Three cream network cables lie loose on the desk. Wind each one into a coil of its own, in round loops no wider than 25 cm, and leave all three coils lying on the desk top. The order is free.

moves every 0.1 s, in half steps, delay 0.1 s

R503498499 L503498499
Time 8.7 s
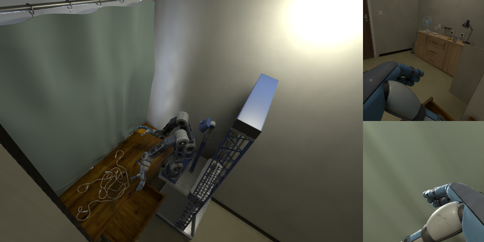C544 R463824521414502449449486585081t513490603i518589604m503590605r489590602e552757514 L474827395435555448440504580081t513510603i518411604m503411605r489410602e548750456

hold
R501498503
R499498506503502497500
R498496510505504494500
R496494514505504494500
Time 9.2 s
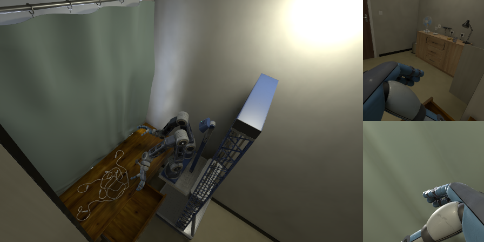C544 R462824522414504450449486585081t513490603i518589604m503590605r489590602e552757514 L474827395435555448440504580081t513510603i518411604m503411605r489410602e548750456

R495494520506506492500
R496494524509506489500
R494494528511506485500
R494492532512508483500
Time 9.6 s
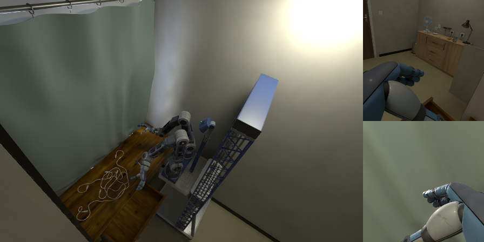C544 R461823527412513454452485586081t513490603i518589604m503590605r489590602e555756514 L474827395435555448440504580081t513510603i518411604m503411605r489410602e549750456

R497490536513508482500
R501486538511508481500
R503484541512508479500
R508484545515508476500
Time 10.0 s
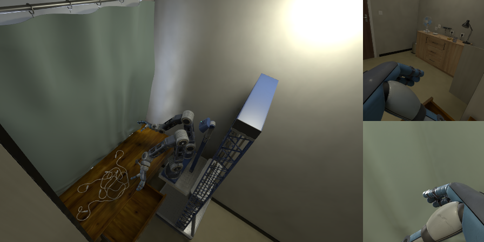C544 R460822535413530461455484588081t513490603i518589604m503590605r489590602e562754516 L474827395435555448440504580081t513510603i518411604m503411605r489410602e548750456

R513482548514508474500
R520478548514508474500
R527476547513506471500
R536474547512504468500
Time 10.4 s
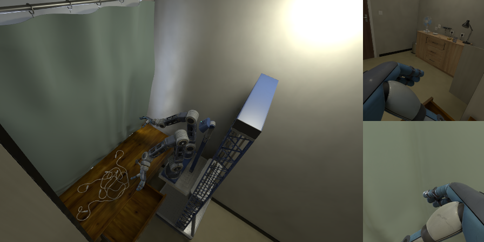C544 R464818548420553471457483589081t513490603i518589604m503590605r489590602e574751517 L474827395435555448440504580081t513510603i518411604m503411605r489410602e548750456

R545470547512502468500
R551468543512502468500
R560466538510500467500
R570464534509498467500
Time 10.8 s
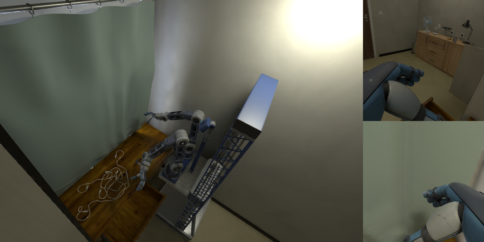C544 R473813557433571477454486588081t513490603i518589604m503590605r489590602e584750518 L474827395435555448440504580081t513510603i518411604m503411605r489410602e548750456

R578462531507498466500
R583460525505496465500
R591458517504494467500
R597456509501492468500e552508477
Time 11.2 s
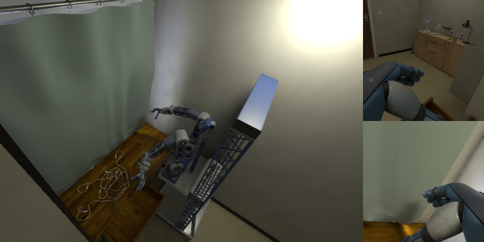C544 R494804563457588479449495586081t513490603i518589604m503590605r489590602e599751513 L474827395435555448440504580081t513510603i518411604m503411605r489410602e548750456

R601456504501492468500e547510473
R604458494499490469500e545510474
R607458487496490470500e545512474
R607458483495490472500e541514473
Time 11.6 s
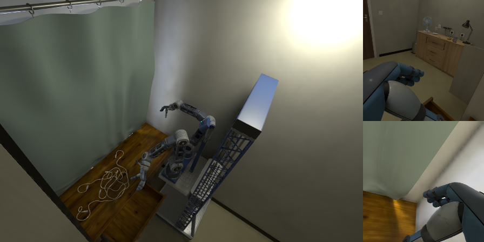C544 R517795563480595476443508582081t513490603i518589604m503590605r489590602e610754507 L474827395435555448440504580081t513510603i518411604m503411605r489410602e549750456

R606458475494488475500e539514472
R605460471493488477500e537514473
R601464467493488477500e532514473
R596466462492488479500e528516473
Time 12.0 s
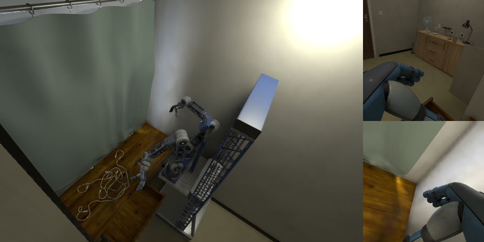C544 R540786557499596471439522576081t513490603i518589604m503590605r489590602e618757501 L474827395435555448440504580081t513510603i518411604m503411605r489410602e548750456

R593466461490488482500e525516474
R586470460491488485500e522514475
R579474461491488485500e519514478
R570476462492490488500e515512481
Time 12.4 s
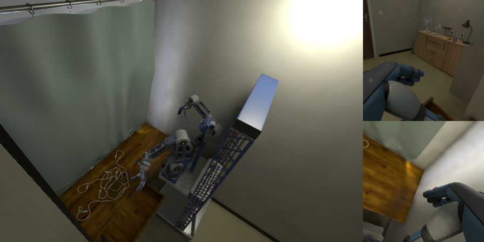C544 R559780548513593466436534569081t513490603i518589604m503590605r489590602e624761495 L474827395435555448440504580081t513510603i518411604m503411605r489410602e549750456

R562478465492492490500e515512482
R554480468493492490500e512510483
R547484473495492491500e508508486
R538488475496494494500e508506488
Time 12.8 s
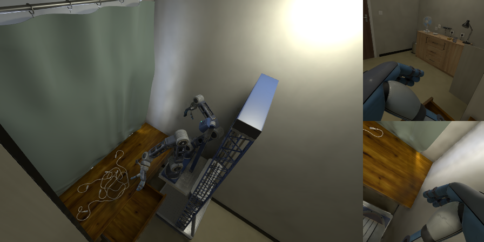C544 R572775541522590463434542563081t513490603i518589604m503590605r489590602e627763491 L474827395435555448440504580081t513510603i518411604m503411605r489410602e549750456

R528492482495496496500e506506492
R519494487e502504495
R511496494498498499500
hold
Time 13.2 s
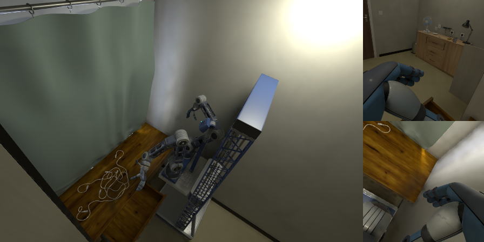C544 R576774538524589461434544561081t513490603i518589604m503590605r489590602e628764490 L474827395435555448440504580081t513510603i518411604m503411605r489410602e549750456

R503498499
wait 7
Li499500500m500508500r500503501
Li497500500m500529494r500520500
Li496500500m501547476r501549484
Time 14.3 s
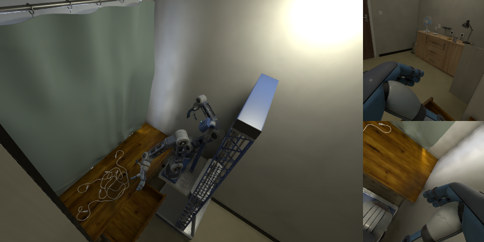C544 R576774538524589461434545560081t513490603i518589604m503590605r489590602e628764490 L474827395435555448440504580081t513510603i517411604m503420605r489415603e549750456

Li496500500m502543463r502552463
Lm502525466r502535457
hold
Lm500502493
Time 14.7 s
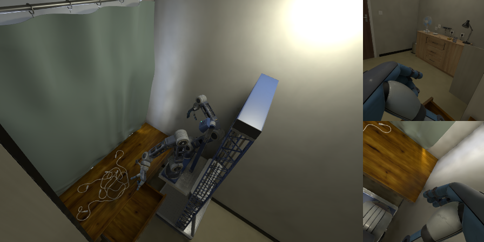C544 R576774538524589461434545560081t513490603i518589604m503590605r489590602e628764490 L474827395435555448440504580061t513511603i513412604m505463567r491466562e549750456

Lm500501495r500501494
R503500499 L503502499r500500496
R503508499e501510498 L503510499e500510500
R503522499e500524500 L501522498e500524500
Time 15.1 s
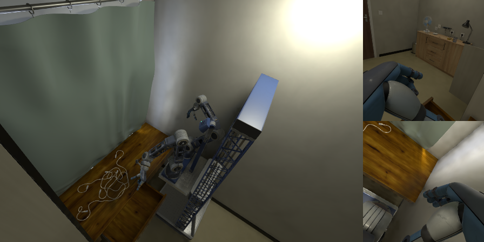C544 R576775538524589461434545560081t513490603i518589604m503590605r489590602e628765490 L475828395435555448440504580060t513511603i513412604m505464562r491467556e548751456

R503536499e500538500 L500536500e500536500
R503548499e502544496 L502546501e495542498
R501550498e503544497 L503550499e493542497
R501546498e503542499 L501546498e494540499
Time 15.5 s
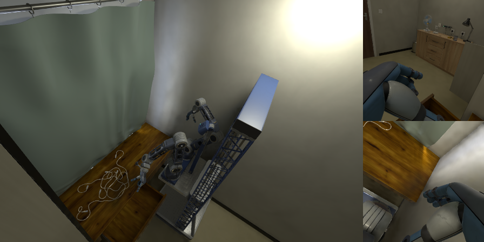C544 R576785538524589461434545560081t513490603i518589604m503590605r489590602e628774489 L475838395435555448440504580060t513511603i513412604m505464562r491467556e547760455

R502542501e500540500 L500540500e497540501
R502538501e500540500 L503538499e502540501
R503536499e499540502 L503536499e503540499
R501538498e500540500 L501538498e502540501
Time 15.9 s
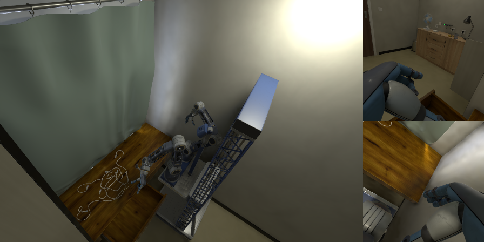C544 R576794538524589461434545560081t513490603i518589604m503590605r489590602e628783489 L475847395435555448440504580060t513511603i513412604m505464562r491467556e547769455

R501540498e500540500 L500540500e500540500
R503538499e498540499 L503538499e502540501
R503534499e497538501 L502534501e505540502
R502524501e496536505 L503524499e512540503
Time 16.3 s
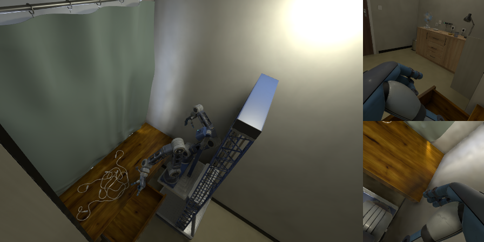C544 R576803538524589461434545560081t513490603i518589604m503590605r489590602e628792489 L475855395435555448440504580060t513511603i513412604m505464562r491467556e547778455

R500512500e496520505 L500512500e510524502
hold
hold
R503500499
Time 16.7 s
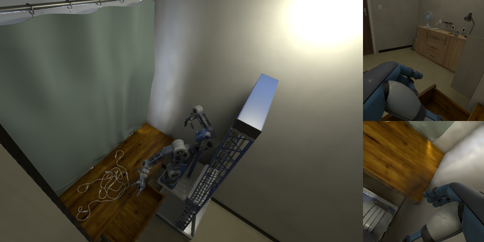C544 R576804538524589461434545560081t513490603i518589604m503590605r489590602e628794490 L474857395435555448440504580060t513511603i513412604m505464562r491467556e549781456

hold
L501500498t500497501i500503501
L485508495502504496500t500491500i499510497
L461520489502508490500t500489496i500512493
L434534481503514484500t500489493i500512489
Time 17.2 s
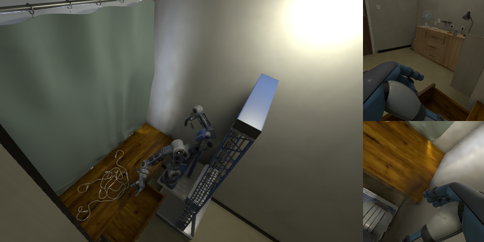C544 R576804538524589461434545560081t513490603i518589604m503590605r489590602e628794490 L470859394435558450443506582047t513503604i512423603m505464562r491467556e544781454

L410544475505520480500t500488487i501510488
L400550474505522478500t501488490i501510493
L398552473506522476500t501488493i501510497
L398550473506524476500t501490497i500503499
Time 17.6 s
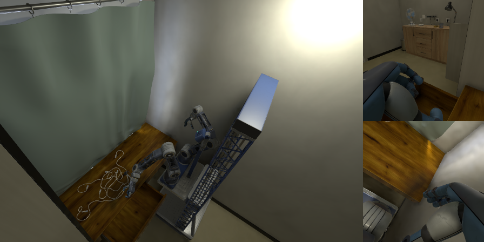C544 R576804538524589461434545560081t513490603i518589604m503590605r489590602e628794490 L449870388439570463457511590026t514488592i514435592m505464562r491467556e523786447

L398548473506524476500t499497499i500504499
L398548473506522476500t500493498i502511496m500500499r500500498
L397548471506522476500t500499500i500502500m500499500r500499500
L396548473505524478500e425558453
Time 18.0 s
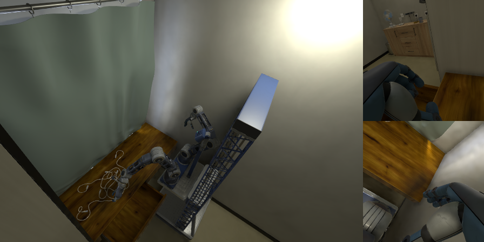C544 R576804538524589461434545560081t513490603i518589604m503590605r489590602e628794490 L426882383448582476476512596015t514481590i515444590m505464562r491466555e505796439

L396548473505524478500m500500501r500500501
L396548473506522476500t500501500
L395548474504522476500t500499500
L399548476504524477500t500499500
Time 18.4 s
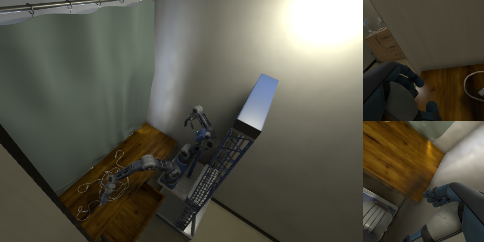C544 R576804538524589461434545560081t513490603i518589604m503590605r489590602e628794490 L403893378461591488495511599019t514483591i514439592m505463563r491466556e489812428

L402550475505522478500
L410546477505520480500
L424538479503516484500
L443528485503514488500
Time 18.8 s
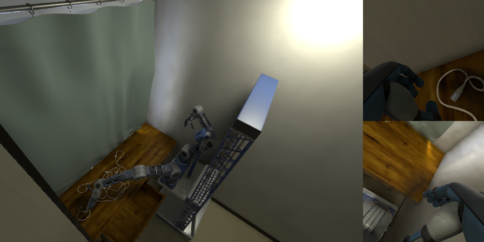C544 R576804538524589461434545560081t513490603i518589604m503590605r489590602e628794490 L384904373475597496510507599018t514482591i514439592m505464563r491466556e476838420

L458520490501510492500
L476510494
L492502499500502500500
hold
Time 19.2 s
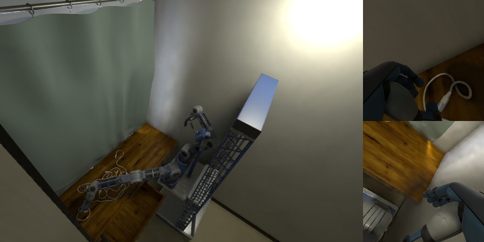C544 R576804538524589461434545560081t513490603i518589604m503590605r489590602e628794490 L378908372479598498515505599018t514482591i514439592m505464563r491466556e472851420

L501496498
hold
hold
L500510496
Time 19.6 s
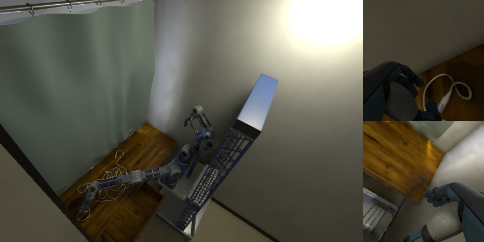C544 R576804538525589461434545560081t513490603i518589604m503590605r489590602e628794490 L378908371479598498516505599018t514482591i514439592m505464563r491466556e472851420

L498528490
L495538487
L494540489
L497538492
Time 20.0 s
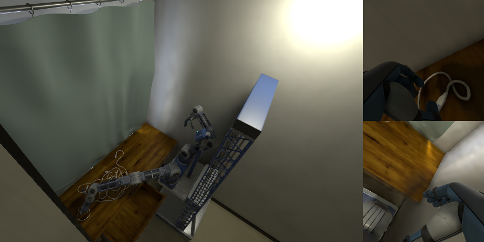C544 R576804538524589461434545560081t513490603i518589604m503590605r489590602e628794490 L377914369479598498516505599018t514482591i514439592m505464563r491466556e470857420

L498532495
L499524497
L500516500
L502506501
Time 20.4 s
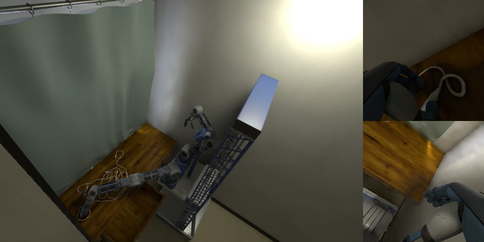C544 R576804538525589461434545560081t513490603i518589604m503590605r489590602e628794490 L376922368479598498516505599018t514482591i514439592m505464563r491466556e469867421

L503502499
hold
hold
hold
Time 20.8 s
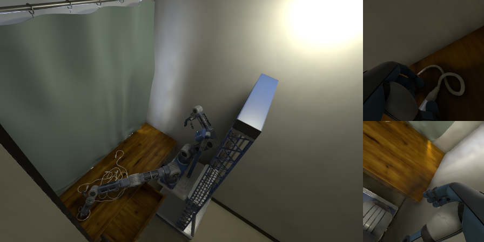C544 R576804538525589461434545560081t513490603i518589604m503590605r489590602e628794490 L376922368479598498516505599018t514482591i514439592m505464563r491466556e469867421

hold
hold
L502496501
hold
L503496499
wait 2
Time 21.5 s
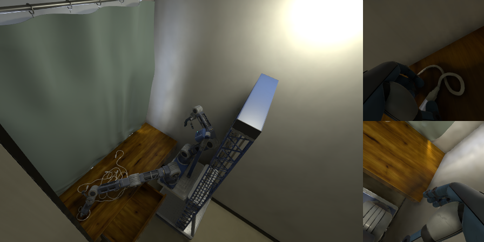C544 R576804538525589461434545560081t513490603i518589604m503590605r489590602e628794490 L376922368479598498516505599018t514482591i514439592m505464563r491466556e469866420

L502498501
L502502501
L502506501
L502510501
L502510501
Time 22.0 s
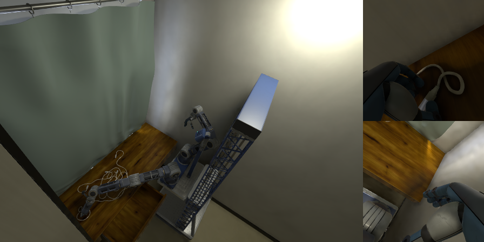C544 R576804538525589461434545560081t513490603i518589604m503590605r489590602e628794490 L376923368479598498515505599018t514482591i514439592m505464563r491466556e469867420

L501508498
L500508500
L502508501
L503498499
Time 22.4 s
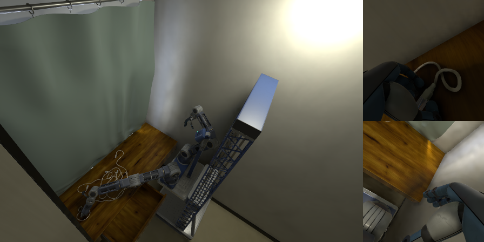C544 R576804538524589461434545560081t513490603i518589604m503590605r489590602e628794490 L376925368478598498516505599018t513481590i514439592m505464563r491466556e469869421

L503496499
Lt500501500
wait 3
L502500501
L502502501499502502500
L502502501
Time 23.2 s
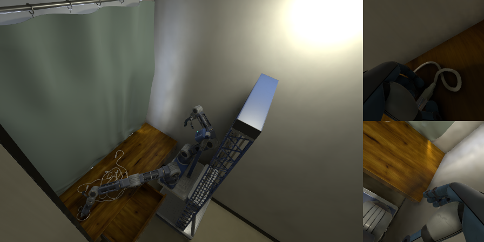C544 R576804538525589461434545560081t513490603i518589604m503590605r489590602e628794490 L376925368479598498516505599018t514482590i514439592m505464563r491466556e469869421

hold
Lt500500501
hold
Lt501496501i501505500
hold
Lt501496500i501505500
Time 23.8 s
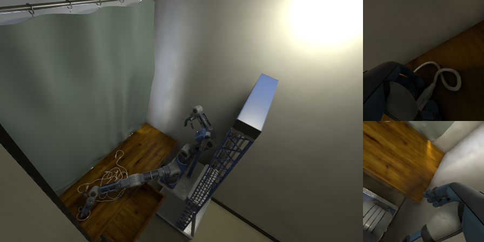C544 R576804538524589461434545560081t513490603i518589604m503590605r489590602e628794490 L376925369478598498516505598016t514481590i514441592m505464563r491466556e469867420

Lt500497500i500505500
Li500505500
Lt500498500i501505500
Lt500497500i501505500
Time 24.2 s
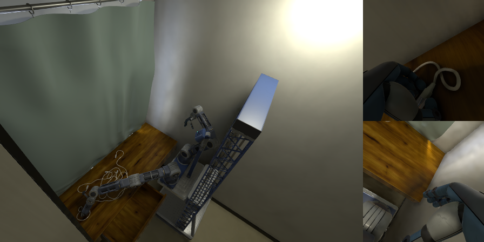C544 R576804538524589461434545560081t513490603i518589604m503590605r489590602e628794490 L376925369478597498516505598010t515478590i515447592m505464563r491466556e469867420

Lt500496500i501505500
Lt500496500i500505500
Lt500496500i500505500
Lt500499500i500502499
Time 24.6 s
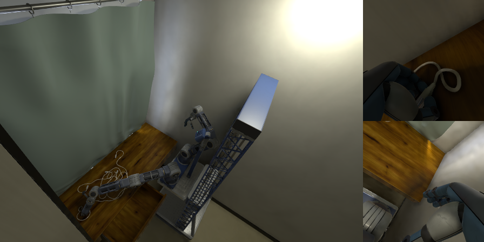C544 R576804538525589461434545560081t513490603i518589604m503590605r489590602e628794490 L376925369478598498516505598005t515475590i516451592m505464563r491466556e469867420

Lt500495498i501506496m500500498r500500498
Lt501491496i502509494m500500497
Lt501490496i502509494r500500497
Lt501489495i502511494m500500497
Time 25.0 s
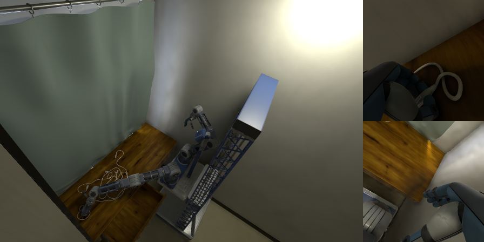C544 R576804538525589461434545560081t513490603i518589604m503590605r489590602e628794490 L376925369478598498516505598002t515473590i516453591m505464560r491466554e469867420

Lm500500497r500500498
Lr500500498
Lm500500497r500500498
hold
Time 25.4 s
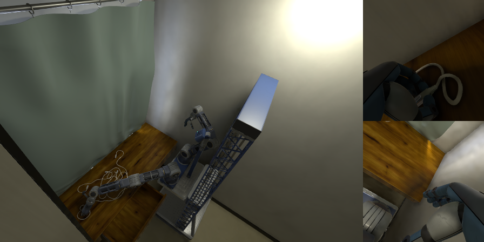C544 R576804538525589461434545560081t513490603i518589604m503590605r489590602e628794490 L376925369478598498516505598002t515473590i517454592m505464557r491466551e469867420

Lm500500497r500500498
R503494499 L503496499
R503488499e500488500 L503488499e499494502
R503480499e501478498 L501478498t501491496i500509494m500499498r500499498e498486504
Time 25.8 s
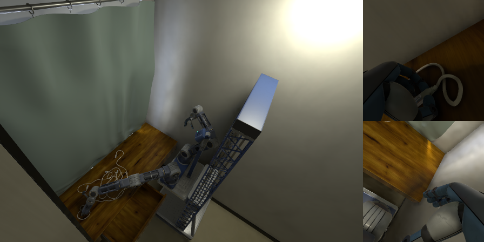C544 R576803538525589461434545560081t513490603i518589604m503590605r489590602e628793490 L376925368478598498516505599002t514473590i517454592m505464554r491466549e469866420

R502474501e501472498 L500470500t501494498i500506497e499476502
R504466502e500466500 L502464501t501496498i498505497e500468500
R504458500e500460500 L502456501t503495498r500499499e500460500
R503452499e499458502 L502450501e500454500
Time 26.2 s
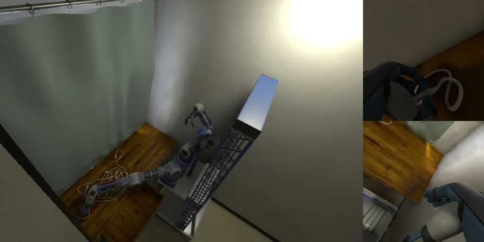C544 R576797538524589461434545560081t513490603i518589604m503590605r489590602e627788490 L376918369478598498516505599003t514473590i517454592m505463553r491465548e469862420

R503450499e497458503 L503448499r500499499e500452500
R503454499e497458503 L503450499e500456500
R503458499e500460500 L502456501e500460500
R502460501e500460500 L502458501e500462500
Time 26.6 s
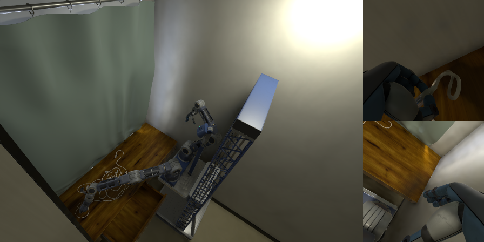C544 R576785538525589461434545560081t513490603i518589604m503590605r489590602e627777490 L376907369478598498516505599003t515473590i516454592m505463553r491464547e469849420

R504460502e500460500 L503458499e500462500
R504462500e501460498 L503460499e500462500
R503460499e501460498 L503458499e500460500
R503458499e500460500 L502456501e500460500
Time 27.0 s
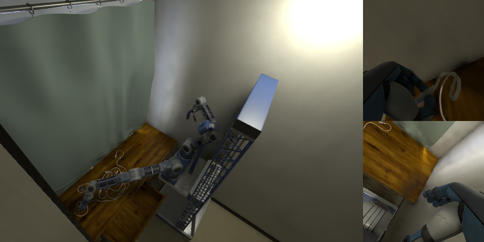C544 R576778538525589461434545560081t513490603i518589604m503590605r489590602e627770490 L376899368478598498516505599003t515473590i516454592m505463553r491464547e469843420

R503458499e499460502 L502456501e500460500
R503460499e502460501 L503458499e500462500
R503458499e500458500 L503456499e500460500
R504458500e500458500 L502458501e499460502
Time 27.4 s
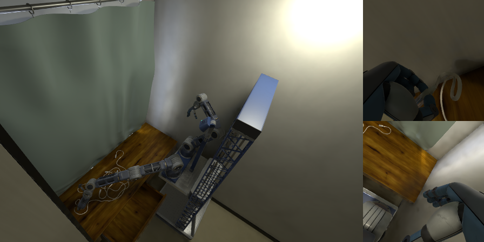C544 R576767538525589461434545560081t513490603i518589604m503590605r489590602e627759490 L376889368478598498516506599003t515473590i516454592m505463553r491464547e469831420

R504460502e500460500 L502460501e499462502
R504462502e500462500 L502460501e500462500
R503462499e500462500 L503460499e500462500
R503462499e501462498 L503458499e500462500
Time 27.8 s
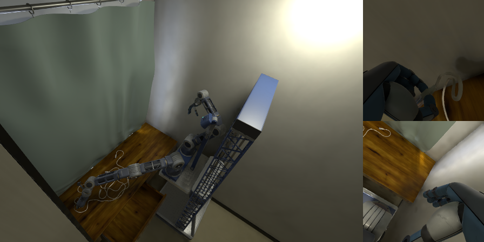C544 R576759538525589461434545560081t513490603i518589604m503590605r489590602e627750490 L376881368478598498516506599003t515473590i516454592m505463553r491464547e469823420

R503460499e500460500 L502456501e500460500
R504460500e500460500 L503458499e500462500
R504458500e500460500 L503456499e500460500
R504460500e500460500 L502460501e500462500
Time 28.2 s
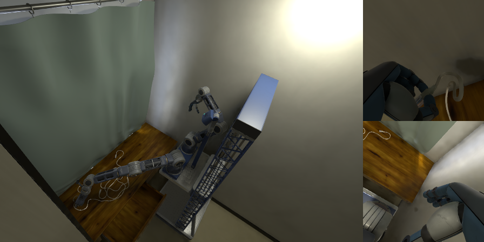C544 R576751538525589461434545560081t513490603i518589604m503590605r489590602e627744490 L376873368478598498516506599003t515473590i516454592m505463553r491464547e469816420

R503460499e500460500 L504460502e500462500
R503460499e500460500 L504458500e500462500
R503460499e500460500 L503456499e500462500
R504460500e500460500 L503456499e500462500
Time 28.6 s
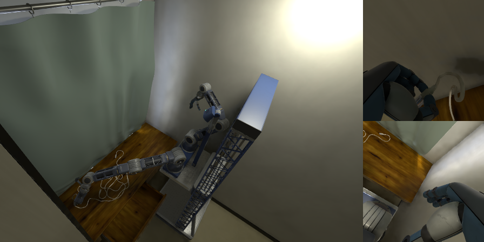C544 R576741538525589461434545560081t513490603i518589604m503590605r489590602e627733490 L376863369478598498516506599003t515473590i516454592m505463553r491464547e469805420

R504460500e500460500 L503458499e500462500
R504460500e500460500 L502460501e499462502
R503460499e500460500 L502458501e499460502
R502460501e500460500 L504458500e500460500
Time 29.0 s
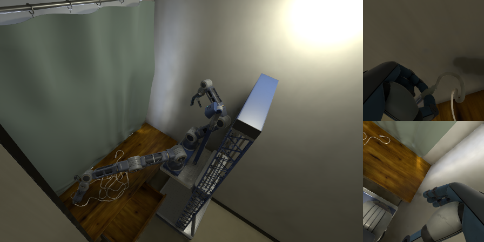C544 R576733538525589461434545560081t513490603i518589604m503590605r489590602e627724490 L376854369478598498516506599003t515473590i516454592m505463553r491464547e469797420

R504462502e502460501 L503460499e500462500
R504466500e503462497 L503466499e499468502
R503474499e504468495 L502472501e499474502
R503482499e503478497 L504480502
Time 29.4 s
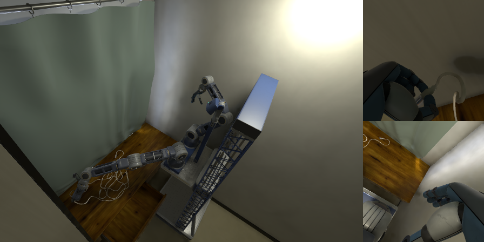C544 R576726538524589461434545560081t513490603i518589604m503590605r489590602e627717490 L376848368478598498516506598003t515473590i516454592m505463553r491464547e469790420

R504490500 L504488500
Lt500495498
hold
hold
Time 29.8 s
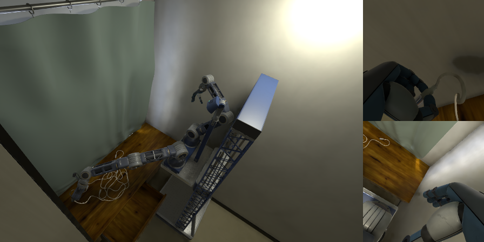C544 R576725538524589461434545560081t513490603i518589604m503590605r489590602e628714490 L376846369478598498516506599003t515473590i516454592m505463553r491464547e469787420

hold
L505476504496506498500
L509454509494514495500
L516432514488524492500
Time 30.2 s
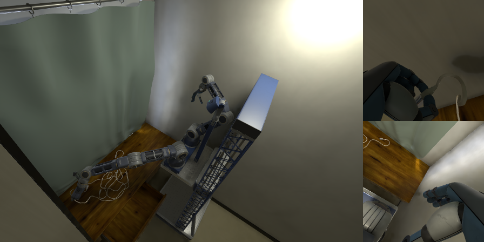C544 R576725538525589461434545560081t513490603i518589604m503590605r489590602e628714490 L377841370480598497521508597003t515473590i516454592m505463553r491464547e470780419

L522418519484532491500
L530400527480544486500
L535394534473554483500
L540396538470558484500
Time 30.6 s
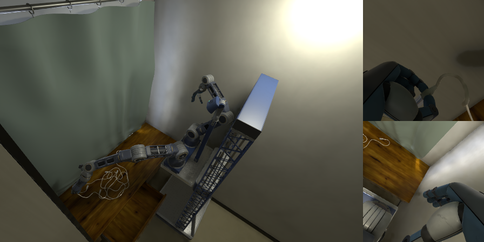C544 R576725538525589461434545560081t513490603i518589604m503590605r489590602e628714490 L382821375486598486552519583003t515473590i516454592m505463553r491464547e479752419

L545400540468556488500
L548398544464554492500
L550394549462554496500
L551394547462548501500e578410540
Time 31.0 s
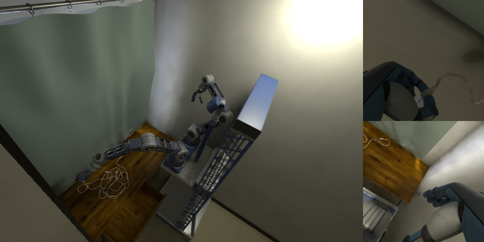C544 R576725538525589461434545560081t513490603i518589604m503590605r489590602e628714490 L392799384482592466582533546003t515473590i516454592m505463553r491464547e494728427

L550396545464542508500e585424521
L546392543462540511500e592436506
L546386545461542513500e595446504
L542380548459542517500t500494498e595454504
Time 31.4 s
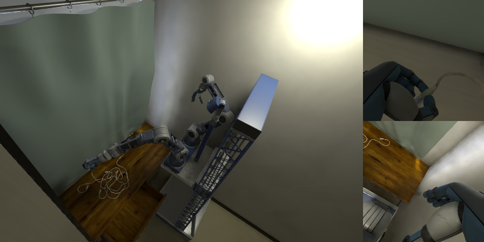C544 R576725538525589461434545560081t513490603i518589604m503590605r489590602e628714490 L402775393462577449588548507003t515473590i516454592m505463553r491464547e514713430

R503498499 L538376546460540521500t500493497i501506496
L533374544461540522500t501492497i502507496
L531374543463538523500t501491496i502509495
L527372543464536525500t501490495
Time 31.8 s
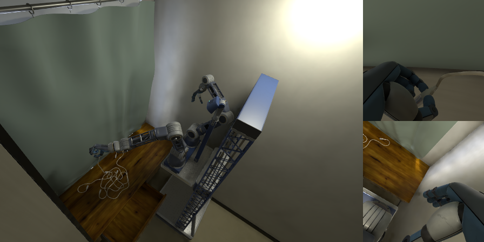C544 R576724538525589461434545560081t513490603i518589604m503590605r489590602e628714490 L408747403436553445575557467002t514473590i517454592m505463553r491464547e533706432

L523370541465536528500t502489495i501511493
L522372539467532529500e538488528
L523372537472530529500t503488495i500512493e521486551
L521372540476528529500i502512493e509488557
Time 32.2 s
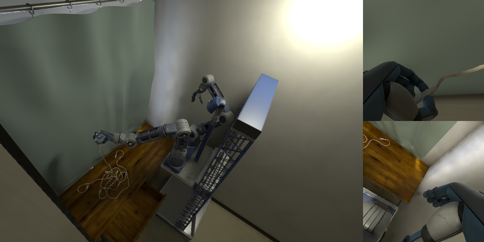C544 R576724538525589461434545560081t513490603i518589604m503590605r489590602e628714490 L412718412415524454551559437002t515473590i516454592m505463553r491464547e541703440

L520372538480524528500e503492546
L522370534486520531500
L525368533490516531500
L524370529493512530500
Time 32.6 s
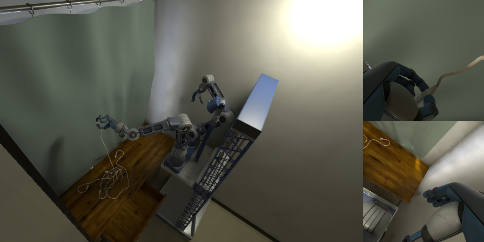C544 R576724538525589461434545560081t513490603i518589604m503590605r489590602e628714490 L416689421406500466527559424002t515473590i516454592m505463553r491464547e542702447

L525368527498508530500
L527368523499506530500
L529368524501504531500
L529370522504504530500
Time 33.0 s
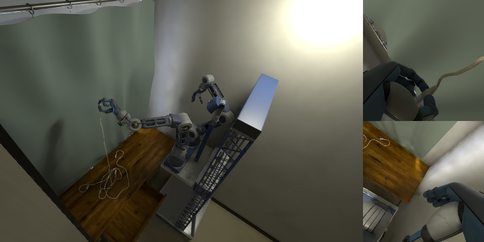C544 R576724538524589461434545560081t513490603i518589604m503590605r489590602e628714490 L421663426406481471511562422002t515473590i516454592m505463553r491464547e542701448

L529368522506502529500
L528376520506500529500
L525390518505500527500e476508465
L522408514505500522500e473510463
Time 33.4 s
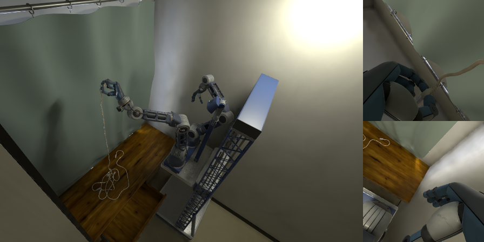C544 R576724538524589461434545560081t513490603i518589604m503590605r489590602e628714490 L427632432413461471495566425002t515473590i517454592m505463553r491464547e538703443

L520424509504500520500
L516440509504500515500
L511456505504500511500
L507474503501500507500
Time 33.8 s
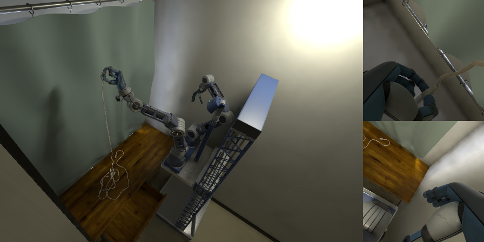C544 R576724538524589461434545560081t513490603i518589604m503590605r489590602e628714490 L430619434418452469488568427002t515473590i516454592m505463553r491464547e532705438

hold
L504496500
hold
hold
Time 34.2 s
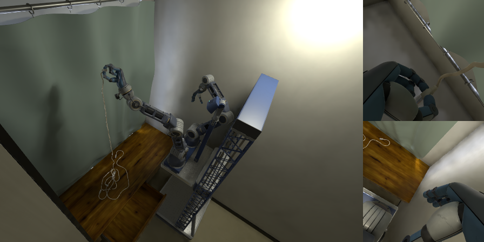C544 R576724538524589461434545560081t513490603i518589604m503590605r489590602e628714490 L431617434418451469487567427002t515473590i516454592m505463553r491464547e531705438

hold
hold
L504500500
hold
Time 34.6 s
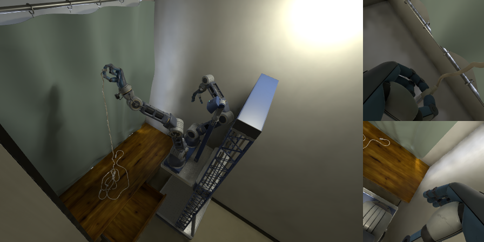C544 R576724538524589461434545560081t513490603i518589604m503590605r489590602e628714490 L431617434418451469487567427002t515473590i516454592m505463553r491464547e531705438

hold
hold
hold
hold
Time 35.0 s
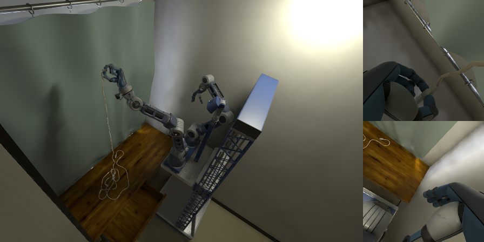C544 R576724538524589461434545560081t513490603i518589604m503590605r489590602e628714490 L431617434418451469487567427002t515473590i516454592m505463553r491464547e531705438

hold
hold
hold
hold
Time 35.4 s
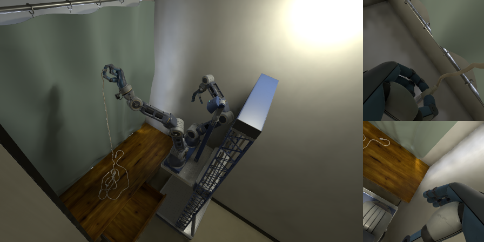C544 R576724538524589461434545560081t513490603i518589604m503590605r489590602e628714490 L431618434418451469487567427002t515473590i516454592m505463553r491464547e531705438

hold
hold
hold
hold
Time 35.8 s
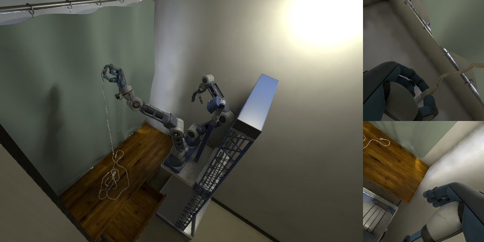C544 R576724538524589461434545560081t513490603i518589604m503590605r489590602e628714490 L431618434418451469487567427002t515473590i517454592m505463553r491464547e531705438

hold
hold
L517488506501502503500
L535476514501504503500
L555464523502506505500
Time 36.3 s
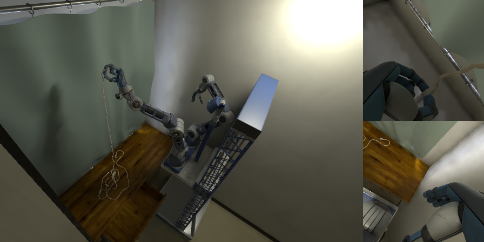C544 R576724538524589461434545560081t513490603i518589604m503590605r489590602e628714490 L433616435419450470485567428002t515473590i516454592m505463553r491464547e533704440

L572454530503508508500
L592442540505510509500t502491496i500508495
L606434548505512509500t502494497i500505497
L609434556506514511500t502492497i501506497
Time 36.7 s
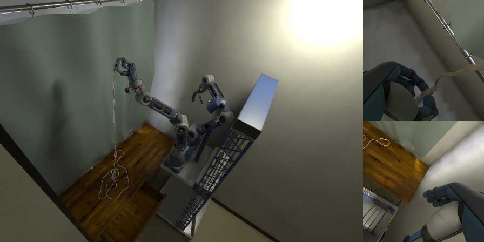C544 R576724538525589461434545560081t513490603i518589604m503590605r489590602e628714490 L447607442419447473479568430002t515473590i516454592m505463553r491464547e539702447

L608436558508518512500t502491496i502507496
L608440567508524512500t502490496i502508495
L605446574508528512500t502489495i502510494
L600454580508534512500t502488494i501511493
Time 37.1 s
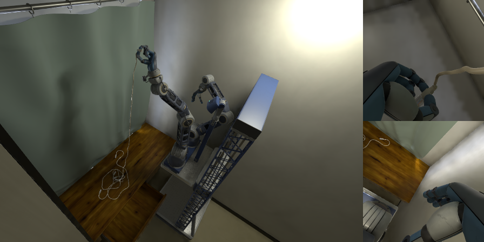C544 R576724538525589461434545560081t513490603i518589604m503590605r489590602e628714490 L473592458421441484461569439002t516473590i518454592m505463553r491464547e548701463

L595462587508542510500e519504546
L591472594507548510500e521506545
L586482601506552507500e525506536
L583490603503554503500e528506530
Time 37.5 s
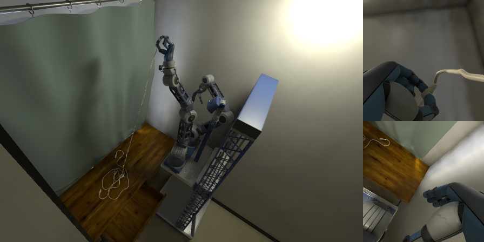C544 R576724538524589461434545560081t513490603i518589604m503590605r489590602e628714490 L491585476423436503442568456002t516473590i516454592m505463553r491464547e551702470

L579496606499556502500e527506528
L574504608497556501500e527506528
L570510611496554500500e525508527
L568516612494552499500e523508526
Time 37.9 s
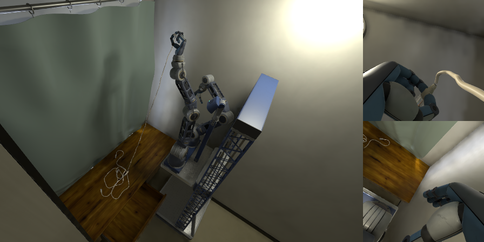C544 R576724538524589461434545560081t513490603i518589604m503590605r489590602e628714490 L508584501432435534428568484002t516473590i516455592m505463553r491464547e557703477

L566520611495548498500e523510528
L558520599496540498500e518510528
L551518587496532498500e512510527
L539516573496526498500
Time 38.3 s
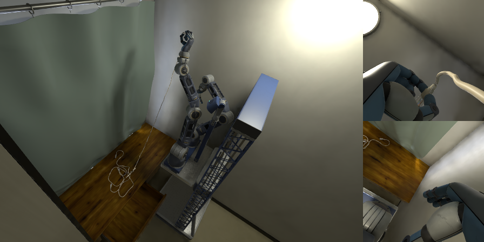C544 R576724538524589461434545560081t513490603i518589604m503590605r489590602e628714490 L523589526448438558427568508002t516473590i516455592m505463553r491464547e562705483

L533514559498522499500
L527510543498516499500
L520506529498510499500
L509502513
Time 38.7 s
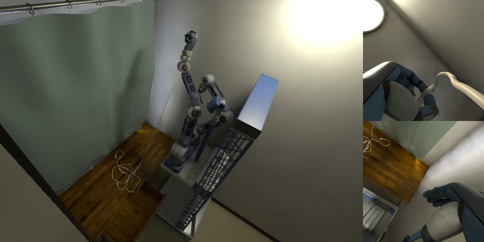C544 R576724538524589461434545560081t513490603i518589604m503590605r489590602e628714490 L531592541459440568431569519002t516473590i516455592m505463553r491464547e563707488

hold
hold
L503498497
Lt500488494
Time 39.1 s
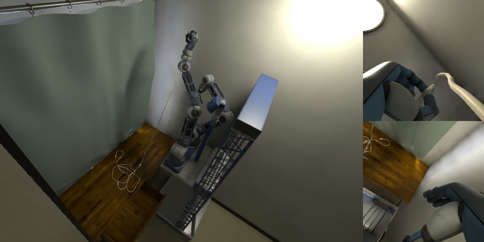C544 R576724538524589461434545560081t513490603i518589604m503590605r489590602e628714490 L531592542459440569431570520002t516473590i516455592m505463553r491464547e563707488

hold
hold
hold
hold
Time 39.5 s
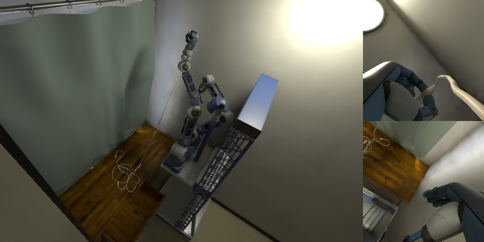C544 R576724538524589461434545560081t513490603i518589604m503590605r489590602e628714490 L531592542459440569431570520002t514473590i516455592m505463553r491464547e563707488

hold
hold
hold
hold
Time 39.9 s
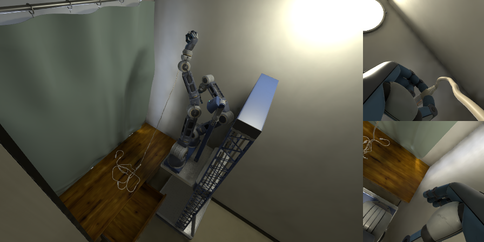C544 R576724538524589461434545560081t513490603i518589604m503590605r489590602e628714490 L531592542459440569431570520002t514473590i516455592m505463553r491464547e563707488

hold
hold
L491510485504488500500
L478522466509476500500
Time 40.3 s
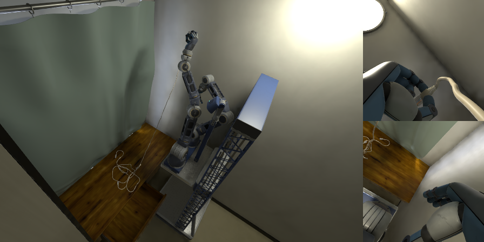C544 R576724538524589461434545560081t513490603i518589604m503590605r489590602e628714490 L531592542459440569431570520002t514473590i516455592m505463553r491464547e563707488

L466524439510472502500
L453522410508472501500e537510501
L446526392509472500500
L447534386509472500500
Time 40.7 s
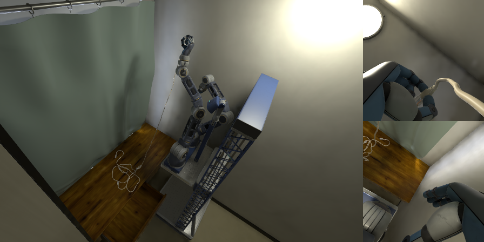C544 R576724538524589461434545560081t513490603i518589604m503590605r489590602e628714490 L522598526446435554427568509002t514473590i516455592m505463553r491464547e575710489

L448544386508470501500e522508505
L454552398508470501500e517512516
L460550418510472502500e512514521
L468536439510474502500e502510521
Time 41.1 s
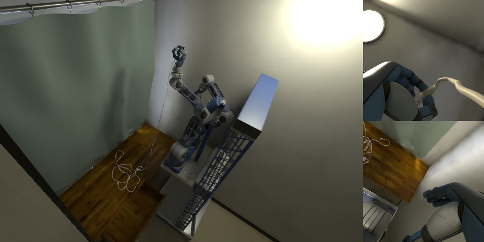C544 R576724538524589461434545560081t513490603i518589604m503590605r489590602e628714490 L510608502437432536426567497002t514473590i516455592m505463553r491464547e579712491

L481488465506480501500t503488494i502510495e483496503
L492436483504486500500t503489495i502508496e464482483
L497412492504490500500t503493497i501505498e450474471
L499410493503490499500e442472463
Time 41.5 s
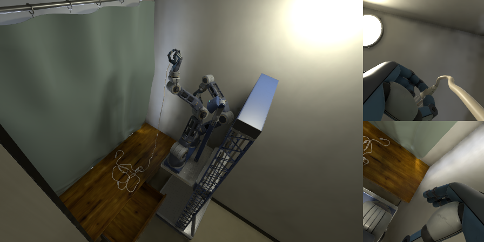C544 R576724538524589461434545560081t513490603i518589604m503590605r489590602e628714490 L506602495433430524426567490002t515473590i518454592m505463553r491464547e572709489

L499412493503490499500t502492496i499507496
L496414494502492501500t502490495i501509495
L501438494502494501500i501510494
L506470492t502488494i500511493
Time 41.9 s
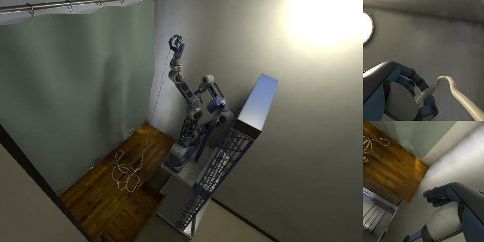C544 R576724538524589461434545560081t513490603i518589604m503590605r489590602e628714490 L505586495431430519428568486002t515473590i518454592m505463553r491464547e560704480

L505516502i497511492
L502556501i499511493
L506576501e570528563
L506580496e561530559
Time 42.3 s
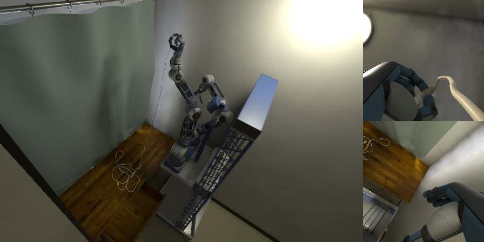C544 R576724538524589461434545560081t513490603i518589604m503590605r489590602e628714490 L505590494431430517428567485002t515473590i516455592m505463553r491464547e567707485

L503580497t503488494i502510495e553530548
L503578497e546528539
L503568497e536524532
L503546499
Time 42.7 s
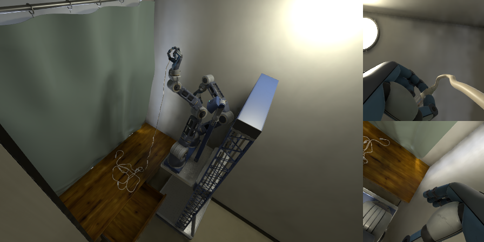C544 R576724538524589461434545560081t513490603i518589604m503590605r489590602e628714490 L505608494431430517427567485002t515473590i516454592m505463553r491464547e577713494

L501512498
L501462498t503490495i502508496
L499424497t502494497i501505498
L499412497
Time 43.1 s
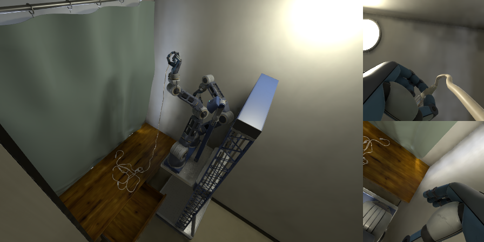C544 R576724538524589461434545560081t513490603i518589604m503590605r489590602e628714490 L505608494431430517427567486002t515473590i516454592m505463553r491464547e576712494

L502412496t502493496i500506496
L503412499t502491496i501507496e431470449
L501416498t502490495i501508495e422474445
L503440497t502489495i500509495e436480451
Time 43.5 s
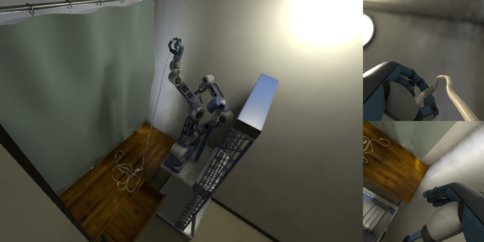C544 R576724538524589461434545560081t513490603i518589604m503590605r489590602e628714490 L505589494431430517428568485002t515473590i517454592m505463553r491464547e564705483

L507466494t502488494i501510493
L507484499t503487494
L505494498i502510494
hold
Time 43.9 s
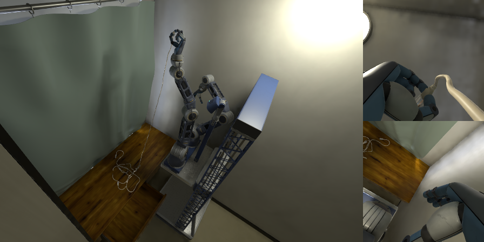C544 R576724538524589461434545560081t513490603i518589604m503590605r489590602e628714490 L505580494431430517428568485002t516473590i516455592m505463553r491464547e554703475

hold
hold
hold
hold
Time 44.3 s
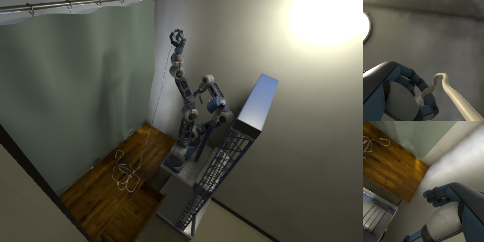C544 R576724538524589461434545560081t513490603i518589604m503590605r489590602e628714490 L505580494431430517428567485001t516472590i516454592m505463553r491464547e554703475

L502500496
hold
hold
hold
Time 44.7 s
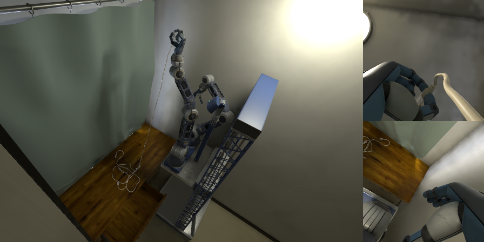C544 R576724538524589461434545560081t513490603i518589604m503590605r489590602e628714490 L505581494431430517428567485001t516472590i516454592m505463553r491464547e554703475

hold
hold
hold
hold
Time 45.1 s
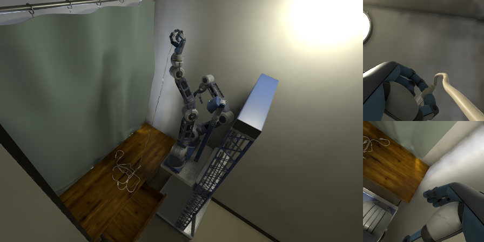C544 R576724538524589461434545560081t513490603i518589604m503590605r489590602e628714490 L505581494431430517428567485001t516472590i516454592m505463553r491464547e554703475

hold
hold
hold
hold
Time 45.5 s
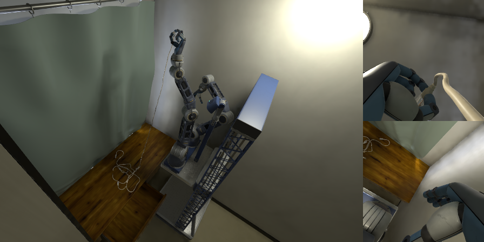C544 R576724538524589461434545560081t513490603i518589604m503590605r489590602e628714490 L505581494431430517428567485001t516472590i516454592m505463553r491464547e554703475

hold
hold
hold
hold
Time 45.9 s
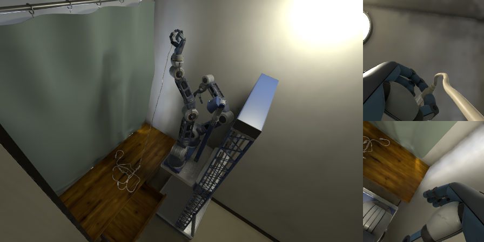C544 R576724538524589461434545560081t513490603i518589604m503590605r489590602e628714490 L505581494431430517428567485001t516472590i516454592m505463553r491464547e554703475

Ri499500500m500496500r500499500 Lt501488494i501511494
Ri498500500m500476497r500485501
Ri496500500m501455480r500459492
Ri496500500m501454466r502447467
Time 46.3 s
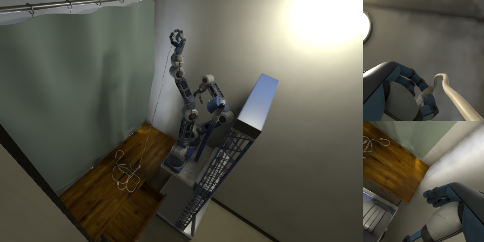C544 R576724538524589461434545560081t513490603i516589604m503576604r489582603e628714490 L505581494431430517428567485001t515472590i517454592m505463553r491464547e554703475

Rm501471461r502460457
Rm501489474r502482464
hold
hold
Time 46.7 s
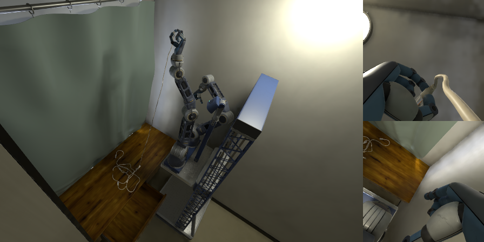C544 R576724538524589461434545560061t513489603i513588604m505537564r491534561e628714490 L505581494431430517428567485001t515472590i517454593m505463553r491464547e554703475

Rr500500496
R500500500
R492502503
R481506507501500498500
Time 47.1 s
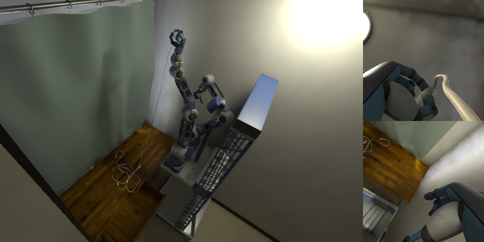C544 R576725538524589461434545560060t513489603i513588604m505537563r491533556e627714490 L505581494431430517428567485001t515472590i517454593m505463553r491464547e554703475

R470510513503498499500
R460514519503498499500
R450520523503498497500
R438526525503498497500
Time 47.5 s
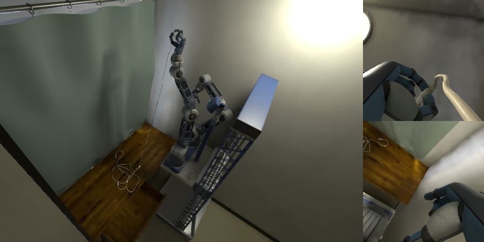C544 R568727542526589463434545560060t513489603i513588604m505537563r491533556e623711493 L505581494431430517428567485001t515472590i517454593m505463553r491464547e554703475

R430532528505498498500
R422542531505498498500
R413550531504496500500 Li501511492
R407560530504494500500
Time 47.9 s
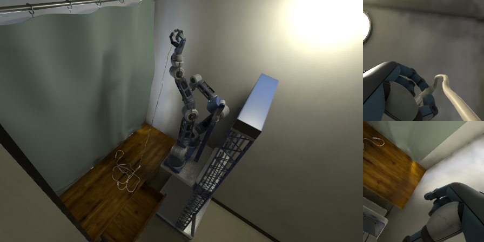C544 R552736549529590466434544560060t513489603i513588604m505537563r491533556e613706500 L505581494431430517428567485001t515472590i517454593m505463553r491464547e554703475

R405570529504494500500e432478533
R403580526503496499500
R402592523503496499500
R402602517502494501500
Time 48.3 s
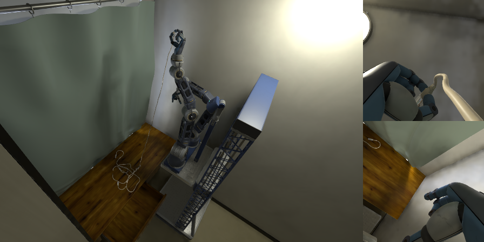C544 R530752555531590469432544558060t513489603i513588604m505537563r491533556e597701508 L505581494431430517428567485001t515472590i516454592m505463553r491464547e554703475

R404612509501492503500
R408620500500492504500
R414628492500492504500
R420634483499490506500
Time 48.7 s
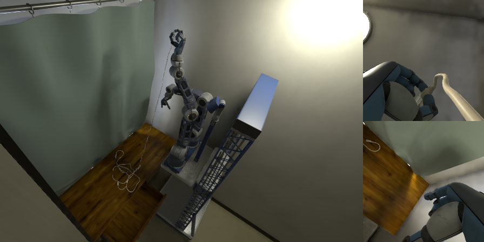C544 R509778557532590471428543554060t513489603i513588604m505537563r491533556e578701520 L505581494431430517428568485001t515472590i516454592m505463553r491464547e554703475

R427638473497490507500e408520553
R434638461496490509500e410528553
R442638449495488511500e410534549
R451634438494488513500e409542546
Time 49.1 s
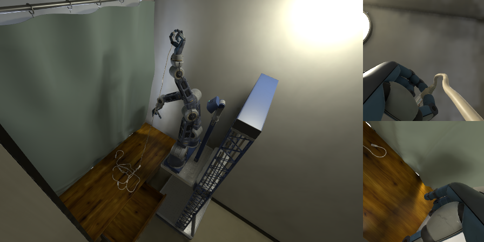C544 R494805552531591471423542548060t513489603i513588604m505537563r491533556e562705528 L505581494431430517428568485001t515472590i516454592m505463553r491464547e554703475

R462628430493490515500e412548544
R470622425491490516500
R477614424490492517500
R485604427490494517500
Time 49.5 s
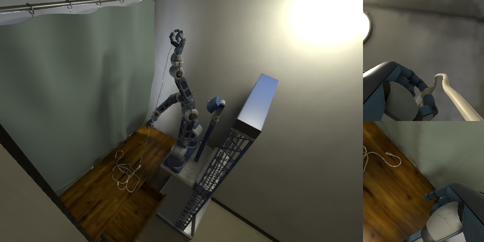C544 R484837535524592467415536538060t513489603i513588604m505537563r491533556e538719540 L505581494431430517428567485001t515472590i516454592m505463553r491464547e554703475

R492594430490494517500
R496586437491496520500e433574527
R500576443491496520500e438574520
R503566449491498520500
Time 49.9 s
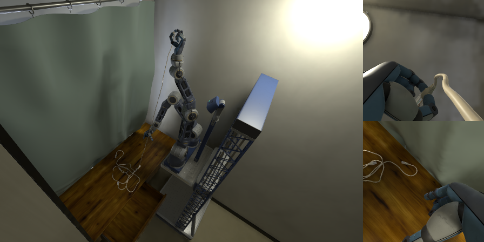C544 R481858520513591461409526532060t513489603i513588604m505537563r491533556e523735546 L505581494431430517428568485001t515472590i516454592m505463553r491464547e554703475

R507558455493500521500
R508552458493500521500e456572511
R511544461492500518500e462568507
R512536464493500516500e467564505
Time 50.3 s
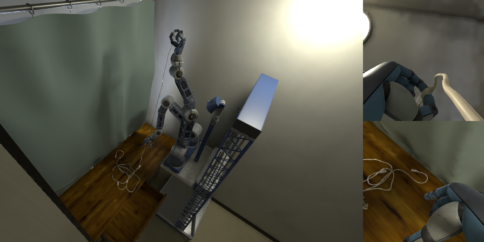C544 R482869511501590457406516530060t513489603i513588604m505537563r491533556e515747548 L505581494431430517428567485001t515472590i516454592m505463553r491464547e554703475

R515530467493500516500e472562505
R516526470492502514500e476558504 Lt502489495
R515522472492502512500e480552504
R515516476492502512500e484546501
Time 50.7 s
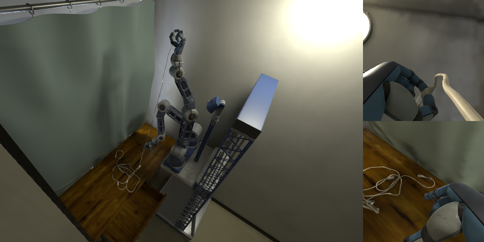C544 R485877503490586450405506530060t513489603i513588604m505537563r491533556e508763549 L505581494431430517428567485001t515472590i516454592m505463553r491464547e554703475

R514512480493502510500e487536500
R512508483495502506500e491534496
R511506485496502505500e493526497
R509504491496500505500e496518500
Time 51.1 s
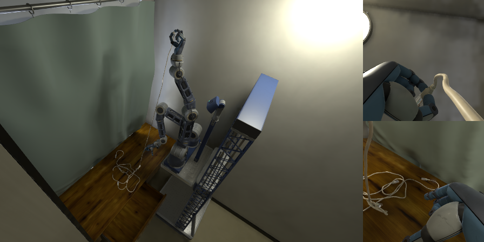C544 R487880499484583447405501531060t513489603i513588604m505537563r491533556e506769549 L505581494431430517428567485001t515472590i516454592m505463553r491464547e554703475

R505502494e497512501
hold
hold
hold
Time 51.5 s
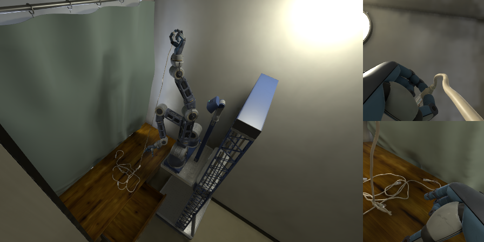C544 R488880498482582445405500531060t513489603i513588604m505537563r491533556e505772549 L505581494431430517428567485001t515472590i516454592m505463553r491464547e555702475

R498502495t500507501i500493500
R493506486t500511498i500488494
R489512480t500512495i500488492
R486518474t500512489i500488487
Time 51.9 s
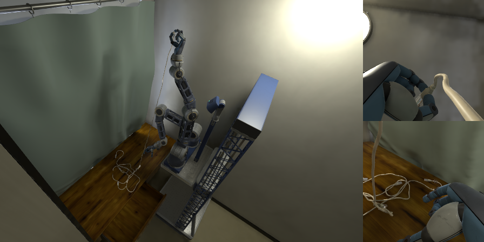C544 R486882496482582446405500532044t513500603i513575601m505537563r491533556e504773547 L505581494431430517428567485001t515472590i516454592m505463553r491464547e555702475

R485518471t500511488i500490491
R482518472t500511491i500489494
R482518472t501511495i501490498
R484518473t501510498i501495500
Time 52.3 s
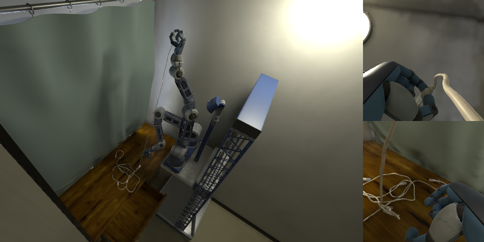C544 R482886490482582445405500531027t513512591i513564591m505537563r491533556e502777543 L505581494431430517428567485001t515472590i516454592m505463553r491464547e555702475

R485518471t501504499i501496500
R485518471t500501500i500498500
R485516471
R484518473500502500500t500501500
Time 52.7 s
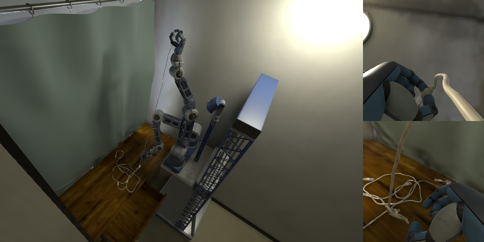C544 R479890484482582445405500531018t514518590i514559591m505537563r491533556e499781538 L505581494431430517428567485001t515472590i516454592m505463553r491464547e555702475

R485516476i500498500m500500499r500500499
R489512480t500508498i501492497m500500497r500500498
R493508486t500503499i500497499m500500499r500500499
R494504489t500500501i500502500m500500501
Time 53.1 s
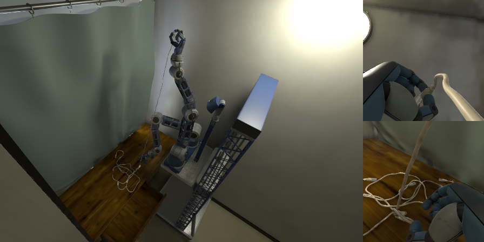C544 R475894479482582446405500532011t514522589i515554590m505537561r491533555e498785532 L505581494431430517428567485001t515472590i516454592m505463553r491464547e555702475

Rt500498501i499505502r500500501
R501500498t500498501m500500501
hold
hold
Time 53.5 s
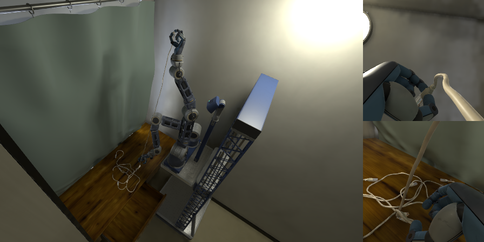C544 R475895478482582446405500532015t514520590i514559592m505537563r491533555e498786532 L505581494431430517428567485001t515472590i516454592m505463553r491464547e555702475

R499510488
R497524479
R496530474
R496528476502498501500
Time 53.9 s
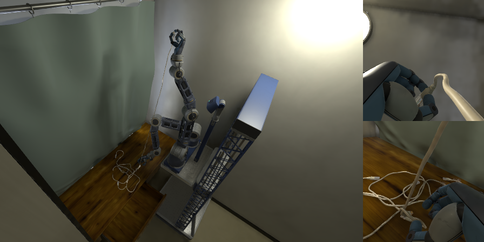C544 R474898475482582446405500532015t514520591i514559592m505537563r491533555e497789530 L505581494431430517428567485001t515472590i516454592m505463553r491464547e555702475

R496522480
R498516486
hold
hold
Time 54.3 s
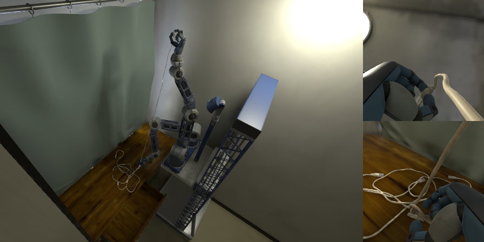C544 R473903472482582446405500531015t514520591i514559592m505537563r491533555e497794526 L505581494431430517428567485001t515472590i516454592m505463553r491464547e555702475

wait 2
Rt501505500i501495500
hold
Ri501495500
Ri500495500
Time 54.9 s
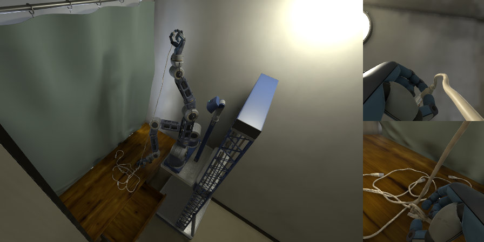C544 R473903472482582446405500531010t515524591i515555592m505537563r491533555e497794526 L505581494431430517428567485001t515472590i516454592m505463553r491464547e555702475

Rt500501500i500495500
Rt500501500i501495500
Rt500502500i501495500
Rt500503500i501495500
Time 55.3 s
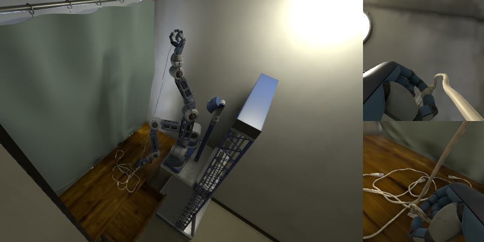C544 R473903472482582446405500531006t515525591i515550592m505537562r491533555e497794526 L505581494431430517428567485001t515472590i516454592m505463553r491464547e555702475

Rt500503500i500495500
Rt500504500i500495500
Rt500504500i501495499
Rt500504500i501495499 Lt502490496i503512492
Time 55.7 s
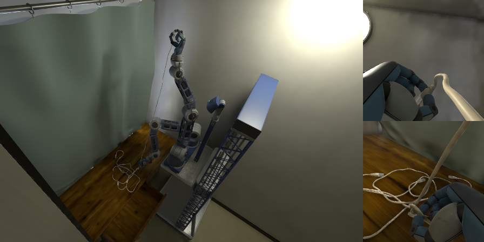C544 R473903472482582446405500531000t515529591i516544592m505537562r491533555e497794526 L505581494431430517428567485001t515472590i516454592m505463553r491464547e555702475

Rt500505500i501495498
Rt500503499i500497498
Rt500503498i500496497m500500499r500500499
Rt500505497i501494496m500500497r500500498
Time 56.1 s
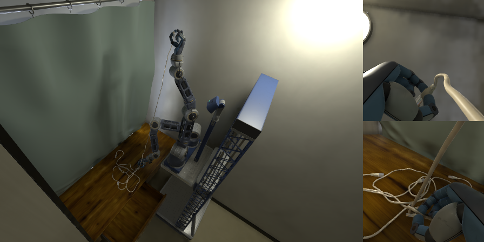C544 R473903472482582446405500531000t515530592i516544593m505537562r491533555e497794526 L505581494431430517428567485001t515472590i516454592m505463553r491464547e555702475

Rr500500497
Ri501494496m500500497
Rm500500497r500500498
Rr500500498
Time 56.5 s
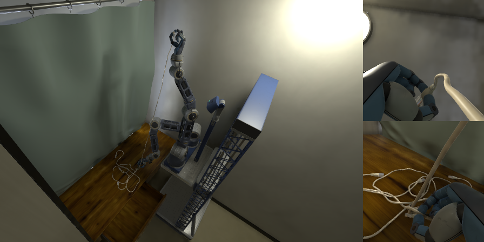C544 R473903472482582446405500531000t515530591i516543592m505537559r491533553e497794526 L505581494431430517428567485001t515472590i516454592m505463553r491464547e555702475

Rm500500497r500500498
Rr500500498
Rm500500497r500501498
hold
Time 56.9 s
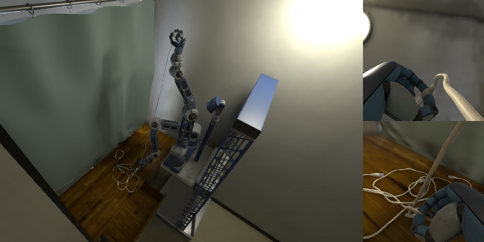C544 R473903472482582446405500531000t515530591i516543592m505537556r491534550e497794526 L505581494431430517428567485001t515472590i516454592m505463553r491464547e555702475

Rm500501498
Rr500501499
R501500498 L505498498502500501500
R501508498502502501500r500501499 L509496495503500503500
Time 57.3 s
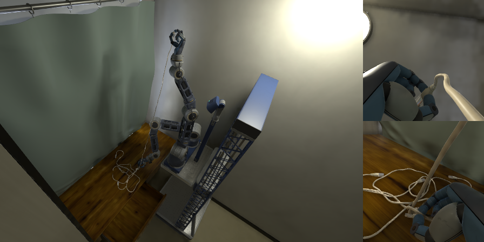C544 R473903472482582446405500531000t515530591i516543592m505538554r491535549e497794526 L505581494431430517428567486001t515472590i516454592m505463553r491464547e555702475

R498518499504502500500 L512494492503500503500
R495528502508502497500 L519492487505500502500
R493534501509504495500 L523492484509500504500
R493538501511506496500 L523490484508498506500
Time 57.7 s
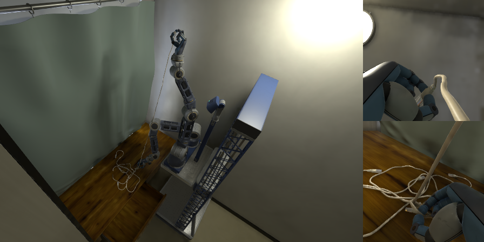C544 R472908472482585450406500533000t515530591i516543592m505538554r491536548e496798522 L507579492433428515426566488001t515472590i516455592m505463553r491464547e555703476

R494538499511504496500 L523490484508498506500
R493538501510504498500 L524490482509498504500
R493536501510504498500 L523490484509498504500
R495532502508504497500 L520490485508500506500
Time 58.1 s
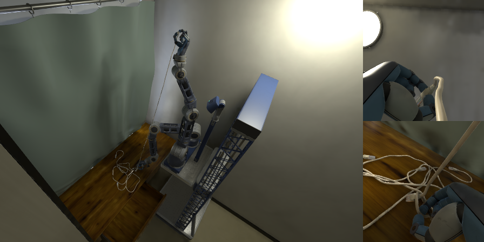C544 R470917472483589457407500536000t515530591i516543592m505538554r491536548e497804516 L512578488435424509424564491001t515472590i516455592m505463553r491464547e555703477

R496526500508504497500 L519492487506500505500
R498520499 L516492490505500502500
R498512499503500497500 L512494492505500502500
R500506500503500499500t500505498
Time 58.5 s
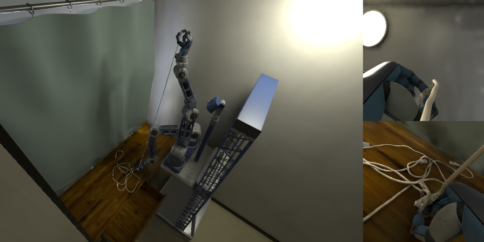C544 R469922473483591461408500538000t515530591i516543592m505538554r491536548e497806514 L514576486437422506422563494002t515473590i516455591m505463553r491464547e555703477

L505498498
L505498498
hold
hold
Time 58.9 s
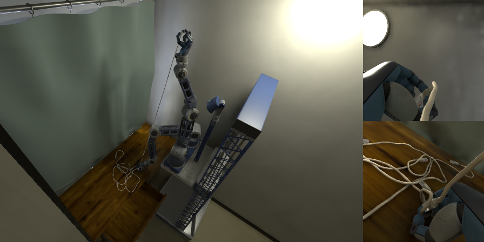C544 R469923473484591462408500538000t515530591i516543592m505538554r491536548e497807513 L515576486438422505422562494002t514473590i516455591m505463553r491464547e555703477

hold
L505498498
hold
hold
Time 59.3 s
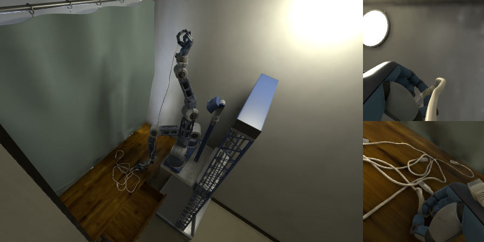C544 R469923473484591462408500538000t515530591i516543592m505538554r491536548e497807513 L515576486438422505422562494002t515473590i516455591m505463553r491464547e555703477

hold
hold
hold
hold
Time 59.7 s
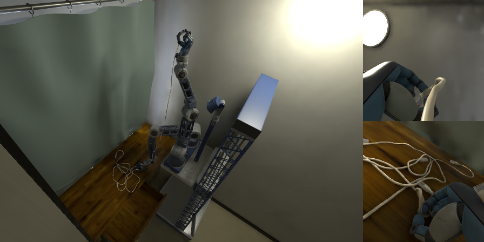C544 R469923473484591462408500538000t515530591i516543592m505538554r491536548e497807513 L515576486438422505422562494002t515473590i516455591m505463553r491464547e555703477

hold
Lt502488495i502510494
hold
hold
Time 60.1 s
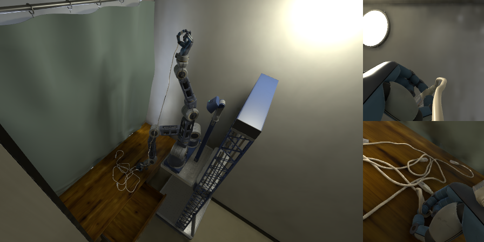C544 R469923473484591462408500538000t515530591i516543592m505538554r491536548e497807513 L515576486438422505422562494002t515473590i516455591m505463553r491464547e555703477

hold
hold
hold
hold
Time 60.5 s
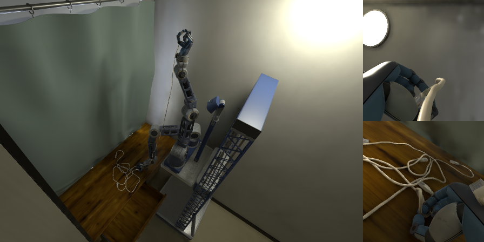C544 R469923473484591462408500538000t515530591i516543592m505538554r491536548e497807513 L515576486438422505422562494002t515473590i516455592m505463553r491464547e555703477

hold
hold
hold
hold
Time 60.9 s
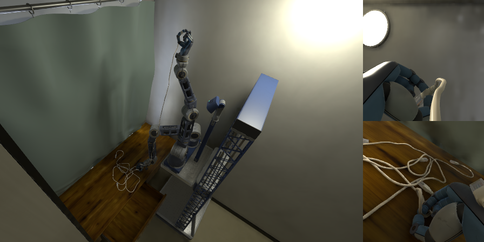C544 R469923473484591462408500538000t515530591i516543592m505538554r491536548e497807513 L515576486438422505422562494002t515473590i516455592m505463553r491464547e555703477

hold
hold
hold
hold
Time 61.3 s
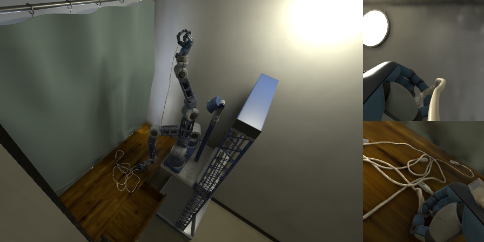C544 R469923473484591462408500538000t515530591i516543592m505538554r491536548e497807513 L515576486438422505422562494002t515473590i516455592m505463553r491464547e555703477

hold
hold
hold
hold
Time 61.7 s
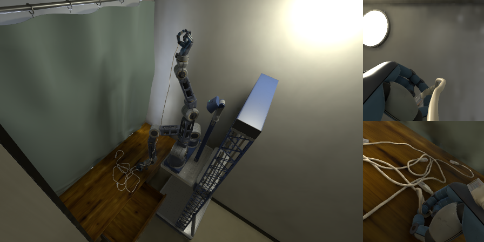C544 R469923473484591462408500538000t515530591i516543592m505538554r491536548e497807513 L515576486438422505422562494002t515473590i516455592m505463553r491464547e555703477

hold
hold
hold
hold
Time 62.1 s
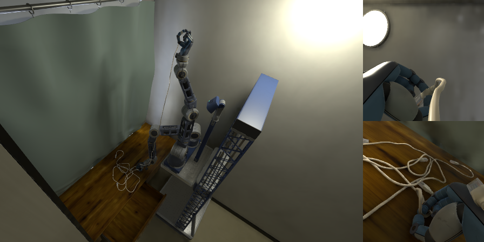C544 R469923473484591462408500538000t515530591i516543592m505538554r491536548e497807513 L515576486438422505422562494002t515473590i516455592m505463553r491464547e555703477

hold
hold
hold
Lt503487494
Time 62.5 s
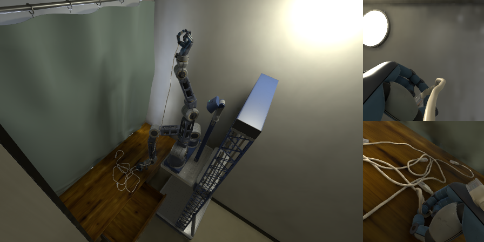C544 R469923473484591462408500538000t515530591i516543592m505538554r491536548e497807513 L515576486438422505422562494002t515473590i516455592m505463553r491464547e555703477

hold
hold
hold
hold
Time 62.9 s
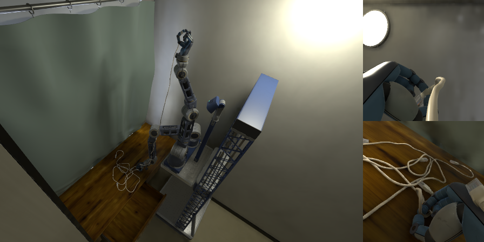C544 R469923473484591462408500538000t515530591i516543592m505538554r491536548e497807513 L515576486438422505422562494002t515473590i516455592m505463553r491464547e555703477

hold
hold
hold
hold
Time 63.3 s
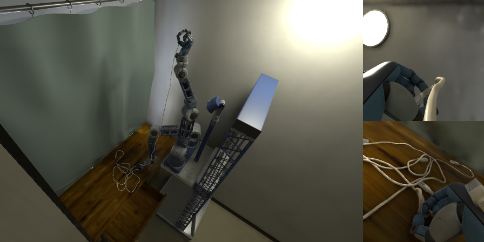C544 R469923473484591462408500538000t515530591i516543592m505538554r491536548e497807513 L515576486438422505422562494002t515473590i516455592m505463553r491464547e555703477

hold
hold
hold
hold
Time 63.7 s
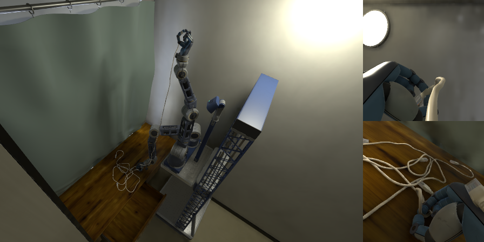C544 R469923473484591462408500538000t515530591i516543592m505538554r491536548e497807513 L515576486438422505422562494002t515473590i516455592m505463553r491464547e555703477

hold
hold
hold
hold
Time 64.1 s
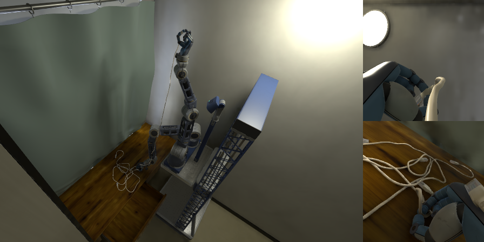C544 R469923473484591462408500538000t515530591i516543592m505538554r491536548e497807513 L515576486438422505422562494002t515473590i516455592m505463553r491464547e555703477

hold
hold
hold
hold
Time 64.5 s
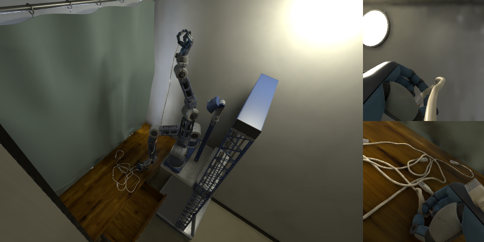C544 R469923473484591462408500538000t515530591i516543592m505538554r491536548e497807513 L515576486438422505422562494002t515473590i516455592m505463553r491464547e555703477

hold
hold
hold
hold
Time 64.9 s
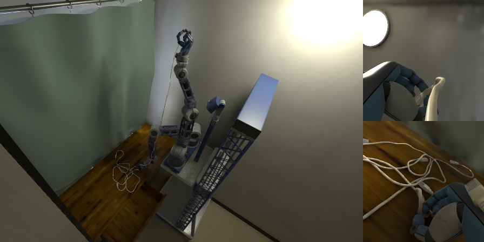C544 R469923473484591462408500538000t515530591i516543592m505538554r491536548e497807513 L515576486438422505422562494002t515473590i516455592m505463553r491464547e555703477

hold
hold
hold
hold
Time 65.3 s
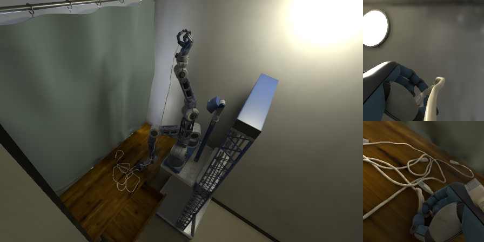C544 R469923473484591462408500538000t515530591i516543592m505538554r491536548e497807513 L515576486438422505422562494002t515473590i516455592m505463553r491464547e555703477

Ri501495497
Rt500498500i500503499m500499502r500499502
Rt499488501i498516500m500500504r500499504
Rt498482501i497524500m500500505r500499505
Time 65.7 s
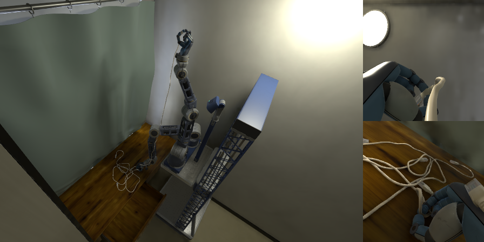C544 R469923473484591462408500538000t515530590i516544592m505537555r491535549e497807513 L515576486438422505422562494002t515473590i516455592m505463553r491464547e555703477

Rt498483500i497523500m500500504r500500505
Ri498513499m500500505r500499504
Rm500499504
hold
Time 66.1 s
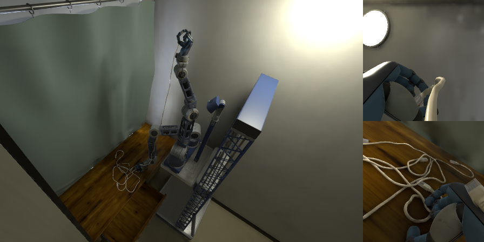C544 R469923473484591462408500538029t513511591i513568591m505537561r491534555e497807513 L515576486438422505422562494002t515473590i516455592m505463553r491464547e555703477

hold
hold
R505486504
R507472510
R509460519501500498500
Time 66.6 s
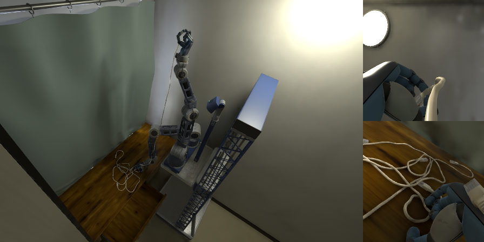C544 R469922473484591462408500538029t513511591i513569591m505536562r491533556e497806513 L515576486438422505422562494002t515473590i516455592m505463553r491464547e555703477

R512450532
R516444551
R520446568503500499500
R523456581504500500500
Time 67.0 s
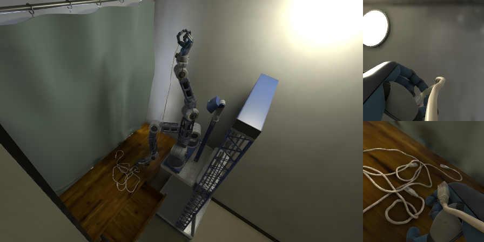C544 R472910483485591463408500538029t513511591i513569591m505536562r491533556e496792523 L515576486438422505422562494002t515473590i516455592m505463553r491464547e555703477

R526466584505500498500
R532474585508500497500 Li502509495
R534480584511498496500
R536484585511498494500
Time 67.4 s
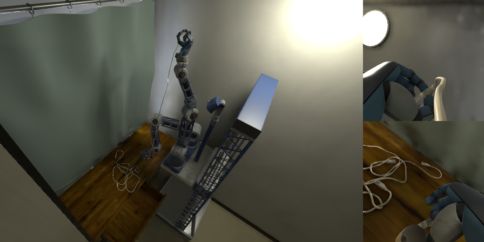C544 R478904501486594467407500538029t513511591i513569591m505536562r491533556e498784534 L515576486438422505422562494002t515473590i516455592m505463553r491464547e555703477

R538484585511498494500
R538482585512498497500
R536484585512498497500
R536484585511498494500
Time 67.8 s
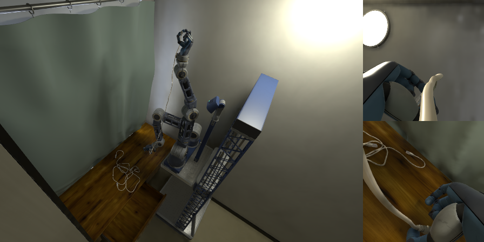C544 R486900521490597476407499536029t513511591i513569591m505536562r491533556e502778544 L515576486438422505422562494001t516472590i515454592m505463553r491464547e555703477

R538484581511498494500
R529486566511500496500
R521490547507500499500
R512494523
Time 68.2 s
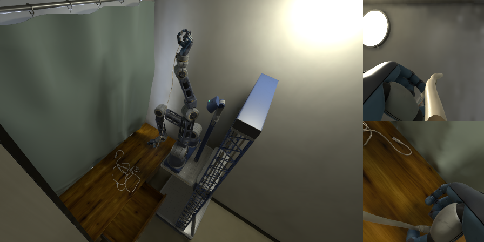C544 R492898536494598483407500536029t513511591i513569591m505536562r491533556e505774550 L515576486438422505422562494001t516472590i516454592m505463553r491464547e555703477

R506498507501500498500
hold
hold
hold
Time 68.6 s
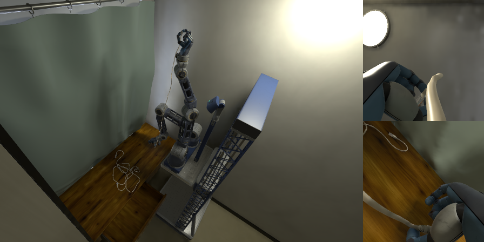C544 R494897539494599484406500535029t513511591i513569591m505536562r491533556e506773551 L515576486438422505422562494001t516472590i516454592m505463553r491464547e555703477

hold
hold
hold
hold
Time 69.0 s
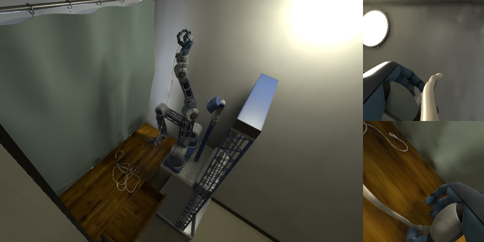C544 R494897539494599484406500535029t513511591i513569591m505536562r491533556e506773551 L515576486438422505422562494001t516472590i516454592m505463553r491464547e555703477

hold
hold
hold
hold
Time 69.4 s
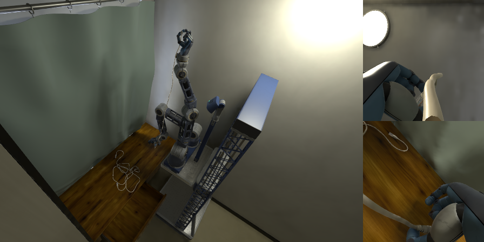C544 R494897539494599484406500535029t513511591i513569591m505536562r491533556e506773551 L515576486438422505422562494001t516472590i516454592m505463553r491464547e555703477

hold
hold
hold
Lt501488494i502511493
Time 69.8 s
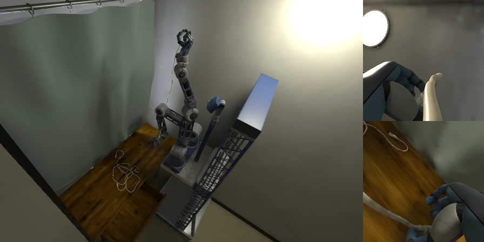C544 R494897539494599484406500535029t513511591i513569591m505536562r491533556e506773551 L515576486438422505422562494001t516472590i516454592m505463553r491464547e555703477

hold
hold
hold
hold
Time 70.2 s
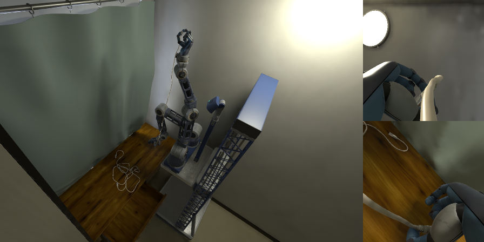C544 R494897539494599484406500535029t513511591i513569591m505536562r491533556e506773551 L515576486438422505422562494001t515472590i517454592m505463553r491464547e555703477

R509508509503500497500 L499500502498500499500
R520518520509502491500 L493504506495500498500
R531530534513502486500 L486506511494500495500
R537538543518502484500 L484506517494500495500
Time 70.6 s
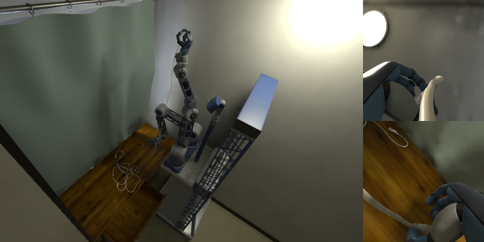C544 R496900542499599488407503536029t513511591i513569591m505536562r491533556e505776550 L513576487437423507423563493001t515472590i517454592m505463553r491464547e555703477

R541544545520502480500 L481508518491500496500t502490495i501510494
R543544546518504480500 L480510515491502496500t502494497i500506496
R542542548520504480500 L482508516492502494500t502495498i500505497
R539542544520502480500 L486506516492500494500
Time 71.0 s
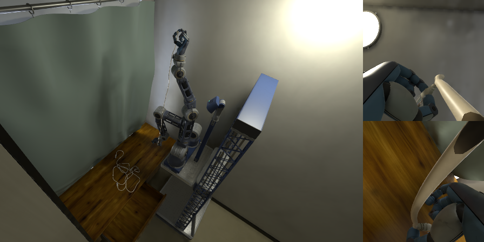C544 R506910553513599502409512539029t513511591i513569591m505536562r491533556e502784547 L508579491434426512425565489002t515473590i515454592m505463553r491464547e554703476

R532534536516502485500 L489504510
R523522526509502489500 L493502506496500498500
R514510513505502494500 L499500502
hold
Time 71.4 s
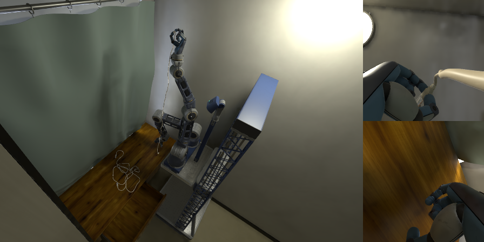C544 R512917560524597511411517542029t513511591i513569591m505536562r491533556e501790544 L505580494432428515427567487002t516473590i515454592m505463553r491464547e554702475

hold
hold
hold
hold
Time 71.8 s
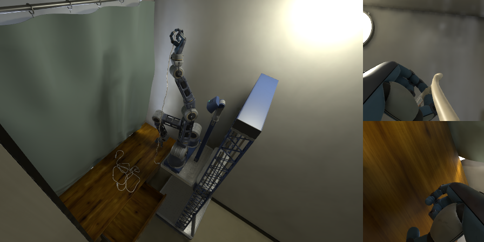C544 R512917561524596511411517543029t513511591i513569591m505536562r491533556e501790544 L505580494432428515427567487002t516473590i515454592m505463553r491464547e554702475

hold
hold
hold
hold
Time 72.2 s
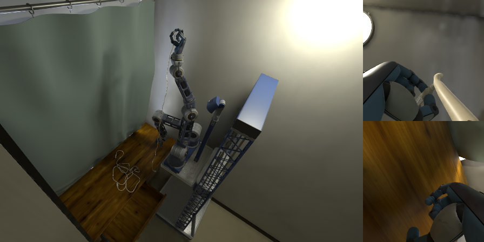C544 R512917561524596511411517542029t513511591i513569591m505536562r491533556e501790544 L505580494432428515427567486002t516473590i515454592m505463553r491464547e554702475

hold
hold
hold
hold
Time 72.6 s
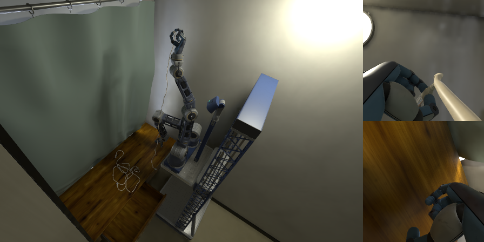C544 R512917561524596511411517542029t513511591i513569591m505536562r491533556e501790544 L505580494432428515427567486002t516473590i515454592m505463553r491464547e554702475

hold
Lt500495498
hold
hold
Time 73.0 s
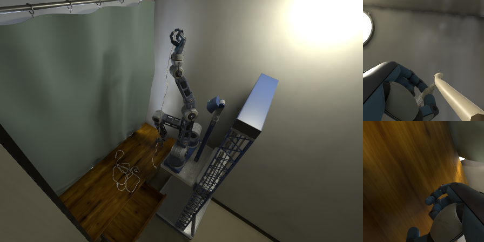C544 R512917561524596511411517542029t513511591i513569591m505536562r491533556e501790544 L505580494432428515427567487002t516473590i515454592m505463553r491464547e554702475

hold
hold
hold
hold
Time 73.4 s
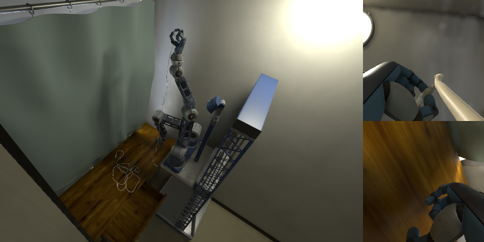C544 R512917561524596511411517542029t513511591i513569591m505536562r491533556e501790544 L505580494432428515427567486002t515473590i515454592m505463553r491464547e554702475

hold
hold
hold
hold
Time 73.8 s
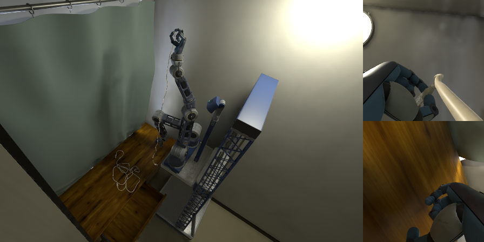C544 R512917561524596511411517542029t513511591i513569591m505536562r491533556e501790544 L505580494432428515427567486002t515473590i515454592m505463553r491464547e554702475

hold
hold
hold
hold
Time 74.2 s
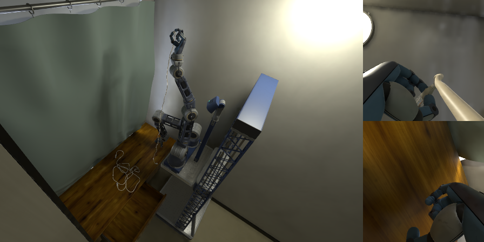C544 R512917561524596511411517542029t513511591i513569591m505536562r491533556e501790544 L505580494432428515427567486002t515473590i515454592m505463553r491464547e554702475

hold
Lt500495498i501506496
hold
hold
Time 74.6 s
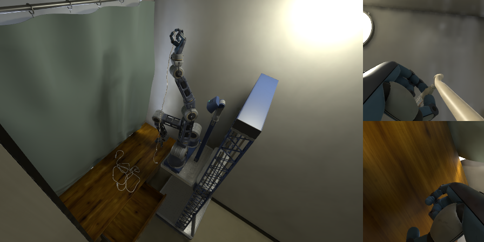C544 R512917561524596511411517542029t513511591i513569591m505536562r491533556e501790544 L505580494432428515427567486002t515473590i515454592m505463553r491464547e554702475

hold
hold
hold
hold
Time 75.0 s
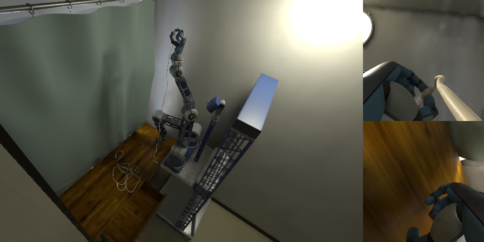C544 R512917561524596511411517542029t513511591i513569591m505536562r491533556e501790544 L505580494432428515427567486002t515473590i516454592m505463553r491464547e554702475

hold
hold
hold
hold
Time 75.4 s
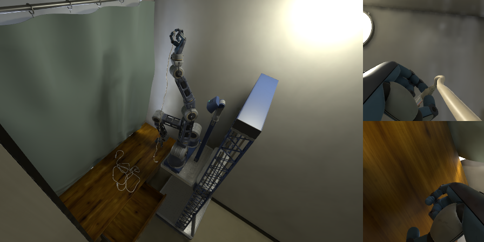C544 R512917561524596511411517542029t513511591i513569591m505536562r491533556e501790544 L505580494432428515427567486002t515473590i516454592m505463553r491464547e554702475

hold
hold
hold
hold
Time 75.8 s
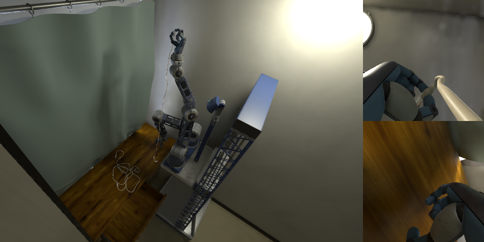C544 R512917561524596511411517542029t513511591i513569591m505536562r491533556e501790544 L505580494432428515427567486002t515473590i516454592m505463553r491464547e554702475

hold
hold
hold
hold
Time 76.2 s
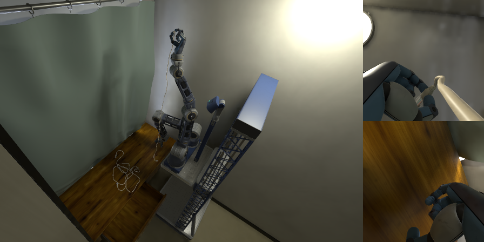C544 R512917561524596511411517542029t513511591i513569591m505536562r491533556e501790544 L505580494432428515427567487002t515473590i516454592m505463553r491464547e554702475

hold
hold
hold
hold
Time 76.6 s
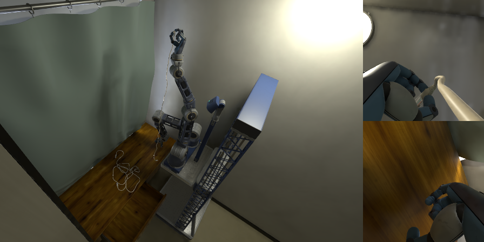C544 R512917561524596511411517542029t513511591i513569591m505536562r491533556e501790544 L505580494432428515427567486002t515473590i516454592m505463553r491464547e554702475

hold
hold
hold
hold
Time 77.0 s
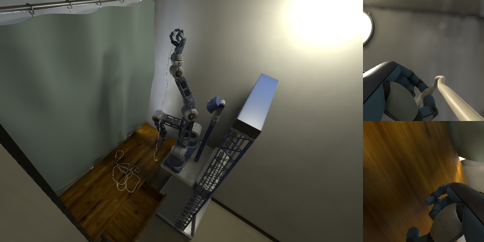C544 R512917561524596511411517542029t513511591i513569591m505536562r491533556e501790544 L505580494432428515427567486002t515473590i516454592m505463553r491464547e554702475

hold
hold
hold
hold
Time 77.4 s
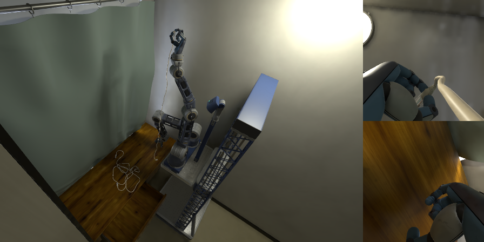C544 R512917561524596511411517542029t513511591i513569591m505536562r491533556e501790544 L505580494432428515427567486002t515473590i516454592m505463553r491464547e554702475

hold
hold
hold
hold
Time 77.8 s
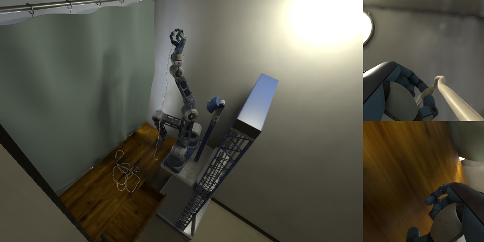C544 R512917561524596511411517542029t513511591i513569591m505536562r491533556e501790544 L505580494432428515427567486002t515473590i516454592m505463553r491464547e554702475

R502498501
R501494503501502498500
R498488505499504497500
R497484507499504497500e508480517
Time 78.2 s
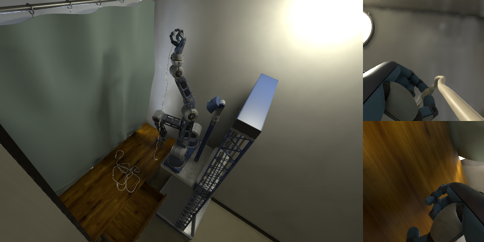C544 R512916561525596511412518543029t513511591i513569591m505536562r491533556e501789544 L505580494432428515427567487002t515473590i516454592m505463553r491464547e554702475

R497478512497506497500e511470525
R498474514495506496500e513464525
R497468516495508496500e514456526
R496462518496510494500e518448528
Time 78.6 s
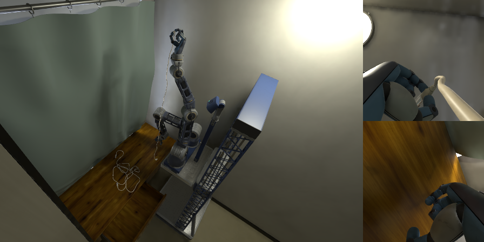C544 R511912564528596508414521547029t513511591i513569591m505536562r491533556e504781550 L505580494432428515427567486002t515473590i516454592m505463553r491464547e553703475

R495456520494510493500e524444530
R499450522492510494500e529436533
R501444522490510493500e536434536
R500438524488510492500e543428535
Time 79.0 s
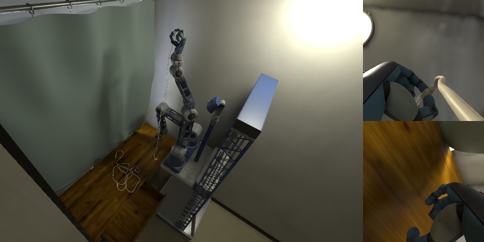C544 R511903568532595502419527551029t513511591i513569591m505536562r491533556e508771555 L505580494432428515427567487002t515473590i516454592m505463553r491464547e553703475

R503432523487510494500e548424530
R505424522486510496500e557422530 L503500497
R508418521484508497500e563418526
R511412520481506498500e569418518
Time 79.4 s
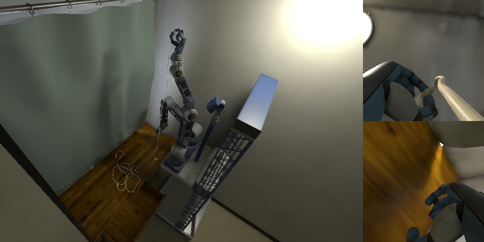C544 R511888573536593490424535554029t513511591i513569591m505536562r491533556e519755562 L505580494432428515427567486002t515473590i516454592m505463553r491464547e553703475

R514406517481506498500e574416512
R518400513482504501500
R518394508481502502500
R517390506483498503500
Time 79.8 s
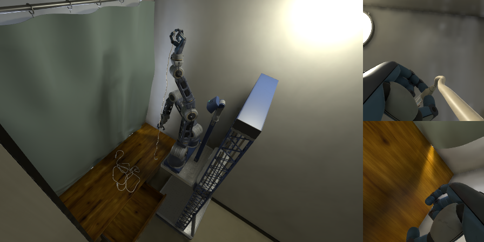C544 R514865576536590474426544551029t513511591i513569591m505536562r491533556e539731564 L505580494432428515427567487002t515473590i516454592m505463553r491464547e554703475

R513386501485494504500e572424462
R509380495487490505500e564430446
R501374492489486504500e558434434
R498370490491484505500e555442426
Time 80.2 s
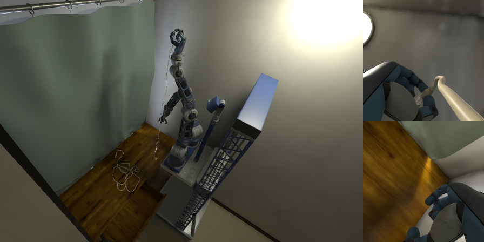C544 R516839576534588467422546542029t513511591i513569591m505536562r491533556e555715552 L505580494432428515427567487002t515473590i516454592m505463553r491464547e554703475

R494364489495484506500
R493358486499486508500
R499354484502488510500
R505352480502488510500
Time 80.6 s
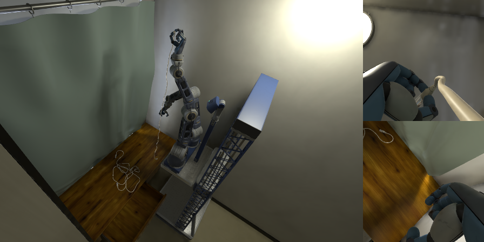C544 R515809574533589469415543532029t513511591i513569591m505536562r491533556e569705535 L505580494432428515427567486002t515473590i516454592m505463553r491464547e553703475

R512350475502490510500
R521354468502490510500
R532360459502490510500
R541366453501490512500e574496433
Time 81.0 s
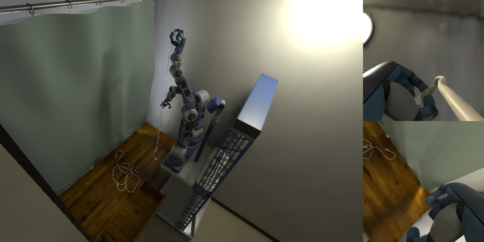C544 R517781569529592473411536527029t513511591i513569591m505536562r491533556e580701522 L505580494432428515427567487002t515473590i516454592m505463553r491464547e553703475

R550374448501488512500
R555384446502488510500
R562394445501490507500
R567406445500490509500e568516456
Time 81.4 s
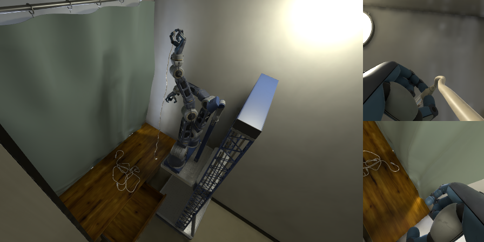C544 R527753558523595477406528520029t513511591i513569591m505536562r491533556e596701507 L505580494432428515427567487002t515473590i516454592m505463553r491464547e553703475

R569416446500490509500e568518463
R570426448501490507500e561520466
R571436451501492507500e556522468
R568446452499492506500e550522472
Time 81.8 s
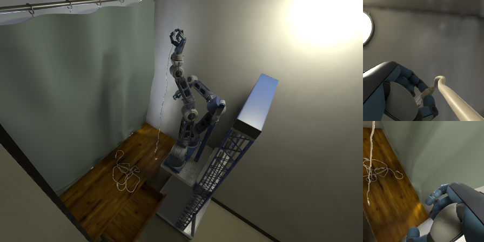C544 R543733545518596480403521512029t513511591i513569591m505536562r491533556e614707496 L505580494432428515427567487002t515473590i516454592m505463553r491464547e554703475

R564454456500492504500e543522478
R559462463500494504500e539520482
R554468468500494504500
R547474473
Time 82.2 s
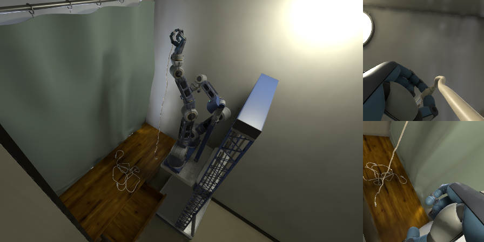C544 R555724537515597482402517507029t513511591i513569591m505536562r491533556e621711492 L506580494432428515427567486002t515473590i516454592m505463553r491464547e553703475

R539482478501496503500
R530488483
R522490486499498502500
R510494492
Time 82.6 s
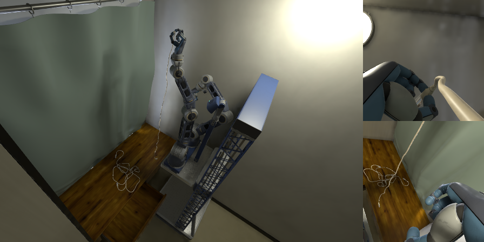C544 R564720532514598483401514504029t513511591i513569591m505536562r491533556e627714489 L506580494432428515427567487002t515473590i516454592m505463553r491464547e554703475

hold
hold
L504498495500498500500
L517492488502486501500
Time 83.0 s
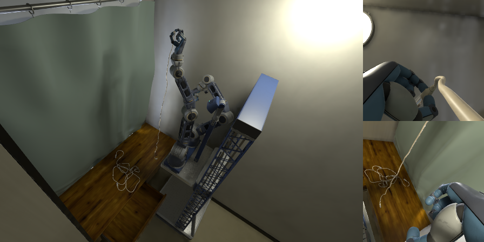C544 R565720532513597482401514504029t513511591i513569591m505536562r491533556e627714489 L506580494432428515427567486002t515473590i516454592m505463553r491464547e554703475

L527486479501470503500
L532486468500450500500
R503498499 L530486459499434497500t501494498
L520490456493428497500t501492498i501507496
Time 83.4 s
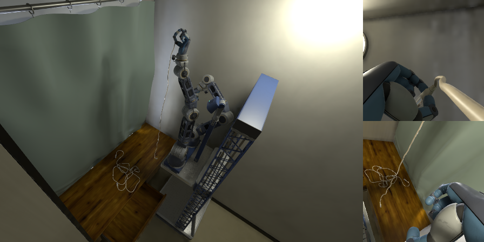C544 R565720532513597482401514504029t513511591i513569591m505536562r491533556e627714489 L511577487431428490436567461002t515473590i516454592m505463553r491464547e556703477

L507494461485428493500t502491497i502508495
L495500472479432493500t502492498i502507496e503498484
L488504483473436492500t501495498i501506497e502498486
L481508498466438493500e500498487
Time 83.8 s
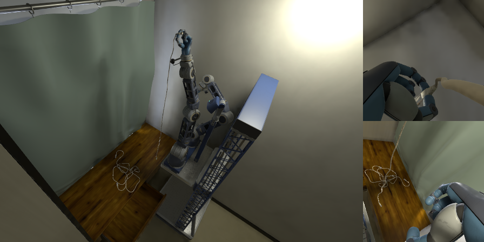C544 R565719532513597482401514504029t513511591i513569591m505536562r491533556e627714489 L511577480439428467470560426002t515473591i518454592m505463553r491464547e557703474

L481508513460440497500
L484510530453442503500
L487512543449446505500t501493497
L494514557447452511500t502492497i502507496
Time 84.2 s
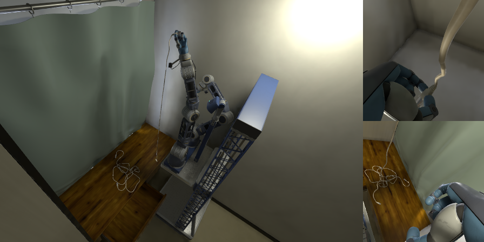C544 R565719532513597482401514504029t513511591i513569591m505536562r491533556e627714489 L507579486455416470507530405002t515473590i516454592m505463553r491464547e555702474

L501514564446456517500t501494498i501506497
L508512559454466519500t501493497i501507496
L511510544465478515500t501495498i500506496
L509504524481490509500
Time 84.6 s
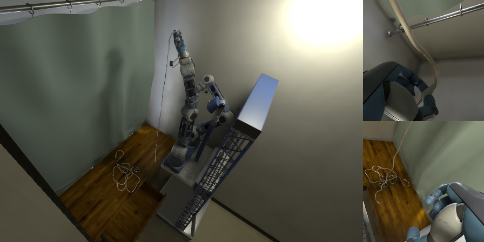C544 R565719532513597482401514504029t513511591i513569591m505536562r491533556e627714489 L508581499470405489530502405002t515473590i516454592m505463553r491464547e554703476

L505500504495496502500i501506497
hold
hold
hold
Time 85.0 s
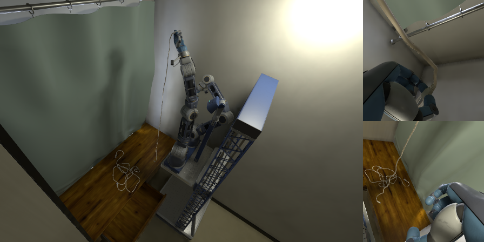C544 R565719532513597482401514504029t513511591i513569591m505536562r491533556e627714489 L509582501473404493533497406002t515473590i516454592m505463553r491464547e553703476

hold
hold
L502498496
hold
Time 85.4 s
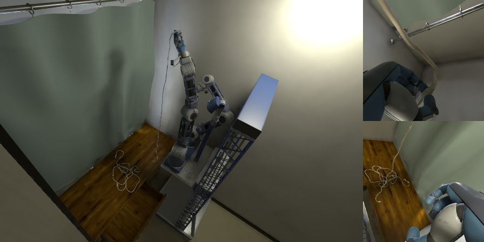C544 R565719532513597482401514504029t513511591i513569591m505536562r491533556e627714489 L509582501472404493533497406002t515473590i516454592m505463553r491464547e553703476

hold
hold
hold
hold
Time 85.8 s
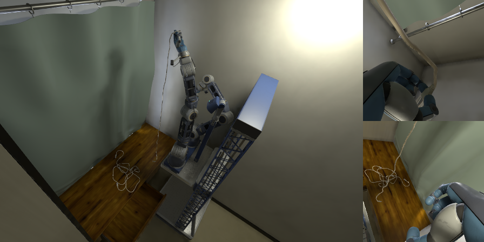C544 R565719532513597482401514504029t513511591i513569591m505536562r491533556e627714489 L509582501472404493533497406002t515473590i516454592m505463553r491464547e553703476

hold
hold
hold
hold
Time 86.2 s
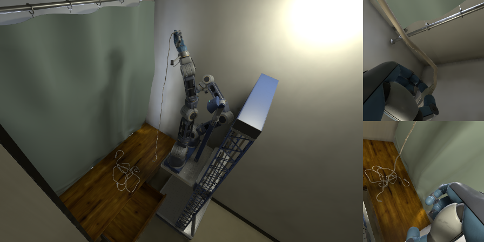C544 R565719532513597482401514504029t513511591i513569591m505536562r491533556e627714489 L509582501472404493533497406002t515473590i516454592m505463553r491464547e553703476

hold
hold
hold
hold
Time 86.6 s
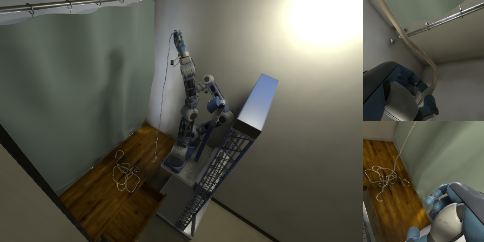C544 R565719532513597482401514504029t513511591i513569591m505536562r491533556e627714489 L509582501472404493533497406002t515473590i516454592m505463553r491464547e553703476

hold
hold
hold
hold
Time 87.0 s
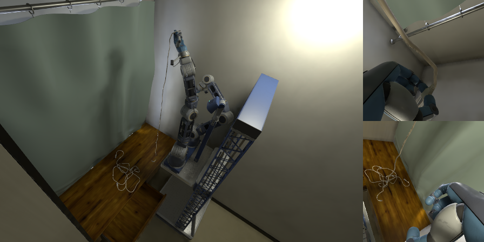C544 R565719532513597482401514504029t513511591i513569591m505536562r491533556e627714489 L509582501472404493533497406002t515473590i516454592m505463553r491464547e553703476

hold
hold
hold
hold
L503500499
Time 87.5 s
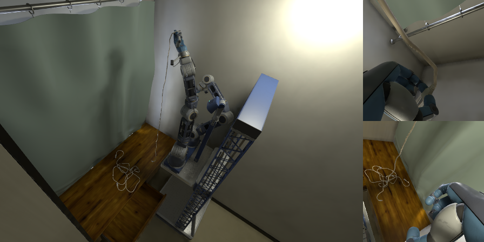C544 R565719532513597482401514504029t513511591i513569591m505536562r491533556e627714489 L509582501472404493533497406002t515473590i516454592m505463553r491464547e553703476

L507502510498506499500
L514504522495510498500
L522508534493516497500
L529512546491522496500
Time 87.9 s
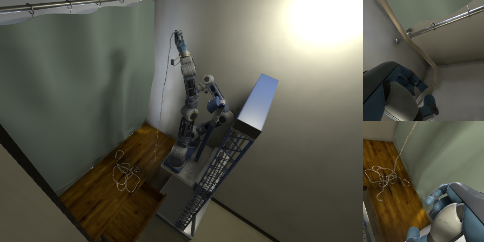C544 R565719532513597482401514504029t513511591i513569591m505536562r491533556e627714489 L511583506471404499526493404002t515473590i516454592m505463553r491464547e554703476

L542516557490528493500
L551520563488532492500
L558520566487532494500
L559518564488530497500
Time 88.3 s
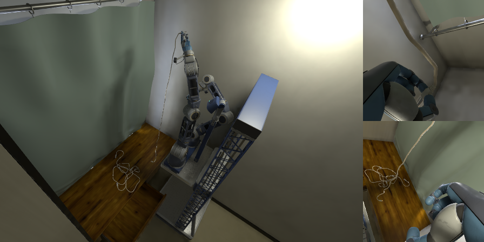C544 R565719532513597482401514504029t513511591i513569591m505536562r491533556e627714489 L519587518467406512506485401002t515473590i516454592m505463553r491464547e558703478

L554518571494526499500
L543516579497520501500
R503500499 L533516583499516502500
L518518581501512503500
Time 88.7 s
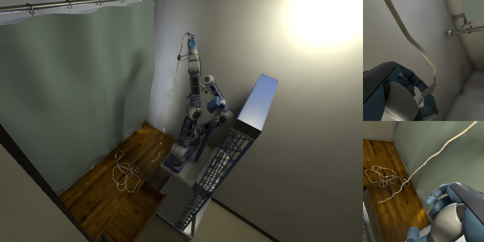C544 R565720532513597482401514504029t513511591i513569591m505536562r491533556e627714489 L531591537470407522487481403002t515473590i516454592m505463553r491464547e561705484

L497524580499504502500
L476528577497496501500
L460532570495490502500
L450538563490486502500
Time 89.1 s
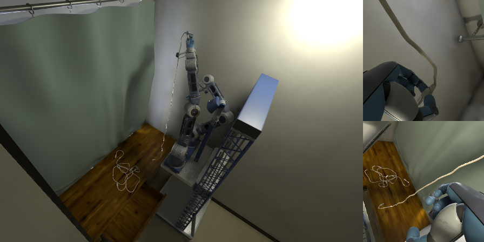C544 R565720532513597482401514504029t513511591i513569591m505536562r491533556e627714489 L526597555471407523488479403002t515473590i516454592m505463553r491464547e559709493

L448542557485488500500t499494498i501506496
L449546549483490494500
L455546532482502476500
L462548516483514455500
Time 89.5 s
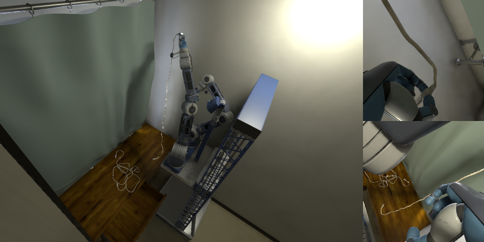C544 R565720532513597482401514504029t513511591i513569591m505536562r491533556e627714489 L514608566464413533491468406002t514473590i516454592m505463553r491464547e555711498

L463546505488520440500t501493498i501507496
L461544504495520429500t501492497i502508495
L460540501503518427500t501491496i502509494
L459536499510516425500t501490496i502510494
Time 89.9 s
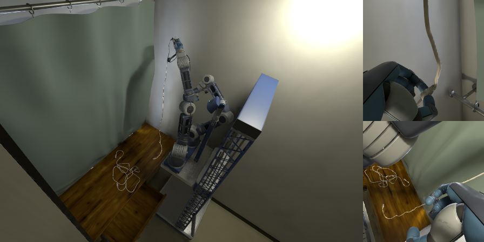C544 R565720532513597482401514504029t513511591i513569591m505536562r491533556e627714489 L504619568432441544463476410002t514472590i517454592m505463553r491464547e550710497

L458536496512512424500t502489495i501511493
L455534493513508429500i501512493
L465528491508504449500
L475522488503500469500i502511493
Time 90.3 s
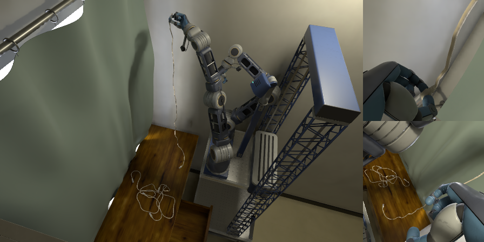C551 R563732513518597486404514478029t513511591i513569591m505536562r491533556e634727489 L485640529405476521478505403001t514472590i516455592m505463553r491464547e550722471

L483518486508498478500t502490496i502510494
L482518485505498481500t501494498i501507496e502496488
L480516483505496481500t502495498i501505497e504492480
L479522475502494478500i501506497e505492481
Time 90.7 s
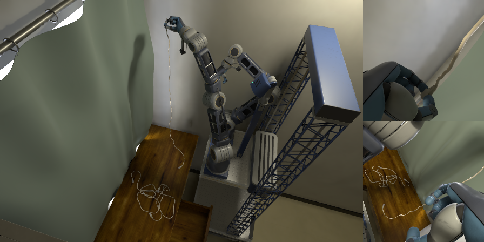C551 R563732513518597486404514478029t513511591i513569591m505536562r491533556e634727489 L480644526402489519480513403002t514473591i516455592m505463553r491464547e550722470

L468536460498488475500t502492497i502507496e505494488
L461546444493484474500t501494498i501506497e505496488
L466546435492484472500e504496485
L476544428491482474500e508494484
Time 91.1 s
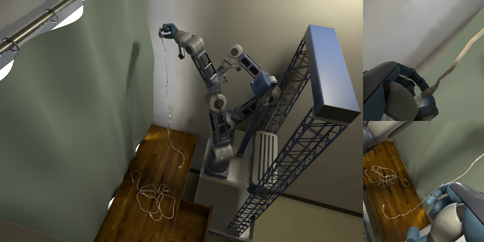C551 R563732513518597486404514478029t513511591i513569591m505536562r491533556e634727489 L472654514401510508493513401002t515473591i516454592m505463553r491464547e551720466

L487544424491482474500e520492485
L498542431489486475500t501493497i501507496e527492489
L505536441491488480500t501492496i502508495e528490492
L509530455492490485500t501490495i502509494e525494492
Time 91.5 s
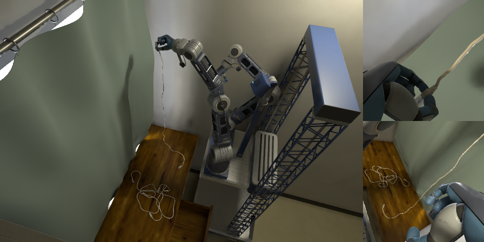C551 R563732513518597486404514478029t513511591i513569591m505536562r491533556e634727489 L470664499404528495506505400002t515473591i517454592m505463553r491464547e556718463

L510524466493494489500t501492496i501508495e518496494
L508514478496496492500t501494498i498506497e511498496
L505506491
hold
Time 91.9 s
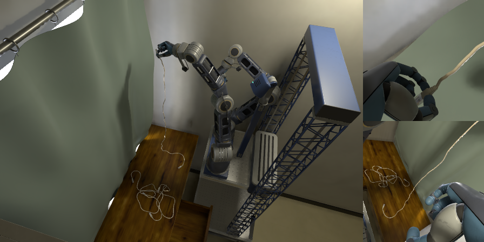C551 R563732513518597486404514478029t513511591i513569591m505536562r491533556e634727489 L471668494406533491510502400002t515473591i517454592m505463553r491464547e560717462

hold
hold
hold
hold
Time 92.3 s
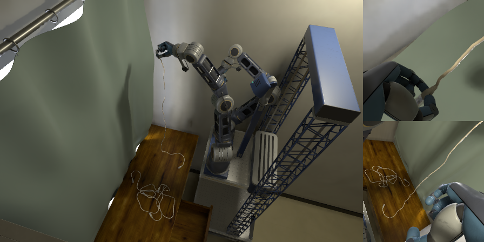C551 R563732513518597486404514478029t513511591i513569591m505536562r491533556e634727489 L471668494406533491510502400002t515473591i516454592m505463553r491464547e559717462

L504498501
hold
L503498500
hold
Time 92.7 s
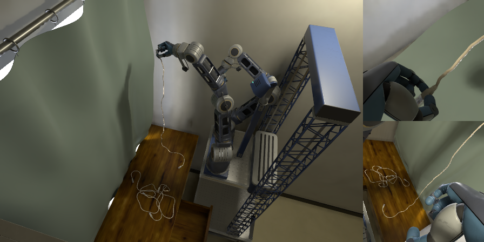C551 R563732513518597486404514478029t513511591i513569591m505536562r491533556e634727489 L471668495406533491510502400002t515473591i516454592m505463553r491464547e559717462

hold
hold
hold
hold
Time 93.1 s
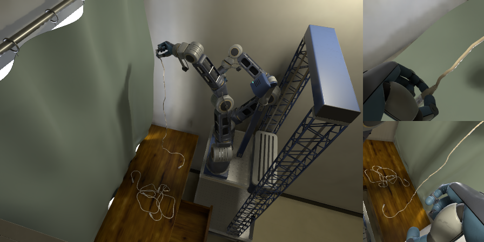C551 R563732513518597486404514478029t513511591i513569591m505536562r491533556e634727489 L471668495406533491510502400002t515473591i516454592m505463553r491464547e559717462

hold
hold
hold
hold
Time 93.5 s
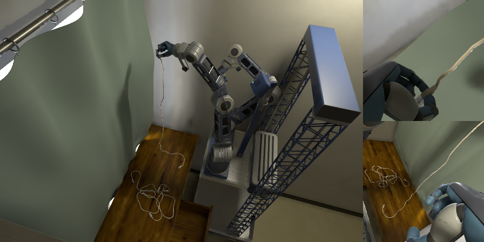C551 R563732513518597486404514478029t513511591i513569591m505536562r491533556e634727489 L471668495406533491510502400002t515473591i516454592m505463553r491464547e559717462

hold
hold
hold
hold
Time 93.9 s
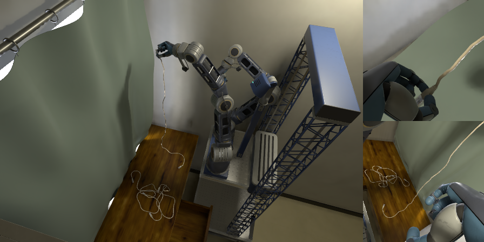C551 R563732513518597486404514478029t513511591i513569591m505536562r491533556e634727489 L471668495406533491510502400002t515473591i516454592m505463553r491464547e559717462

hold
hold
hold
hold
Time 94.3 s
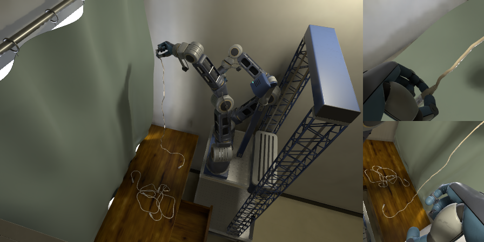C551 R563732513518597486404514478029t513511591i513569591m505536562r491533556e634727489 L471668495406533491510502400002t515473591i516454592m505463553r491464547e559717462

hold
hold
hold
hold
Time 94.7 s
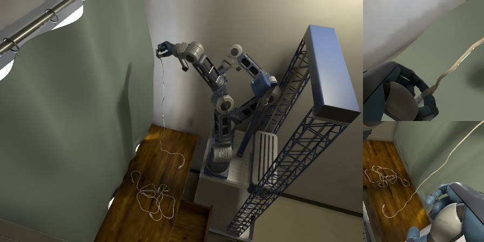C551 R563732513518597486404514478029t513511591i513569591m505536562r491533556e634727489 L471668495406533491510502400002t515473591i516454592m505463553r491464547e559717462

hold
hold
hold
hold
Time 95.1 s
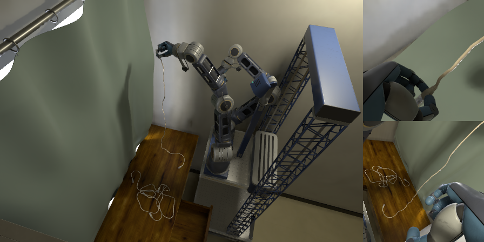C551 R563732513518597486404514478029t513511591i513569591m505536562r491533556e634727489 L471668495406533491510502400002t515473591i516454592m505463553r491464547e559717462

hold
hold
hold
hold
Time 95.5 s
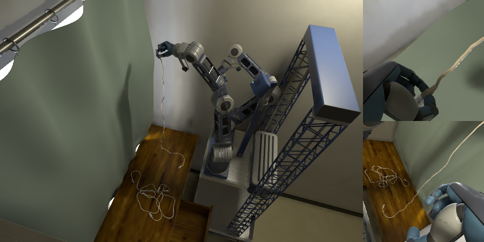C551 R563732513518597486404514478029t513511591i513569591m505536562r491533556e634727489 L471668495406533491510502400002t515473591i516454592m505463553r491464547e559717462

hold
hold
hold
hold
L504500495506500505500
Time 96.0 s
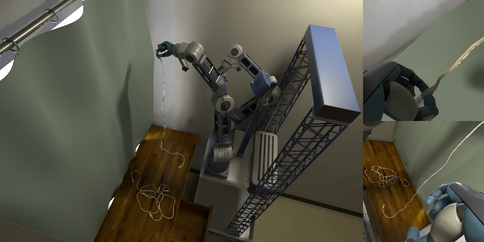C551 R563732513518597486404514478029t513511591i513569591m505536562r491533556e634727489 L471668495406533491510502400002t515473591i516454592m505463553r491464547e559717462

L505502494512500510500e553498508
L508502491515502510500e554500514
L507502488518502513500e554504516
L507506482527502520500e569510529
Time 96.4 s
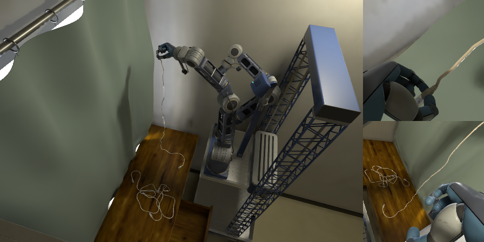C551 R563732513518597486404514478029t513511591i513569591m505536562r491533556e634727489 L471669493404526496508514401002t515473591i516454592m505463553r491464547e571717465

L511508478537502528500e580518533
L513506472541500532500t500493497i501507496e577516517
L513506472542500530500t500492496i501508495
L511508475539502528500e555504481
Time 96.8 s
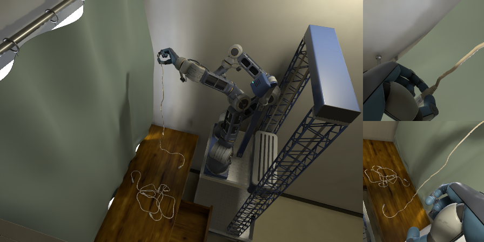C551 R563732513518597486404514478029t513511591i513569591m505536562r491533556e634727489 L473670488400505502501543410002t515473591i515454592m505463553r491464547e587720468

L509510476538502526500t500494498i501506497e538506495
L507510480535500524500t501494498e519514524
L507504485527500520500e507516535
L505500491514500512500
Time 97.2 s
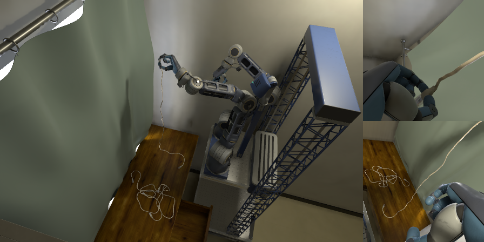C551 R563732513518597486404514478029t513511591i513569591m505536562r491533556e634727489 L475671484401487501490564423002t514473591i515454592m505463553r491464547e593723471

L504498495505500504500
hold
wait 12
Lt501493497i501506496
hold
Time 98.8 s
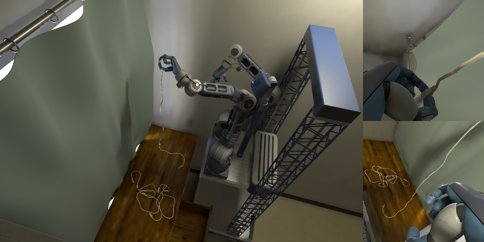C551 R563732513518597486404514478029t513511591i513569591m505536562r491533556e634727489 L475671484401485501489565425002t514473591i515454592m505463553r491464547e593723472

hold
hold
L501494493
L500486482500498500500
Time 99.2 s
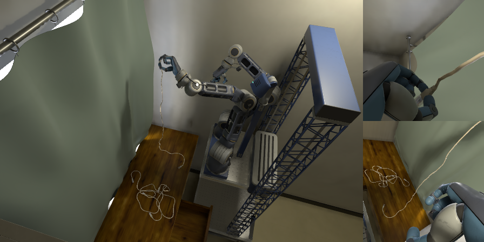C551 R563732513518597486404514478029t513511591i513569591m505536562r491533556e634727489 L475671484401485501489565425002t514473591i516454592m505463553r491464547e593723472

L497480469500496500500e497488472
L495474459500494500500e496482458
L495474456500492500500e495484456
L502480470e501488462
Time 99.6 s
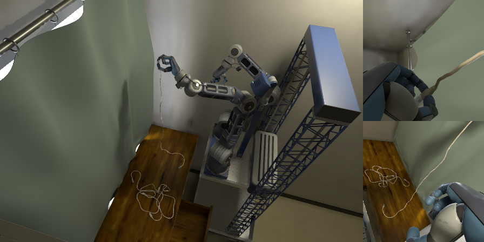C551 R563732513518597486404514478029t513511591i513569591m505536562r491533556e634727489 L473666475401485497493565424002t514473591i516454592m505463553r491464547e592720464

L506488484e507490464
L508490491498500499500e508492462
L506492490e505492460
L505494488e503492459
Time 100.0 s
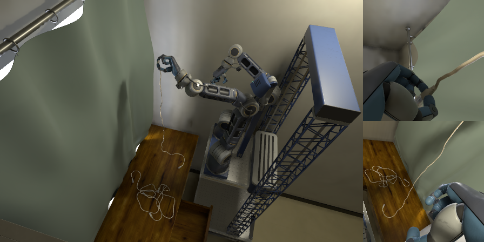C551 R563732513518597486404514478029t513511591i513569591m505536562r491533556e634727489 L474664473401486496494564424002t514473591i516454592m505463553r491464547e593718455

L502496488501502498500e502492457
L498500490500502497500e497494456
L494506492e495494456
L488510495e492494457
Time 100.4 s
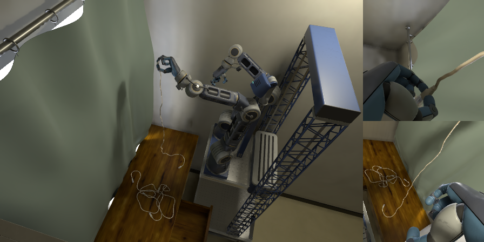C551 R563732513518597486404514478029t513511591i513569591m505536562r491533556e634727489 L473665471401487497494564424002t514473591i516454592m505463553r491464547e593716446

L487514500500500497500e491494461
L496516507e497496466
L508518515e505500465
L513520516498500499500e507502467
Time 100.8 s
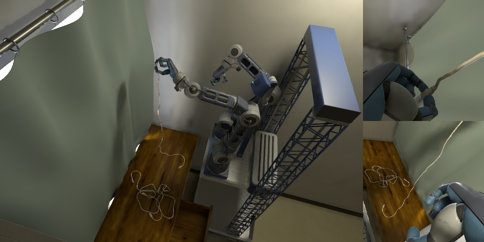C551 R563732513518597486404514478029t513511591i513569591m505536562r491533556e634727489 L471668472401488497495564424002t514473591i516454592m505463553r491464547e592715440

L513522516e506502468
L512522517500500497500e504502470
L510526519500502497500e503502471
L509526520e501502474
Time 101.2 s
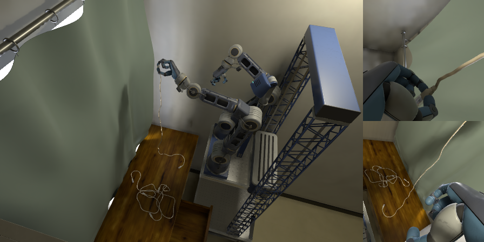C551 R563732513518597486404514478029t513511591i513569591m505536562r491533556e634727489 L474674476400490498495564423002t514473591i516454592m505463553r491464547e593716431

L507524519498502499500e498502477
L506522515e497502482
L504520514e496500486
L504516511e496500489
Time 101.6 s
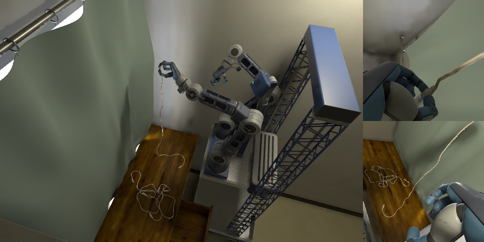C551 R563732513518597486404514478029t513511591i513569591m505536562r491533556e634727489 L474679480400491499495563423002t514473591i516454592m505463553r491464547e592716427

L504510508498500499500e498500493
L505504504e498500496
hold
hold
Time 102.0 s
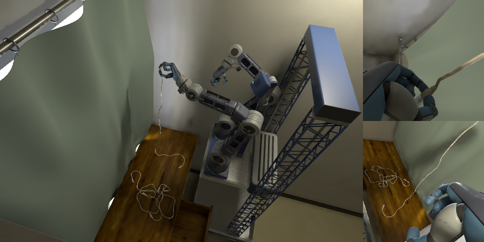C551 R563732513518597486404514478029t513511591i513569591m505536562r491533556e634727489 L475681481400491499496563422002t514473591i516454592m505463553r491464547e592716426

hold
hold
hold
hold
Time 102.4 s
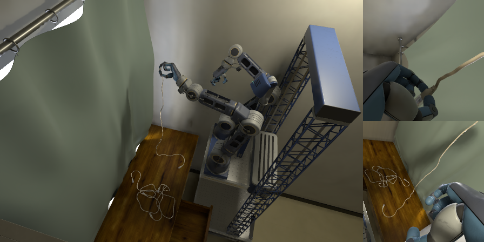C551 R563732513518597486404514478029t513511591i513569591m505536562r491533556e634727489 L475681481400492499496563422002t514473591i516454592m505463553r491464547e592716426

hold
hold
hold
hold
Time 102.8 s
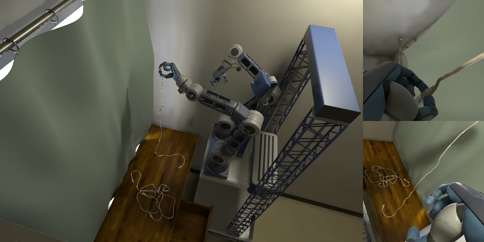C551 R563732513518597486404514478029t513511591i513569591m505536562r491533556e634727489 L475681481400491499496563422002t514473591i516454592m505463553r491464547e592716426

hold
hold
hold
hold
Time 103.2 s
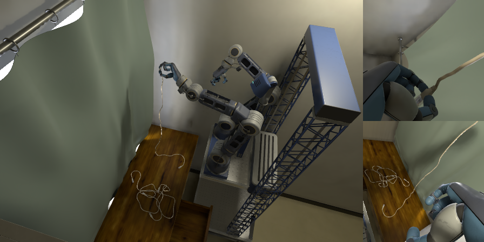C551 R563732513518597486404514478029t513511591i513569591m505536562r491533556e634727489 L475681481400491499496563422002t514473591i516454592m505463553r491464547e592716426

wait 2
Le505500509
Le509500520
Le509500523
Le509500523
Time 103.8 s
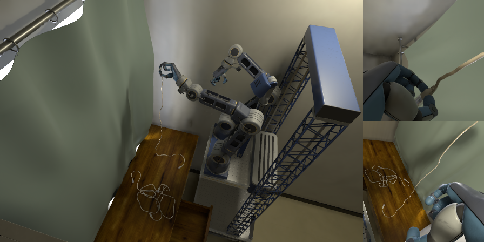C551 R563732513518597486404514478029t513511591i513569591m505536562r491533556e634727489 L475681481400492499496563422002t514473591i516454592m505463553r491464547e593716429

Le509500526
Le509502526
L507500498e512504520
L518504491497500500500t502493496i501505497e519506503
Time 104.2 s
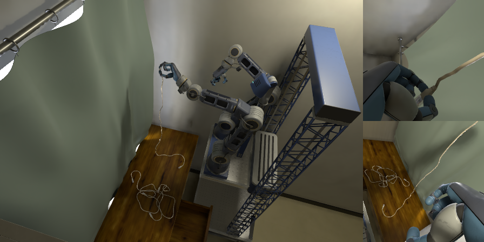C551 R563732513518597486404514478029t513511591i513569591m505536562r491533556e634727489 L475681481400491499496563422002t514473591i516454592m505463553r491464547e596717435

L531506484491498498500e529508487
L545510480487496497500e542514475
L559514476483496499500
L576518472477496499500
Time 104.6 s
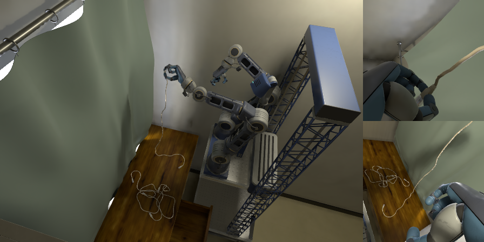C551 R563732513518597486404514478029t513511591i513569591m505536562r491533556e634727489 L484684477400492497498555417002t515473590i515454592m505463553r491464547e604720429

L585522470473496498500
L589522468471496497500t501492497i502507497
L584524468470496496500t501491496i502509496
L571524468470496493500t501490495i502510495
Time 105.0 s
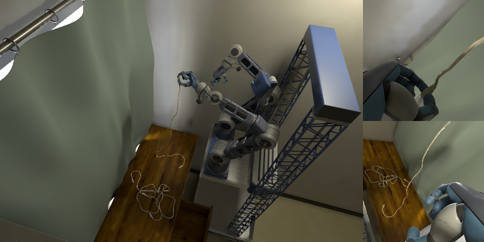C551 R563732513518597486404514478029t513511591i513569591m505536562r491533556e634727489 L501688472400493496501539408002t516472590i517454592m505463553r491464547e612727414

L561524468471496491500t501488494i500512493e452542377
L556530458469494482500t502487493i501513492e450538404
L553538445465490473500e455532426
L544546441462488461500t502486493i502512492e460518454
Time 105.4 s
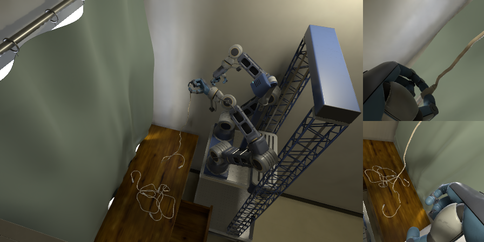C551 R563732513518597486404514478029t513511591i513569591m505536562r491533556e634727489 L515696461400504492509512401001t516472590i516455592m505463553r491464547e602738383

L533552442461484450500e467498486
L522552458461488441500
L507550480461492434500
L494548495465492429500
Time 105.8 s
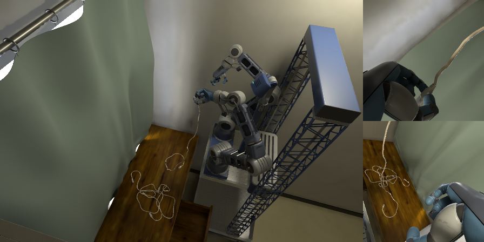C551 R563732513518597486404514478029t513511591i513569591m505536562r491533556e634727489 L520707452409535480515482403001t516472590i516454592m505463553r491464547e596737382

L489548501469488428500
L487548503475484427500t500489495i502510494
L485548503478480427500t499493497i501506497
L485550503482472431500t500494497
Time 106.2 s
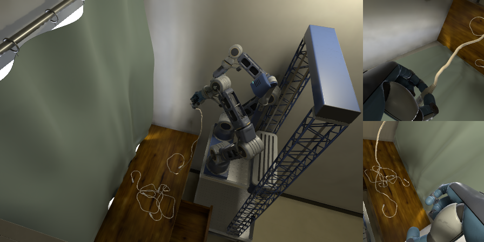C551 R563732513518597486404514478029t513511591i513569591m505536562r491533556e634727489 L518719451442571461505455411001t516472590i516454592m505463553r491464547e586724396

L483554504484462435500
L484560513488450446500
L485564524495438459500
L494562539496430471500t500494498
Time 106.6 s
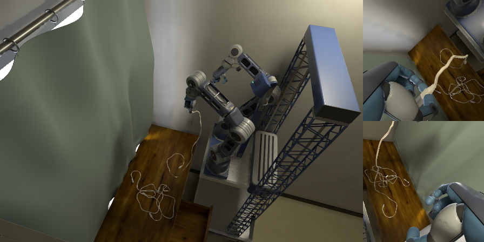C551 R563732513518597486404514478029t513511591i513569591m505536562r491533556e634727489 L516732453494582443510444418002t515472590i515454593m505463553r491464547e577716415

L504556555492428478500
L518550569490432481500
L531544572489438485500t501492497i502508495
L543538570485442490500t501491496i502509494
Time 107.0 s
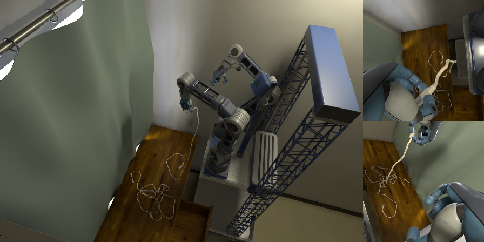C551 R563732513518597486404514478029t513511591i513569591m505536562r491533556e634727489 L520745468541575448542434438002t515472590i516454593m505463553r491464547e572713428

L551534566484446494500t501490495i502511493
L551534566481448497500t501489494i501512492
L547536568478446498500t501487494i501513491
L530544570474442499500
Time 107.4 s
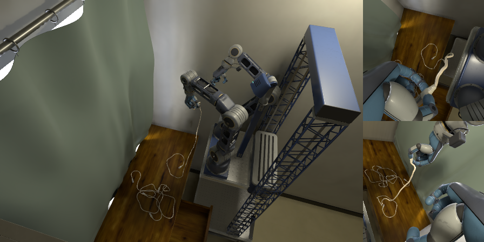C551 R563732513518597486404514478029t513511591i513569591m505536562r491533556e634727489 L531753484563566459559425470001t515472589i517454592m505463553r491464547e571713434

L510552569472440503500
L499556570472448503500i502513491
L499556570473460501500
L509548573478472505500
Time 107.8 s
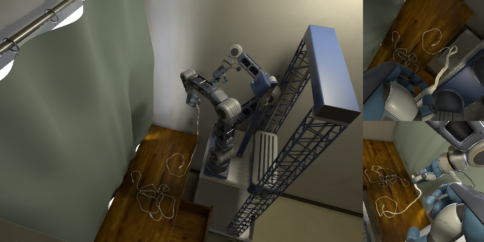C551 R563732513518597486404514478029t513511591i513569591m505536562r491533556e634727489 L532763498574560471564423506001t514471590i516454592m505463553r491464547e565713444

L519538581485480508500
L517532582495486512500
L507530579506488515500e494514547
L481526570517488517500e496510536
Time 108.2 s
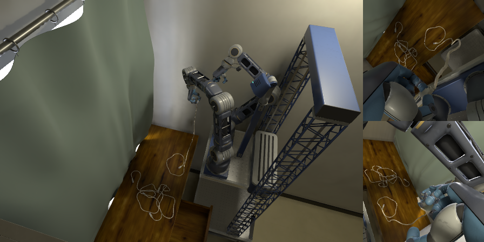C551 R563732513518597486404514478029t513511591i513569591m505536562r491533556e634727489 L535773518573564478568430522001t514472590i515454592m505463553r491464547e558717461

L449524561527490517500t502490496i502511493
L428522549528490516500t502492497i502510494
L421520538525492513500i502509494
L426516529518494510500i501510493
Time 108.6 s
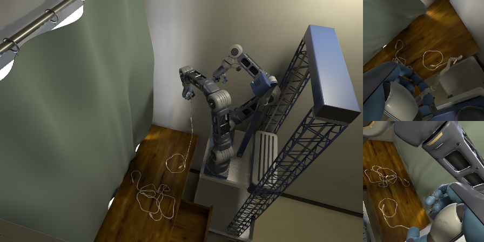C551 R563732513518597486404514478029t513511591i513569591m505536562r491533556e634727489 L523778529567574494574434515001t515472590i517454592m505463553r491464547e556719465

L436514520510494506500t501495498i500507496
L451512511505494504500
L466508506503496503500
L482504503
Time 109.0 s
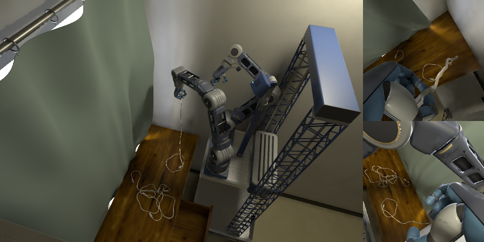C551 R563732513518597486404514478029t513511591i513569591m505536562r491533556e634727489 L509782534564577502576436514002t515473590i515454592m505463553r491464547e549722471

L494500501
hold
hold
hold
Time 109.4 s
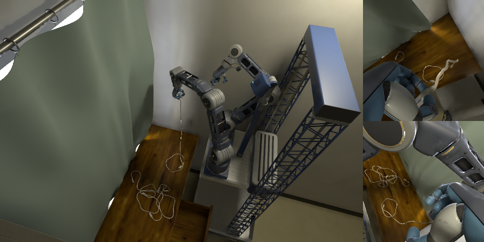C551 R563732513518597486404514478029t513511591i513569591m505536562r491533556e634727489 L507782534564577503576436514002t515473590i515454592m505463553r491464547e549722471

hold
hold
hold
hold
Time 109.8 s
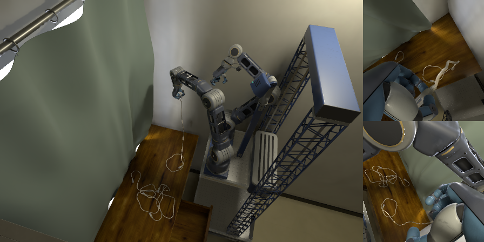C551 R563732513518597486404514478029t513511591i513569591m505536562r491533556e634727489 L508782534564577503576436514002t515473590i515454592m505463553r491464547e549722471

hold
hold
hold
hold
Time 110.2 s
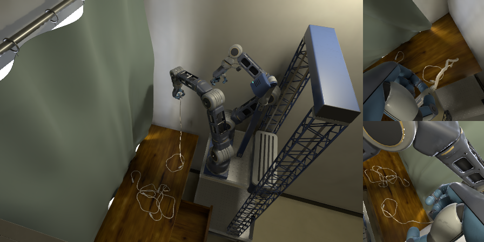C551 R563732513518597486404514478029t513511591i513569591m505536562r491533556e634727489 L508782534564577503576436514002t515473590i515454592m505463553r491464547e549722471

hold
hold
hold
L510504506499494502500
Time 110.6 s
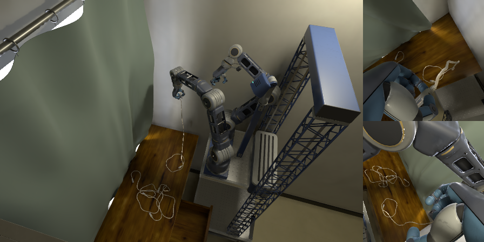C551 R563732513518597486404514478029t513511591i513569591m505536562r491533556e634727489 L508782534564577503576436514002t515473590i515454592m505463553r491464547e549722471

L518512515499486502500
L530520523497478500500
L542526525494470501500
L559534523492462501500
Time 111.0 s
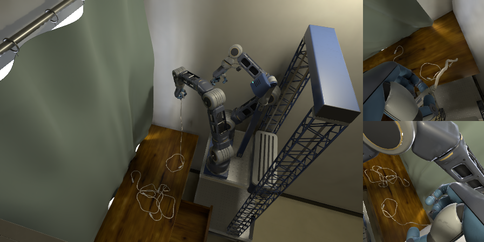C551 R563732513518597486404514478029t513511591i513569591m505536562r491533556e634727489 L513786539562577511573437528002t515473590i515454592m505463553r491464547e551723473

L563542518489454501500
L534552510490444502500
L492560504492438504500
L455554504496444505500
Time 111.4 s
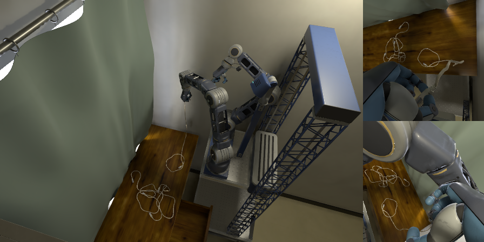C551 R563732513518597486404514478029t513511591i513569591m505536562r491533556e634727489 L519798542553580529556441559002t515473590i515454592m505463553r491464547e554724477

L434544510502454504500
L423534514505462504500
L420530514506470505500t501493497i502508495
L419528513506474505500t501491497i502509494
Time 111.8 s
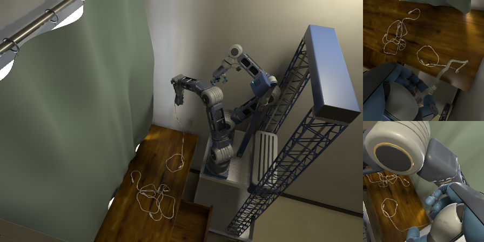C551 R563732513518597486404514478029t513511591i513569591m505536562r491533556e634727489 L503807546540580545538441572002t515473590i516454592m505463553r491464547e547730484

L420524509506476505500t501490496i502510493
L419524497506476505500t501489495i501512492
L419524485506478505500t502488494i501513491
L421522473505478504500t502489495i501511492
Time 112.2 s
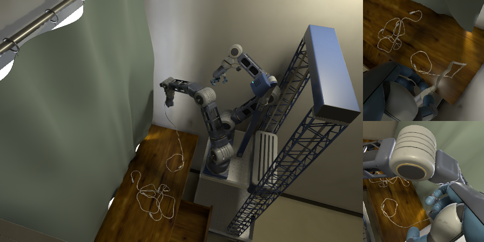C551 R563732513518597486404514478029t513511591i513569591m505536562r491533556e634727489 L486812547530579553528440575001t514472590i517454592m505463553r491464547e540735487

L423522464503480503500t502490496i501510494
L427522457502480504500t502494498i501506496
L432522451502480504500
L437522445503480503500t501494498
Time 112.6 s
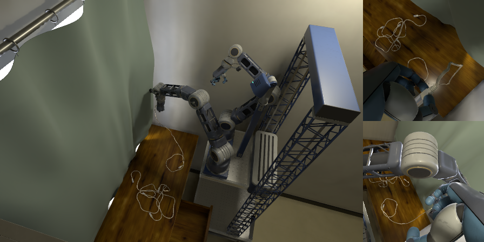C551 R563732513518597486404514478029t513511591i513569591m505536562r491533556e634727489 L467818538518579559516439577002t515473590i517454592m505463553r491464547e530740487

L440520437502482501500
L451520431500482500500
L462522424498482499500
L469522419497484497500
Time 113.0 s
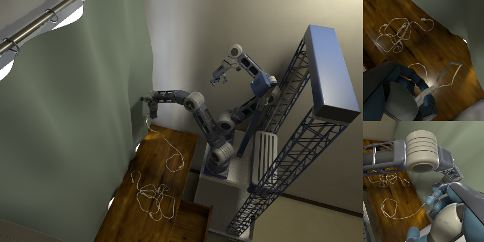C551 R563732513518597486404514478029t513511591i513569591m505536562r491533556e634727489 L455823523509579561505438579002t515473590i517454592m505463553r491464547e523741483

L474522416497484497500
L478520414498484496500
L481518414498486496500
L481518414497488497500
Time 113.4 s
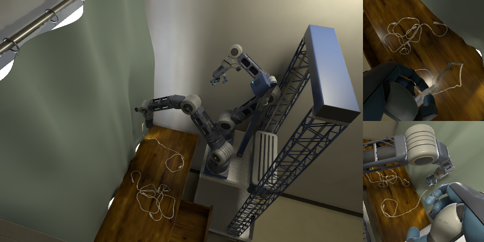C551 R563732513518597486404514478029t513511591i513569591m505536562r491533556e634727489 L449828504505579561494440579002t515473590i517454592m505463553r491464547e519741477

L482518415497488497500
L484518413498486496500
L485518412498486496500
L492516413498488496500
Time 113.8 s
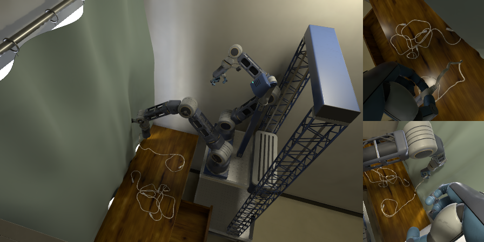C551 R563732513518597486404514478029t513511591i513569591m505536562r491533556e634727489 L444833485501580560484441579002t515473590i517454592m505463553r491464547e514741471

L499516413498488496500
L512516414499486494500
L524516416498486493500
L527514427498490493500
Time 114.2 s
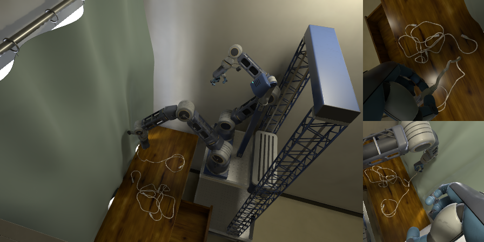C551 R563732513518597486404514478029t513511591i513569591m505536562r491533556e634727489 L445836469499581559475443578002t515473590i517454592m505463553r491464547e511741466

L527512442499492494500
L525508458499492494500
L519504471
L512500486498498499500
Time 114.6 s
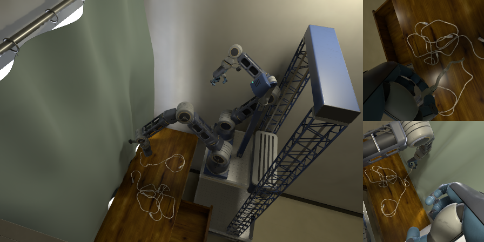C551 R563732513518597486404514478029t513511591i513569591m505536562r491533556e634727489 L451839457499581558467444576002t515473590i517454592m505463553r491464547e511739460

L507498495
hold
hold
hold
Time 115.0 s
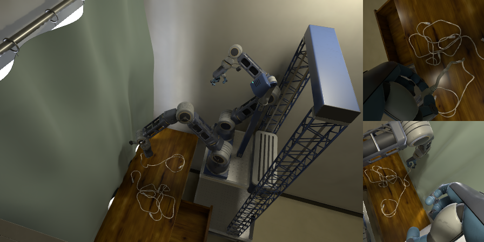C551 R563732513518597486404514478029t513511591i513569591m505536562r491533556e634727489 L451839456499581558467445577002t515473590i517454592m505463553r491464547e511739460

hold
hold
hold
hold
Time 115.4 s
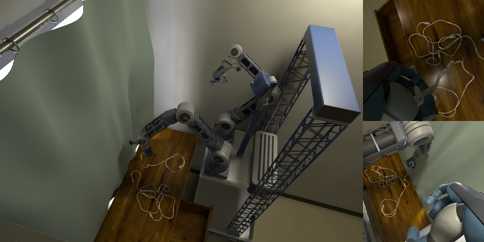C551 R563732513518597486404514478029t513511591i513569591m505536562r491533556e634727489 L451839456499581558467445577002t515473590i517454592m505463553r491464547e511739460

hold
Lt502494497i500506497
hold
hold
hold
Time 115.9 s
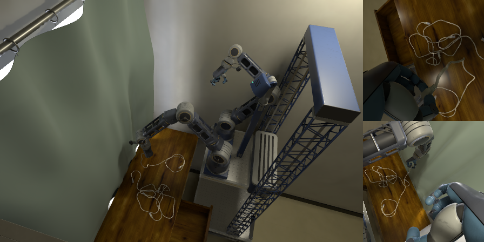C551 R563732513518597486404514478029t513511591i513569591m505536562r491533556e634727489 L451839456499581558467445577002t516473590i515454592m505463553r491464547e511739460

hold
hold
hold
L514502493503490497500
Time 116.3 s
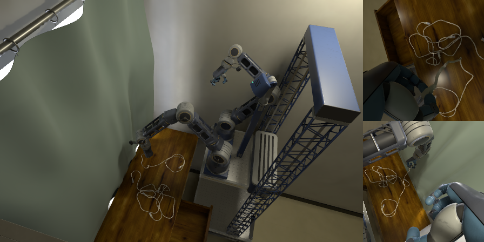C551 R563732513518597486404514478029t513511591i513569591m505536562r491533556e634727489 L451839456499581558467445577002t517473590i515454592m505463553r491464547e511739460

L529508487502478494500
L544514482502466488500
L557518482503454484500
L570524491508442478500
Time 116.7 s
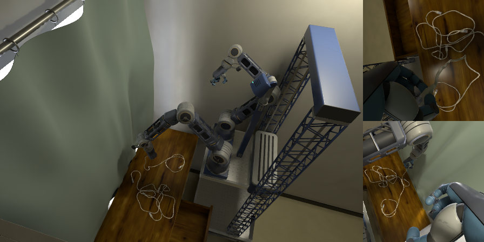C551 R563732513518597486404514478029t513511591i513569591m505536562r491533556e634727489 L460843453491581558444447564002t517473590i515454592m505463553r491464547e512738459

L581526500513436472500
L585528511518436463500
L586530522523440460500
L585532526525452458500t499493498i501507496e472524487
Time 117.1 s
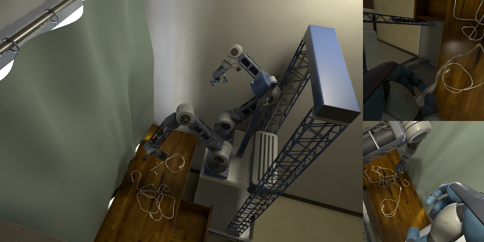C551 R563732513518597486404514478029t513511591i513569591m505536562r491533556e634727489 L477849455482577562411461522002t517473590i515454592m505463553r491464547e510739455

L584532531523464457500t499494498
L580534533523468457500
L580536533522470458500
L581540528519468459500
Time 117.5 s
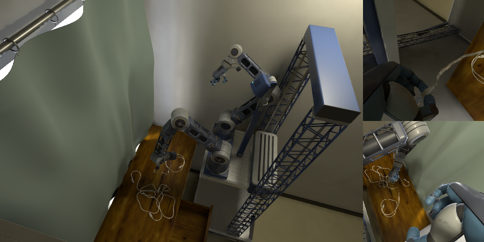C551 R563732513518597486404514478029t513511591i513569591m505536562r491533556e634727489 L493856462488571570401487496002t515473590i515454592m505463553r491464547e504745453

L582544524516462459500
L579550514511458462500
L578554510505460465500
L572558516499472473500
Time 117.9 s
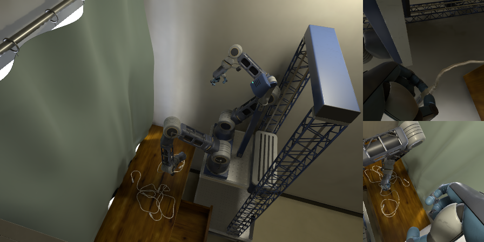C551 R563732513518597486404514478029t513511591i513569591m505536562r491533556e634727489 L512868467487567573409521464002t515473590i515454592m505463553r491464547e490763447

L566560527491486482500
L559560539485504493500
L554560545484518500500
L547562550486530507500t501493497
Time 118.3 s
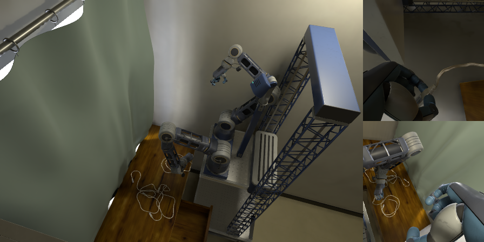C551 R563732513518597486404514478029t513511591i513569591m505536562r491533556e634727489 L525882475492574567411525462002t515473590i515454592m505463553r491464547e486776454

L541564550485538511500t500494497
L536562556486540514500t501493497
L533558564487538515500t501492497i502509495
L529552571487530515500t501493497i502507496e545520600
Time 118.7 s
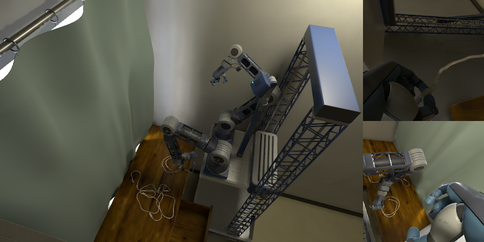C551 R563732513518597486404514478029t513511591i513569591m505536562r491533556e634727489 L532895485502580560402515484002t515473590i515454592m505463553r491464547e489781470

L527548577488520514500t501492497i502509495
L524542580490506512500t500494498i500507496
L519538581490494512500t501493497
L509532570489484509500t501492497i499508495
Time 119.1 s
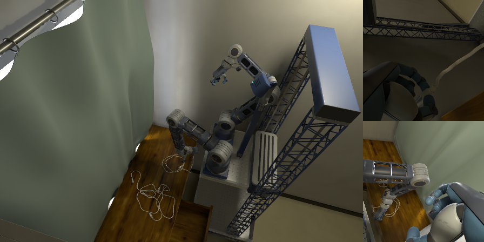C551 R563732513518597486404514478029t513511591i513569591m505536562r491533556e634727489 L538905502500585553400504494002t514473590i517454592m505463553r491464547e498786488

L501526558491478508500t501493497i501507496
L493518543495478506500t501494497i501506496
L491512529498484506500
L496504515500492503500
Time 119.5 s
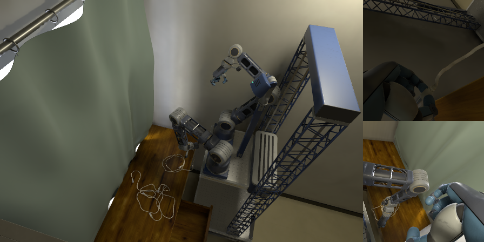C551 R563732513518597486404514478029t513511591i513569591m505536562r491533556e634727489 L536911514487587547402497478002t515473590i516454592m505463553r491464547e503789495

L499500504500496500500
hold
hold
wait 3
L500498497e506496508
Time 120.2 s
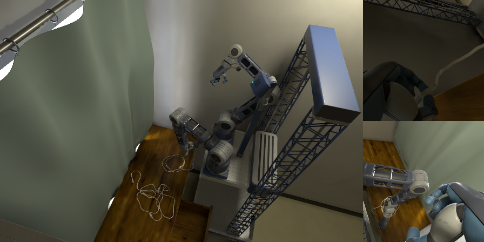C551 R563732513518597486404514478029t513511591i513569591m505536562r491533556e634727489 L536912515487588546403497477002t515473590i516454592m505463553r491464547e503789495

Le506496508
hold
hold
L492504506499498502500
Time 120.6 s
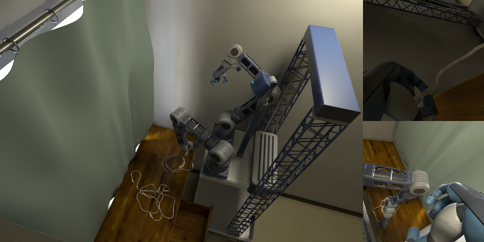C551 R563732513518597486404514478029t513511591i513569591m505536562r491533556e634727489 L536911515487588546403497477002t515473590i516454592m505463553r491464547e503789496

L482510516499494502500
L470516524497490503500
L457520527496486505500
L441526527493478502500
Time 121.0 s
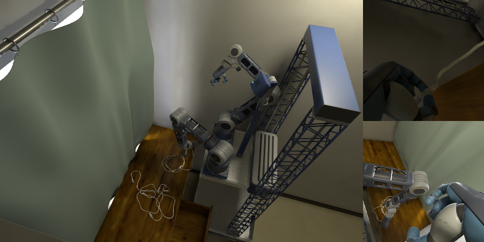C551 R563732513518597486404514478029t513511591i513569591m505536562r491533556e634727489 L530914519483588544404495471002t515473590i516454592m505463553r491464547e503791496

L427534525488468498500
L424538520482452493500
L427536512478440489500
L431534505477432486500e486524486
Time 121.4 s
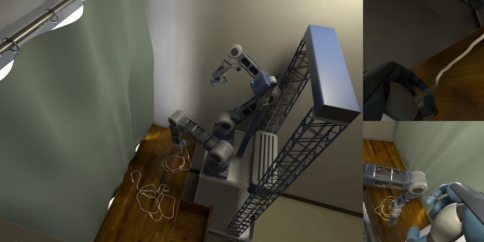C551 R563732513518597486404514478029t513511591i513569591m505536562r491533556e634727489 L514923523475593527417494445002t515473590i516454592m505463553r491464547e499796492

L433532499482428485500e484526482
L431530489486426486500t501493497i501507496e482524477
L429526479491426489500t501494498i501506497
L429522467494426492500
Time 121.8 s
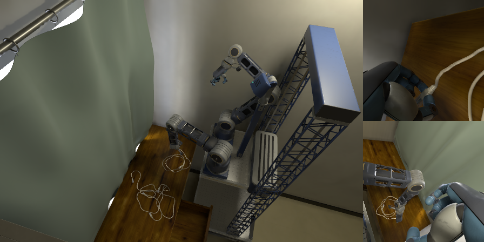C551 R563732513518597486404514478029t513511591i513569591m505536562r491533556e634727489 L499930521478598501457492410002t515473590i516454592m505463553r491464547e495802487

L432520456494426495500
L446516452495434496500
L462512455497446497500e497508495
L475508464498460499500e500506500
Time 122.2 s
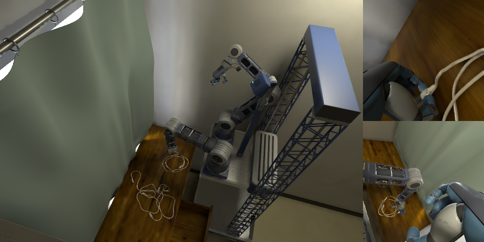C551 R563732513518597486404514478029t513511591i513569591m505536562r491533556e634727489 L486934513485598489502489401002t515473590i515454592m505463553r491464547e493804484

L486504473498472499500e500504500
L494500485498486499500
hold
L501498498
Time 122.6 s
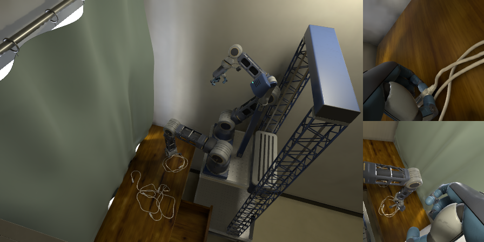C551 R563732513518597486404514478029t513511591i513569591m505536562r491533556e634727489 L482936507490598484524487404002t515473590i515454592m505463553r491464547e493805483

hold
Lt501495498i501505497
L500500500t500498499i500502499
L500502500t500501500i500499500
Lt500503500i500497500
Lt500506501i500495499
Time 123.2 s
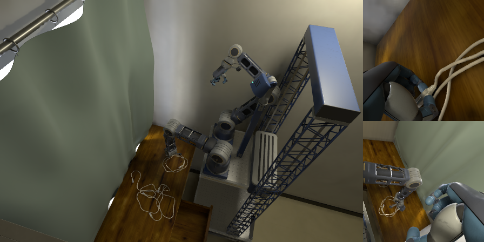C551 R563732513518597486404514478029t513511591i513569591m505536562r491533556e634727489 L482936507490598484524487404003t515474590i515453592m505463553r491464547e493806483

L503498500t499512500i498486499m500501504r500501504
Lt499508500i498488499m500502506r500502505
Lt500502500i499492500m500501507r500502507
Lt500498500m500500505
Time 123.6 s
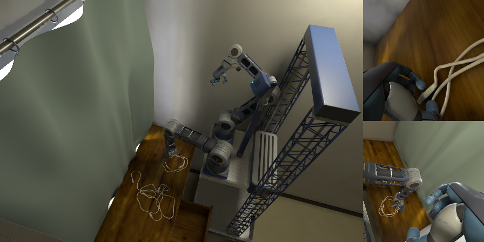C551 R563732513518597486404514478029t513511591i513569591m505536562r491533556e634727489 L482936507490598484524487404018t514483591i514442592m505464556r491465550e493806483

Lm500499504r500500504
hold
hold
Lm500500501
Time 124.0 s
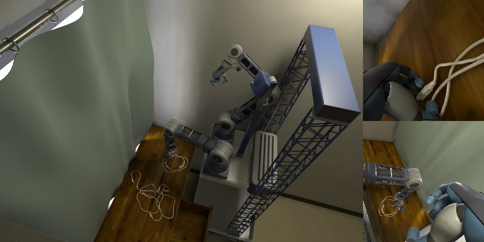C551 R563732513518597486404514478029t513511591i513569591m505536562r491533556e634727489 L482936507490598484524487404017t514481591i514440592m505464561r491466555e493806483

hold
hold
hold
hold
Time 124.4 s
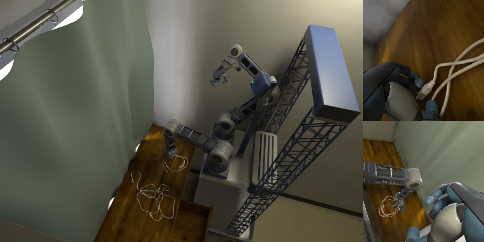C551 R563732513518597486404514478029t513511591i513569591m505536562r491533556e634727489 L482936507490598484524487404017t514481591i514440592m505464562r491466555e493806483

L501484498
L501466496500498500500
L499448492502496501500
L500440482502494501500
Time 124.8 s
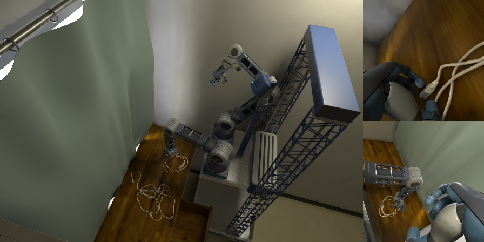C551 R563732513518597486404514478029t513511591i513569591m505536562r491533556e634727489 L482931506490598484525487404017t514481591i514440592m505464562r491466555e492799483

L493440452504484501500
L486448423508474499500e478456448
L484464406510468498500
L484478401510464498500
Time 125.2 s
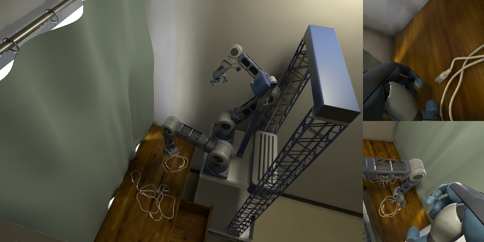C551 R563732513518597486404514478029t513511591i513569591m505536562r491533556e634727489 L480921497491599487536491407017t514481591i514440592m505464562r491466555e490791476

L482486397511464499500e463496388
L482488397510464501500e468500379
L482496397510464501500e476506379
L482504397510464498500e485518368
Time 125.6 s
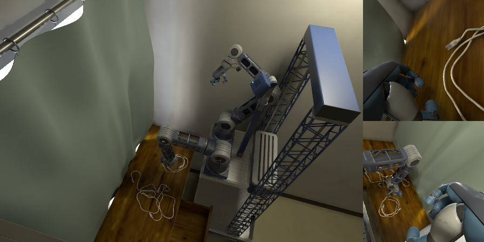C551 R563732513518597486404514478029t513511591i513569591m505536562r491533556e634727489 L476917472495600493562498422017t514481591i514440592m505464562r491466555e482790448

L484512398511464499500e494524357
L482516399511466499500e505526366
L482522399511466499500e517532364
L483522402508466499500e529534365
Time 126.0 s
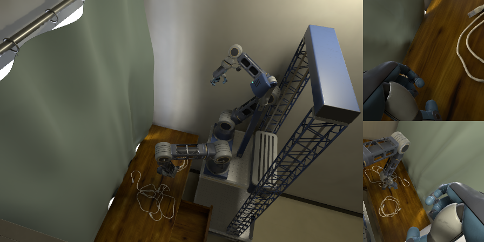C551 R563732513518597486404514478029t513511591i513569591m505536562r491533556e634727489 L472920453497600500579502439017t514481591i514440592m505464562r491466555e481794425

L486520413508470499500e535528383
L489516429507474501500e531522416
L492510447504480501500e528516435
L494506464503488500500e526514446
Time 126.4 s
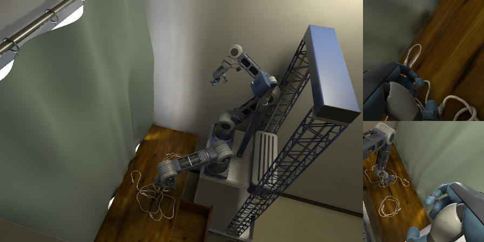C551 R563732513518597486404514478029t513511591i513569591m505536562r491533556e634727489 L468925432497600506592505460017t514481591i514440592m505464562r491466555e490801397

L498504480503494500500e518512466
hold
hold
hold
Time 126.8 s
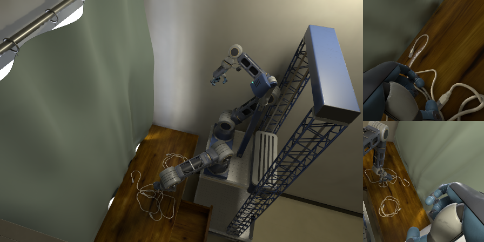C551 R563732513518597486404514478029t513511591i513569591m505536562r491533556e634727489 L468925429497600507593506464017t514481591i514440592m505464562r491466555e492802392

hold
hold
hold
L502498501
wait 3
L502514501
L500530500
L500536500
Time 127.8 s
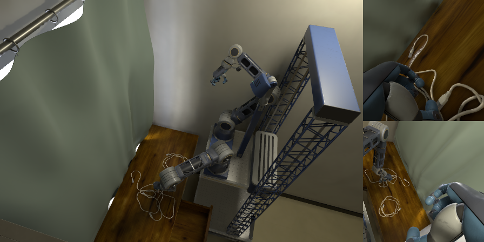C551 R563732513518597486404514478029t513511591i513569591m505536562r491533556e634727489 L468927429497600507593506464017t514481591i514440592m505464562r491466555e492804392

L500534500
L502528501
L502524501
L500518500
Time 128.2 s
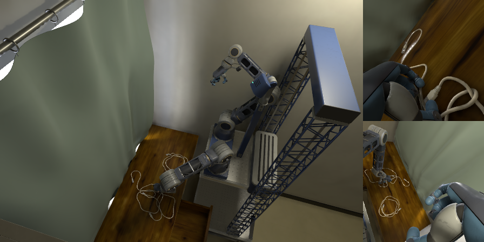C551 R563732513518597486404514478029t513511591i513569591m505536562r491533556e634727489 L467934429497600507593506464017t514481591i514440592m505464562r491466555e492811393

L503512500
hold
hold
hold
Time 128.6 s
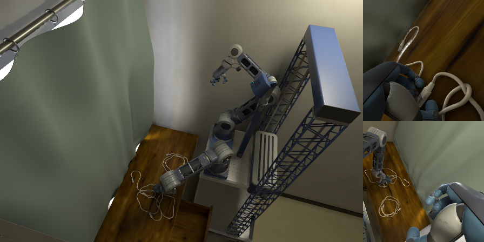C551 R563732513518597486404514478029t513511591i513569591m505536562r491533556e634727489 L467937429497600507593506464017t514481590i514440592m505464562r491466555e492814393

hold
Lt500495500i500505500
hold
Li500505500
L500500500i500505500
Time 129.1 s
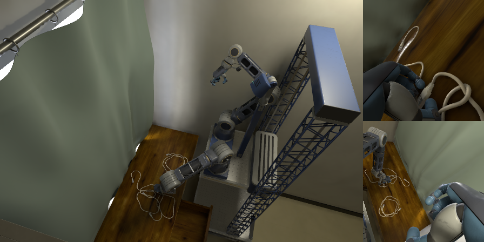C551 R563732513518597486404514478029t513511591i513569591m505536562r491533556e634727489 L467937429497600507593505464011t514478591i514444592m505464562r491466555e492814393

Lt500498500i501505500
Lt500502500i501505500
Lt500503500i501505500
Li501505500
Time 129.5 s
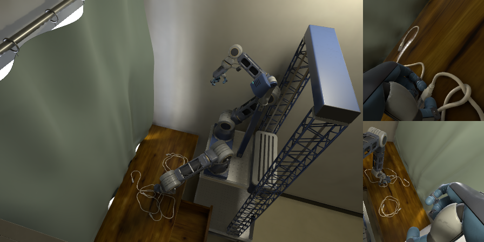C551 R563732513518597486404514478029t513511591i513569591m505536562r491533556e634727489 L467937429497600507593506464009t514478591i515449592m505464562r491466555e492814393

Li501505500
Li500505500
Li500505499
Li500505499
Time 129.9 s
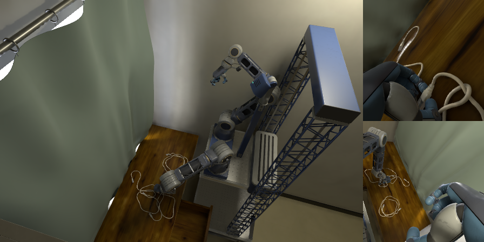C551 R563732513518597486404514478029t513511591i513569591m505536562r491533556e634727489 L467938429497600507593506464007t514479590i516455592m505464562r491466555e492814393

Li501505499
Li500501500
Lt500495499i501504498m500500499r500500499
Lt501490497i502507495m500500497r500500497
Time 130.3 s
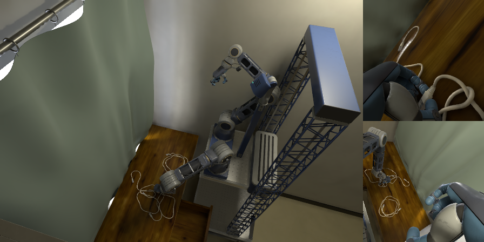C551 R563732513518597486404514478029t513511591i513569591m505536562r491533556e634727489 L467938429497600507593505464007t514480591i516458592m505464562r491466555e492814393

Lt501487495i502510492
Lt501488495i502511492m500500497
Lt501488495i503512492m500500497r500500498
Lr500500498
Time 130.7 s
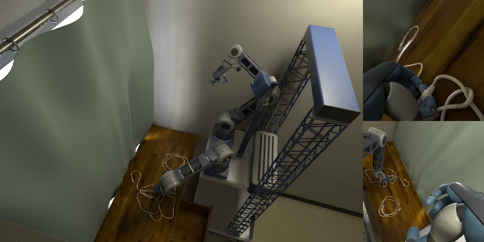C551 R563732513518597486404514478029t513511591i513569591m505536562r491533556e634727489 L467938429497600507593506464002t515475591i516457592m505463558r491466552e492814393

Lm500500497r500500498
hold
Lt501488494i503513491m500500497r500500498
L505492512500506500500
L512478533499518502500
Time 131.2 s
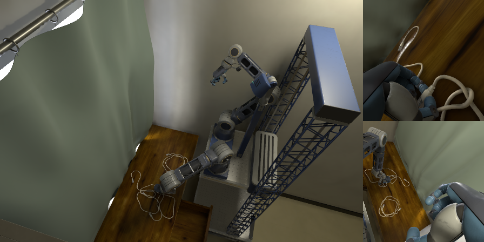C551 R563732513518597486404514478029t513511591i513569591m505536562r491533556e634727489 L467938429497600507593506464002t514475591i516457592m505463555r491466550e492814393

L513460544498542509500m500499498r500499498
L515440541498572522500e495452503
L515434528494592532500e501448493
L513444513491598536500e502456494
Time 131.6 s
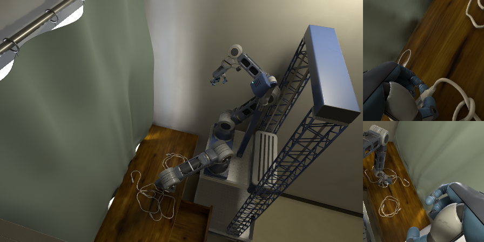C551 R563732513518597486404514478029t513511591i513569591m505536562r491533556e634727489 L470927438489599508570513430002t514475591i516457592m505462553r491465548e491805394

L510458501486598538500r500499499e496458507
L509464495485598537500e485460534
L509470495485598537500
L508472496483598536500
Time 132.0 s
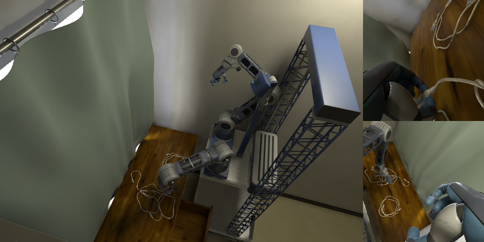C551 R563732513518597486404514478029t513511591i513569591m505536562r491533556e634727489 L471919438470595512509515402002t514475591i516457592m505462553r491464547e489798397

L508472494480600533500
L506472492480600530500
L506472492480600527500
L505474494481600526500
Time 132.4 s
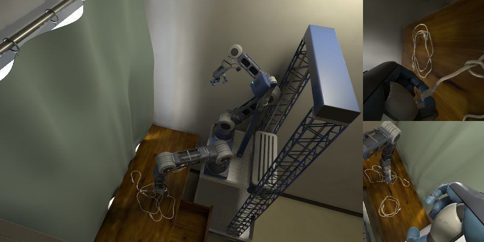C551 R563732513518597486404514478029t513511591i513569591m505536562r491533556e634727489 L472912437461588529430492429002t514475591i516457592m505462553r491464547e484788416

L504474493482602524500
L503472490486602523500
L502472491492602522500
L502472491498602522500
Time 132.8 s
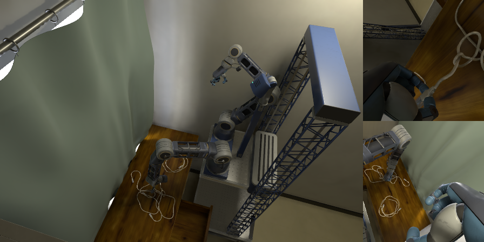C551 R563732513518597486404514478029t513511591i513569591m505536562r491533556e634727489 L472907436474585545404471500002t514475591i516457592m505462553r491464547e483781432

L502470491506602521500
L501468493513602519500
L499468494522602518500
L497468495528600516500e510470472
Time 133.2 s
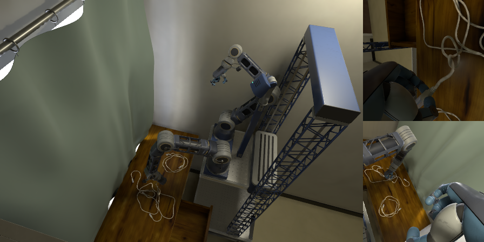C551 R563732513518597486404514478029t513511591i513569591m505536562r491533556e634727489 L473900435504580560437455563002t514475591i516457592m505462553r491464547e485774437

L497466495533600514500e511474459
L495466496534600513500e512476458
L497468497535598511500
L498468499536598509500
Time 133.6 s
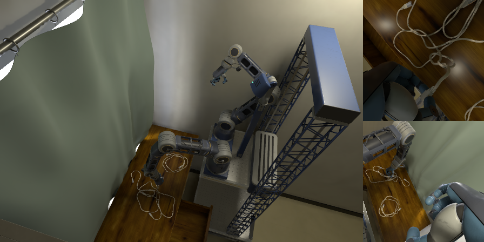C551 R563732513518597486404514478029t513511591i513569591m505536562r491533556e634727489 L473893434544566560498433575002t514475591i516457592m505462553r491464547e488769428

L497466500536600509500
L497466500535600508500
L499466502533600507500
L499466502533600507500
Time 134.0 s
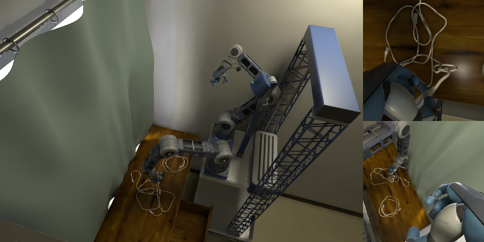C551 R563732513518597486404514478029t513511591i513569591m505536562r491533556e634727489 L473886433576558529547419535002t514475591i516457592m505462553r491464547e490766420

L500466503532600506500
L503468503530602504500
L503466503531602503500e513494466
L503462500533602501500e515492463
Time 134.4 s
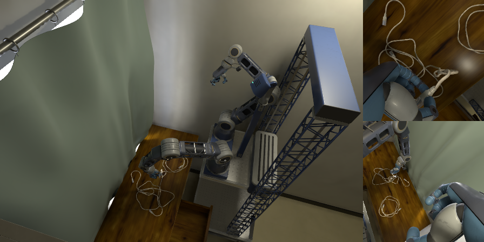C551 R563732513518597486404514478029t513511591i513569591m505536562r491533556e634727489 L473880432580559487556419481002t514475591i516457592m505462553r491464547e492764416

L504458498531602500500e518486469
L504450498531600500500e521482468
L504442495531600500500e527478465
L504438493531602500500e531476463
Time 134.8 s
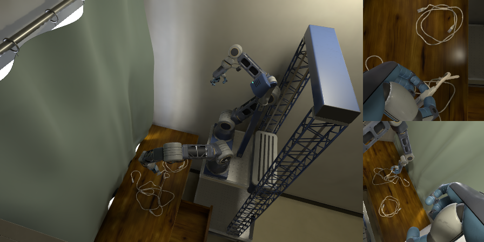C551 R563732513518597486404514478029t513511591i513569591m505536562r491533556e634727489 L472869431548569446514433427002t514475591i516457592m505462553r491464547e498759406

L502436491530602499500e533478460
L501434490531600497500
L500430487534600497500
L502424486535600498500
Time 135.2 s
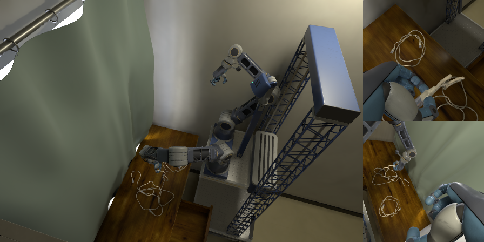C551 R563732513518597486404514478029t513511591i513569591m505536562r491533556e634727489 L471856429504583444454452426002t514475591i516457592m505462553r491464547e506754397

L497412485530588499500
L490394481523564501500e551468470
L488390480514538502500e549466481
L490404484507518504500e539466496
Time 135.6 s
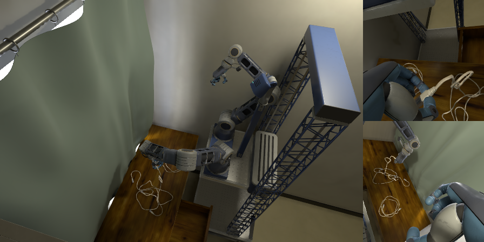C551 R563732513518597486404514478029t513511591i513569591m505536562r491533556e634727489 L468838426478592466420464453002t514475591i516457592m505462553r491464547e515749391

L491426489502508504500e529472503
L494444492500504503500
L497464495
hold
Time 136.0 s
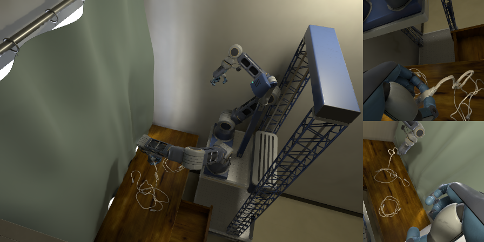C551 R563732513518597486404514478029t513511591i513569591m505536562r491533556e634727489 L466820423473592472416463460002t514475591i516457592m505462553r491464547e522743391

hold
hold
L503498500
hold
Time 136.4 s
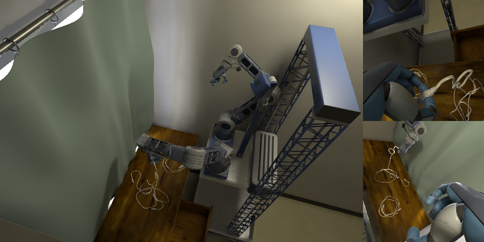C551 R563732513518597486404514478029t513511591i513569591m505536562r491533556e634727489 L466820423473592472416463460002t514475591i516457592m505462553r491464547e522743391

hold
hold
L503482500496500502500
L500462500490500502500
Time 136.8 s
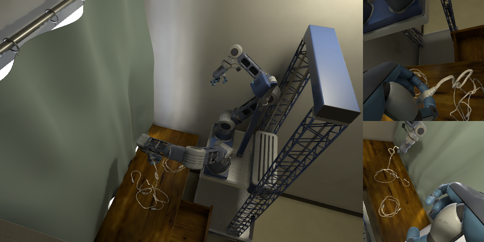C551 R563732513518597486404514478029t513511591i513569591m505536562r491533556e634727489 L466818423473592471416462460002t514475591i516457592m505462553r491464547e522742392

L500440500487500503500
L498424499485500503500
L498402499482500506500
L498386499484498507500
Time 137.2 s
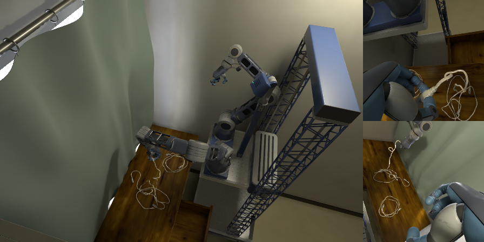C551 R563732513518597486404514478029t513511591i513569591m505536562r491533556e634727489 L465802422470587461418456465002t514475591i516457592m505462553r491464547e526734399

L497380497488496511500e531466534
L497380497493496515500e535470527
L497380497499498520500e540468523
L496378499505500525500e543470523
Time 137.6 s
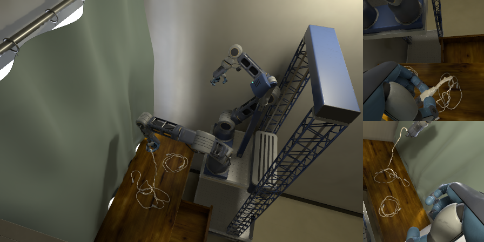C551 R563732513518597486404514478029t513511591i513569591m505536562r491533556e634727489 L463779422463582455423446465002t514475591i516457592m505462553r491464547e532729404

L495380496507502529500e546474520
L498380496507504532500e546476517
L498380496507506535500
L497384497509506536500
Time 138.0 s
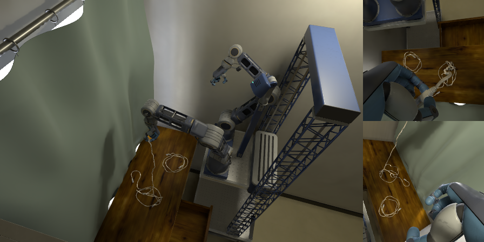C551 R563732513518597486404514478029t513511591i513569591m505536562r491533556e634727489 L461749421442572462438430463002t514475591i516457592m505462553r491464547e544721410

L497400497506506534500
L498416499504504529500
L498436499503504521500
L498456499501502514500
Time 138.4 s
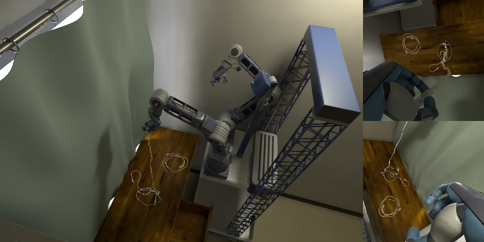C551 R563732513518597486404514478029t513511591i513569591m505536562r491533556e634727489 L460731421427560466452421462002t514475591i516457592m505462553r491464547e549719412

L501478498501502508500
L503492500
hold
hold
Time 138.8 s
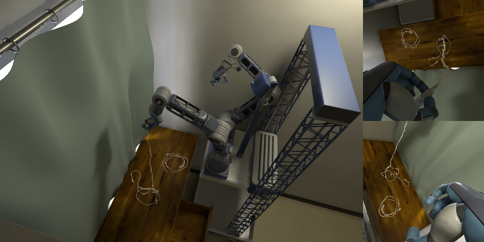C551 R563732513518597486404514478029t513511591i513569591m505536562r491533556e634727489 L459727421424557468456419462002t514475591i516457592m505462553r491464547e550719413

hold
hold
L504500498
hold
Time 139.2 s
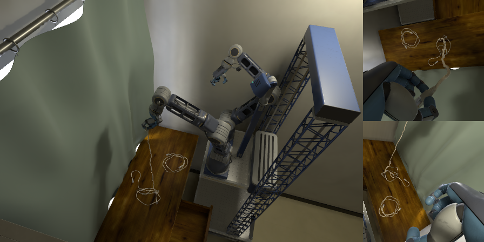C551 R563732513518597486404514478029t513511591i513569591m505536562r491533556e634727489 L460727421424557468456419462002t514475591i516457592m505462553r491464547e550719413

hold
hold
hold
L503484500498498506500
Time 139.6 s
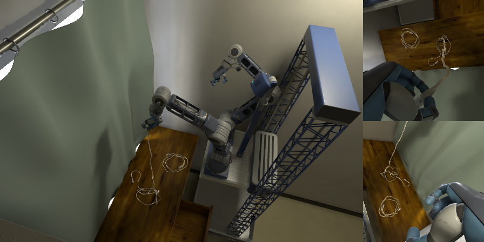C551 R563732513518597486404514478029t513511591i513569591m505536562r491533556e634727489 L460727421424557468456419462002t514475591i516457592m505462553r491464547e550719413

L502470501495494512500
L502454504496492517500
L499440504495492525500
L498424506493492530500
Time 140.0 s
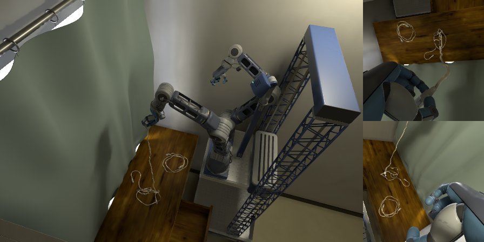C551 R563732513518597486404514478029t513511591i513569591m505536562r491533556e634727489 L459717422419545462468413463002t514475591i516457592m505462553r491464547e552717417

L498410506493490536500
L499406507494492539500
L498406506494496542500
L499406504494500542500e514496514
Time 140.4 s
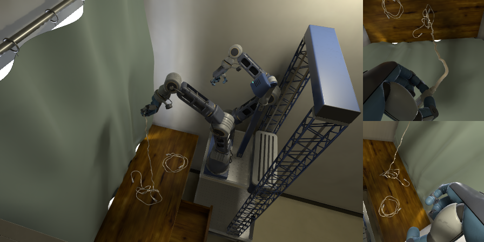C551 R563732513518597486404514478029t513511591i513569591m505536562r491533556e634727489 L458697423412519456497406466002t514475591i516457592m505462553r491464547e556715423

L502406501497502541500
L504406501495504543500
L506404502494506542500
L507406501494508542500
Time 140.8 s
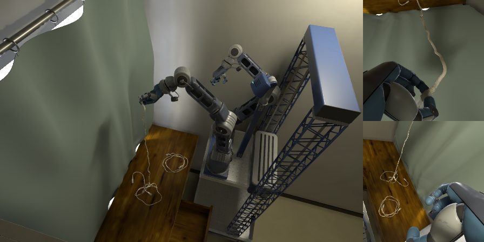C551 R563732513518597486404514478029t513511591i513569591m505536562r491533556e634727489 L458675424410489458525408469002t514475591i516457592m505462553r491464547e559715425

L507406498494510542500
L509406495493508543500
L513408497494508542500
L511420496493506536500
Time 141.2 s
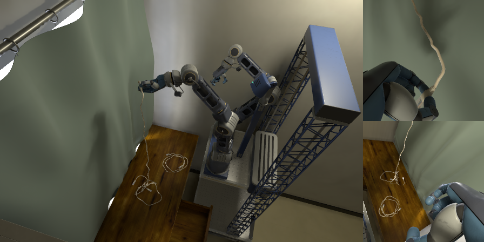C551 R563732513518597486404514478029t513511591i513569591m505536562r491533556e634727489 L460654423415459465551419471002t514475591i516457592m505462553r491464547e560715424

L510434498496504530500
L507450498496502523500
L506462499497502516500
L504480498
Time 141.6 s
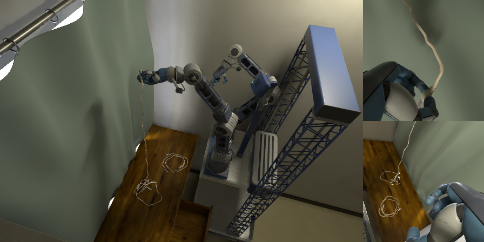C551 R563732513518597486404514478029t513511591i513569591m505536562r491533556e634727489 L461642423423444469564429471002t514475591i516457592m505462553r491464547e558715424

L504492498500500503500
hold
L503500500
hold
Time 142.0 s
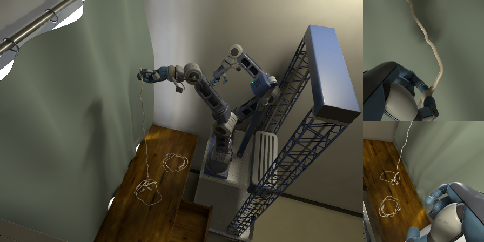C551 R563732513518597486404514478029t513511591i513569591m505536562r491533556e634727489 L461642423424443469565429471002t514475591i516457592m505462553r491464547e558715424

hold
hold
hold
hold
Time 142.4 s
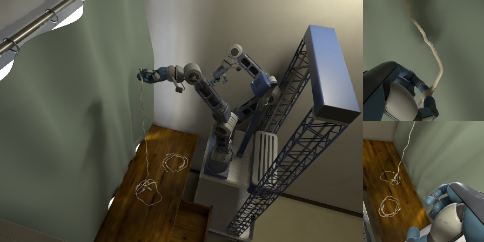C551 R563732513518597486404514478029t513511591i513569591m505536562r491533556e634727489 L461642423424443469565429471002t514475591i516457592m505462553r491464547e558715424

L503498500
hold
hold
hold
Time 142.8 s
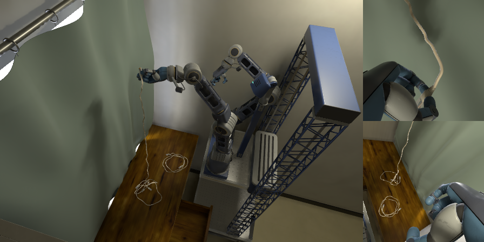C551 R563732513518597486404514478029t513511591i513569591m505536562r491533556e634727489 L461642423424443469565429471002t514475591i516457592m505462553r491464547e558715424

hold
hold
hold
hold
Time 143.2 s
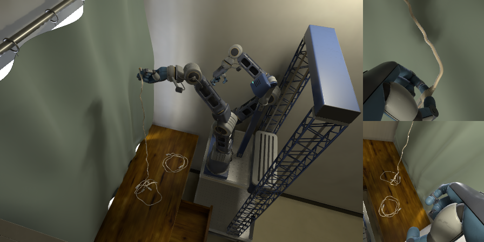C551 R563732513518597486404514478029t513511591i513569591m505536562r491533556e634727489 L461642423424443469565429471002t514475591i516457592m505462553r491464547e558715424

hold
hold
hold
L508488499499498504500
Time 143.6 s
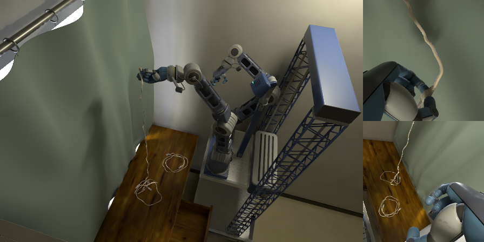C551 R563732513518597486404514478029t513511591i513569591m505536562r491533556e634727489 L461642423424443469565429471002t514475591i516457592m505462553r491464547e558715424

L514476499498498512500
L521462499496496517500
L527450499496494520500
L534438500497494526500
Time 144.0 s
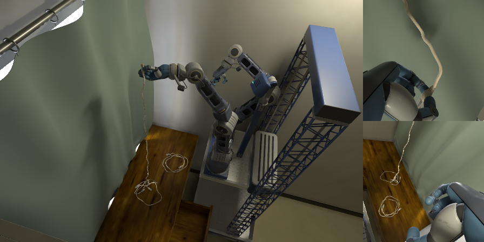C551 R563732513518597486404514478029t513511591i513569591m505536562r491533556e634727489 L464636423430436468572435474002t514475591i516457592m505462553r491464547e559715425

L541430498497496531500
L548428496497498534500
L552430497499500536500
L557432498497500534500
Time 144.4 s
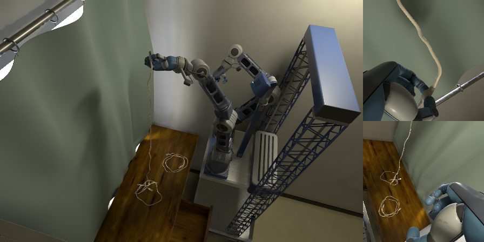C551 R563732513518597486404514478029t513511591i513569591m505536562r491533556e634727489 L475619422451419468587456477002t514475591i516457592m505462553r491464547e560714428

L559436497496500533500
L562440497496500533500
L567444498496500533500
L571448499494500532500
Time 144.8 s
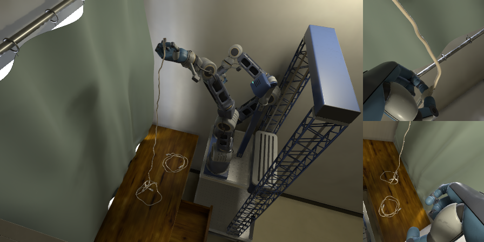C551 R563732513518597486404514478029t513511591i513569591m505536562r491533556e634727489 L489605422472409470595478478002t514475591i516457592m505462553r491464547e562714429

L574452499494498529500e510500485
L575456500495498525500e508502481
L577462502498500522500e508500484
L571470502497498516500e509502486
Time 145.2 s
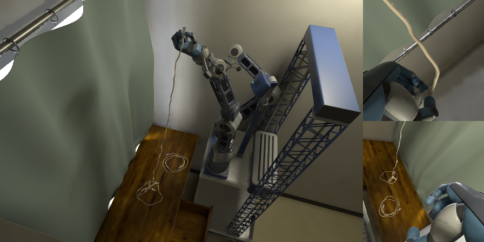C551 R563732513518597486404514478029t513511591i513569591m505536562r491533556e634727489 L506596423490404473598496479002t514475591i516457592m505462553r491464547e565714426

L560476500498498512500e506502490
L547482500499498510500e502502494
L533488498499498507500e499502494
L518494500
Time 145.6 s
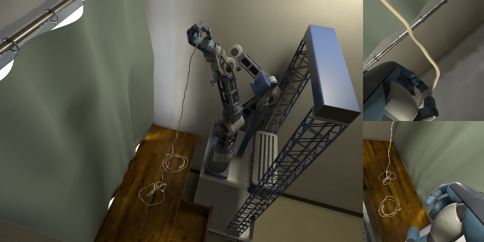C551 R563732513518597486404514478029t513511591i513569591m505536562r491533556e634727489 L516592423497404474598503480002t514475591i516457592m505462553r491464547e565714424

hold
hold
hold
hold
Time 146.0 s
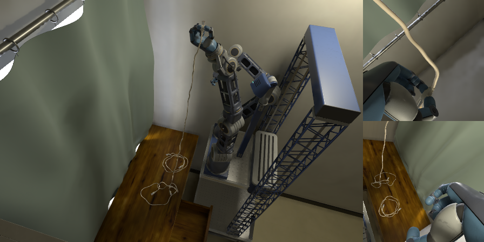C551 R563732513518597486404514478029t513511591i513569591m505536562r491533556e634727489 L517592423498404474598503480002t514475591i516457592m505462553r491464547e565714424

hold
hold
hold
hold
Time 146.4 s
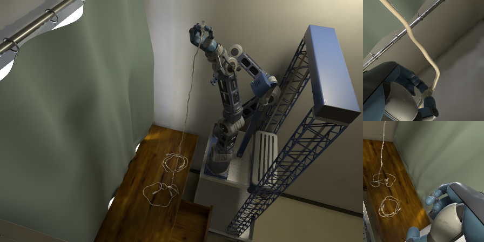C551 R563732513518597486404514478029t513511591i513569591m505536562r491533556e634727489 L517592423498404474598503480002t514475591i516457592m505462553r491464547e565714424

hold
hold
hold
hold
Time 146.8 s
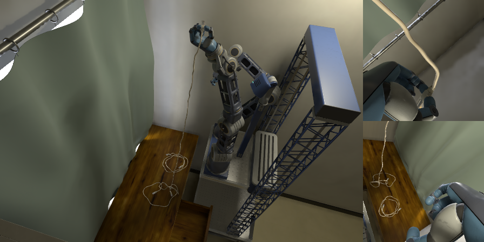C551 R563732513518597486404514478029t513511591i513569591m505536562r491533556e634727489 L517592423498404474598503480002t514475591i516457592m505462553r491464547e565714424

hold
hold
Lt500489494i503514490
hold
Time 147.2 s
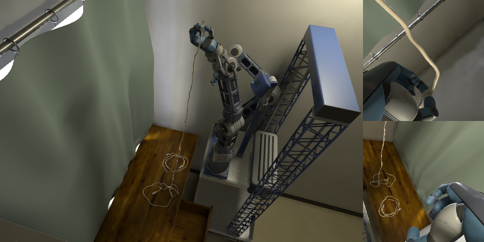C551 R563732513518597486404514478029t513511591i513569591m505536562r491533556e634727489 L517592423498404474598503480002t514475591i516457592m505462553r491464547e565714424

hold
hold
hold
hold
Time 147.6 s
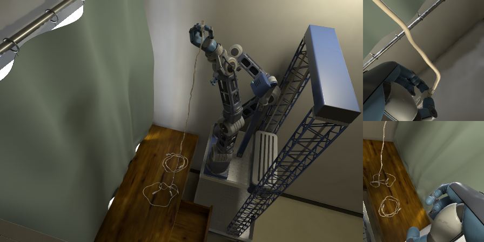C551 R563732513518597486404514478029t513511591i513569591m505536562r491533556e634727489 L517592423498404474598503480002t512474591i516457592m505462553r491464547e565714424

hold
hold
hold
hold
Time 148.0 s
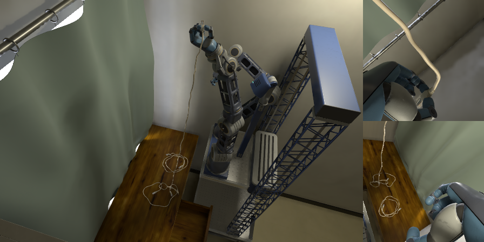C551 R563732513518597486404514478029t513511591i513569591m505536562r491533556e634727489 L517592423498404474598503480002t512474591i516457592m505462553r491464547e565714424

R500500500
R493502502501500498500
R483506504501502498500 Lt503489495
R474510509501504496500e487490513
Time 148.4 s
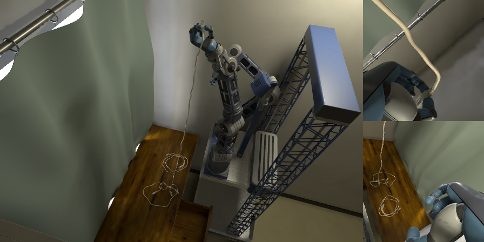C551 R561733514518597487404515478029t513511591i513569591m505536562r491533556e633726489 L517592423498404474598503480002t512474591i516457592m505462553r491464547e565714424

R464514512501506496500e480486517
R454520514502506494500e472484515
R445526516502508491500e463480516
R436532517502508491500e458478519
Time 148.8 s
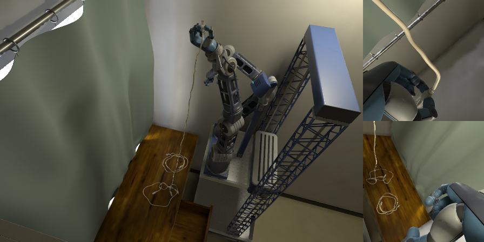C551 R551737517523596487404521483029t513511591i513569591m505536562r491533556e627722493 L517592423498404474598503480002t512474591i516457592m505462553r491464547e565714424

R429540516504508493500e452478520
R423548517505510491500e446478520
R418556517506510490500e440476523
R415566515509508489500e432478522
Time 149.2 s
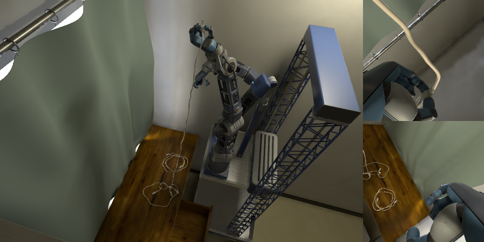C551 R533748521529595488405528491029t513511591i513569591m505536562r491533556e615717498 L517592423498404474598503480002t513474591i516457592m505462553r491464547e565714424

R412574512509508489500e425480521
R411584509509508489500e420484521
R412594505511506491500
R415604499513504490500 Lt504489494i503513491
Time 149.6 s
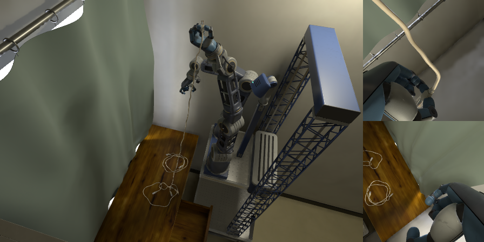C551 R516764523536593492407536497029t513511591i513569591m505536562r491533556e601714501 L517592423498404474598503480002t513474591i516457592m505462553r491464547e565714424

R419612495513502490500
R425620490512500492500
R430628484511500493500
R440634476512498495500
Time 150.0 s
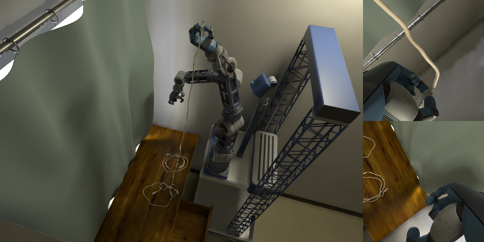C551 R496793521544590501410544503029t513511591i513569591m505536562r491533556e574714505 L516592423498404474598503480002t515475591i516457592m505462553r491464547e565714424

R449638471512494495500
R460642464509492495500
R472646459508490496500
R484648453506488499500
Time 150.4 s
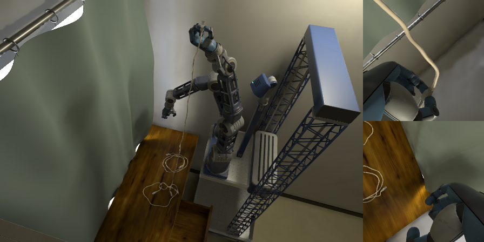C551 R487825514548587511412548501029t513511591i513569591m505536562r491533556e550721505 L516592423497404474598503480002t515475591i516457592m505462553r491464547e565714424

R495646449503486500500
R507642448502484501500
R514638446499482502500
R516632443495480506500
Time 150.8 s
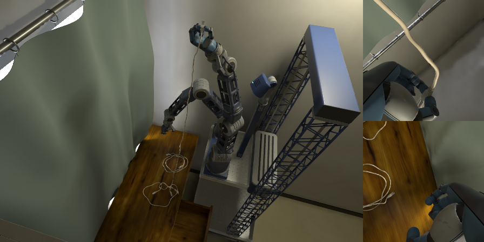C551 R487857503547587517413549491029t513511591i513569591m505536562r491533556e530734499 L516592423498404474598503480002t515475591i516457592m505462553r491464547e565714424

R516622438491478511500
R512610432487478513500
R506598430482478516500e442576473
R500584432479478519500e452574470
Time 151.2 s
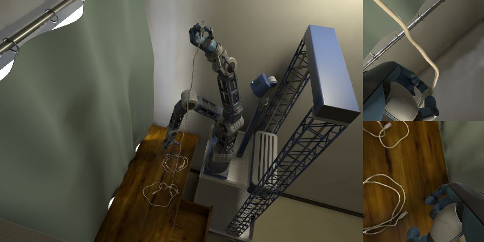C551 R489883488536592516412539472029t513511591i513569591m505536562r491533556e515751492 L516592423498404474598503480002t515475591i516457592m505462553r491464547e565714424

R497570432478480520500e460570470
R493560434479482522500e468566473
R493550437479484522500e474562475
R492540441479486522500e478558476 Lt500488494
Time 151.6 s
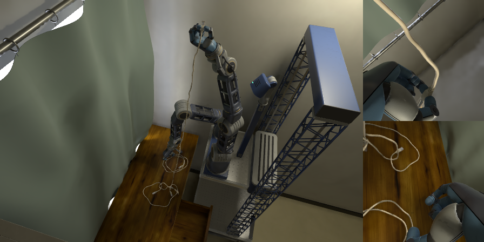C551 R487897473520598505413520455029t513511591i513569591m505536562r491533556e508766485 L516592423498404474598503480002t515475591i516457592m505462553r491464547e565714424

R494532445481486520500e482552477
R497528451482488519500e485550480
R499524457483490517500e488546483
R501518462484490513500e491540482
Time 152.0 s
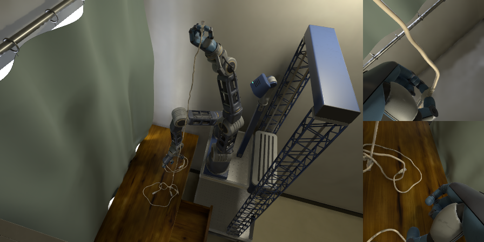C551 R485904462506600492416501445029t513511591i513569591m505536562r491533556e505777481 L516592423498404474598503480002t514475591i516457592m505462553r491464547e565714424

R503514469485492511500
R505512473488494511500
R504510477491496508500e497526487
R504506483492496506500
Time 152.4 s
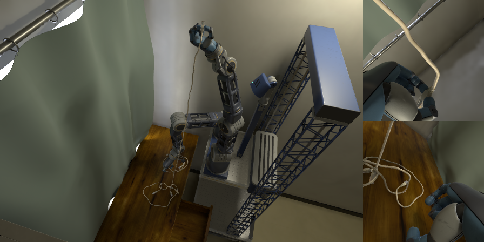C551 R485907455500599483420490441029t513511591i513569591m505536562r491533556e503783478 L516592423498404474598503480002t514475591i516457592m505462553r491464547e565714424

R503504490495496506500
R504500495497498503500
R503498497
hold
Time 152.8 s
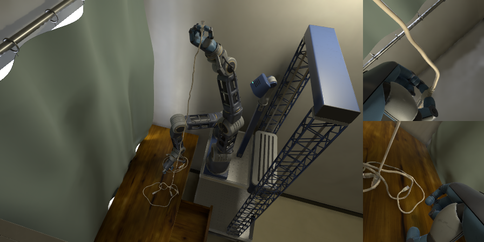C551 R485907453497598481421486440029t513511591i513569591m505536562r491533556e503785477 L516592423498404474598503480002t514475591i516457592m505462553r491464547e565714424

hold
hold
R493508496t501510500i501488501
R483522489501498498500t500503500i500498500
R473534483500496497500t501505499i501496499m500500498r500500498
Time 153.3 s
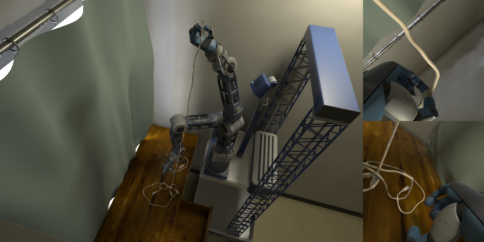C551 R483910452498598481421487440021t513516591i514562592m505536562r491533556e503787477 L516592423498404474598503480002t514475591i516457592m505462553r491464547e565714424

R467542477501494496500t501506500i501495500m499500500r500501500
R462548476501494496500t500498500i501496500
R461548475503496497500t500498500i500496500m500500501r500500501
R465550476501496498500t500502500i500497500
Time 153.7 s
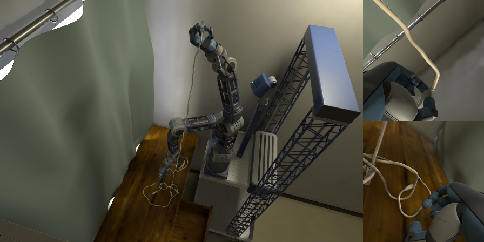C551 R475920447502598482423490437019t513517591i514559591m505536562r491534555e501797478 L516592423498404474598503480002t514475591i516457592m505462553r491464547e565714424

R474552475501496498500t501503500e501558493
R483550480501498498500t501504500e503556490
R493544481t500500499
R499538486t500503499i501496499m500500499r500500499
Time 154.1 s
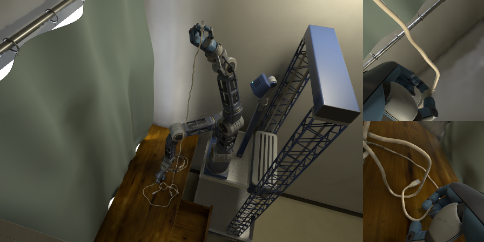C551 R470932442504598483424491435015t514520591i514557592m505536562r491534556e502809476 L516592423498404474598503480002t514475591i516457592m505462553r491464547e565714424

R502532488t500500499i500499500m500501500r501500500
R501524493t500503500i500497499m500500499r500500498
R501516496t500501500i499502500m500500501r500500501
R503508497i500502500
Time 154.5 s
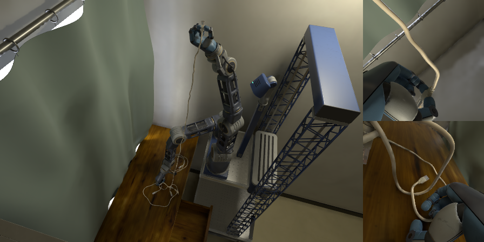C551 R470937441504598483424491435012t514521590i515555591m505537562r492534555e502814475 L516592423498404474598503480002t514475591i516457592m505462553r491464547e565714424

Rr500500501
hold
hold
R502500501t501504501i500495500
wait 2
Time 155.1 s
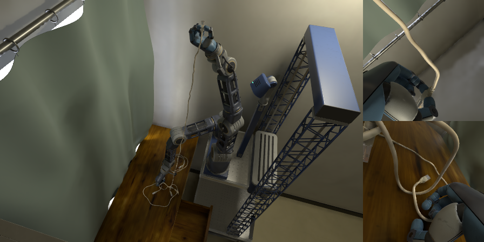C551 R470938441504598483424492435010t514523589i514555591m505536563r492534556e503815475 L516592423498404474598503480002t514475591i516457592m505462553r491464547e565714424

Ri500495500
Rt500502501i501495500
Rt500497501
Ri501495500
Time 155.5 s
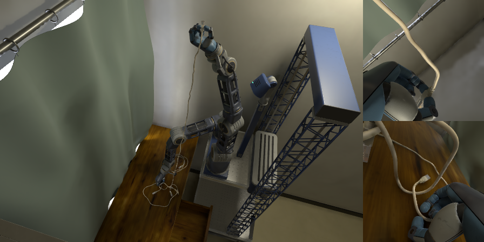C551 R470938441504598483424491435004t515526590i515549592m505536563r492534556e503815475 L516592423498404474598503480002t514475591i516457592m505462553r491464547e565714424

Ri500495500
Ri500495500
Rt500499501i500499500
Rt500503500i500498498m500500499r500500499
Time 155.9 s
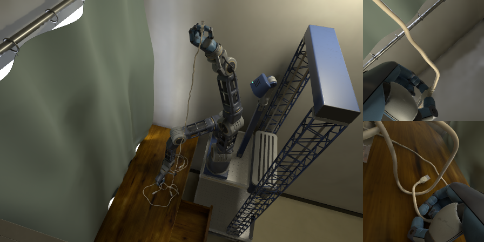C551 R470938440504598483424491435003t515525590i516544592m505536563r492534556e503816475 L516592423498404474598503480002t514475591i516457592m505462553r491464547e565714424

Rt500505499i501497497m500500497r500500497
Ri501496498
Rm500500497
Rt500501500i500499500m500500497r500500498
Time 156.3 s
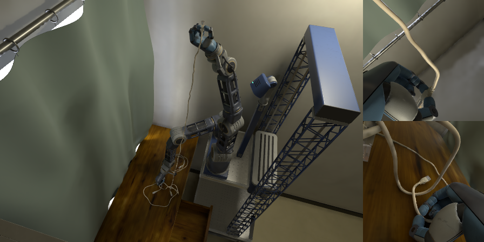C551 R470938441504598483424491435000t515528589i516543590m505537560r492534553e503816475 L516592423498404474598503480002t514475591i516457592m505462553r491464547e565714424

Ri500498500r500500498
Rt500502500m500500498
Rr500501499
Rt500503500i500497499r500501499
R503500500505498497500t501505499i501496498m500500499r500501499
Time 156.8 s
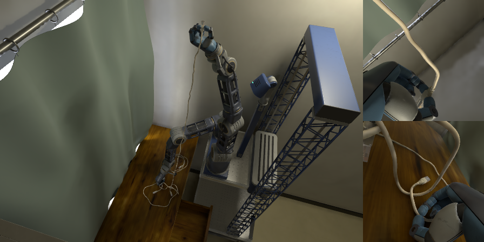C551 R470938441504598483424491435000t515528590i516542591m506537557r492534551e503816475 L516592423498404474598503480002t514475591i516457592m505462553r491464547e565714424

R503502500515498492500t500506498i501495497m500500498r500501498
R503502500516500490500t501507498i501494497
Rt501507497i501493496m500500498r500501498
Rm500501498r500501498
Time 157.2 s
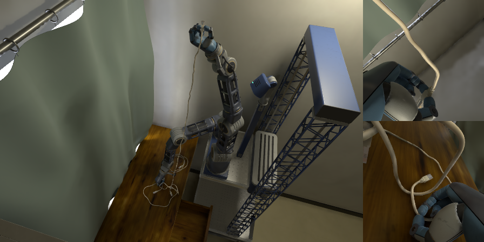C551 R471938441509599491424501435000t515529590i517542591m506537555r492536549e503813473 L516592423498404474598503480002t514475591i516457592m505462553r491464547e565714424

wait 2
Rm500500499
R503498500501498498500
R503496500
R503490503
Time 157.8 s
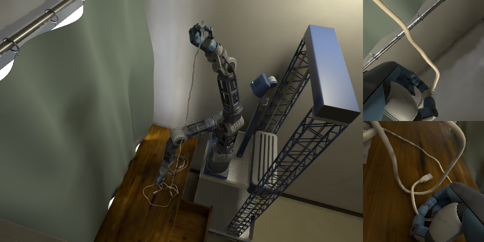C551 R471938441510599492425502434000t515529590i516542591m506537553r492536547e503813473 L516592423498404474598503480002t514475591i516457592m505462553r491464547e565714424

R503482505t500506498i501494497
R502482507t501504499i501496498
Rt500504499m500500501r500499501
Rm500500502r500499502
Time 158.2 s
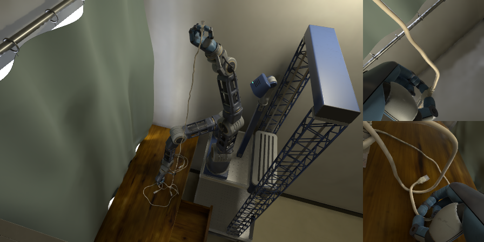C551 R471935442510599492425502434000t515529591i517542592m506537553r492536547e502810474 L516592423498404474598503480002t514475591i516457592m505462553r491464547e565714424

Rm500500503
hold
Rr500500501
R505494507502502501500
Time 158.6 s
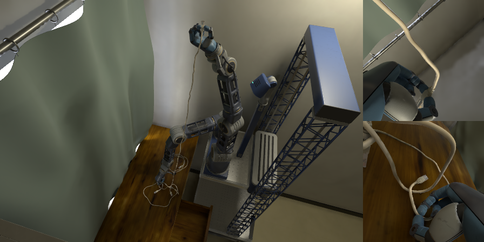C551 R471935442510599492425502434000t515529591i517542592m506537555r492535549e502810474 L516592423498404474598503480002t514475591i516457592m505462553r491464547e565714424

R510488519502504501500
R518476531499504502500
R526464540499498504500
R531454534501482506500e496454507 Lt503488494
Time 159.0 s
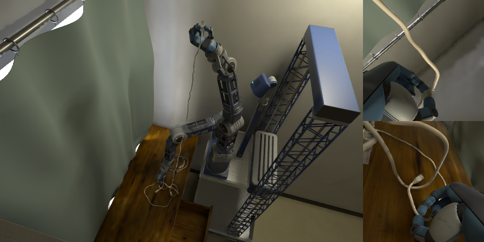C551 R474932447509599492424501435000t515529591i517542592m506537556r492535550e502805474 L516592423498404474598503480002t514475591i516457592m505462553r491464547e565714424

R535450514503460505500e499450507
R534448497503444505500e499452510
R528452492503438505500e501456508
R508458494503438505500t500505498i500495497e501466511
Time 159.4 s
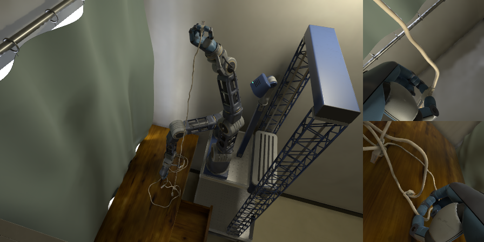C551 R480921449506600496448499414000t515529591i517542592m506537556r492535550e502794476 L516592423498404474598503480002t515475591i516457592m505462553r491464547e566714424

R478466498502438507500t500504498i500496497e499482510
R454476506502446507500e497502510
R443488515503458505500e496518505
R442502522502476504500e496532502
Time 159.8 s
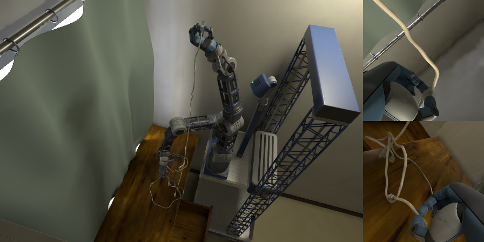C551 R475915449502600499485499401000t514529591i516542592m506537556r492535550e502792477 L516592423498404474598503480002t515475591i516457592m505462553r491464547e565714424

R450512526500494503500e495536509
R461514525502504501500t501505498i501495497e493532515
R471512520500508500500t501504498i501496497e494524513
R483508512499506502500
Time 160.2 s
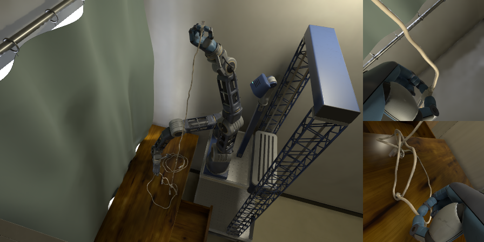C551 R463917455500600501493501400000t514529591i516542592m506537556r492535550e501800480 L516592423498404474598503480002t515475591i516457592m505462553r491464547e565714424

hold
R500498500i501496498
hold
hold
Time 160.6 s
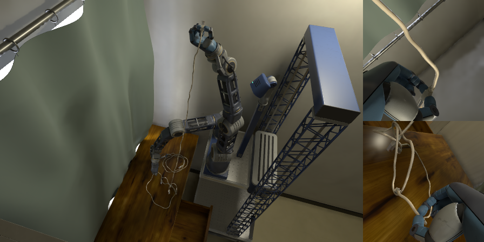C551 R461918456500600500491500400000t515529590i516542592m506537556r492535550e500801480 L516592423498404474598503480002t515475591i516457592m505462553r491464547e565714424

hold
hold
hold
hold
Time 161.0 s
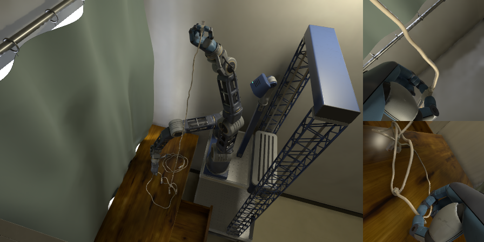C551 R461918456500600500491500400000t515529591i517542592m506537556r492535550e500801480 L516592423498404474598503480002t515475591i516457592m505462553r491464547e565714424

hold
hold
hold
hold
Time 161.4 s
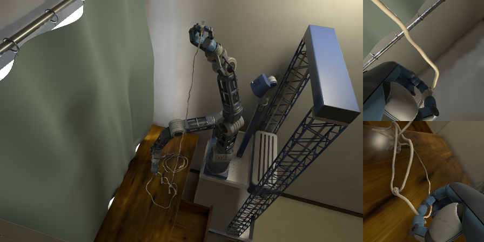C551 R461918456500600500491500400000t515529591i517542592m506537556r492535550e500801480 L516592423498404474598503480002t515475591i516457592m505462553r491464547e565714424

hold
hold
R496510507502494501500 Lt500488494
R490522515500486503500
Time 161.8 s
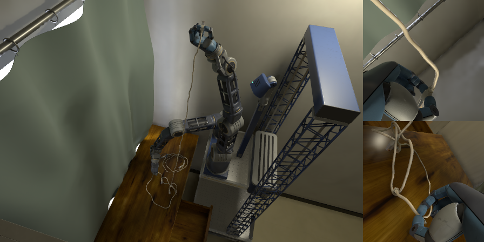C551 R461919456500600500491500400000t515529591i517542592m506537556r492535550e500802480 L516592423498404474598503480002t515475591i516457592m505462553r491464547e565714424

R482534524499478504500
R476544529501472506500
R472546534501474506500
R467542533499482507500
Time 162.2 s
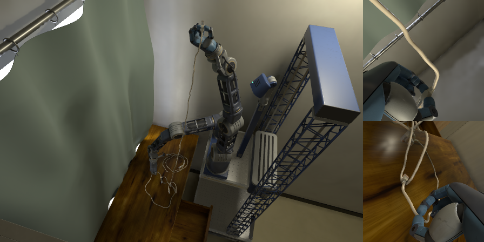C551 R456927461496600500509500400000t515529591i517542592m506537556r492535550e500817484 L516592423498404474598503480002t513474591i516457592m505462553r491464547e565714424

R459534531499494507500t500505498i500495497
R453526528499508507500t500506498m500500499r500500499
R448520525498520509500t500505498
R445516525499530510500t501506498
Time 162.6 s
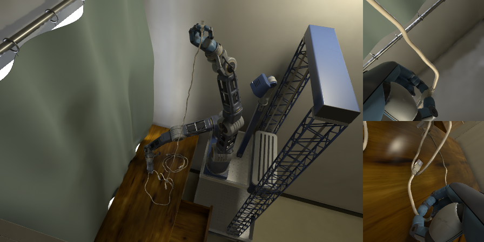C551 R448934467492600500512500401000t515529591i516542592m506537556r492535550e502829490 L516592423498404474598503480002t513474591i516457592m505462553r491464547e565714424

R452512520501536508500t501506497i501494496m500500498r500501499
R461506512501536506500t501504498i501496497m500500499
R472502508500530503500t500504498
R482502506500522503500m500500501r500499501
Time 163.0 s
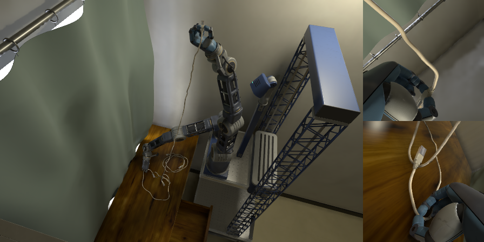C551 R437937472487599502487500401000t515529591i517542592m506537554r492536548e504837494 L516592423498404474598503480002t513474591i516457592m505462553r491464547e565714424

R490500502m500500502
hold
hold
Rr500500501
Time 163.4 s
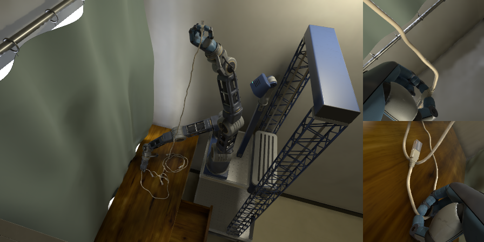C551 R434938472487599503477500403000t515529591i517542592m506537555r492535549e504837495 L516592423498404474598503480002t513474591i516457592m505462553r491464547e565714424

hold
hold
R503496500
hold
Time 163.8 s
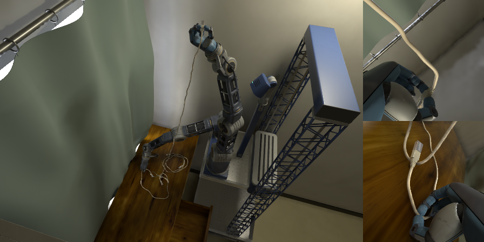C551 R434938472486599503478500403000t515529591i517542592m506537556r492535550e504837495 L516592423498404474598503480002t513474591i516457592m505462553r491464547e565714424

hold
hold
hold
Rt500502499i500499498m500499501
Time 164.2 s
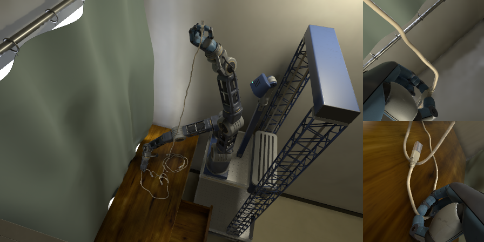C551 R434937472486599503478500403000t515529591i517542592m506537556r492535550e504837494 L516592423498404474598503480002t513474591i516457592m505462553r491464547e565714424

Rt499494502i498509501m500499503r500499502
Rt499487501i497520500m500499506r500499504
Rt499484501i497523500r500499505
Rt499488499
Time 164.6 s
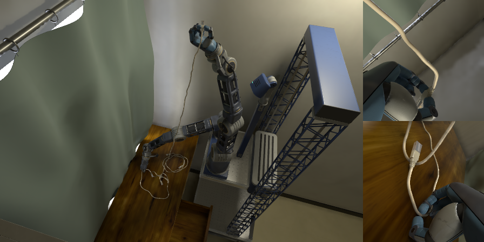C551 R434937472486599503478500403011t514521592i515554592m506536560r492534553e504837494 L516592423498404474598503480002t513474591i516457592m505462553r491464547e565714424

hold
Ri499503500 Lt503488494
hold
Rt500499500
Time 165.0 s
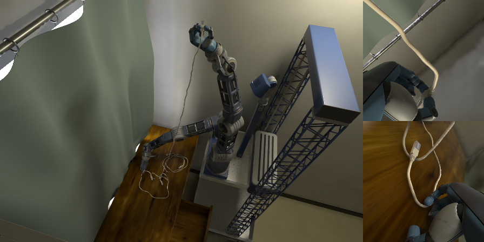C551 R434937472486599503478500403026t513513591i513567592m506536562r492534555e504837494 L516592423498404474598503480002t514475591i516457592m505462553r491464547e565714424

hold
hold
hold
hold
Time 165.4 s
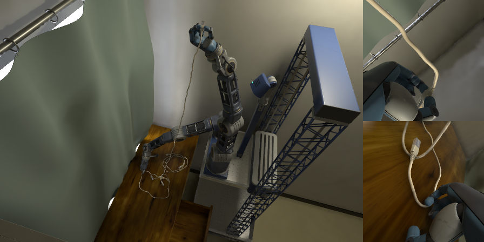C551 R434937472486599503478500403027t513512591i513567592m506536562r492534555e504837494 L516592423498404474598503480002t514475591i516457592m505462553r491464547e565714424

hold
hold
hold
hold
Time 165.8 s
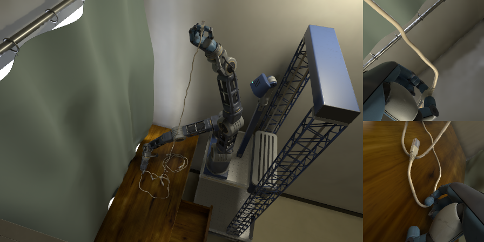C551 R434937472486599503478500403027t513512591i513567592m506536562r492534555e504837494 L516592423498404474598503480002t514475591i516457592m505462553r491464547e565714424

hold
R503480500
R508460499
R515442497498500499500
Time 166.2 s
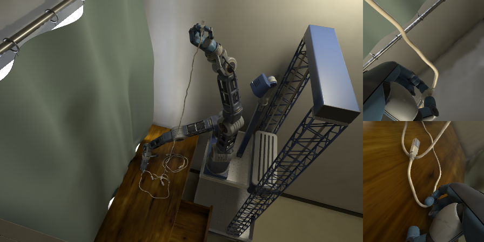C551 R434935472486599503478500403027t513512591i513567592m506536562r492534555e502830493 L516592423498404474598503480002t514475591i516457592m505462553r491464547e565714424

R524430496497500497500
R532424496494498498500
R539426496493496496500e488406508
R542430496491494495500
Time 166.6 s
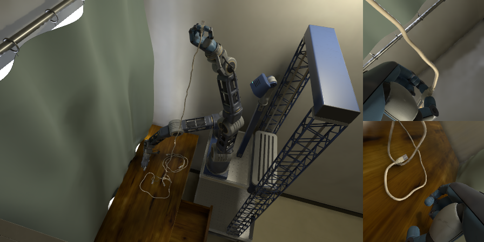C551 R439922472487599501478498402027t513512591i513567592m506536562r492534555e499813492 L516592423498404474598503480002t514475591i516457592m505462553r491464547e565714424

R544432495490494494500
R546434489490496494500
R547436484490496494500
R545444480488496493500
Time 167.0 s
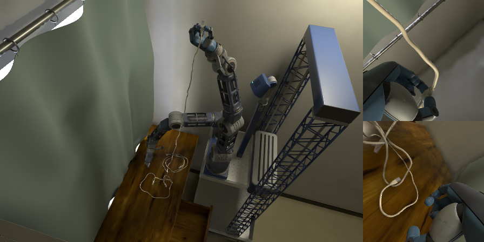C551 R450905469491599492482491402027t513512591i513567592m506536562r492534555e499791494 L516592423498404474598503480002t514475591i516457592m505462553r491464547e565714424

R539456478488496493500
R532466480490496494500
R523476485493498496500
R514488493
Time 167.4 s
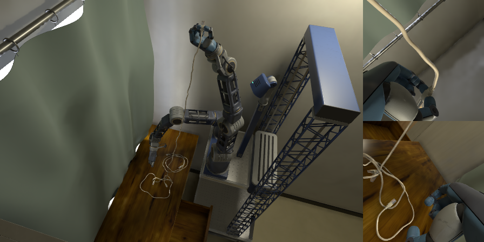C551 R457897465496599485484484403027t513512591i513567592m506536562r492534555e500785494 L516592423498404474598503480002t514475591i516457592m505462553r491464547e565714424

R505494497498500499500
R503498500
hold
hold
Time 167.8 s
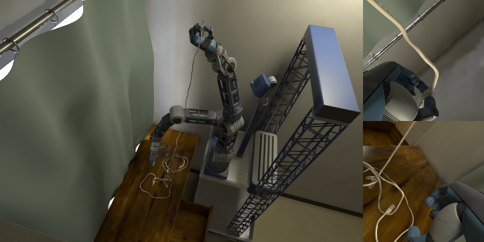C551 R458896464497598483484483403027t513512591i513567592m506536562r492534555e500783495 L516592423498404474598503480002t514475591i516457592m505462553r491464547e565714424

hold
hold
R502500501
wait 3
R507502488502500501500t501505500i501495500
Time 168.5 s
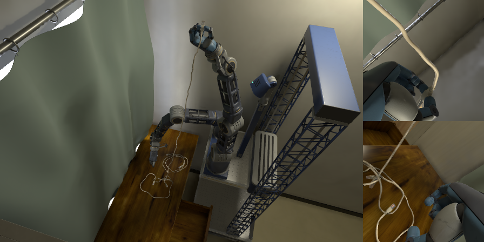C551 R458896464497598483484483403027t513512591i513567592m506536562r492534555e500784495 L516592423498404474598503480002t514475591i516457592m505462553r491464547e565714424

R512506473504502501500
R519510459507504501500i501495500
R524512450509504502500i500496500
R525516445510504503500
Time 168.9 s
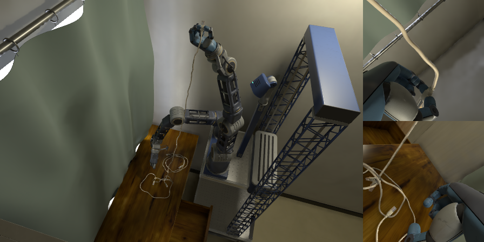C551 R460898459496599486482485403021t514516591i514562592m506536562r492534555e501783491 L516592423498404474598503480002t514475591i516457592m505462553r491464547e565714424

R525516445509506505500t499499500i500499500
R524520447509504505500t499500499i500497499
R523524451509504502500t500502500i500500499
R518532460506504502500t500502499i500498499
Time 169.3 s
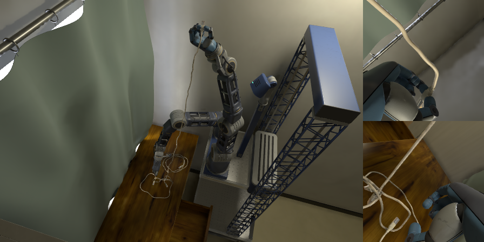C551 R466903446493600494479493402018t513517591i514559591m506536562r492534555e502784481 L516592423498404474598503480002t514475591i516457592m505462553r491464547e565714424

R510538472t501502500i500501500
R506538484t500501500
R503532490500500500500i500501501
R502524494
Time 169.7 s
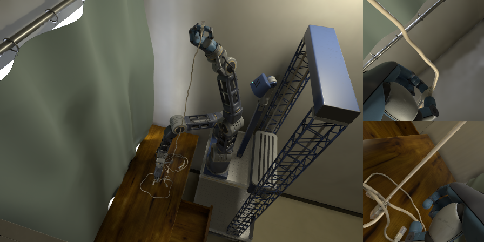C551 R468911441492600496478494403016t514519590i514559591m506536562r492534555e502791478 L516592423498404474598503480002t514475591i516457592m505462553r491464547e565714424

R501518498
hold
R502500501 Lt501488494
hold
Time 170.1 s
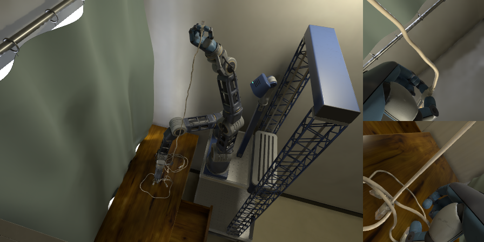C551 R468914440492600496477494403016t514519591i514560592m506536562r492534555e502793478 L516592423498404474598503480002t514475591i516457592m505462553r491464547e565714424

hold
Rt501505500i501495500
hold
Ri500495500
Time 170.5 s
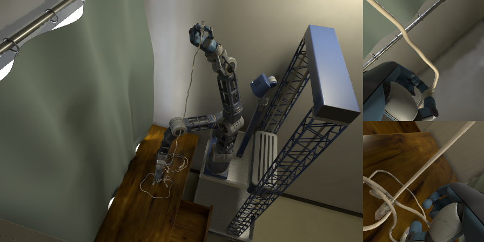C551 R468914440492600496477494403014t514521591i515558592m506536562r492534555e502793478 L516592423498404474598503480002t514475591i516457592m505462553r491464547e565714424

Ri500495500
Rt500501500i500495500
Rt500497500i501495500
Ri501495500
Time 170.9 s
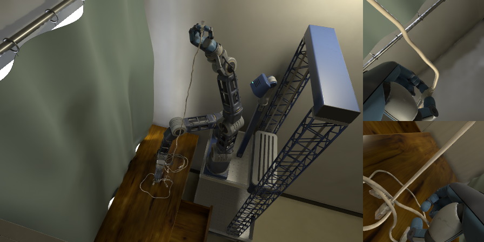C551 R468914440492600496477494403007t515524591i515552592m506536562r492534555e502793478 L516592423498404474598503480002t514475591i516457592m505462553r491464547e565714424

Ri501495500
Ri500495500
Ri500495500
Rt500502499i500499499
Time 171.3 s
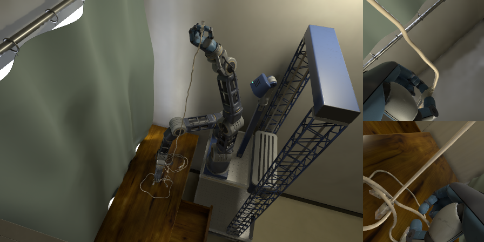C551 R468914440492600496477494403007t515521591i516546592m506536562r492534555e502793478 L516592423498404474598503480002t514475591i516457592m505462553r491464547e565714424

Rt500505499i501497498m500500499r500500499
Rt500505500i501495499m500500501r500500501
Rt500504501i500496500
Rt500504501i500497500r500500501
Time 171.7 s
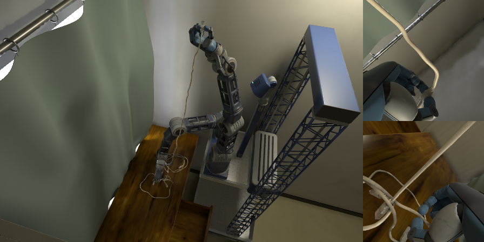C551 R468914440492600496477494403001t515525590i516542591m506536562r492534555e502793478 L516592423498404474598503480002t514475591i516457592m505462553r491464547e565714424

Rt500505500i500497499
Rt500506500
Rt500506499
Rt500502499i500498499
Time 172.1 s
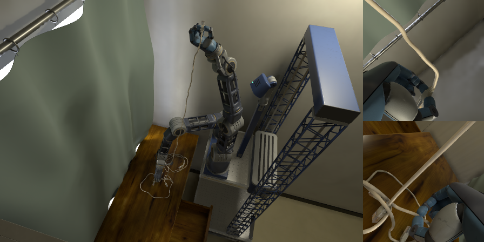C551 R468914440492600496477494403000t514528591i516541592m506536563r492534556e502793478 L516592423498404474598503480002t514475591i516457592m505462553r491464547e565714424

Rt501505497i501495496m500500499r500500499
Rt501507496i502493495m500500497r500500497
Rt501509495i502492494
Rm500500497
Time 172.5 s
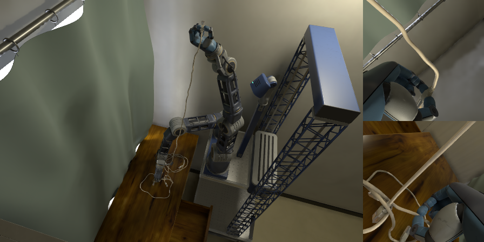C551 R468914440492600496477494403000t514529591i516541592m506536561r492534554e502793478 L516592423498404474598503480002t514475591i516457592m505462553r491464547e565714424

Rm500500497r500500498
Rt501508496r500500498
Rm500500497r500500498
Rr500500498
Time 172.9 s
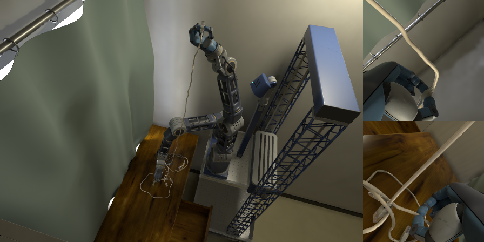C551 R468914440492600496477494403000t515529591i516541592m506536557r492534551e502793478 L516592423498404474598503480002t514475591i516457592m505462553r491464547e565714424

Rm500500497r500500498
R501504496r500500498
R498512490500498497500m500500498r500501498
R496524483499496494500m500501498r500501498
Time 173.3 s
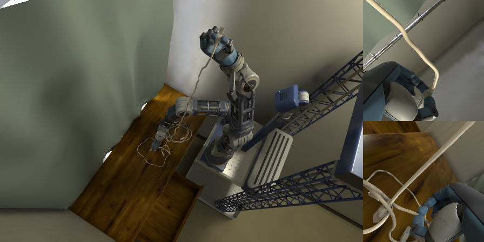C566 R488916374492600498454495411000t515529591i516541592m506536555r492534549e531796402 L532593346491404475590503456002t514475591i516457592m505462553r491464547e579715334

R488534479497494492500
R486540474497492492500r500501499
R483542474497494492500r500501499
R480540473496496494500
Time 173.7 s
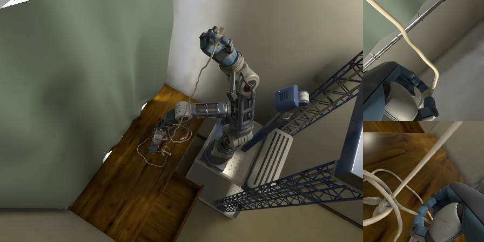C566 R485925369499600495458495409000t515529591i516541592m506537553r492536548e531808398 L532593346491404475590503456002t514475591i516457592m505462553r491464547e579715334

R474538475498498495500
R472534476497502496500
R469532477498504499500
R464528483501508503500 L504498500
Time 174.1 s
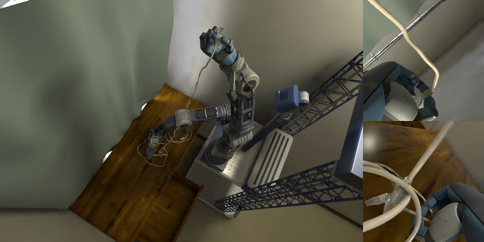C566 R478933363502600494458495410000t515529591i516541592m506537553r492536547e533822393 L532593346491404475590503456002t514475591i516457592m505462553r491464547e579715334

R460522497503514508500
R458514509505518513500
R459508523508522517500
R463504527507524519500
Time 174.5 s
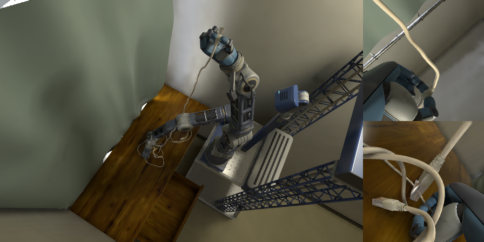C566 R469937365493600498447494416000t515529591i516541592m506537553r492536547e535829393 L532593346491404475590503456002t514475591i516457592m505462553r491464547e579715334

R470502526506520516500
R479500521506516511500
R484500515505512509500
R489498508504506506500
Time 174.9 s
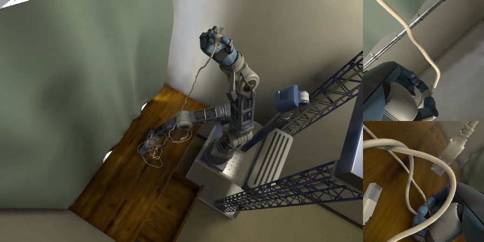C566 R463938370484599503437492423000t515529591i516541592m506537553r492536547e535830397 L532593346491404475590503456002t514475591i516457592m505462553r491464547e579715334

R496498503
hold
hold
hold
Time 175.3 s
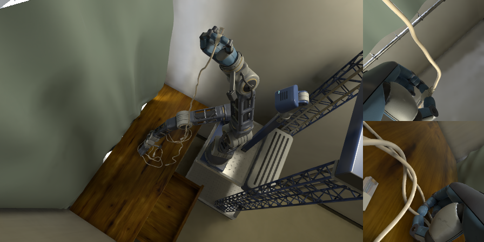C566 R462938370483598504436492423000t515529591i516541592m506537553r492536547e535830397 L532593346491404475590503456002t514475591i516457592m505462553r491464547e579715334

hold
hold
hold
hold
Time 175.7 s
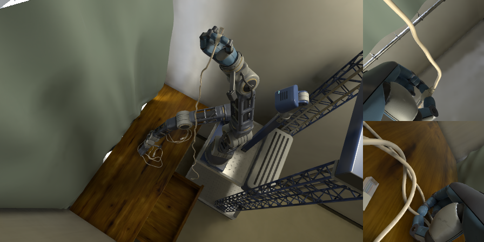C566 R462938370483598504437492423000t515529591i516541592m506537553r492536547e535830397 L532593346491404475590503456002t514475591i516457592m505462553r491464547e579715334

hold
hold
hold
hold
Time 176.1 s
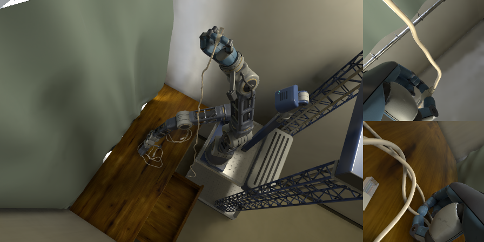C566 R462938370483598504437492423000t515529591i516541592m506537553r492536547e535830397 L532593346491404475590503456002t514475591i516457592m505462553r491464547e579715334

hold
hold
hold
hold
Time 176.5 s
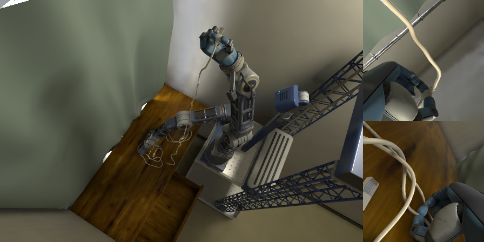C566 R462938370483598504437492423000t515529591i516541592m506537553r492536547e535830397 L532593346491404475590503456002t514475591i516457592m505462553r491464547e579715334

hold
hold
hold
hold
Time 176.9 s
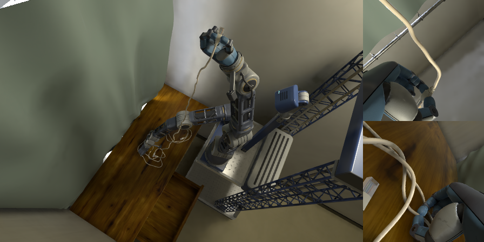C566 R462938370483598504437492423000t515529591i516541592m506537553r492536547e535830397 L532593346491404475590503456002t514475591i516457592m505462553r491464547e579715334

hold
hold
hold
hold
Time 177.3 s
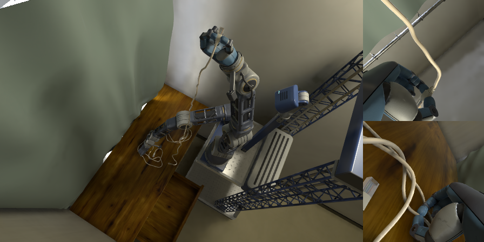C566 R462938370483598504437492423000t515529591i516541592m506537553r492536547e535830397 L532593346491404475590503456002t514475591i516457592m505462553r491464547e579715334

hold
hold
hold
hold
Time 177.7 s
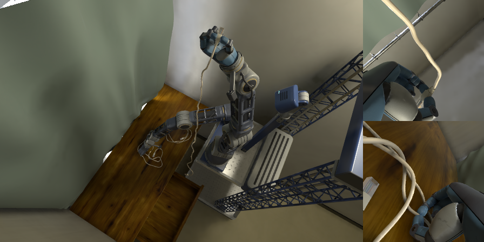C566 R462938370483598504437492423000t515529591i516541592m506537553r492536547e535830397 L532593346491404475590503456002t514475591i516457592m505462553r491464547e579715334

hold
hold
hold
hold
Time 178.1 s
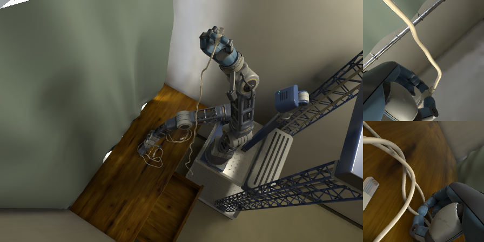C566 R462938370483598504437492423000t515529591i516541592m506537553r492536547e535830397 L532593346491404475590503456002t514475591i516457592m505462553r491464547e579715334

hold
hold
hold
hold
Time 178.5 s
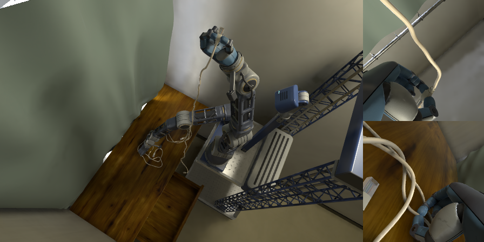C566 R462938370483598504437492423000t515529591i516541592m506537553r492536547e535830397 L532593346491404475590503456002t514475591i516457592m505462553r491464547e579715334

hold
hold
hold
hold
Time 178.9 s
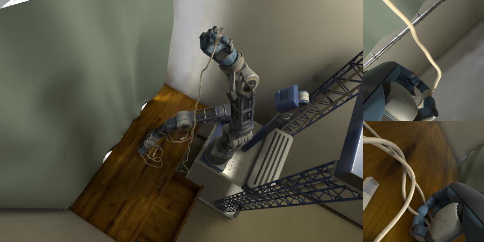C566 R462938370483598504437492423000t515529591i516541592m506537553r492536547e535830397 L532593346491404475590503456002t514475591i516457592m505462553r491464547e579715334

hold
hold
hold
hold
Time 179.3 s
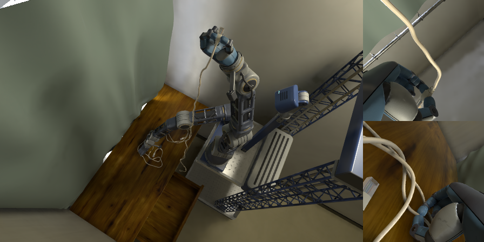C566 R462938370483598504437492423000t515529591i516541592m506537553r492536547e535830397 L532593346491404475590503456002t514475591i516457592m505462553r491464547e579715334

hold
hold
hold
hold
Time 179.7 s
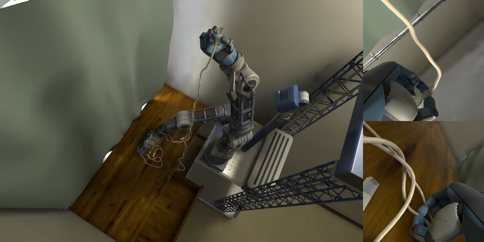C566 R462938370483598504437492423000t515529591i516541592m506537553r492536547e535830397 L532593346491404475590503456002t514475591i516457592m505462553r491464547e579715334

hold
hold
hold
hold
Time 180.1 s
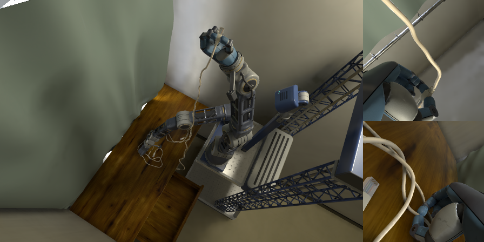C566 R462938370483598504437492423000t515529591i516541592m506537553r492536547e535830397 L532593346491404475590503456002t514475591i516457592m505462553r491464547e579715334

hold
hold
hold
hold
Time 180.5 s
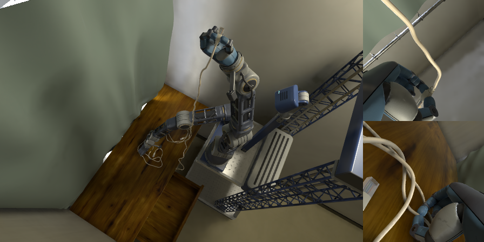C566 R462938370483598504437492423000t515529591i516541592m506537553r492536547e535830397 L532593346491404475590503456002t514475591i516457592m505462553r491464547e579715334

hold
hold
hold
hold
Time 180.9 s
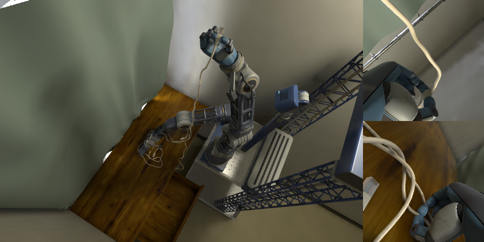C566 R462938370483598504437492423000t515529591i516541592m506537553r492536547e535830397 L532593346491404475590503456002t514475591i516457592m505462553r491464547e579715334

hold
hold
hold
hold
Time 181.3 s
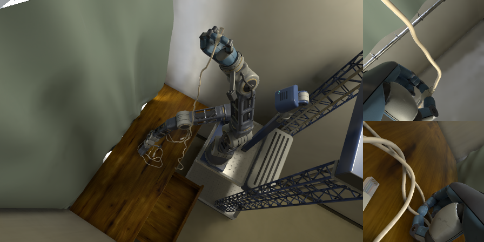C566 R462938370483598504437492423000t515529591i516541592m506537553r492536547e535830397 L532593346491404475590503456002t514475591i516457592m505462553r491464547e579715334

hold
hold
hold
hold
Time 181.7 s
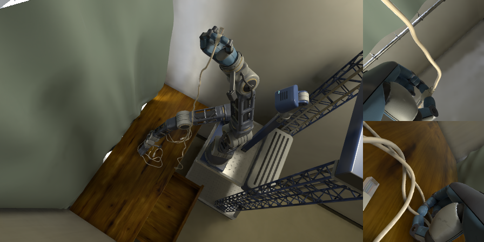C566 R462938370483598504437492423000t515529591i516541592m506537553r492536547e535830397 L532593346491404475590503456002t514475591i516457592m505462553r491464547e579715334

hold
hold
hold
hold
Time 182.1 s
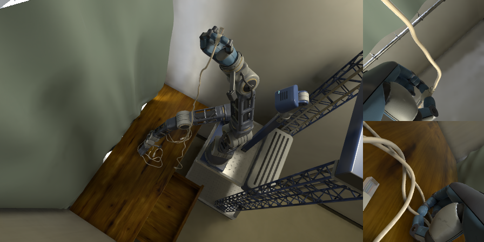C566 R462938370483598504437492423000t515529591i516541592m506537553r492536547e535830397 L532593346491404475590503456002t514475591i516457592m505462553r491464547e579715334

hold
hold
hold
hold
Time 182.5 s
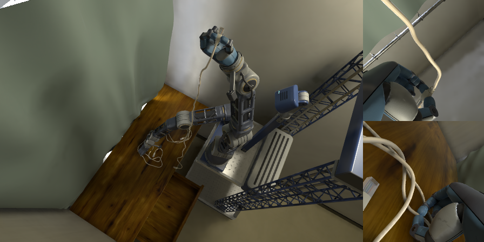C566 R462938370483598504437492423000t515529591i516541592m506537553r492536547e535830397 L532593346491404475590503456002t514475591i516457592m505462553r491464547e579715334

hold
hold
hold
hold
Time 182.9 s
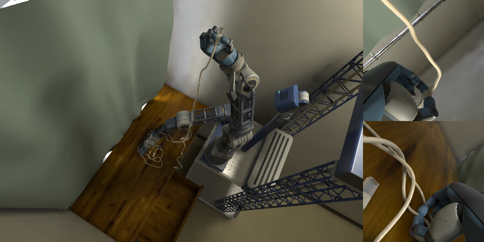C566 R462938370483598504437492423000t515529591i516541592m506537553r492536547e535830397 L532593346491404475590503456002t514475591i516457592m505462553r491464547e579715334

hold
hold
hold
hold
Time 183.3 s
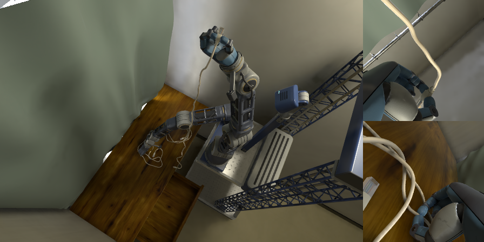C566 R462938370483598504437492423000t515529591i516541592m506537553r492536547e535830397 L532593346491404475590503456002t514475591i516457592m505462553r491464547e579715334

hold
Rt501505497i501496496m500500501r500500501
Rt500497500i499508500m500500502r500499504
Rt499488500i498519500m499500505
Rt499487501i497521501m499499508r500498506
Rt499488501i498517500r500499505
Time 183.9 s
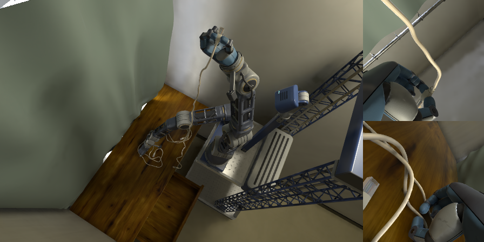C566 R462938370483598504437492423009t514523591i515552592m505537556r492535551e535830397 L532593346491404475590503456002t514475591i516457592m505462553r491464547e579715334

Rt499494500i499507500r500499504
Rt500497499m500500502
hold
hold
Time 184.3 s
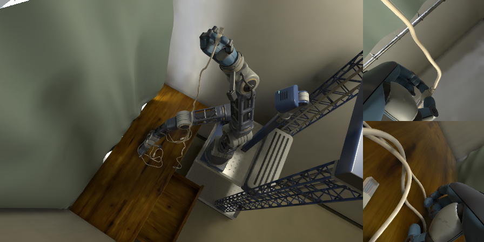C566 R462938370483598504437492423023t513515591i513564592m505536562r492534555e535830397 L532593346491404475590503456002t514475591i516457592m505462553r491464547e579715334

R505480503499502502500t500498500i500503500
R513460506t499496501i500505500
R520438509497502501500
R529424514496502500500
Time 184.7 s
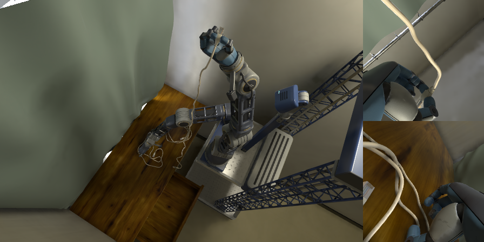C566 R464930371482598503436491424028t513512591i513567592m505536562r492534555e532819399 L532593346491404475590503456002t514475591i516457592m505462553r491464547e579715334

R540414523496504500500t500499500
R552412531496506500500
R558414536493508501500
R561418540493508501500e511400514
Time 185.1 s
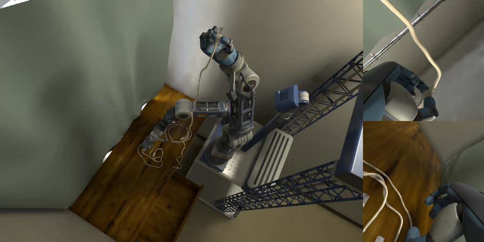C566 R474912378481598500432487428029t513511591i513568592m505536562r492534555e531795403 L532593346491404475590503456002t514475591i516457592m505462553r491464547e579715334

R563420540494508499500
R565420541494508499500
R566424544494508499500
R567426545493508501500
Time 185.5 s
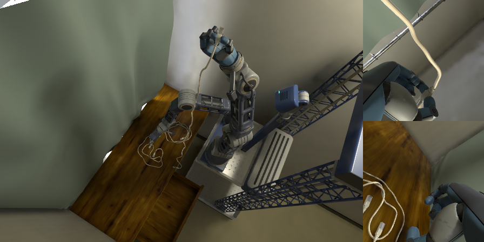C566 R488894387481598496428483433029t513511591i513568592m505536562r492534555e536775408 L532593346491404475590503456002t514475591i516457592m505462553r491464547e579715334

R570430548493506501500
R570434553493504501500
R569436555495504502500e538438538
R570436553495504502500e541440535
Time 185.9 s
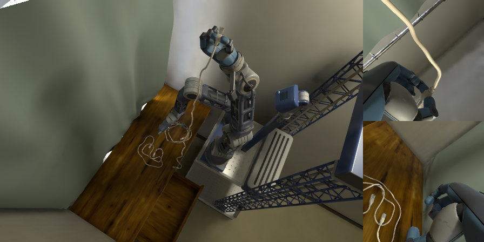C566 R503879398479597492425479437029t513511591i513568592m505536562r492534555e543760416 L532593346491404475590503456002t514475591i516457592m505462553r491464547e579715334

R572438554495504502500e545444541
R571438555495504502500e549446545
R571438555495504502500e553448542
R571438555495506502500e557448538
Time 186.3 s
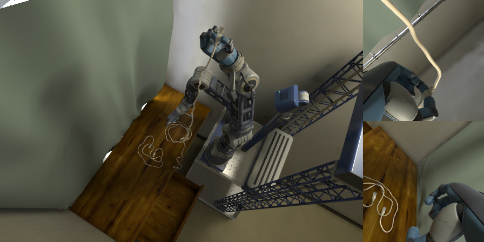C566 R518866410476597489424475440029t513511591i513568592m505536562r492534555e554747425 L532592346491404475590503456002t514475591i516457592m505462553r491464547e579715334

R571440555495506502500e561450535
R571440555495504502500e566452533
R571438555494504504500e571452529
R571438555494504504500
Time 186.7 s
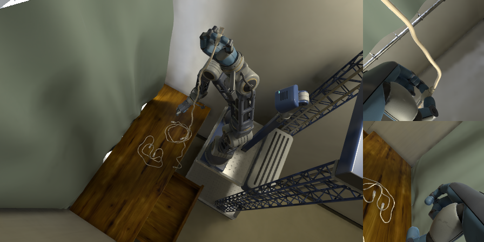C566 R532854421474596487422471444029t513511591i513568592m505536562r492534555e565739431 L532593346491404475590503456002t514475591i516457592m505462553r491464547e579715334

R571438555495504502500
R570438553495504502500
R566444548495504502500
R557450544495502502500
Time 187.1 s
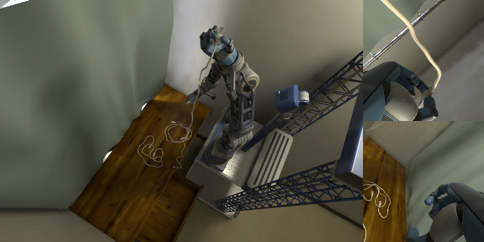C566 R547841433471594484421467448029t513511591i513568592m505536562r492534555e582729435 L532592346491404475590503456002t514475591i516457592m505462553r491464547e579715335

R546462535496502500500
R533472524
R519484511
hold
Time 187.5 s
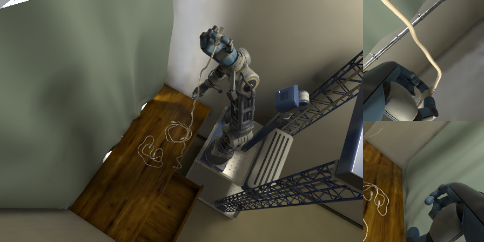C566 R556833440471594482420466450029t513511591i513568592m505536562r492534555e593724434 L532593346491404475590503456002t514475591i516457592m505462553r491464547e579715335

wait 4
R501498498
hold
R501498498
hold
hold
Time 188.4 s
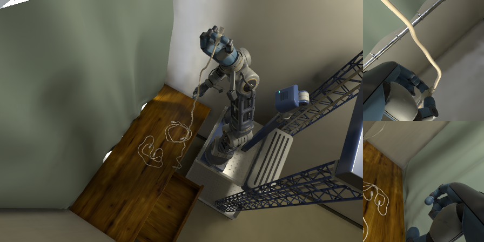C566 R555833440471594482420466450029t513511591i513568592m505536562r492534555e593724434 L532593346491404475590503456002t514475591i516457592m505462553r491464547e579715335

L498500486504502500500
L492502474512506499500
L486504460520510500500
L480504449526512501500
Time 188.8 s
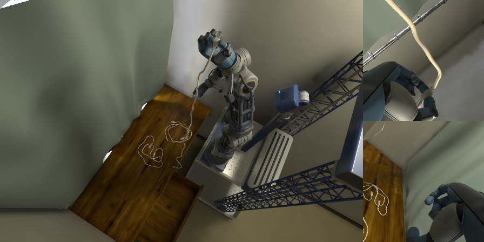C566 R555833440471594482420466450029t513511591i513568592m505536562r492534555e593724434 L529593341490406468588507453002t514475591i516457592m505462553r491464547e579715334

L471506434534520503500
L467508425540526505500
L466508418541530511500
L466508418542536513500
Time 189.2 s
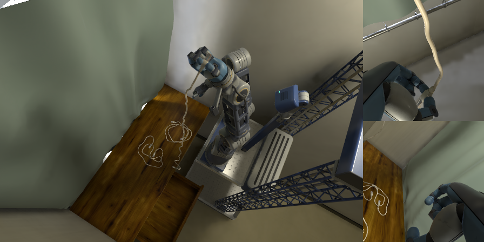C566 R555833440471594482420466450029t513511591i513568592m505536562r492534555e593724434 L521595325486418445578525442002t514475591i516457592m505462553r491464547e575716332

L465510415542542520500
L465510415540546523500
L467512420539550525500e459512479
L471512435542554524500e463512485
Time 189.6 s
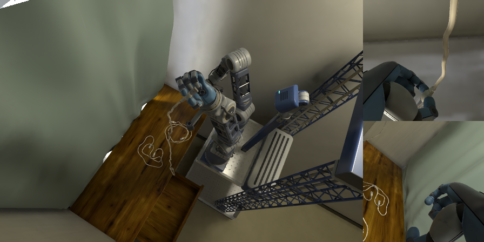C566 R555833440471594482420466450029t513511591i513568592m505536562r492534555e593724434 L513599306475434429549555432002t514475591i516457592m505462553r491464547e567718328

L483512452544556519500e476508495
L493514472550556512500e493502501
L504516491553554505500e513496501
L511518501552552498500
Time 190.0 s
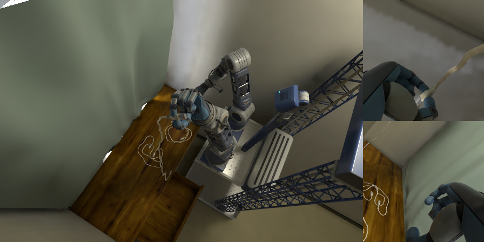C566 R555833440471594482420466450029t513511591i513568592m505536562r492534555e593724434 L509603300450458424516582445002t513475591i516457592m505462553r491464547e565719327

L505526494545538493500
L491532476536522490500
L474530443519506498500
L459522419502496505500
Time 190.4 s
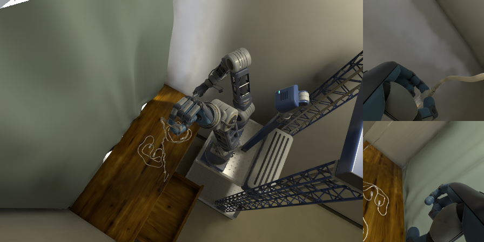C566 R555833440471594482420466450029t513511591i513568592m505536562r492534555e593724434 L506610294434480427511593465002t513474591i516457592m505462553r491464547e567719324

L457518418494490508500
L462516445494490508500
L460520495500500496500
L450524541506512483500
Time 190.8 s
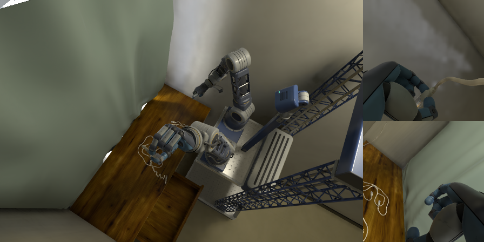C566 R555833440471594482420466450029t513511591i513568592m505536562r492534555e593724434 L495614283438477425510592463002t513474591i516457592m505462553r491464547e561722320

L442524559500512480500
L440522549492506483500
L463512527
L491502509
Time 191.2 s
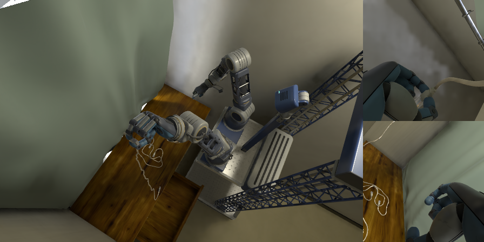C566 R555833440471594482420466450029t513511591i513568592m505536562r492534555e593724434 L483619294431483429519590460002t513474591i516457592m505462553r491464547e556722325

L505498498500502500500
hold
L504500497500500500500t503488493i503512492
hold
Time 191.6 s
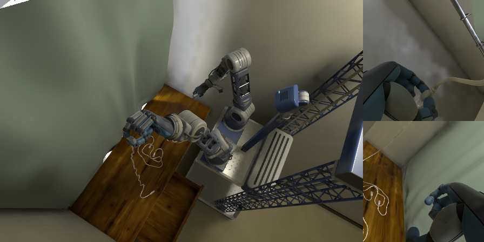C566 R555833440471594482420466450029t513511591i513568592m505536562r492534555e593723434 L483619294431483430518590460002t513474591i516457592m505462553r491464547e556722324

hold
hold
hold
hold
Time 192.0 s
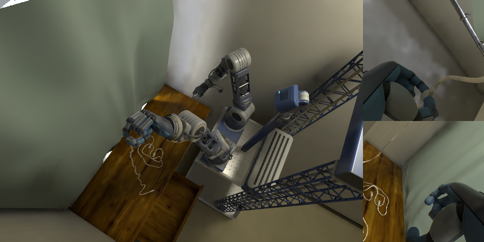C566 R555833440471594482420466450029t513511591i513568592m505536562r492534555e593724434 L483619294431483430519590460002t514474591i516457592m505462553r491464547e556722324

hold
L471512520477488487500
L440524538457474473500
L436530534449464467500
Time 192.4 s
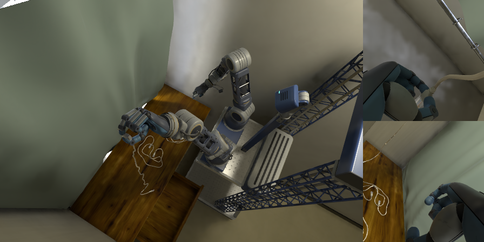C566 R555833440471594482420466450029t513511591i513568592m505536562r492534555e593724434 L476622298436478426531580449002t514474591i516457592m505462553r491464547e553723325

L448528522445460467500
R503498499 L458530500444458469500
L465532481446456470500
L470532464448454469500
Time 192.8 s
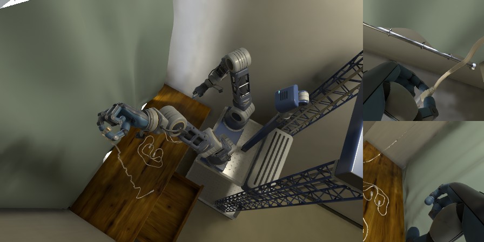C566 R555833440471594482420466450029t513511591i513568592m505536562r492534555e593723434 L466628299453459422565544438002t514474591i516457592m505462553r491464547e549725325

L478530457448454469500e485514480
L484528449448454469500e491514472
L490528442449452467500e497510470
L492530437450452465500e501510470
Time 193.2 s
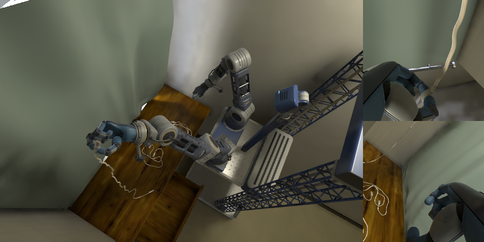C566 R555833440471594482420466450029t513511591i513568592m505536562r492534555e593723434 L462634288468438428590503457002t515474590i516457592m505462553r491464547e547728319

L494532433452454466500e503510470
L489538429454456465500
L483544432460458463500
L474558452475470459500
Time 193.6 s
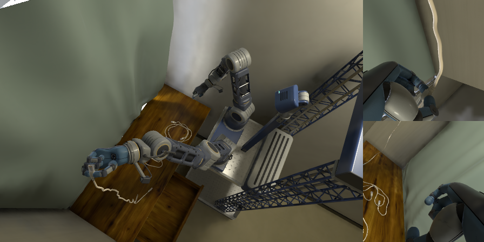C566 R555833440471594482420466450029t513511591i513568592m505536562r492534555e593724434 L459641276472425441596473489002t515474590i516457593m505462553r491464547e547730314

L469570477494482457500
L471576500508488455500t501489495i503514491
L476576518516492452500
L477574529514494451500
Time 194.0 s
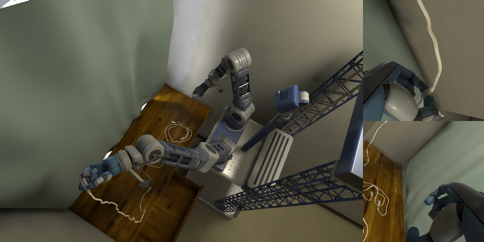C566 R555833440471594482420466450029t513511591i513568592m505536562r492534555e593724434 L451657272456434439582442503002t515474590i516457593m505462553r491464547e546731312

L477570535510494456500
L480556539502496463500
L482540543496498471500
L487524536497498479500
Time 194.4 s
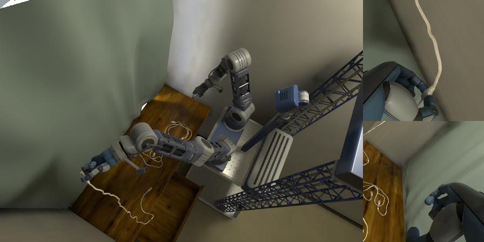C566 R555833440471594482420466450029t513511591i513568592m505536562r492534555e593723434 L445673281440454435558419504002t515474590i516456593m505462553r491464547e541731320

L493514525498498486500i503514489
L498508514
hold
L505496498500500500500
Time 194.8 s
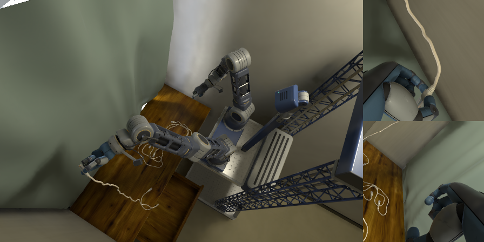C566 R555833440471594482420466450029t513511591i513568592m505536562r492534555e593723434 L443676285437457435552415505002t515474590i516457593m505462553r491464547e539732323

hold
hold
hold
L504498500
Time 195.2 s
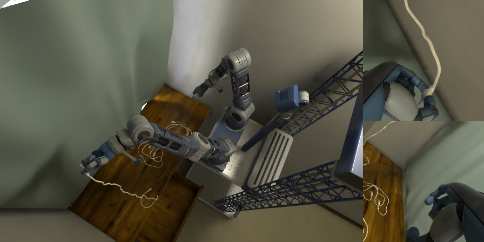C566 R555833440471594482420466450029t513511591i513568592m505536562r492534555e593724434 L443675285437458435552415505002t515474590i516457593m505462553r491464547e538732324

hold
hold
hold
hold
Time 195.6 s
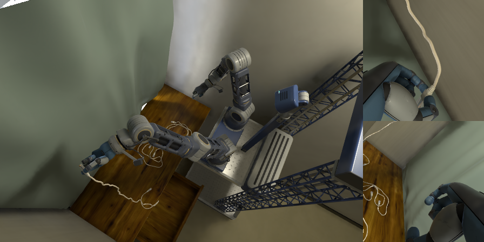C566 R555833440471594482420466450029t513511591i513568592m505536562r492534555e593724434 L443675285437458435552415505002t515474590i516457593m505462553r491464547e538732324

hold
Lt500490495
hold
hold
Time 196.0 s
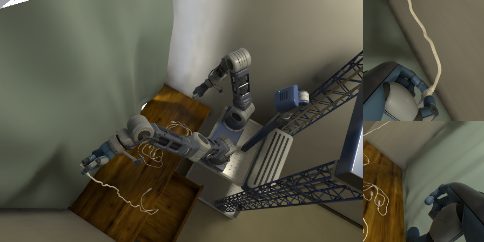C566 R555833440471594482420466450029t513511591i513568592m505536562r492534555e593724434 L443675285437458435552415505002t514474590i516457593m505462553r491464547e538732324

hold
hold
hold
hold
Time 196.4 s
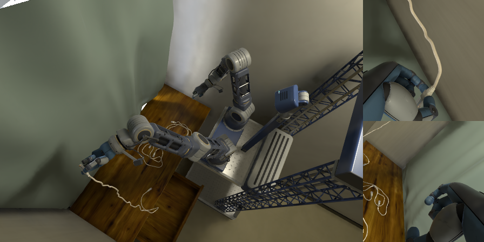C566 R555833440471594482420466450029t513511591i513568592m505536562r492534555e593724434 L443675285437458435552415505002t514474590i516457593m505462553r491464547e538732324

hold
Lt501490496i503515489
hold
hold
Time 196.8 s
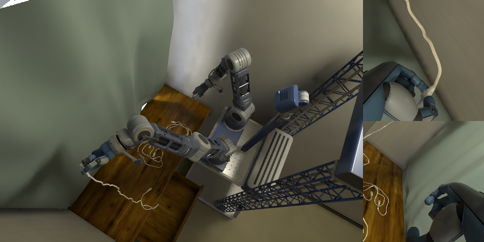C566 R555833440471594482420466450029t513511591i513568592m505536562r492534555e593724434 L443675285437458435552415505002t514474591i516457593m505462553r491464547e538732324

hold
hold
hold
hold
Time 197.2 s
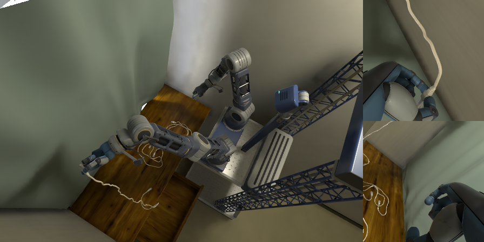C566 R555833440471594482420466450029t513511591i513568592m505536562r492534555e593724434 L443675285437458435552415505002t514474591i516457593m505462553r491464547e538732324

hold
hold
hold
hold
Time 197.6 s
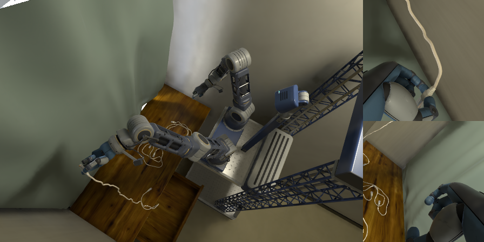C566 R555833440471594482420466450029t513511591i513568592m505536562r492534555e593723434 L443675285437458435552415505002t514474591i516457593m505462553r491464547e538732324

hold
L505494504506504505500
L504490511516510512500
L506484516527514522500
L508478521537514529500e510498489
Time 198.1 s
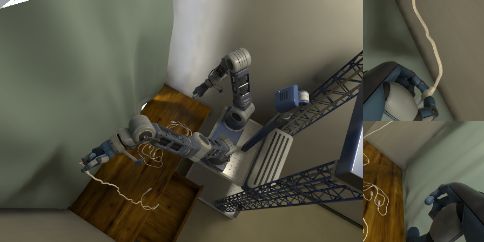C566 R555833440471594482420466450029t513511591i513568592m505536562r492534555e593724434 L443674287437460434560420492002t514474591i516457593m505462553r491464547e540731323

L511472529547514535500e506498496
L509470533557512542500e505496504
L510466536563510545500e506494511
L510466536564508543500e501492516
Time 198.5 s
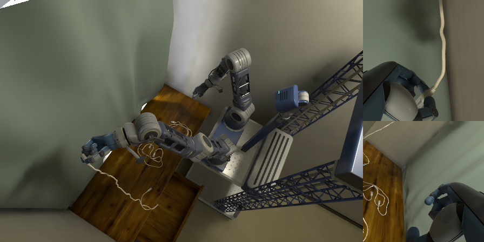C566 R555833440471594482420466450029t513511591i513568592m505536562r492534555e593724434 L445668294441471424577452458002t514475591i516457593m505462553r491464547e541730323

L509466533565506541500e500492518
L509468533565508539500e501494516
L512468532565510539500e504494515
L512468530567512540500e505496513
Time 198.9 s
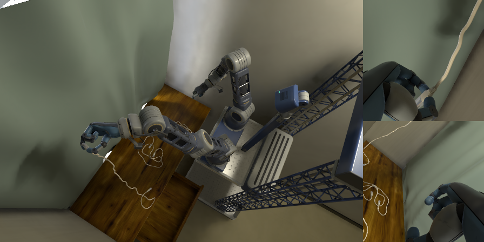C566 R555833440471594482420466450029t513511591i513568592m505536562r492534555e593724434 L446662301442493419581503442002t514475591i516457593m505462553r491464547e542729327

L511466529568514539500e503496512
L511468529567516536500e504494511
L511468529565518535500e505496509
L513468528565520535500
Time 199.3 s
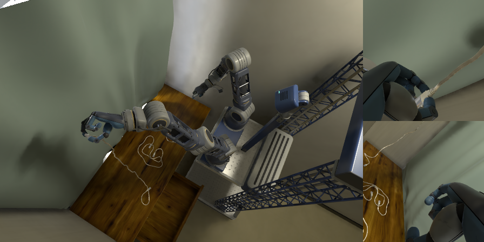C566 R555833440471594482420466450029t513511591i513568592m505536562r492534555e593724434 L448656309432515428567553448002t513475591i516457592m505462553r491464547e542727329

L512468530568522534500
L511468527570524530500
L511470527568526530500
L511472527566526529500
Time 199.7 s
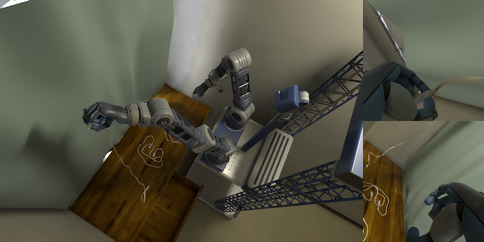C566 R555833440471594482420466450029t513511591i513568592m505536562r492534555e593723434 L449650315418527450545584471002t513475591i516458592m505462553r491464547e543727331

L512470526567528527500
L511470529568532525500
L511472529569532523500
L512472526567534522500
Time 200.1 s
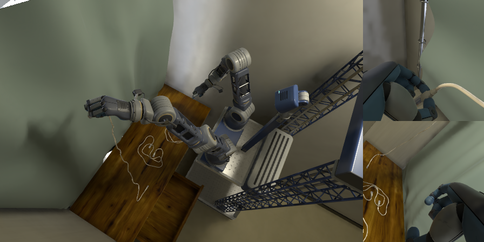C566 R555833440471594482420466450029t513511591i513568592m505536562r492534555e593723434 L450645323405527484525596510002t512475592i516458592m505462553r491464547e545726330

L512472526567534522500
L510472527567536522500
L511474529565538522500t504488494i503513490e495504491
L510476527563538521500e497504488
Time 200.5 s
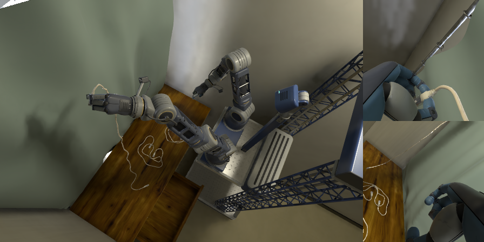C566 R555833440471594482420466450029t513511591i513568592m505536562r492534555e593724434 L452638331403506524519581555002t512475592i516458592m505462553r491464547e545726329

L512478521556534517500e499502493
L511480519546530515500e499500497
L509486513535524510500
L508490511523516507500
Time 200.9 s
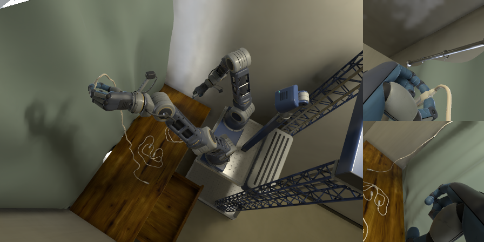C566 R555833440471594482420466450029t513511591i513568592m505536562r492534555e593723434 L454633336411484544526560576002t513475592i516458592m505462553r491464547e545726328

L506494505512508503500
hold
hold
hold
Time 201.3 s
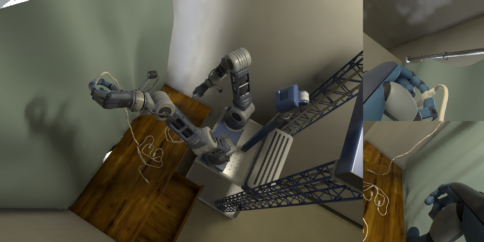C566 R555833440471594482420466450029t513511591i513568592m505536562r492534555e593723434 L454632337413480546528556578002t513475592i516458592m505462553r491464547e545726328

hold
hold
hold
hold
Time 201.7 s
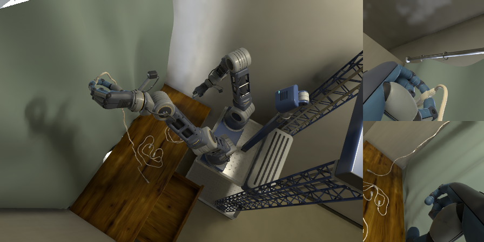C566 R555833440471594482420466450029t513511591i513568592m505536562r492534555e593723434 L454632337413480546528557578002t513475592i516458592m505462553r491464547e545726328

hold
hold
hold
Lt505488493i503512491
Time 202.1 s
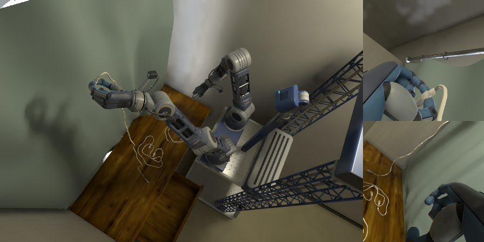C566 R555833440471594482420466450029t513511591i513568592m505536562r492534555e593723434 L454632337413480546528557578002t513475592i516458592m505462553r491464547e545726328

hold
hold
hold
hold
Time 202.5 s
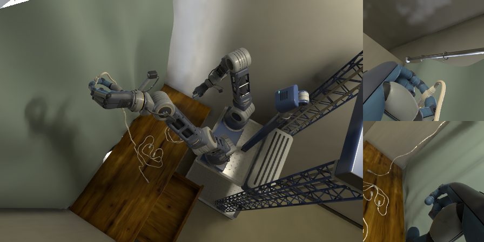C566 R555833440471594482420466450029t513511591i513568592m505536562r492534555e593723434 L454632337413480546528557578003t516475591i516458592m505462553r491464547e545726328

hold
hold
hold
hold
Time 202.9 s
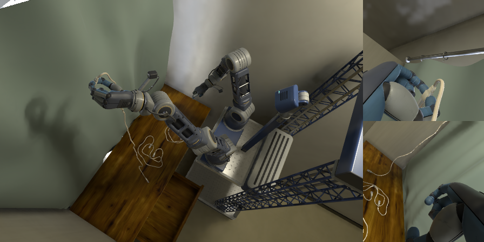C566 R555833440471594482420466450029t513511591i513568592m505536562r492534555e593723434 L454632337413480546528557578003t516475591i516458592m505462553r491464547e545726328

hold
L495504491501498498500t500487494
L486512482
L478520472504496497500
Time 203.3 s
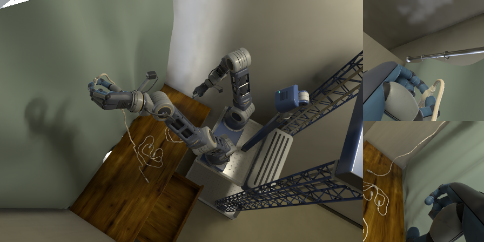C566 R555833440471594482420466450029t513511591i513568592m505536562r492534555e593723434 L452634336413481545528556578003t515475592i516458592m505462553r491464547e544727328

L473524459504494495500
L470528446506494496500
L467534434510494498500
L467536425512492497500
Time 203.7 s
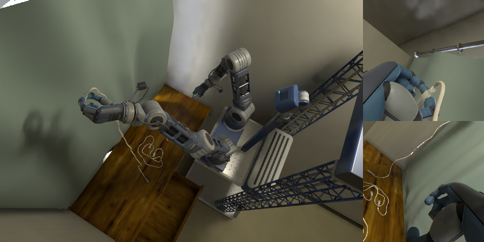C566 R555833440471594482420466450029t513511591i513568592m505536562r492534555e593723434 L445641324410481540525551582003t514475592i516458592m505462553r491464547e542729324

L468538427513494495500
L463544438510494493500
L458550454501492489500
L454552481476486484500
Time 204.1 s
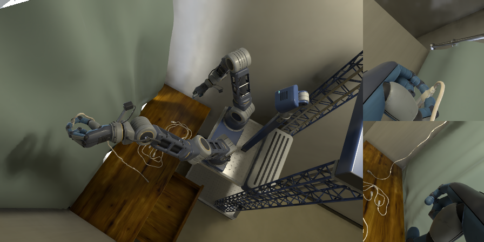C566 R555833440471594482420466450029t513511591i513568592m505536562r492534555e593723434 L437649311408482534524545586003t514475592i516458592m505462553r491464547e539732320

L453548502449480481500
L457544511437476479500
L465542514433476478500
L471548511437480468500
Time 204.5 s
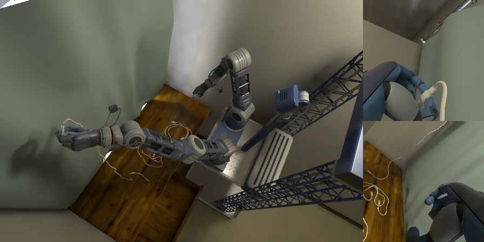C566 R555833440471594482420466450029t513511591i513568592m505536562r492534555e593723434 L426661311403507521520571567003t514475592i516458592m505462553r491464547e533736322

L478558505446484459500
L495568496461488451500
L511574485474490443500t502487493i503512492
L524576478484494444500
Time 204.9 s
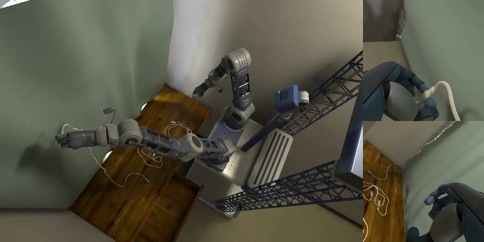C566 R555833440471594482420466450029t513511591i513568592m505536562r492534555e593723434 L423678310412548501544580542003t514475592i516458592m505462553r491464547e531737325

L526576477493496448500
L530574468500494453500
L532572469505494456500
L540568457512490461500
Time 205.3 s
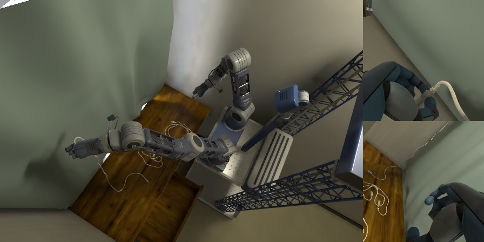C566 R555833440471594482420466450029t513511591i513568592m505536562r492534555e593723434 L428694305432573497566563542003t514475592i516458592m505462553r491464547e532736324

L542562458516488466500
L545548457516488470500
L541536469516490476500
L534524479513492482500
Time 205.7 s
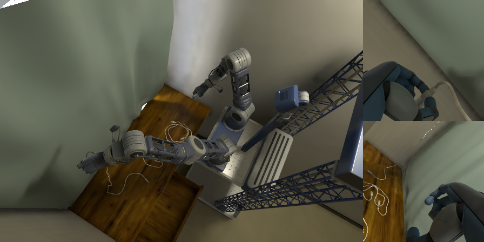C566 R555833440471594482420466450029t513511591i513568592m505536562r492534555e593723434 L438707296454589503575538554003t514475592i516458592m505462553r491464547e534736320

L528514482508494488500e500504491
L516508494503498493500e506502483
Le504500491
L504498500e499500502
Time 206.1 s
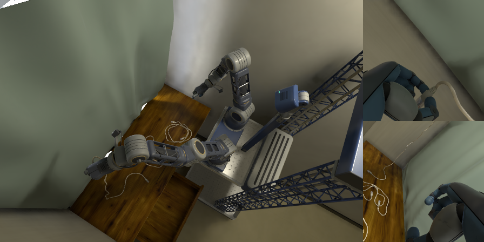C566 R555833440471594482420466450029t513511591i513568592m505536562r492534555e593723434 L441710294459591505576531557003t514475592i516458592m505462553r491464547e534736319

Le499502502
hold
hold
hold
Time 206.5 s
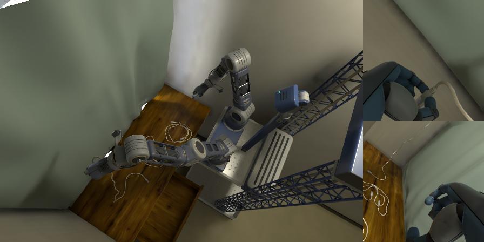C566 R555833440471594482420466450029t513511591i513568592m505536562r492534555e593723434 L441710294459591505576531557003t514475592i516458592m505462553r491464547e534736319

hold
hold
hold
hold
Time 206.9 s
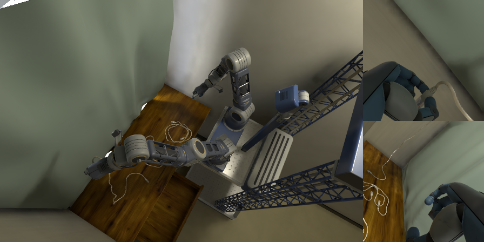C566 R555833440471594482420466450029t513511591i513568592m505536562r492534555e593723434 L441710294459591505576531557003t514475592i516458592m505462553r491464547e534736319

hold
hold
hold
hold
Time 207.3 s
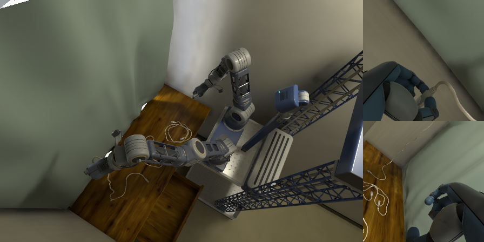C566 R555833440471594482420466450029t513511591i513568592m505536562r492534555e593723434 L441710294459591505576531557003t514475592i516458592m505462553r491464547e534736319

hold
hold
Lt501487492i502511493
hold
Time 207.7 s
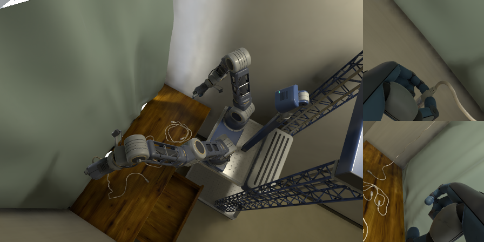C566 R555833440471594482420466450029t513511591i513568592m505536562r492534555e593723434 L441710294459591505576531557003t514475592i516458592m505462553r491464547e534736319

hold
hold
Li502513491
hold
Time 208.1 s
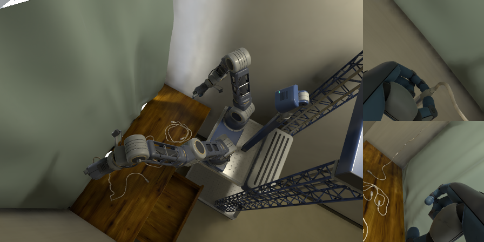C566 R555833440471594482420466450029t513511591i513568592m505536562r492534555e593723434 L441710294459591505576531557002t513473590i516456593m505462553r491464547e534736319

hold
hold
Lt503490495
hold
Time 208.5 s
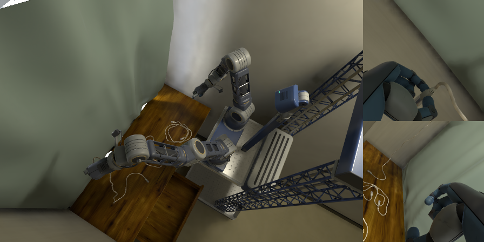C566 R555833440471594482420466450029t513511591i513568592m505536562r492534555e593723434 L441710294459591505576531557001t513473590i516456593m505462553r491464547e534736319

hold
hold
hold
hold
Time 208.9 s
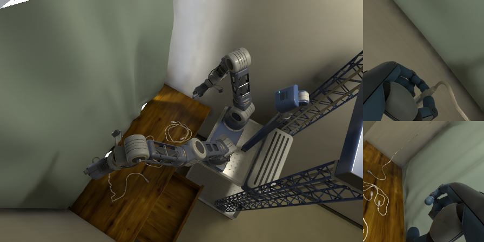C566 R555833440471594482420466450029t513511591i513568592m505536562r492534555e593723434 L441710294459591505576531557002t514474590i516456593m505462553r491464547e534736319

hold
hold
hold
hold
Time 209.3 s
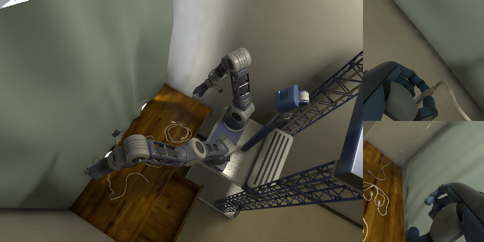C566 R555833440471594482420466450029t513511591i513568592m505536562r492534555e593723434 L441710294459591505576531557002t514474590i516456593m505462553r491464547e534736319

L515504496506496501500i503514490
L528512493511490501500
L542520491514486502500
L551528500521484503500
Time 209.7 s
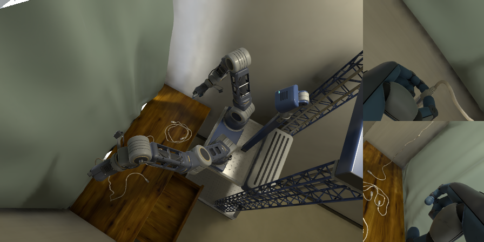C566 R555833440471594482420466450029t513511591i513568592m505536562r492534555e593723434 L446713293458590508572528564002t514474590i516457593m505462553r491464547e543736306

L566536509529480494500
L572540521536480484500
L570540535537480478500
L564540543535482472500e518498495
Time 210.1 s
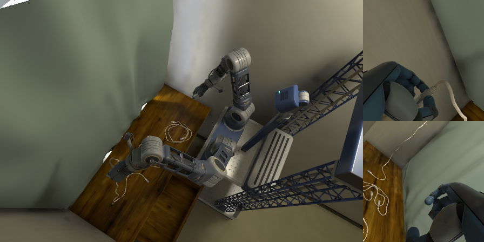C566 R555833440471594482420466450029t513511591i513568592m505536562r492534555e593723434 L459720296462590522563508577002t514474590i516457593m505462553r491464547e555735298

L557538553530488470500e503500499
L547540560526492468500e498498504
L540542565521496470500e505488513
L532542568515500472500e510484522
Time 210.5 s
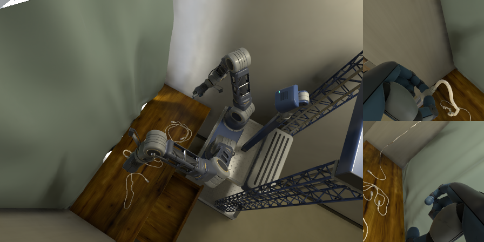C566 R555833440471594482420466450029t513511591i513568592m505536562r492534555e593723434 L471731312482590540553475581002t514474590i516457593m505462553r491464547e558733298

L524542571513504473500e503484526
L514540575511506476500t501490496i503514489e495484531
L500538575510508478500e477492529
L487538575508510482500e455506525
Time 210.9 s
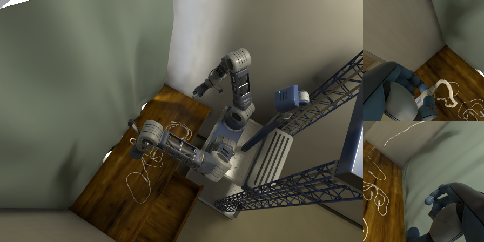C566 R555833440471594482420466450029t513511591i513568592m505536562r492534555e593723434 L474740328501588548550458576002t514474591i516457593m505462553r491464547e556730304

L472538573505512485500e440516525
L460536567504512486500e431522529
L447538557504510491500e425526533
L438540548503508495500e429528542
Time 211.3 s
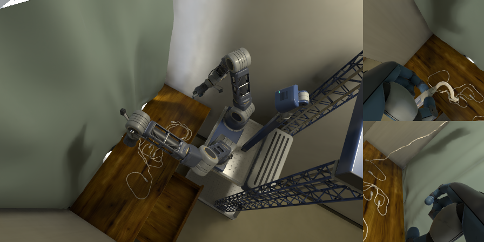C566 R555833440471594482420466450029t513511591i513568592m505536562r492534555e593723434 L465749343514585550552451570002t514474591i516457592m505462553r491464547e542734311

L435544536502508496500e435526545
L435548525502506496500e437532539
L449560514502498492500e447536519
L468572507502486490500e462532500
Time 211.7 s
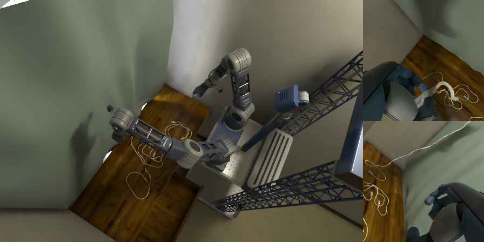C566 R555833440471594482420466450029t513511591i513568592m505536562r492534555e593724434 L453759349519584551552448567002t514474591i516457592m505462553r491464547e531740318

L488574501505462489500e485520484
L501568498506440487500e501510478
L507558499508428488500e506500483
L508550502507426490500e508498488
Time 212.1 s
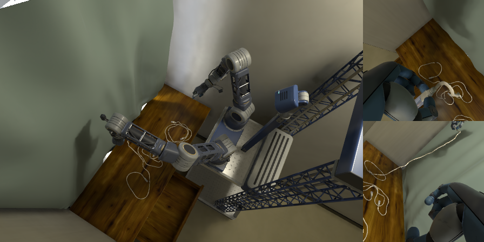C566 R555833440471594482420466450029t513511591i513568592m505536562r492534555e593723434 L450776350505580560516440579002t514474591i516457592m505462553r491464547e527744315

L507544499504426491500e508496493
L506542501504428491500e504496495
L506538501506436492500
L506534501506446492500
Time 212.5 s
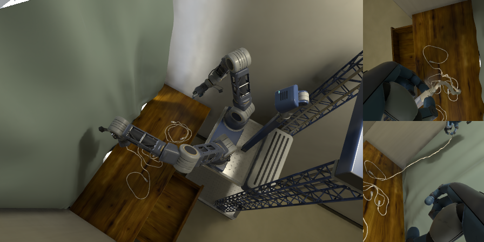C566 R555833440471594482420466450029t513511591i513568592m505536562r492534555e593723434 L450785351481579559475438575002t514474591i516457592m505462553r491464547e529744313

L504526500505460494500
L504516500504474495500
L503508499503486499500t503489494
hold
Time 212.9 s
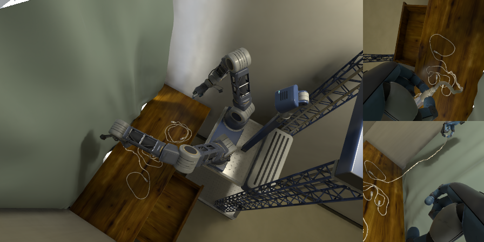C566 R555833440471594482420466450029t513511591i513568592m505536562r492534555e593723434 L450790351469577555453437562002t514474591i516457592m505462553r491464547e529743313

hold
hold
hold
hold
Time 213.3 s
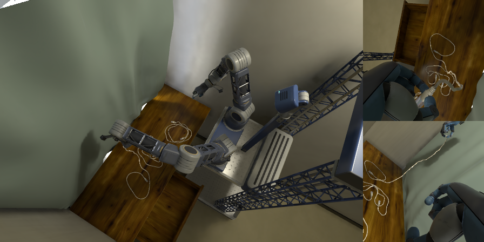C566 R555833440471594482420466450029t513511591i513568592m505536562r492534555e593723434 L449790351468577555453437562002t515475591i516457592m505462553r491464547e529743313

L504496500
hold
hold
hold
L496502489
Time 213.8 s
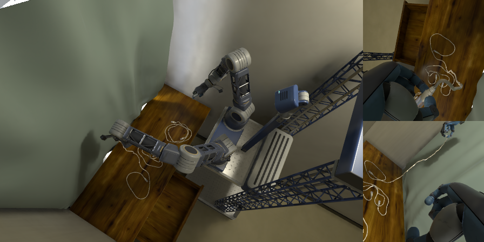C566 R555833440471594482420466450029t513511591i513568592m505536562r492534555e593723434 L450790351468577555453437562002t515475591i516457592m505462553r491464547e530743313

L490508475
L486514460499502502500e490518484
L481518447496502503500e490522480
L474522433496502505500e490524478
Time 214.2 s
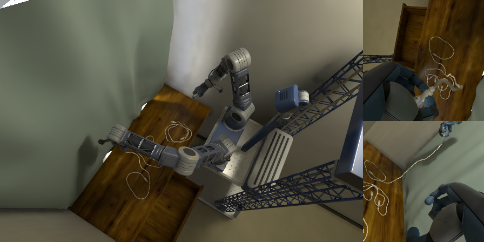C566 R555833440471594482420466450029t513511591i513568592m505536562r492534555e593723434 L446793343468578554454437563002t515475591i516457592m505462553r491464547e528746310

L473524421497500507500e492524474
L474526415497498507500e495526473
L474526415497496507500e494526475
L476524414497494507500e494524475
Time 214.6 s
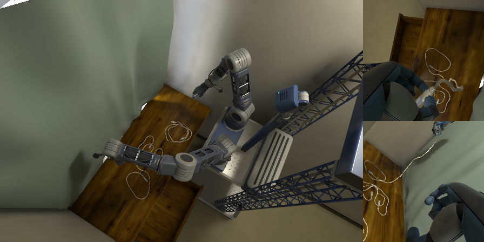C566 R555833440471594482420466450029t513511591i513568592m505536562r492534555e593724434 L439799325464578552457437564002t515475591i516457592m505462553r491464547e527752304

L479524413497494507500e497524474
L484524411497492507500e498524475
L489526411497490507500e501524474
L494526413497488505500e502524472
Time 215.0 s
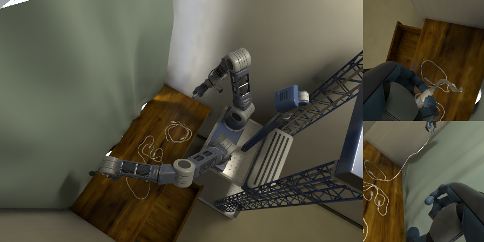C566 R555833440471594482420466450029t513511591i513568592m505536562r492534555e593724434 L435805305457577548456436563002t515475591i516457592m505462553r491464547e526757299

L500528411497486505500
L512532413498482504500
L524534416501480503500
L541538431504478497500
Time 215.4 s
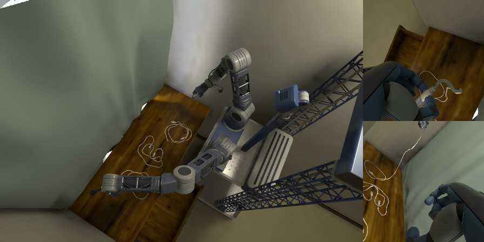C566 R555833440471594482420466450029t513511591i513568592m505536562r492534555e593723434 L436813286450576541450435558002t515475591i516457592m505462553r491464547e529761291

L559544446505476494500e542502458
L571546458506474492500e551496458
L577546468509474491500e553492463
L578546479509478491500e552490469
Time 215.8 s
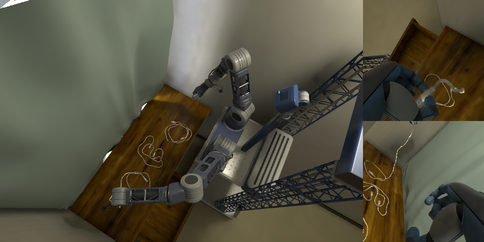C566 R555833440471594482420466450029t513511591i513568592m505536562r492534555e593723434 L448822277447577536438436545002t515475591i516457592m505462553r491464547e537761285

L579548486510478489500e548492472
L580550493510478487500e545494475
L580552500513478486500t501489495
L579552506515476487500
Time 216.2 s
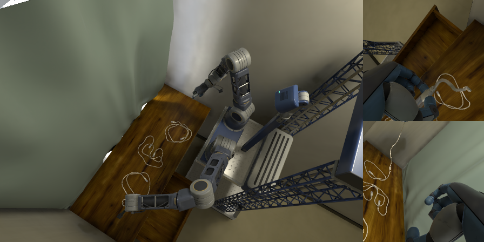C566 R555833440471594482420466450029t513511591i513568592m505536562r492534555e593723434 L467835274448579533425439527002t515475591i516457592m505462553r491464547e550759277

L577552514517476488500e531486495
L574554526517476488500e515474509
L567552536519474487500e502472519
L558554547519474487500e492478521
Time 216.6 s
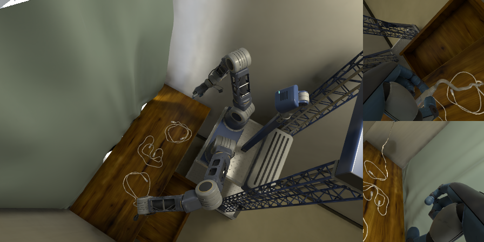C566 R555833440471594482420466450029t513511591i513568592m505536562r492534555e593723434 L483847280449579533417445503002t515475591i516457592m505462553r491464547e555754278

L551554557521474488500e484486521
L544554562521472488500e475492519
L537554562520472490500e474500514
L532550555518476491500e475510506
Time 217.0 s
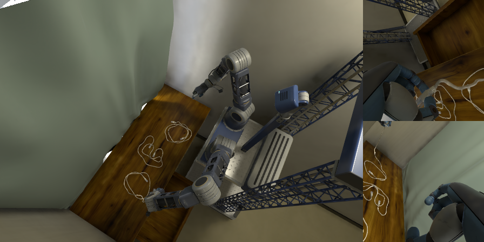C566 R555833440471594482420466450029t513511591i513568592m505536562r492534555e593724434 L492859293449579534414454477002t515475591i516457592m505462553r491464547e550752282

L525542545517480492500e479512503
L518530533511484494500
L511520523508490497500
L507510512505494498500
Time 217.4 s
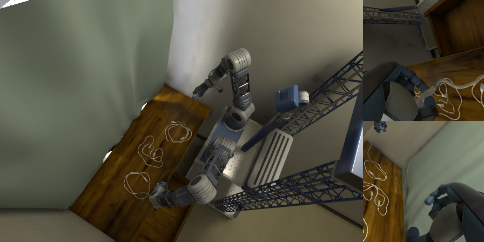C566 R555833440471594482420466450029t513511591i513568592m505536562r492534555e593724434 L496867301448578535416461463002t515475591i516457592m505462553r491464547e547755282

L503502504
hold
hold
L503498499
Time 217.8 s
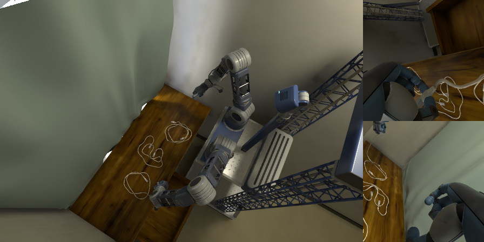C566 R555833440471594482420466450029t513511591i513568592m505536562r492534555e593724434 L496868301448578535416462461002t515475591i516457592m505462553r491464547e547755281

hold
Le485490517
Le470482535
Le464482543
Le464484543
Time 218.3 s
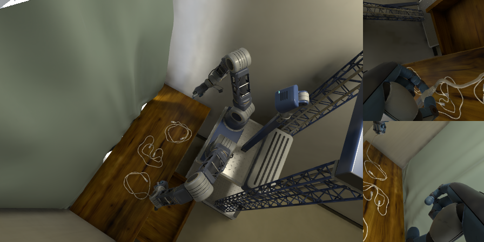C566 R555833440471594482420466450029t513511591i513568592m505536562r492534555e593724434 L496868301448578536416462461002t515475591i516457592m505462553r491464547e542753287

Le464486543
Le464490543
Le464492545
Le463496547
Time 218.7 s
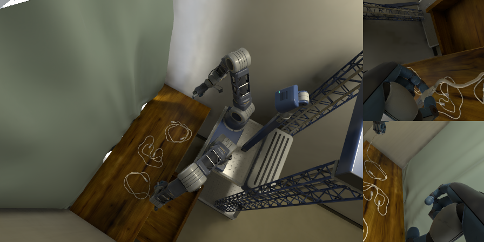C566 R555833440471594482420466450029t513511591i513568592m505536562r492534555e593723434 L496868301448578536416461461002t515475591i516457592m505462553r491464547e534750297

Le465498547
Le465502547
Le465504547
Le462508548
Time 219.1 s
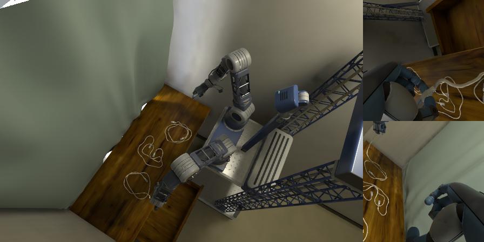C566 R555833440471594482420466450029t513511591i513568592m505536562r492534555e593724434 L496868301448578535416461461002t515475591i516457592m505462553r491464547e526750307

Le463510551
L503502499e469514538
L501514498502500501500e483518508
L499528493504500502500
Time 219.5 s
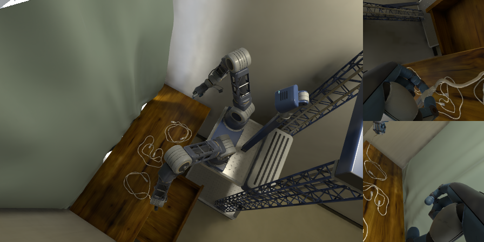C566 R555833440471594482420466450029t513511591i513568592m505536562r492534555e593723434 L496868301448577536416461461002t515475591i516457592m505462553r491464547e520752315

L496542485507500503500
L494554489511498505500
L502566505517488506500
L507570528524480505500t501489494
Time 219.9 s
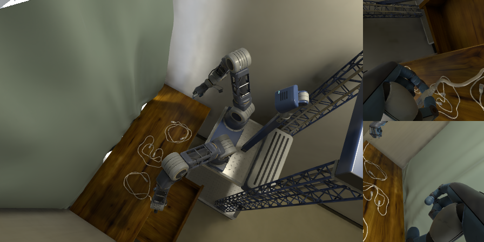C566 R555833440471594482420466450029t513511591i513568592m505536562r492534555e593724434 L494879299445573540418462457002t515475591i516457592m505462553r491464547e518761308

L508562550524474500500
L504550568521474497500
L495542577516476494500
L486538577511478494500
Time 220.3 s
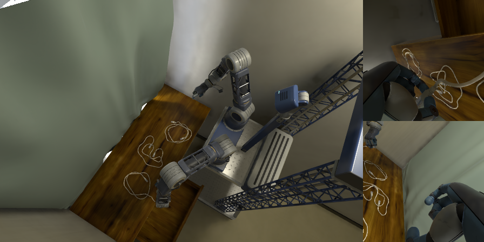C566 R555833440471594482420466450029t513511591i513568592m505536562r492534555e593724434 L494893314438567540429473435002t514474591i516457592m505462553r491464547e515775300

L476538575507480494500
L466538568504480495500
L455538563503476495500
L448538555503470495500
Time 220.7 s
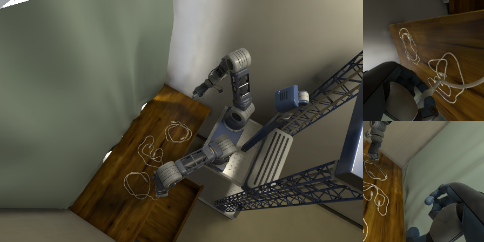C566 R555833440471594482420466450029t513511591i513568592m505536562r492534555e593724434 L486902329434568532440478423002t514474591i516457592m505462553r491464547e510782304

L440538547501460494500
L434538537501448494500
L429536524504438491500
L430536513507432490500
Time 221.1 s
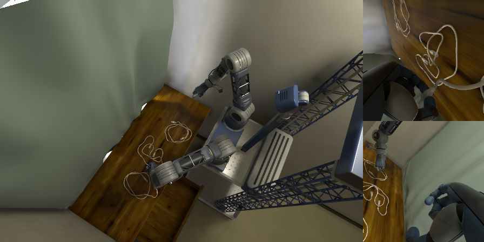C566 R555833440471594482420466450029t513511591i513568592m505536562r492534555e593724434 L471911337431572508472483406002t514474591i516457592m505462553r491464547e508791305

L432536504509430491500
L435536496512428488500
L442534488515428487500
L450530483516434485500e485532526
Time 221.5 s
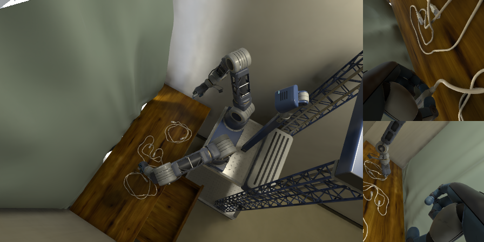C566 R555833440471594482420466450029t513511591i513568592m505536562r492534555e593724434 L457919335442579479523492403002t514474591i516457592m505462553r491464547e506801307

Re495502502 L460522481515444487500
L470516484513454491500
L482514487511466492500
L486506491509478495500
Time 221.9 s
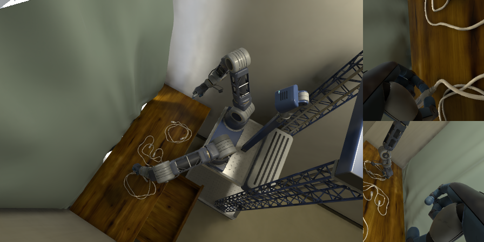C566 R555833440471594482420466450029t513511591i513568592m505536562r492534555e593723434 L451924332459586470555498417002t514474591i516457592m505462553r491464547e504805310

R503500499499500502500 L494502495504488497500
L501500498500496500500
hold
L503498499
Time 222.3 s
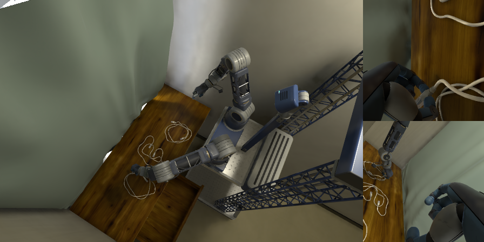C566 R555833440470594482421465450029t513511591i513568592m505536562r492534555e592724434 L450925331461587469560499420002t514474591i516457592m505462553r491464547e504806311

hold
L499500497504500497500
L490508493510500489500
L483516490515498483500
L484520488516498479500
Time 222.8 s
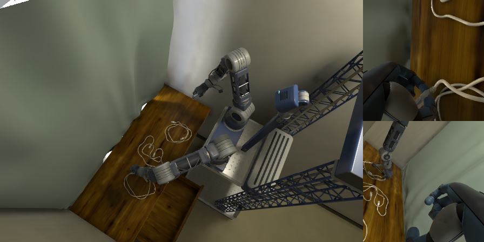C566 R555833440470594481421465450029t513511591i513568592m505536562r492534555e592724434 L449926331464589472560499420002t514474591i516457592m505462553r491464547e505807308

L485520491517498477500
L482518487516498479500
L482516483516496479500e576620441
L485516480517496477500e555606482
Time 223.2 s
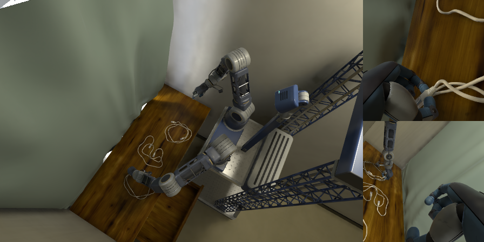C566 R555833440470594481421465450029t513511591i513568592m505536562r492534555e593724434 L445932328482597485562499421002t514474591i516457592m505462553r491464547e520830291

R502498501 L489518490519498478500
L492518494519498478500
L496514498512498484500
L502504501505500494500
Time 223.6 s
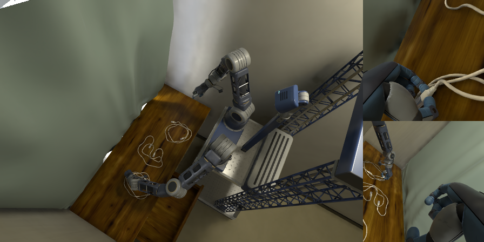C566 R555833440470594481421465450029t513511591i513568592m505536562r492534555e593724434 L443936326498600497563499422002t514474591i516457592m505462553r491464547e524843294

R503498499 L502498501
hold
hold
L494496504500504500500
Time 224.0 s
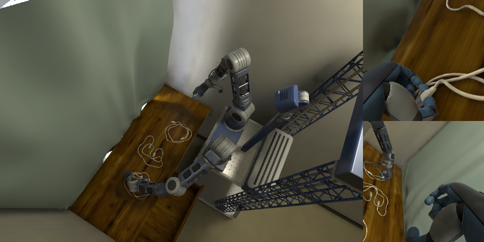C566 R555833440470594481421465450029t513511591i513568592m505536562r492534555e593724434 L443937326501600499563499422002t514474591i516457592m505462553r491464547e523844296

L482494509500512500500
L479494512500516500500
L484494510500518500500
L490494507500514500500
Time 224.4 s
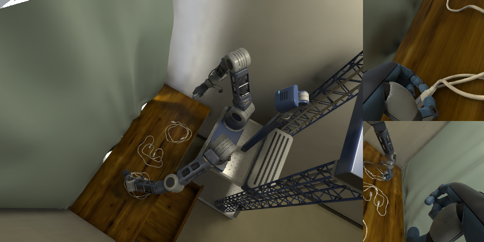C566 R555833440470594482421465450029t513511591i513568592m505536562r492534555e593724434 L439936328501600499556499417002t514474591i516457592m505462553r491464547e519846304

hold
hold
hold
Lt501492496i502510493
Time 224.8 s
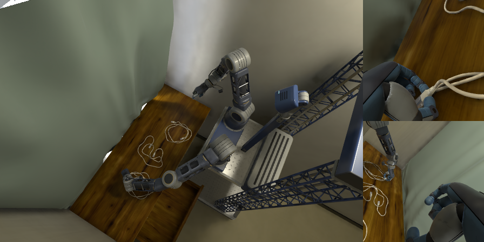C566 R555833440470594481421465450029t513511591i513568592m505536562r492534555e593724434 L438936329501600499552499414002t514474591i516457592m505462553r491464547e518847306

Lt500498499i500503498
Lt500501500i500499500
Lt500504500i500497500
Lt500506501i500495500
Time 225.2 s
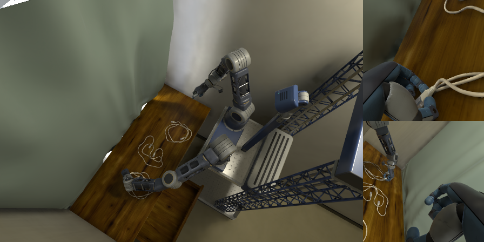C566 R555833440470594481421465450029t513511591i513568592m505536562r492534555e593724434 L438936329501600499552499415004t514475591i516455593m505462553r491464547e518847306

Lt499513499i499483498m500501504r500501504
Lt499509499i498485499m500502506
Lt500502499i499490499m500501506r500501504
Lt500496500i499498500m500500505r500501505
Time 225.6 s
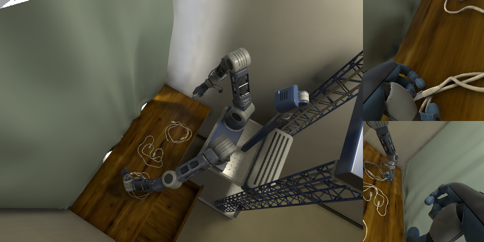C566 R555833440470594481421465450029t513511591i513568592m505536562r492534555e593724434 L438936329501600499552499415022t513486590i514440591m505464558r491465550e518847306

Lm500499504
Lr500501504
Lm500500502
hold
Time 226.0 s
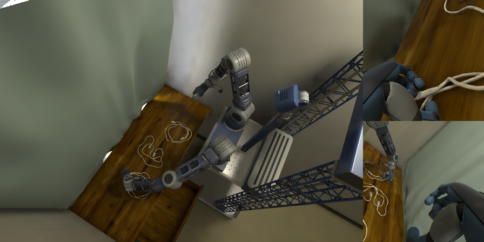C566 R555833440470594481421465450029t513511591i513568592m505536562r492534555e593724434 L438936329501600499552499415017t513482591i514440592m505463561r491466555e518847306

hold
hold
hold
hold
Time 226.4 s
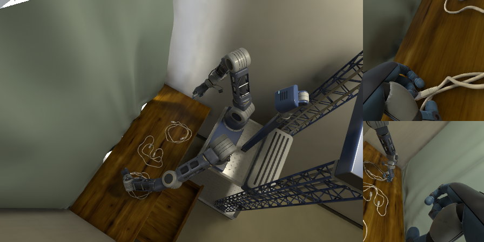C566 R555833440470594481421465450029t513511591i513568592m505536562r492534555e593724434 L438936329501600499552499415017t513481591i514440592m505464562r491466555e518847306

hold
hold
L502488501
L502476501
L503464499
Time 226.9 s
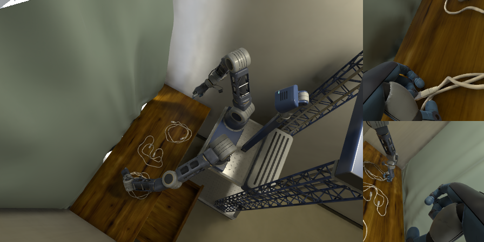C566 R555833440470594481421465450029t513511591i513568592m505536562r492534555e593724434 L438935329501600499552499414017t513481591i514440592m505464562r491466555e518846305

L504456500
L509448500
L514446502
L516452503
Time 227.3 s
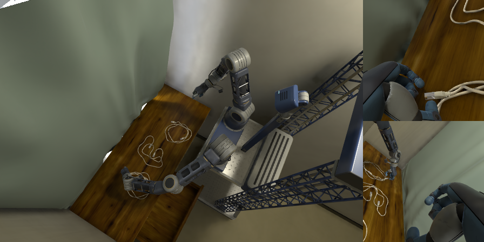C566 R555833440470594481421465450029t513511591i513568592m505536562r492534555e593724434 L439925329501600499552499415017t513481591i514440592m505464562r491466555e520836295

L515462505
L512478503
L504490500
hold
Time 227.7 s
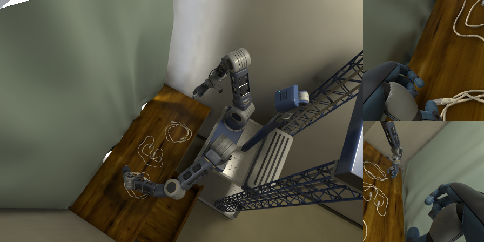C566 R555833440470594481421465450029t513511591i513568592m505536562r492534555e593724434 L441918330501600499552499415017t513481591i514440592m505464562r491466555e521832290

hold
L513498519502496501500t501499500
L527498541502490501500t501497499i501503499
L543496564502484501500i500502500
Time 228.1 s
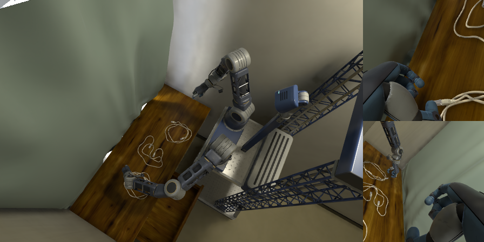C566 R555833440470594481421465450029t513511591i513568592m505536562r492534555e593724434 L442918331501600499553499415017t514481591i514440592m505464562r491466555e521831290

L554496583504480500500t500496499i500504499r500500499
L558498589504480500500t500501500i500500501r500499500
L559500587506480501500t500500501r500500501
Re500498500 L557500586506478501500r500500501e422398616
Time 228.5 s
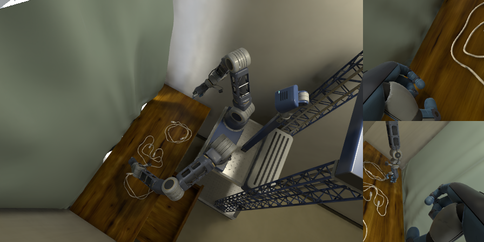C566 R555833440470594482421465450029t513511591i513568592m505536562r492534555e593724434 L453918348500600501564501423012t514478590i514443591m505464562r491466555e516816292

L556502584504478500500e435426629
L557510582503478499500e452462621
L555516585504480500500
L551524579504484502500
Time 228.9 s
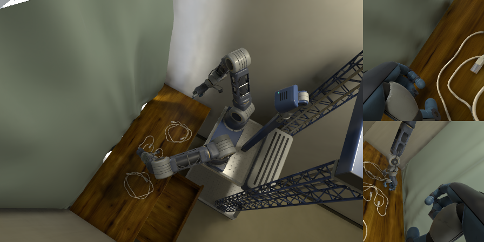C566 R555833440470594481421465450029t513511591i513568592m505536562r492534555e593724434 L467920369500600506577504436013t514479591i514442592m505464562r491466556e500800323

L547530570502488501500
L536526555500490500500
L526520539500494500500
L517512521
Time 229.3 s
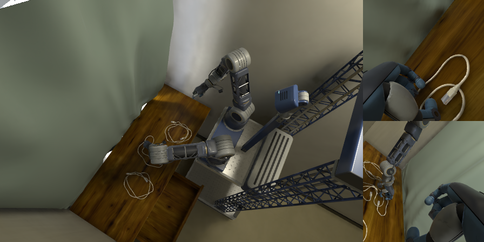C566 R555833440470594481421465450029t513511591i513568592m505536562r492534555e593724434 L475926383499600507582505443013t514479591i514442592m505464562r491466556e497805336

hold
hold
L500498500
L500500500
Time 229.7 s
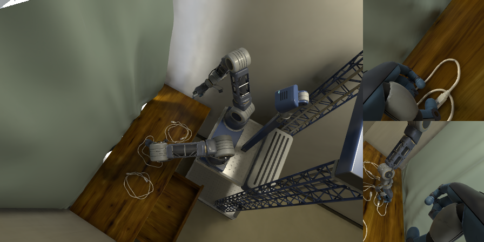C566 R555833440470594482421465450029t513511591i513568592m505536562r492534555e593724434 L476927385499600507582505443013t514479591i514442592m505464562r491466556e497806337

L500512500502498501500
L501526498
L501534498
L501534498
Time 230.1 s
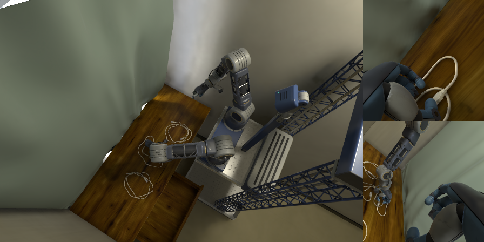C566 R555833440470594481421465450029t513511591i513568592m505536562r492534555e593724434 L476932385499600508583506444013t514479591i514442592m505464562r491466556e498811337

L500526500
L501518498
L501512498
L501508498
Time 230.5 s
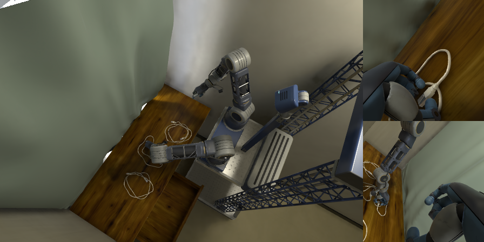C566 R555833440470594481421465450029t513511591i513568592m505536562r492534555e593724434 L476937385499600508583506444013t514479591i514442592m505464562r491466556e498816337

L500502500
hold
Lt500500499
hold
Lt500497500i500504500
Lt500495500i500505500
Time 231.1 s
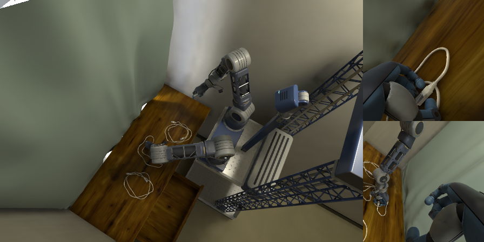C566 R555833440470594481421465450029t513511591i513568592m505536562r492534555e593724434 L476938385498600508583506444013t514479590i514442592m505464562r491466556e498817337

Li500505499
Li501506500
Li501505500
Lt500498500i500505500
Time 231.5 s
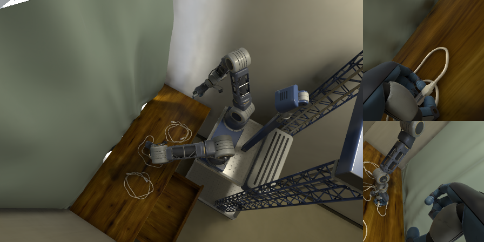C566 R555833440470594481421465450029t513511591i513568592m505536562r492534555e593724434 L476938385498600508583506444005t514474590i515450592m505464562r491466556e498817337

Lt500503500i500505500
hold
Lt501498499i501503498r500500499
Lt501492497i501506495m500500498r500500497
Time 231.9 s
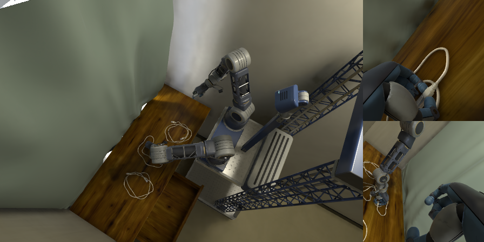C566 R555833440470594481421465450029t513511591i513568592m505536562r492534555e593724434 L476938385498600508583506444005t514476590i515453592m506464562r491466556e498817337

Lt501487494i502510493m500500497
Lt501488495
Lm500500497r500500498
Lm500500497r500500498
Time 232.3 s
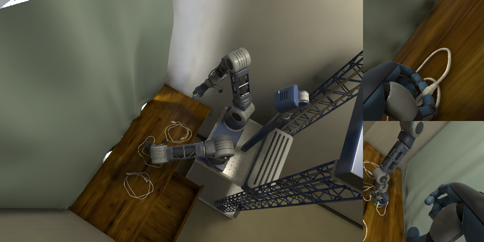C566 R555833440470594481421465450029t513511591i513568592m505536562r492534555e593724434 L476938385498600508583506444001t514472589i518454591m506464559r491466553e498817337

Li500510494r500500498
Lm500500497r500500498
L502484501498506504500
L499468502497516507500m500500497r500500498
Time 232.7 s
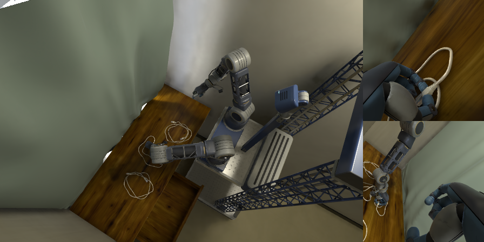C566 R555833440470594481421465450029t513511591i513568592m505536562r492534555e593724434 L476937385498600507582506443001t514472589i516453592m506464555r491466550e498816337

L496446503497528512500e496450500
L497428501494538517500e496434498
L496410503489556524500m500499499r500499498
L495398502486572531500
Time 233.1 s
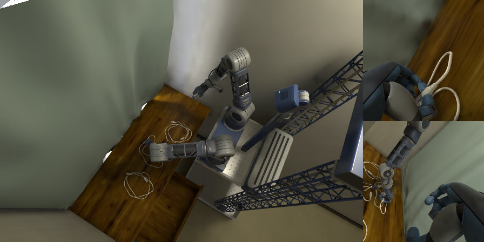C566 R555833440470594482421465450029t513511591i513568592m505536562r492534555e592723434 L475925386489599505565511425001t514472589i516453592m506464554r492466549e497806337

L496400500483580532500
L497410496482582534500
L497418492482582534500i502511493r500499499
L496424489480582533500e520426505
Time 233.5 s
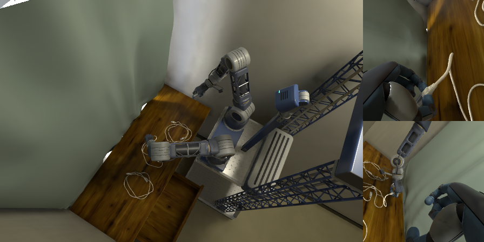C566 R555833440470594481421465450029t513511591i513568592m505536562r492534555e592723435 L473904385467594506507509401001t514472589i516453592m506463553r491465547e500787333

L499426488481582531500e521420536
L501426489482584529500e523422550
R503498499 L499426484481584531500
L500428482481584531500
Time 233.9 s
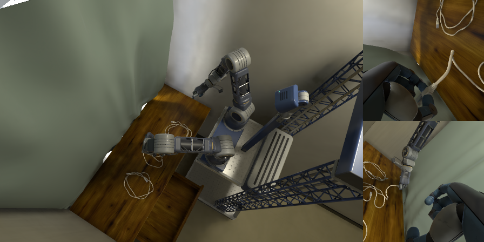C566 R555833440470594481421465450029t513511591i513568592m505536562r492534555e593724434 L471885383451584521442486420001t514472589i516453592m506463553r491464547e506766340

L500426482482584529500
L498426481481584526500
L498426481481586526500
L498424481479586526500
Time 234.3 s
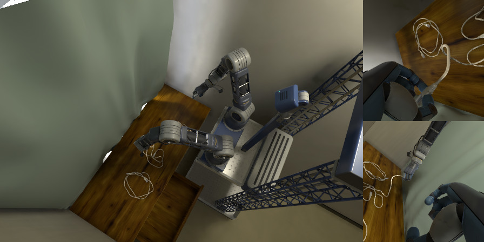C566 R555833440470594481421465450029t513511591i513568592m505536562r492534555e593724434 L470869379453578541412461473001t514472589i516453592m506463553r491464547e513753350

L496424480480584524500
L496424480481584522500
L498422481484586521500
L500420482486588520500
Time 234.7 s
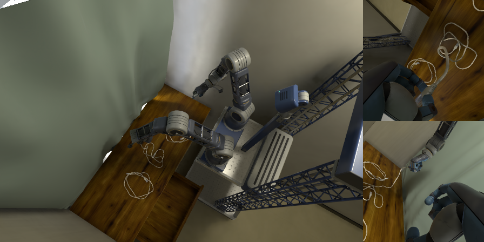C566 R555833440470594481421465450029t513511591i513568592m505536562r492534555e593724434 L470852376472578556423447536001t514472589i516453592m506463553r491464547e522743356

L502418481490588517500e538460494
L505416480495588515500
L506414478501590512500
L507412481505590509500
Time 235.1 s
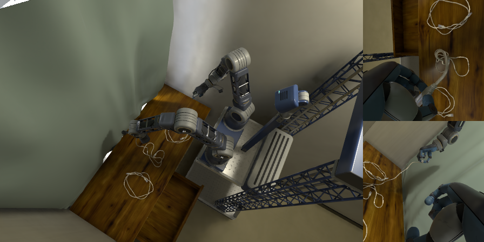C566 R555833440470594481421465450029t513511591i513568592m505536562r492534555e593724434 L471834372503579561471442576001t514472589i516453592m506463553r491464547e531734354

L507412481508590506500
L508414482511590505500
L508414484514590504500
L508412484514590502500
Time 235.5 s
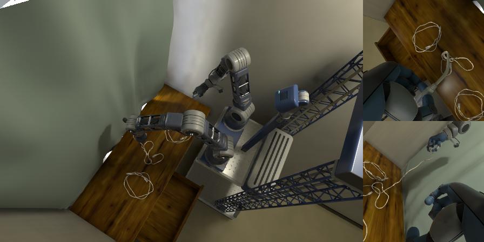C566 R555833440470594481421465450029t513511591i513568592m505536562r492534555e593724434 L474815368540575552526436572001t514472589i516453592m506463553r491464547e538729348

L509408485514590504500
L510402487513590506500
L512394488512582508500
L511384490509574509500
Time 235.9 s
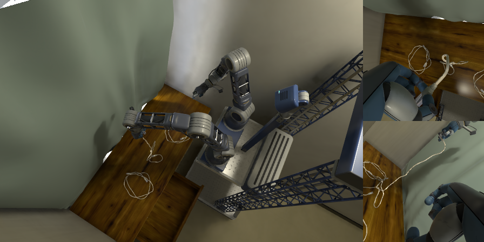C566 R555833440470594481421465450029t513511591i513568592m505536562r492534555e593724434 L476793364563574524566433535001t514472589i516454592m506463553r491464547e544725345

L512378493507560514500
L512378497505544518500
L512378497503532521500
L512378499502524523500
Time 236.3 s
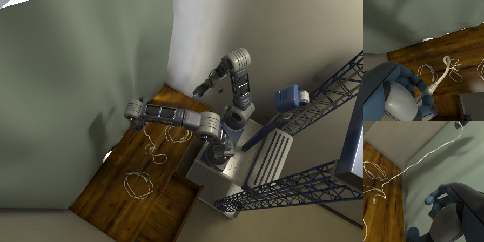C566 R555833440470594481421465450029t513511591i513568592m505536562r492534555e593724434 L478767362557582504582443505001t514472589i516454592m506463553r491464547e553721345

L513376500502520528500
L513378500502518529500
L511392501500514529500
L509410500502512525500
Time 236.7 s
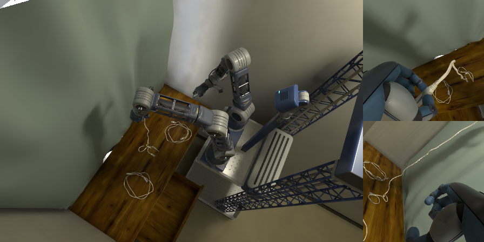C566 R555833440470594481421465450029t513511591i513568592m505536562r492534555e593724434 L480742362539592498592461493001t514472589i516454592m506463553r491464547e560718345

L509430500501510521500
L507450499499506515500
L505472498500504509500
L503490499
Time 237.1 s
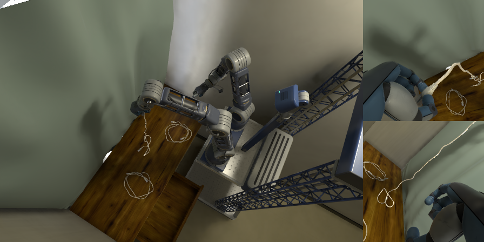C566 R555833440470594481421465450029t513511591i513568592m505536562r492534555e593724434 L480731362527596496595473488001t514472589i516454592m506463553r491464547e562717346

hold
hold
hold
L504498497
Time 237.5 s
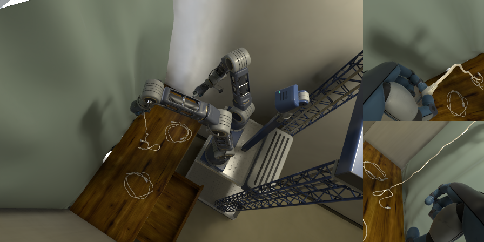C566 R555833440470594481421465450029t513511591i513568592m505536562r492534555e593724434 L480731363527596496595473487001t514472589i516454592m506463553r491464547e562717346

hold
L504498495
hold
hold
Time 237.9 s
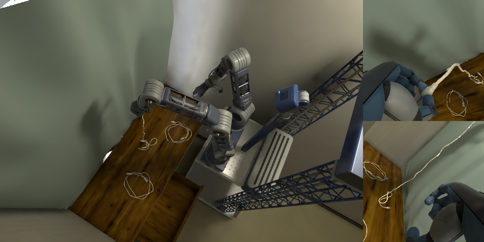C566 R555833440470594481421465450029t513511591i513568592m505536562r492534555e593724434 L480730362527596496595473488001t514472589i516454592m506463553r491464547e562717346

hold
hold
hold
hold
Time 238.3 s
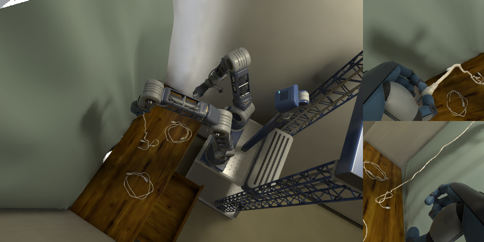C566 R555833440470594481421465450029t513511591i513568592m505536562r492534555e593724434 L480731362527596496595473488001t514472589i516454592m506463553r491464547e562717346

hold
hold
hold
hold
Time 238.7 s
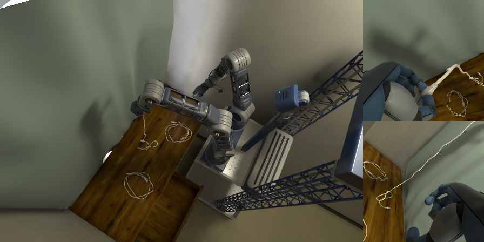C566 R555833440470594481421465450029t513511591i513568592m505536562r492534555e593724434 L480731362527596496595473488001t514472589i516454592m506463553r491464547e562717346

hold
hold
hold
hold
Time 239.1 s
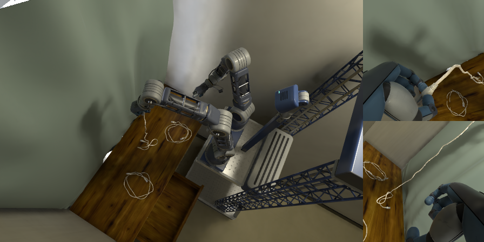C566 R555833440470594481421465450029t513511591i513568592m505536562r492534555e593724434 L480731362527596496595473488001t514472589i516454592m506463553r491464547e562717346

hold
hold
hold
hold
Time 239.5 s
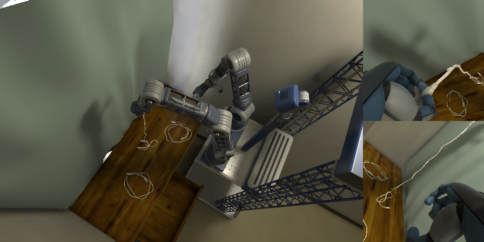C566 R555833440470594481421465450029t513511591i513568592m505536562r492534555e593724434 L480731362527596496595473488001t514472589i516454592m506463553r491464547e562717346

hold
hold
L504482497501498507500
L504462495501498516500
L506440492503496526500t500491496i502511492r500499500
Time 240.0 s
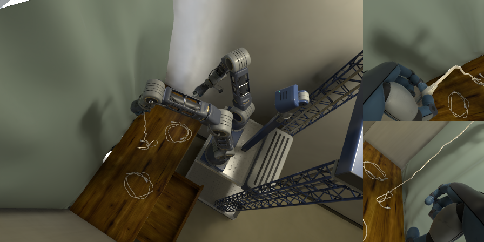C566 R555833440470594481421465450029t513511591i513568592m505536562r492534555e593724434 L480728362523597497596476488001t514472589i516454592m506463553r491464547e563717346

L505422489504496533500
L506400487504496544500
L509386486505496551500
L510380487506496554500
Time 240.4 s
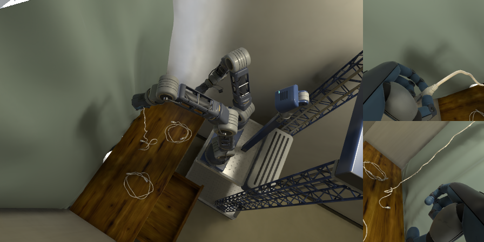C566 R555833440470594481421465450029t513511591i513568592m505536562r492534555e593724434 L480706360490600501599510491001t513472589i517454592m506463553r491463546e571715346

L510380487504498553500
L510380487504498553500
L510382487506498554500
L512382488505498555500
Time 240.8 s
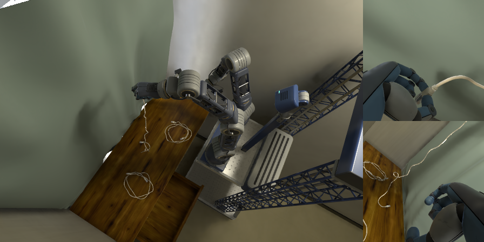C566 R555833440470594481421465450029t513511591i513568592m505536562r492534555e593724434 L480683358457590503590544493001t513472589i517454592m506463553r491463546e575715346

L514382489503498554500t503491497
L514384489503498554500
L514388489504498553500
L514400489503498546500
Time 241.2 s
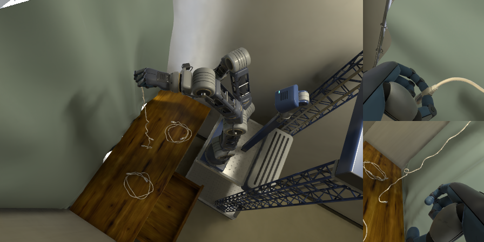C566 R555833440470594481421465450029t513511591i513568592m505536562r492534555e593724434 L482654355421561505561579497001t513472589i517454592m506463553r491463546e578714346

L511418492502498538500
L508438493502498529500
L507456494501500521500
L504476495501500512500
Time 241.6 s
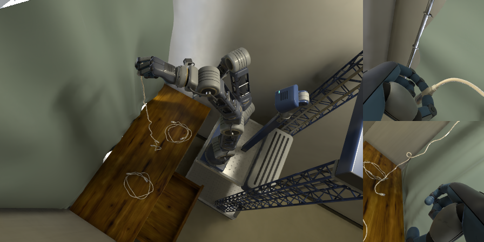C566 R555833440470594481421465450029t513511591i513568592m505536562r492534555e593724434 L483639354409542504542591498001t513472589i517454592m506463553r491463546e574715346

hold
hold
hold
hold
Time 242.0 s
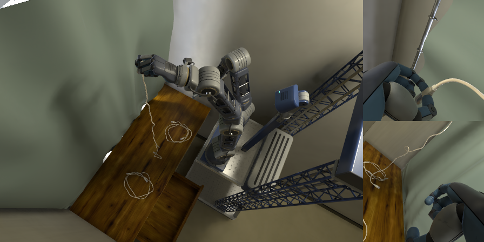C566 R555833440470594481421465450029t513511591i513568592m505536562r492534555e593724434 L483638354409540504540592498001t513472589i517454592m506463553r491463546e574715346

hold
hold
hold
hold
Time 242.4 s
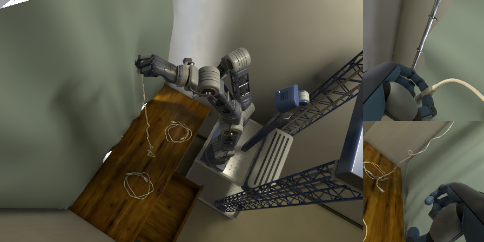C566 R555833440470594481421465450029t513511591i513568592m505536562r492534555e593724434 L483638354409540504540592498001t513472589i517454592m506463553r491463546e574715346

hold
hold
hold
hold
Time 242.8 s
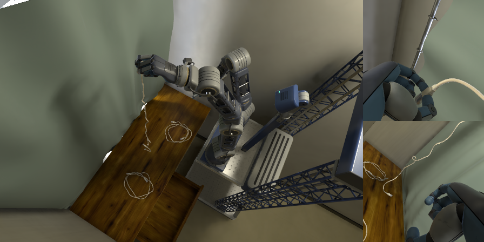C566 R555833440470594481421465450029t513511591i513568592m505536562r492534555e593724434 L483638354409540504540592498001t513472589i517454592m506463553r491463546e574715346

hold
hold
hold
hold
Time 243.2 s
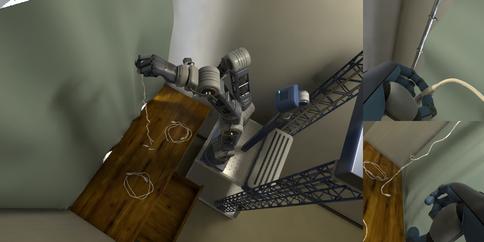C566 R555833440470594481421465450029t513511591i513568592m505536562r492534555e593724434 L483638354409540504540592498001t513472589i517454592m506463553r491463546e574715346

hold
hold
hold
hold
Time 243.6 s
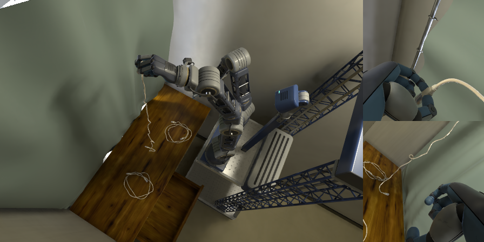C566 R555833440470594481421465450029t513511591i513568592m505536562r492534555e593724434 L483638354409540504540592498001t513472589i517454592m506463553r491463546e574715346

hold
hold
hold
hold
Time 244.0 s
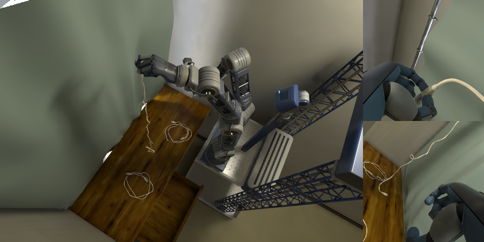C566 R555833440470594481421465450029t513511591i513568592m505536562r492534555e593724434 L483638354409540504540592498001t513472589i517454592m506463553r491463546e574715346

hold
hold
Lt504491497
hold
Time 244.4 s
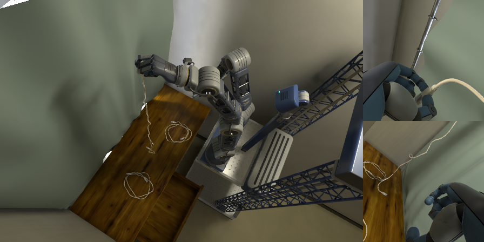C566 R555833440470594481421465450029t513511591i513568592m505536562r492534555e593724434 L483638354409540504540592498001t513472589i517454592m506463553r491463546e574715346

hold
hold
hold
hold
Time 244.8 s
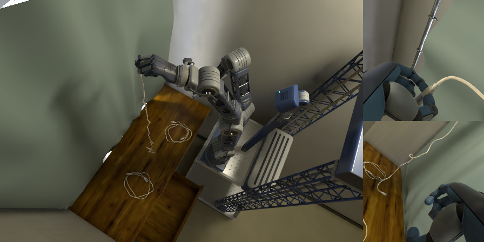C566 R555833440470594481421465450029t513511591i513568592m505536562r492534555e593724434 L483638354409540504540592498001t515472590i517454591m506463553r491463546e574715346

hold
hold
R479500492494504499500 L505498503491500500500
R453502487486508498500 L508498506479498501500
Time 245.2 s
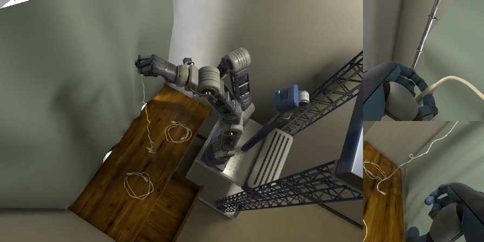C566 R555833440470594481420465451029t513511591i513568592m505536562r492534555e593724434 L483638354409540504540592498001t515472590i517454591m506463553r491463546e574715346

R425506480478512496500 L511498510470498503500
R406508474469516495500 L516498512460498505500
R399508466465518495500 L519498516448496507500
R399508461460520495500 L523498517439496507500
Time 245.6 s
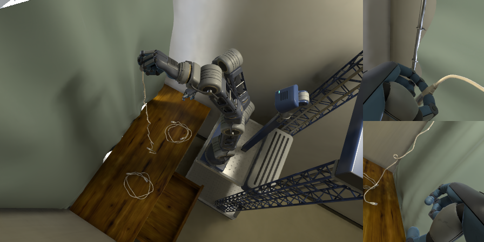C566 R537835435471590466415460466029t513511591i513568592m505536562r492534555e584728435 L485638356407537492538589474001t515472590i517454591m506463553r491463546e575714346

R405510453456524495500 L522500519437496508500
R413512446452528495500 L521500521437496508500
R423512438446528492500 L524500520436496510500
R437512431444530492500 L522500519436496510500
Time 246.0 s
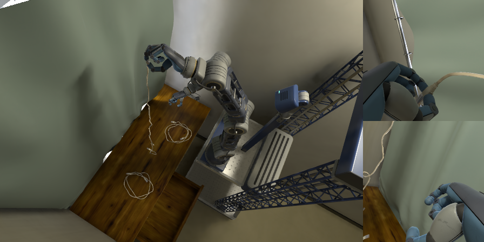C566 R514837421466572439409459502029t513511591i513568592m505536562r492534555e569738437 L489638361406520472534565432001t516472590i517454591m506463553r491463546e581714347

R453510427443530493500e449544496 L522500519435496511500
R462512425442530493500 L522502519437496512500
R470512422442530493500 L522502519437496512500t501490495i501511493
R477510423444530492500 L522500519437498512500
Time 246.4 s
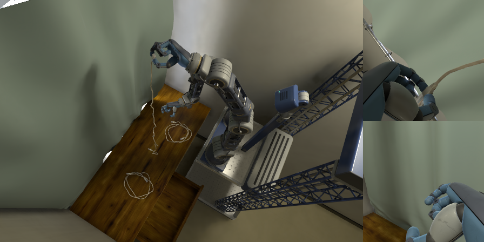C566 R504839404454543422411474538029t513511591i513568592m505536562r492534555e558748436 L494638366406496465532529410001t516472590i517454591m506463553r491463546e586714348

R481510427449528491500 L517500515446498512500
R485510433454524494500 L517500510456498510500
R490506447464518496500 L514500509465498508500
R493504463475514497500 L509500504476498504500
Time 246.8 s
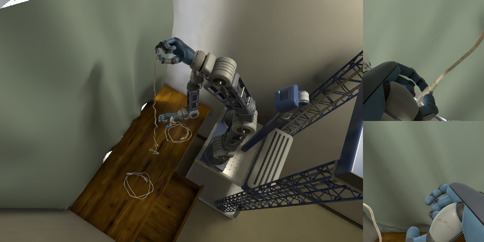C566 R500841390441518421419496559029t513511591i513568592m505536562r492534555e549759434 L496637369408477469533499405001t516472589i517454591m506463553r491463546e589714348

R496500480487508499500 L505500503488500503500
L504498500
hold
R503500499
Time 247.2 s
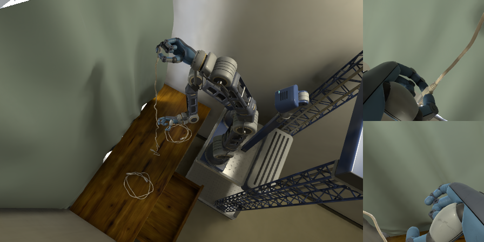C566 R499841387439514422421500562029t513511591i513568592m505536562r492534555e547761434 L497637369408474470533494406001t516472589i517454591m506463553r491463546e589714348

hold
R503498499
hold
hold
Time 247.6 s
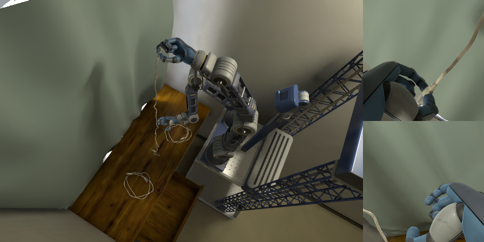C566 R499841387439514422421500562029t513511591i513568592m505536562r492534555e547761434 L497637369408474470533494406001t516472589i517454591m506463553r491463546e589714348

hold
hold
hold
hold
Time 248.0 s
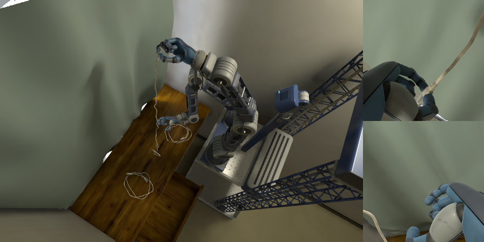C566 R499841387439514422421500562029t513511591i513568592m505536562r492534555e547761434 L497637369408474470533494406001t516472589i517454591m506463553r491463546e589714348

hold
hold
hold
hold
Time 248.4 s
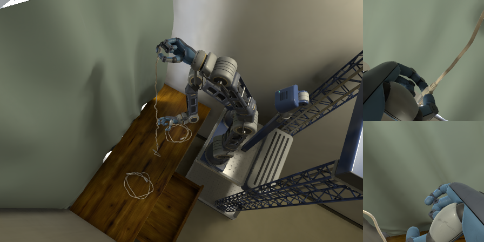C566 R499841387439514422421499562029t513511591i513568592m505536562r492534555e547761434 L497637369408474470533494406001t516472589i517454591m506463553r491463546e589714348

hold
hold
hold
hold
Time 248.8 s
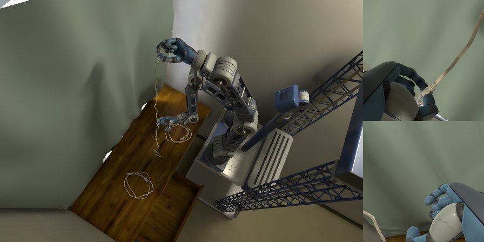C566 R499841387439514422421499562029t513511591i513568592m505536562r492534555e547761434 L497637369408474470533494406001t516472589i517454591m506463553r491463546e589714348

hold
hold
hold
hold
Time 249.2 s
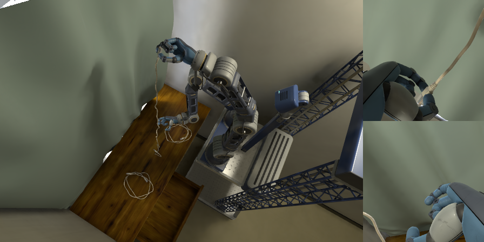C566 R499841387439514422421499562029t513511591i513568592m505536562r492534555e547761434 L497637369408474470533494406001t516472589i517454591m506463553r491463546e589714348

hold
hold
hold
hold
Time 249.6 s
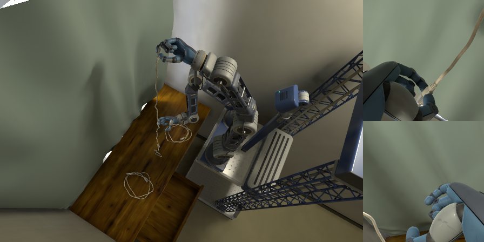C566 R499841387439514422421499562029t513511591i513568592m505536562r492534555e547761434 L497637369408474470533494406001t516472589i517454591m506463553r491463546e589714348

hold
Lt500490496
hold
hold
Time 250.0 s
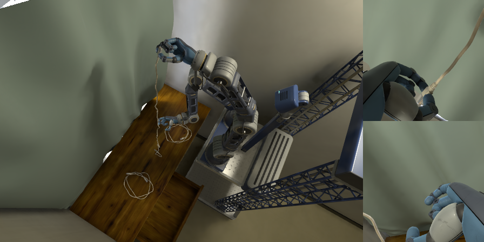C566 R499841387439514422421499562029t513511591i513568592m505536562r492534555e547761434 L497637369408474470533494406001t515472589i517454591m506463553r491463546e589714348

hold
hold
hold
hold
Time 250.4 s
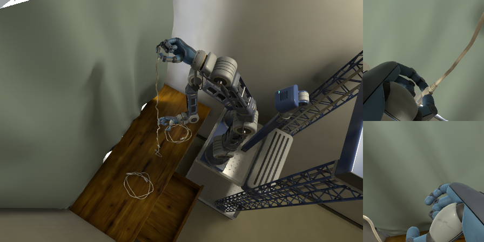C566 R499841387439514422421499562029t513511591i513568592m505536562r492534555e547761434 L497637369408474470533494406001t514472589i517454592m506463553r491463546e589714348

hold
hold
hold
hold
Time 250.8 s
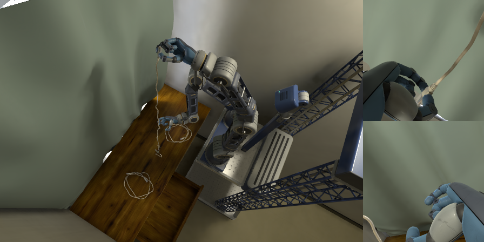C566 R499841387439514422421499562029t513511591i513568592m505536562r492534555e547761434 L497637369408474470533494406001t514472589i517454592m506463553r491463546e589714348

hold
L501498498493494501500
L499498497487488500500
L495498497481482502500
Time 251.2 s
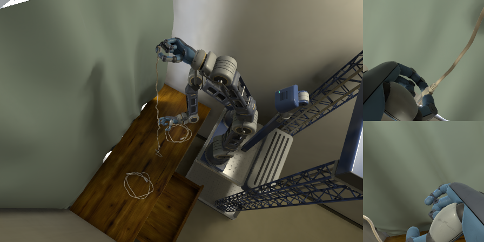C566 R499841387439514422421499562029t513511591i513568592m505536562r492534555e547761434 L496637369410472467537489408001t514472589i517454592m506463553r491463546e588714348

L492498498474476503500
L489500499466470502500
L488498497461464504500
L486498496460462505500
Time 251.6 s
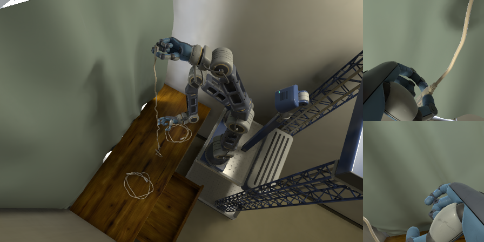C566 R499841387439515422421499562029t513511591i513568592m505536562r492534555e547761434 L494637369417463458553472420001t514472589i517454592m506463553r491463546e584714349

L486498496458462505500
L487498494458462505500
L487498494458462505500
L486498493458462505500
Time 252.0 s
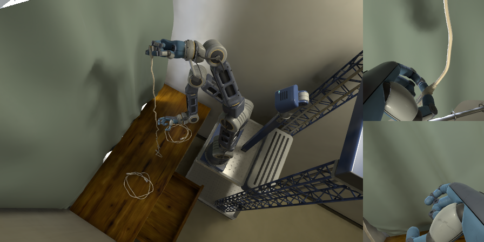C566 R499841387439515422421499562029t513511591i513568592m505536562r492534555e547761434 L490637368434444450575452455001t514472589i517454592m506463553r491463546e576715353

L485498495458462505500
L486498493458462505500
L486498493458462505500
L486498491458462505500
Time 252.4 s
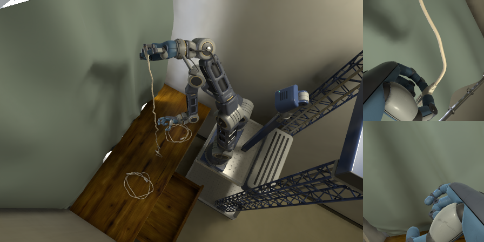C566 R499841387439515422421499562029t513511591i513568592m505536562r492534555e547761434 L487636367449427454584446494001t514472589i517454592m506463553r491463546e571716355

L486498493458462505500
L486498493458462505500
L486498491459462503500
L488498492465468504500
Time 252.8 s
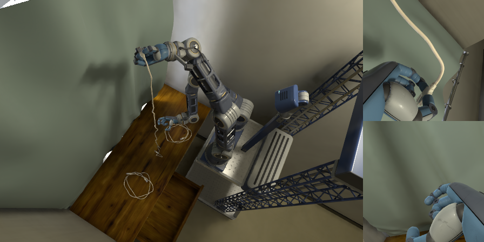C566 R499841387439515422421500562029t513511591i513568592m505536562r492534555e547761434 L484636366462414466582451530001t514472589i517454592m506463553r491463546e569716355

L492498494471474504500
L496498494479480503500
L498498495484486501500
L502498496491492500500
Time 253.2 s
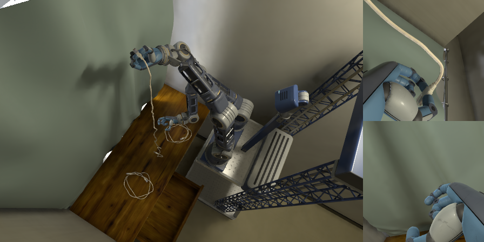C566 R499841387439515422421499562029t513511591i513568592m505536562r492534555e547761434 L481635366469407478575463555001t514472589i517454592m506463553r491463546e567717355

hold
hold
hold
hold
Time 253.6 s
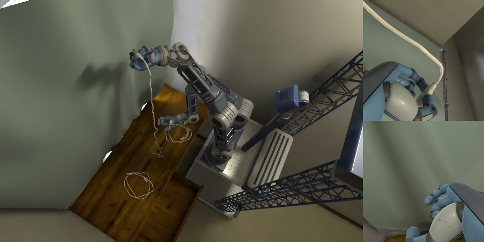C566 R499841387439514422421499562029t513511591i513568592m505536562r492534555e547761434 L481635366469407479574463557001t514472589i517454592m506463553r491463546e567717355

hold
L503498499
hold
hold
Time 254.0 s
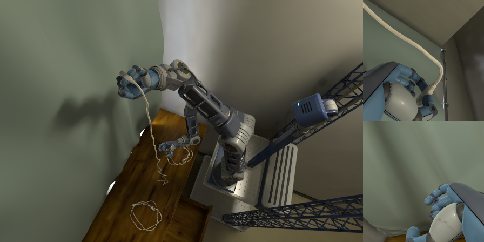C562 R489789342450515415414499551029t513511591i513568592m505536562r492534555e531709394 L474583318473407475566463566001t514472589i517454592m506463553r491463546e560665319

hold
hold
hold
hold
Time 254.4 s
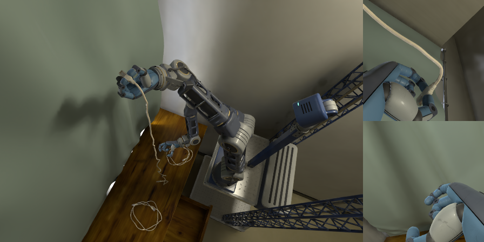C562 R489789342450514415414499551029t513511591i513568592m505536562r492534555e531709394 L474583318473407475566463566001t514472589i517454592m506463553r491463546e560665319

hold
hold
hold
hold
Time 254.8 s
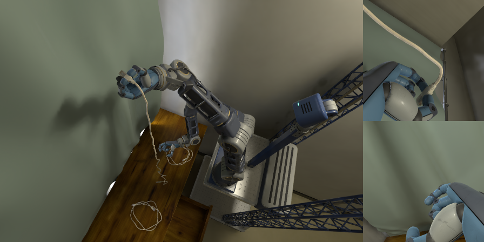C562 R489789342450514415414499551029t513511591i513568592m505536562r492534555e531709394 L474583318473407475566463566001t514472589i517454592m506463553r491463546e560665319

hold
Lt503490496
hold
hold
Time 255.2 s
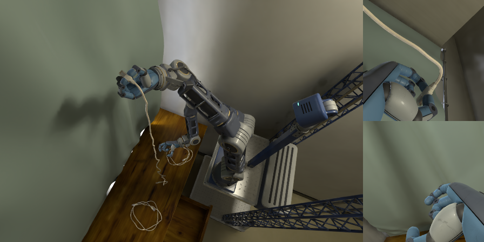C562 R489789342450514415414499551029t513511591i513568592m505536562r492534555e531709394 L474583318473407475566463566001t515472590i517454592m506463553r491463546e560665319

hold
hold
hold
hold
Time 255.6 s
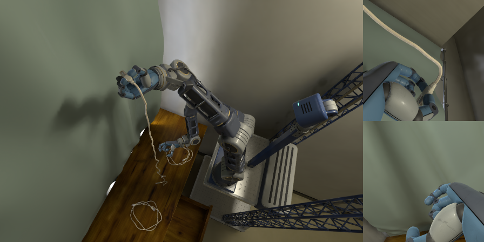C562 R489789342450514415414499551029t513511591i513568592m505536562r492534555e531709394 L474583318473407475566463566001t516472590i517454592m506463553r491463546e560665319

hold
hold
hold
hold
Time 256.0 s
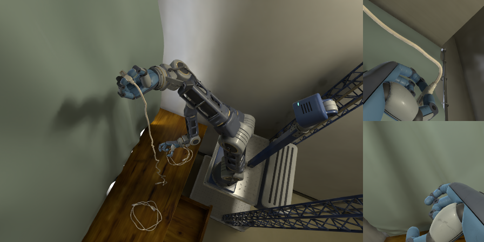C562 R489789342450515415414499551029t513511591i513568592m505536562r492534555e531709394 L474583318473407475566463566001t516472590i517454592m506463553r491463546e560665319

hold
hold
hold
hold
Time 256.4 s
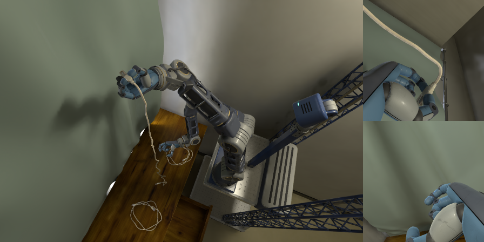C562 R489789342450514415414499551029t513511591i513568592m505536562r492534555e531709394 L474583318473407475566463566001t516472590i517454592m506463553r491463546e560665319

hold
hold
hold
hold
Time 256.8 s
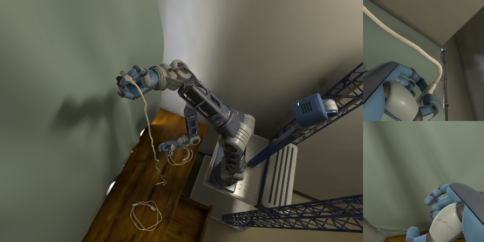C562 R489789342450514415414499551029t513511591i513568592m505536562r492534555e531709394 L474583318473407475566463566001t516472590i517454592m506463553r491463546e560665319

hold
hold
R506500487498500499500t501506500i500495500
R510500473497502501500e489508476
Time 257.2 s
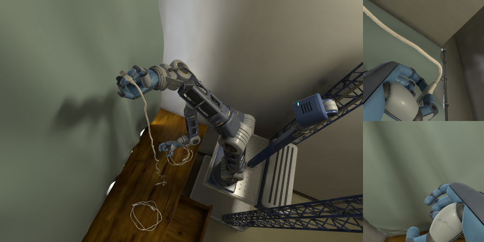C562 R489789342450514415414500551029t513511591i513568592m505536562r492534555e531709394 L474583318473407475566463566001t516472590i517454592m506463553r491463546e560665319

R513500458499506502500i500495500
R516502449499508502500i500496500
R517504444497508501500
R517502444497506501500
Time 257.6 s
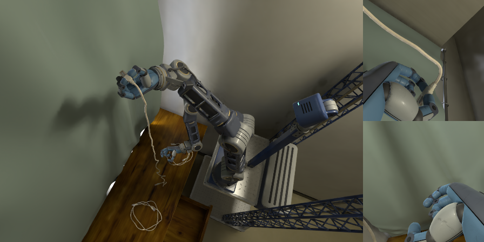C562 R492790331446513417416500555020t514517591i514562592m505536562r492534555e527713385 L474583318473407475566463566001t516472590i517454592m506463553r491463546e560665319

R518502447497506501500t499498499i500498499
R516502453497506501500t500501499i501495498m500500498r500500499
R512500463499504502500t499498500i500499500m501500500r500500501
R509500475499502502500t500502500i500497500m500500499r500500499 Lt501490496
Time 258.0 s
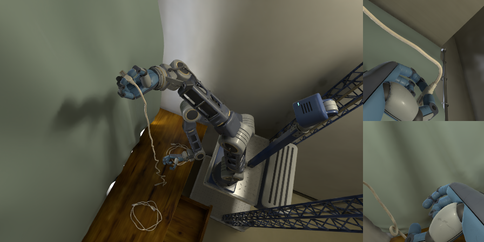C562 R495790321442511419419501558018t514517590i514558591m505536561r492534555e524718377 L474583318473407475566463566001t516472590i517454592m506463553r491463546e560665319

R506500487i499503501m500500501r500500501
Ri500502500
hold
Ri500501500
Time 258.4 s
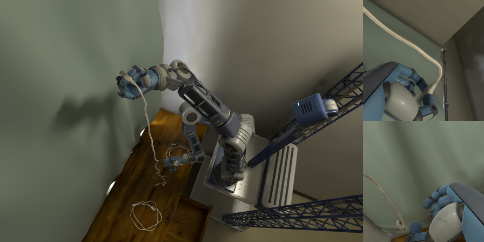C562 R495790319442510419419501558018t513518590i514560591m505536562r492534556e524719376 L474583318473407475566463566001t515472590i517454592m506463553r491463546e560665319

R503498499500502500500
R502498494500508500500
R501500487500516500500
R500500481503524499500
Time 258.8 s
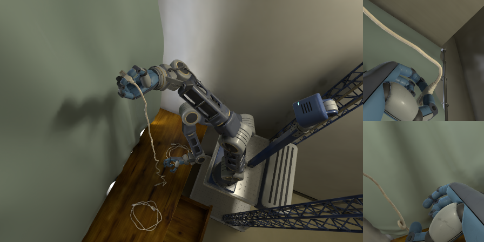C562 R495790318437510423423501563018t513518590i514561591m505536562r492534556e523720374 L474583318473407475566463566001t515472590i517454592m506463553r491463546e560665319

R499500476504530498500
R498502470503532499500
R492504469503532499500
R487504472501524498500e503512452
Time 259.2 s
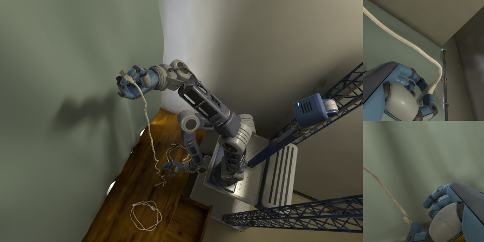C562 R493791312421513440440500580018t513518590i514561591m505536562r492534556e521727365 L474583318473407475566463566001t515472590i517454592m506463553r491463546e560665319

R485502476501514498500e510494452
R486500481500508500500e509488468
R488500490500504500500e508494477
R493500496
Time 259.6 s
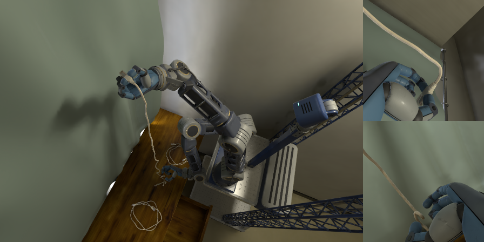C562 R490792309417514446446500584018t513518590i514561591m505536562r492534556e523725358 L474583318473407475566463566001t515472590i517454592m506463553r491463546e560665319

hold
R503498499
hold
hold
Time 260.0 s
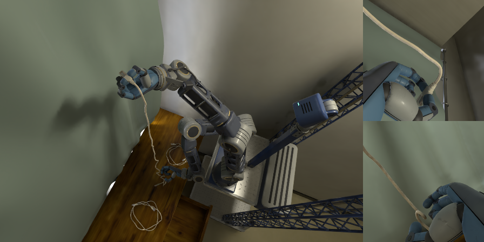C562 R489792308417514446446500584018t513518590i514561591m505536562r492534556e523725356 L474583318473407475566463566001t515472590i517454592m506463553r491463546e560664319

hold
hold
R504498500
hold
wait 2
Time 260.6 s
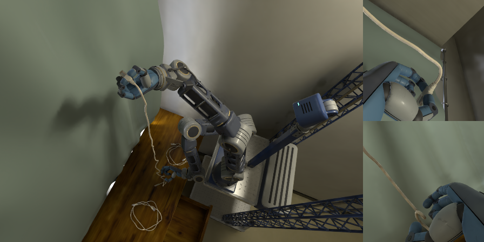C562 R489792308417514446446500584018t513518590i514561591m505536562r492534556e523725356 L474583318473407475566463566001t515472590i517454592m506463553r491463546e560664319

Rt501505500i500495500
R502498501
hold
Ri501495500
Rt500501500i500495500
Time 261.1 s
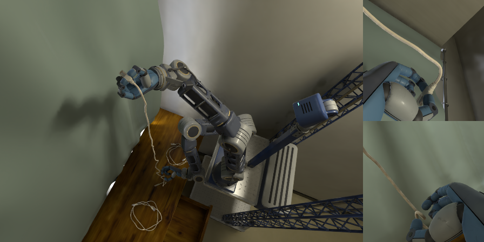C562 R489792308417514446446500584011t514523590i514556591m505536562r492534556e523725356 L474583318473407475566463566001t515472590i517454592m506463553r491463546e560664319

Rt500497500i501495500
Rt500496500i501495500
Ri501495500
Ri501495500
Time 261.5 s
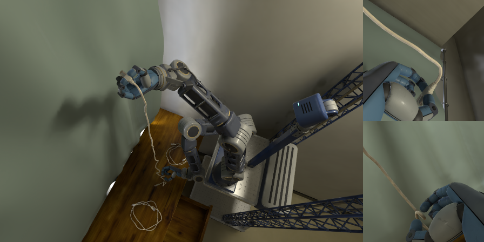C562 R489792308417514446446500584010t514521590i515550592m505536562r492534556e523725356 L474583318473407475566463566001t515472590i517454592m506463553r491463546e560664319

Ri500495500
Ri500495500
Ri500497500
Rt500504499i500498498m500500499r500500499
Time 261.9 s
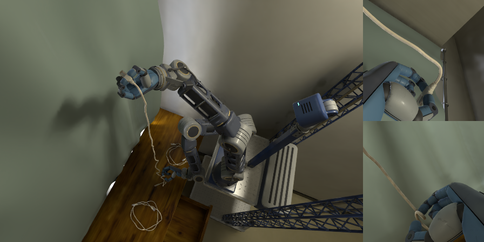C562 R489792308417514446446500584009t514520590i516545592m505536562r492534556e523725356 L474583318473407475566463566001t515472590i517454592m506463553r491463546e560664319

Rt500504500i500498499m500501500
Rt500505500i500496499
Rt500504500i500497500m500500501
Rt500505500i500496499r500500501
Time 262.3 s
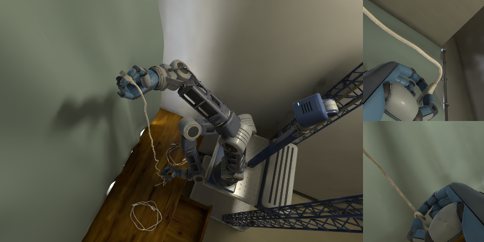C562 R489792308417514446446500584003t514524590i516542591m505537562r492534555e523725356 L474583318473407475566463566001t515472590i517454592m506463553r491463546e560664319

Rt500505500
Rt500505500
Rt500506500
Rt500506500
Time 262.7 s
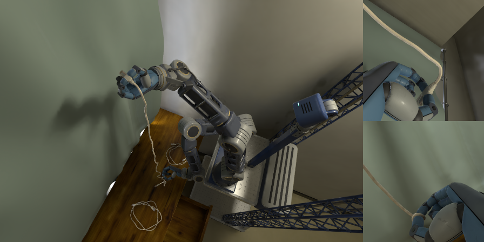C562 R489792308417514446446500584000t514528591i516541591m505536563r492534556e523725356 L474583318473407475566463566001t515472590i517454592m506463553r491463546e560664319

Rt501503499
Rt501505497i501495497m500500498r500500498
Rt502507496i502492495m500500497
Rr500500497
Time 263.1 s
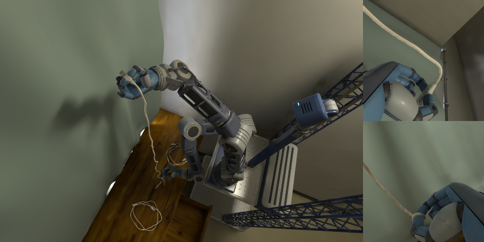C562 R489792308417514446446500584000t514529591i516541591m505537562r492534555e523725356 L474583318473407475566463566001t515472590i517454592m506463553r491463546e560664319

Rm500500497
Rm500500497r500500498
Rr500500498
Rm500500497r500500498
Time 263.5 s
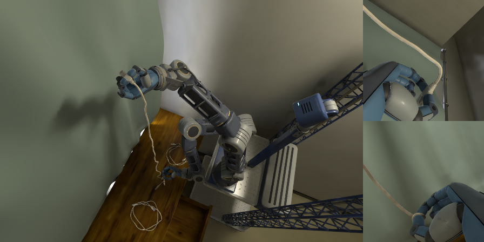C562 R489792308417514446446500584000t514529591i516541591m505537558r492534552e523725356 L474583318473407475566463566001t515472590i517454592m506463553r491463546e560664319

Rr500500498
Rm500500497r500500498
Rr500500498
Rm500500498r500501498
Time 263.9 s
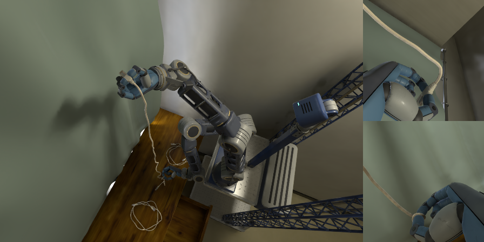C562 R489792308417514446446500584000t514529591i516541591m505537555r492534550e523725356 L474583318473407475566463566001t515472590i517454592m506463553r491463546e560664319

Rm500501498r500501498
hold
Rr500501499
hold
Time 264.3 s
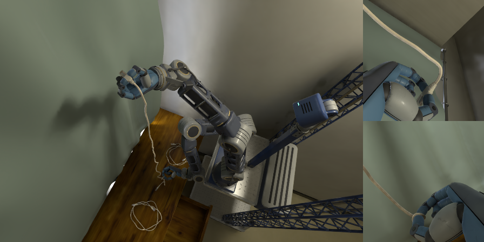C562 R489792308417514446446500584000t514529591i516541591m506538553r492535548e523725356 L474583318473407475566463566001t515472590i517454592m506463553r491463546e560664319

hold
Rr500501499
hold
hold
Re495510511
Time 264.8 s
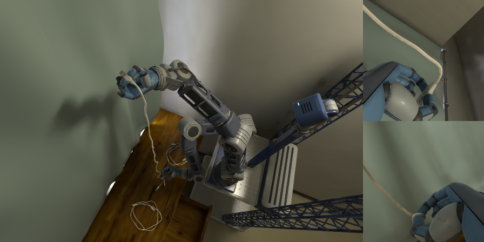C562 R489792308417514446446500584000t514529591i516541591m506538553r492536547e523725356 L474583318473407475566463566001t515472590i517454592m506463553r491463546e560664319

Re489522524
R502498501502500501500e487526527
R491498506517488514500e498504503
R477498514538476527500 Lt500490495i501511493
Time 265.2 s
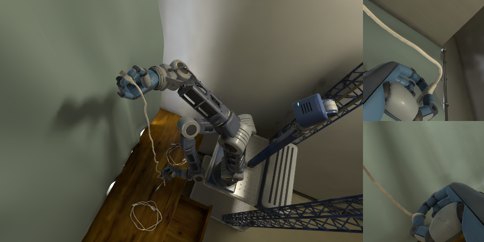C562 R489792309417514446445498583000t514529591i516541591m506538553r492536547e522728360 L474583318472407475566463566001t515472590i517454592m506463553r491463546e560664319

R475498513547474535500
R484498511547478538500
R490496508548480540500
R491496506548482540500
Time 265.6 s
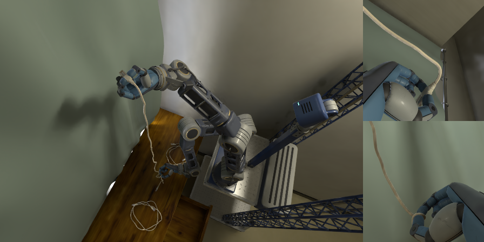C562 R484792311425514436437455564000t514529591i516541591m506538553r492536547e524726353 L474583318473407475566463566001t514472589i516453592m506463553r491463546e560664319

R492498505544484538500e493522507
R494498506542486539500e476538563
R495498508541486540500e477534573
R494496506542486542500e488518545
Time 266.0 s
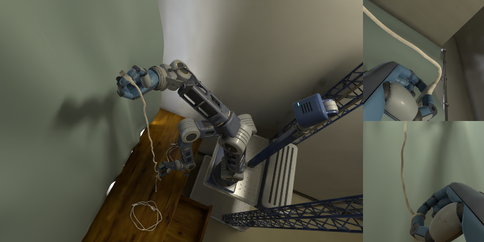C562 R482792312428514432450421536000t514529591i516541591m506538553r492536547e521732361 L474583318473407475566463566001t514472589i516453592m506463553r491463546e560665319

R496498502544486543500e497504512
R496498502543484544500t501508496e500500500
R495496504541484543500e499500513
R495496504541486543500e497498531
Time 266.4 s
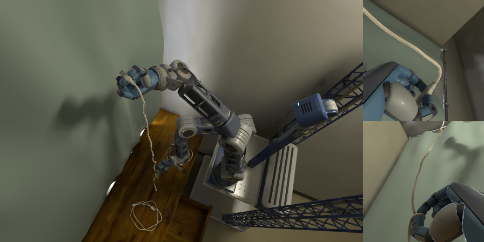C562 R481792313431514429474404506000t514529591i516541591m506538553r492536547e520732363 L474583318473407475566463566001t514472589i516453592m506463553r491463546e560665319

R497496505542486546500e497494541
R498498503542486546500e498494544
R498498503540486545500e501490543
R496496502540486545500e502488544
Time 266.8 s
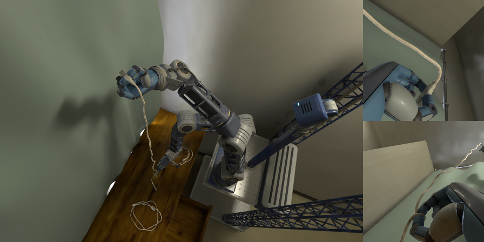C562 R479791314434514426513405470000t514529591i516541591m506538553r492536547e520731373 L474583318473407475566463566001t514472589i516453592m506463553r491463546e560665319

R496498502539486547500e505482537
R499498502541488548500
R499498502539488547500
R499496502539486547500 Lt501491497
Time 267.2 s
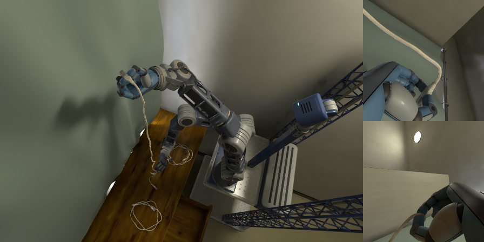C562 R478791314436514424547429448000t514529591i516541591m506538553r492536547e521725375 L474583318473407475566463566001t514472589i516453592m506463553r491463546e560665319

R498498503539486547500
R499498502538488548500
R499498502538488548500
R499498502538488548500
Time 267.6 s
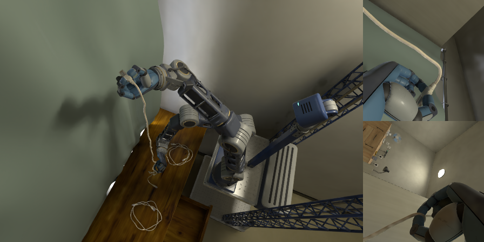C562 R478791315439514422572468438000t514529591i516541591m506538553r492536547e524718370 L474583318473407475566463566001t514472590i516453592m506463553r491463546e560665319

R497498501538488548500
R499498502536488547500
R499498502527492536500
hold
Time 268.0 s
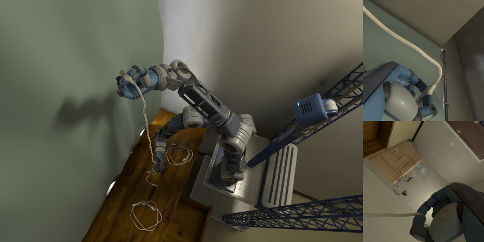C562 R477791315441514420581509442000t514529591i516541591m506538553r492536547e527712366 L474583318473407475566463566001t514472590i516454592m506463553r491463546e560665319

hold
hold
R503498499500500500500
hold
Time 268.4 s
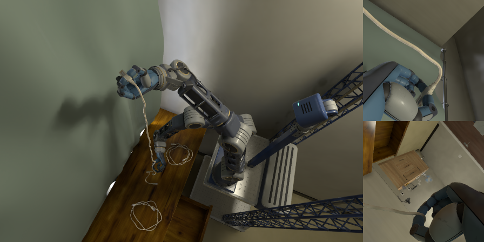C562 R477791315441514420581517443000t514529591i516541591m506538553r492536547e528710365 L474583318473407475566463566001t514472590i516454592m506463553r491463546e560665319

hold
hold
hold
R503498499
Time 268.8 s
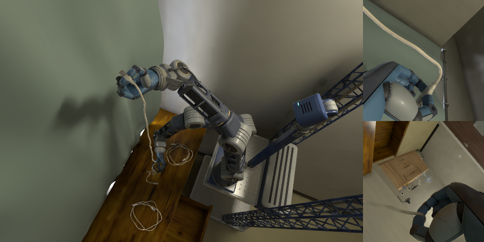C562 R477791315441514420581517443000t514529591i516541591m506538553r492536547e528710364 L474583318473407475566463566001t514472590i516454592m506463553r491463546e560665319

hold
hold
hold
hold
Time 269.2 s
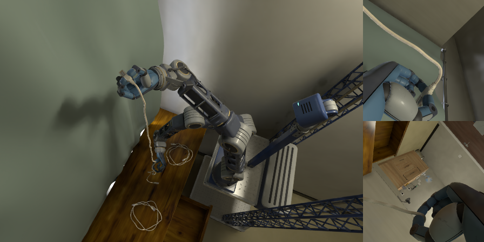C562 R477791315441514420581517443000t514529591i516541591m506538553r492536547e528710364 L474583318473407475566463566001t514472590i516454592m506463553r491463546e560665319

hold
hold
hold
hold
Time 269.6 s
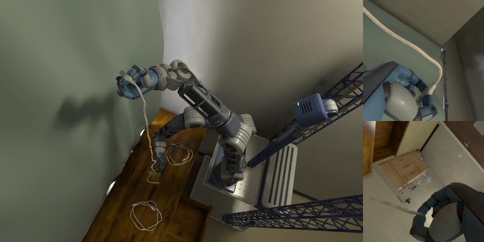C562 R477791315441514420581517443000t514529591i516541591m506538553r492536547e528710364 L474583318473407475566463566001t514472590i516454592m506463553r491463546e560665319

hold
hold
hold
hold
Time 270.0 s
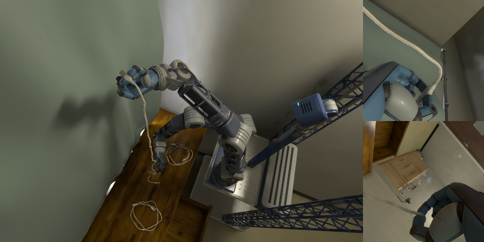C562 R477791315441514420581517443000t514529591i516541591m506538553r492536547e528710364 L474583318473407475566463566001t514472590i516454592m506463553r491463546e560665319

hold
hold
Lt500491496
hold
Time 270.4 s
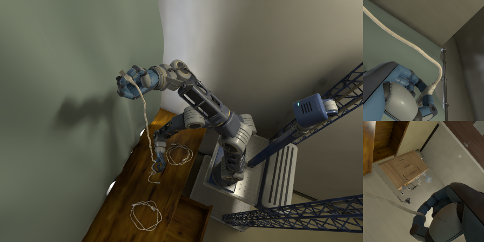C562 R477791315441514420581517443000t514529591i516541591m506538553r492536547e528710364 L474583318473407475566463566001t514472590i516454592m506463553r491463546e560665319

hold
hold
hold
hold
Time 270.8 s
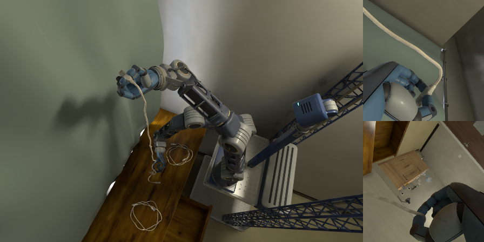C562 R477791315441514420581517443000t514529591i516541591m506538553r492536547e528710364 L474583318473407475566463566001t513472589i515453592m506463553r491463546e560665319

hold
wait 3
Rt501507497
Rt500501499i500501499m500500502r500499502
Rt499492501i498515501m500499506r500497505
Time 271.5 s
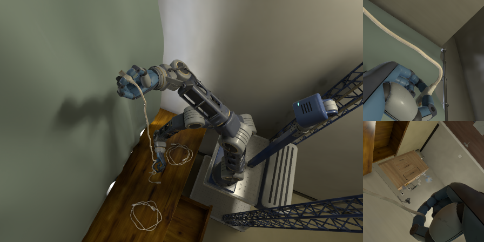C562 R477791315441514420581517443000t514529591i516541591m506538553r492536547e528710364 L474583318473407475566463566001t513472589i515453592m506463553r491463546e560665319

Rt499486500i497523501m500500506r500499505
Rt499486500i497523501m500499504r500499505
Rt499490500i498513500m500500505r500500505
Rt500496499i500504499
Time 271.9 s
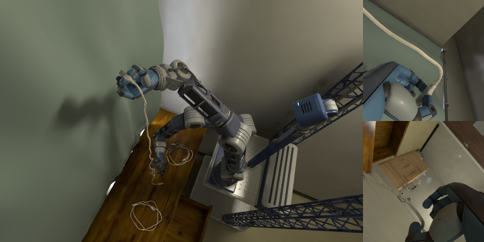C562 R477791315441514420581517443023t513516591i513565592m506537559r492534553e528710364 L474583318473407475566463566001t513472589i516453592m506463553r491463546e560665319

hold
hold
hold
hold
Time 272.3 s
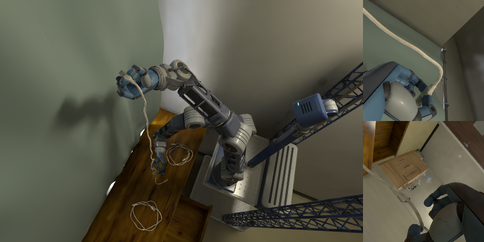C562 R477791315441514420581517443024t514514590i514565591m506537562r492534555e528710364 L474583318473407475566463566001t513472589i516453592m506463553r491463546e560665319

hold
hold
R505498503
R509496508
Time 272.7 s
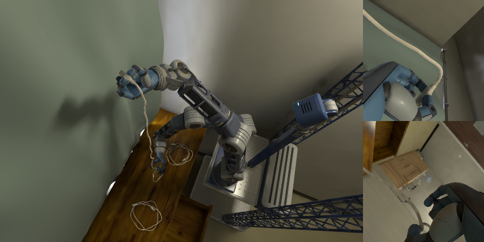C562 R477791315441514420581517443024t514514590i514565591m506537562r492534555e528710364 L474583318473407475566463566001t513472589i516453592m506463553r491463546e560665319

R513494513
R515494517
R516496520
R515496517
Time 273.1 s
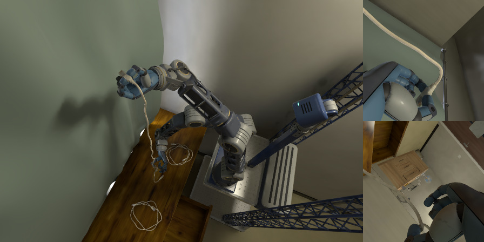C562 R479791319441514420581517443024t514514590i514565591m506537562r492534555e529708366 L474583318473407475566463566001t513472589i516453592m506463553r491463546e560665319

R509496508
hold
hold
hold
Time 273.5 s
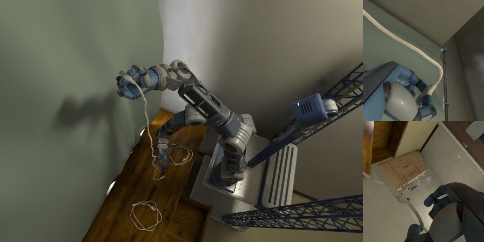C562 R480790320441514420581517443024t514514590i514565591m506537562r492534555e529708367 L474583318473407475566463566001t513472589i516453592m506463553r491463546e560665319

hold
hold
hold
hold
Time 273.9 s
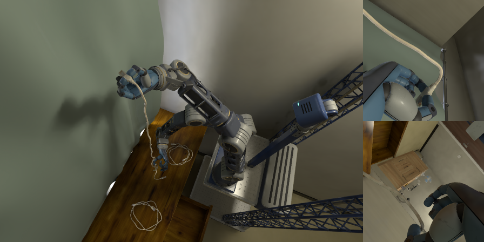C562 R480790320441514420581517443024t514514590i514565591m506537562r492534555e529708367 L474583318473407475566463566001t513472589i516453592m506463553r491463546e560665319

hold
hold
hold
hold
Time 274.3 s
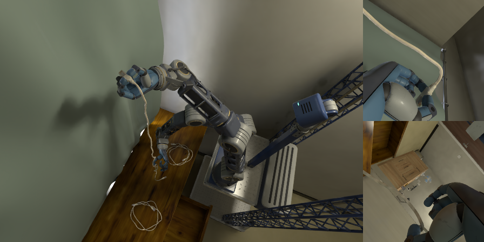C562 R480791320441514420581517443024t514514590i514565591m506537562r492534555e529708367 L474583318473407475566463566001t513472589i516453592m506463553r491463546e560665319

hold
hold
hold
hold
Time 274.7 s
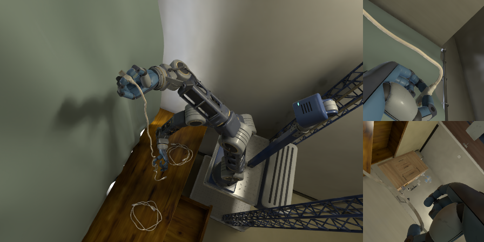C562 R480791320441514420581517443024t514514590i514565591m506537562r492534555e529708367 L474583318473407475566463566001t513472589i516453592m506463553r491463546e560665319

hold
hold
hold
R494506494500498500500
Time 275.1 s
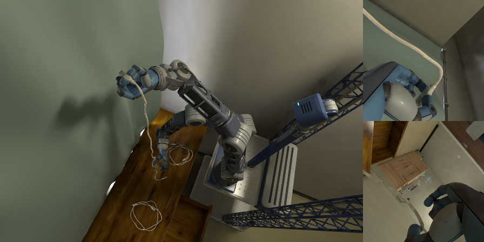C562 R480791320441514420581517443024t514514590i514565591m506537562r492534555e529708367 L474583318473407475566463566001t513472589i516453592m506463553r491463546e560665319

R485514486501498498500
R488522478499498497500
R496528473496498495500
R507530471495496492500
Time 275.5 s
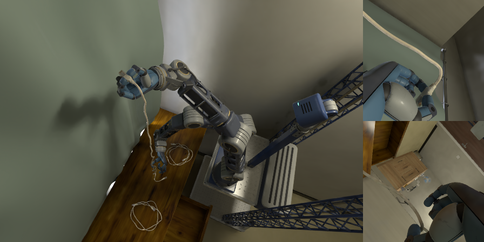C562 R478795316443514419582515445024t514514590i514565591m506537562r492534555e527712366 L474583318473407475566463566001t513472589i516453592m506463553r491463546e560665319

R518530469495496492500
R524526466495498492500 Li502512492
R528522468495498492500
R526514474494496494500
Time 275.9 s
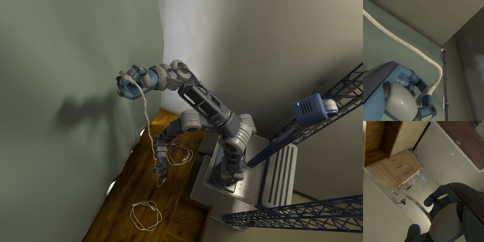C562 R482802308446515417584508446024t514514590i514565591m506537562r492534555e524719362 L474583318473407475566463566001t513472589i517454592m506463553r491463546e560665319

R523508479494496494500
R515504488
hold
hold
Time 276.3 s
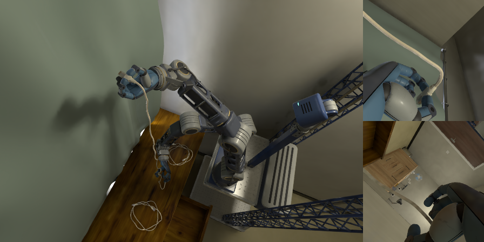C562 R485803306448514416585504448024t514514590i514565591m506537562r492534555e524721362 L474583318473407475566463566001t513472589i517454592m506463553r491463546e560665319

hold
hold
hold
Lt503491497i501511492
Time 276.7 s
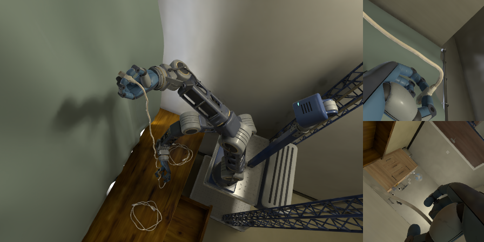C562 R485803306448514416585504448024t514514590i514565591m506537562r492534555e524721362 L474583318473407475566463566001t513472589i517454592m506463553r491463546e560665319

hold
hold
hold
hold
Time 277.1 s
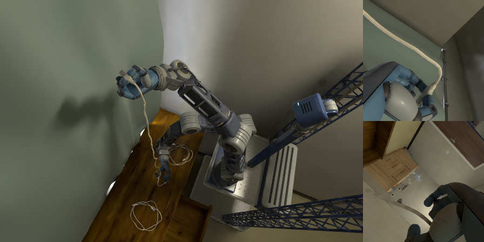C562 R485803306448514416585504448024t514514590i514565591m506537562r492534555e524721362 L474583318473407475566463566001t514472590i516454592m506463553r491463546e560665319

hold
hold
hold
hold
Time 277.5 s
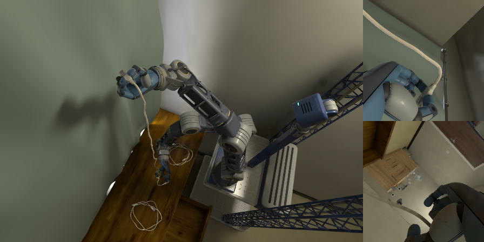C562 R485803306448514416585504448024t514514590i514565591m506537562r492534555e524721362 L474583318473407475566463566001t514472590i516454592m506463553r491463546e560665319

hold
hold
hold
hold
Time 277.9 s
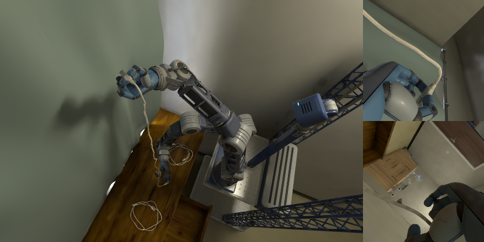C562 R485803306448514416585504448024t514514590i514565591m506537562r492534555e524721362 L474583318473407475566463566001t514472590i516454592m506463553r491463546e560665319

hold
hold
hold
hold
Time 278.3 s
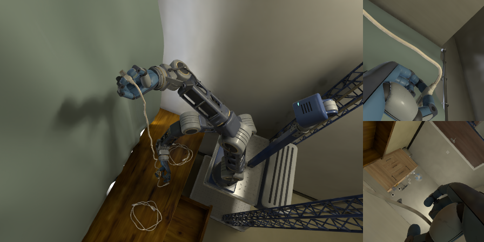C562 R485803306448514416585504448024t514514590i514565591m506537562r492534555e524721362 L474583318473407475566463566001t514472590i516454592m506463553r491463546e560665319

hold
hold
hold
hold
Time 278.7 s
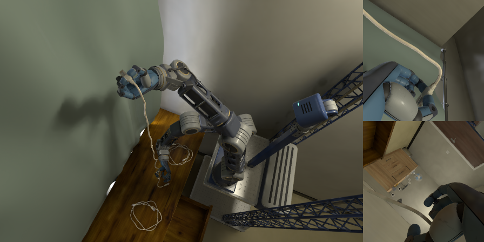C562 R485803306448514416585504448024t514514590i514565591m506537562r492534555e524721362 L474583318473407475566463566001t514472590i516454592m506463553r491463546e560665319

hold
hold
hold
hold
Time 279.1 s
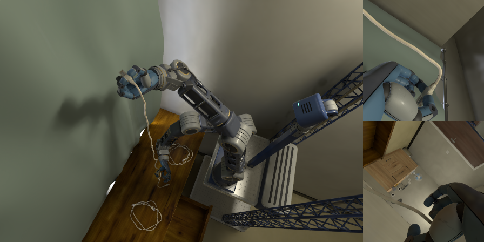C562 R485803306448514416585504448024t514514590i514565591m506537562r492534555e524721362 L474583318473407475566463566001t514472590i516454592m506463553r491463546e560665319

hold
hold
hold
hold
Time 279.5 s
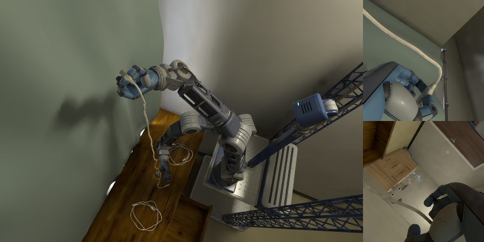C562 R485803306448514416585504448024t514514590i514565591m506537562r492534555e524721362 L474583318473407475566463566001t514472590i516454592m506463553r491463546e560665319

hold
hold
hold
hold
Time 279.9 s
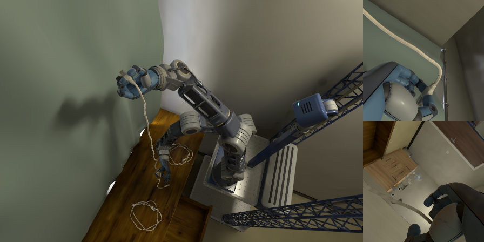C562 R485803306448514416585504448024t514514590i514565591m506537562r492534555e524721362 L474583318473407475566463566001t514472590i516454592m506463553r491463546e560665319

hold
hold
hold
Lt500491496
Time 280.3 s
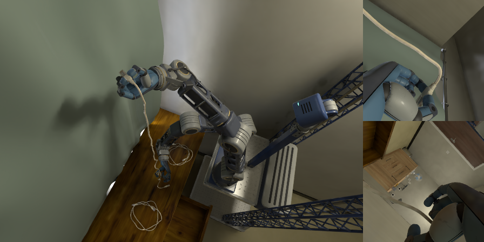C562 R485803306448514416585504448024t514514590i514565591m506537562r492534555e524721362 L474583318473407475566463566001t514472590i516454592m506463553r491463546e560665319

hold
hold
hold
hold
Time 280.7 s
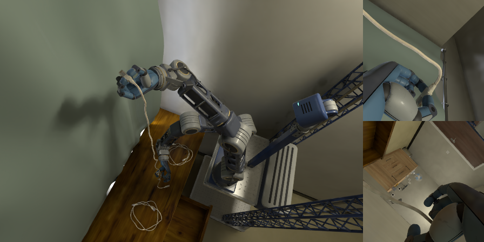C562 R485803306448514416585504448024t514514590i514565591m506537562r492534555e524721362 L474583318473407475566463566001t513472590i516454592m506463553r491463546e560665319

hold
R499496509t499498500i499504500
R497496519t499491507i499513510
R498494529499500497500t499486512i499513513
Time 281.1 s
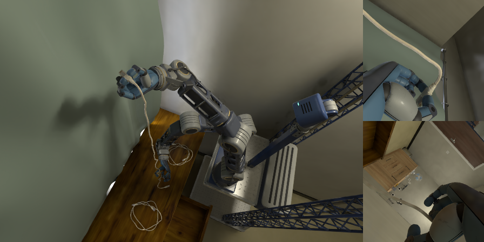C562 R484803308448514416585504448028t513512591i513569594m506537562r492534555e524720363 L474583318473407475566463566001t513472590i516454592m506463553r491463546e560665319

R499492538t502486512
R509490549499502497500t499491507i500505504
R521488556499504497500e504484524
R529486566498506492500t499499501e506480528
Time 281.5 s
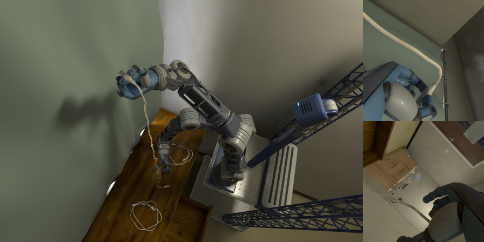C562 R486801318447515417584502446048t513498603i512580604m506537562r492534555e524718368 L474583318473407475566463566001t513472590i516454592m506463553r491463546e560665319

R532486576498508484500
R529482588496514473500
R522480595494520465500
R518480597494524458500
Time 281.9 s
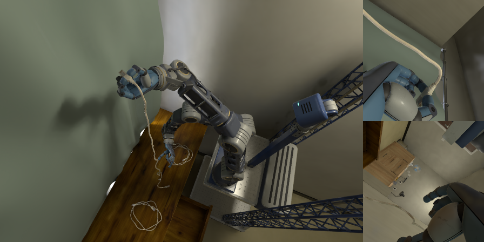C562 R491799334442522421578488439048t513498604i512581604m506537562r492534555e525714375 L474583318473407475566463566001t513472590i516454592m506463553r491463546e560665319

R515480598493524455500
R514478597492524457500e515484547
R514478597494526458500
R520480594495526456500
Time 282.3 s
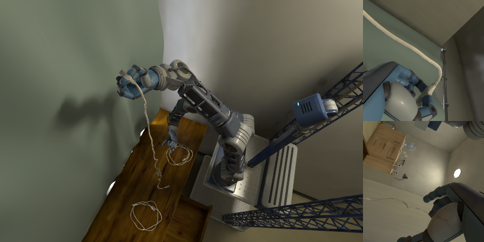C562 R494794359438540433554459426048t513498604i512581604m506537562r492534555e530709390 L474583318473407475566463566001t513472590i516454592m506463553r491463546e560665319

R530480593493524455500
R544482590492524457500
R556482586494524458500
R563484583496524459500e539470554
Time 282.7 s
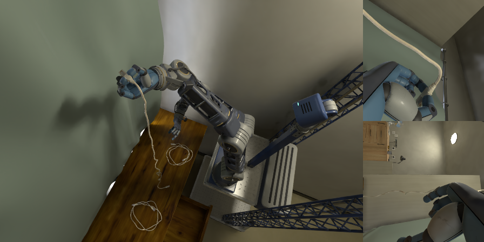C562 R503791380443557441522442422048t513498604i512581604m506537562r492534555e536703400 L474583318473407475566463566001t513472590i516454592m506463553r491463546e560665319

R564484582494522461500
R567484581494522461500
R565484580494522461500
R564484582493524460500
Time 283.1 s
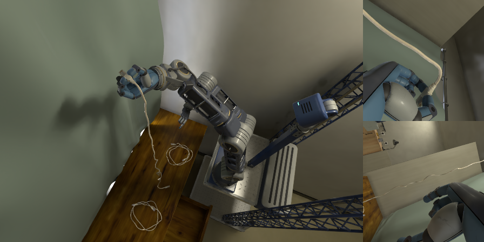C562 R518788398453571448490437423048t513498604i512581604m506537562r492534555e544698410 L474583318473407475566463566001t513472590i516454592m506463553r491463546e560665319

R564484582493522460500
R503498499500500500500
hold
R503498499 L504498500
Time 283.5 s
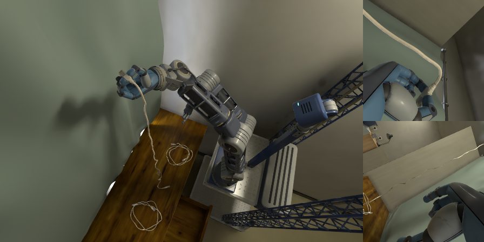C562 R520787401456573448483436425048t513498604i512581604m506537562r492534555e546697411 L474583318473407475566463566001t513472590i516454592m506463553r491463546e560665319

R502500501
hold
hold
hold
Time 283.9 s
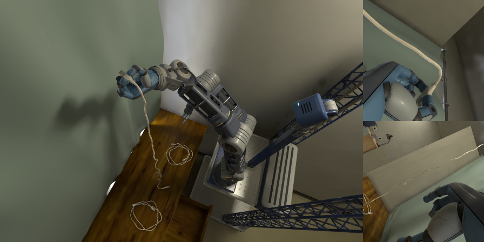C562 R520787401456573448483436425048t513498604i512581604m506537562r492534555e546697411 L474583318473407475566463566001t513472590i516454592m506463553r491463546e560665319

hold
hold
hold
hold
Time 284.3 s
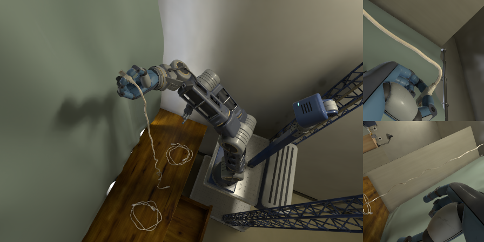C562 R520788401456573448483436425048t513498604i512581604m506537562r492534555e546697411 L474583318473407475566463566001t513472590i516454592m506463553r491463546e560665319

R502498497503502499500
R501496491503506495500
R502494482504510491500
R504494479506512487500
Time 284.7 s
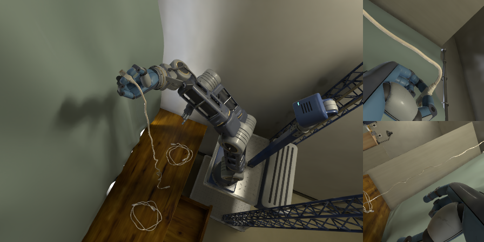C562 R521787399457576451476438425048t513498604i512581604m506537562r492534555e547694409 L474583318473407475566463566001t513472590i516454592m506463553r491463546e560665319

R509492479508514484500 L504498498
R514490483507518481500
R518490488507518481500
R520492494509518479500
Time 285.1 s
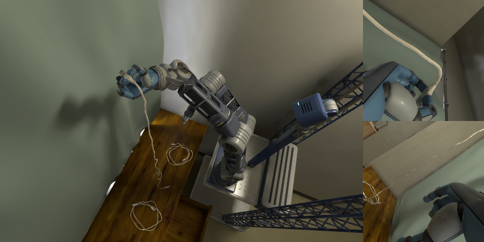C562 R523786396463584461459447426048t513498604i512581604m506537562r492534555e551687402 L474583318473407475566463566001t513472590i516454592m506463553r491463546e560665319

R523492498509520479500
R524490496509518479500
R521490497509516482500
R516492498507512485500
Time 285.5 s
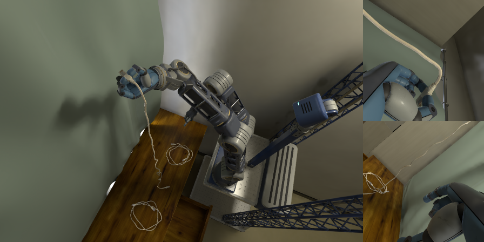C562 R527785396470591470444458429048t513498604i512581604m506537562r492534555e556681397 L474583318473407475566463566001t513472590i516454592m506463553r491463546e560665319

R513496499505510489500
R510496499503508492500
R507496500 L504498498
hold
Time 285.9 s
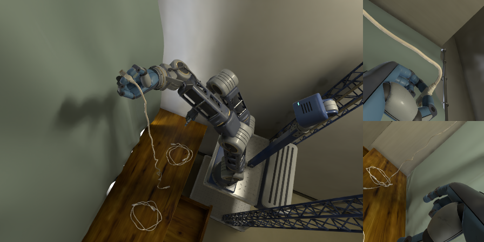C562 R530784396475594475435465432048t513498604i512581604m506537562r492534555e561677393 L474583318473407475566463566001t513472590i516454592m506463553r491463546e560665319

hold
R495514485498500503500t500502498i500497497 L507494497503506502500
R488530471496502507500t500508493i500488487 L511490498507514504500
R480546456493506510500t500511487i501488488 L516486498510522507500
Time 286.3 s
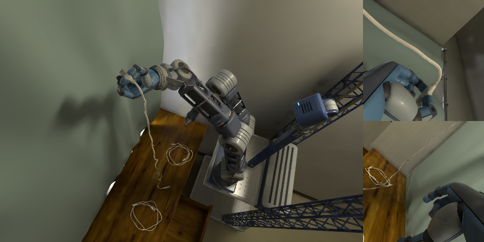C562 R528787393473593473436462433043t513501602i512576601m506537562r492534555e557680394 L475582318473407474569463562001t513472590i516454592m506463553r491463546e561664319

R475560443490506512500t500510489i501493492e422564509 L518482498512528510500
R474566438489506514500t499502498i500500501m500500499r500500499e415580507 L522478495517536511500
R476564434489508514500t500499499i500499499m499500500r500499500e420586506 L525476495520546513500
R480562432487508516500t500500499i500500499r500499500e426592504 L532468495524554515500
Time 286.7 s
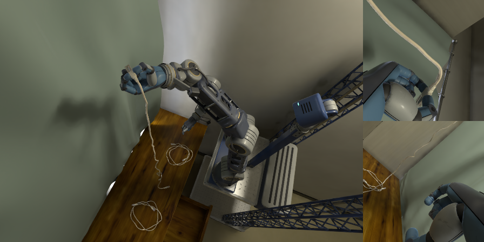C562 R522801380463587468437451440032t513509594i513569594m505537562r492534555e540696396 L479578317473408470586463535001t513472590i516454592m506463553r491463546e569663317

R482562431489508517500t500504498i500497498m500500499r500500499e431600500 L535464494527558513500
R485560431490508515500t500502498i500500499m500500501r500501500e439604494 L536464492530560512500
R488558426487508516500t500503499i500498499m501500500e443606489 L538462493533560512500
R493556422487508516500t500500499i500500499m500500501r500500501e453614491 L539462494536560511500
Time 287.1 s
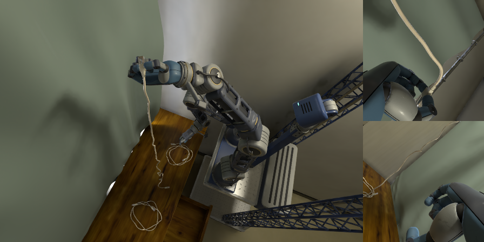C562 R518814364451579463440438449028t513511591i513567592m505537562r492534555e526718395 L486571316467413463594470486001t513472590i516454592m506463553r491463546e578662315

R498554422487508516500t500500499e467612514 L539462494537558509500
R502552420487508516500i500501500e481616540 L539462494540556509500
R504550419487508516500e495628549 L538462496545556508500
R505548418487506516500e503636543 L537462495548554507500
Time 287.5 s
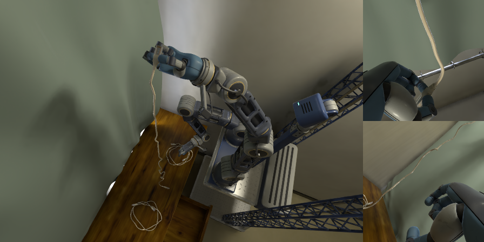C562 R517825349441570460444429457028t513511591i513567591m505537563r492534556e521738398 L493564315457421455583485446001t513472590i516454592m506463553r491463546e580662314

R509546416487506516500e513640535 L535464494547550509500
R509546416489506514500e523642520 L534468496544544509500
R510544418489508514500e520628484 L529472495541536507500
R509538427490506512500e514600457 L524476496534530506500
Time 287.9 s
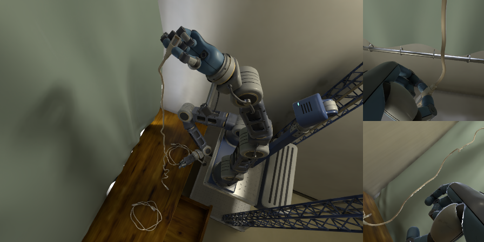C562 R518835330431559458451419467029t513511591i513567591m505537563r492534556e524768406 L499557313444435448559513420001t513472590i516454592m506463553r491463546e576662313

R509532439491504511500 L519480496527524506500
R508524455495504508500 L517486496520518506500
R508516469496502507500 L514490497516512505500
R505506484
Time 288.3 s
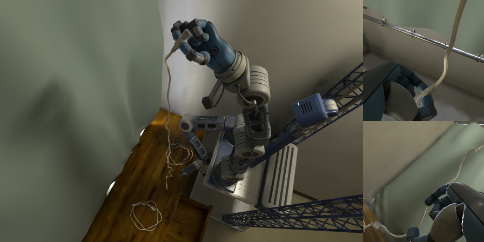C562 R519842318426551457456414474029t513511591i513567591m505537563r492534556e527786396 L502554313438443446544531416001t513472590i516454592m506463553r491463546e572662313

R502500494 L504496500502502501500
hold
hold
hold
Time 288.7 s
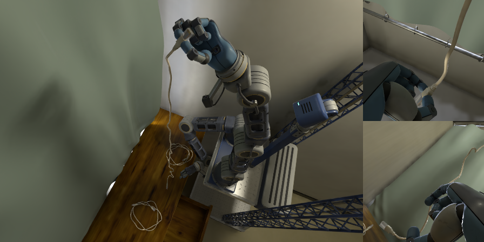C562 R519842317425550457457413475029t513511591i513567591m505537563r492534556e527788394 L503553313437444446542534416001t513472590i516454592m506463553r491463546e571662314

hold
hold
hold
hold
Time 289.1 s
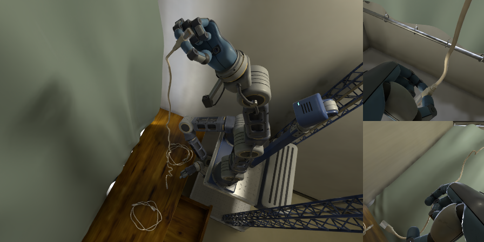C562 R519842317425550457457413475029t513511591i513567591m505537563r492534556e527788394 L503553313437444446542533416001t513472590i516454592m506463553r491463546e571662314

hold
hold
hold
hold
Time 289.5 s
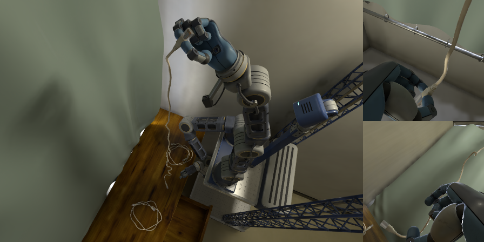C562 R519842317425550457457413475029t513511591i513567591m505537563r492534556e527788394 L503553313437444446542533416001t513472590i516454592m506463553r491463546e571662314

R501500498i500499500
R493506496501504506500t500505500i500495500
R483514489502508511500
R471522482505512515500
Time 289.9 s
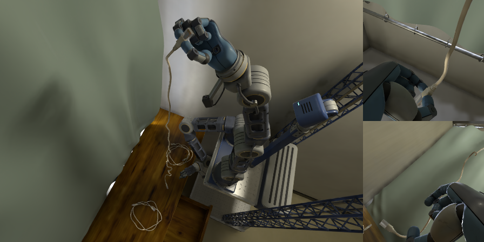C562 R517843316423548458459412475026t513513591i513565591m505537563r492534556e527789394 L503553313437444446542533416001t513472590i516454592m506463553r491463546e571662314

R462528478504514519500t500499500i500499500
R459530476504514519500t500502499i500497499m500500498r500500498
R458528477504514519500t500498500i500499500m500499500r499500500
R455528478505514518500t500501499i500496499m500500499r500500499
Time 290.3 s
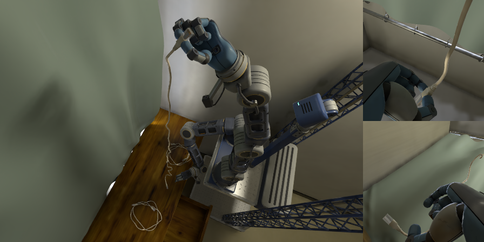C562 R508849312413538468469408476021t513516590i514562591m505537562r492534555e530797387 L503553313437444446542533416001t513472590i516454592m506463553r491463546e571662314

R455526478506510513500t500499500i500499500m500500501r500500501e508520455
R459520483503506509500t500503500i500497500m500500499r500500499e500506455
R462514485501504506500t501501501i500502501m500500501r500500501e500502460
R469512489501504503500e501500469
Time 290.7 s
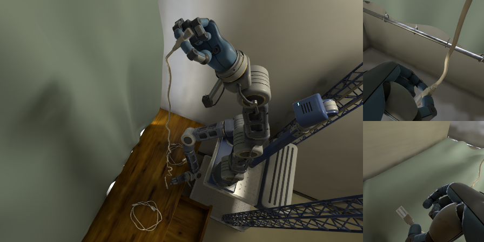C562 R497855308408530476476406475019t513517590i514559591m505537562r491534555e532801375 L502553313437444446542533416001t513472590i516454592m506463553r491463546e571662314

R474510493e501500477
R480508494e501500484 Le493502500
R487504494502500501500e500500488
Re500500493 Le494502501
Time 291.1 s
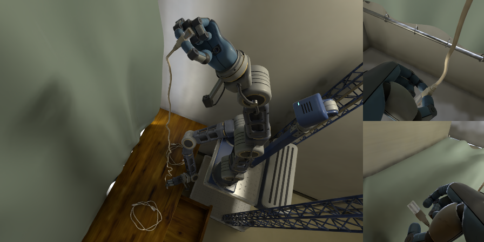C562 R492857306407529477477406475020t514517591i514562592m505537563r491534556e532801372 L503553313437444446542533416001t513472590i516454592m506463553r491463546e571662314

hold
hold
hold
hold
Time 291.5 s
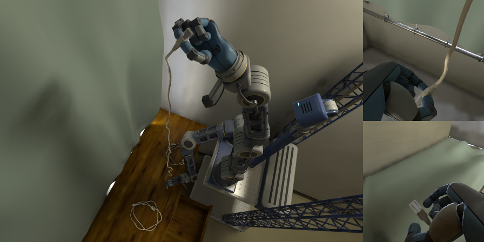C562 R492857306407529477477406475020t514517591i514562592m505537563r491534556e532801371 L503553313437444446542533416001t513472590i516454592m506463553r491463546e570662314

hold
hold
hold
hold
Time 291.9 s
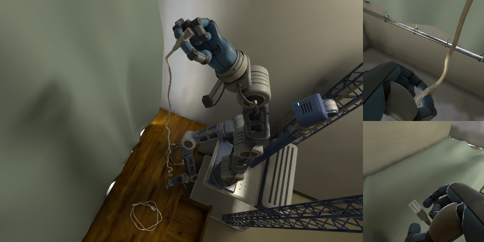C562 R492857306407529477477406475020t514517591i514562592m505537563r491534556e532801371 L503553313437444446542533416001t513472590i516454592m506463553r491463546e570662314

hold
Rt500505500i500495500
hold
Ri500495500
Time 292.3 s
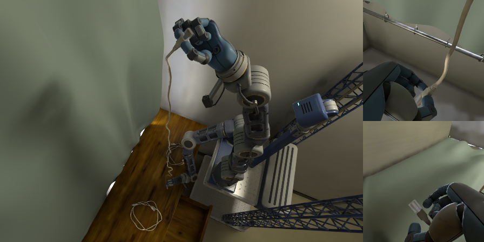C562 R492857306407529477477406475016t514519591i514559592m505537563r491534556e532801371 L503553313437444446542533416001t513472590i516454592m506463553r491463546e570662314

Ri501495500
Rt501502500i501495500
Ri501495500
Rt500503500i500495500
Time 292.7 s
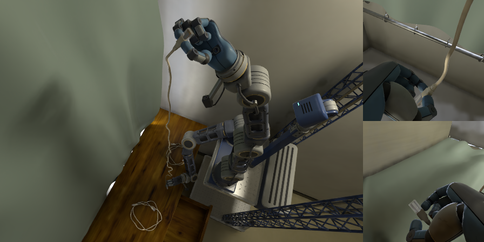C562 R492857306407529477477406475011t514522591i515554592m505537563r491534556e532801371 L503553313437444446542533416001t513472590i516454592m506463553r491463546e570662314

Rt500503500i500495500
Rt500504500i501495500
Ri501495500
Rt500500499i500498499
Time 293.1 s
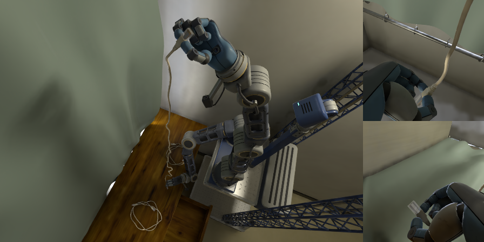C562 R492857306407529477477406475005t515525591i516549593m505537563r491534556e532801371 L503553313437444446542533416001t513472590i516454592m506463553r491463546e570662314

Rt500503497i500496497m500500498r500500499 Lt502491497
Rt501506496i501494495m500500497r500500497
Rt501507497
Rt501507498i501493497m500500497
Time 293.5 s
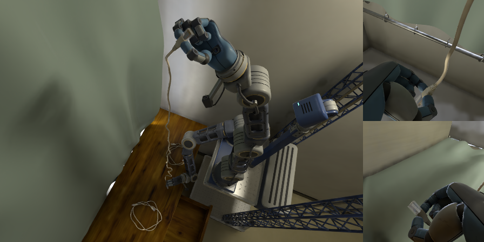C562 R492857306407529477477406475003t515527589i516547591m505537560r492534553e532801371 L503553313437444446542533416002t514472590i516454592m506463553r491463546e570662314

Rm500500497r500500498
Rr500500498
Rt500506498i501493496m500500497r500500498
Rt501507498i502492496r500500498
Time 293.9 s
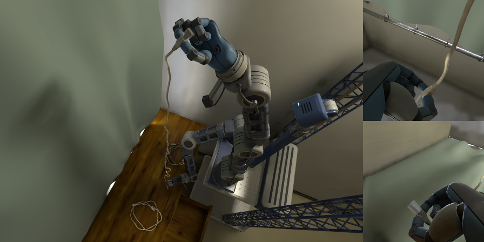C562 R492857306407529477477406475002t515527590i515547592m505537557r492534551e532801371 L503553313437444446542533416002t514472590i516454592m506463553r491463546e570662314

hold
Rm500500498r500501498
hold
hold
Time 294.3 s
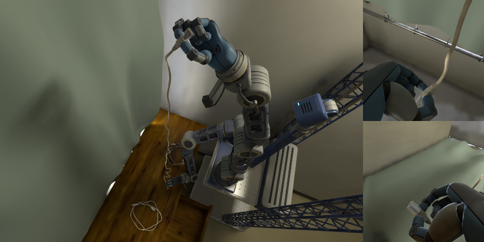C562 R492857306407529477477406475002t515528590i517547592m505537555r491535549e532801371 L503553313437444446542533416002t514472590i516454592m506463553r491463546e570662314

Rm500501498r500501498
hold
hold
hold
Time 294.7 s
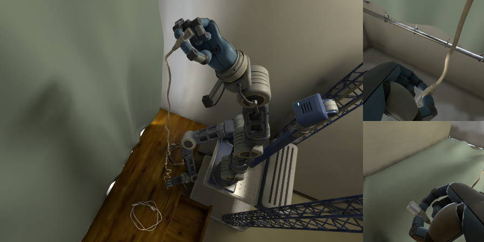C562 R492857306407529477477406475002t515527590i517547592m505538553r491535547e532801371 L503553313437444446542533416002t514472590i516454592m506463553r491463546e570662314

hold
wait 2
R494494506508496505500 L504498498
R488490511520492513500 L507498497
R481486519533488519500 L507498497
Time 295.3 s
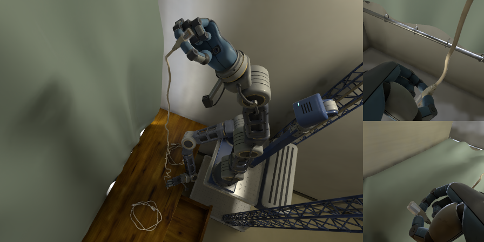C562 R491856307407528476479406472002t515527590i517547592m505538553r491536547e531800371 L503553313437444446542533416002t514472590i516454592m506463553r491463546e570662314

R476484523542486523500 L509496497502498501500
R475486524546484525500 L510496495
R475488524546484525500 L510496495500498500500
R475492524547484523500 L512494493499498502500
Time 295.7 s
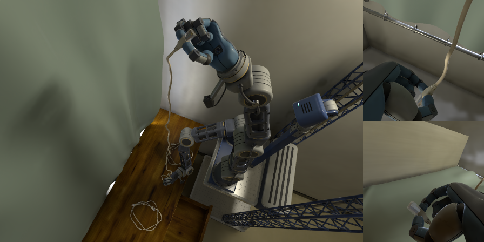C562 R486854311406520474498417445002t515527590i517547592m505538553r491536547e526791372 L504553312438444445543534416002t514472590i516454592m506463553r491463546e571662313

R474496526547484523500t503506498i500492494r500501500 L512496493501498503500
R474500526546484525500 L515494491
R473502523546484525500 L514494493500498500500
R473508523546484525500 L512496493500496500500
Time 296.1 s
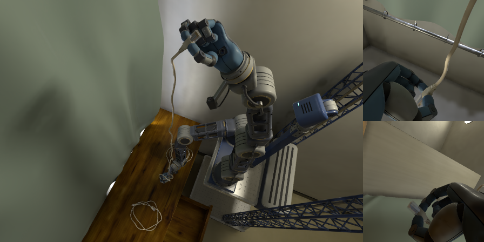C562 R480853317406512467522447418003t516527590i517546591m505538553r491536547e521778370 L506552310439443444544535417002t514472590i516454592m506463553r491463546e571662313

R475512524548482526500 L514496493501496503500
R475516524548484526500 L514494493
R475522524547484523500 L513494494
R472528525547484523500 L512496493502498501500
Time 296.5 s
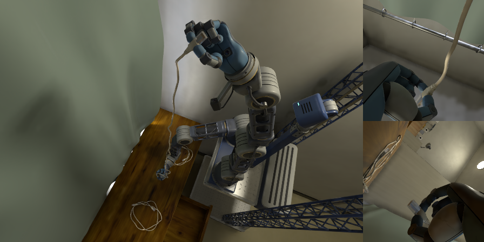C562 R473856322409507459540485410003t517527590i517546591m505538553r491536547e520774367 L508551309441443443545535418002t514472590i516454592m506463553r491463546e571662313

R472532525546484525500 L514496493501496503500
R476532523541486522500 L514494493
R481530519536488518500 L512496493499498502500
R482526517531490515500 L508498495
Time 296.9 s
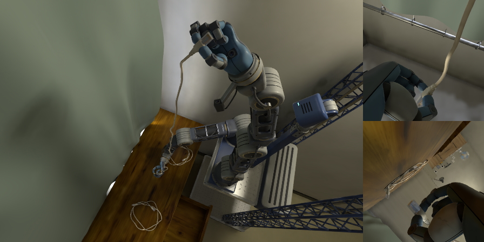C562 R468863327414507450550521416003t517527590i517546591m505538553r491536547e521775364 L510550307443442442546536419002t514472590i516454592m506463553r491463546e573662313

R487520513525492514500 L512496496502498501500
R491516511518494509500
R493512507513496506500 L506498499
R498504503508498503500 L506498499
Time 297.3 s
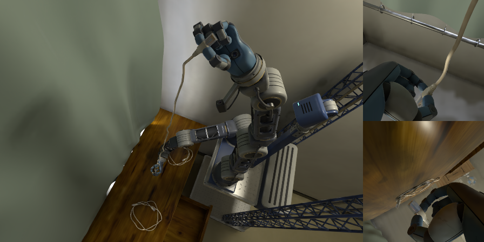C562 R464868330416508446552540424003t517527590i517546591m505538553r491536547e522777363 L511550307444442441547536420002t514472590i516454592m506463553r491463546e574662313

hold
hold
hold
R501498498499500502500
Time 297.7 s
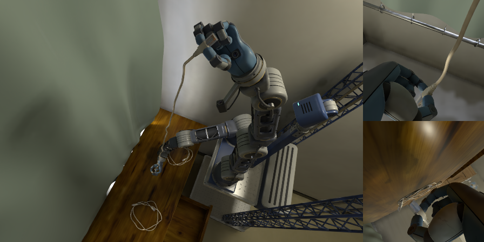C562 R464868330416509446552542426003t517527590i517546591m505538553r491536547e521777362 L511550307444442441547536420002t514472590i516454592m506463553r491463546e574662313

hold
L504498500
R502498501
hold
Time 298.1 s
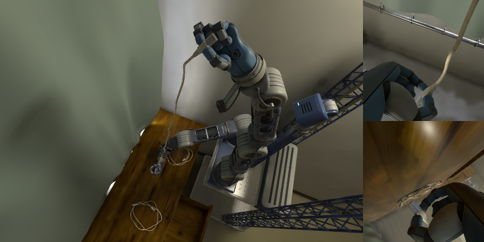C562 R464868330416508446552542426003t517527590i517546591m505538553r491536547e522777363 L511550307444442441547536420002t514472590i516454592m506463553r491463546e573662313

hold
hold
hold
hold
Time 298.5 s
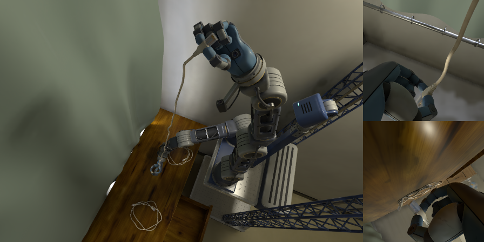C562 R464868330416508446552542426003t517527590i517546591m505538553r491536547e522777363 L511550307444442441547536420002t514472590i516454592m506463553r491463546e573662313

R496500502 L508496498499500502500
R490502505 L511496498499498502500
R483502508 L515494495499498502500
R477502509 L516492494500498504500
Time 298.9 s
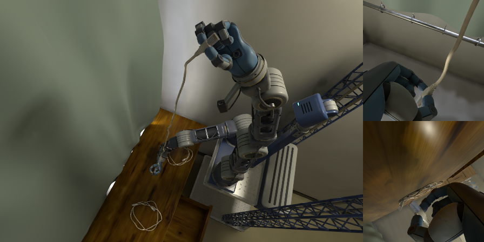C562 R462869331416508446552542426003t517527590i517546591m505538553r491536547e522779364 L512550306445442441548536420002t514472590i516454592m506463553r491463546e574662313

R477504509 L516494494
R480504509 L518494495501498503500
R483502508 L515494495
R488502507 L512494496499498502500
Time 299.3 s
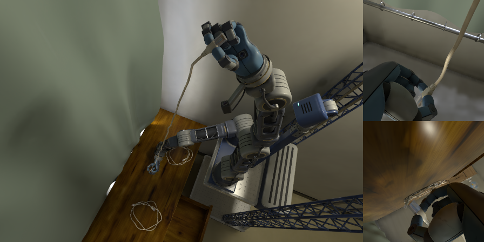C562 R457870333416508446552542426003t517527590i517546591m505538553r491536547e523783366 L515549305447440440548537420002t514472590i516454592m506463553r491463546e576662312

R491500506 L509494497
R493500503 L508496498501498503500
hold
hold
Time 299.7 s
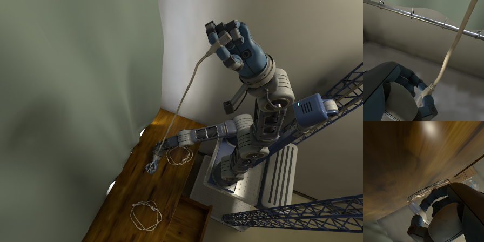C562 R455870334416508446552542426003t517527590i517546591m505538553r491536547e524785367 L516548305448440439548538421002t514472590i516454592m506463553r491463546e576662312

hold
hold
hold
hold
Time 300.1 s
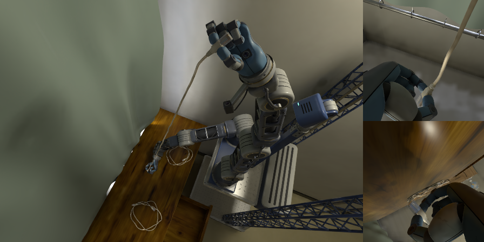C562 R455870334416508446552542426003t517527590i517546591m505538553r491536547e524785367 L516548305448440439548538421002t514472590i516454592m506463553r491463546e576662312

hold
R502498501
hold
hold
hold
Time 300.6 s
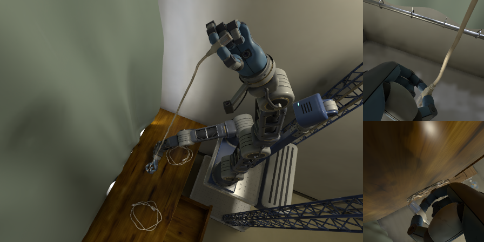C562 R455870334416508446552542426003t517527590i517546591m505538553r491536547e523784367 L516548305448440439548538421002t514472590i516454592m506463553r491463546e576662312

R508492498495508492500 L502500501500502500500
R518484498489518484500 L500504504499504497500
R528476494485526476500 L496506509502506494500
R535470494480532468500 L493510515503508492500
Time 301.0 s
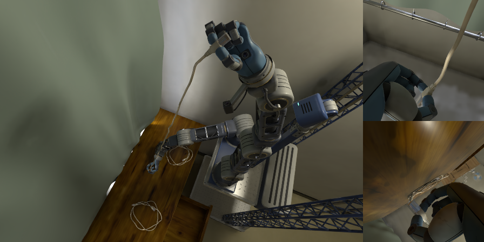C562 R458868334412515456547531417003t517527590i517546591m505538553r491536547e521777366 L515549306445441441547537420002t514472590i516454592m506463553r491463546e576662312

R537470495478536464500 L488514518503510492500
R537474495478536464500 L487516520503512492500
R535482494478536464500 L482520524505514489500
R533488493478536464500 L483522527506514487500
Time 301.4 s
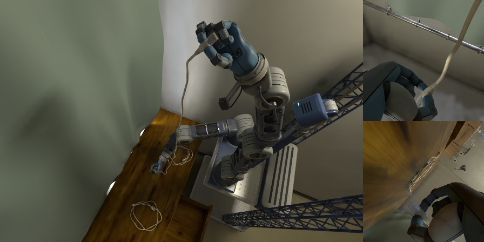C562 R466863333409534477526505404003t517527590i517546591m505538553r491536547e518765366 L510553311436447444542536417002t514472590i516454592m506463553r491463546e579662313

R532494495478536464500 L479524532506516487500
R531498496478536464500 L474528536507518485500
R531502496477536466500 L471532538506520483500
R531506496478536464500 L468534542505520482500
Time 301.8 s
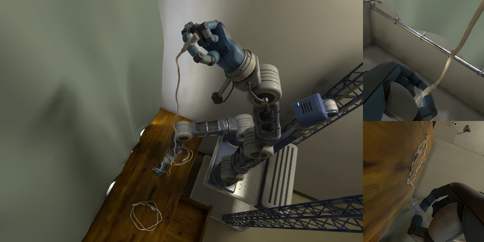C562 R473864333417556494497484401003t517527590i517546591m505538553r491536547e518759369 L504560319424457451535536414002t514472590i516454592m506463553r491463546e580662313

R531508496478536464500 L467534543507520481500
R529508495478536464500 L467534543507518481500
R528512497478536464500 L467534543506516483500
R528514497478536464500 L467536543506516483500
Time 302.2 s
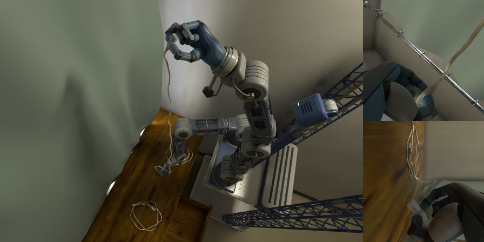C562 R479867332433574502468474409003t517527590i517546591m505538553r491536547e517758372 L496567327414469460529536411002t514472590i516454592m506463553r491463546e578662314

R528518497478536464500 L467536543506516483500
R528522497478536464500 L467534543506514483500
R527526498478536464500 L467534543505514482500
R525530497480536465500 L467534543505514482500
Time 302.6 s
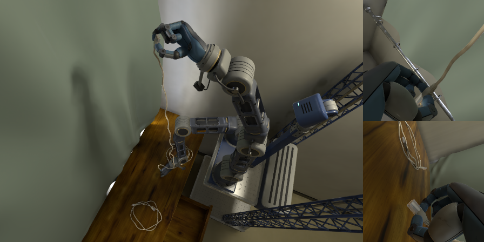C562 R485872332457590504438473427003t517527590i517546591m505538553r491536547e517759376 L488576337407483469524537410002t514472590i516454592m506463553r491463546e575662315

R523536498480534468500 L467534543506512483500
R520536499482528472500 L468534542506510483500
R517534499486522477500 L473530538505510484500
R513532499489518484500 L478524531503508488500
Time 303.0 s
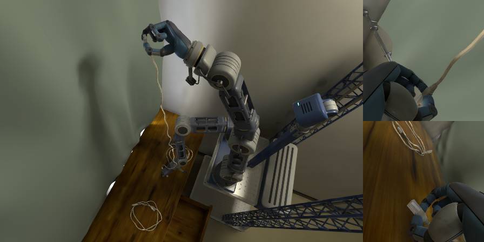C562 R491881331481598497416482449003t517527590i517546591m505538553r491536547e518766381 L479585348403499478520538410002t514472590i516454592m506463553r491463546e566663319

R510526499491514487500 L483518522504506491500
R507518500494510491500 L490512515503504495500
R504508500 L497504508501502498500
hold
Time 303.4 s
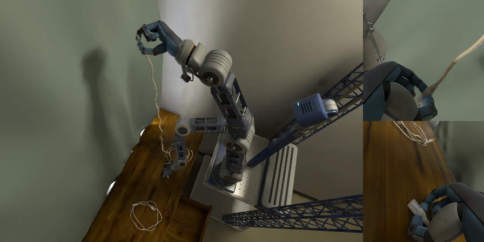C562 R493886331487599494411486457003t517527590i517546591m505538553r491536547e519770382 L476588352402504481519538410002t514472590i516454592m506463553r491463546e563664320

hold
hold
hold
hold
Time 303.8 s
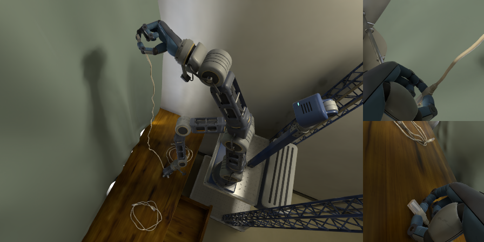C562 R493886331487599494411486457003t517527590i517546591m505538553r491536547e519770382 L476588352402504481519538410002t514472590i516454592m506463553r491463546e563664320

hold
hold
hold
hold
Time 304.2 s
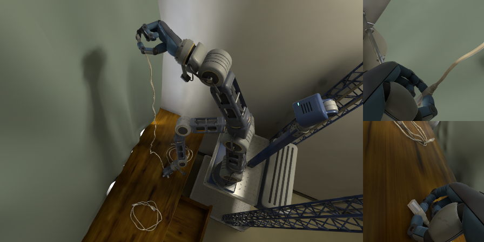C562 R493886331487599494411486457003t517527590i517546591m505538553r491536547e519770382 L476588352402504481519538410002t514472590i516454592m506463553r491463546e563664320

Rt500506499i500492495
hold
hold
Lt501490495
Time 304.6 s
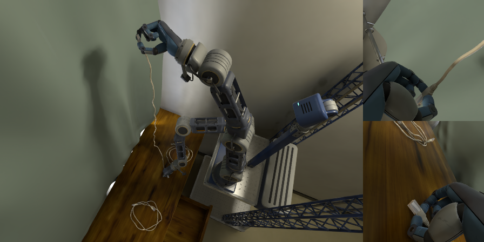C562 R493886331487599494411486457003t516526591i516546591m505538553r491536547e519770382 L476588352402504481519538410002t514472590i516454592m506463553r491463546e563664320

hold
hold
hold
hold
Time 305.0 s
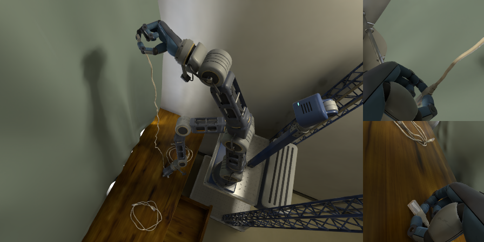C562 R493886331487599494411486457003t516526591i516546591m505538553r491536547e519770382 L476588352402504481519538410001t514472589i516454592m506463553r491463546e563664320

hold
hold
hold
hold
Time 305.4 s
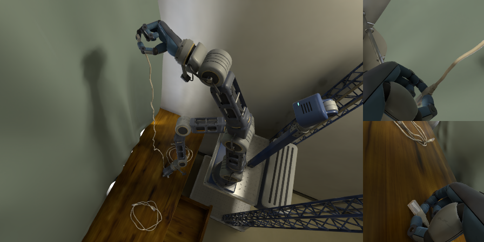C562 R493886331487599494411486457003t516526591i516546591m505538553r491536547e519770382 L476588352402504481519538410001t514472589i516454592m506463553r491463546e563664320

hold
Rt500508497i501493496
hold
hold
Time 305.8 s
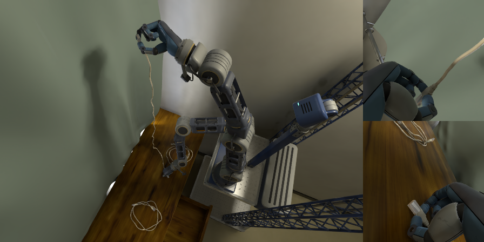C562 R493886331487599494411486457003t516526591i516546591m505538553r491536547e519770382 L476588352402504481519538410001t514472589i516454592m506463553r491463546e563664320

hold
hold
hold
hold
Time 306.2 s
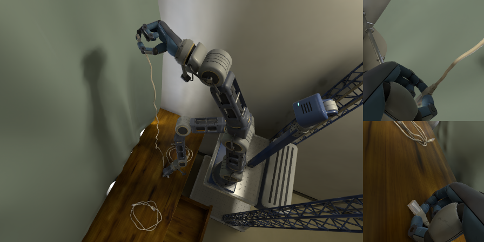C562 R493886331487599494411486457003t516526591i516546591m505538553r491536547e519770382 L476588352402504481519538410001t514472589i516454592m506463553r491463546e563664320

hold
Lt501491497
hold
hold
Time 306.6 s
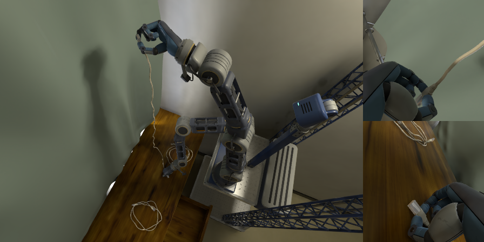C562 R493886331487599494411486457003t516527591i516546591m505538553r491536547e519770382 L476588352402504481519538410001t514472589i516454592m506463553r491463546e563664320

hold
hold
hold
hold
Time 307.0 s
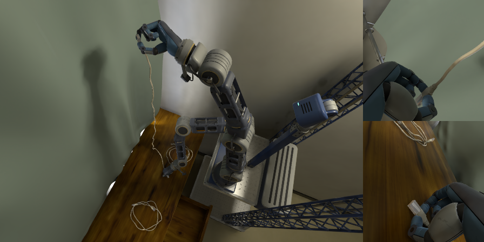C562 R493886331487599494411486457003t516527591i516546591m505538553r491536547e519770382 L476588352402504481519538410001t514472590i516454592m506463553r491463546e563664320

hold
hold
hold
hold
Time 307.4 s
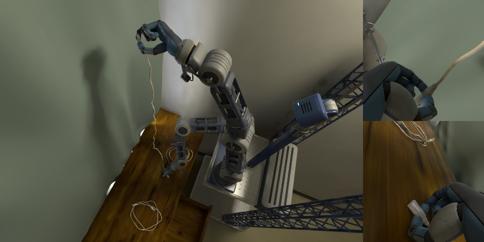C562 R493886331487599494411486457003t516527591i516546591m505538553r491536547e519770382 L476588352402504481519538410001t514472590i516454592m506463553r491463546e563664320

hold
hold
L491506499490498501500
L478512500480496501500
L462520499469492504500
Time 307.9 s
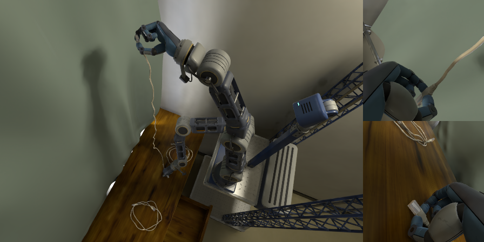C562 R493886331487599494411486457003t516526591i516546591m505538553r491536547e519770382 L473590352402502479520532407001t514472590i516454592m506463553r491463546e560665321

L453526496458488506500
L444534488442486508500
R500498500500498500500 L438540482431486508500
R500498500500494500500 L444544473426486507500
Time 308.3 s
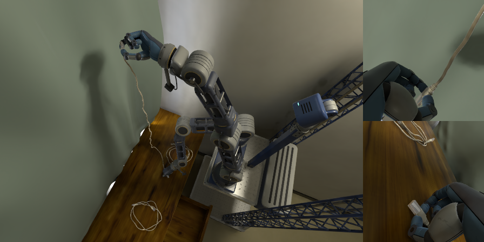C562 R493886331487599494411486456003t516526591i516546591m505538553r491536547e519770382 L462596350404489473528499404001t514472590i516454592m506463553r491463546e553667323

R499500502500492500500 L453544470423488505500
R502498501500492500500 L467538467422490502500
R500498500500492500500 L468538468423490501500
R500498500500490500500 L470538462426488497500
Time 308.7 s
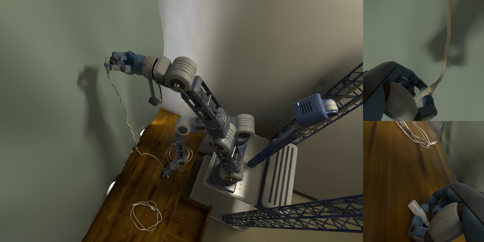C562 R492886331488599493414486451003t516527591i516546591m505538553r491536547e519770383 L451606343408469478537443427001t514472590i516454592m506463553r491463546e548669322

R499498502500490500500 L473540454428486494500
R497498501500490500500 L473546442441480488500
R498498499500490500500 L481546430459476483500
R500498500500490500500 L488544426481480481500
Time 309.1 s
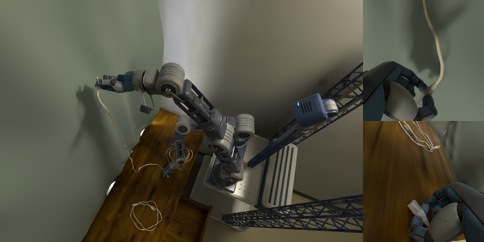C562 R492886331489599492418486444003t516527591i516546591m505538553r491536547e519769384 L444615331408468480538415464001t514472590i516454592m506463553r491463546e546670321

R499498502500490500500 L498542422501484479500
R499498502500490500500 L513540420517484478500
R499498502500490500500 L525538424529484478500
R500498500500490500500 L538538430537480479500
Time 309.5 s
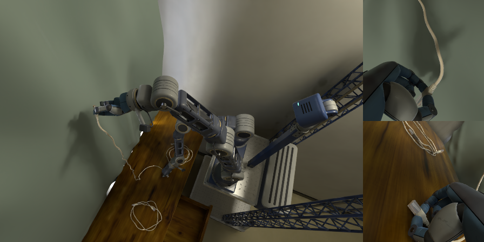C562 R491886331489599492422486439003t516527591i516546591m505538553r491536547e519769386 L445624316407483468529412462001t514472590i516454592m506463553r491463546e547669317

R500498500500490500500 L550536434544476480500
R500498500500490500500 L556536443547470483500
R499498502500490500500 L565536451551466483500
R499498502500490500500 L570536462551460483500
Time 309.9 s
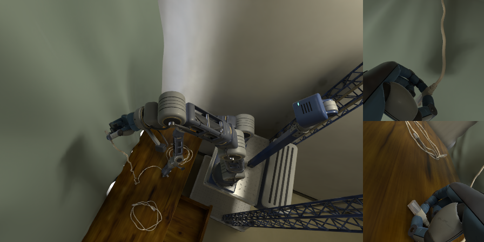C562 R491886332490599491428487432003t516527591i516546591m505538553r491536547e520769388 L457635300416514447528428437001t514472590i516454592m506463553r491463546e559665311

R499498502500492500500 L573538471552458481500
R500498500500494500500 L576540482552456481500
R501498498 L576542492550454482500
Rt499508496i501493496 L574546503547454483500
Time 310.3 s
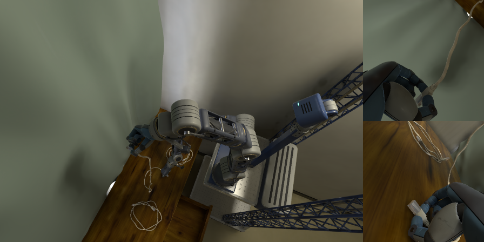C562 R490886332491599490431487429003t516527591i516546591m505538553r491536547e520770389 L474645295441547435544451425001t514472590i516454592m506463553r491463546e570662311

L572546511547456483500
L561540516543460485500
L549534517535464487500
L535526516525472490500
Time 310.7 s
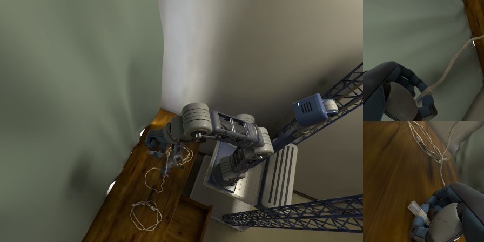C562 R490886332491599490431487429002t514528590i515546592m505538553r491536547e520770389 L486654298465570438560467427001t514472590i516454592m506463553r491463546e578662312

Rt502506498 L525518514519480493500
hold
L506500502
L503498499500500500500
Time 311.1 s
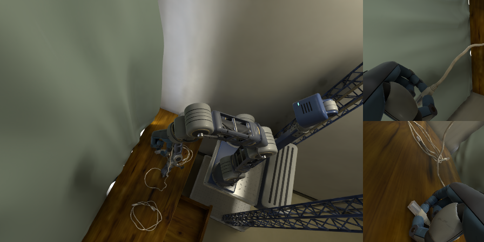C562 R490886332491599490431487429002t515527590i515546592m505538553r491536547e520770389 L491658300475578443568472432001t514472590i516454592m506463553r491463546e581662313

hold
hold
hold
hold
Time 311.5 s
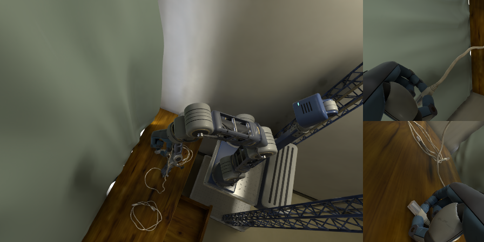C562 R490886332491599490431487429002t515527590i515546592m505538553r491536547e520770389 L490658300475578443568472432001t514472590i516454592m506463553r491463546e581662313

hold
hold
hold
hold
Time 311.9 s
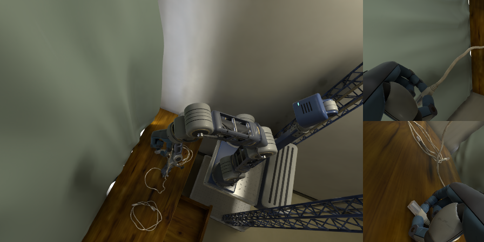C562 R490886332491599490431487429002t515527590i515546592m505538553r491536547e520770389 L490658300475578443568472432001t514472590i516454592m506463553r491463546e581662313

hold
hold
hold
hold
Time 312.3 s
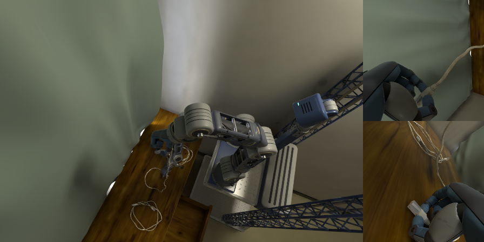C562 R490886332491599490431487429002t515527590i515546592m505538553r491536547e520770389 L490658300475578443568472432001t514472590i516454592m506463553r491463546e581662313

hold
hold
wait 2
R501500498t500505498i501493496
Rt500502499i500497498
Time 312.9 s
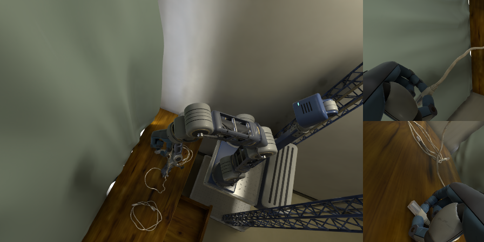C562 R490886332491599490431487429002t515527590i515546592m505538553r491536547e520770389 L490658300475578443568472432001t514472590i516454592m506463553r491463546e581662313

R503500499t500499500i500501500
R502500501t500497500i499503500
Rt500495501i499505500
R502496501t499486500i498516499m500499504r500499503
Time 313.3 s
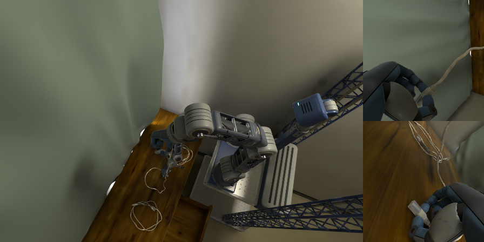C562 R490886332491599490431487429005t515526590i515549592m505538553r491536547e520770389 L490658300475578443568472432001t514472590i516454592m506463553r491463546e581662313

R502486501t497484501i498517499m500500505r500499504
R503474502t497484500i499512499m500500506r500499504
R504460505t499496500m500500505r500499504e498468518
R503450509499500502500t502502500m500500504r500499504e497458519 L506498499
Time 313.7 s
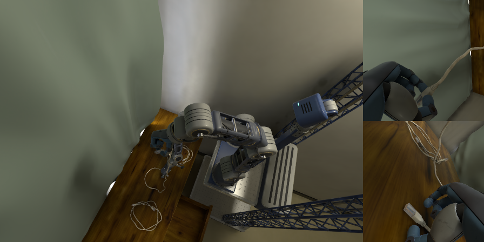C562 R491884332491599490431487429028t513511591i513564591m505537557r492535551e520767390 L490658300475578443568472432001t514472590i516454592m506463553r491463546e581662313

R502438516t502505499m500499503e499442521 Le499500502
R506426520499498502500t501503500r500499502
R507416533498498503500m500500501
R511414545496500502500m500500501
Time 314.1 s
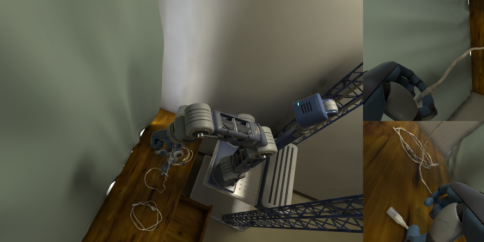C562 R491868336489599490432485429025t514513590i514565591m505536562r492534555e520751397 L491658300475578443568472432001t514472590i516454592m506463553r491463546e582662313

R512412555496500502500r500500501
R513414558496500502500
R513414561495500504500
R513416561495500504500
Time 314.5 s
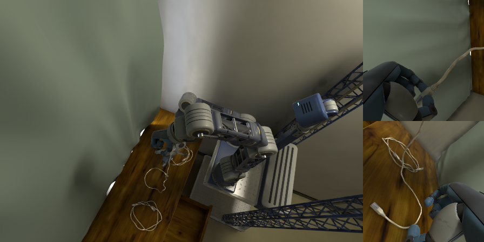C562 R493849348487598487432482429025t514514591i514565591m505536562r492534556e527734412 L491658300475578443567472432001t514472590i516454592m506463553r491463546e582662313

R513416561495498504500
R516416560496498502500
R520418561496500502500
R527418558495500504500
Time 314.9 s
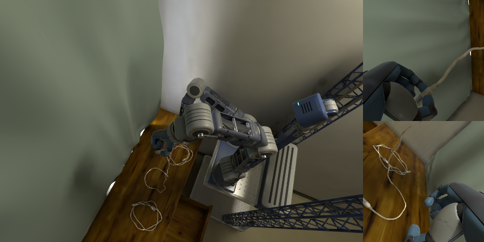C562 R496831362484597484433477429025t514514591i514565591m505536562r492534556e541719427 L491658300475578443567472432001t514472590i516454592m506463553r491463546e582662313

R537422557495500504500
R545424555495500504500
R554426554495500504500
R504498498500498500500 L507496504
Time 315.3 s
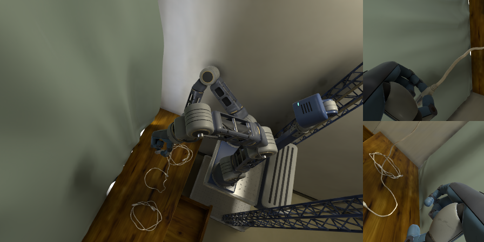C562 R502818370482597481434474430025t514514591i514565591m505536562r492534556e553712435 L490658299475578443568472432001t514472590i516454592m506463553r491463547e581662313

R506498494
hold
R503500502 L503498502
hold
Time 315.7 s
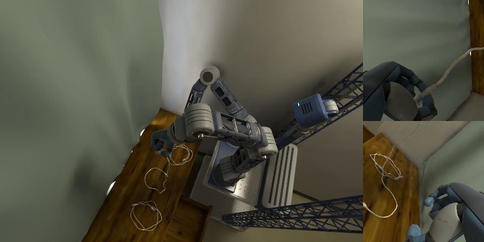C562 R502818370483597481435474429025t514513591i514565591m505536562r492534556e553712435 L491658300475578443567472432001t514472590i516454592m506463553r491463546e582661313

R503498502500500500500
Re495494492
L505496503
Re493490486
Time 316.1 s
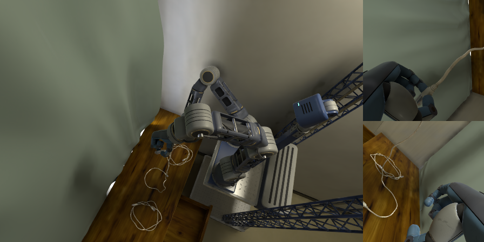C562 R502818370483597481435474429025t514513591i514565591m505536562r492534556e553711434 L491658300475578443567472432001t514472590i516454592m506463553r491463546e582661313

hold
hold
hold
hold
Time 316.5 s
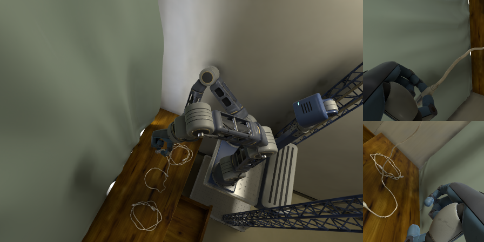C562 R502818370483597481435474429025t514513591i514565591m505536562r492534556e552710433 L491658300475578443568472432001t514472590i516454592m506463553r491463546e582662313

hold
R504500500
R507502504e495494490
R512506510503500499500e489482476
R517506514504500500500e487478468
R522504521e484474461
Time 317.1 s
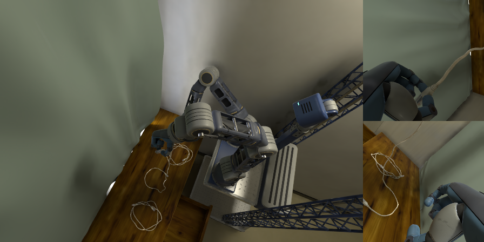C562 R504819372483597482435475429025t514513591i514565591m505536562r492534556e550707429 L491658300475578443568472432001t514472590i516454592m506463553r491463546e582662313

R524500525502502501500e484468454
R525492528e486466448
R527482529502500501500e492460442
R525470528501500503500e495458442
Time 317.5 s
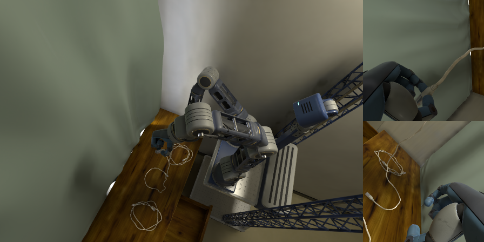C562 R508819377482597483434476429025t514513591i514565591m505536562r492534556e548702421 L491658300475578443568472432001t514472590i516454592m506463553r491463546e582662313

R524464525496500502500e498462444
R522462521e502466449
R520460517494500501500e505470456
R517462514494500501500e507474464
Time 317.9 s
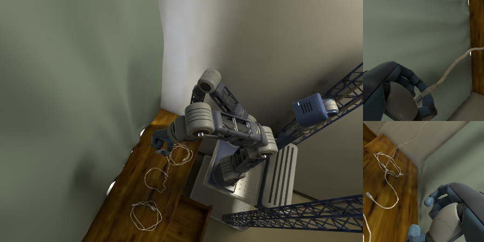C562 R513812382481596482435473429025t514513591i514565591m505536562r492534556e548693409 L491658300475578443568472432001t514472590i516454592m506463553r491463546e582662313

R513472509e506482473
R508482503497500501500e504490483
R504490500
hold
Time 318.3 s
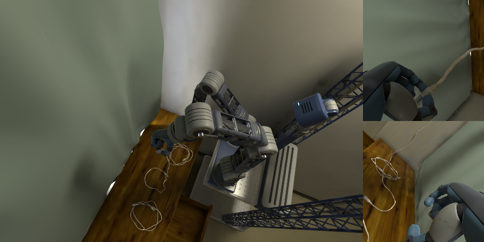C562 R516805384480596478435470430025t514513591i514565591m505536562r492534556e549689402 L491658300475578443568472432001t514472590i516454592m506463553r491463546e581662313

R503498499
hold
hold
L506504499506494499500
L507510500510486495500
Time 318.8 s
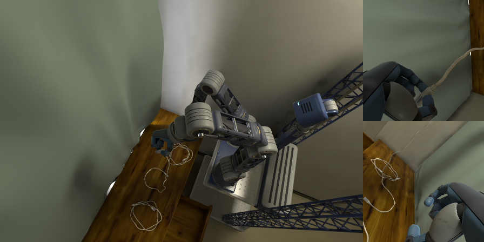C562 R516805384480596478435470430025t514513591i514565591m505536562r492534556e549689402 L491658301476579444569473433001t514472590i516454592m506463553r491463546e582662313

L509518501517474492500
L511526502523464491500
L511536502530452486500
L511544502535442482500
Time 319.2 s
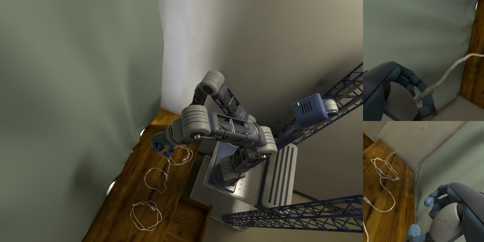C562 R516805384480596478435470430025t514513591i514565591m505536562r492534556e549689402 L493665301497589455583477449001t514472590i516454592m506463553r491463546e581662313

L509552504535436480500
L510558507532436476500
L515562517530438472500
L522568529525440469500
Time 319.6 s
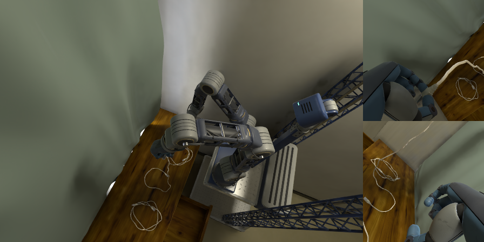C562 R516805384480596478435470430025t514513591i514565591m505536562r492534556e549689402 L496678305529594484594468486001t514472590i516454592m506463553r491463546e578662312

L526572538519444463500
L526572545514452457500
L522572550507456452500
L517572554500458452500
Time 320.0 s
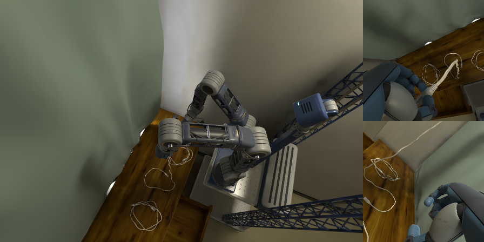C562 R516805384480596478435470430025t514513591i514565591m505536562r492534556e549689402 L502692314555583508582444512001t514472590i516454592m506463553r491463546e576662312

L510570559494460458500
L503568562490460467500
L493564562485460476500
L484562561480460483500
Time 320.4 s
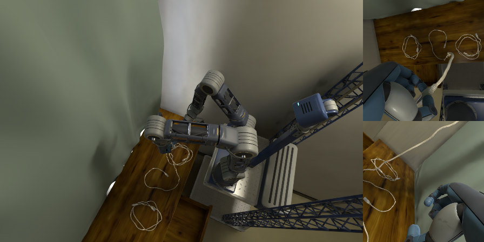C562 R516805384480596478435470430025t514513591i514565591m505536562r492534556e549689402 L503708329573564526552425541001t514472590i516454592m506463553r491463546e564664313

L473558561483460494500
L464552560487462506500
L455548552491464518500
L447546545494466525500
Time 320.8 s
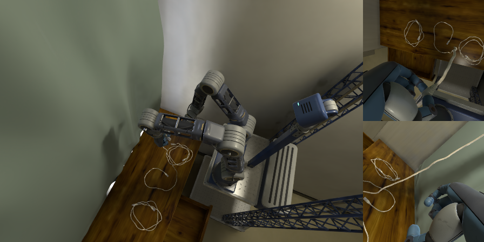C562 R516805384480596478435470430025t514513591i514565591m505536562r492534556e549689402 L494721342562568538538431561001t514472590i516454592m506463553r491463546e555666316

L439544535496466524500
L432544525499466521500
L428546513499466516500
L426546500500464512500
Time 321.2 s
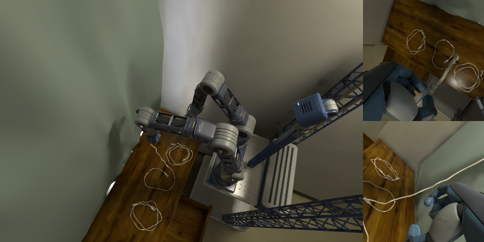C562 R516805384480596478435470430025t514513591i514565591m505536562r492534556e549689402 L478732349540577550531438572001t514472590i516454592m506463553r491463546e547669319

L430548486498462506500
L435550475498460503500
L444546469498462503500
L458540468498464503500e465520492
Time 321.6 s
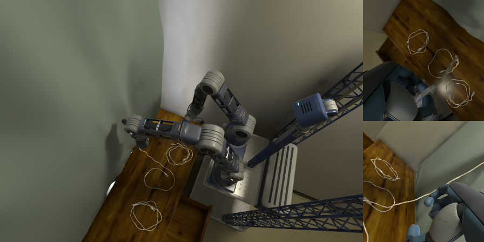C562 R516805384480596478435470430025t514514591i514565591m505536562r492534556e549689402 L463743345521579558510439579001t514472590i516454592m506463553r491463546e536675320

L472530473499472502500
L484522477499480502500
L493512486499488502500
hold
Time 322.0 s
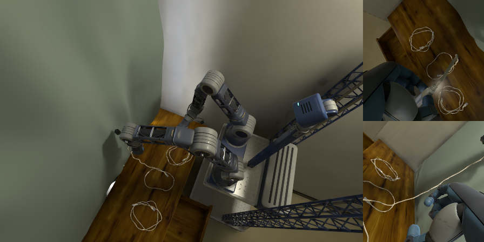C562 R516805384480596478435470430025t514513591i514565591m505536562r492534556e549689402 L458748340511580560498440580001t514472590i516454592m506463553r491463546e533677318

L501498498500498500500
L503498499
hold
hold
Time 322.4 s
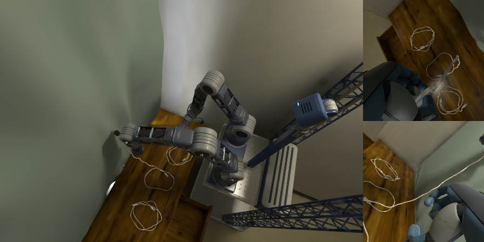C562 R516805384480596478435470430025t514513591i514565591m505536562r492534556e549689402 L458748340510580560497440580001t514472590i516454592m506463553r491463546e533677318

hold
hold
hold
hold
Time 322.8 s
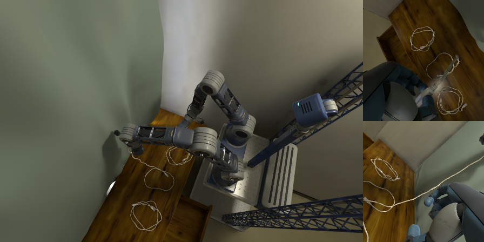C562 R516805384480596478435470430025t514513591i514565591m505536562r492534556e549689402 L458748340510580560497440580001t514472590i516454592m506463553r491463546e533677318

hold
hold
hold
hold
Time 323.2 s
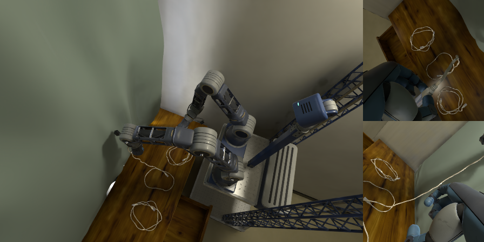C562 R516805384480596478435470430025t514513591i514565591m505536562r492534556e549689402 L458748340510580560497440580001t514472590i516454592m506463553r491463546e533677318

hold
L497508493500494500500
L491518485499486502500
L487530475499480502500
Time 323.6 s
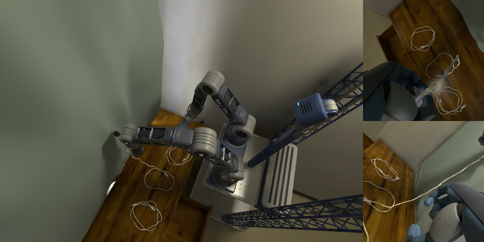C562 R516805384480596478435470430025t514514591i514565591m505536562r492534556e549689402 L457750339508580560494440580001t514472590i516454592m506463553r491463546e532677318

L487542468500472500500
L490556460498462499500
L493566452499454497500
L499568450500448496500
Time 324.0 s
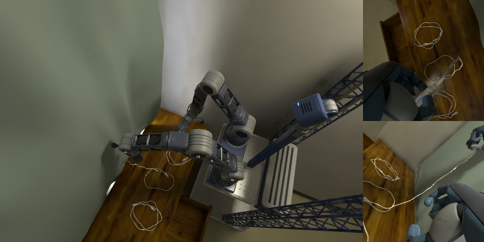C562 R516805384480596478435470430025t514513591i514565591m505536562r492534556e549689402 L453763330492580559471441575001t514472590i516454592m506463553r491463546e527680317

L508570448500446496500
L515568448503442492500
L522566448508440488500
L529562452514438485500
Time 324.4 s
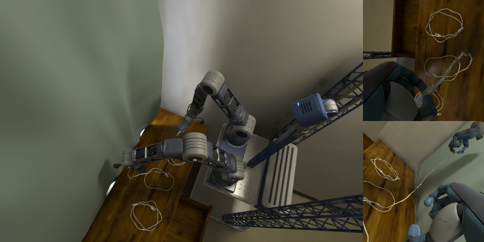C562 R516805384480596478435470430025t514513591i514565591m505536562r492534556e549689402 L454776320474580554442442557001t514472590i516454592m506463553r491463546e524683315

L532558458523434484500
L532552466530434483500e484518447
L533546471531436485500e489516440
L534544477533438486500
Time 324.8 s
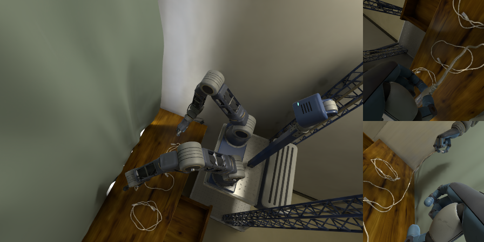C562 R516805384480596478435470430025t514513591i514565591m505536562r492534556e549689402 L461790311455574551416446504001t514472590i516454592m506463553r491463546e520687303

L534542481535438487500
L538540482535438487500
L540540486533438486500
L545540489532436483500
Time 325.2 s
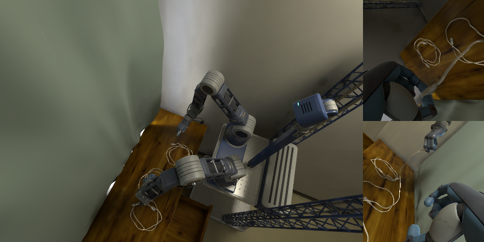C562 R516805384480596478435470430025t514513591i514565591m505536562r492534556e549689403 L468800307440567543422461452001t514472590i516454592m506463553r491463546e520690290

L549540494531436482500
L552538500526436481500
L555538507526436479500
L560542515522436476500
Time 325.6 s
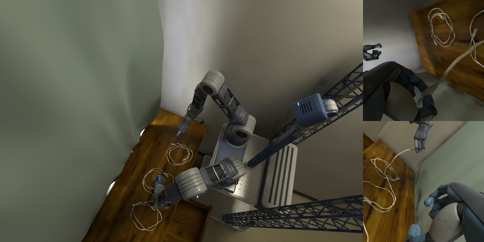C562 R516805384480596478435470430025t514513591i514565591m505536562r492534556e549689403 L477808306433569528447482417001t514472590i516454592m506463553r491463546e521693282

L562548526520440477500
L558550535514450475500
L551548543508462477500
L540544545504478483500
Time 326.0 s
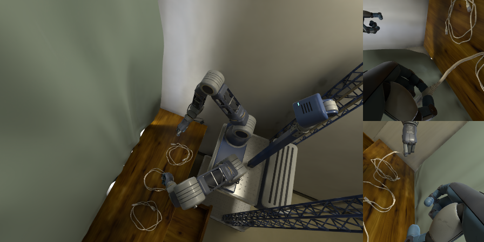C562 R516805384480596478435471430025t514513591i514565591m505536562r492534556e549689403 L490819312438578510484500401001t514472590i516454592m506463553r491463546e520699274

L529538540500490488500
L518528531498498492500
L512520522499502494500
L507510512
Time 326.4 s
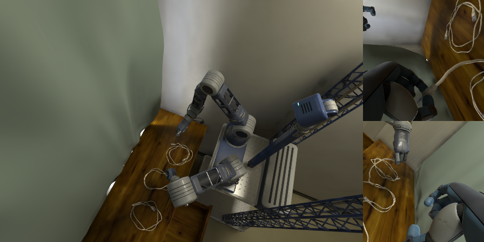C562 R516805384480596478435471430025t514513591i514565591m505536562r492534556e549689402 L495827319445583506491502400001t514472590i516454592m506463553r491463546e513707276

hold
hold
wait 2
L500498500
L498498499
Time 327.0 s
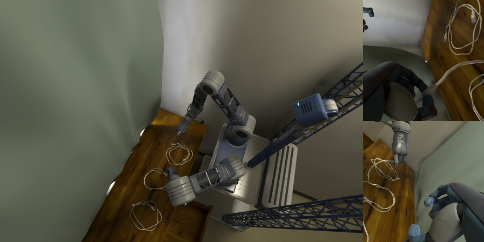C562 R516805384480596478435470430025t514513591i514565591m505536562r492534556e549689402 L495828320445583507491502400001t514472590i516454592m506463553r491463546e511708277

hold
hold
hold
L503506509
L507516519499500497500
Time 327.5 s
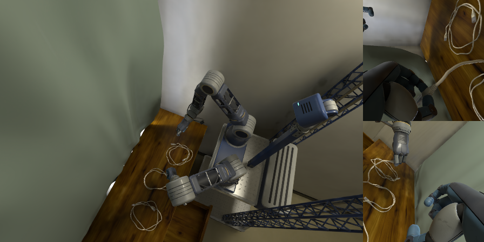C562 R516805384480596478435470430025t514513591i514565591m505536562r492534556e549689403 L495828320445583507491502400001t514472590i516454592m506463553r491463546e511709278

L505526529
L501534539498502496500
L493546548496504495500
L487554553493506496500
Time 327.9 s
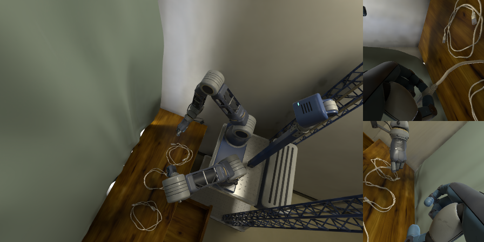C562 R516805384480596478435471430025t514513591i514565591m505536562r492534556e549689402 L495834326447585506490501401001t514472590i516454592m506463553r491463546e506714281

L477558554493506496500
L469556551493504496500
L460554548493500496500
L456554543492498497500
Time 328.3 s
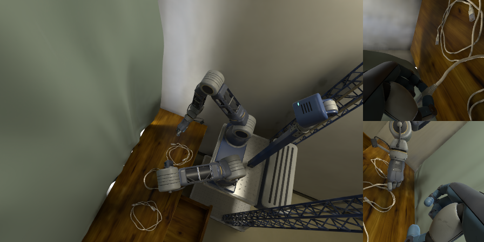C562 R516805384480596478435471430025t514513591i514565591m505536562r492534556e549689402 L490846338450587504486497401001t514472590i516454592m506463553r491463546e498725293

L450554537495496497500
L446552529496494495500
L442554520497488493500
L443554511498480492500
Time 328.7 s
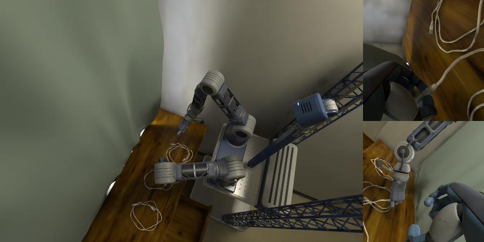C562 R516805384480596478435471430025t514513591i514565591m505536562r492534556e549689402 L479859346453588499489493401001t514472590i516454592m506463553r491463546e494736301

L451548499501474491500
L462538489501470491500
L474528485499472494500
L484520487499480497500
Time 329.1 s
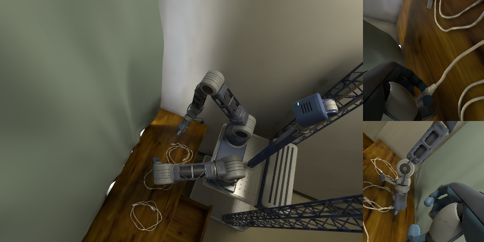C562 R516805384480596478435470430025t514514591i514565591m505536562r492534556e549689402 L468870346461592491507493400001t514472590i516454592m506463553r491463546e493746302

L491510492501490498500
hold
hold
hold
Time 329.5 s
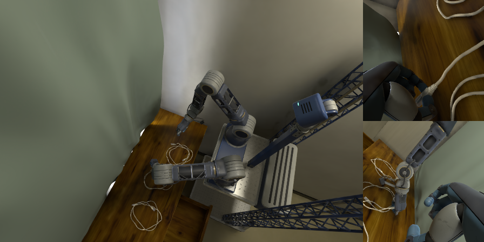C562 R516805384480596478435470430025t514513591i514565591m505536562r492534556e549689402 L466873345464592488516493402001t514472590i516454592m506463553r491463546e492749303

L505506496500506496500
L509514494501512487500
L510522492501516479500
L513526491500520478500
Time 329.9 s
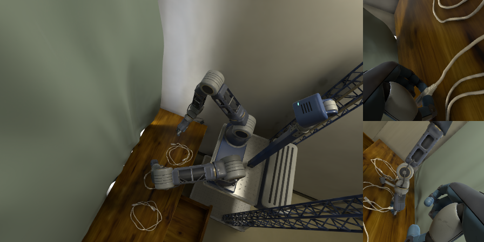C562 R516805384480596478435470430025t514513591i514565591m505536562r492534556e549689402 L467875344469595490509493401001t514472590i516454592m506463553r491463546e493752298

L509528489498520477500e552610372
L503524488498518477500
L500518488500516481500
L503516495501514484500
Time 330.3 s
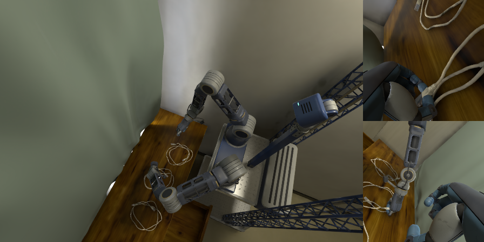C562 R516805384480596478435470430025t514513591i514565591m505536562r492534556e549689403 L468882342486599493492491401001t514472590i516454592m506463553r491463546e505777273

L504510500501508491500
hold
L504498500500502500500
hold
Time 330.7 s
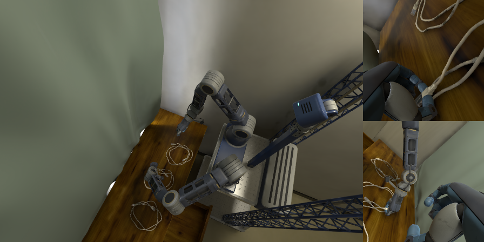C562 R516805384480596478435470430025t514513591i514565591m505536562r492534556e549689402 L469884341490599493488492401001t514472590i516454592m506463553r491463546e507781272

L502498501
Lt500493497i502509494
Lt500498499i501503498
Lt500501500i500499500
Lt500503500i499497500
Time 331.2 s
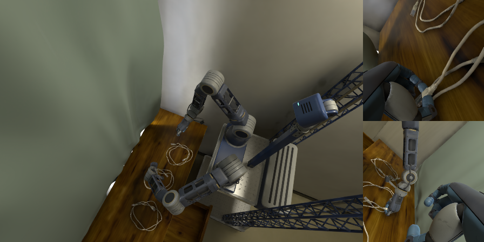C562 R516805384480596478435470430025t514513591i514565591m505536562r492534556e549689403 L469884342490599494488492401002t513473590i516454592m506463553r491463546e507782272

Lt500505500i499495500
Lt500511501i498485499m500501504r500501504
Li498487499m500500505
L503488499t501504501i499491500m500500506r500501504
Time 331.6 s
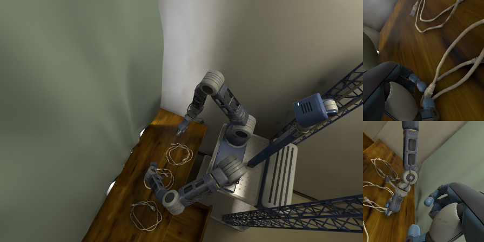C562 R516805384480596478435470430025t514513591i514565591m505536562r492534556e549689403 L469884342490599494488492401014t513480590i514444592m506463555r492464548e507782273

L503474499500498500500i500498500m500500505r500501504
L502458497m500500504r500501504
L504448493500496500500m500500503r500501504
L511438486502488501500r500501503
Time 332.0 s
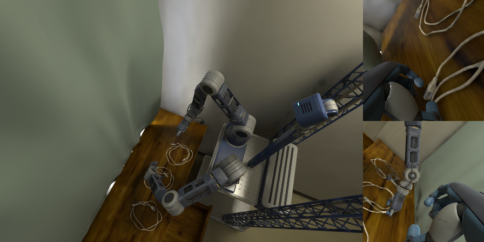C562 R516805384480596478435470430025t514513591i514565591m505536562r492534556e549689403 L469877341490599493489492401019t514482591i514439591m506463561r492465553e505774270

L521432478506480502500
L534436465508466503500
L549444453511456502500
L555450445511450502500e482364543
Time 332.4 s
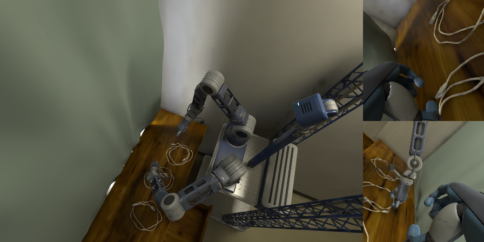C562 R516805384480596478435470430025t514513591i514565591m505536562r492534556e549689403 L475864335489599495509496400018t514482591i514439591m506463562r492466556e504749268

L554456442512446503500
L551462440511444505500
L553466439509444504500
L557472441509446504500
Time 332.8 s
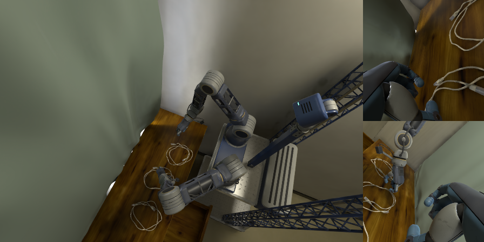C562 R516805384480596478435470430025t514514591i514565591m505536562r492534556e549689403 L485856324488599499544504410018t514482591i514439591m506463562r492466556e504735271

L560480444511446505500
L561484446511446505500
L562486447509446504500
L564488446509446504500
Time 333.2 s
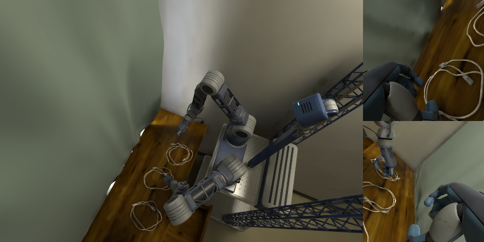C562 R516805384480596478435470430025t514513591i514565591m505536562r492534556e549689403 L499851310485599502579513440018t514482591i514439591m506463562r492466556e513736256

L561488446511448505500
L555488452509454504500
L547490461507460504500
L536492471505470503500
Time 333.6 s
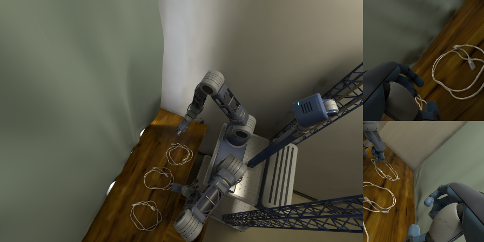C562 R516805384480596478435470430025t514513591i514565591m505536562r492534556e549689403 L512848299481598502595519475018t514482591i514439591m506463562r492466556e526744242

L527496480503480502500
L514498490502490501500
hold
hold
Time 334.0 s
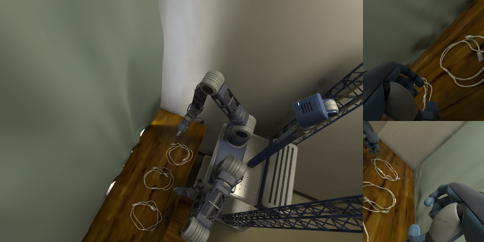C562 R516805384480596478435471430025t514513591i514565591m505536562r492534556e549689403 L516848295480598502597520488018t514482591i514439591m506463562r492466556e530747239

L503498499500500500500
hold
hold
hold
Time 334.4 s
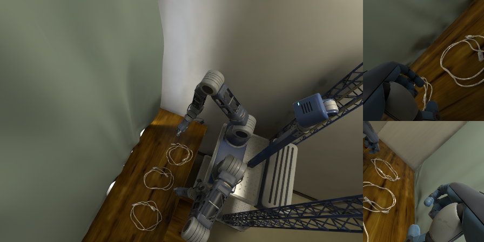C562 R516805384480596478435471430025t514513591i514565591m505536562r492534556e549689403 L516848295480598502597520488018t514482591i514439591m506463562r492466556e530747239

hold
hold
hold
hold
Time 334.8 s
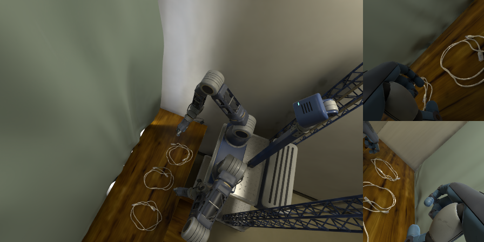C562 R516805384480596478435471430025t514513591i514565591m505536562r492534556e549689403 L516848295480598502597520488018t514482591i514439591m506463562r492466556e530747239

done
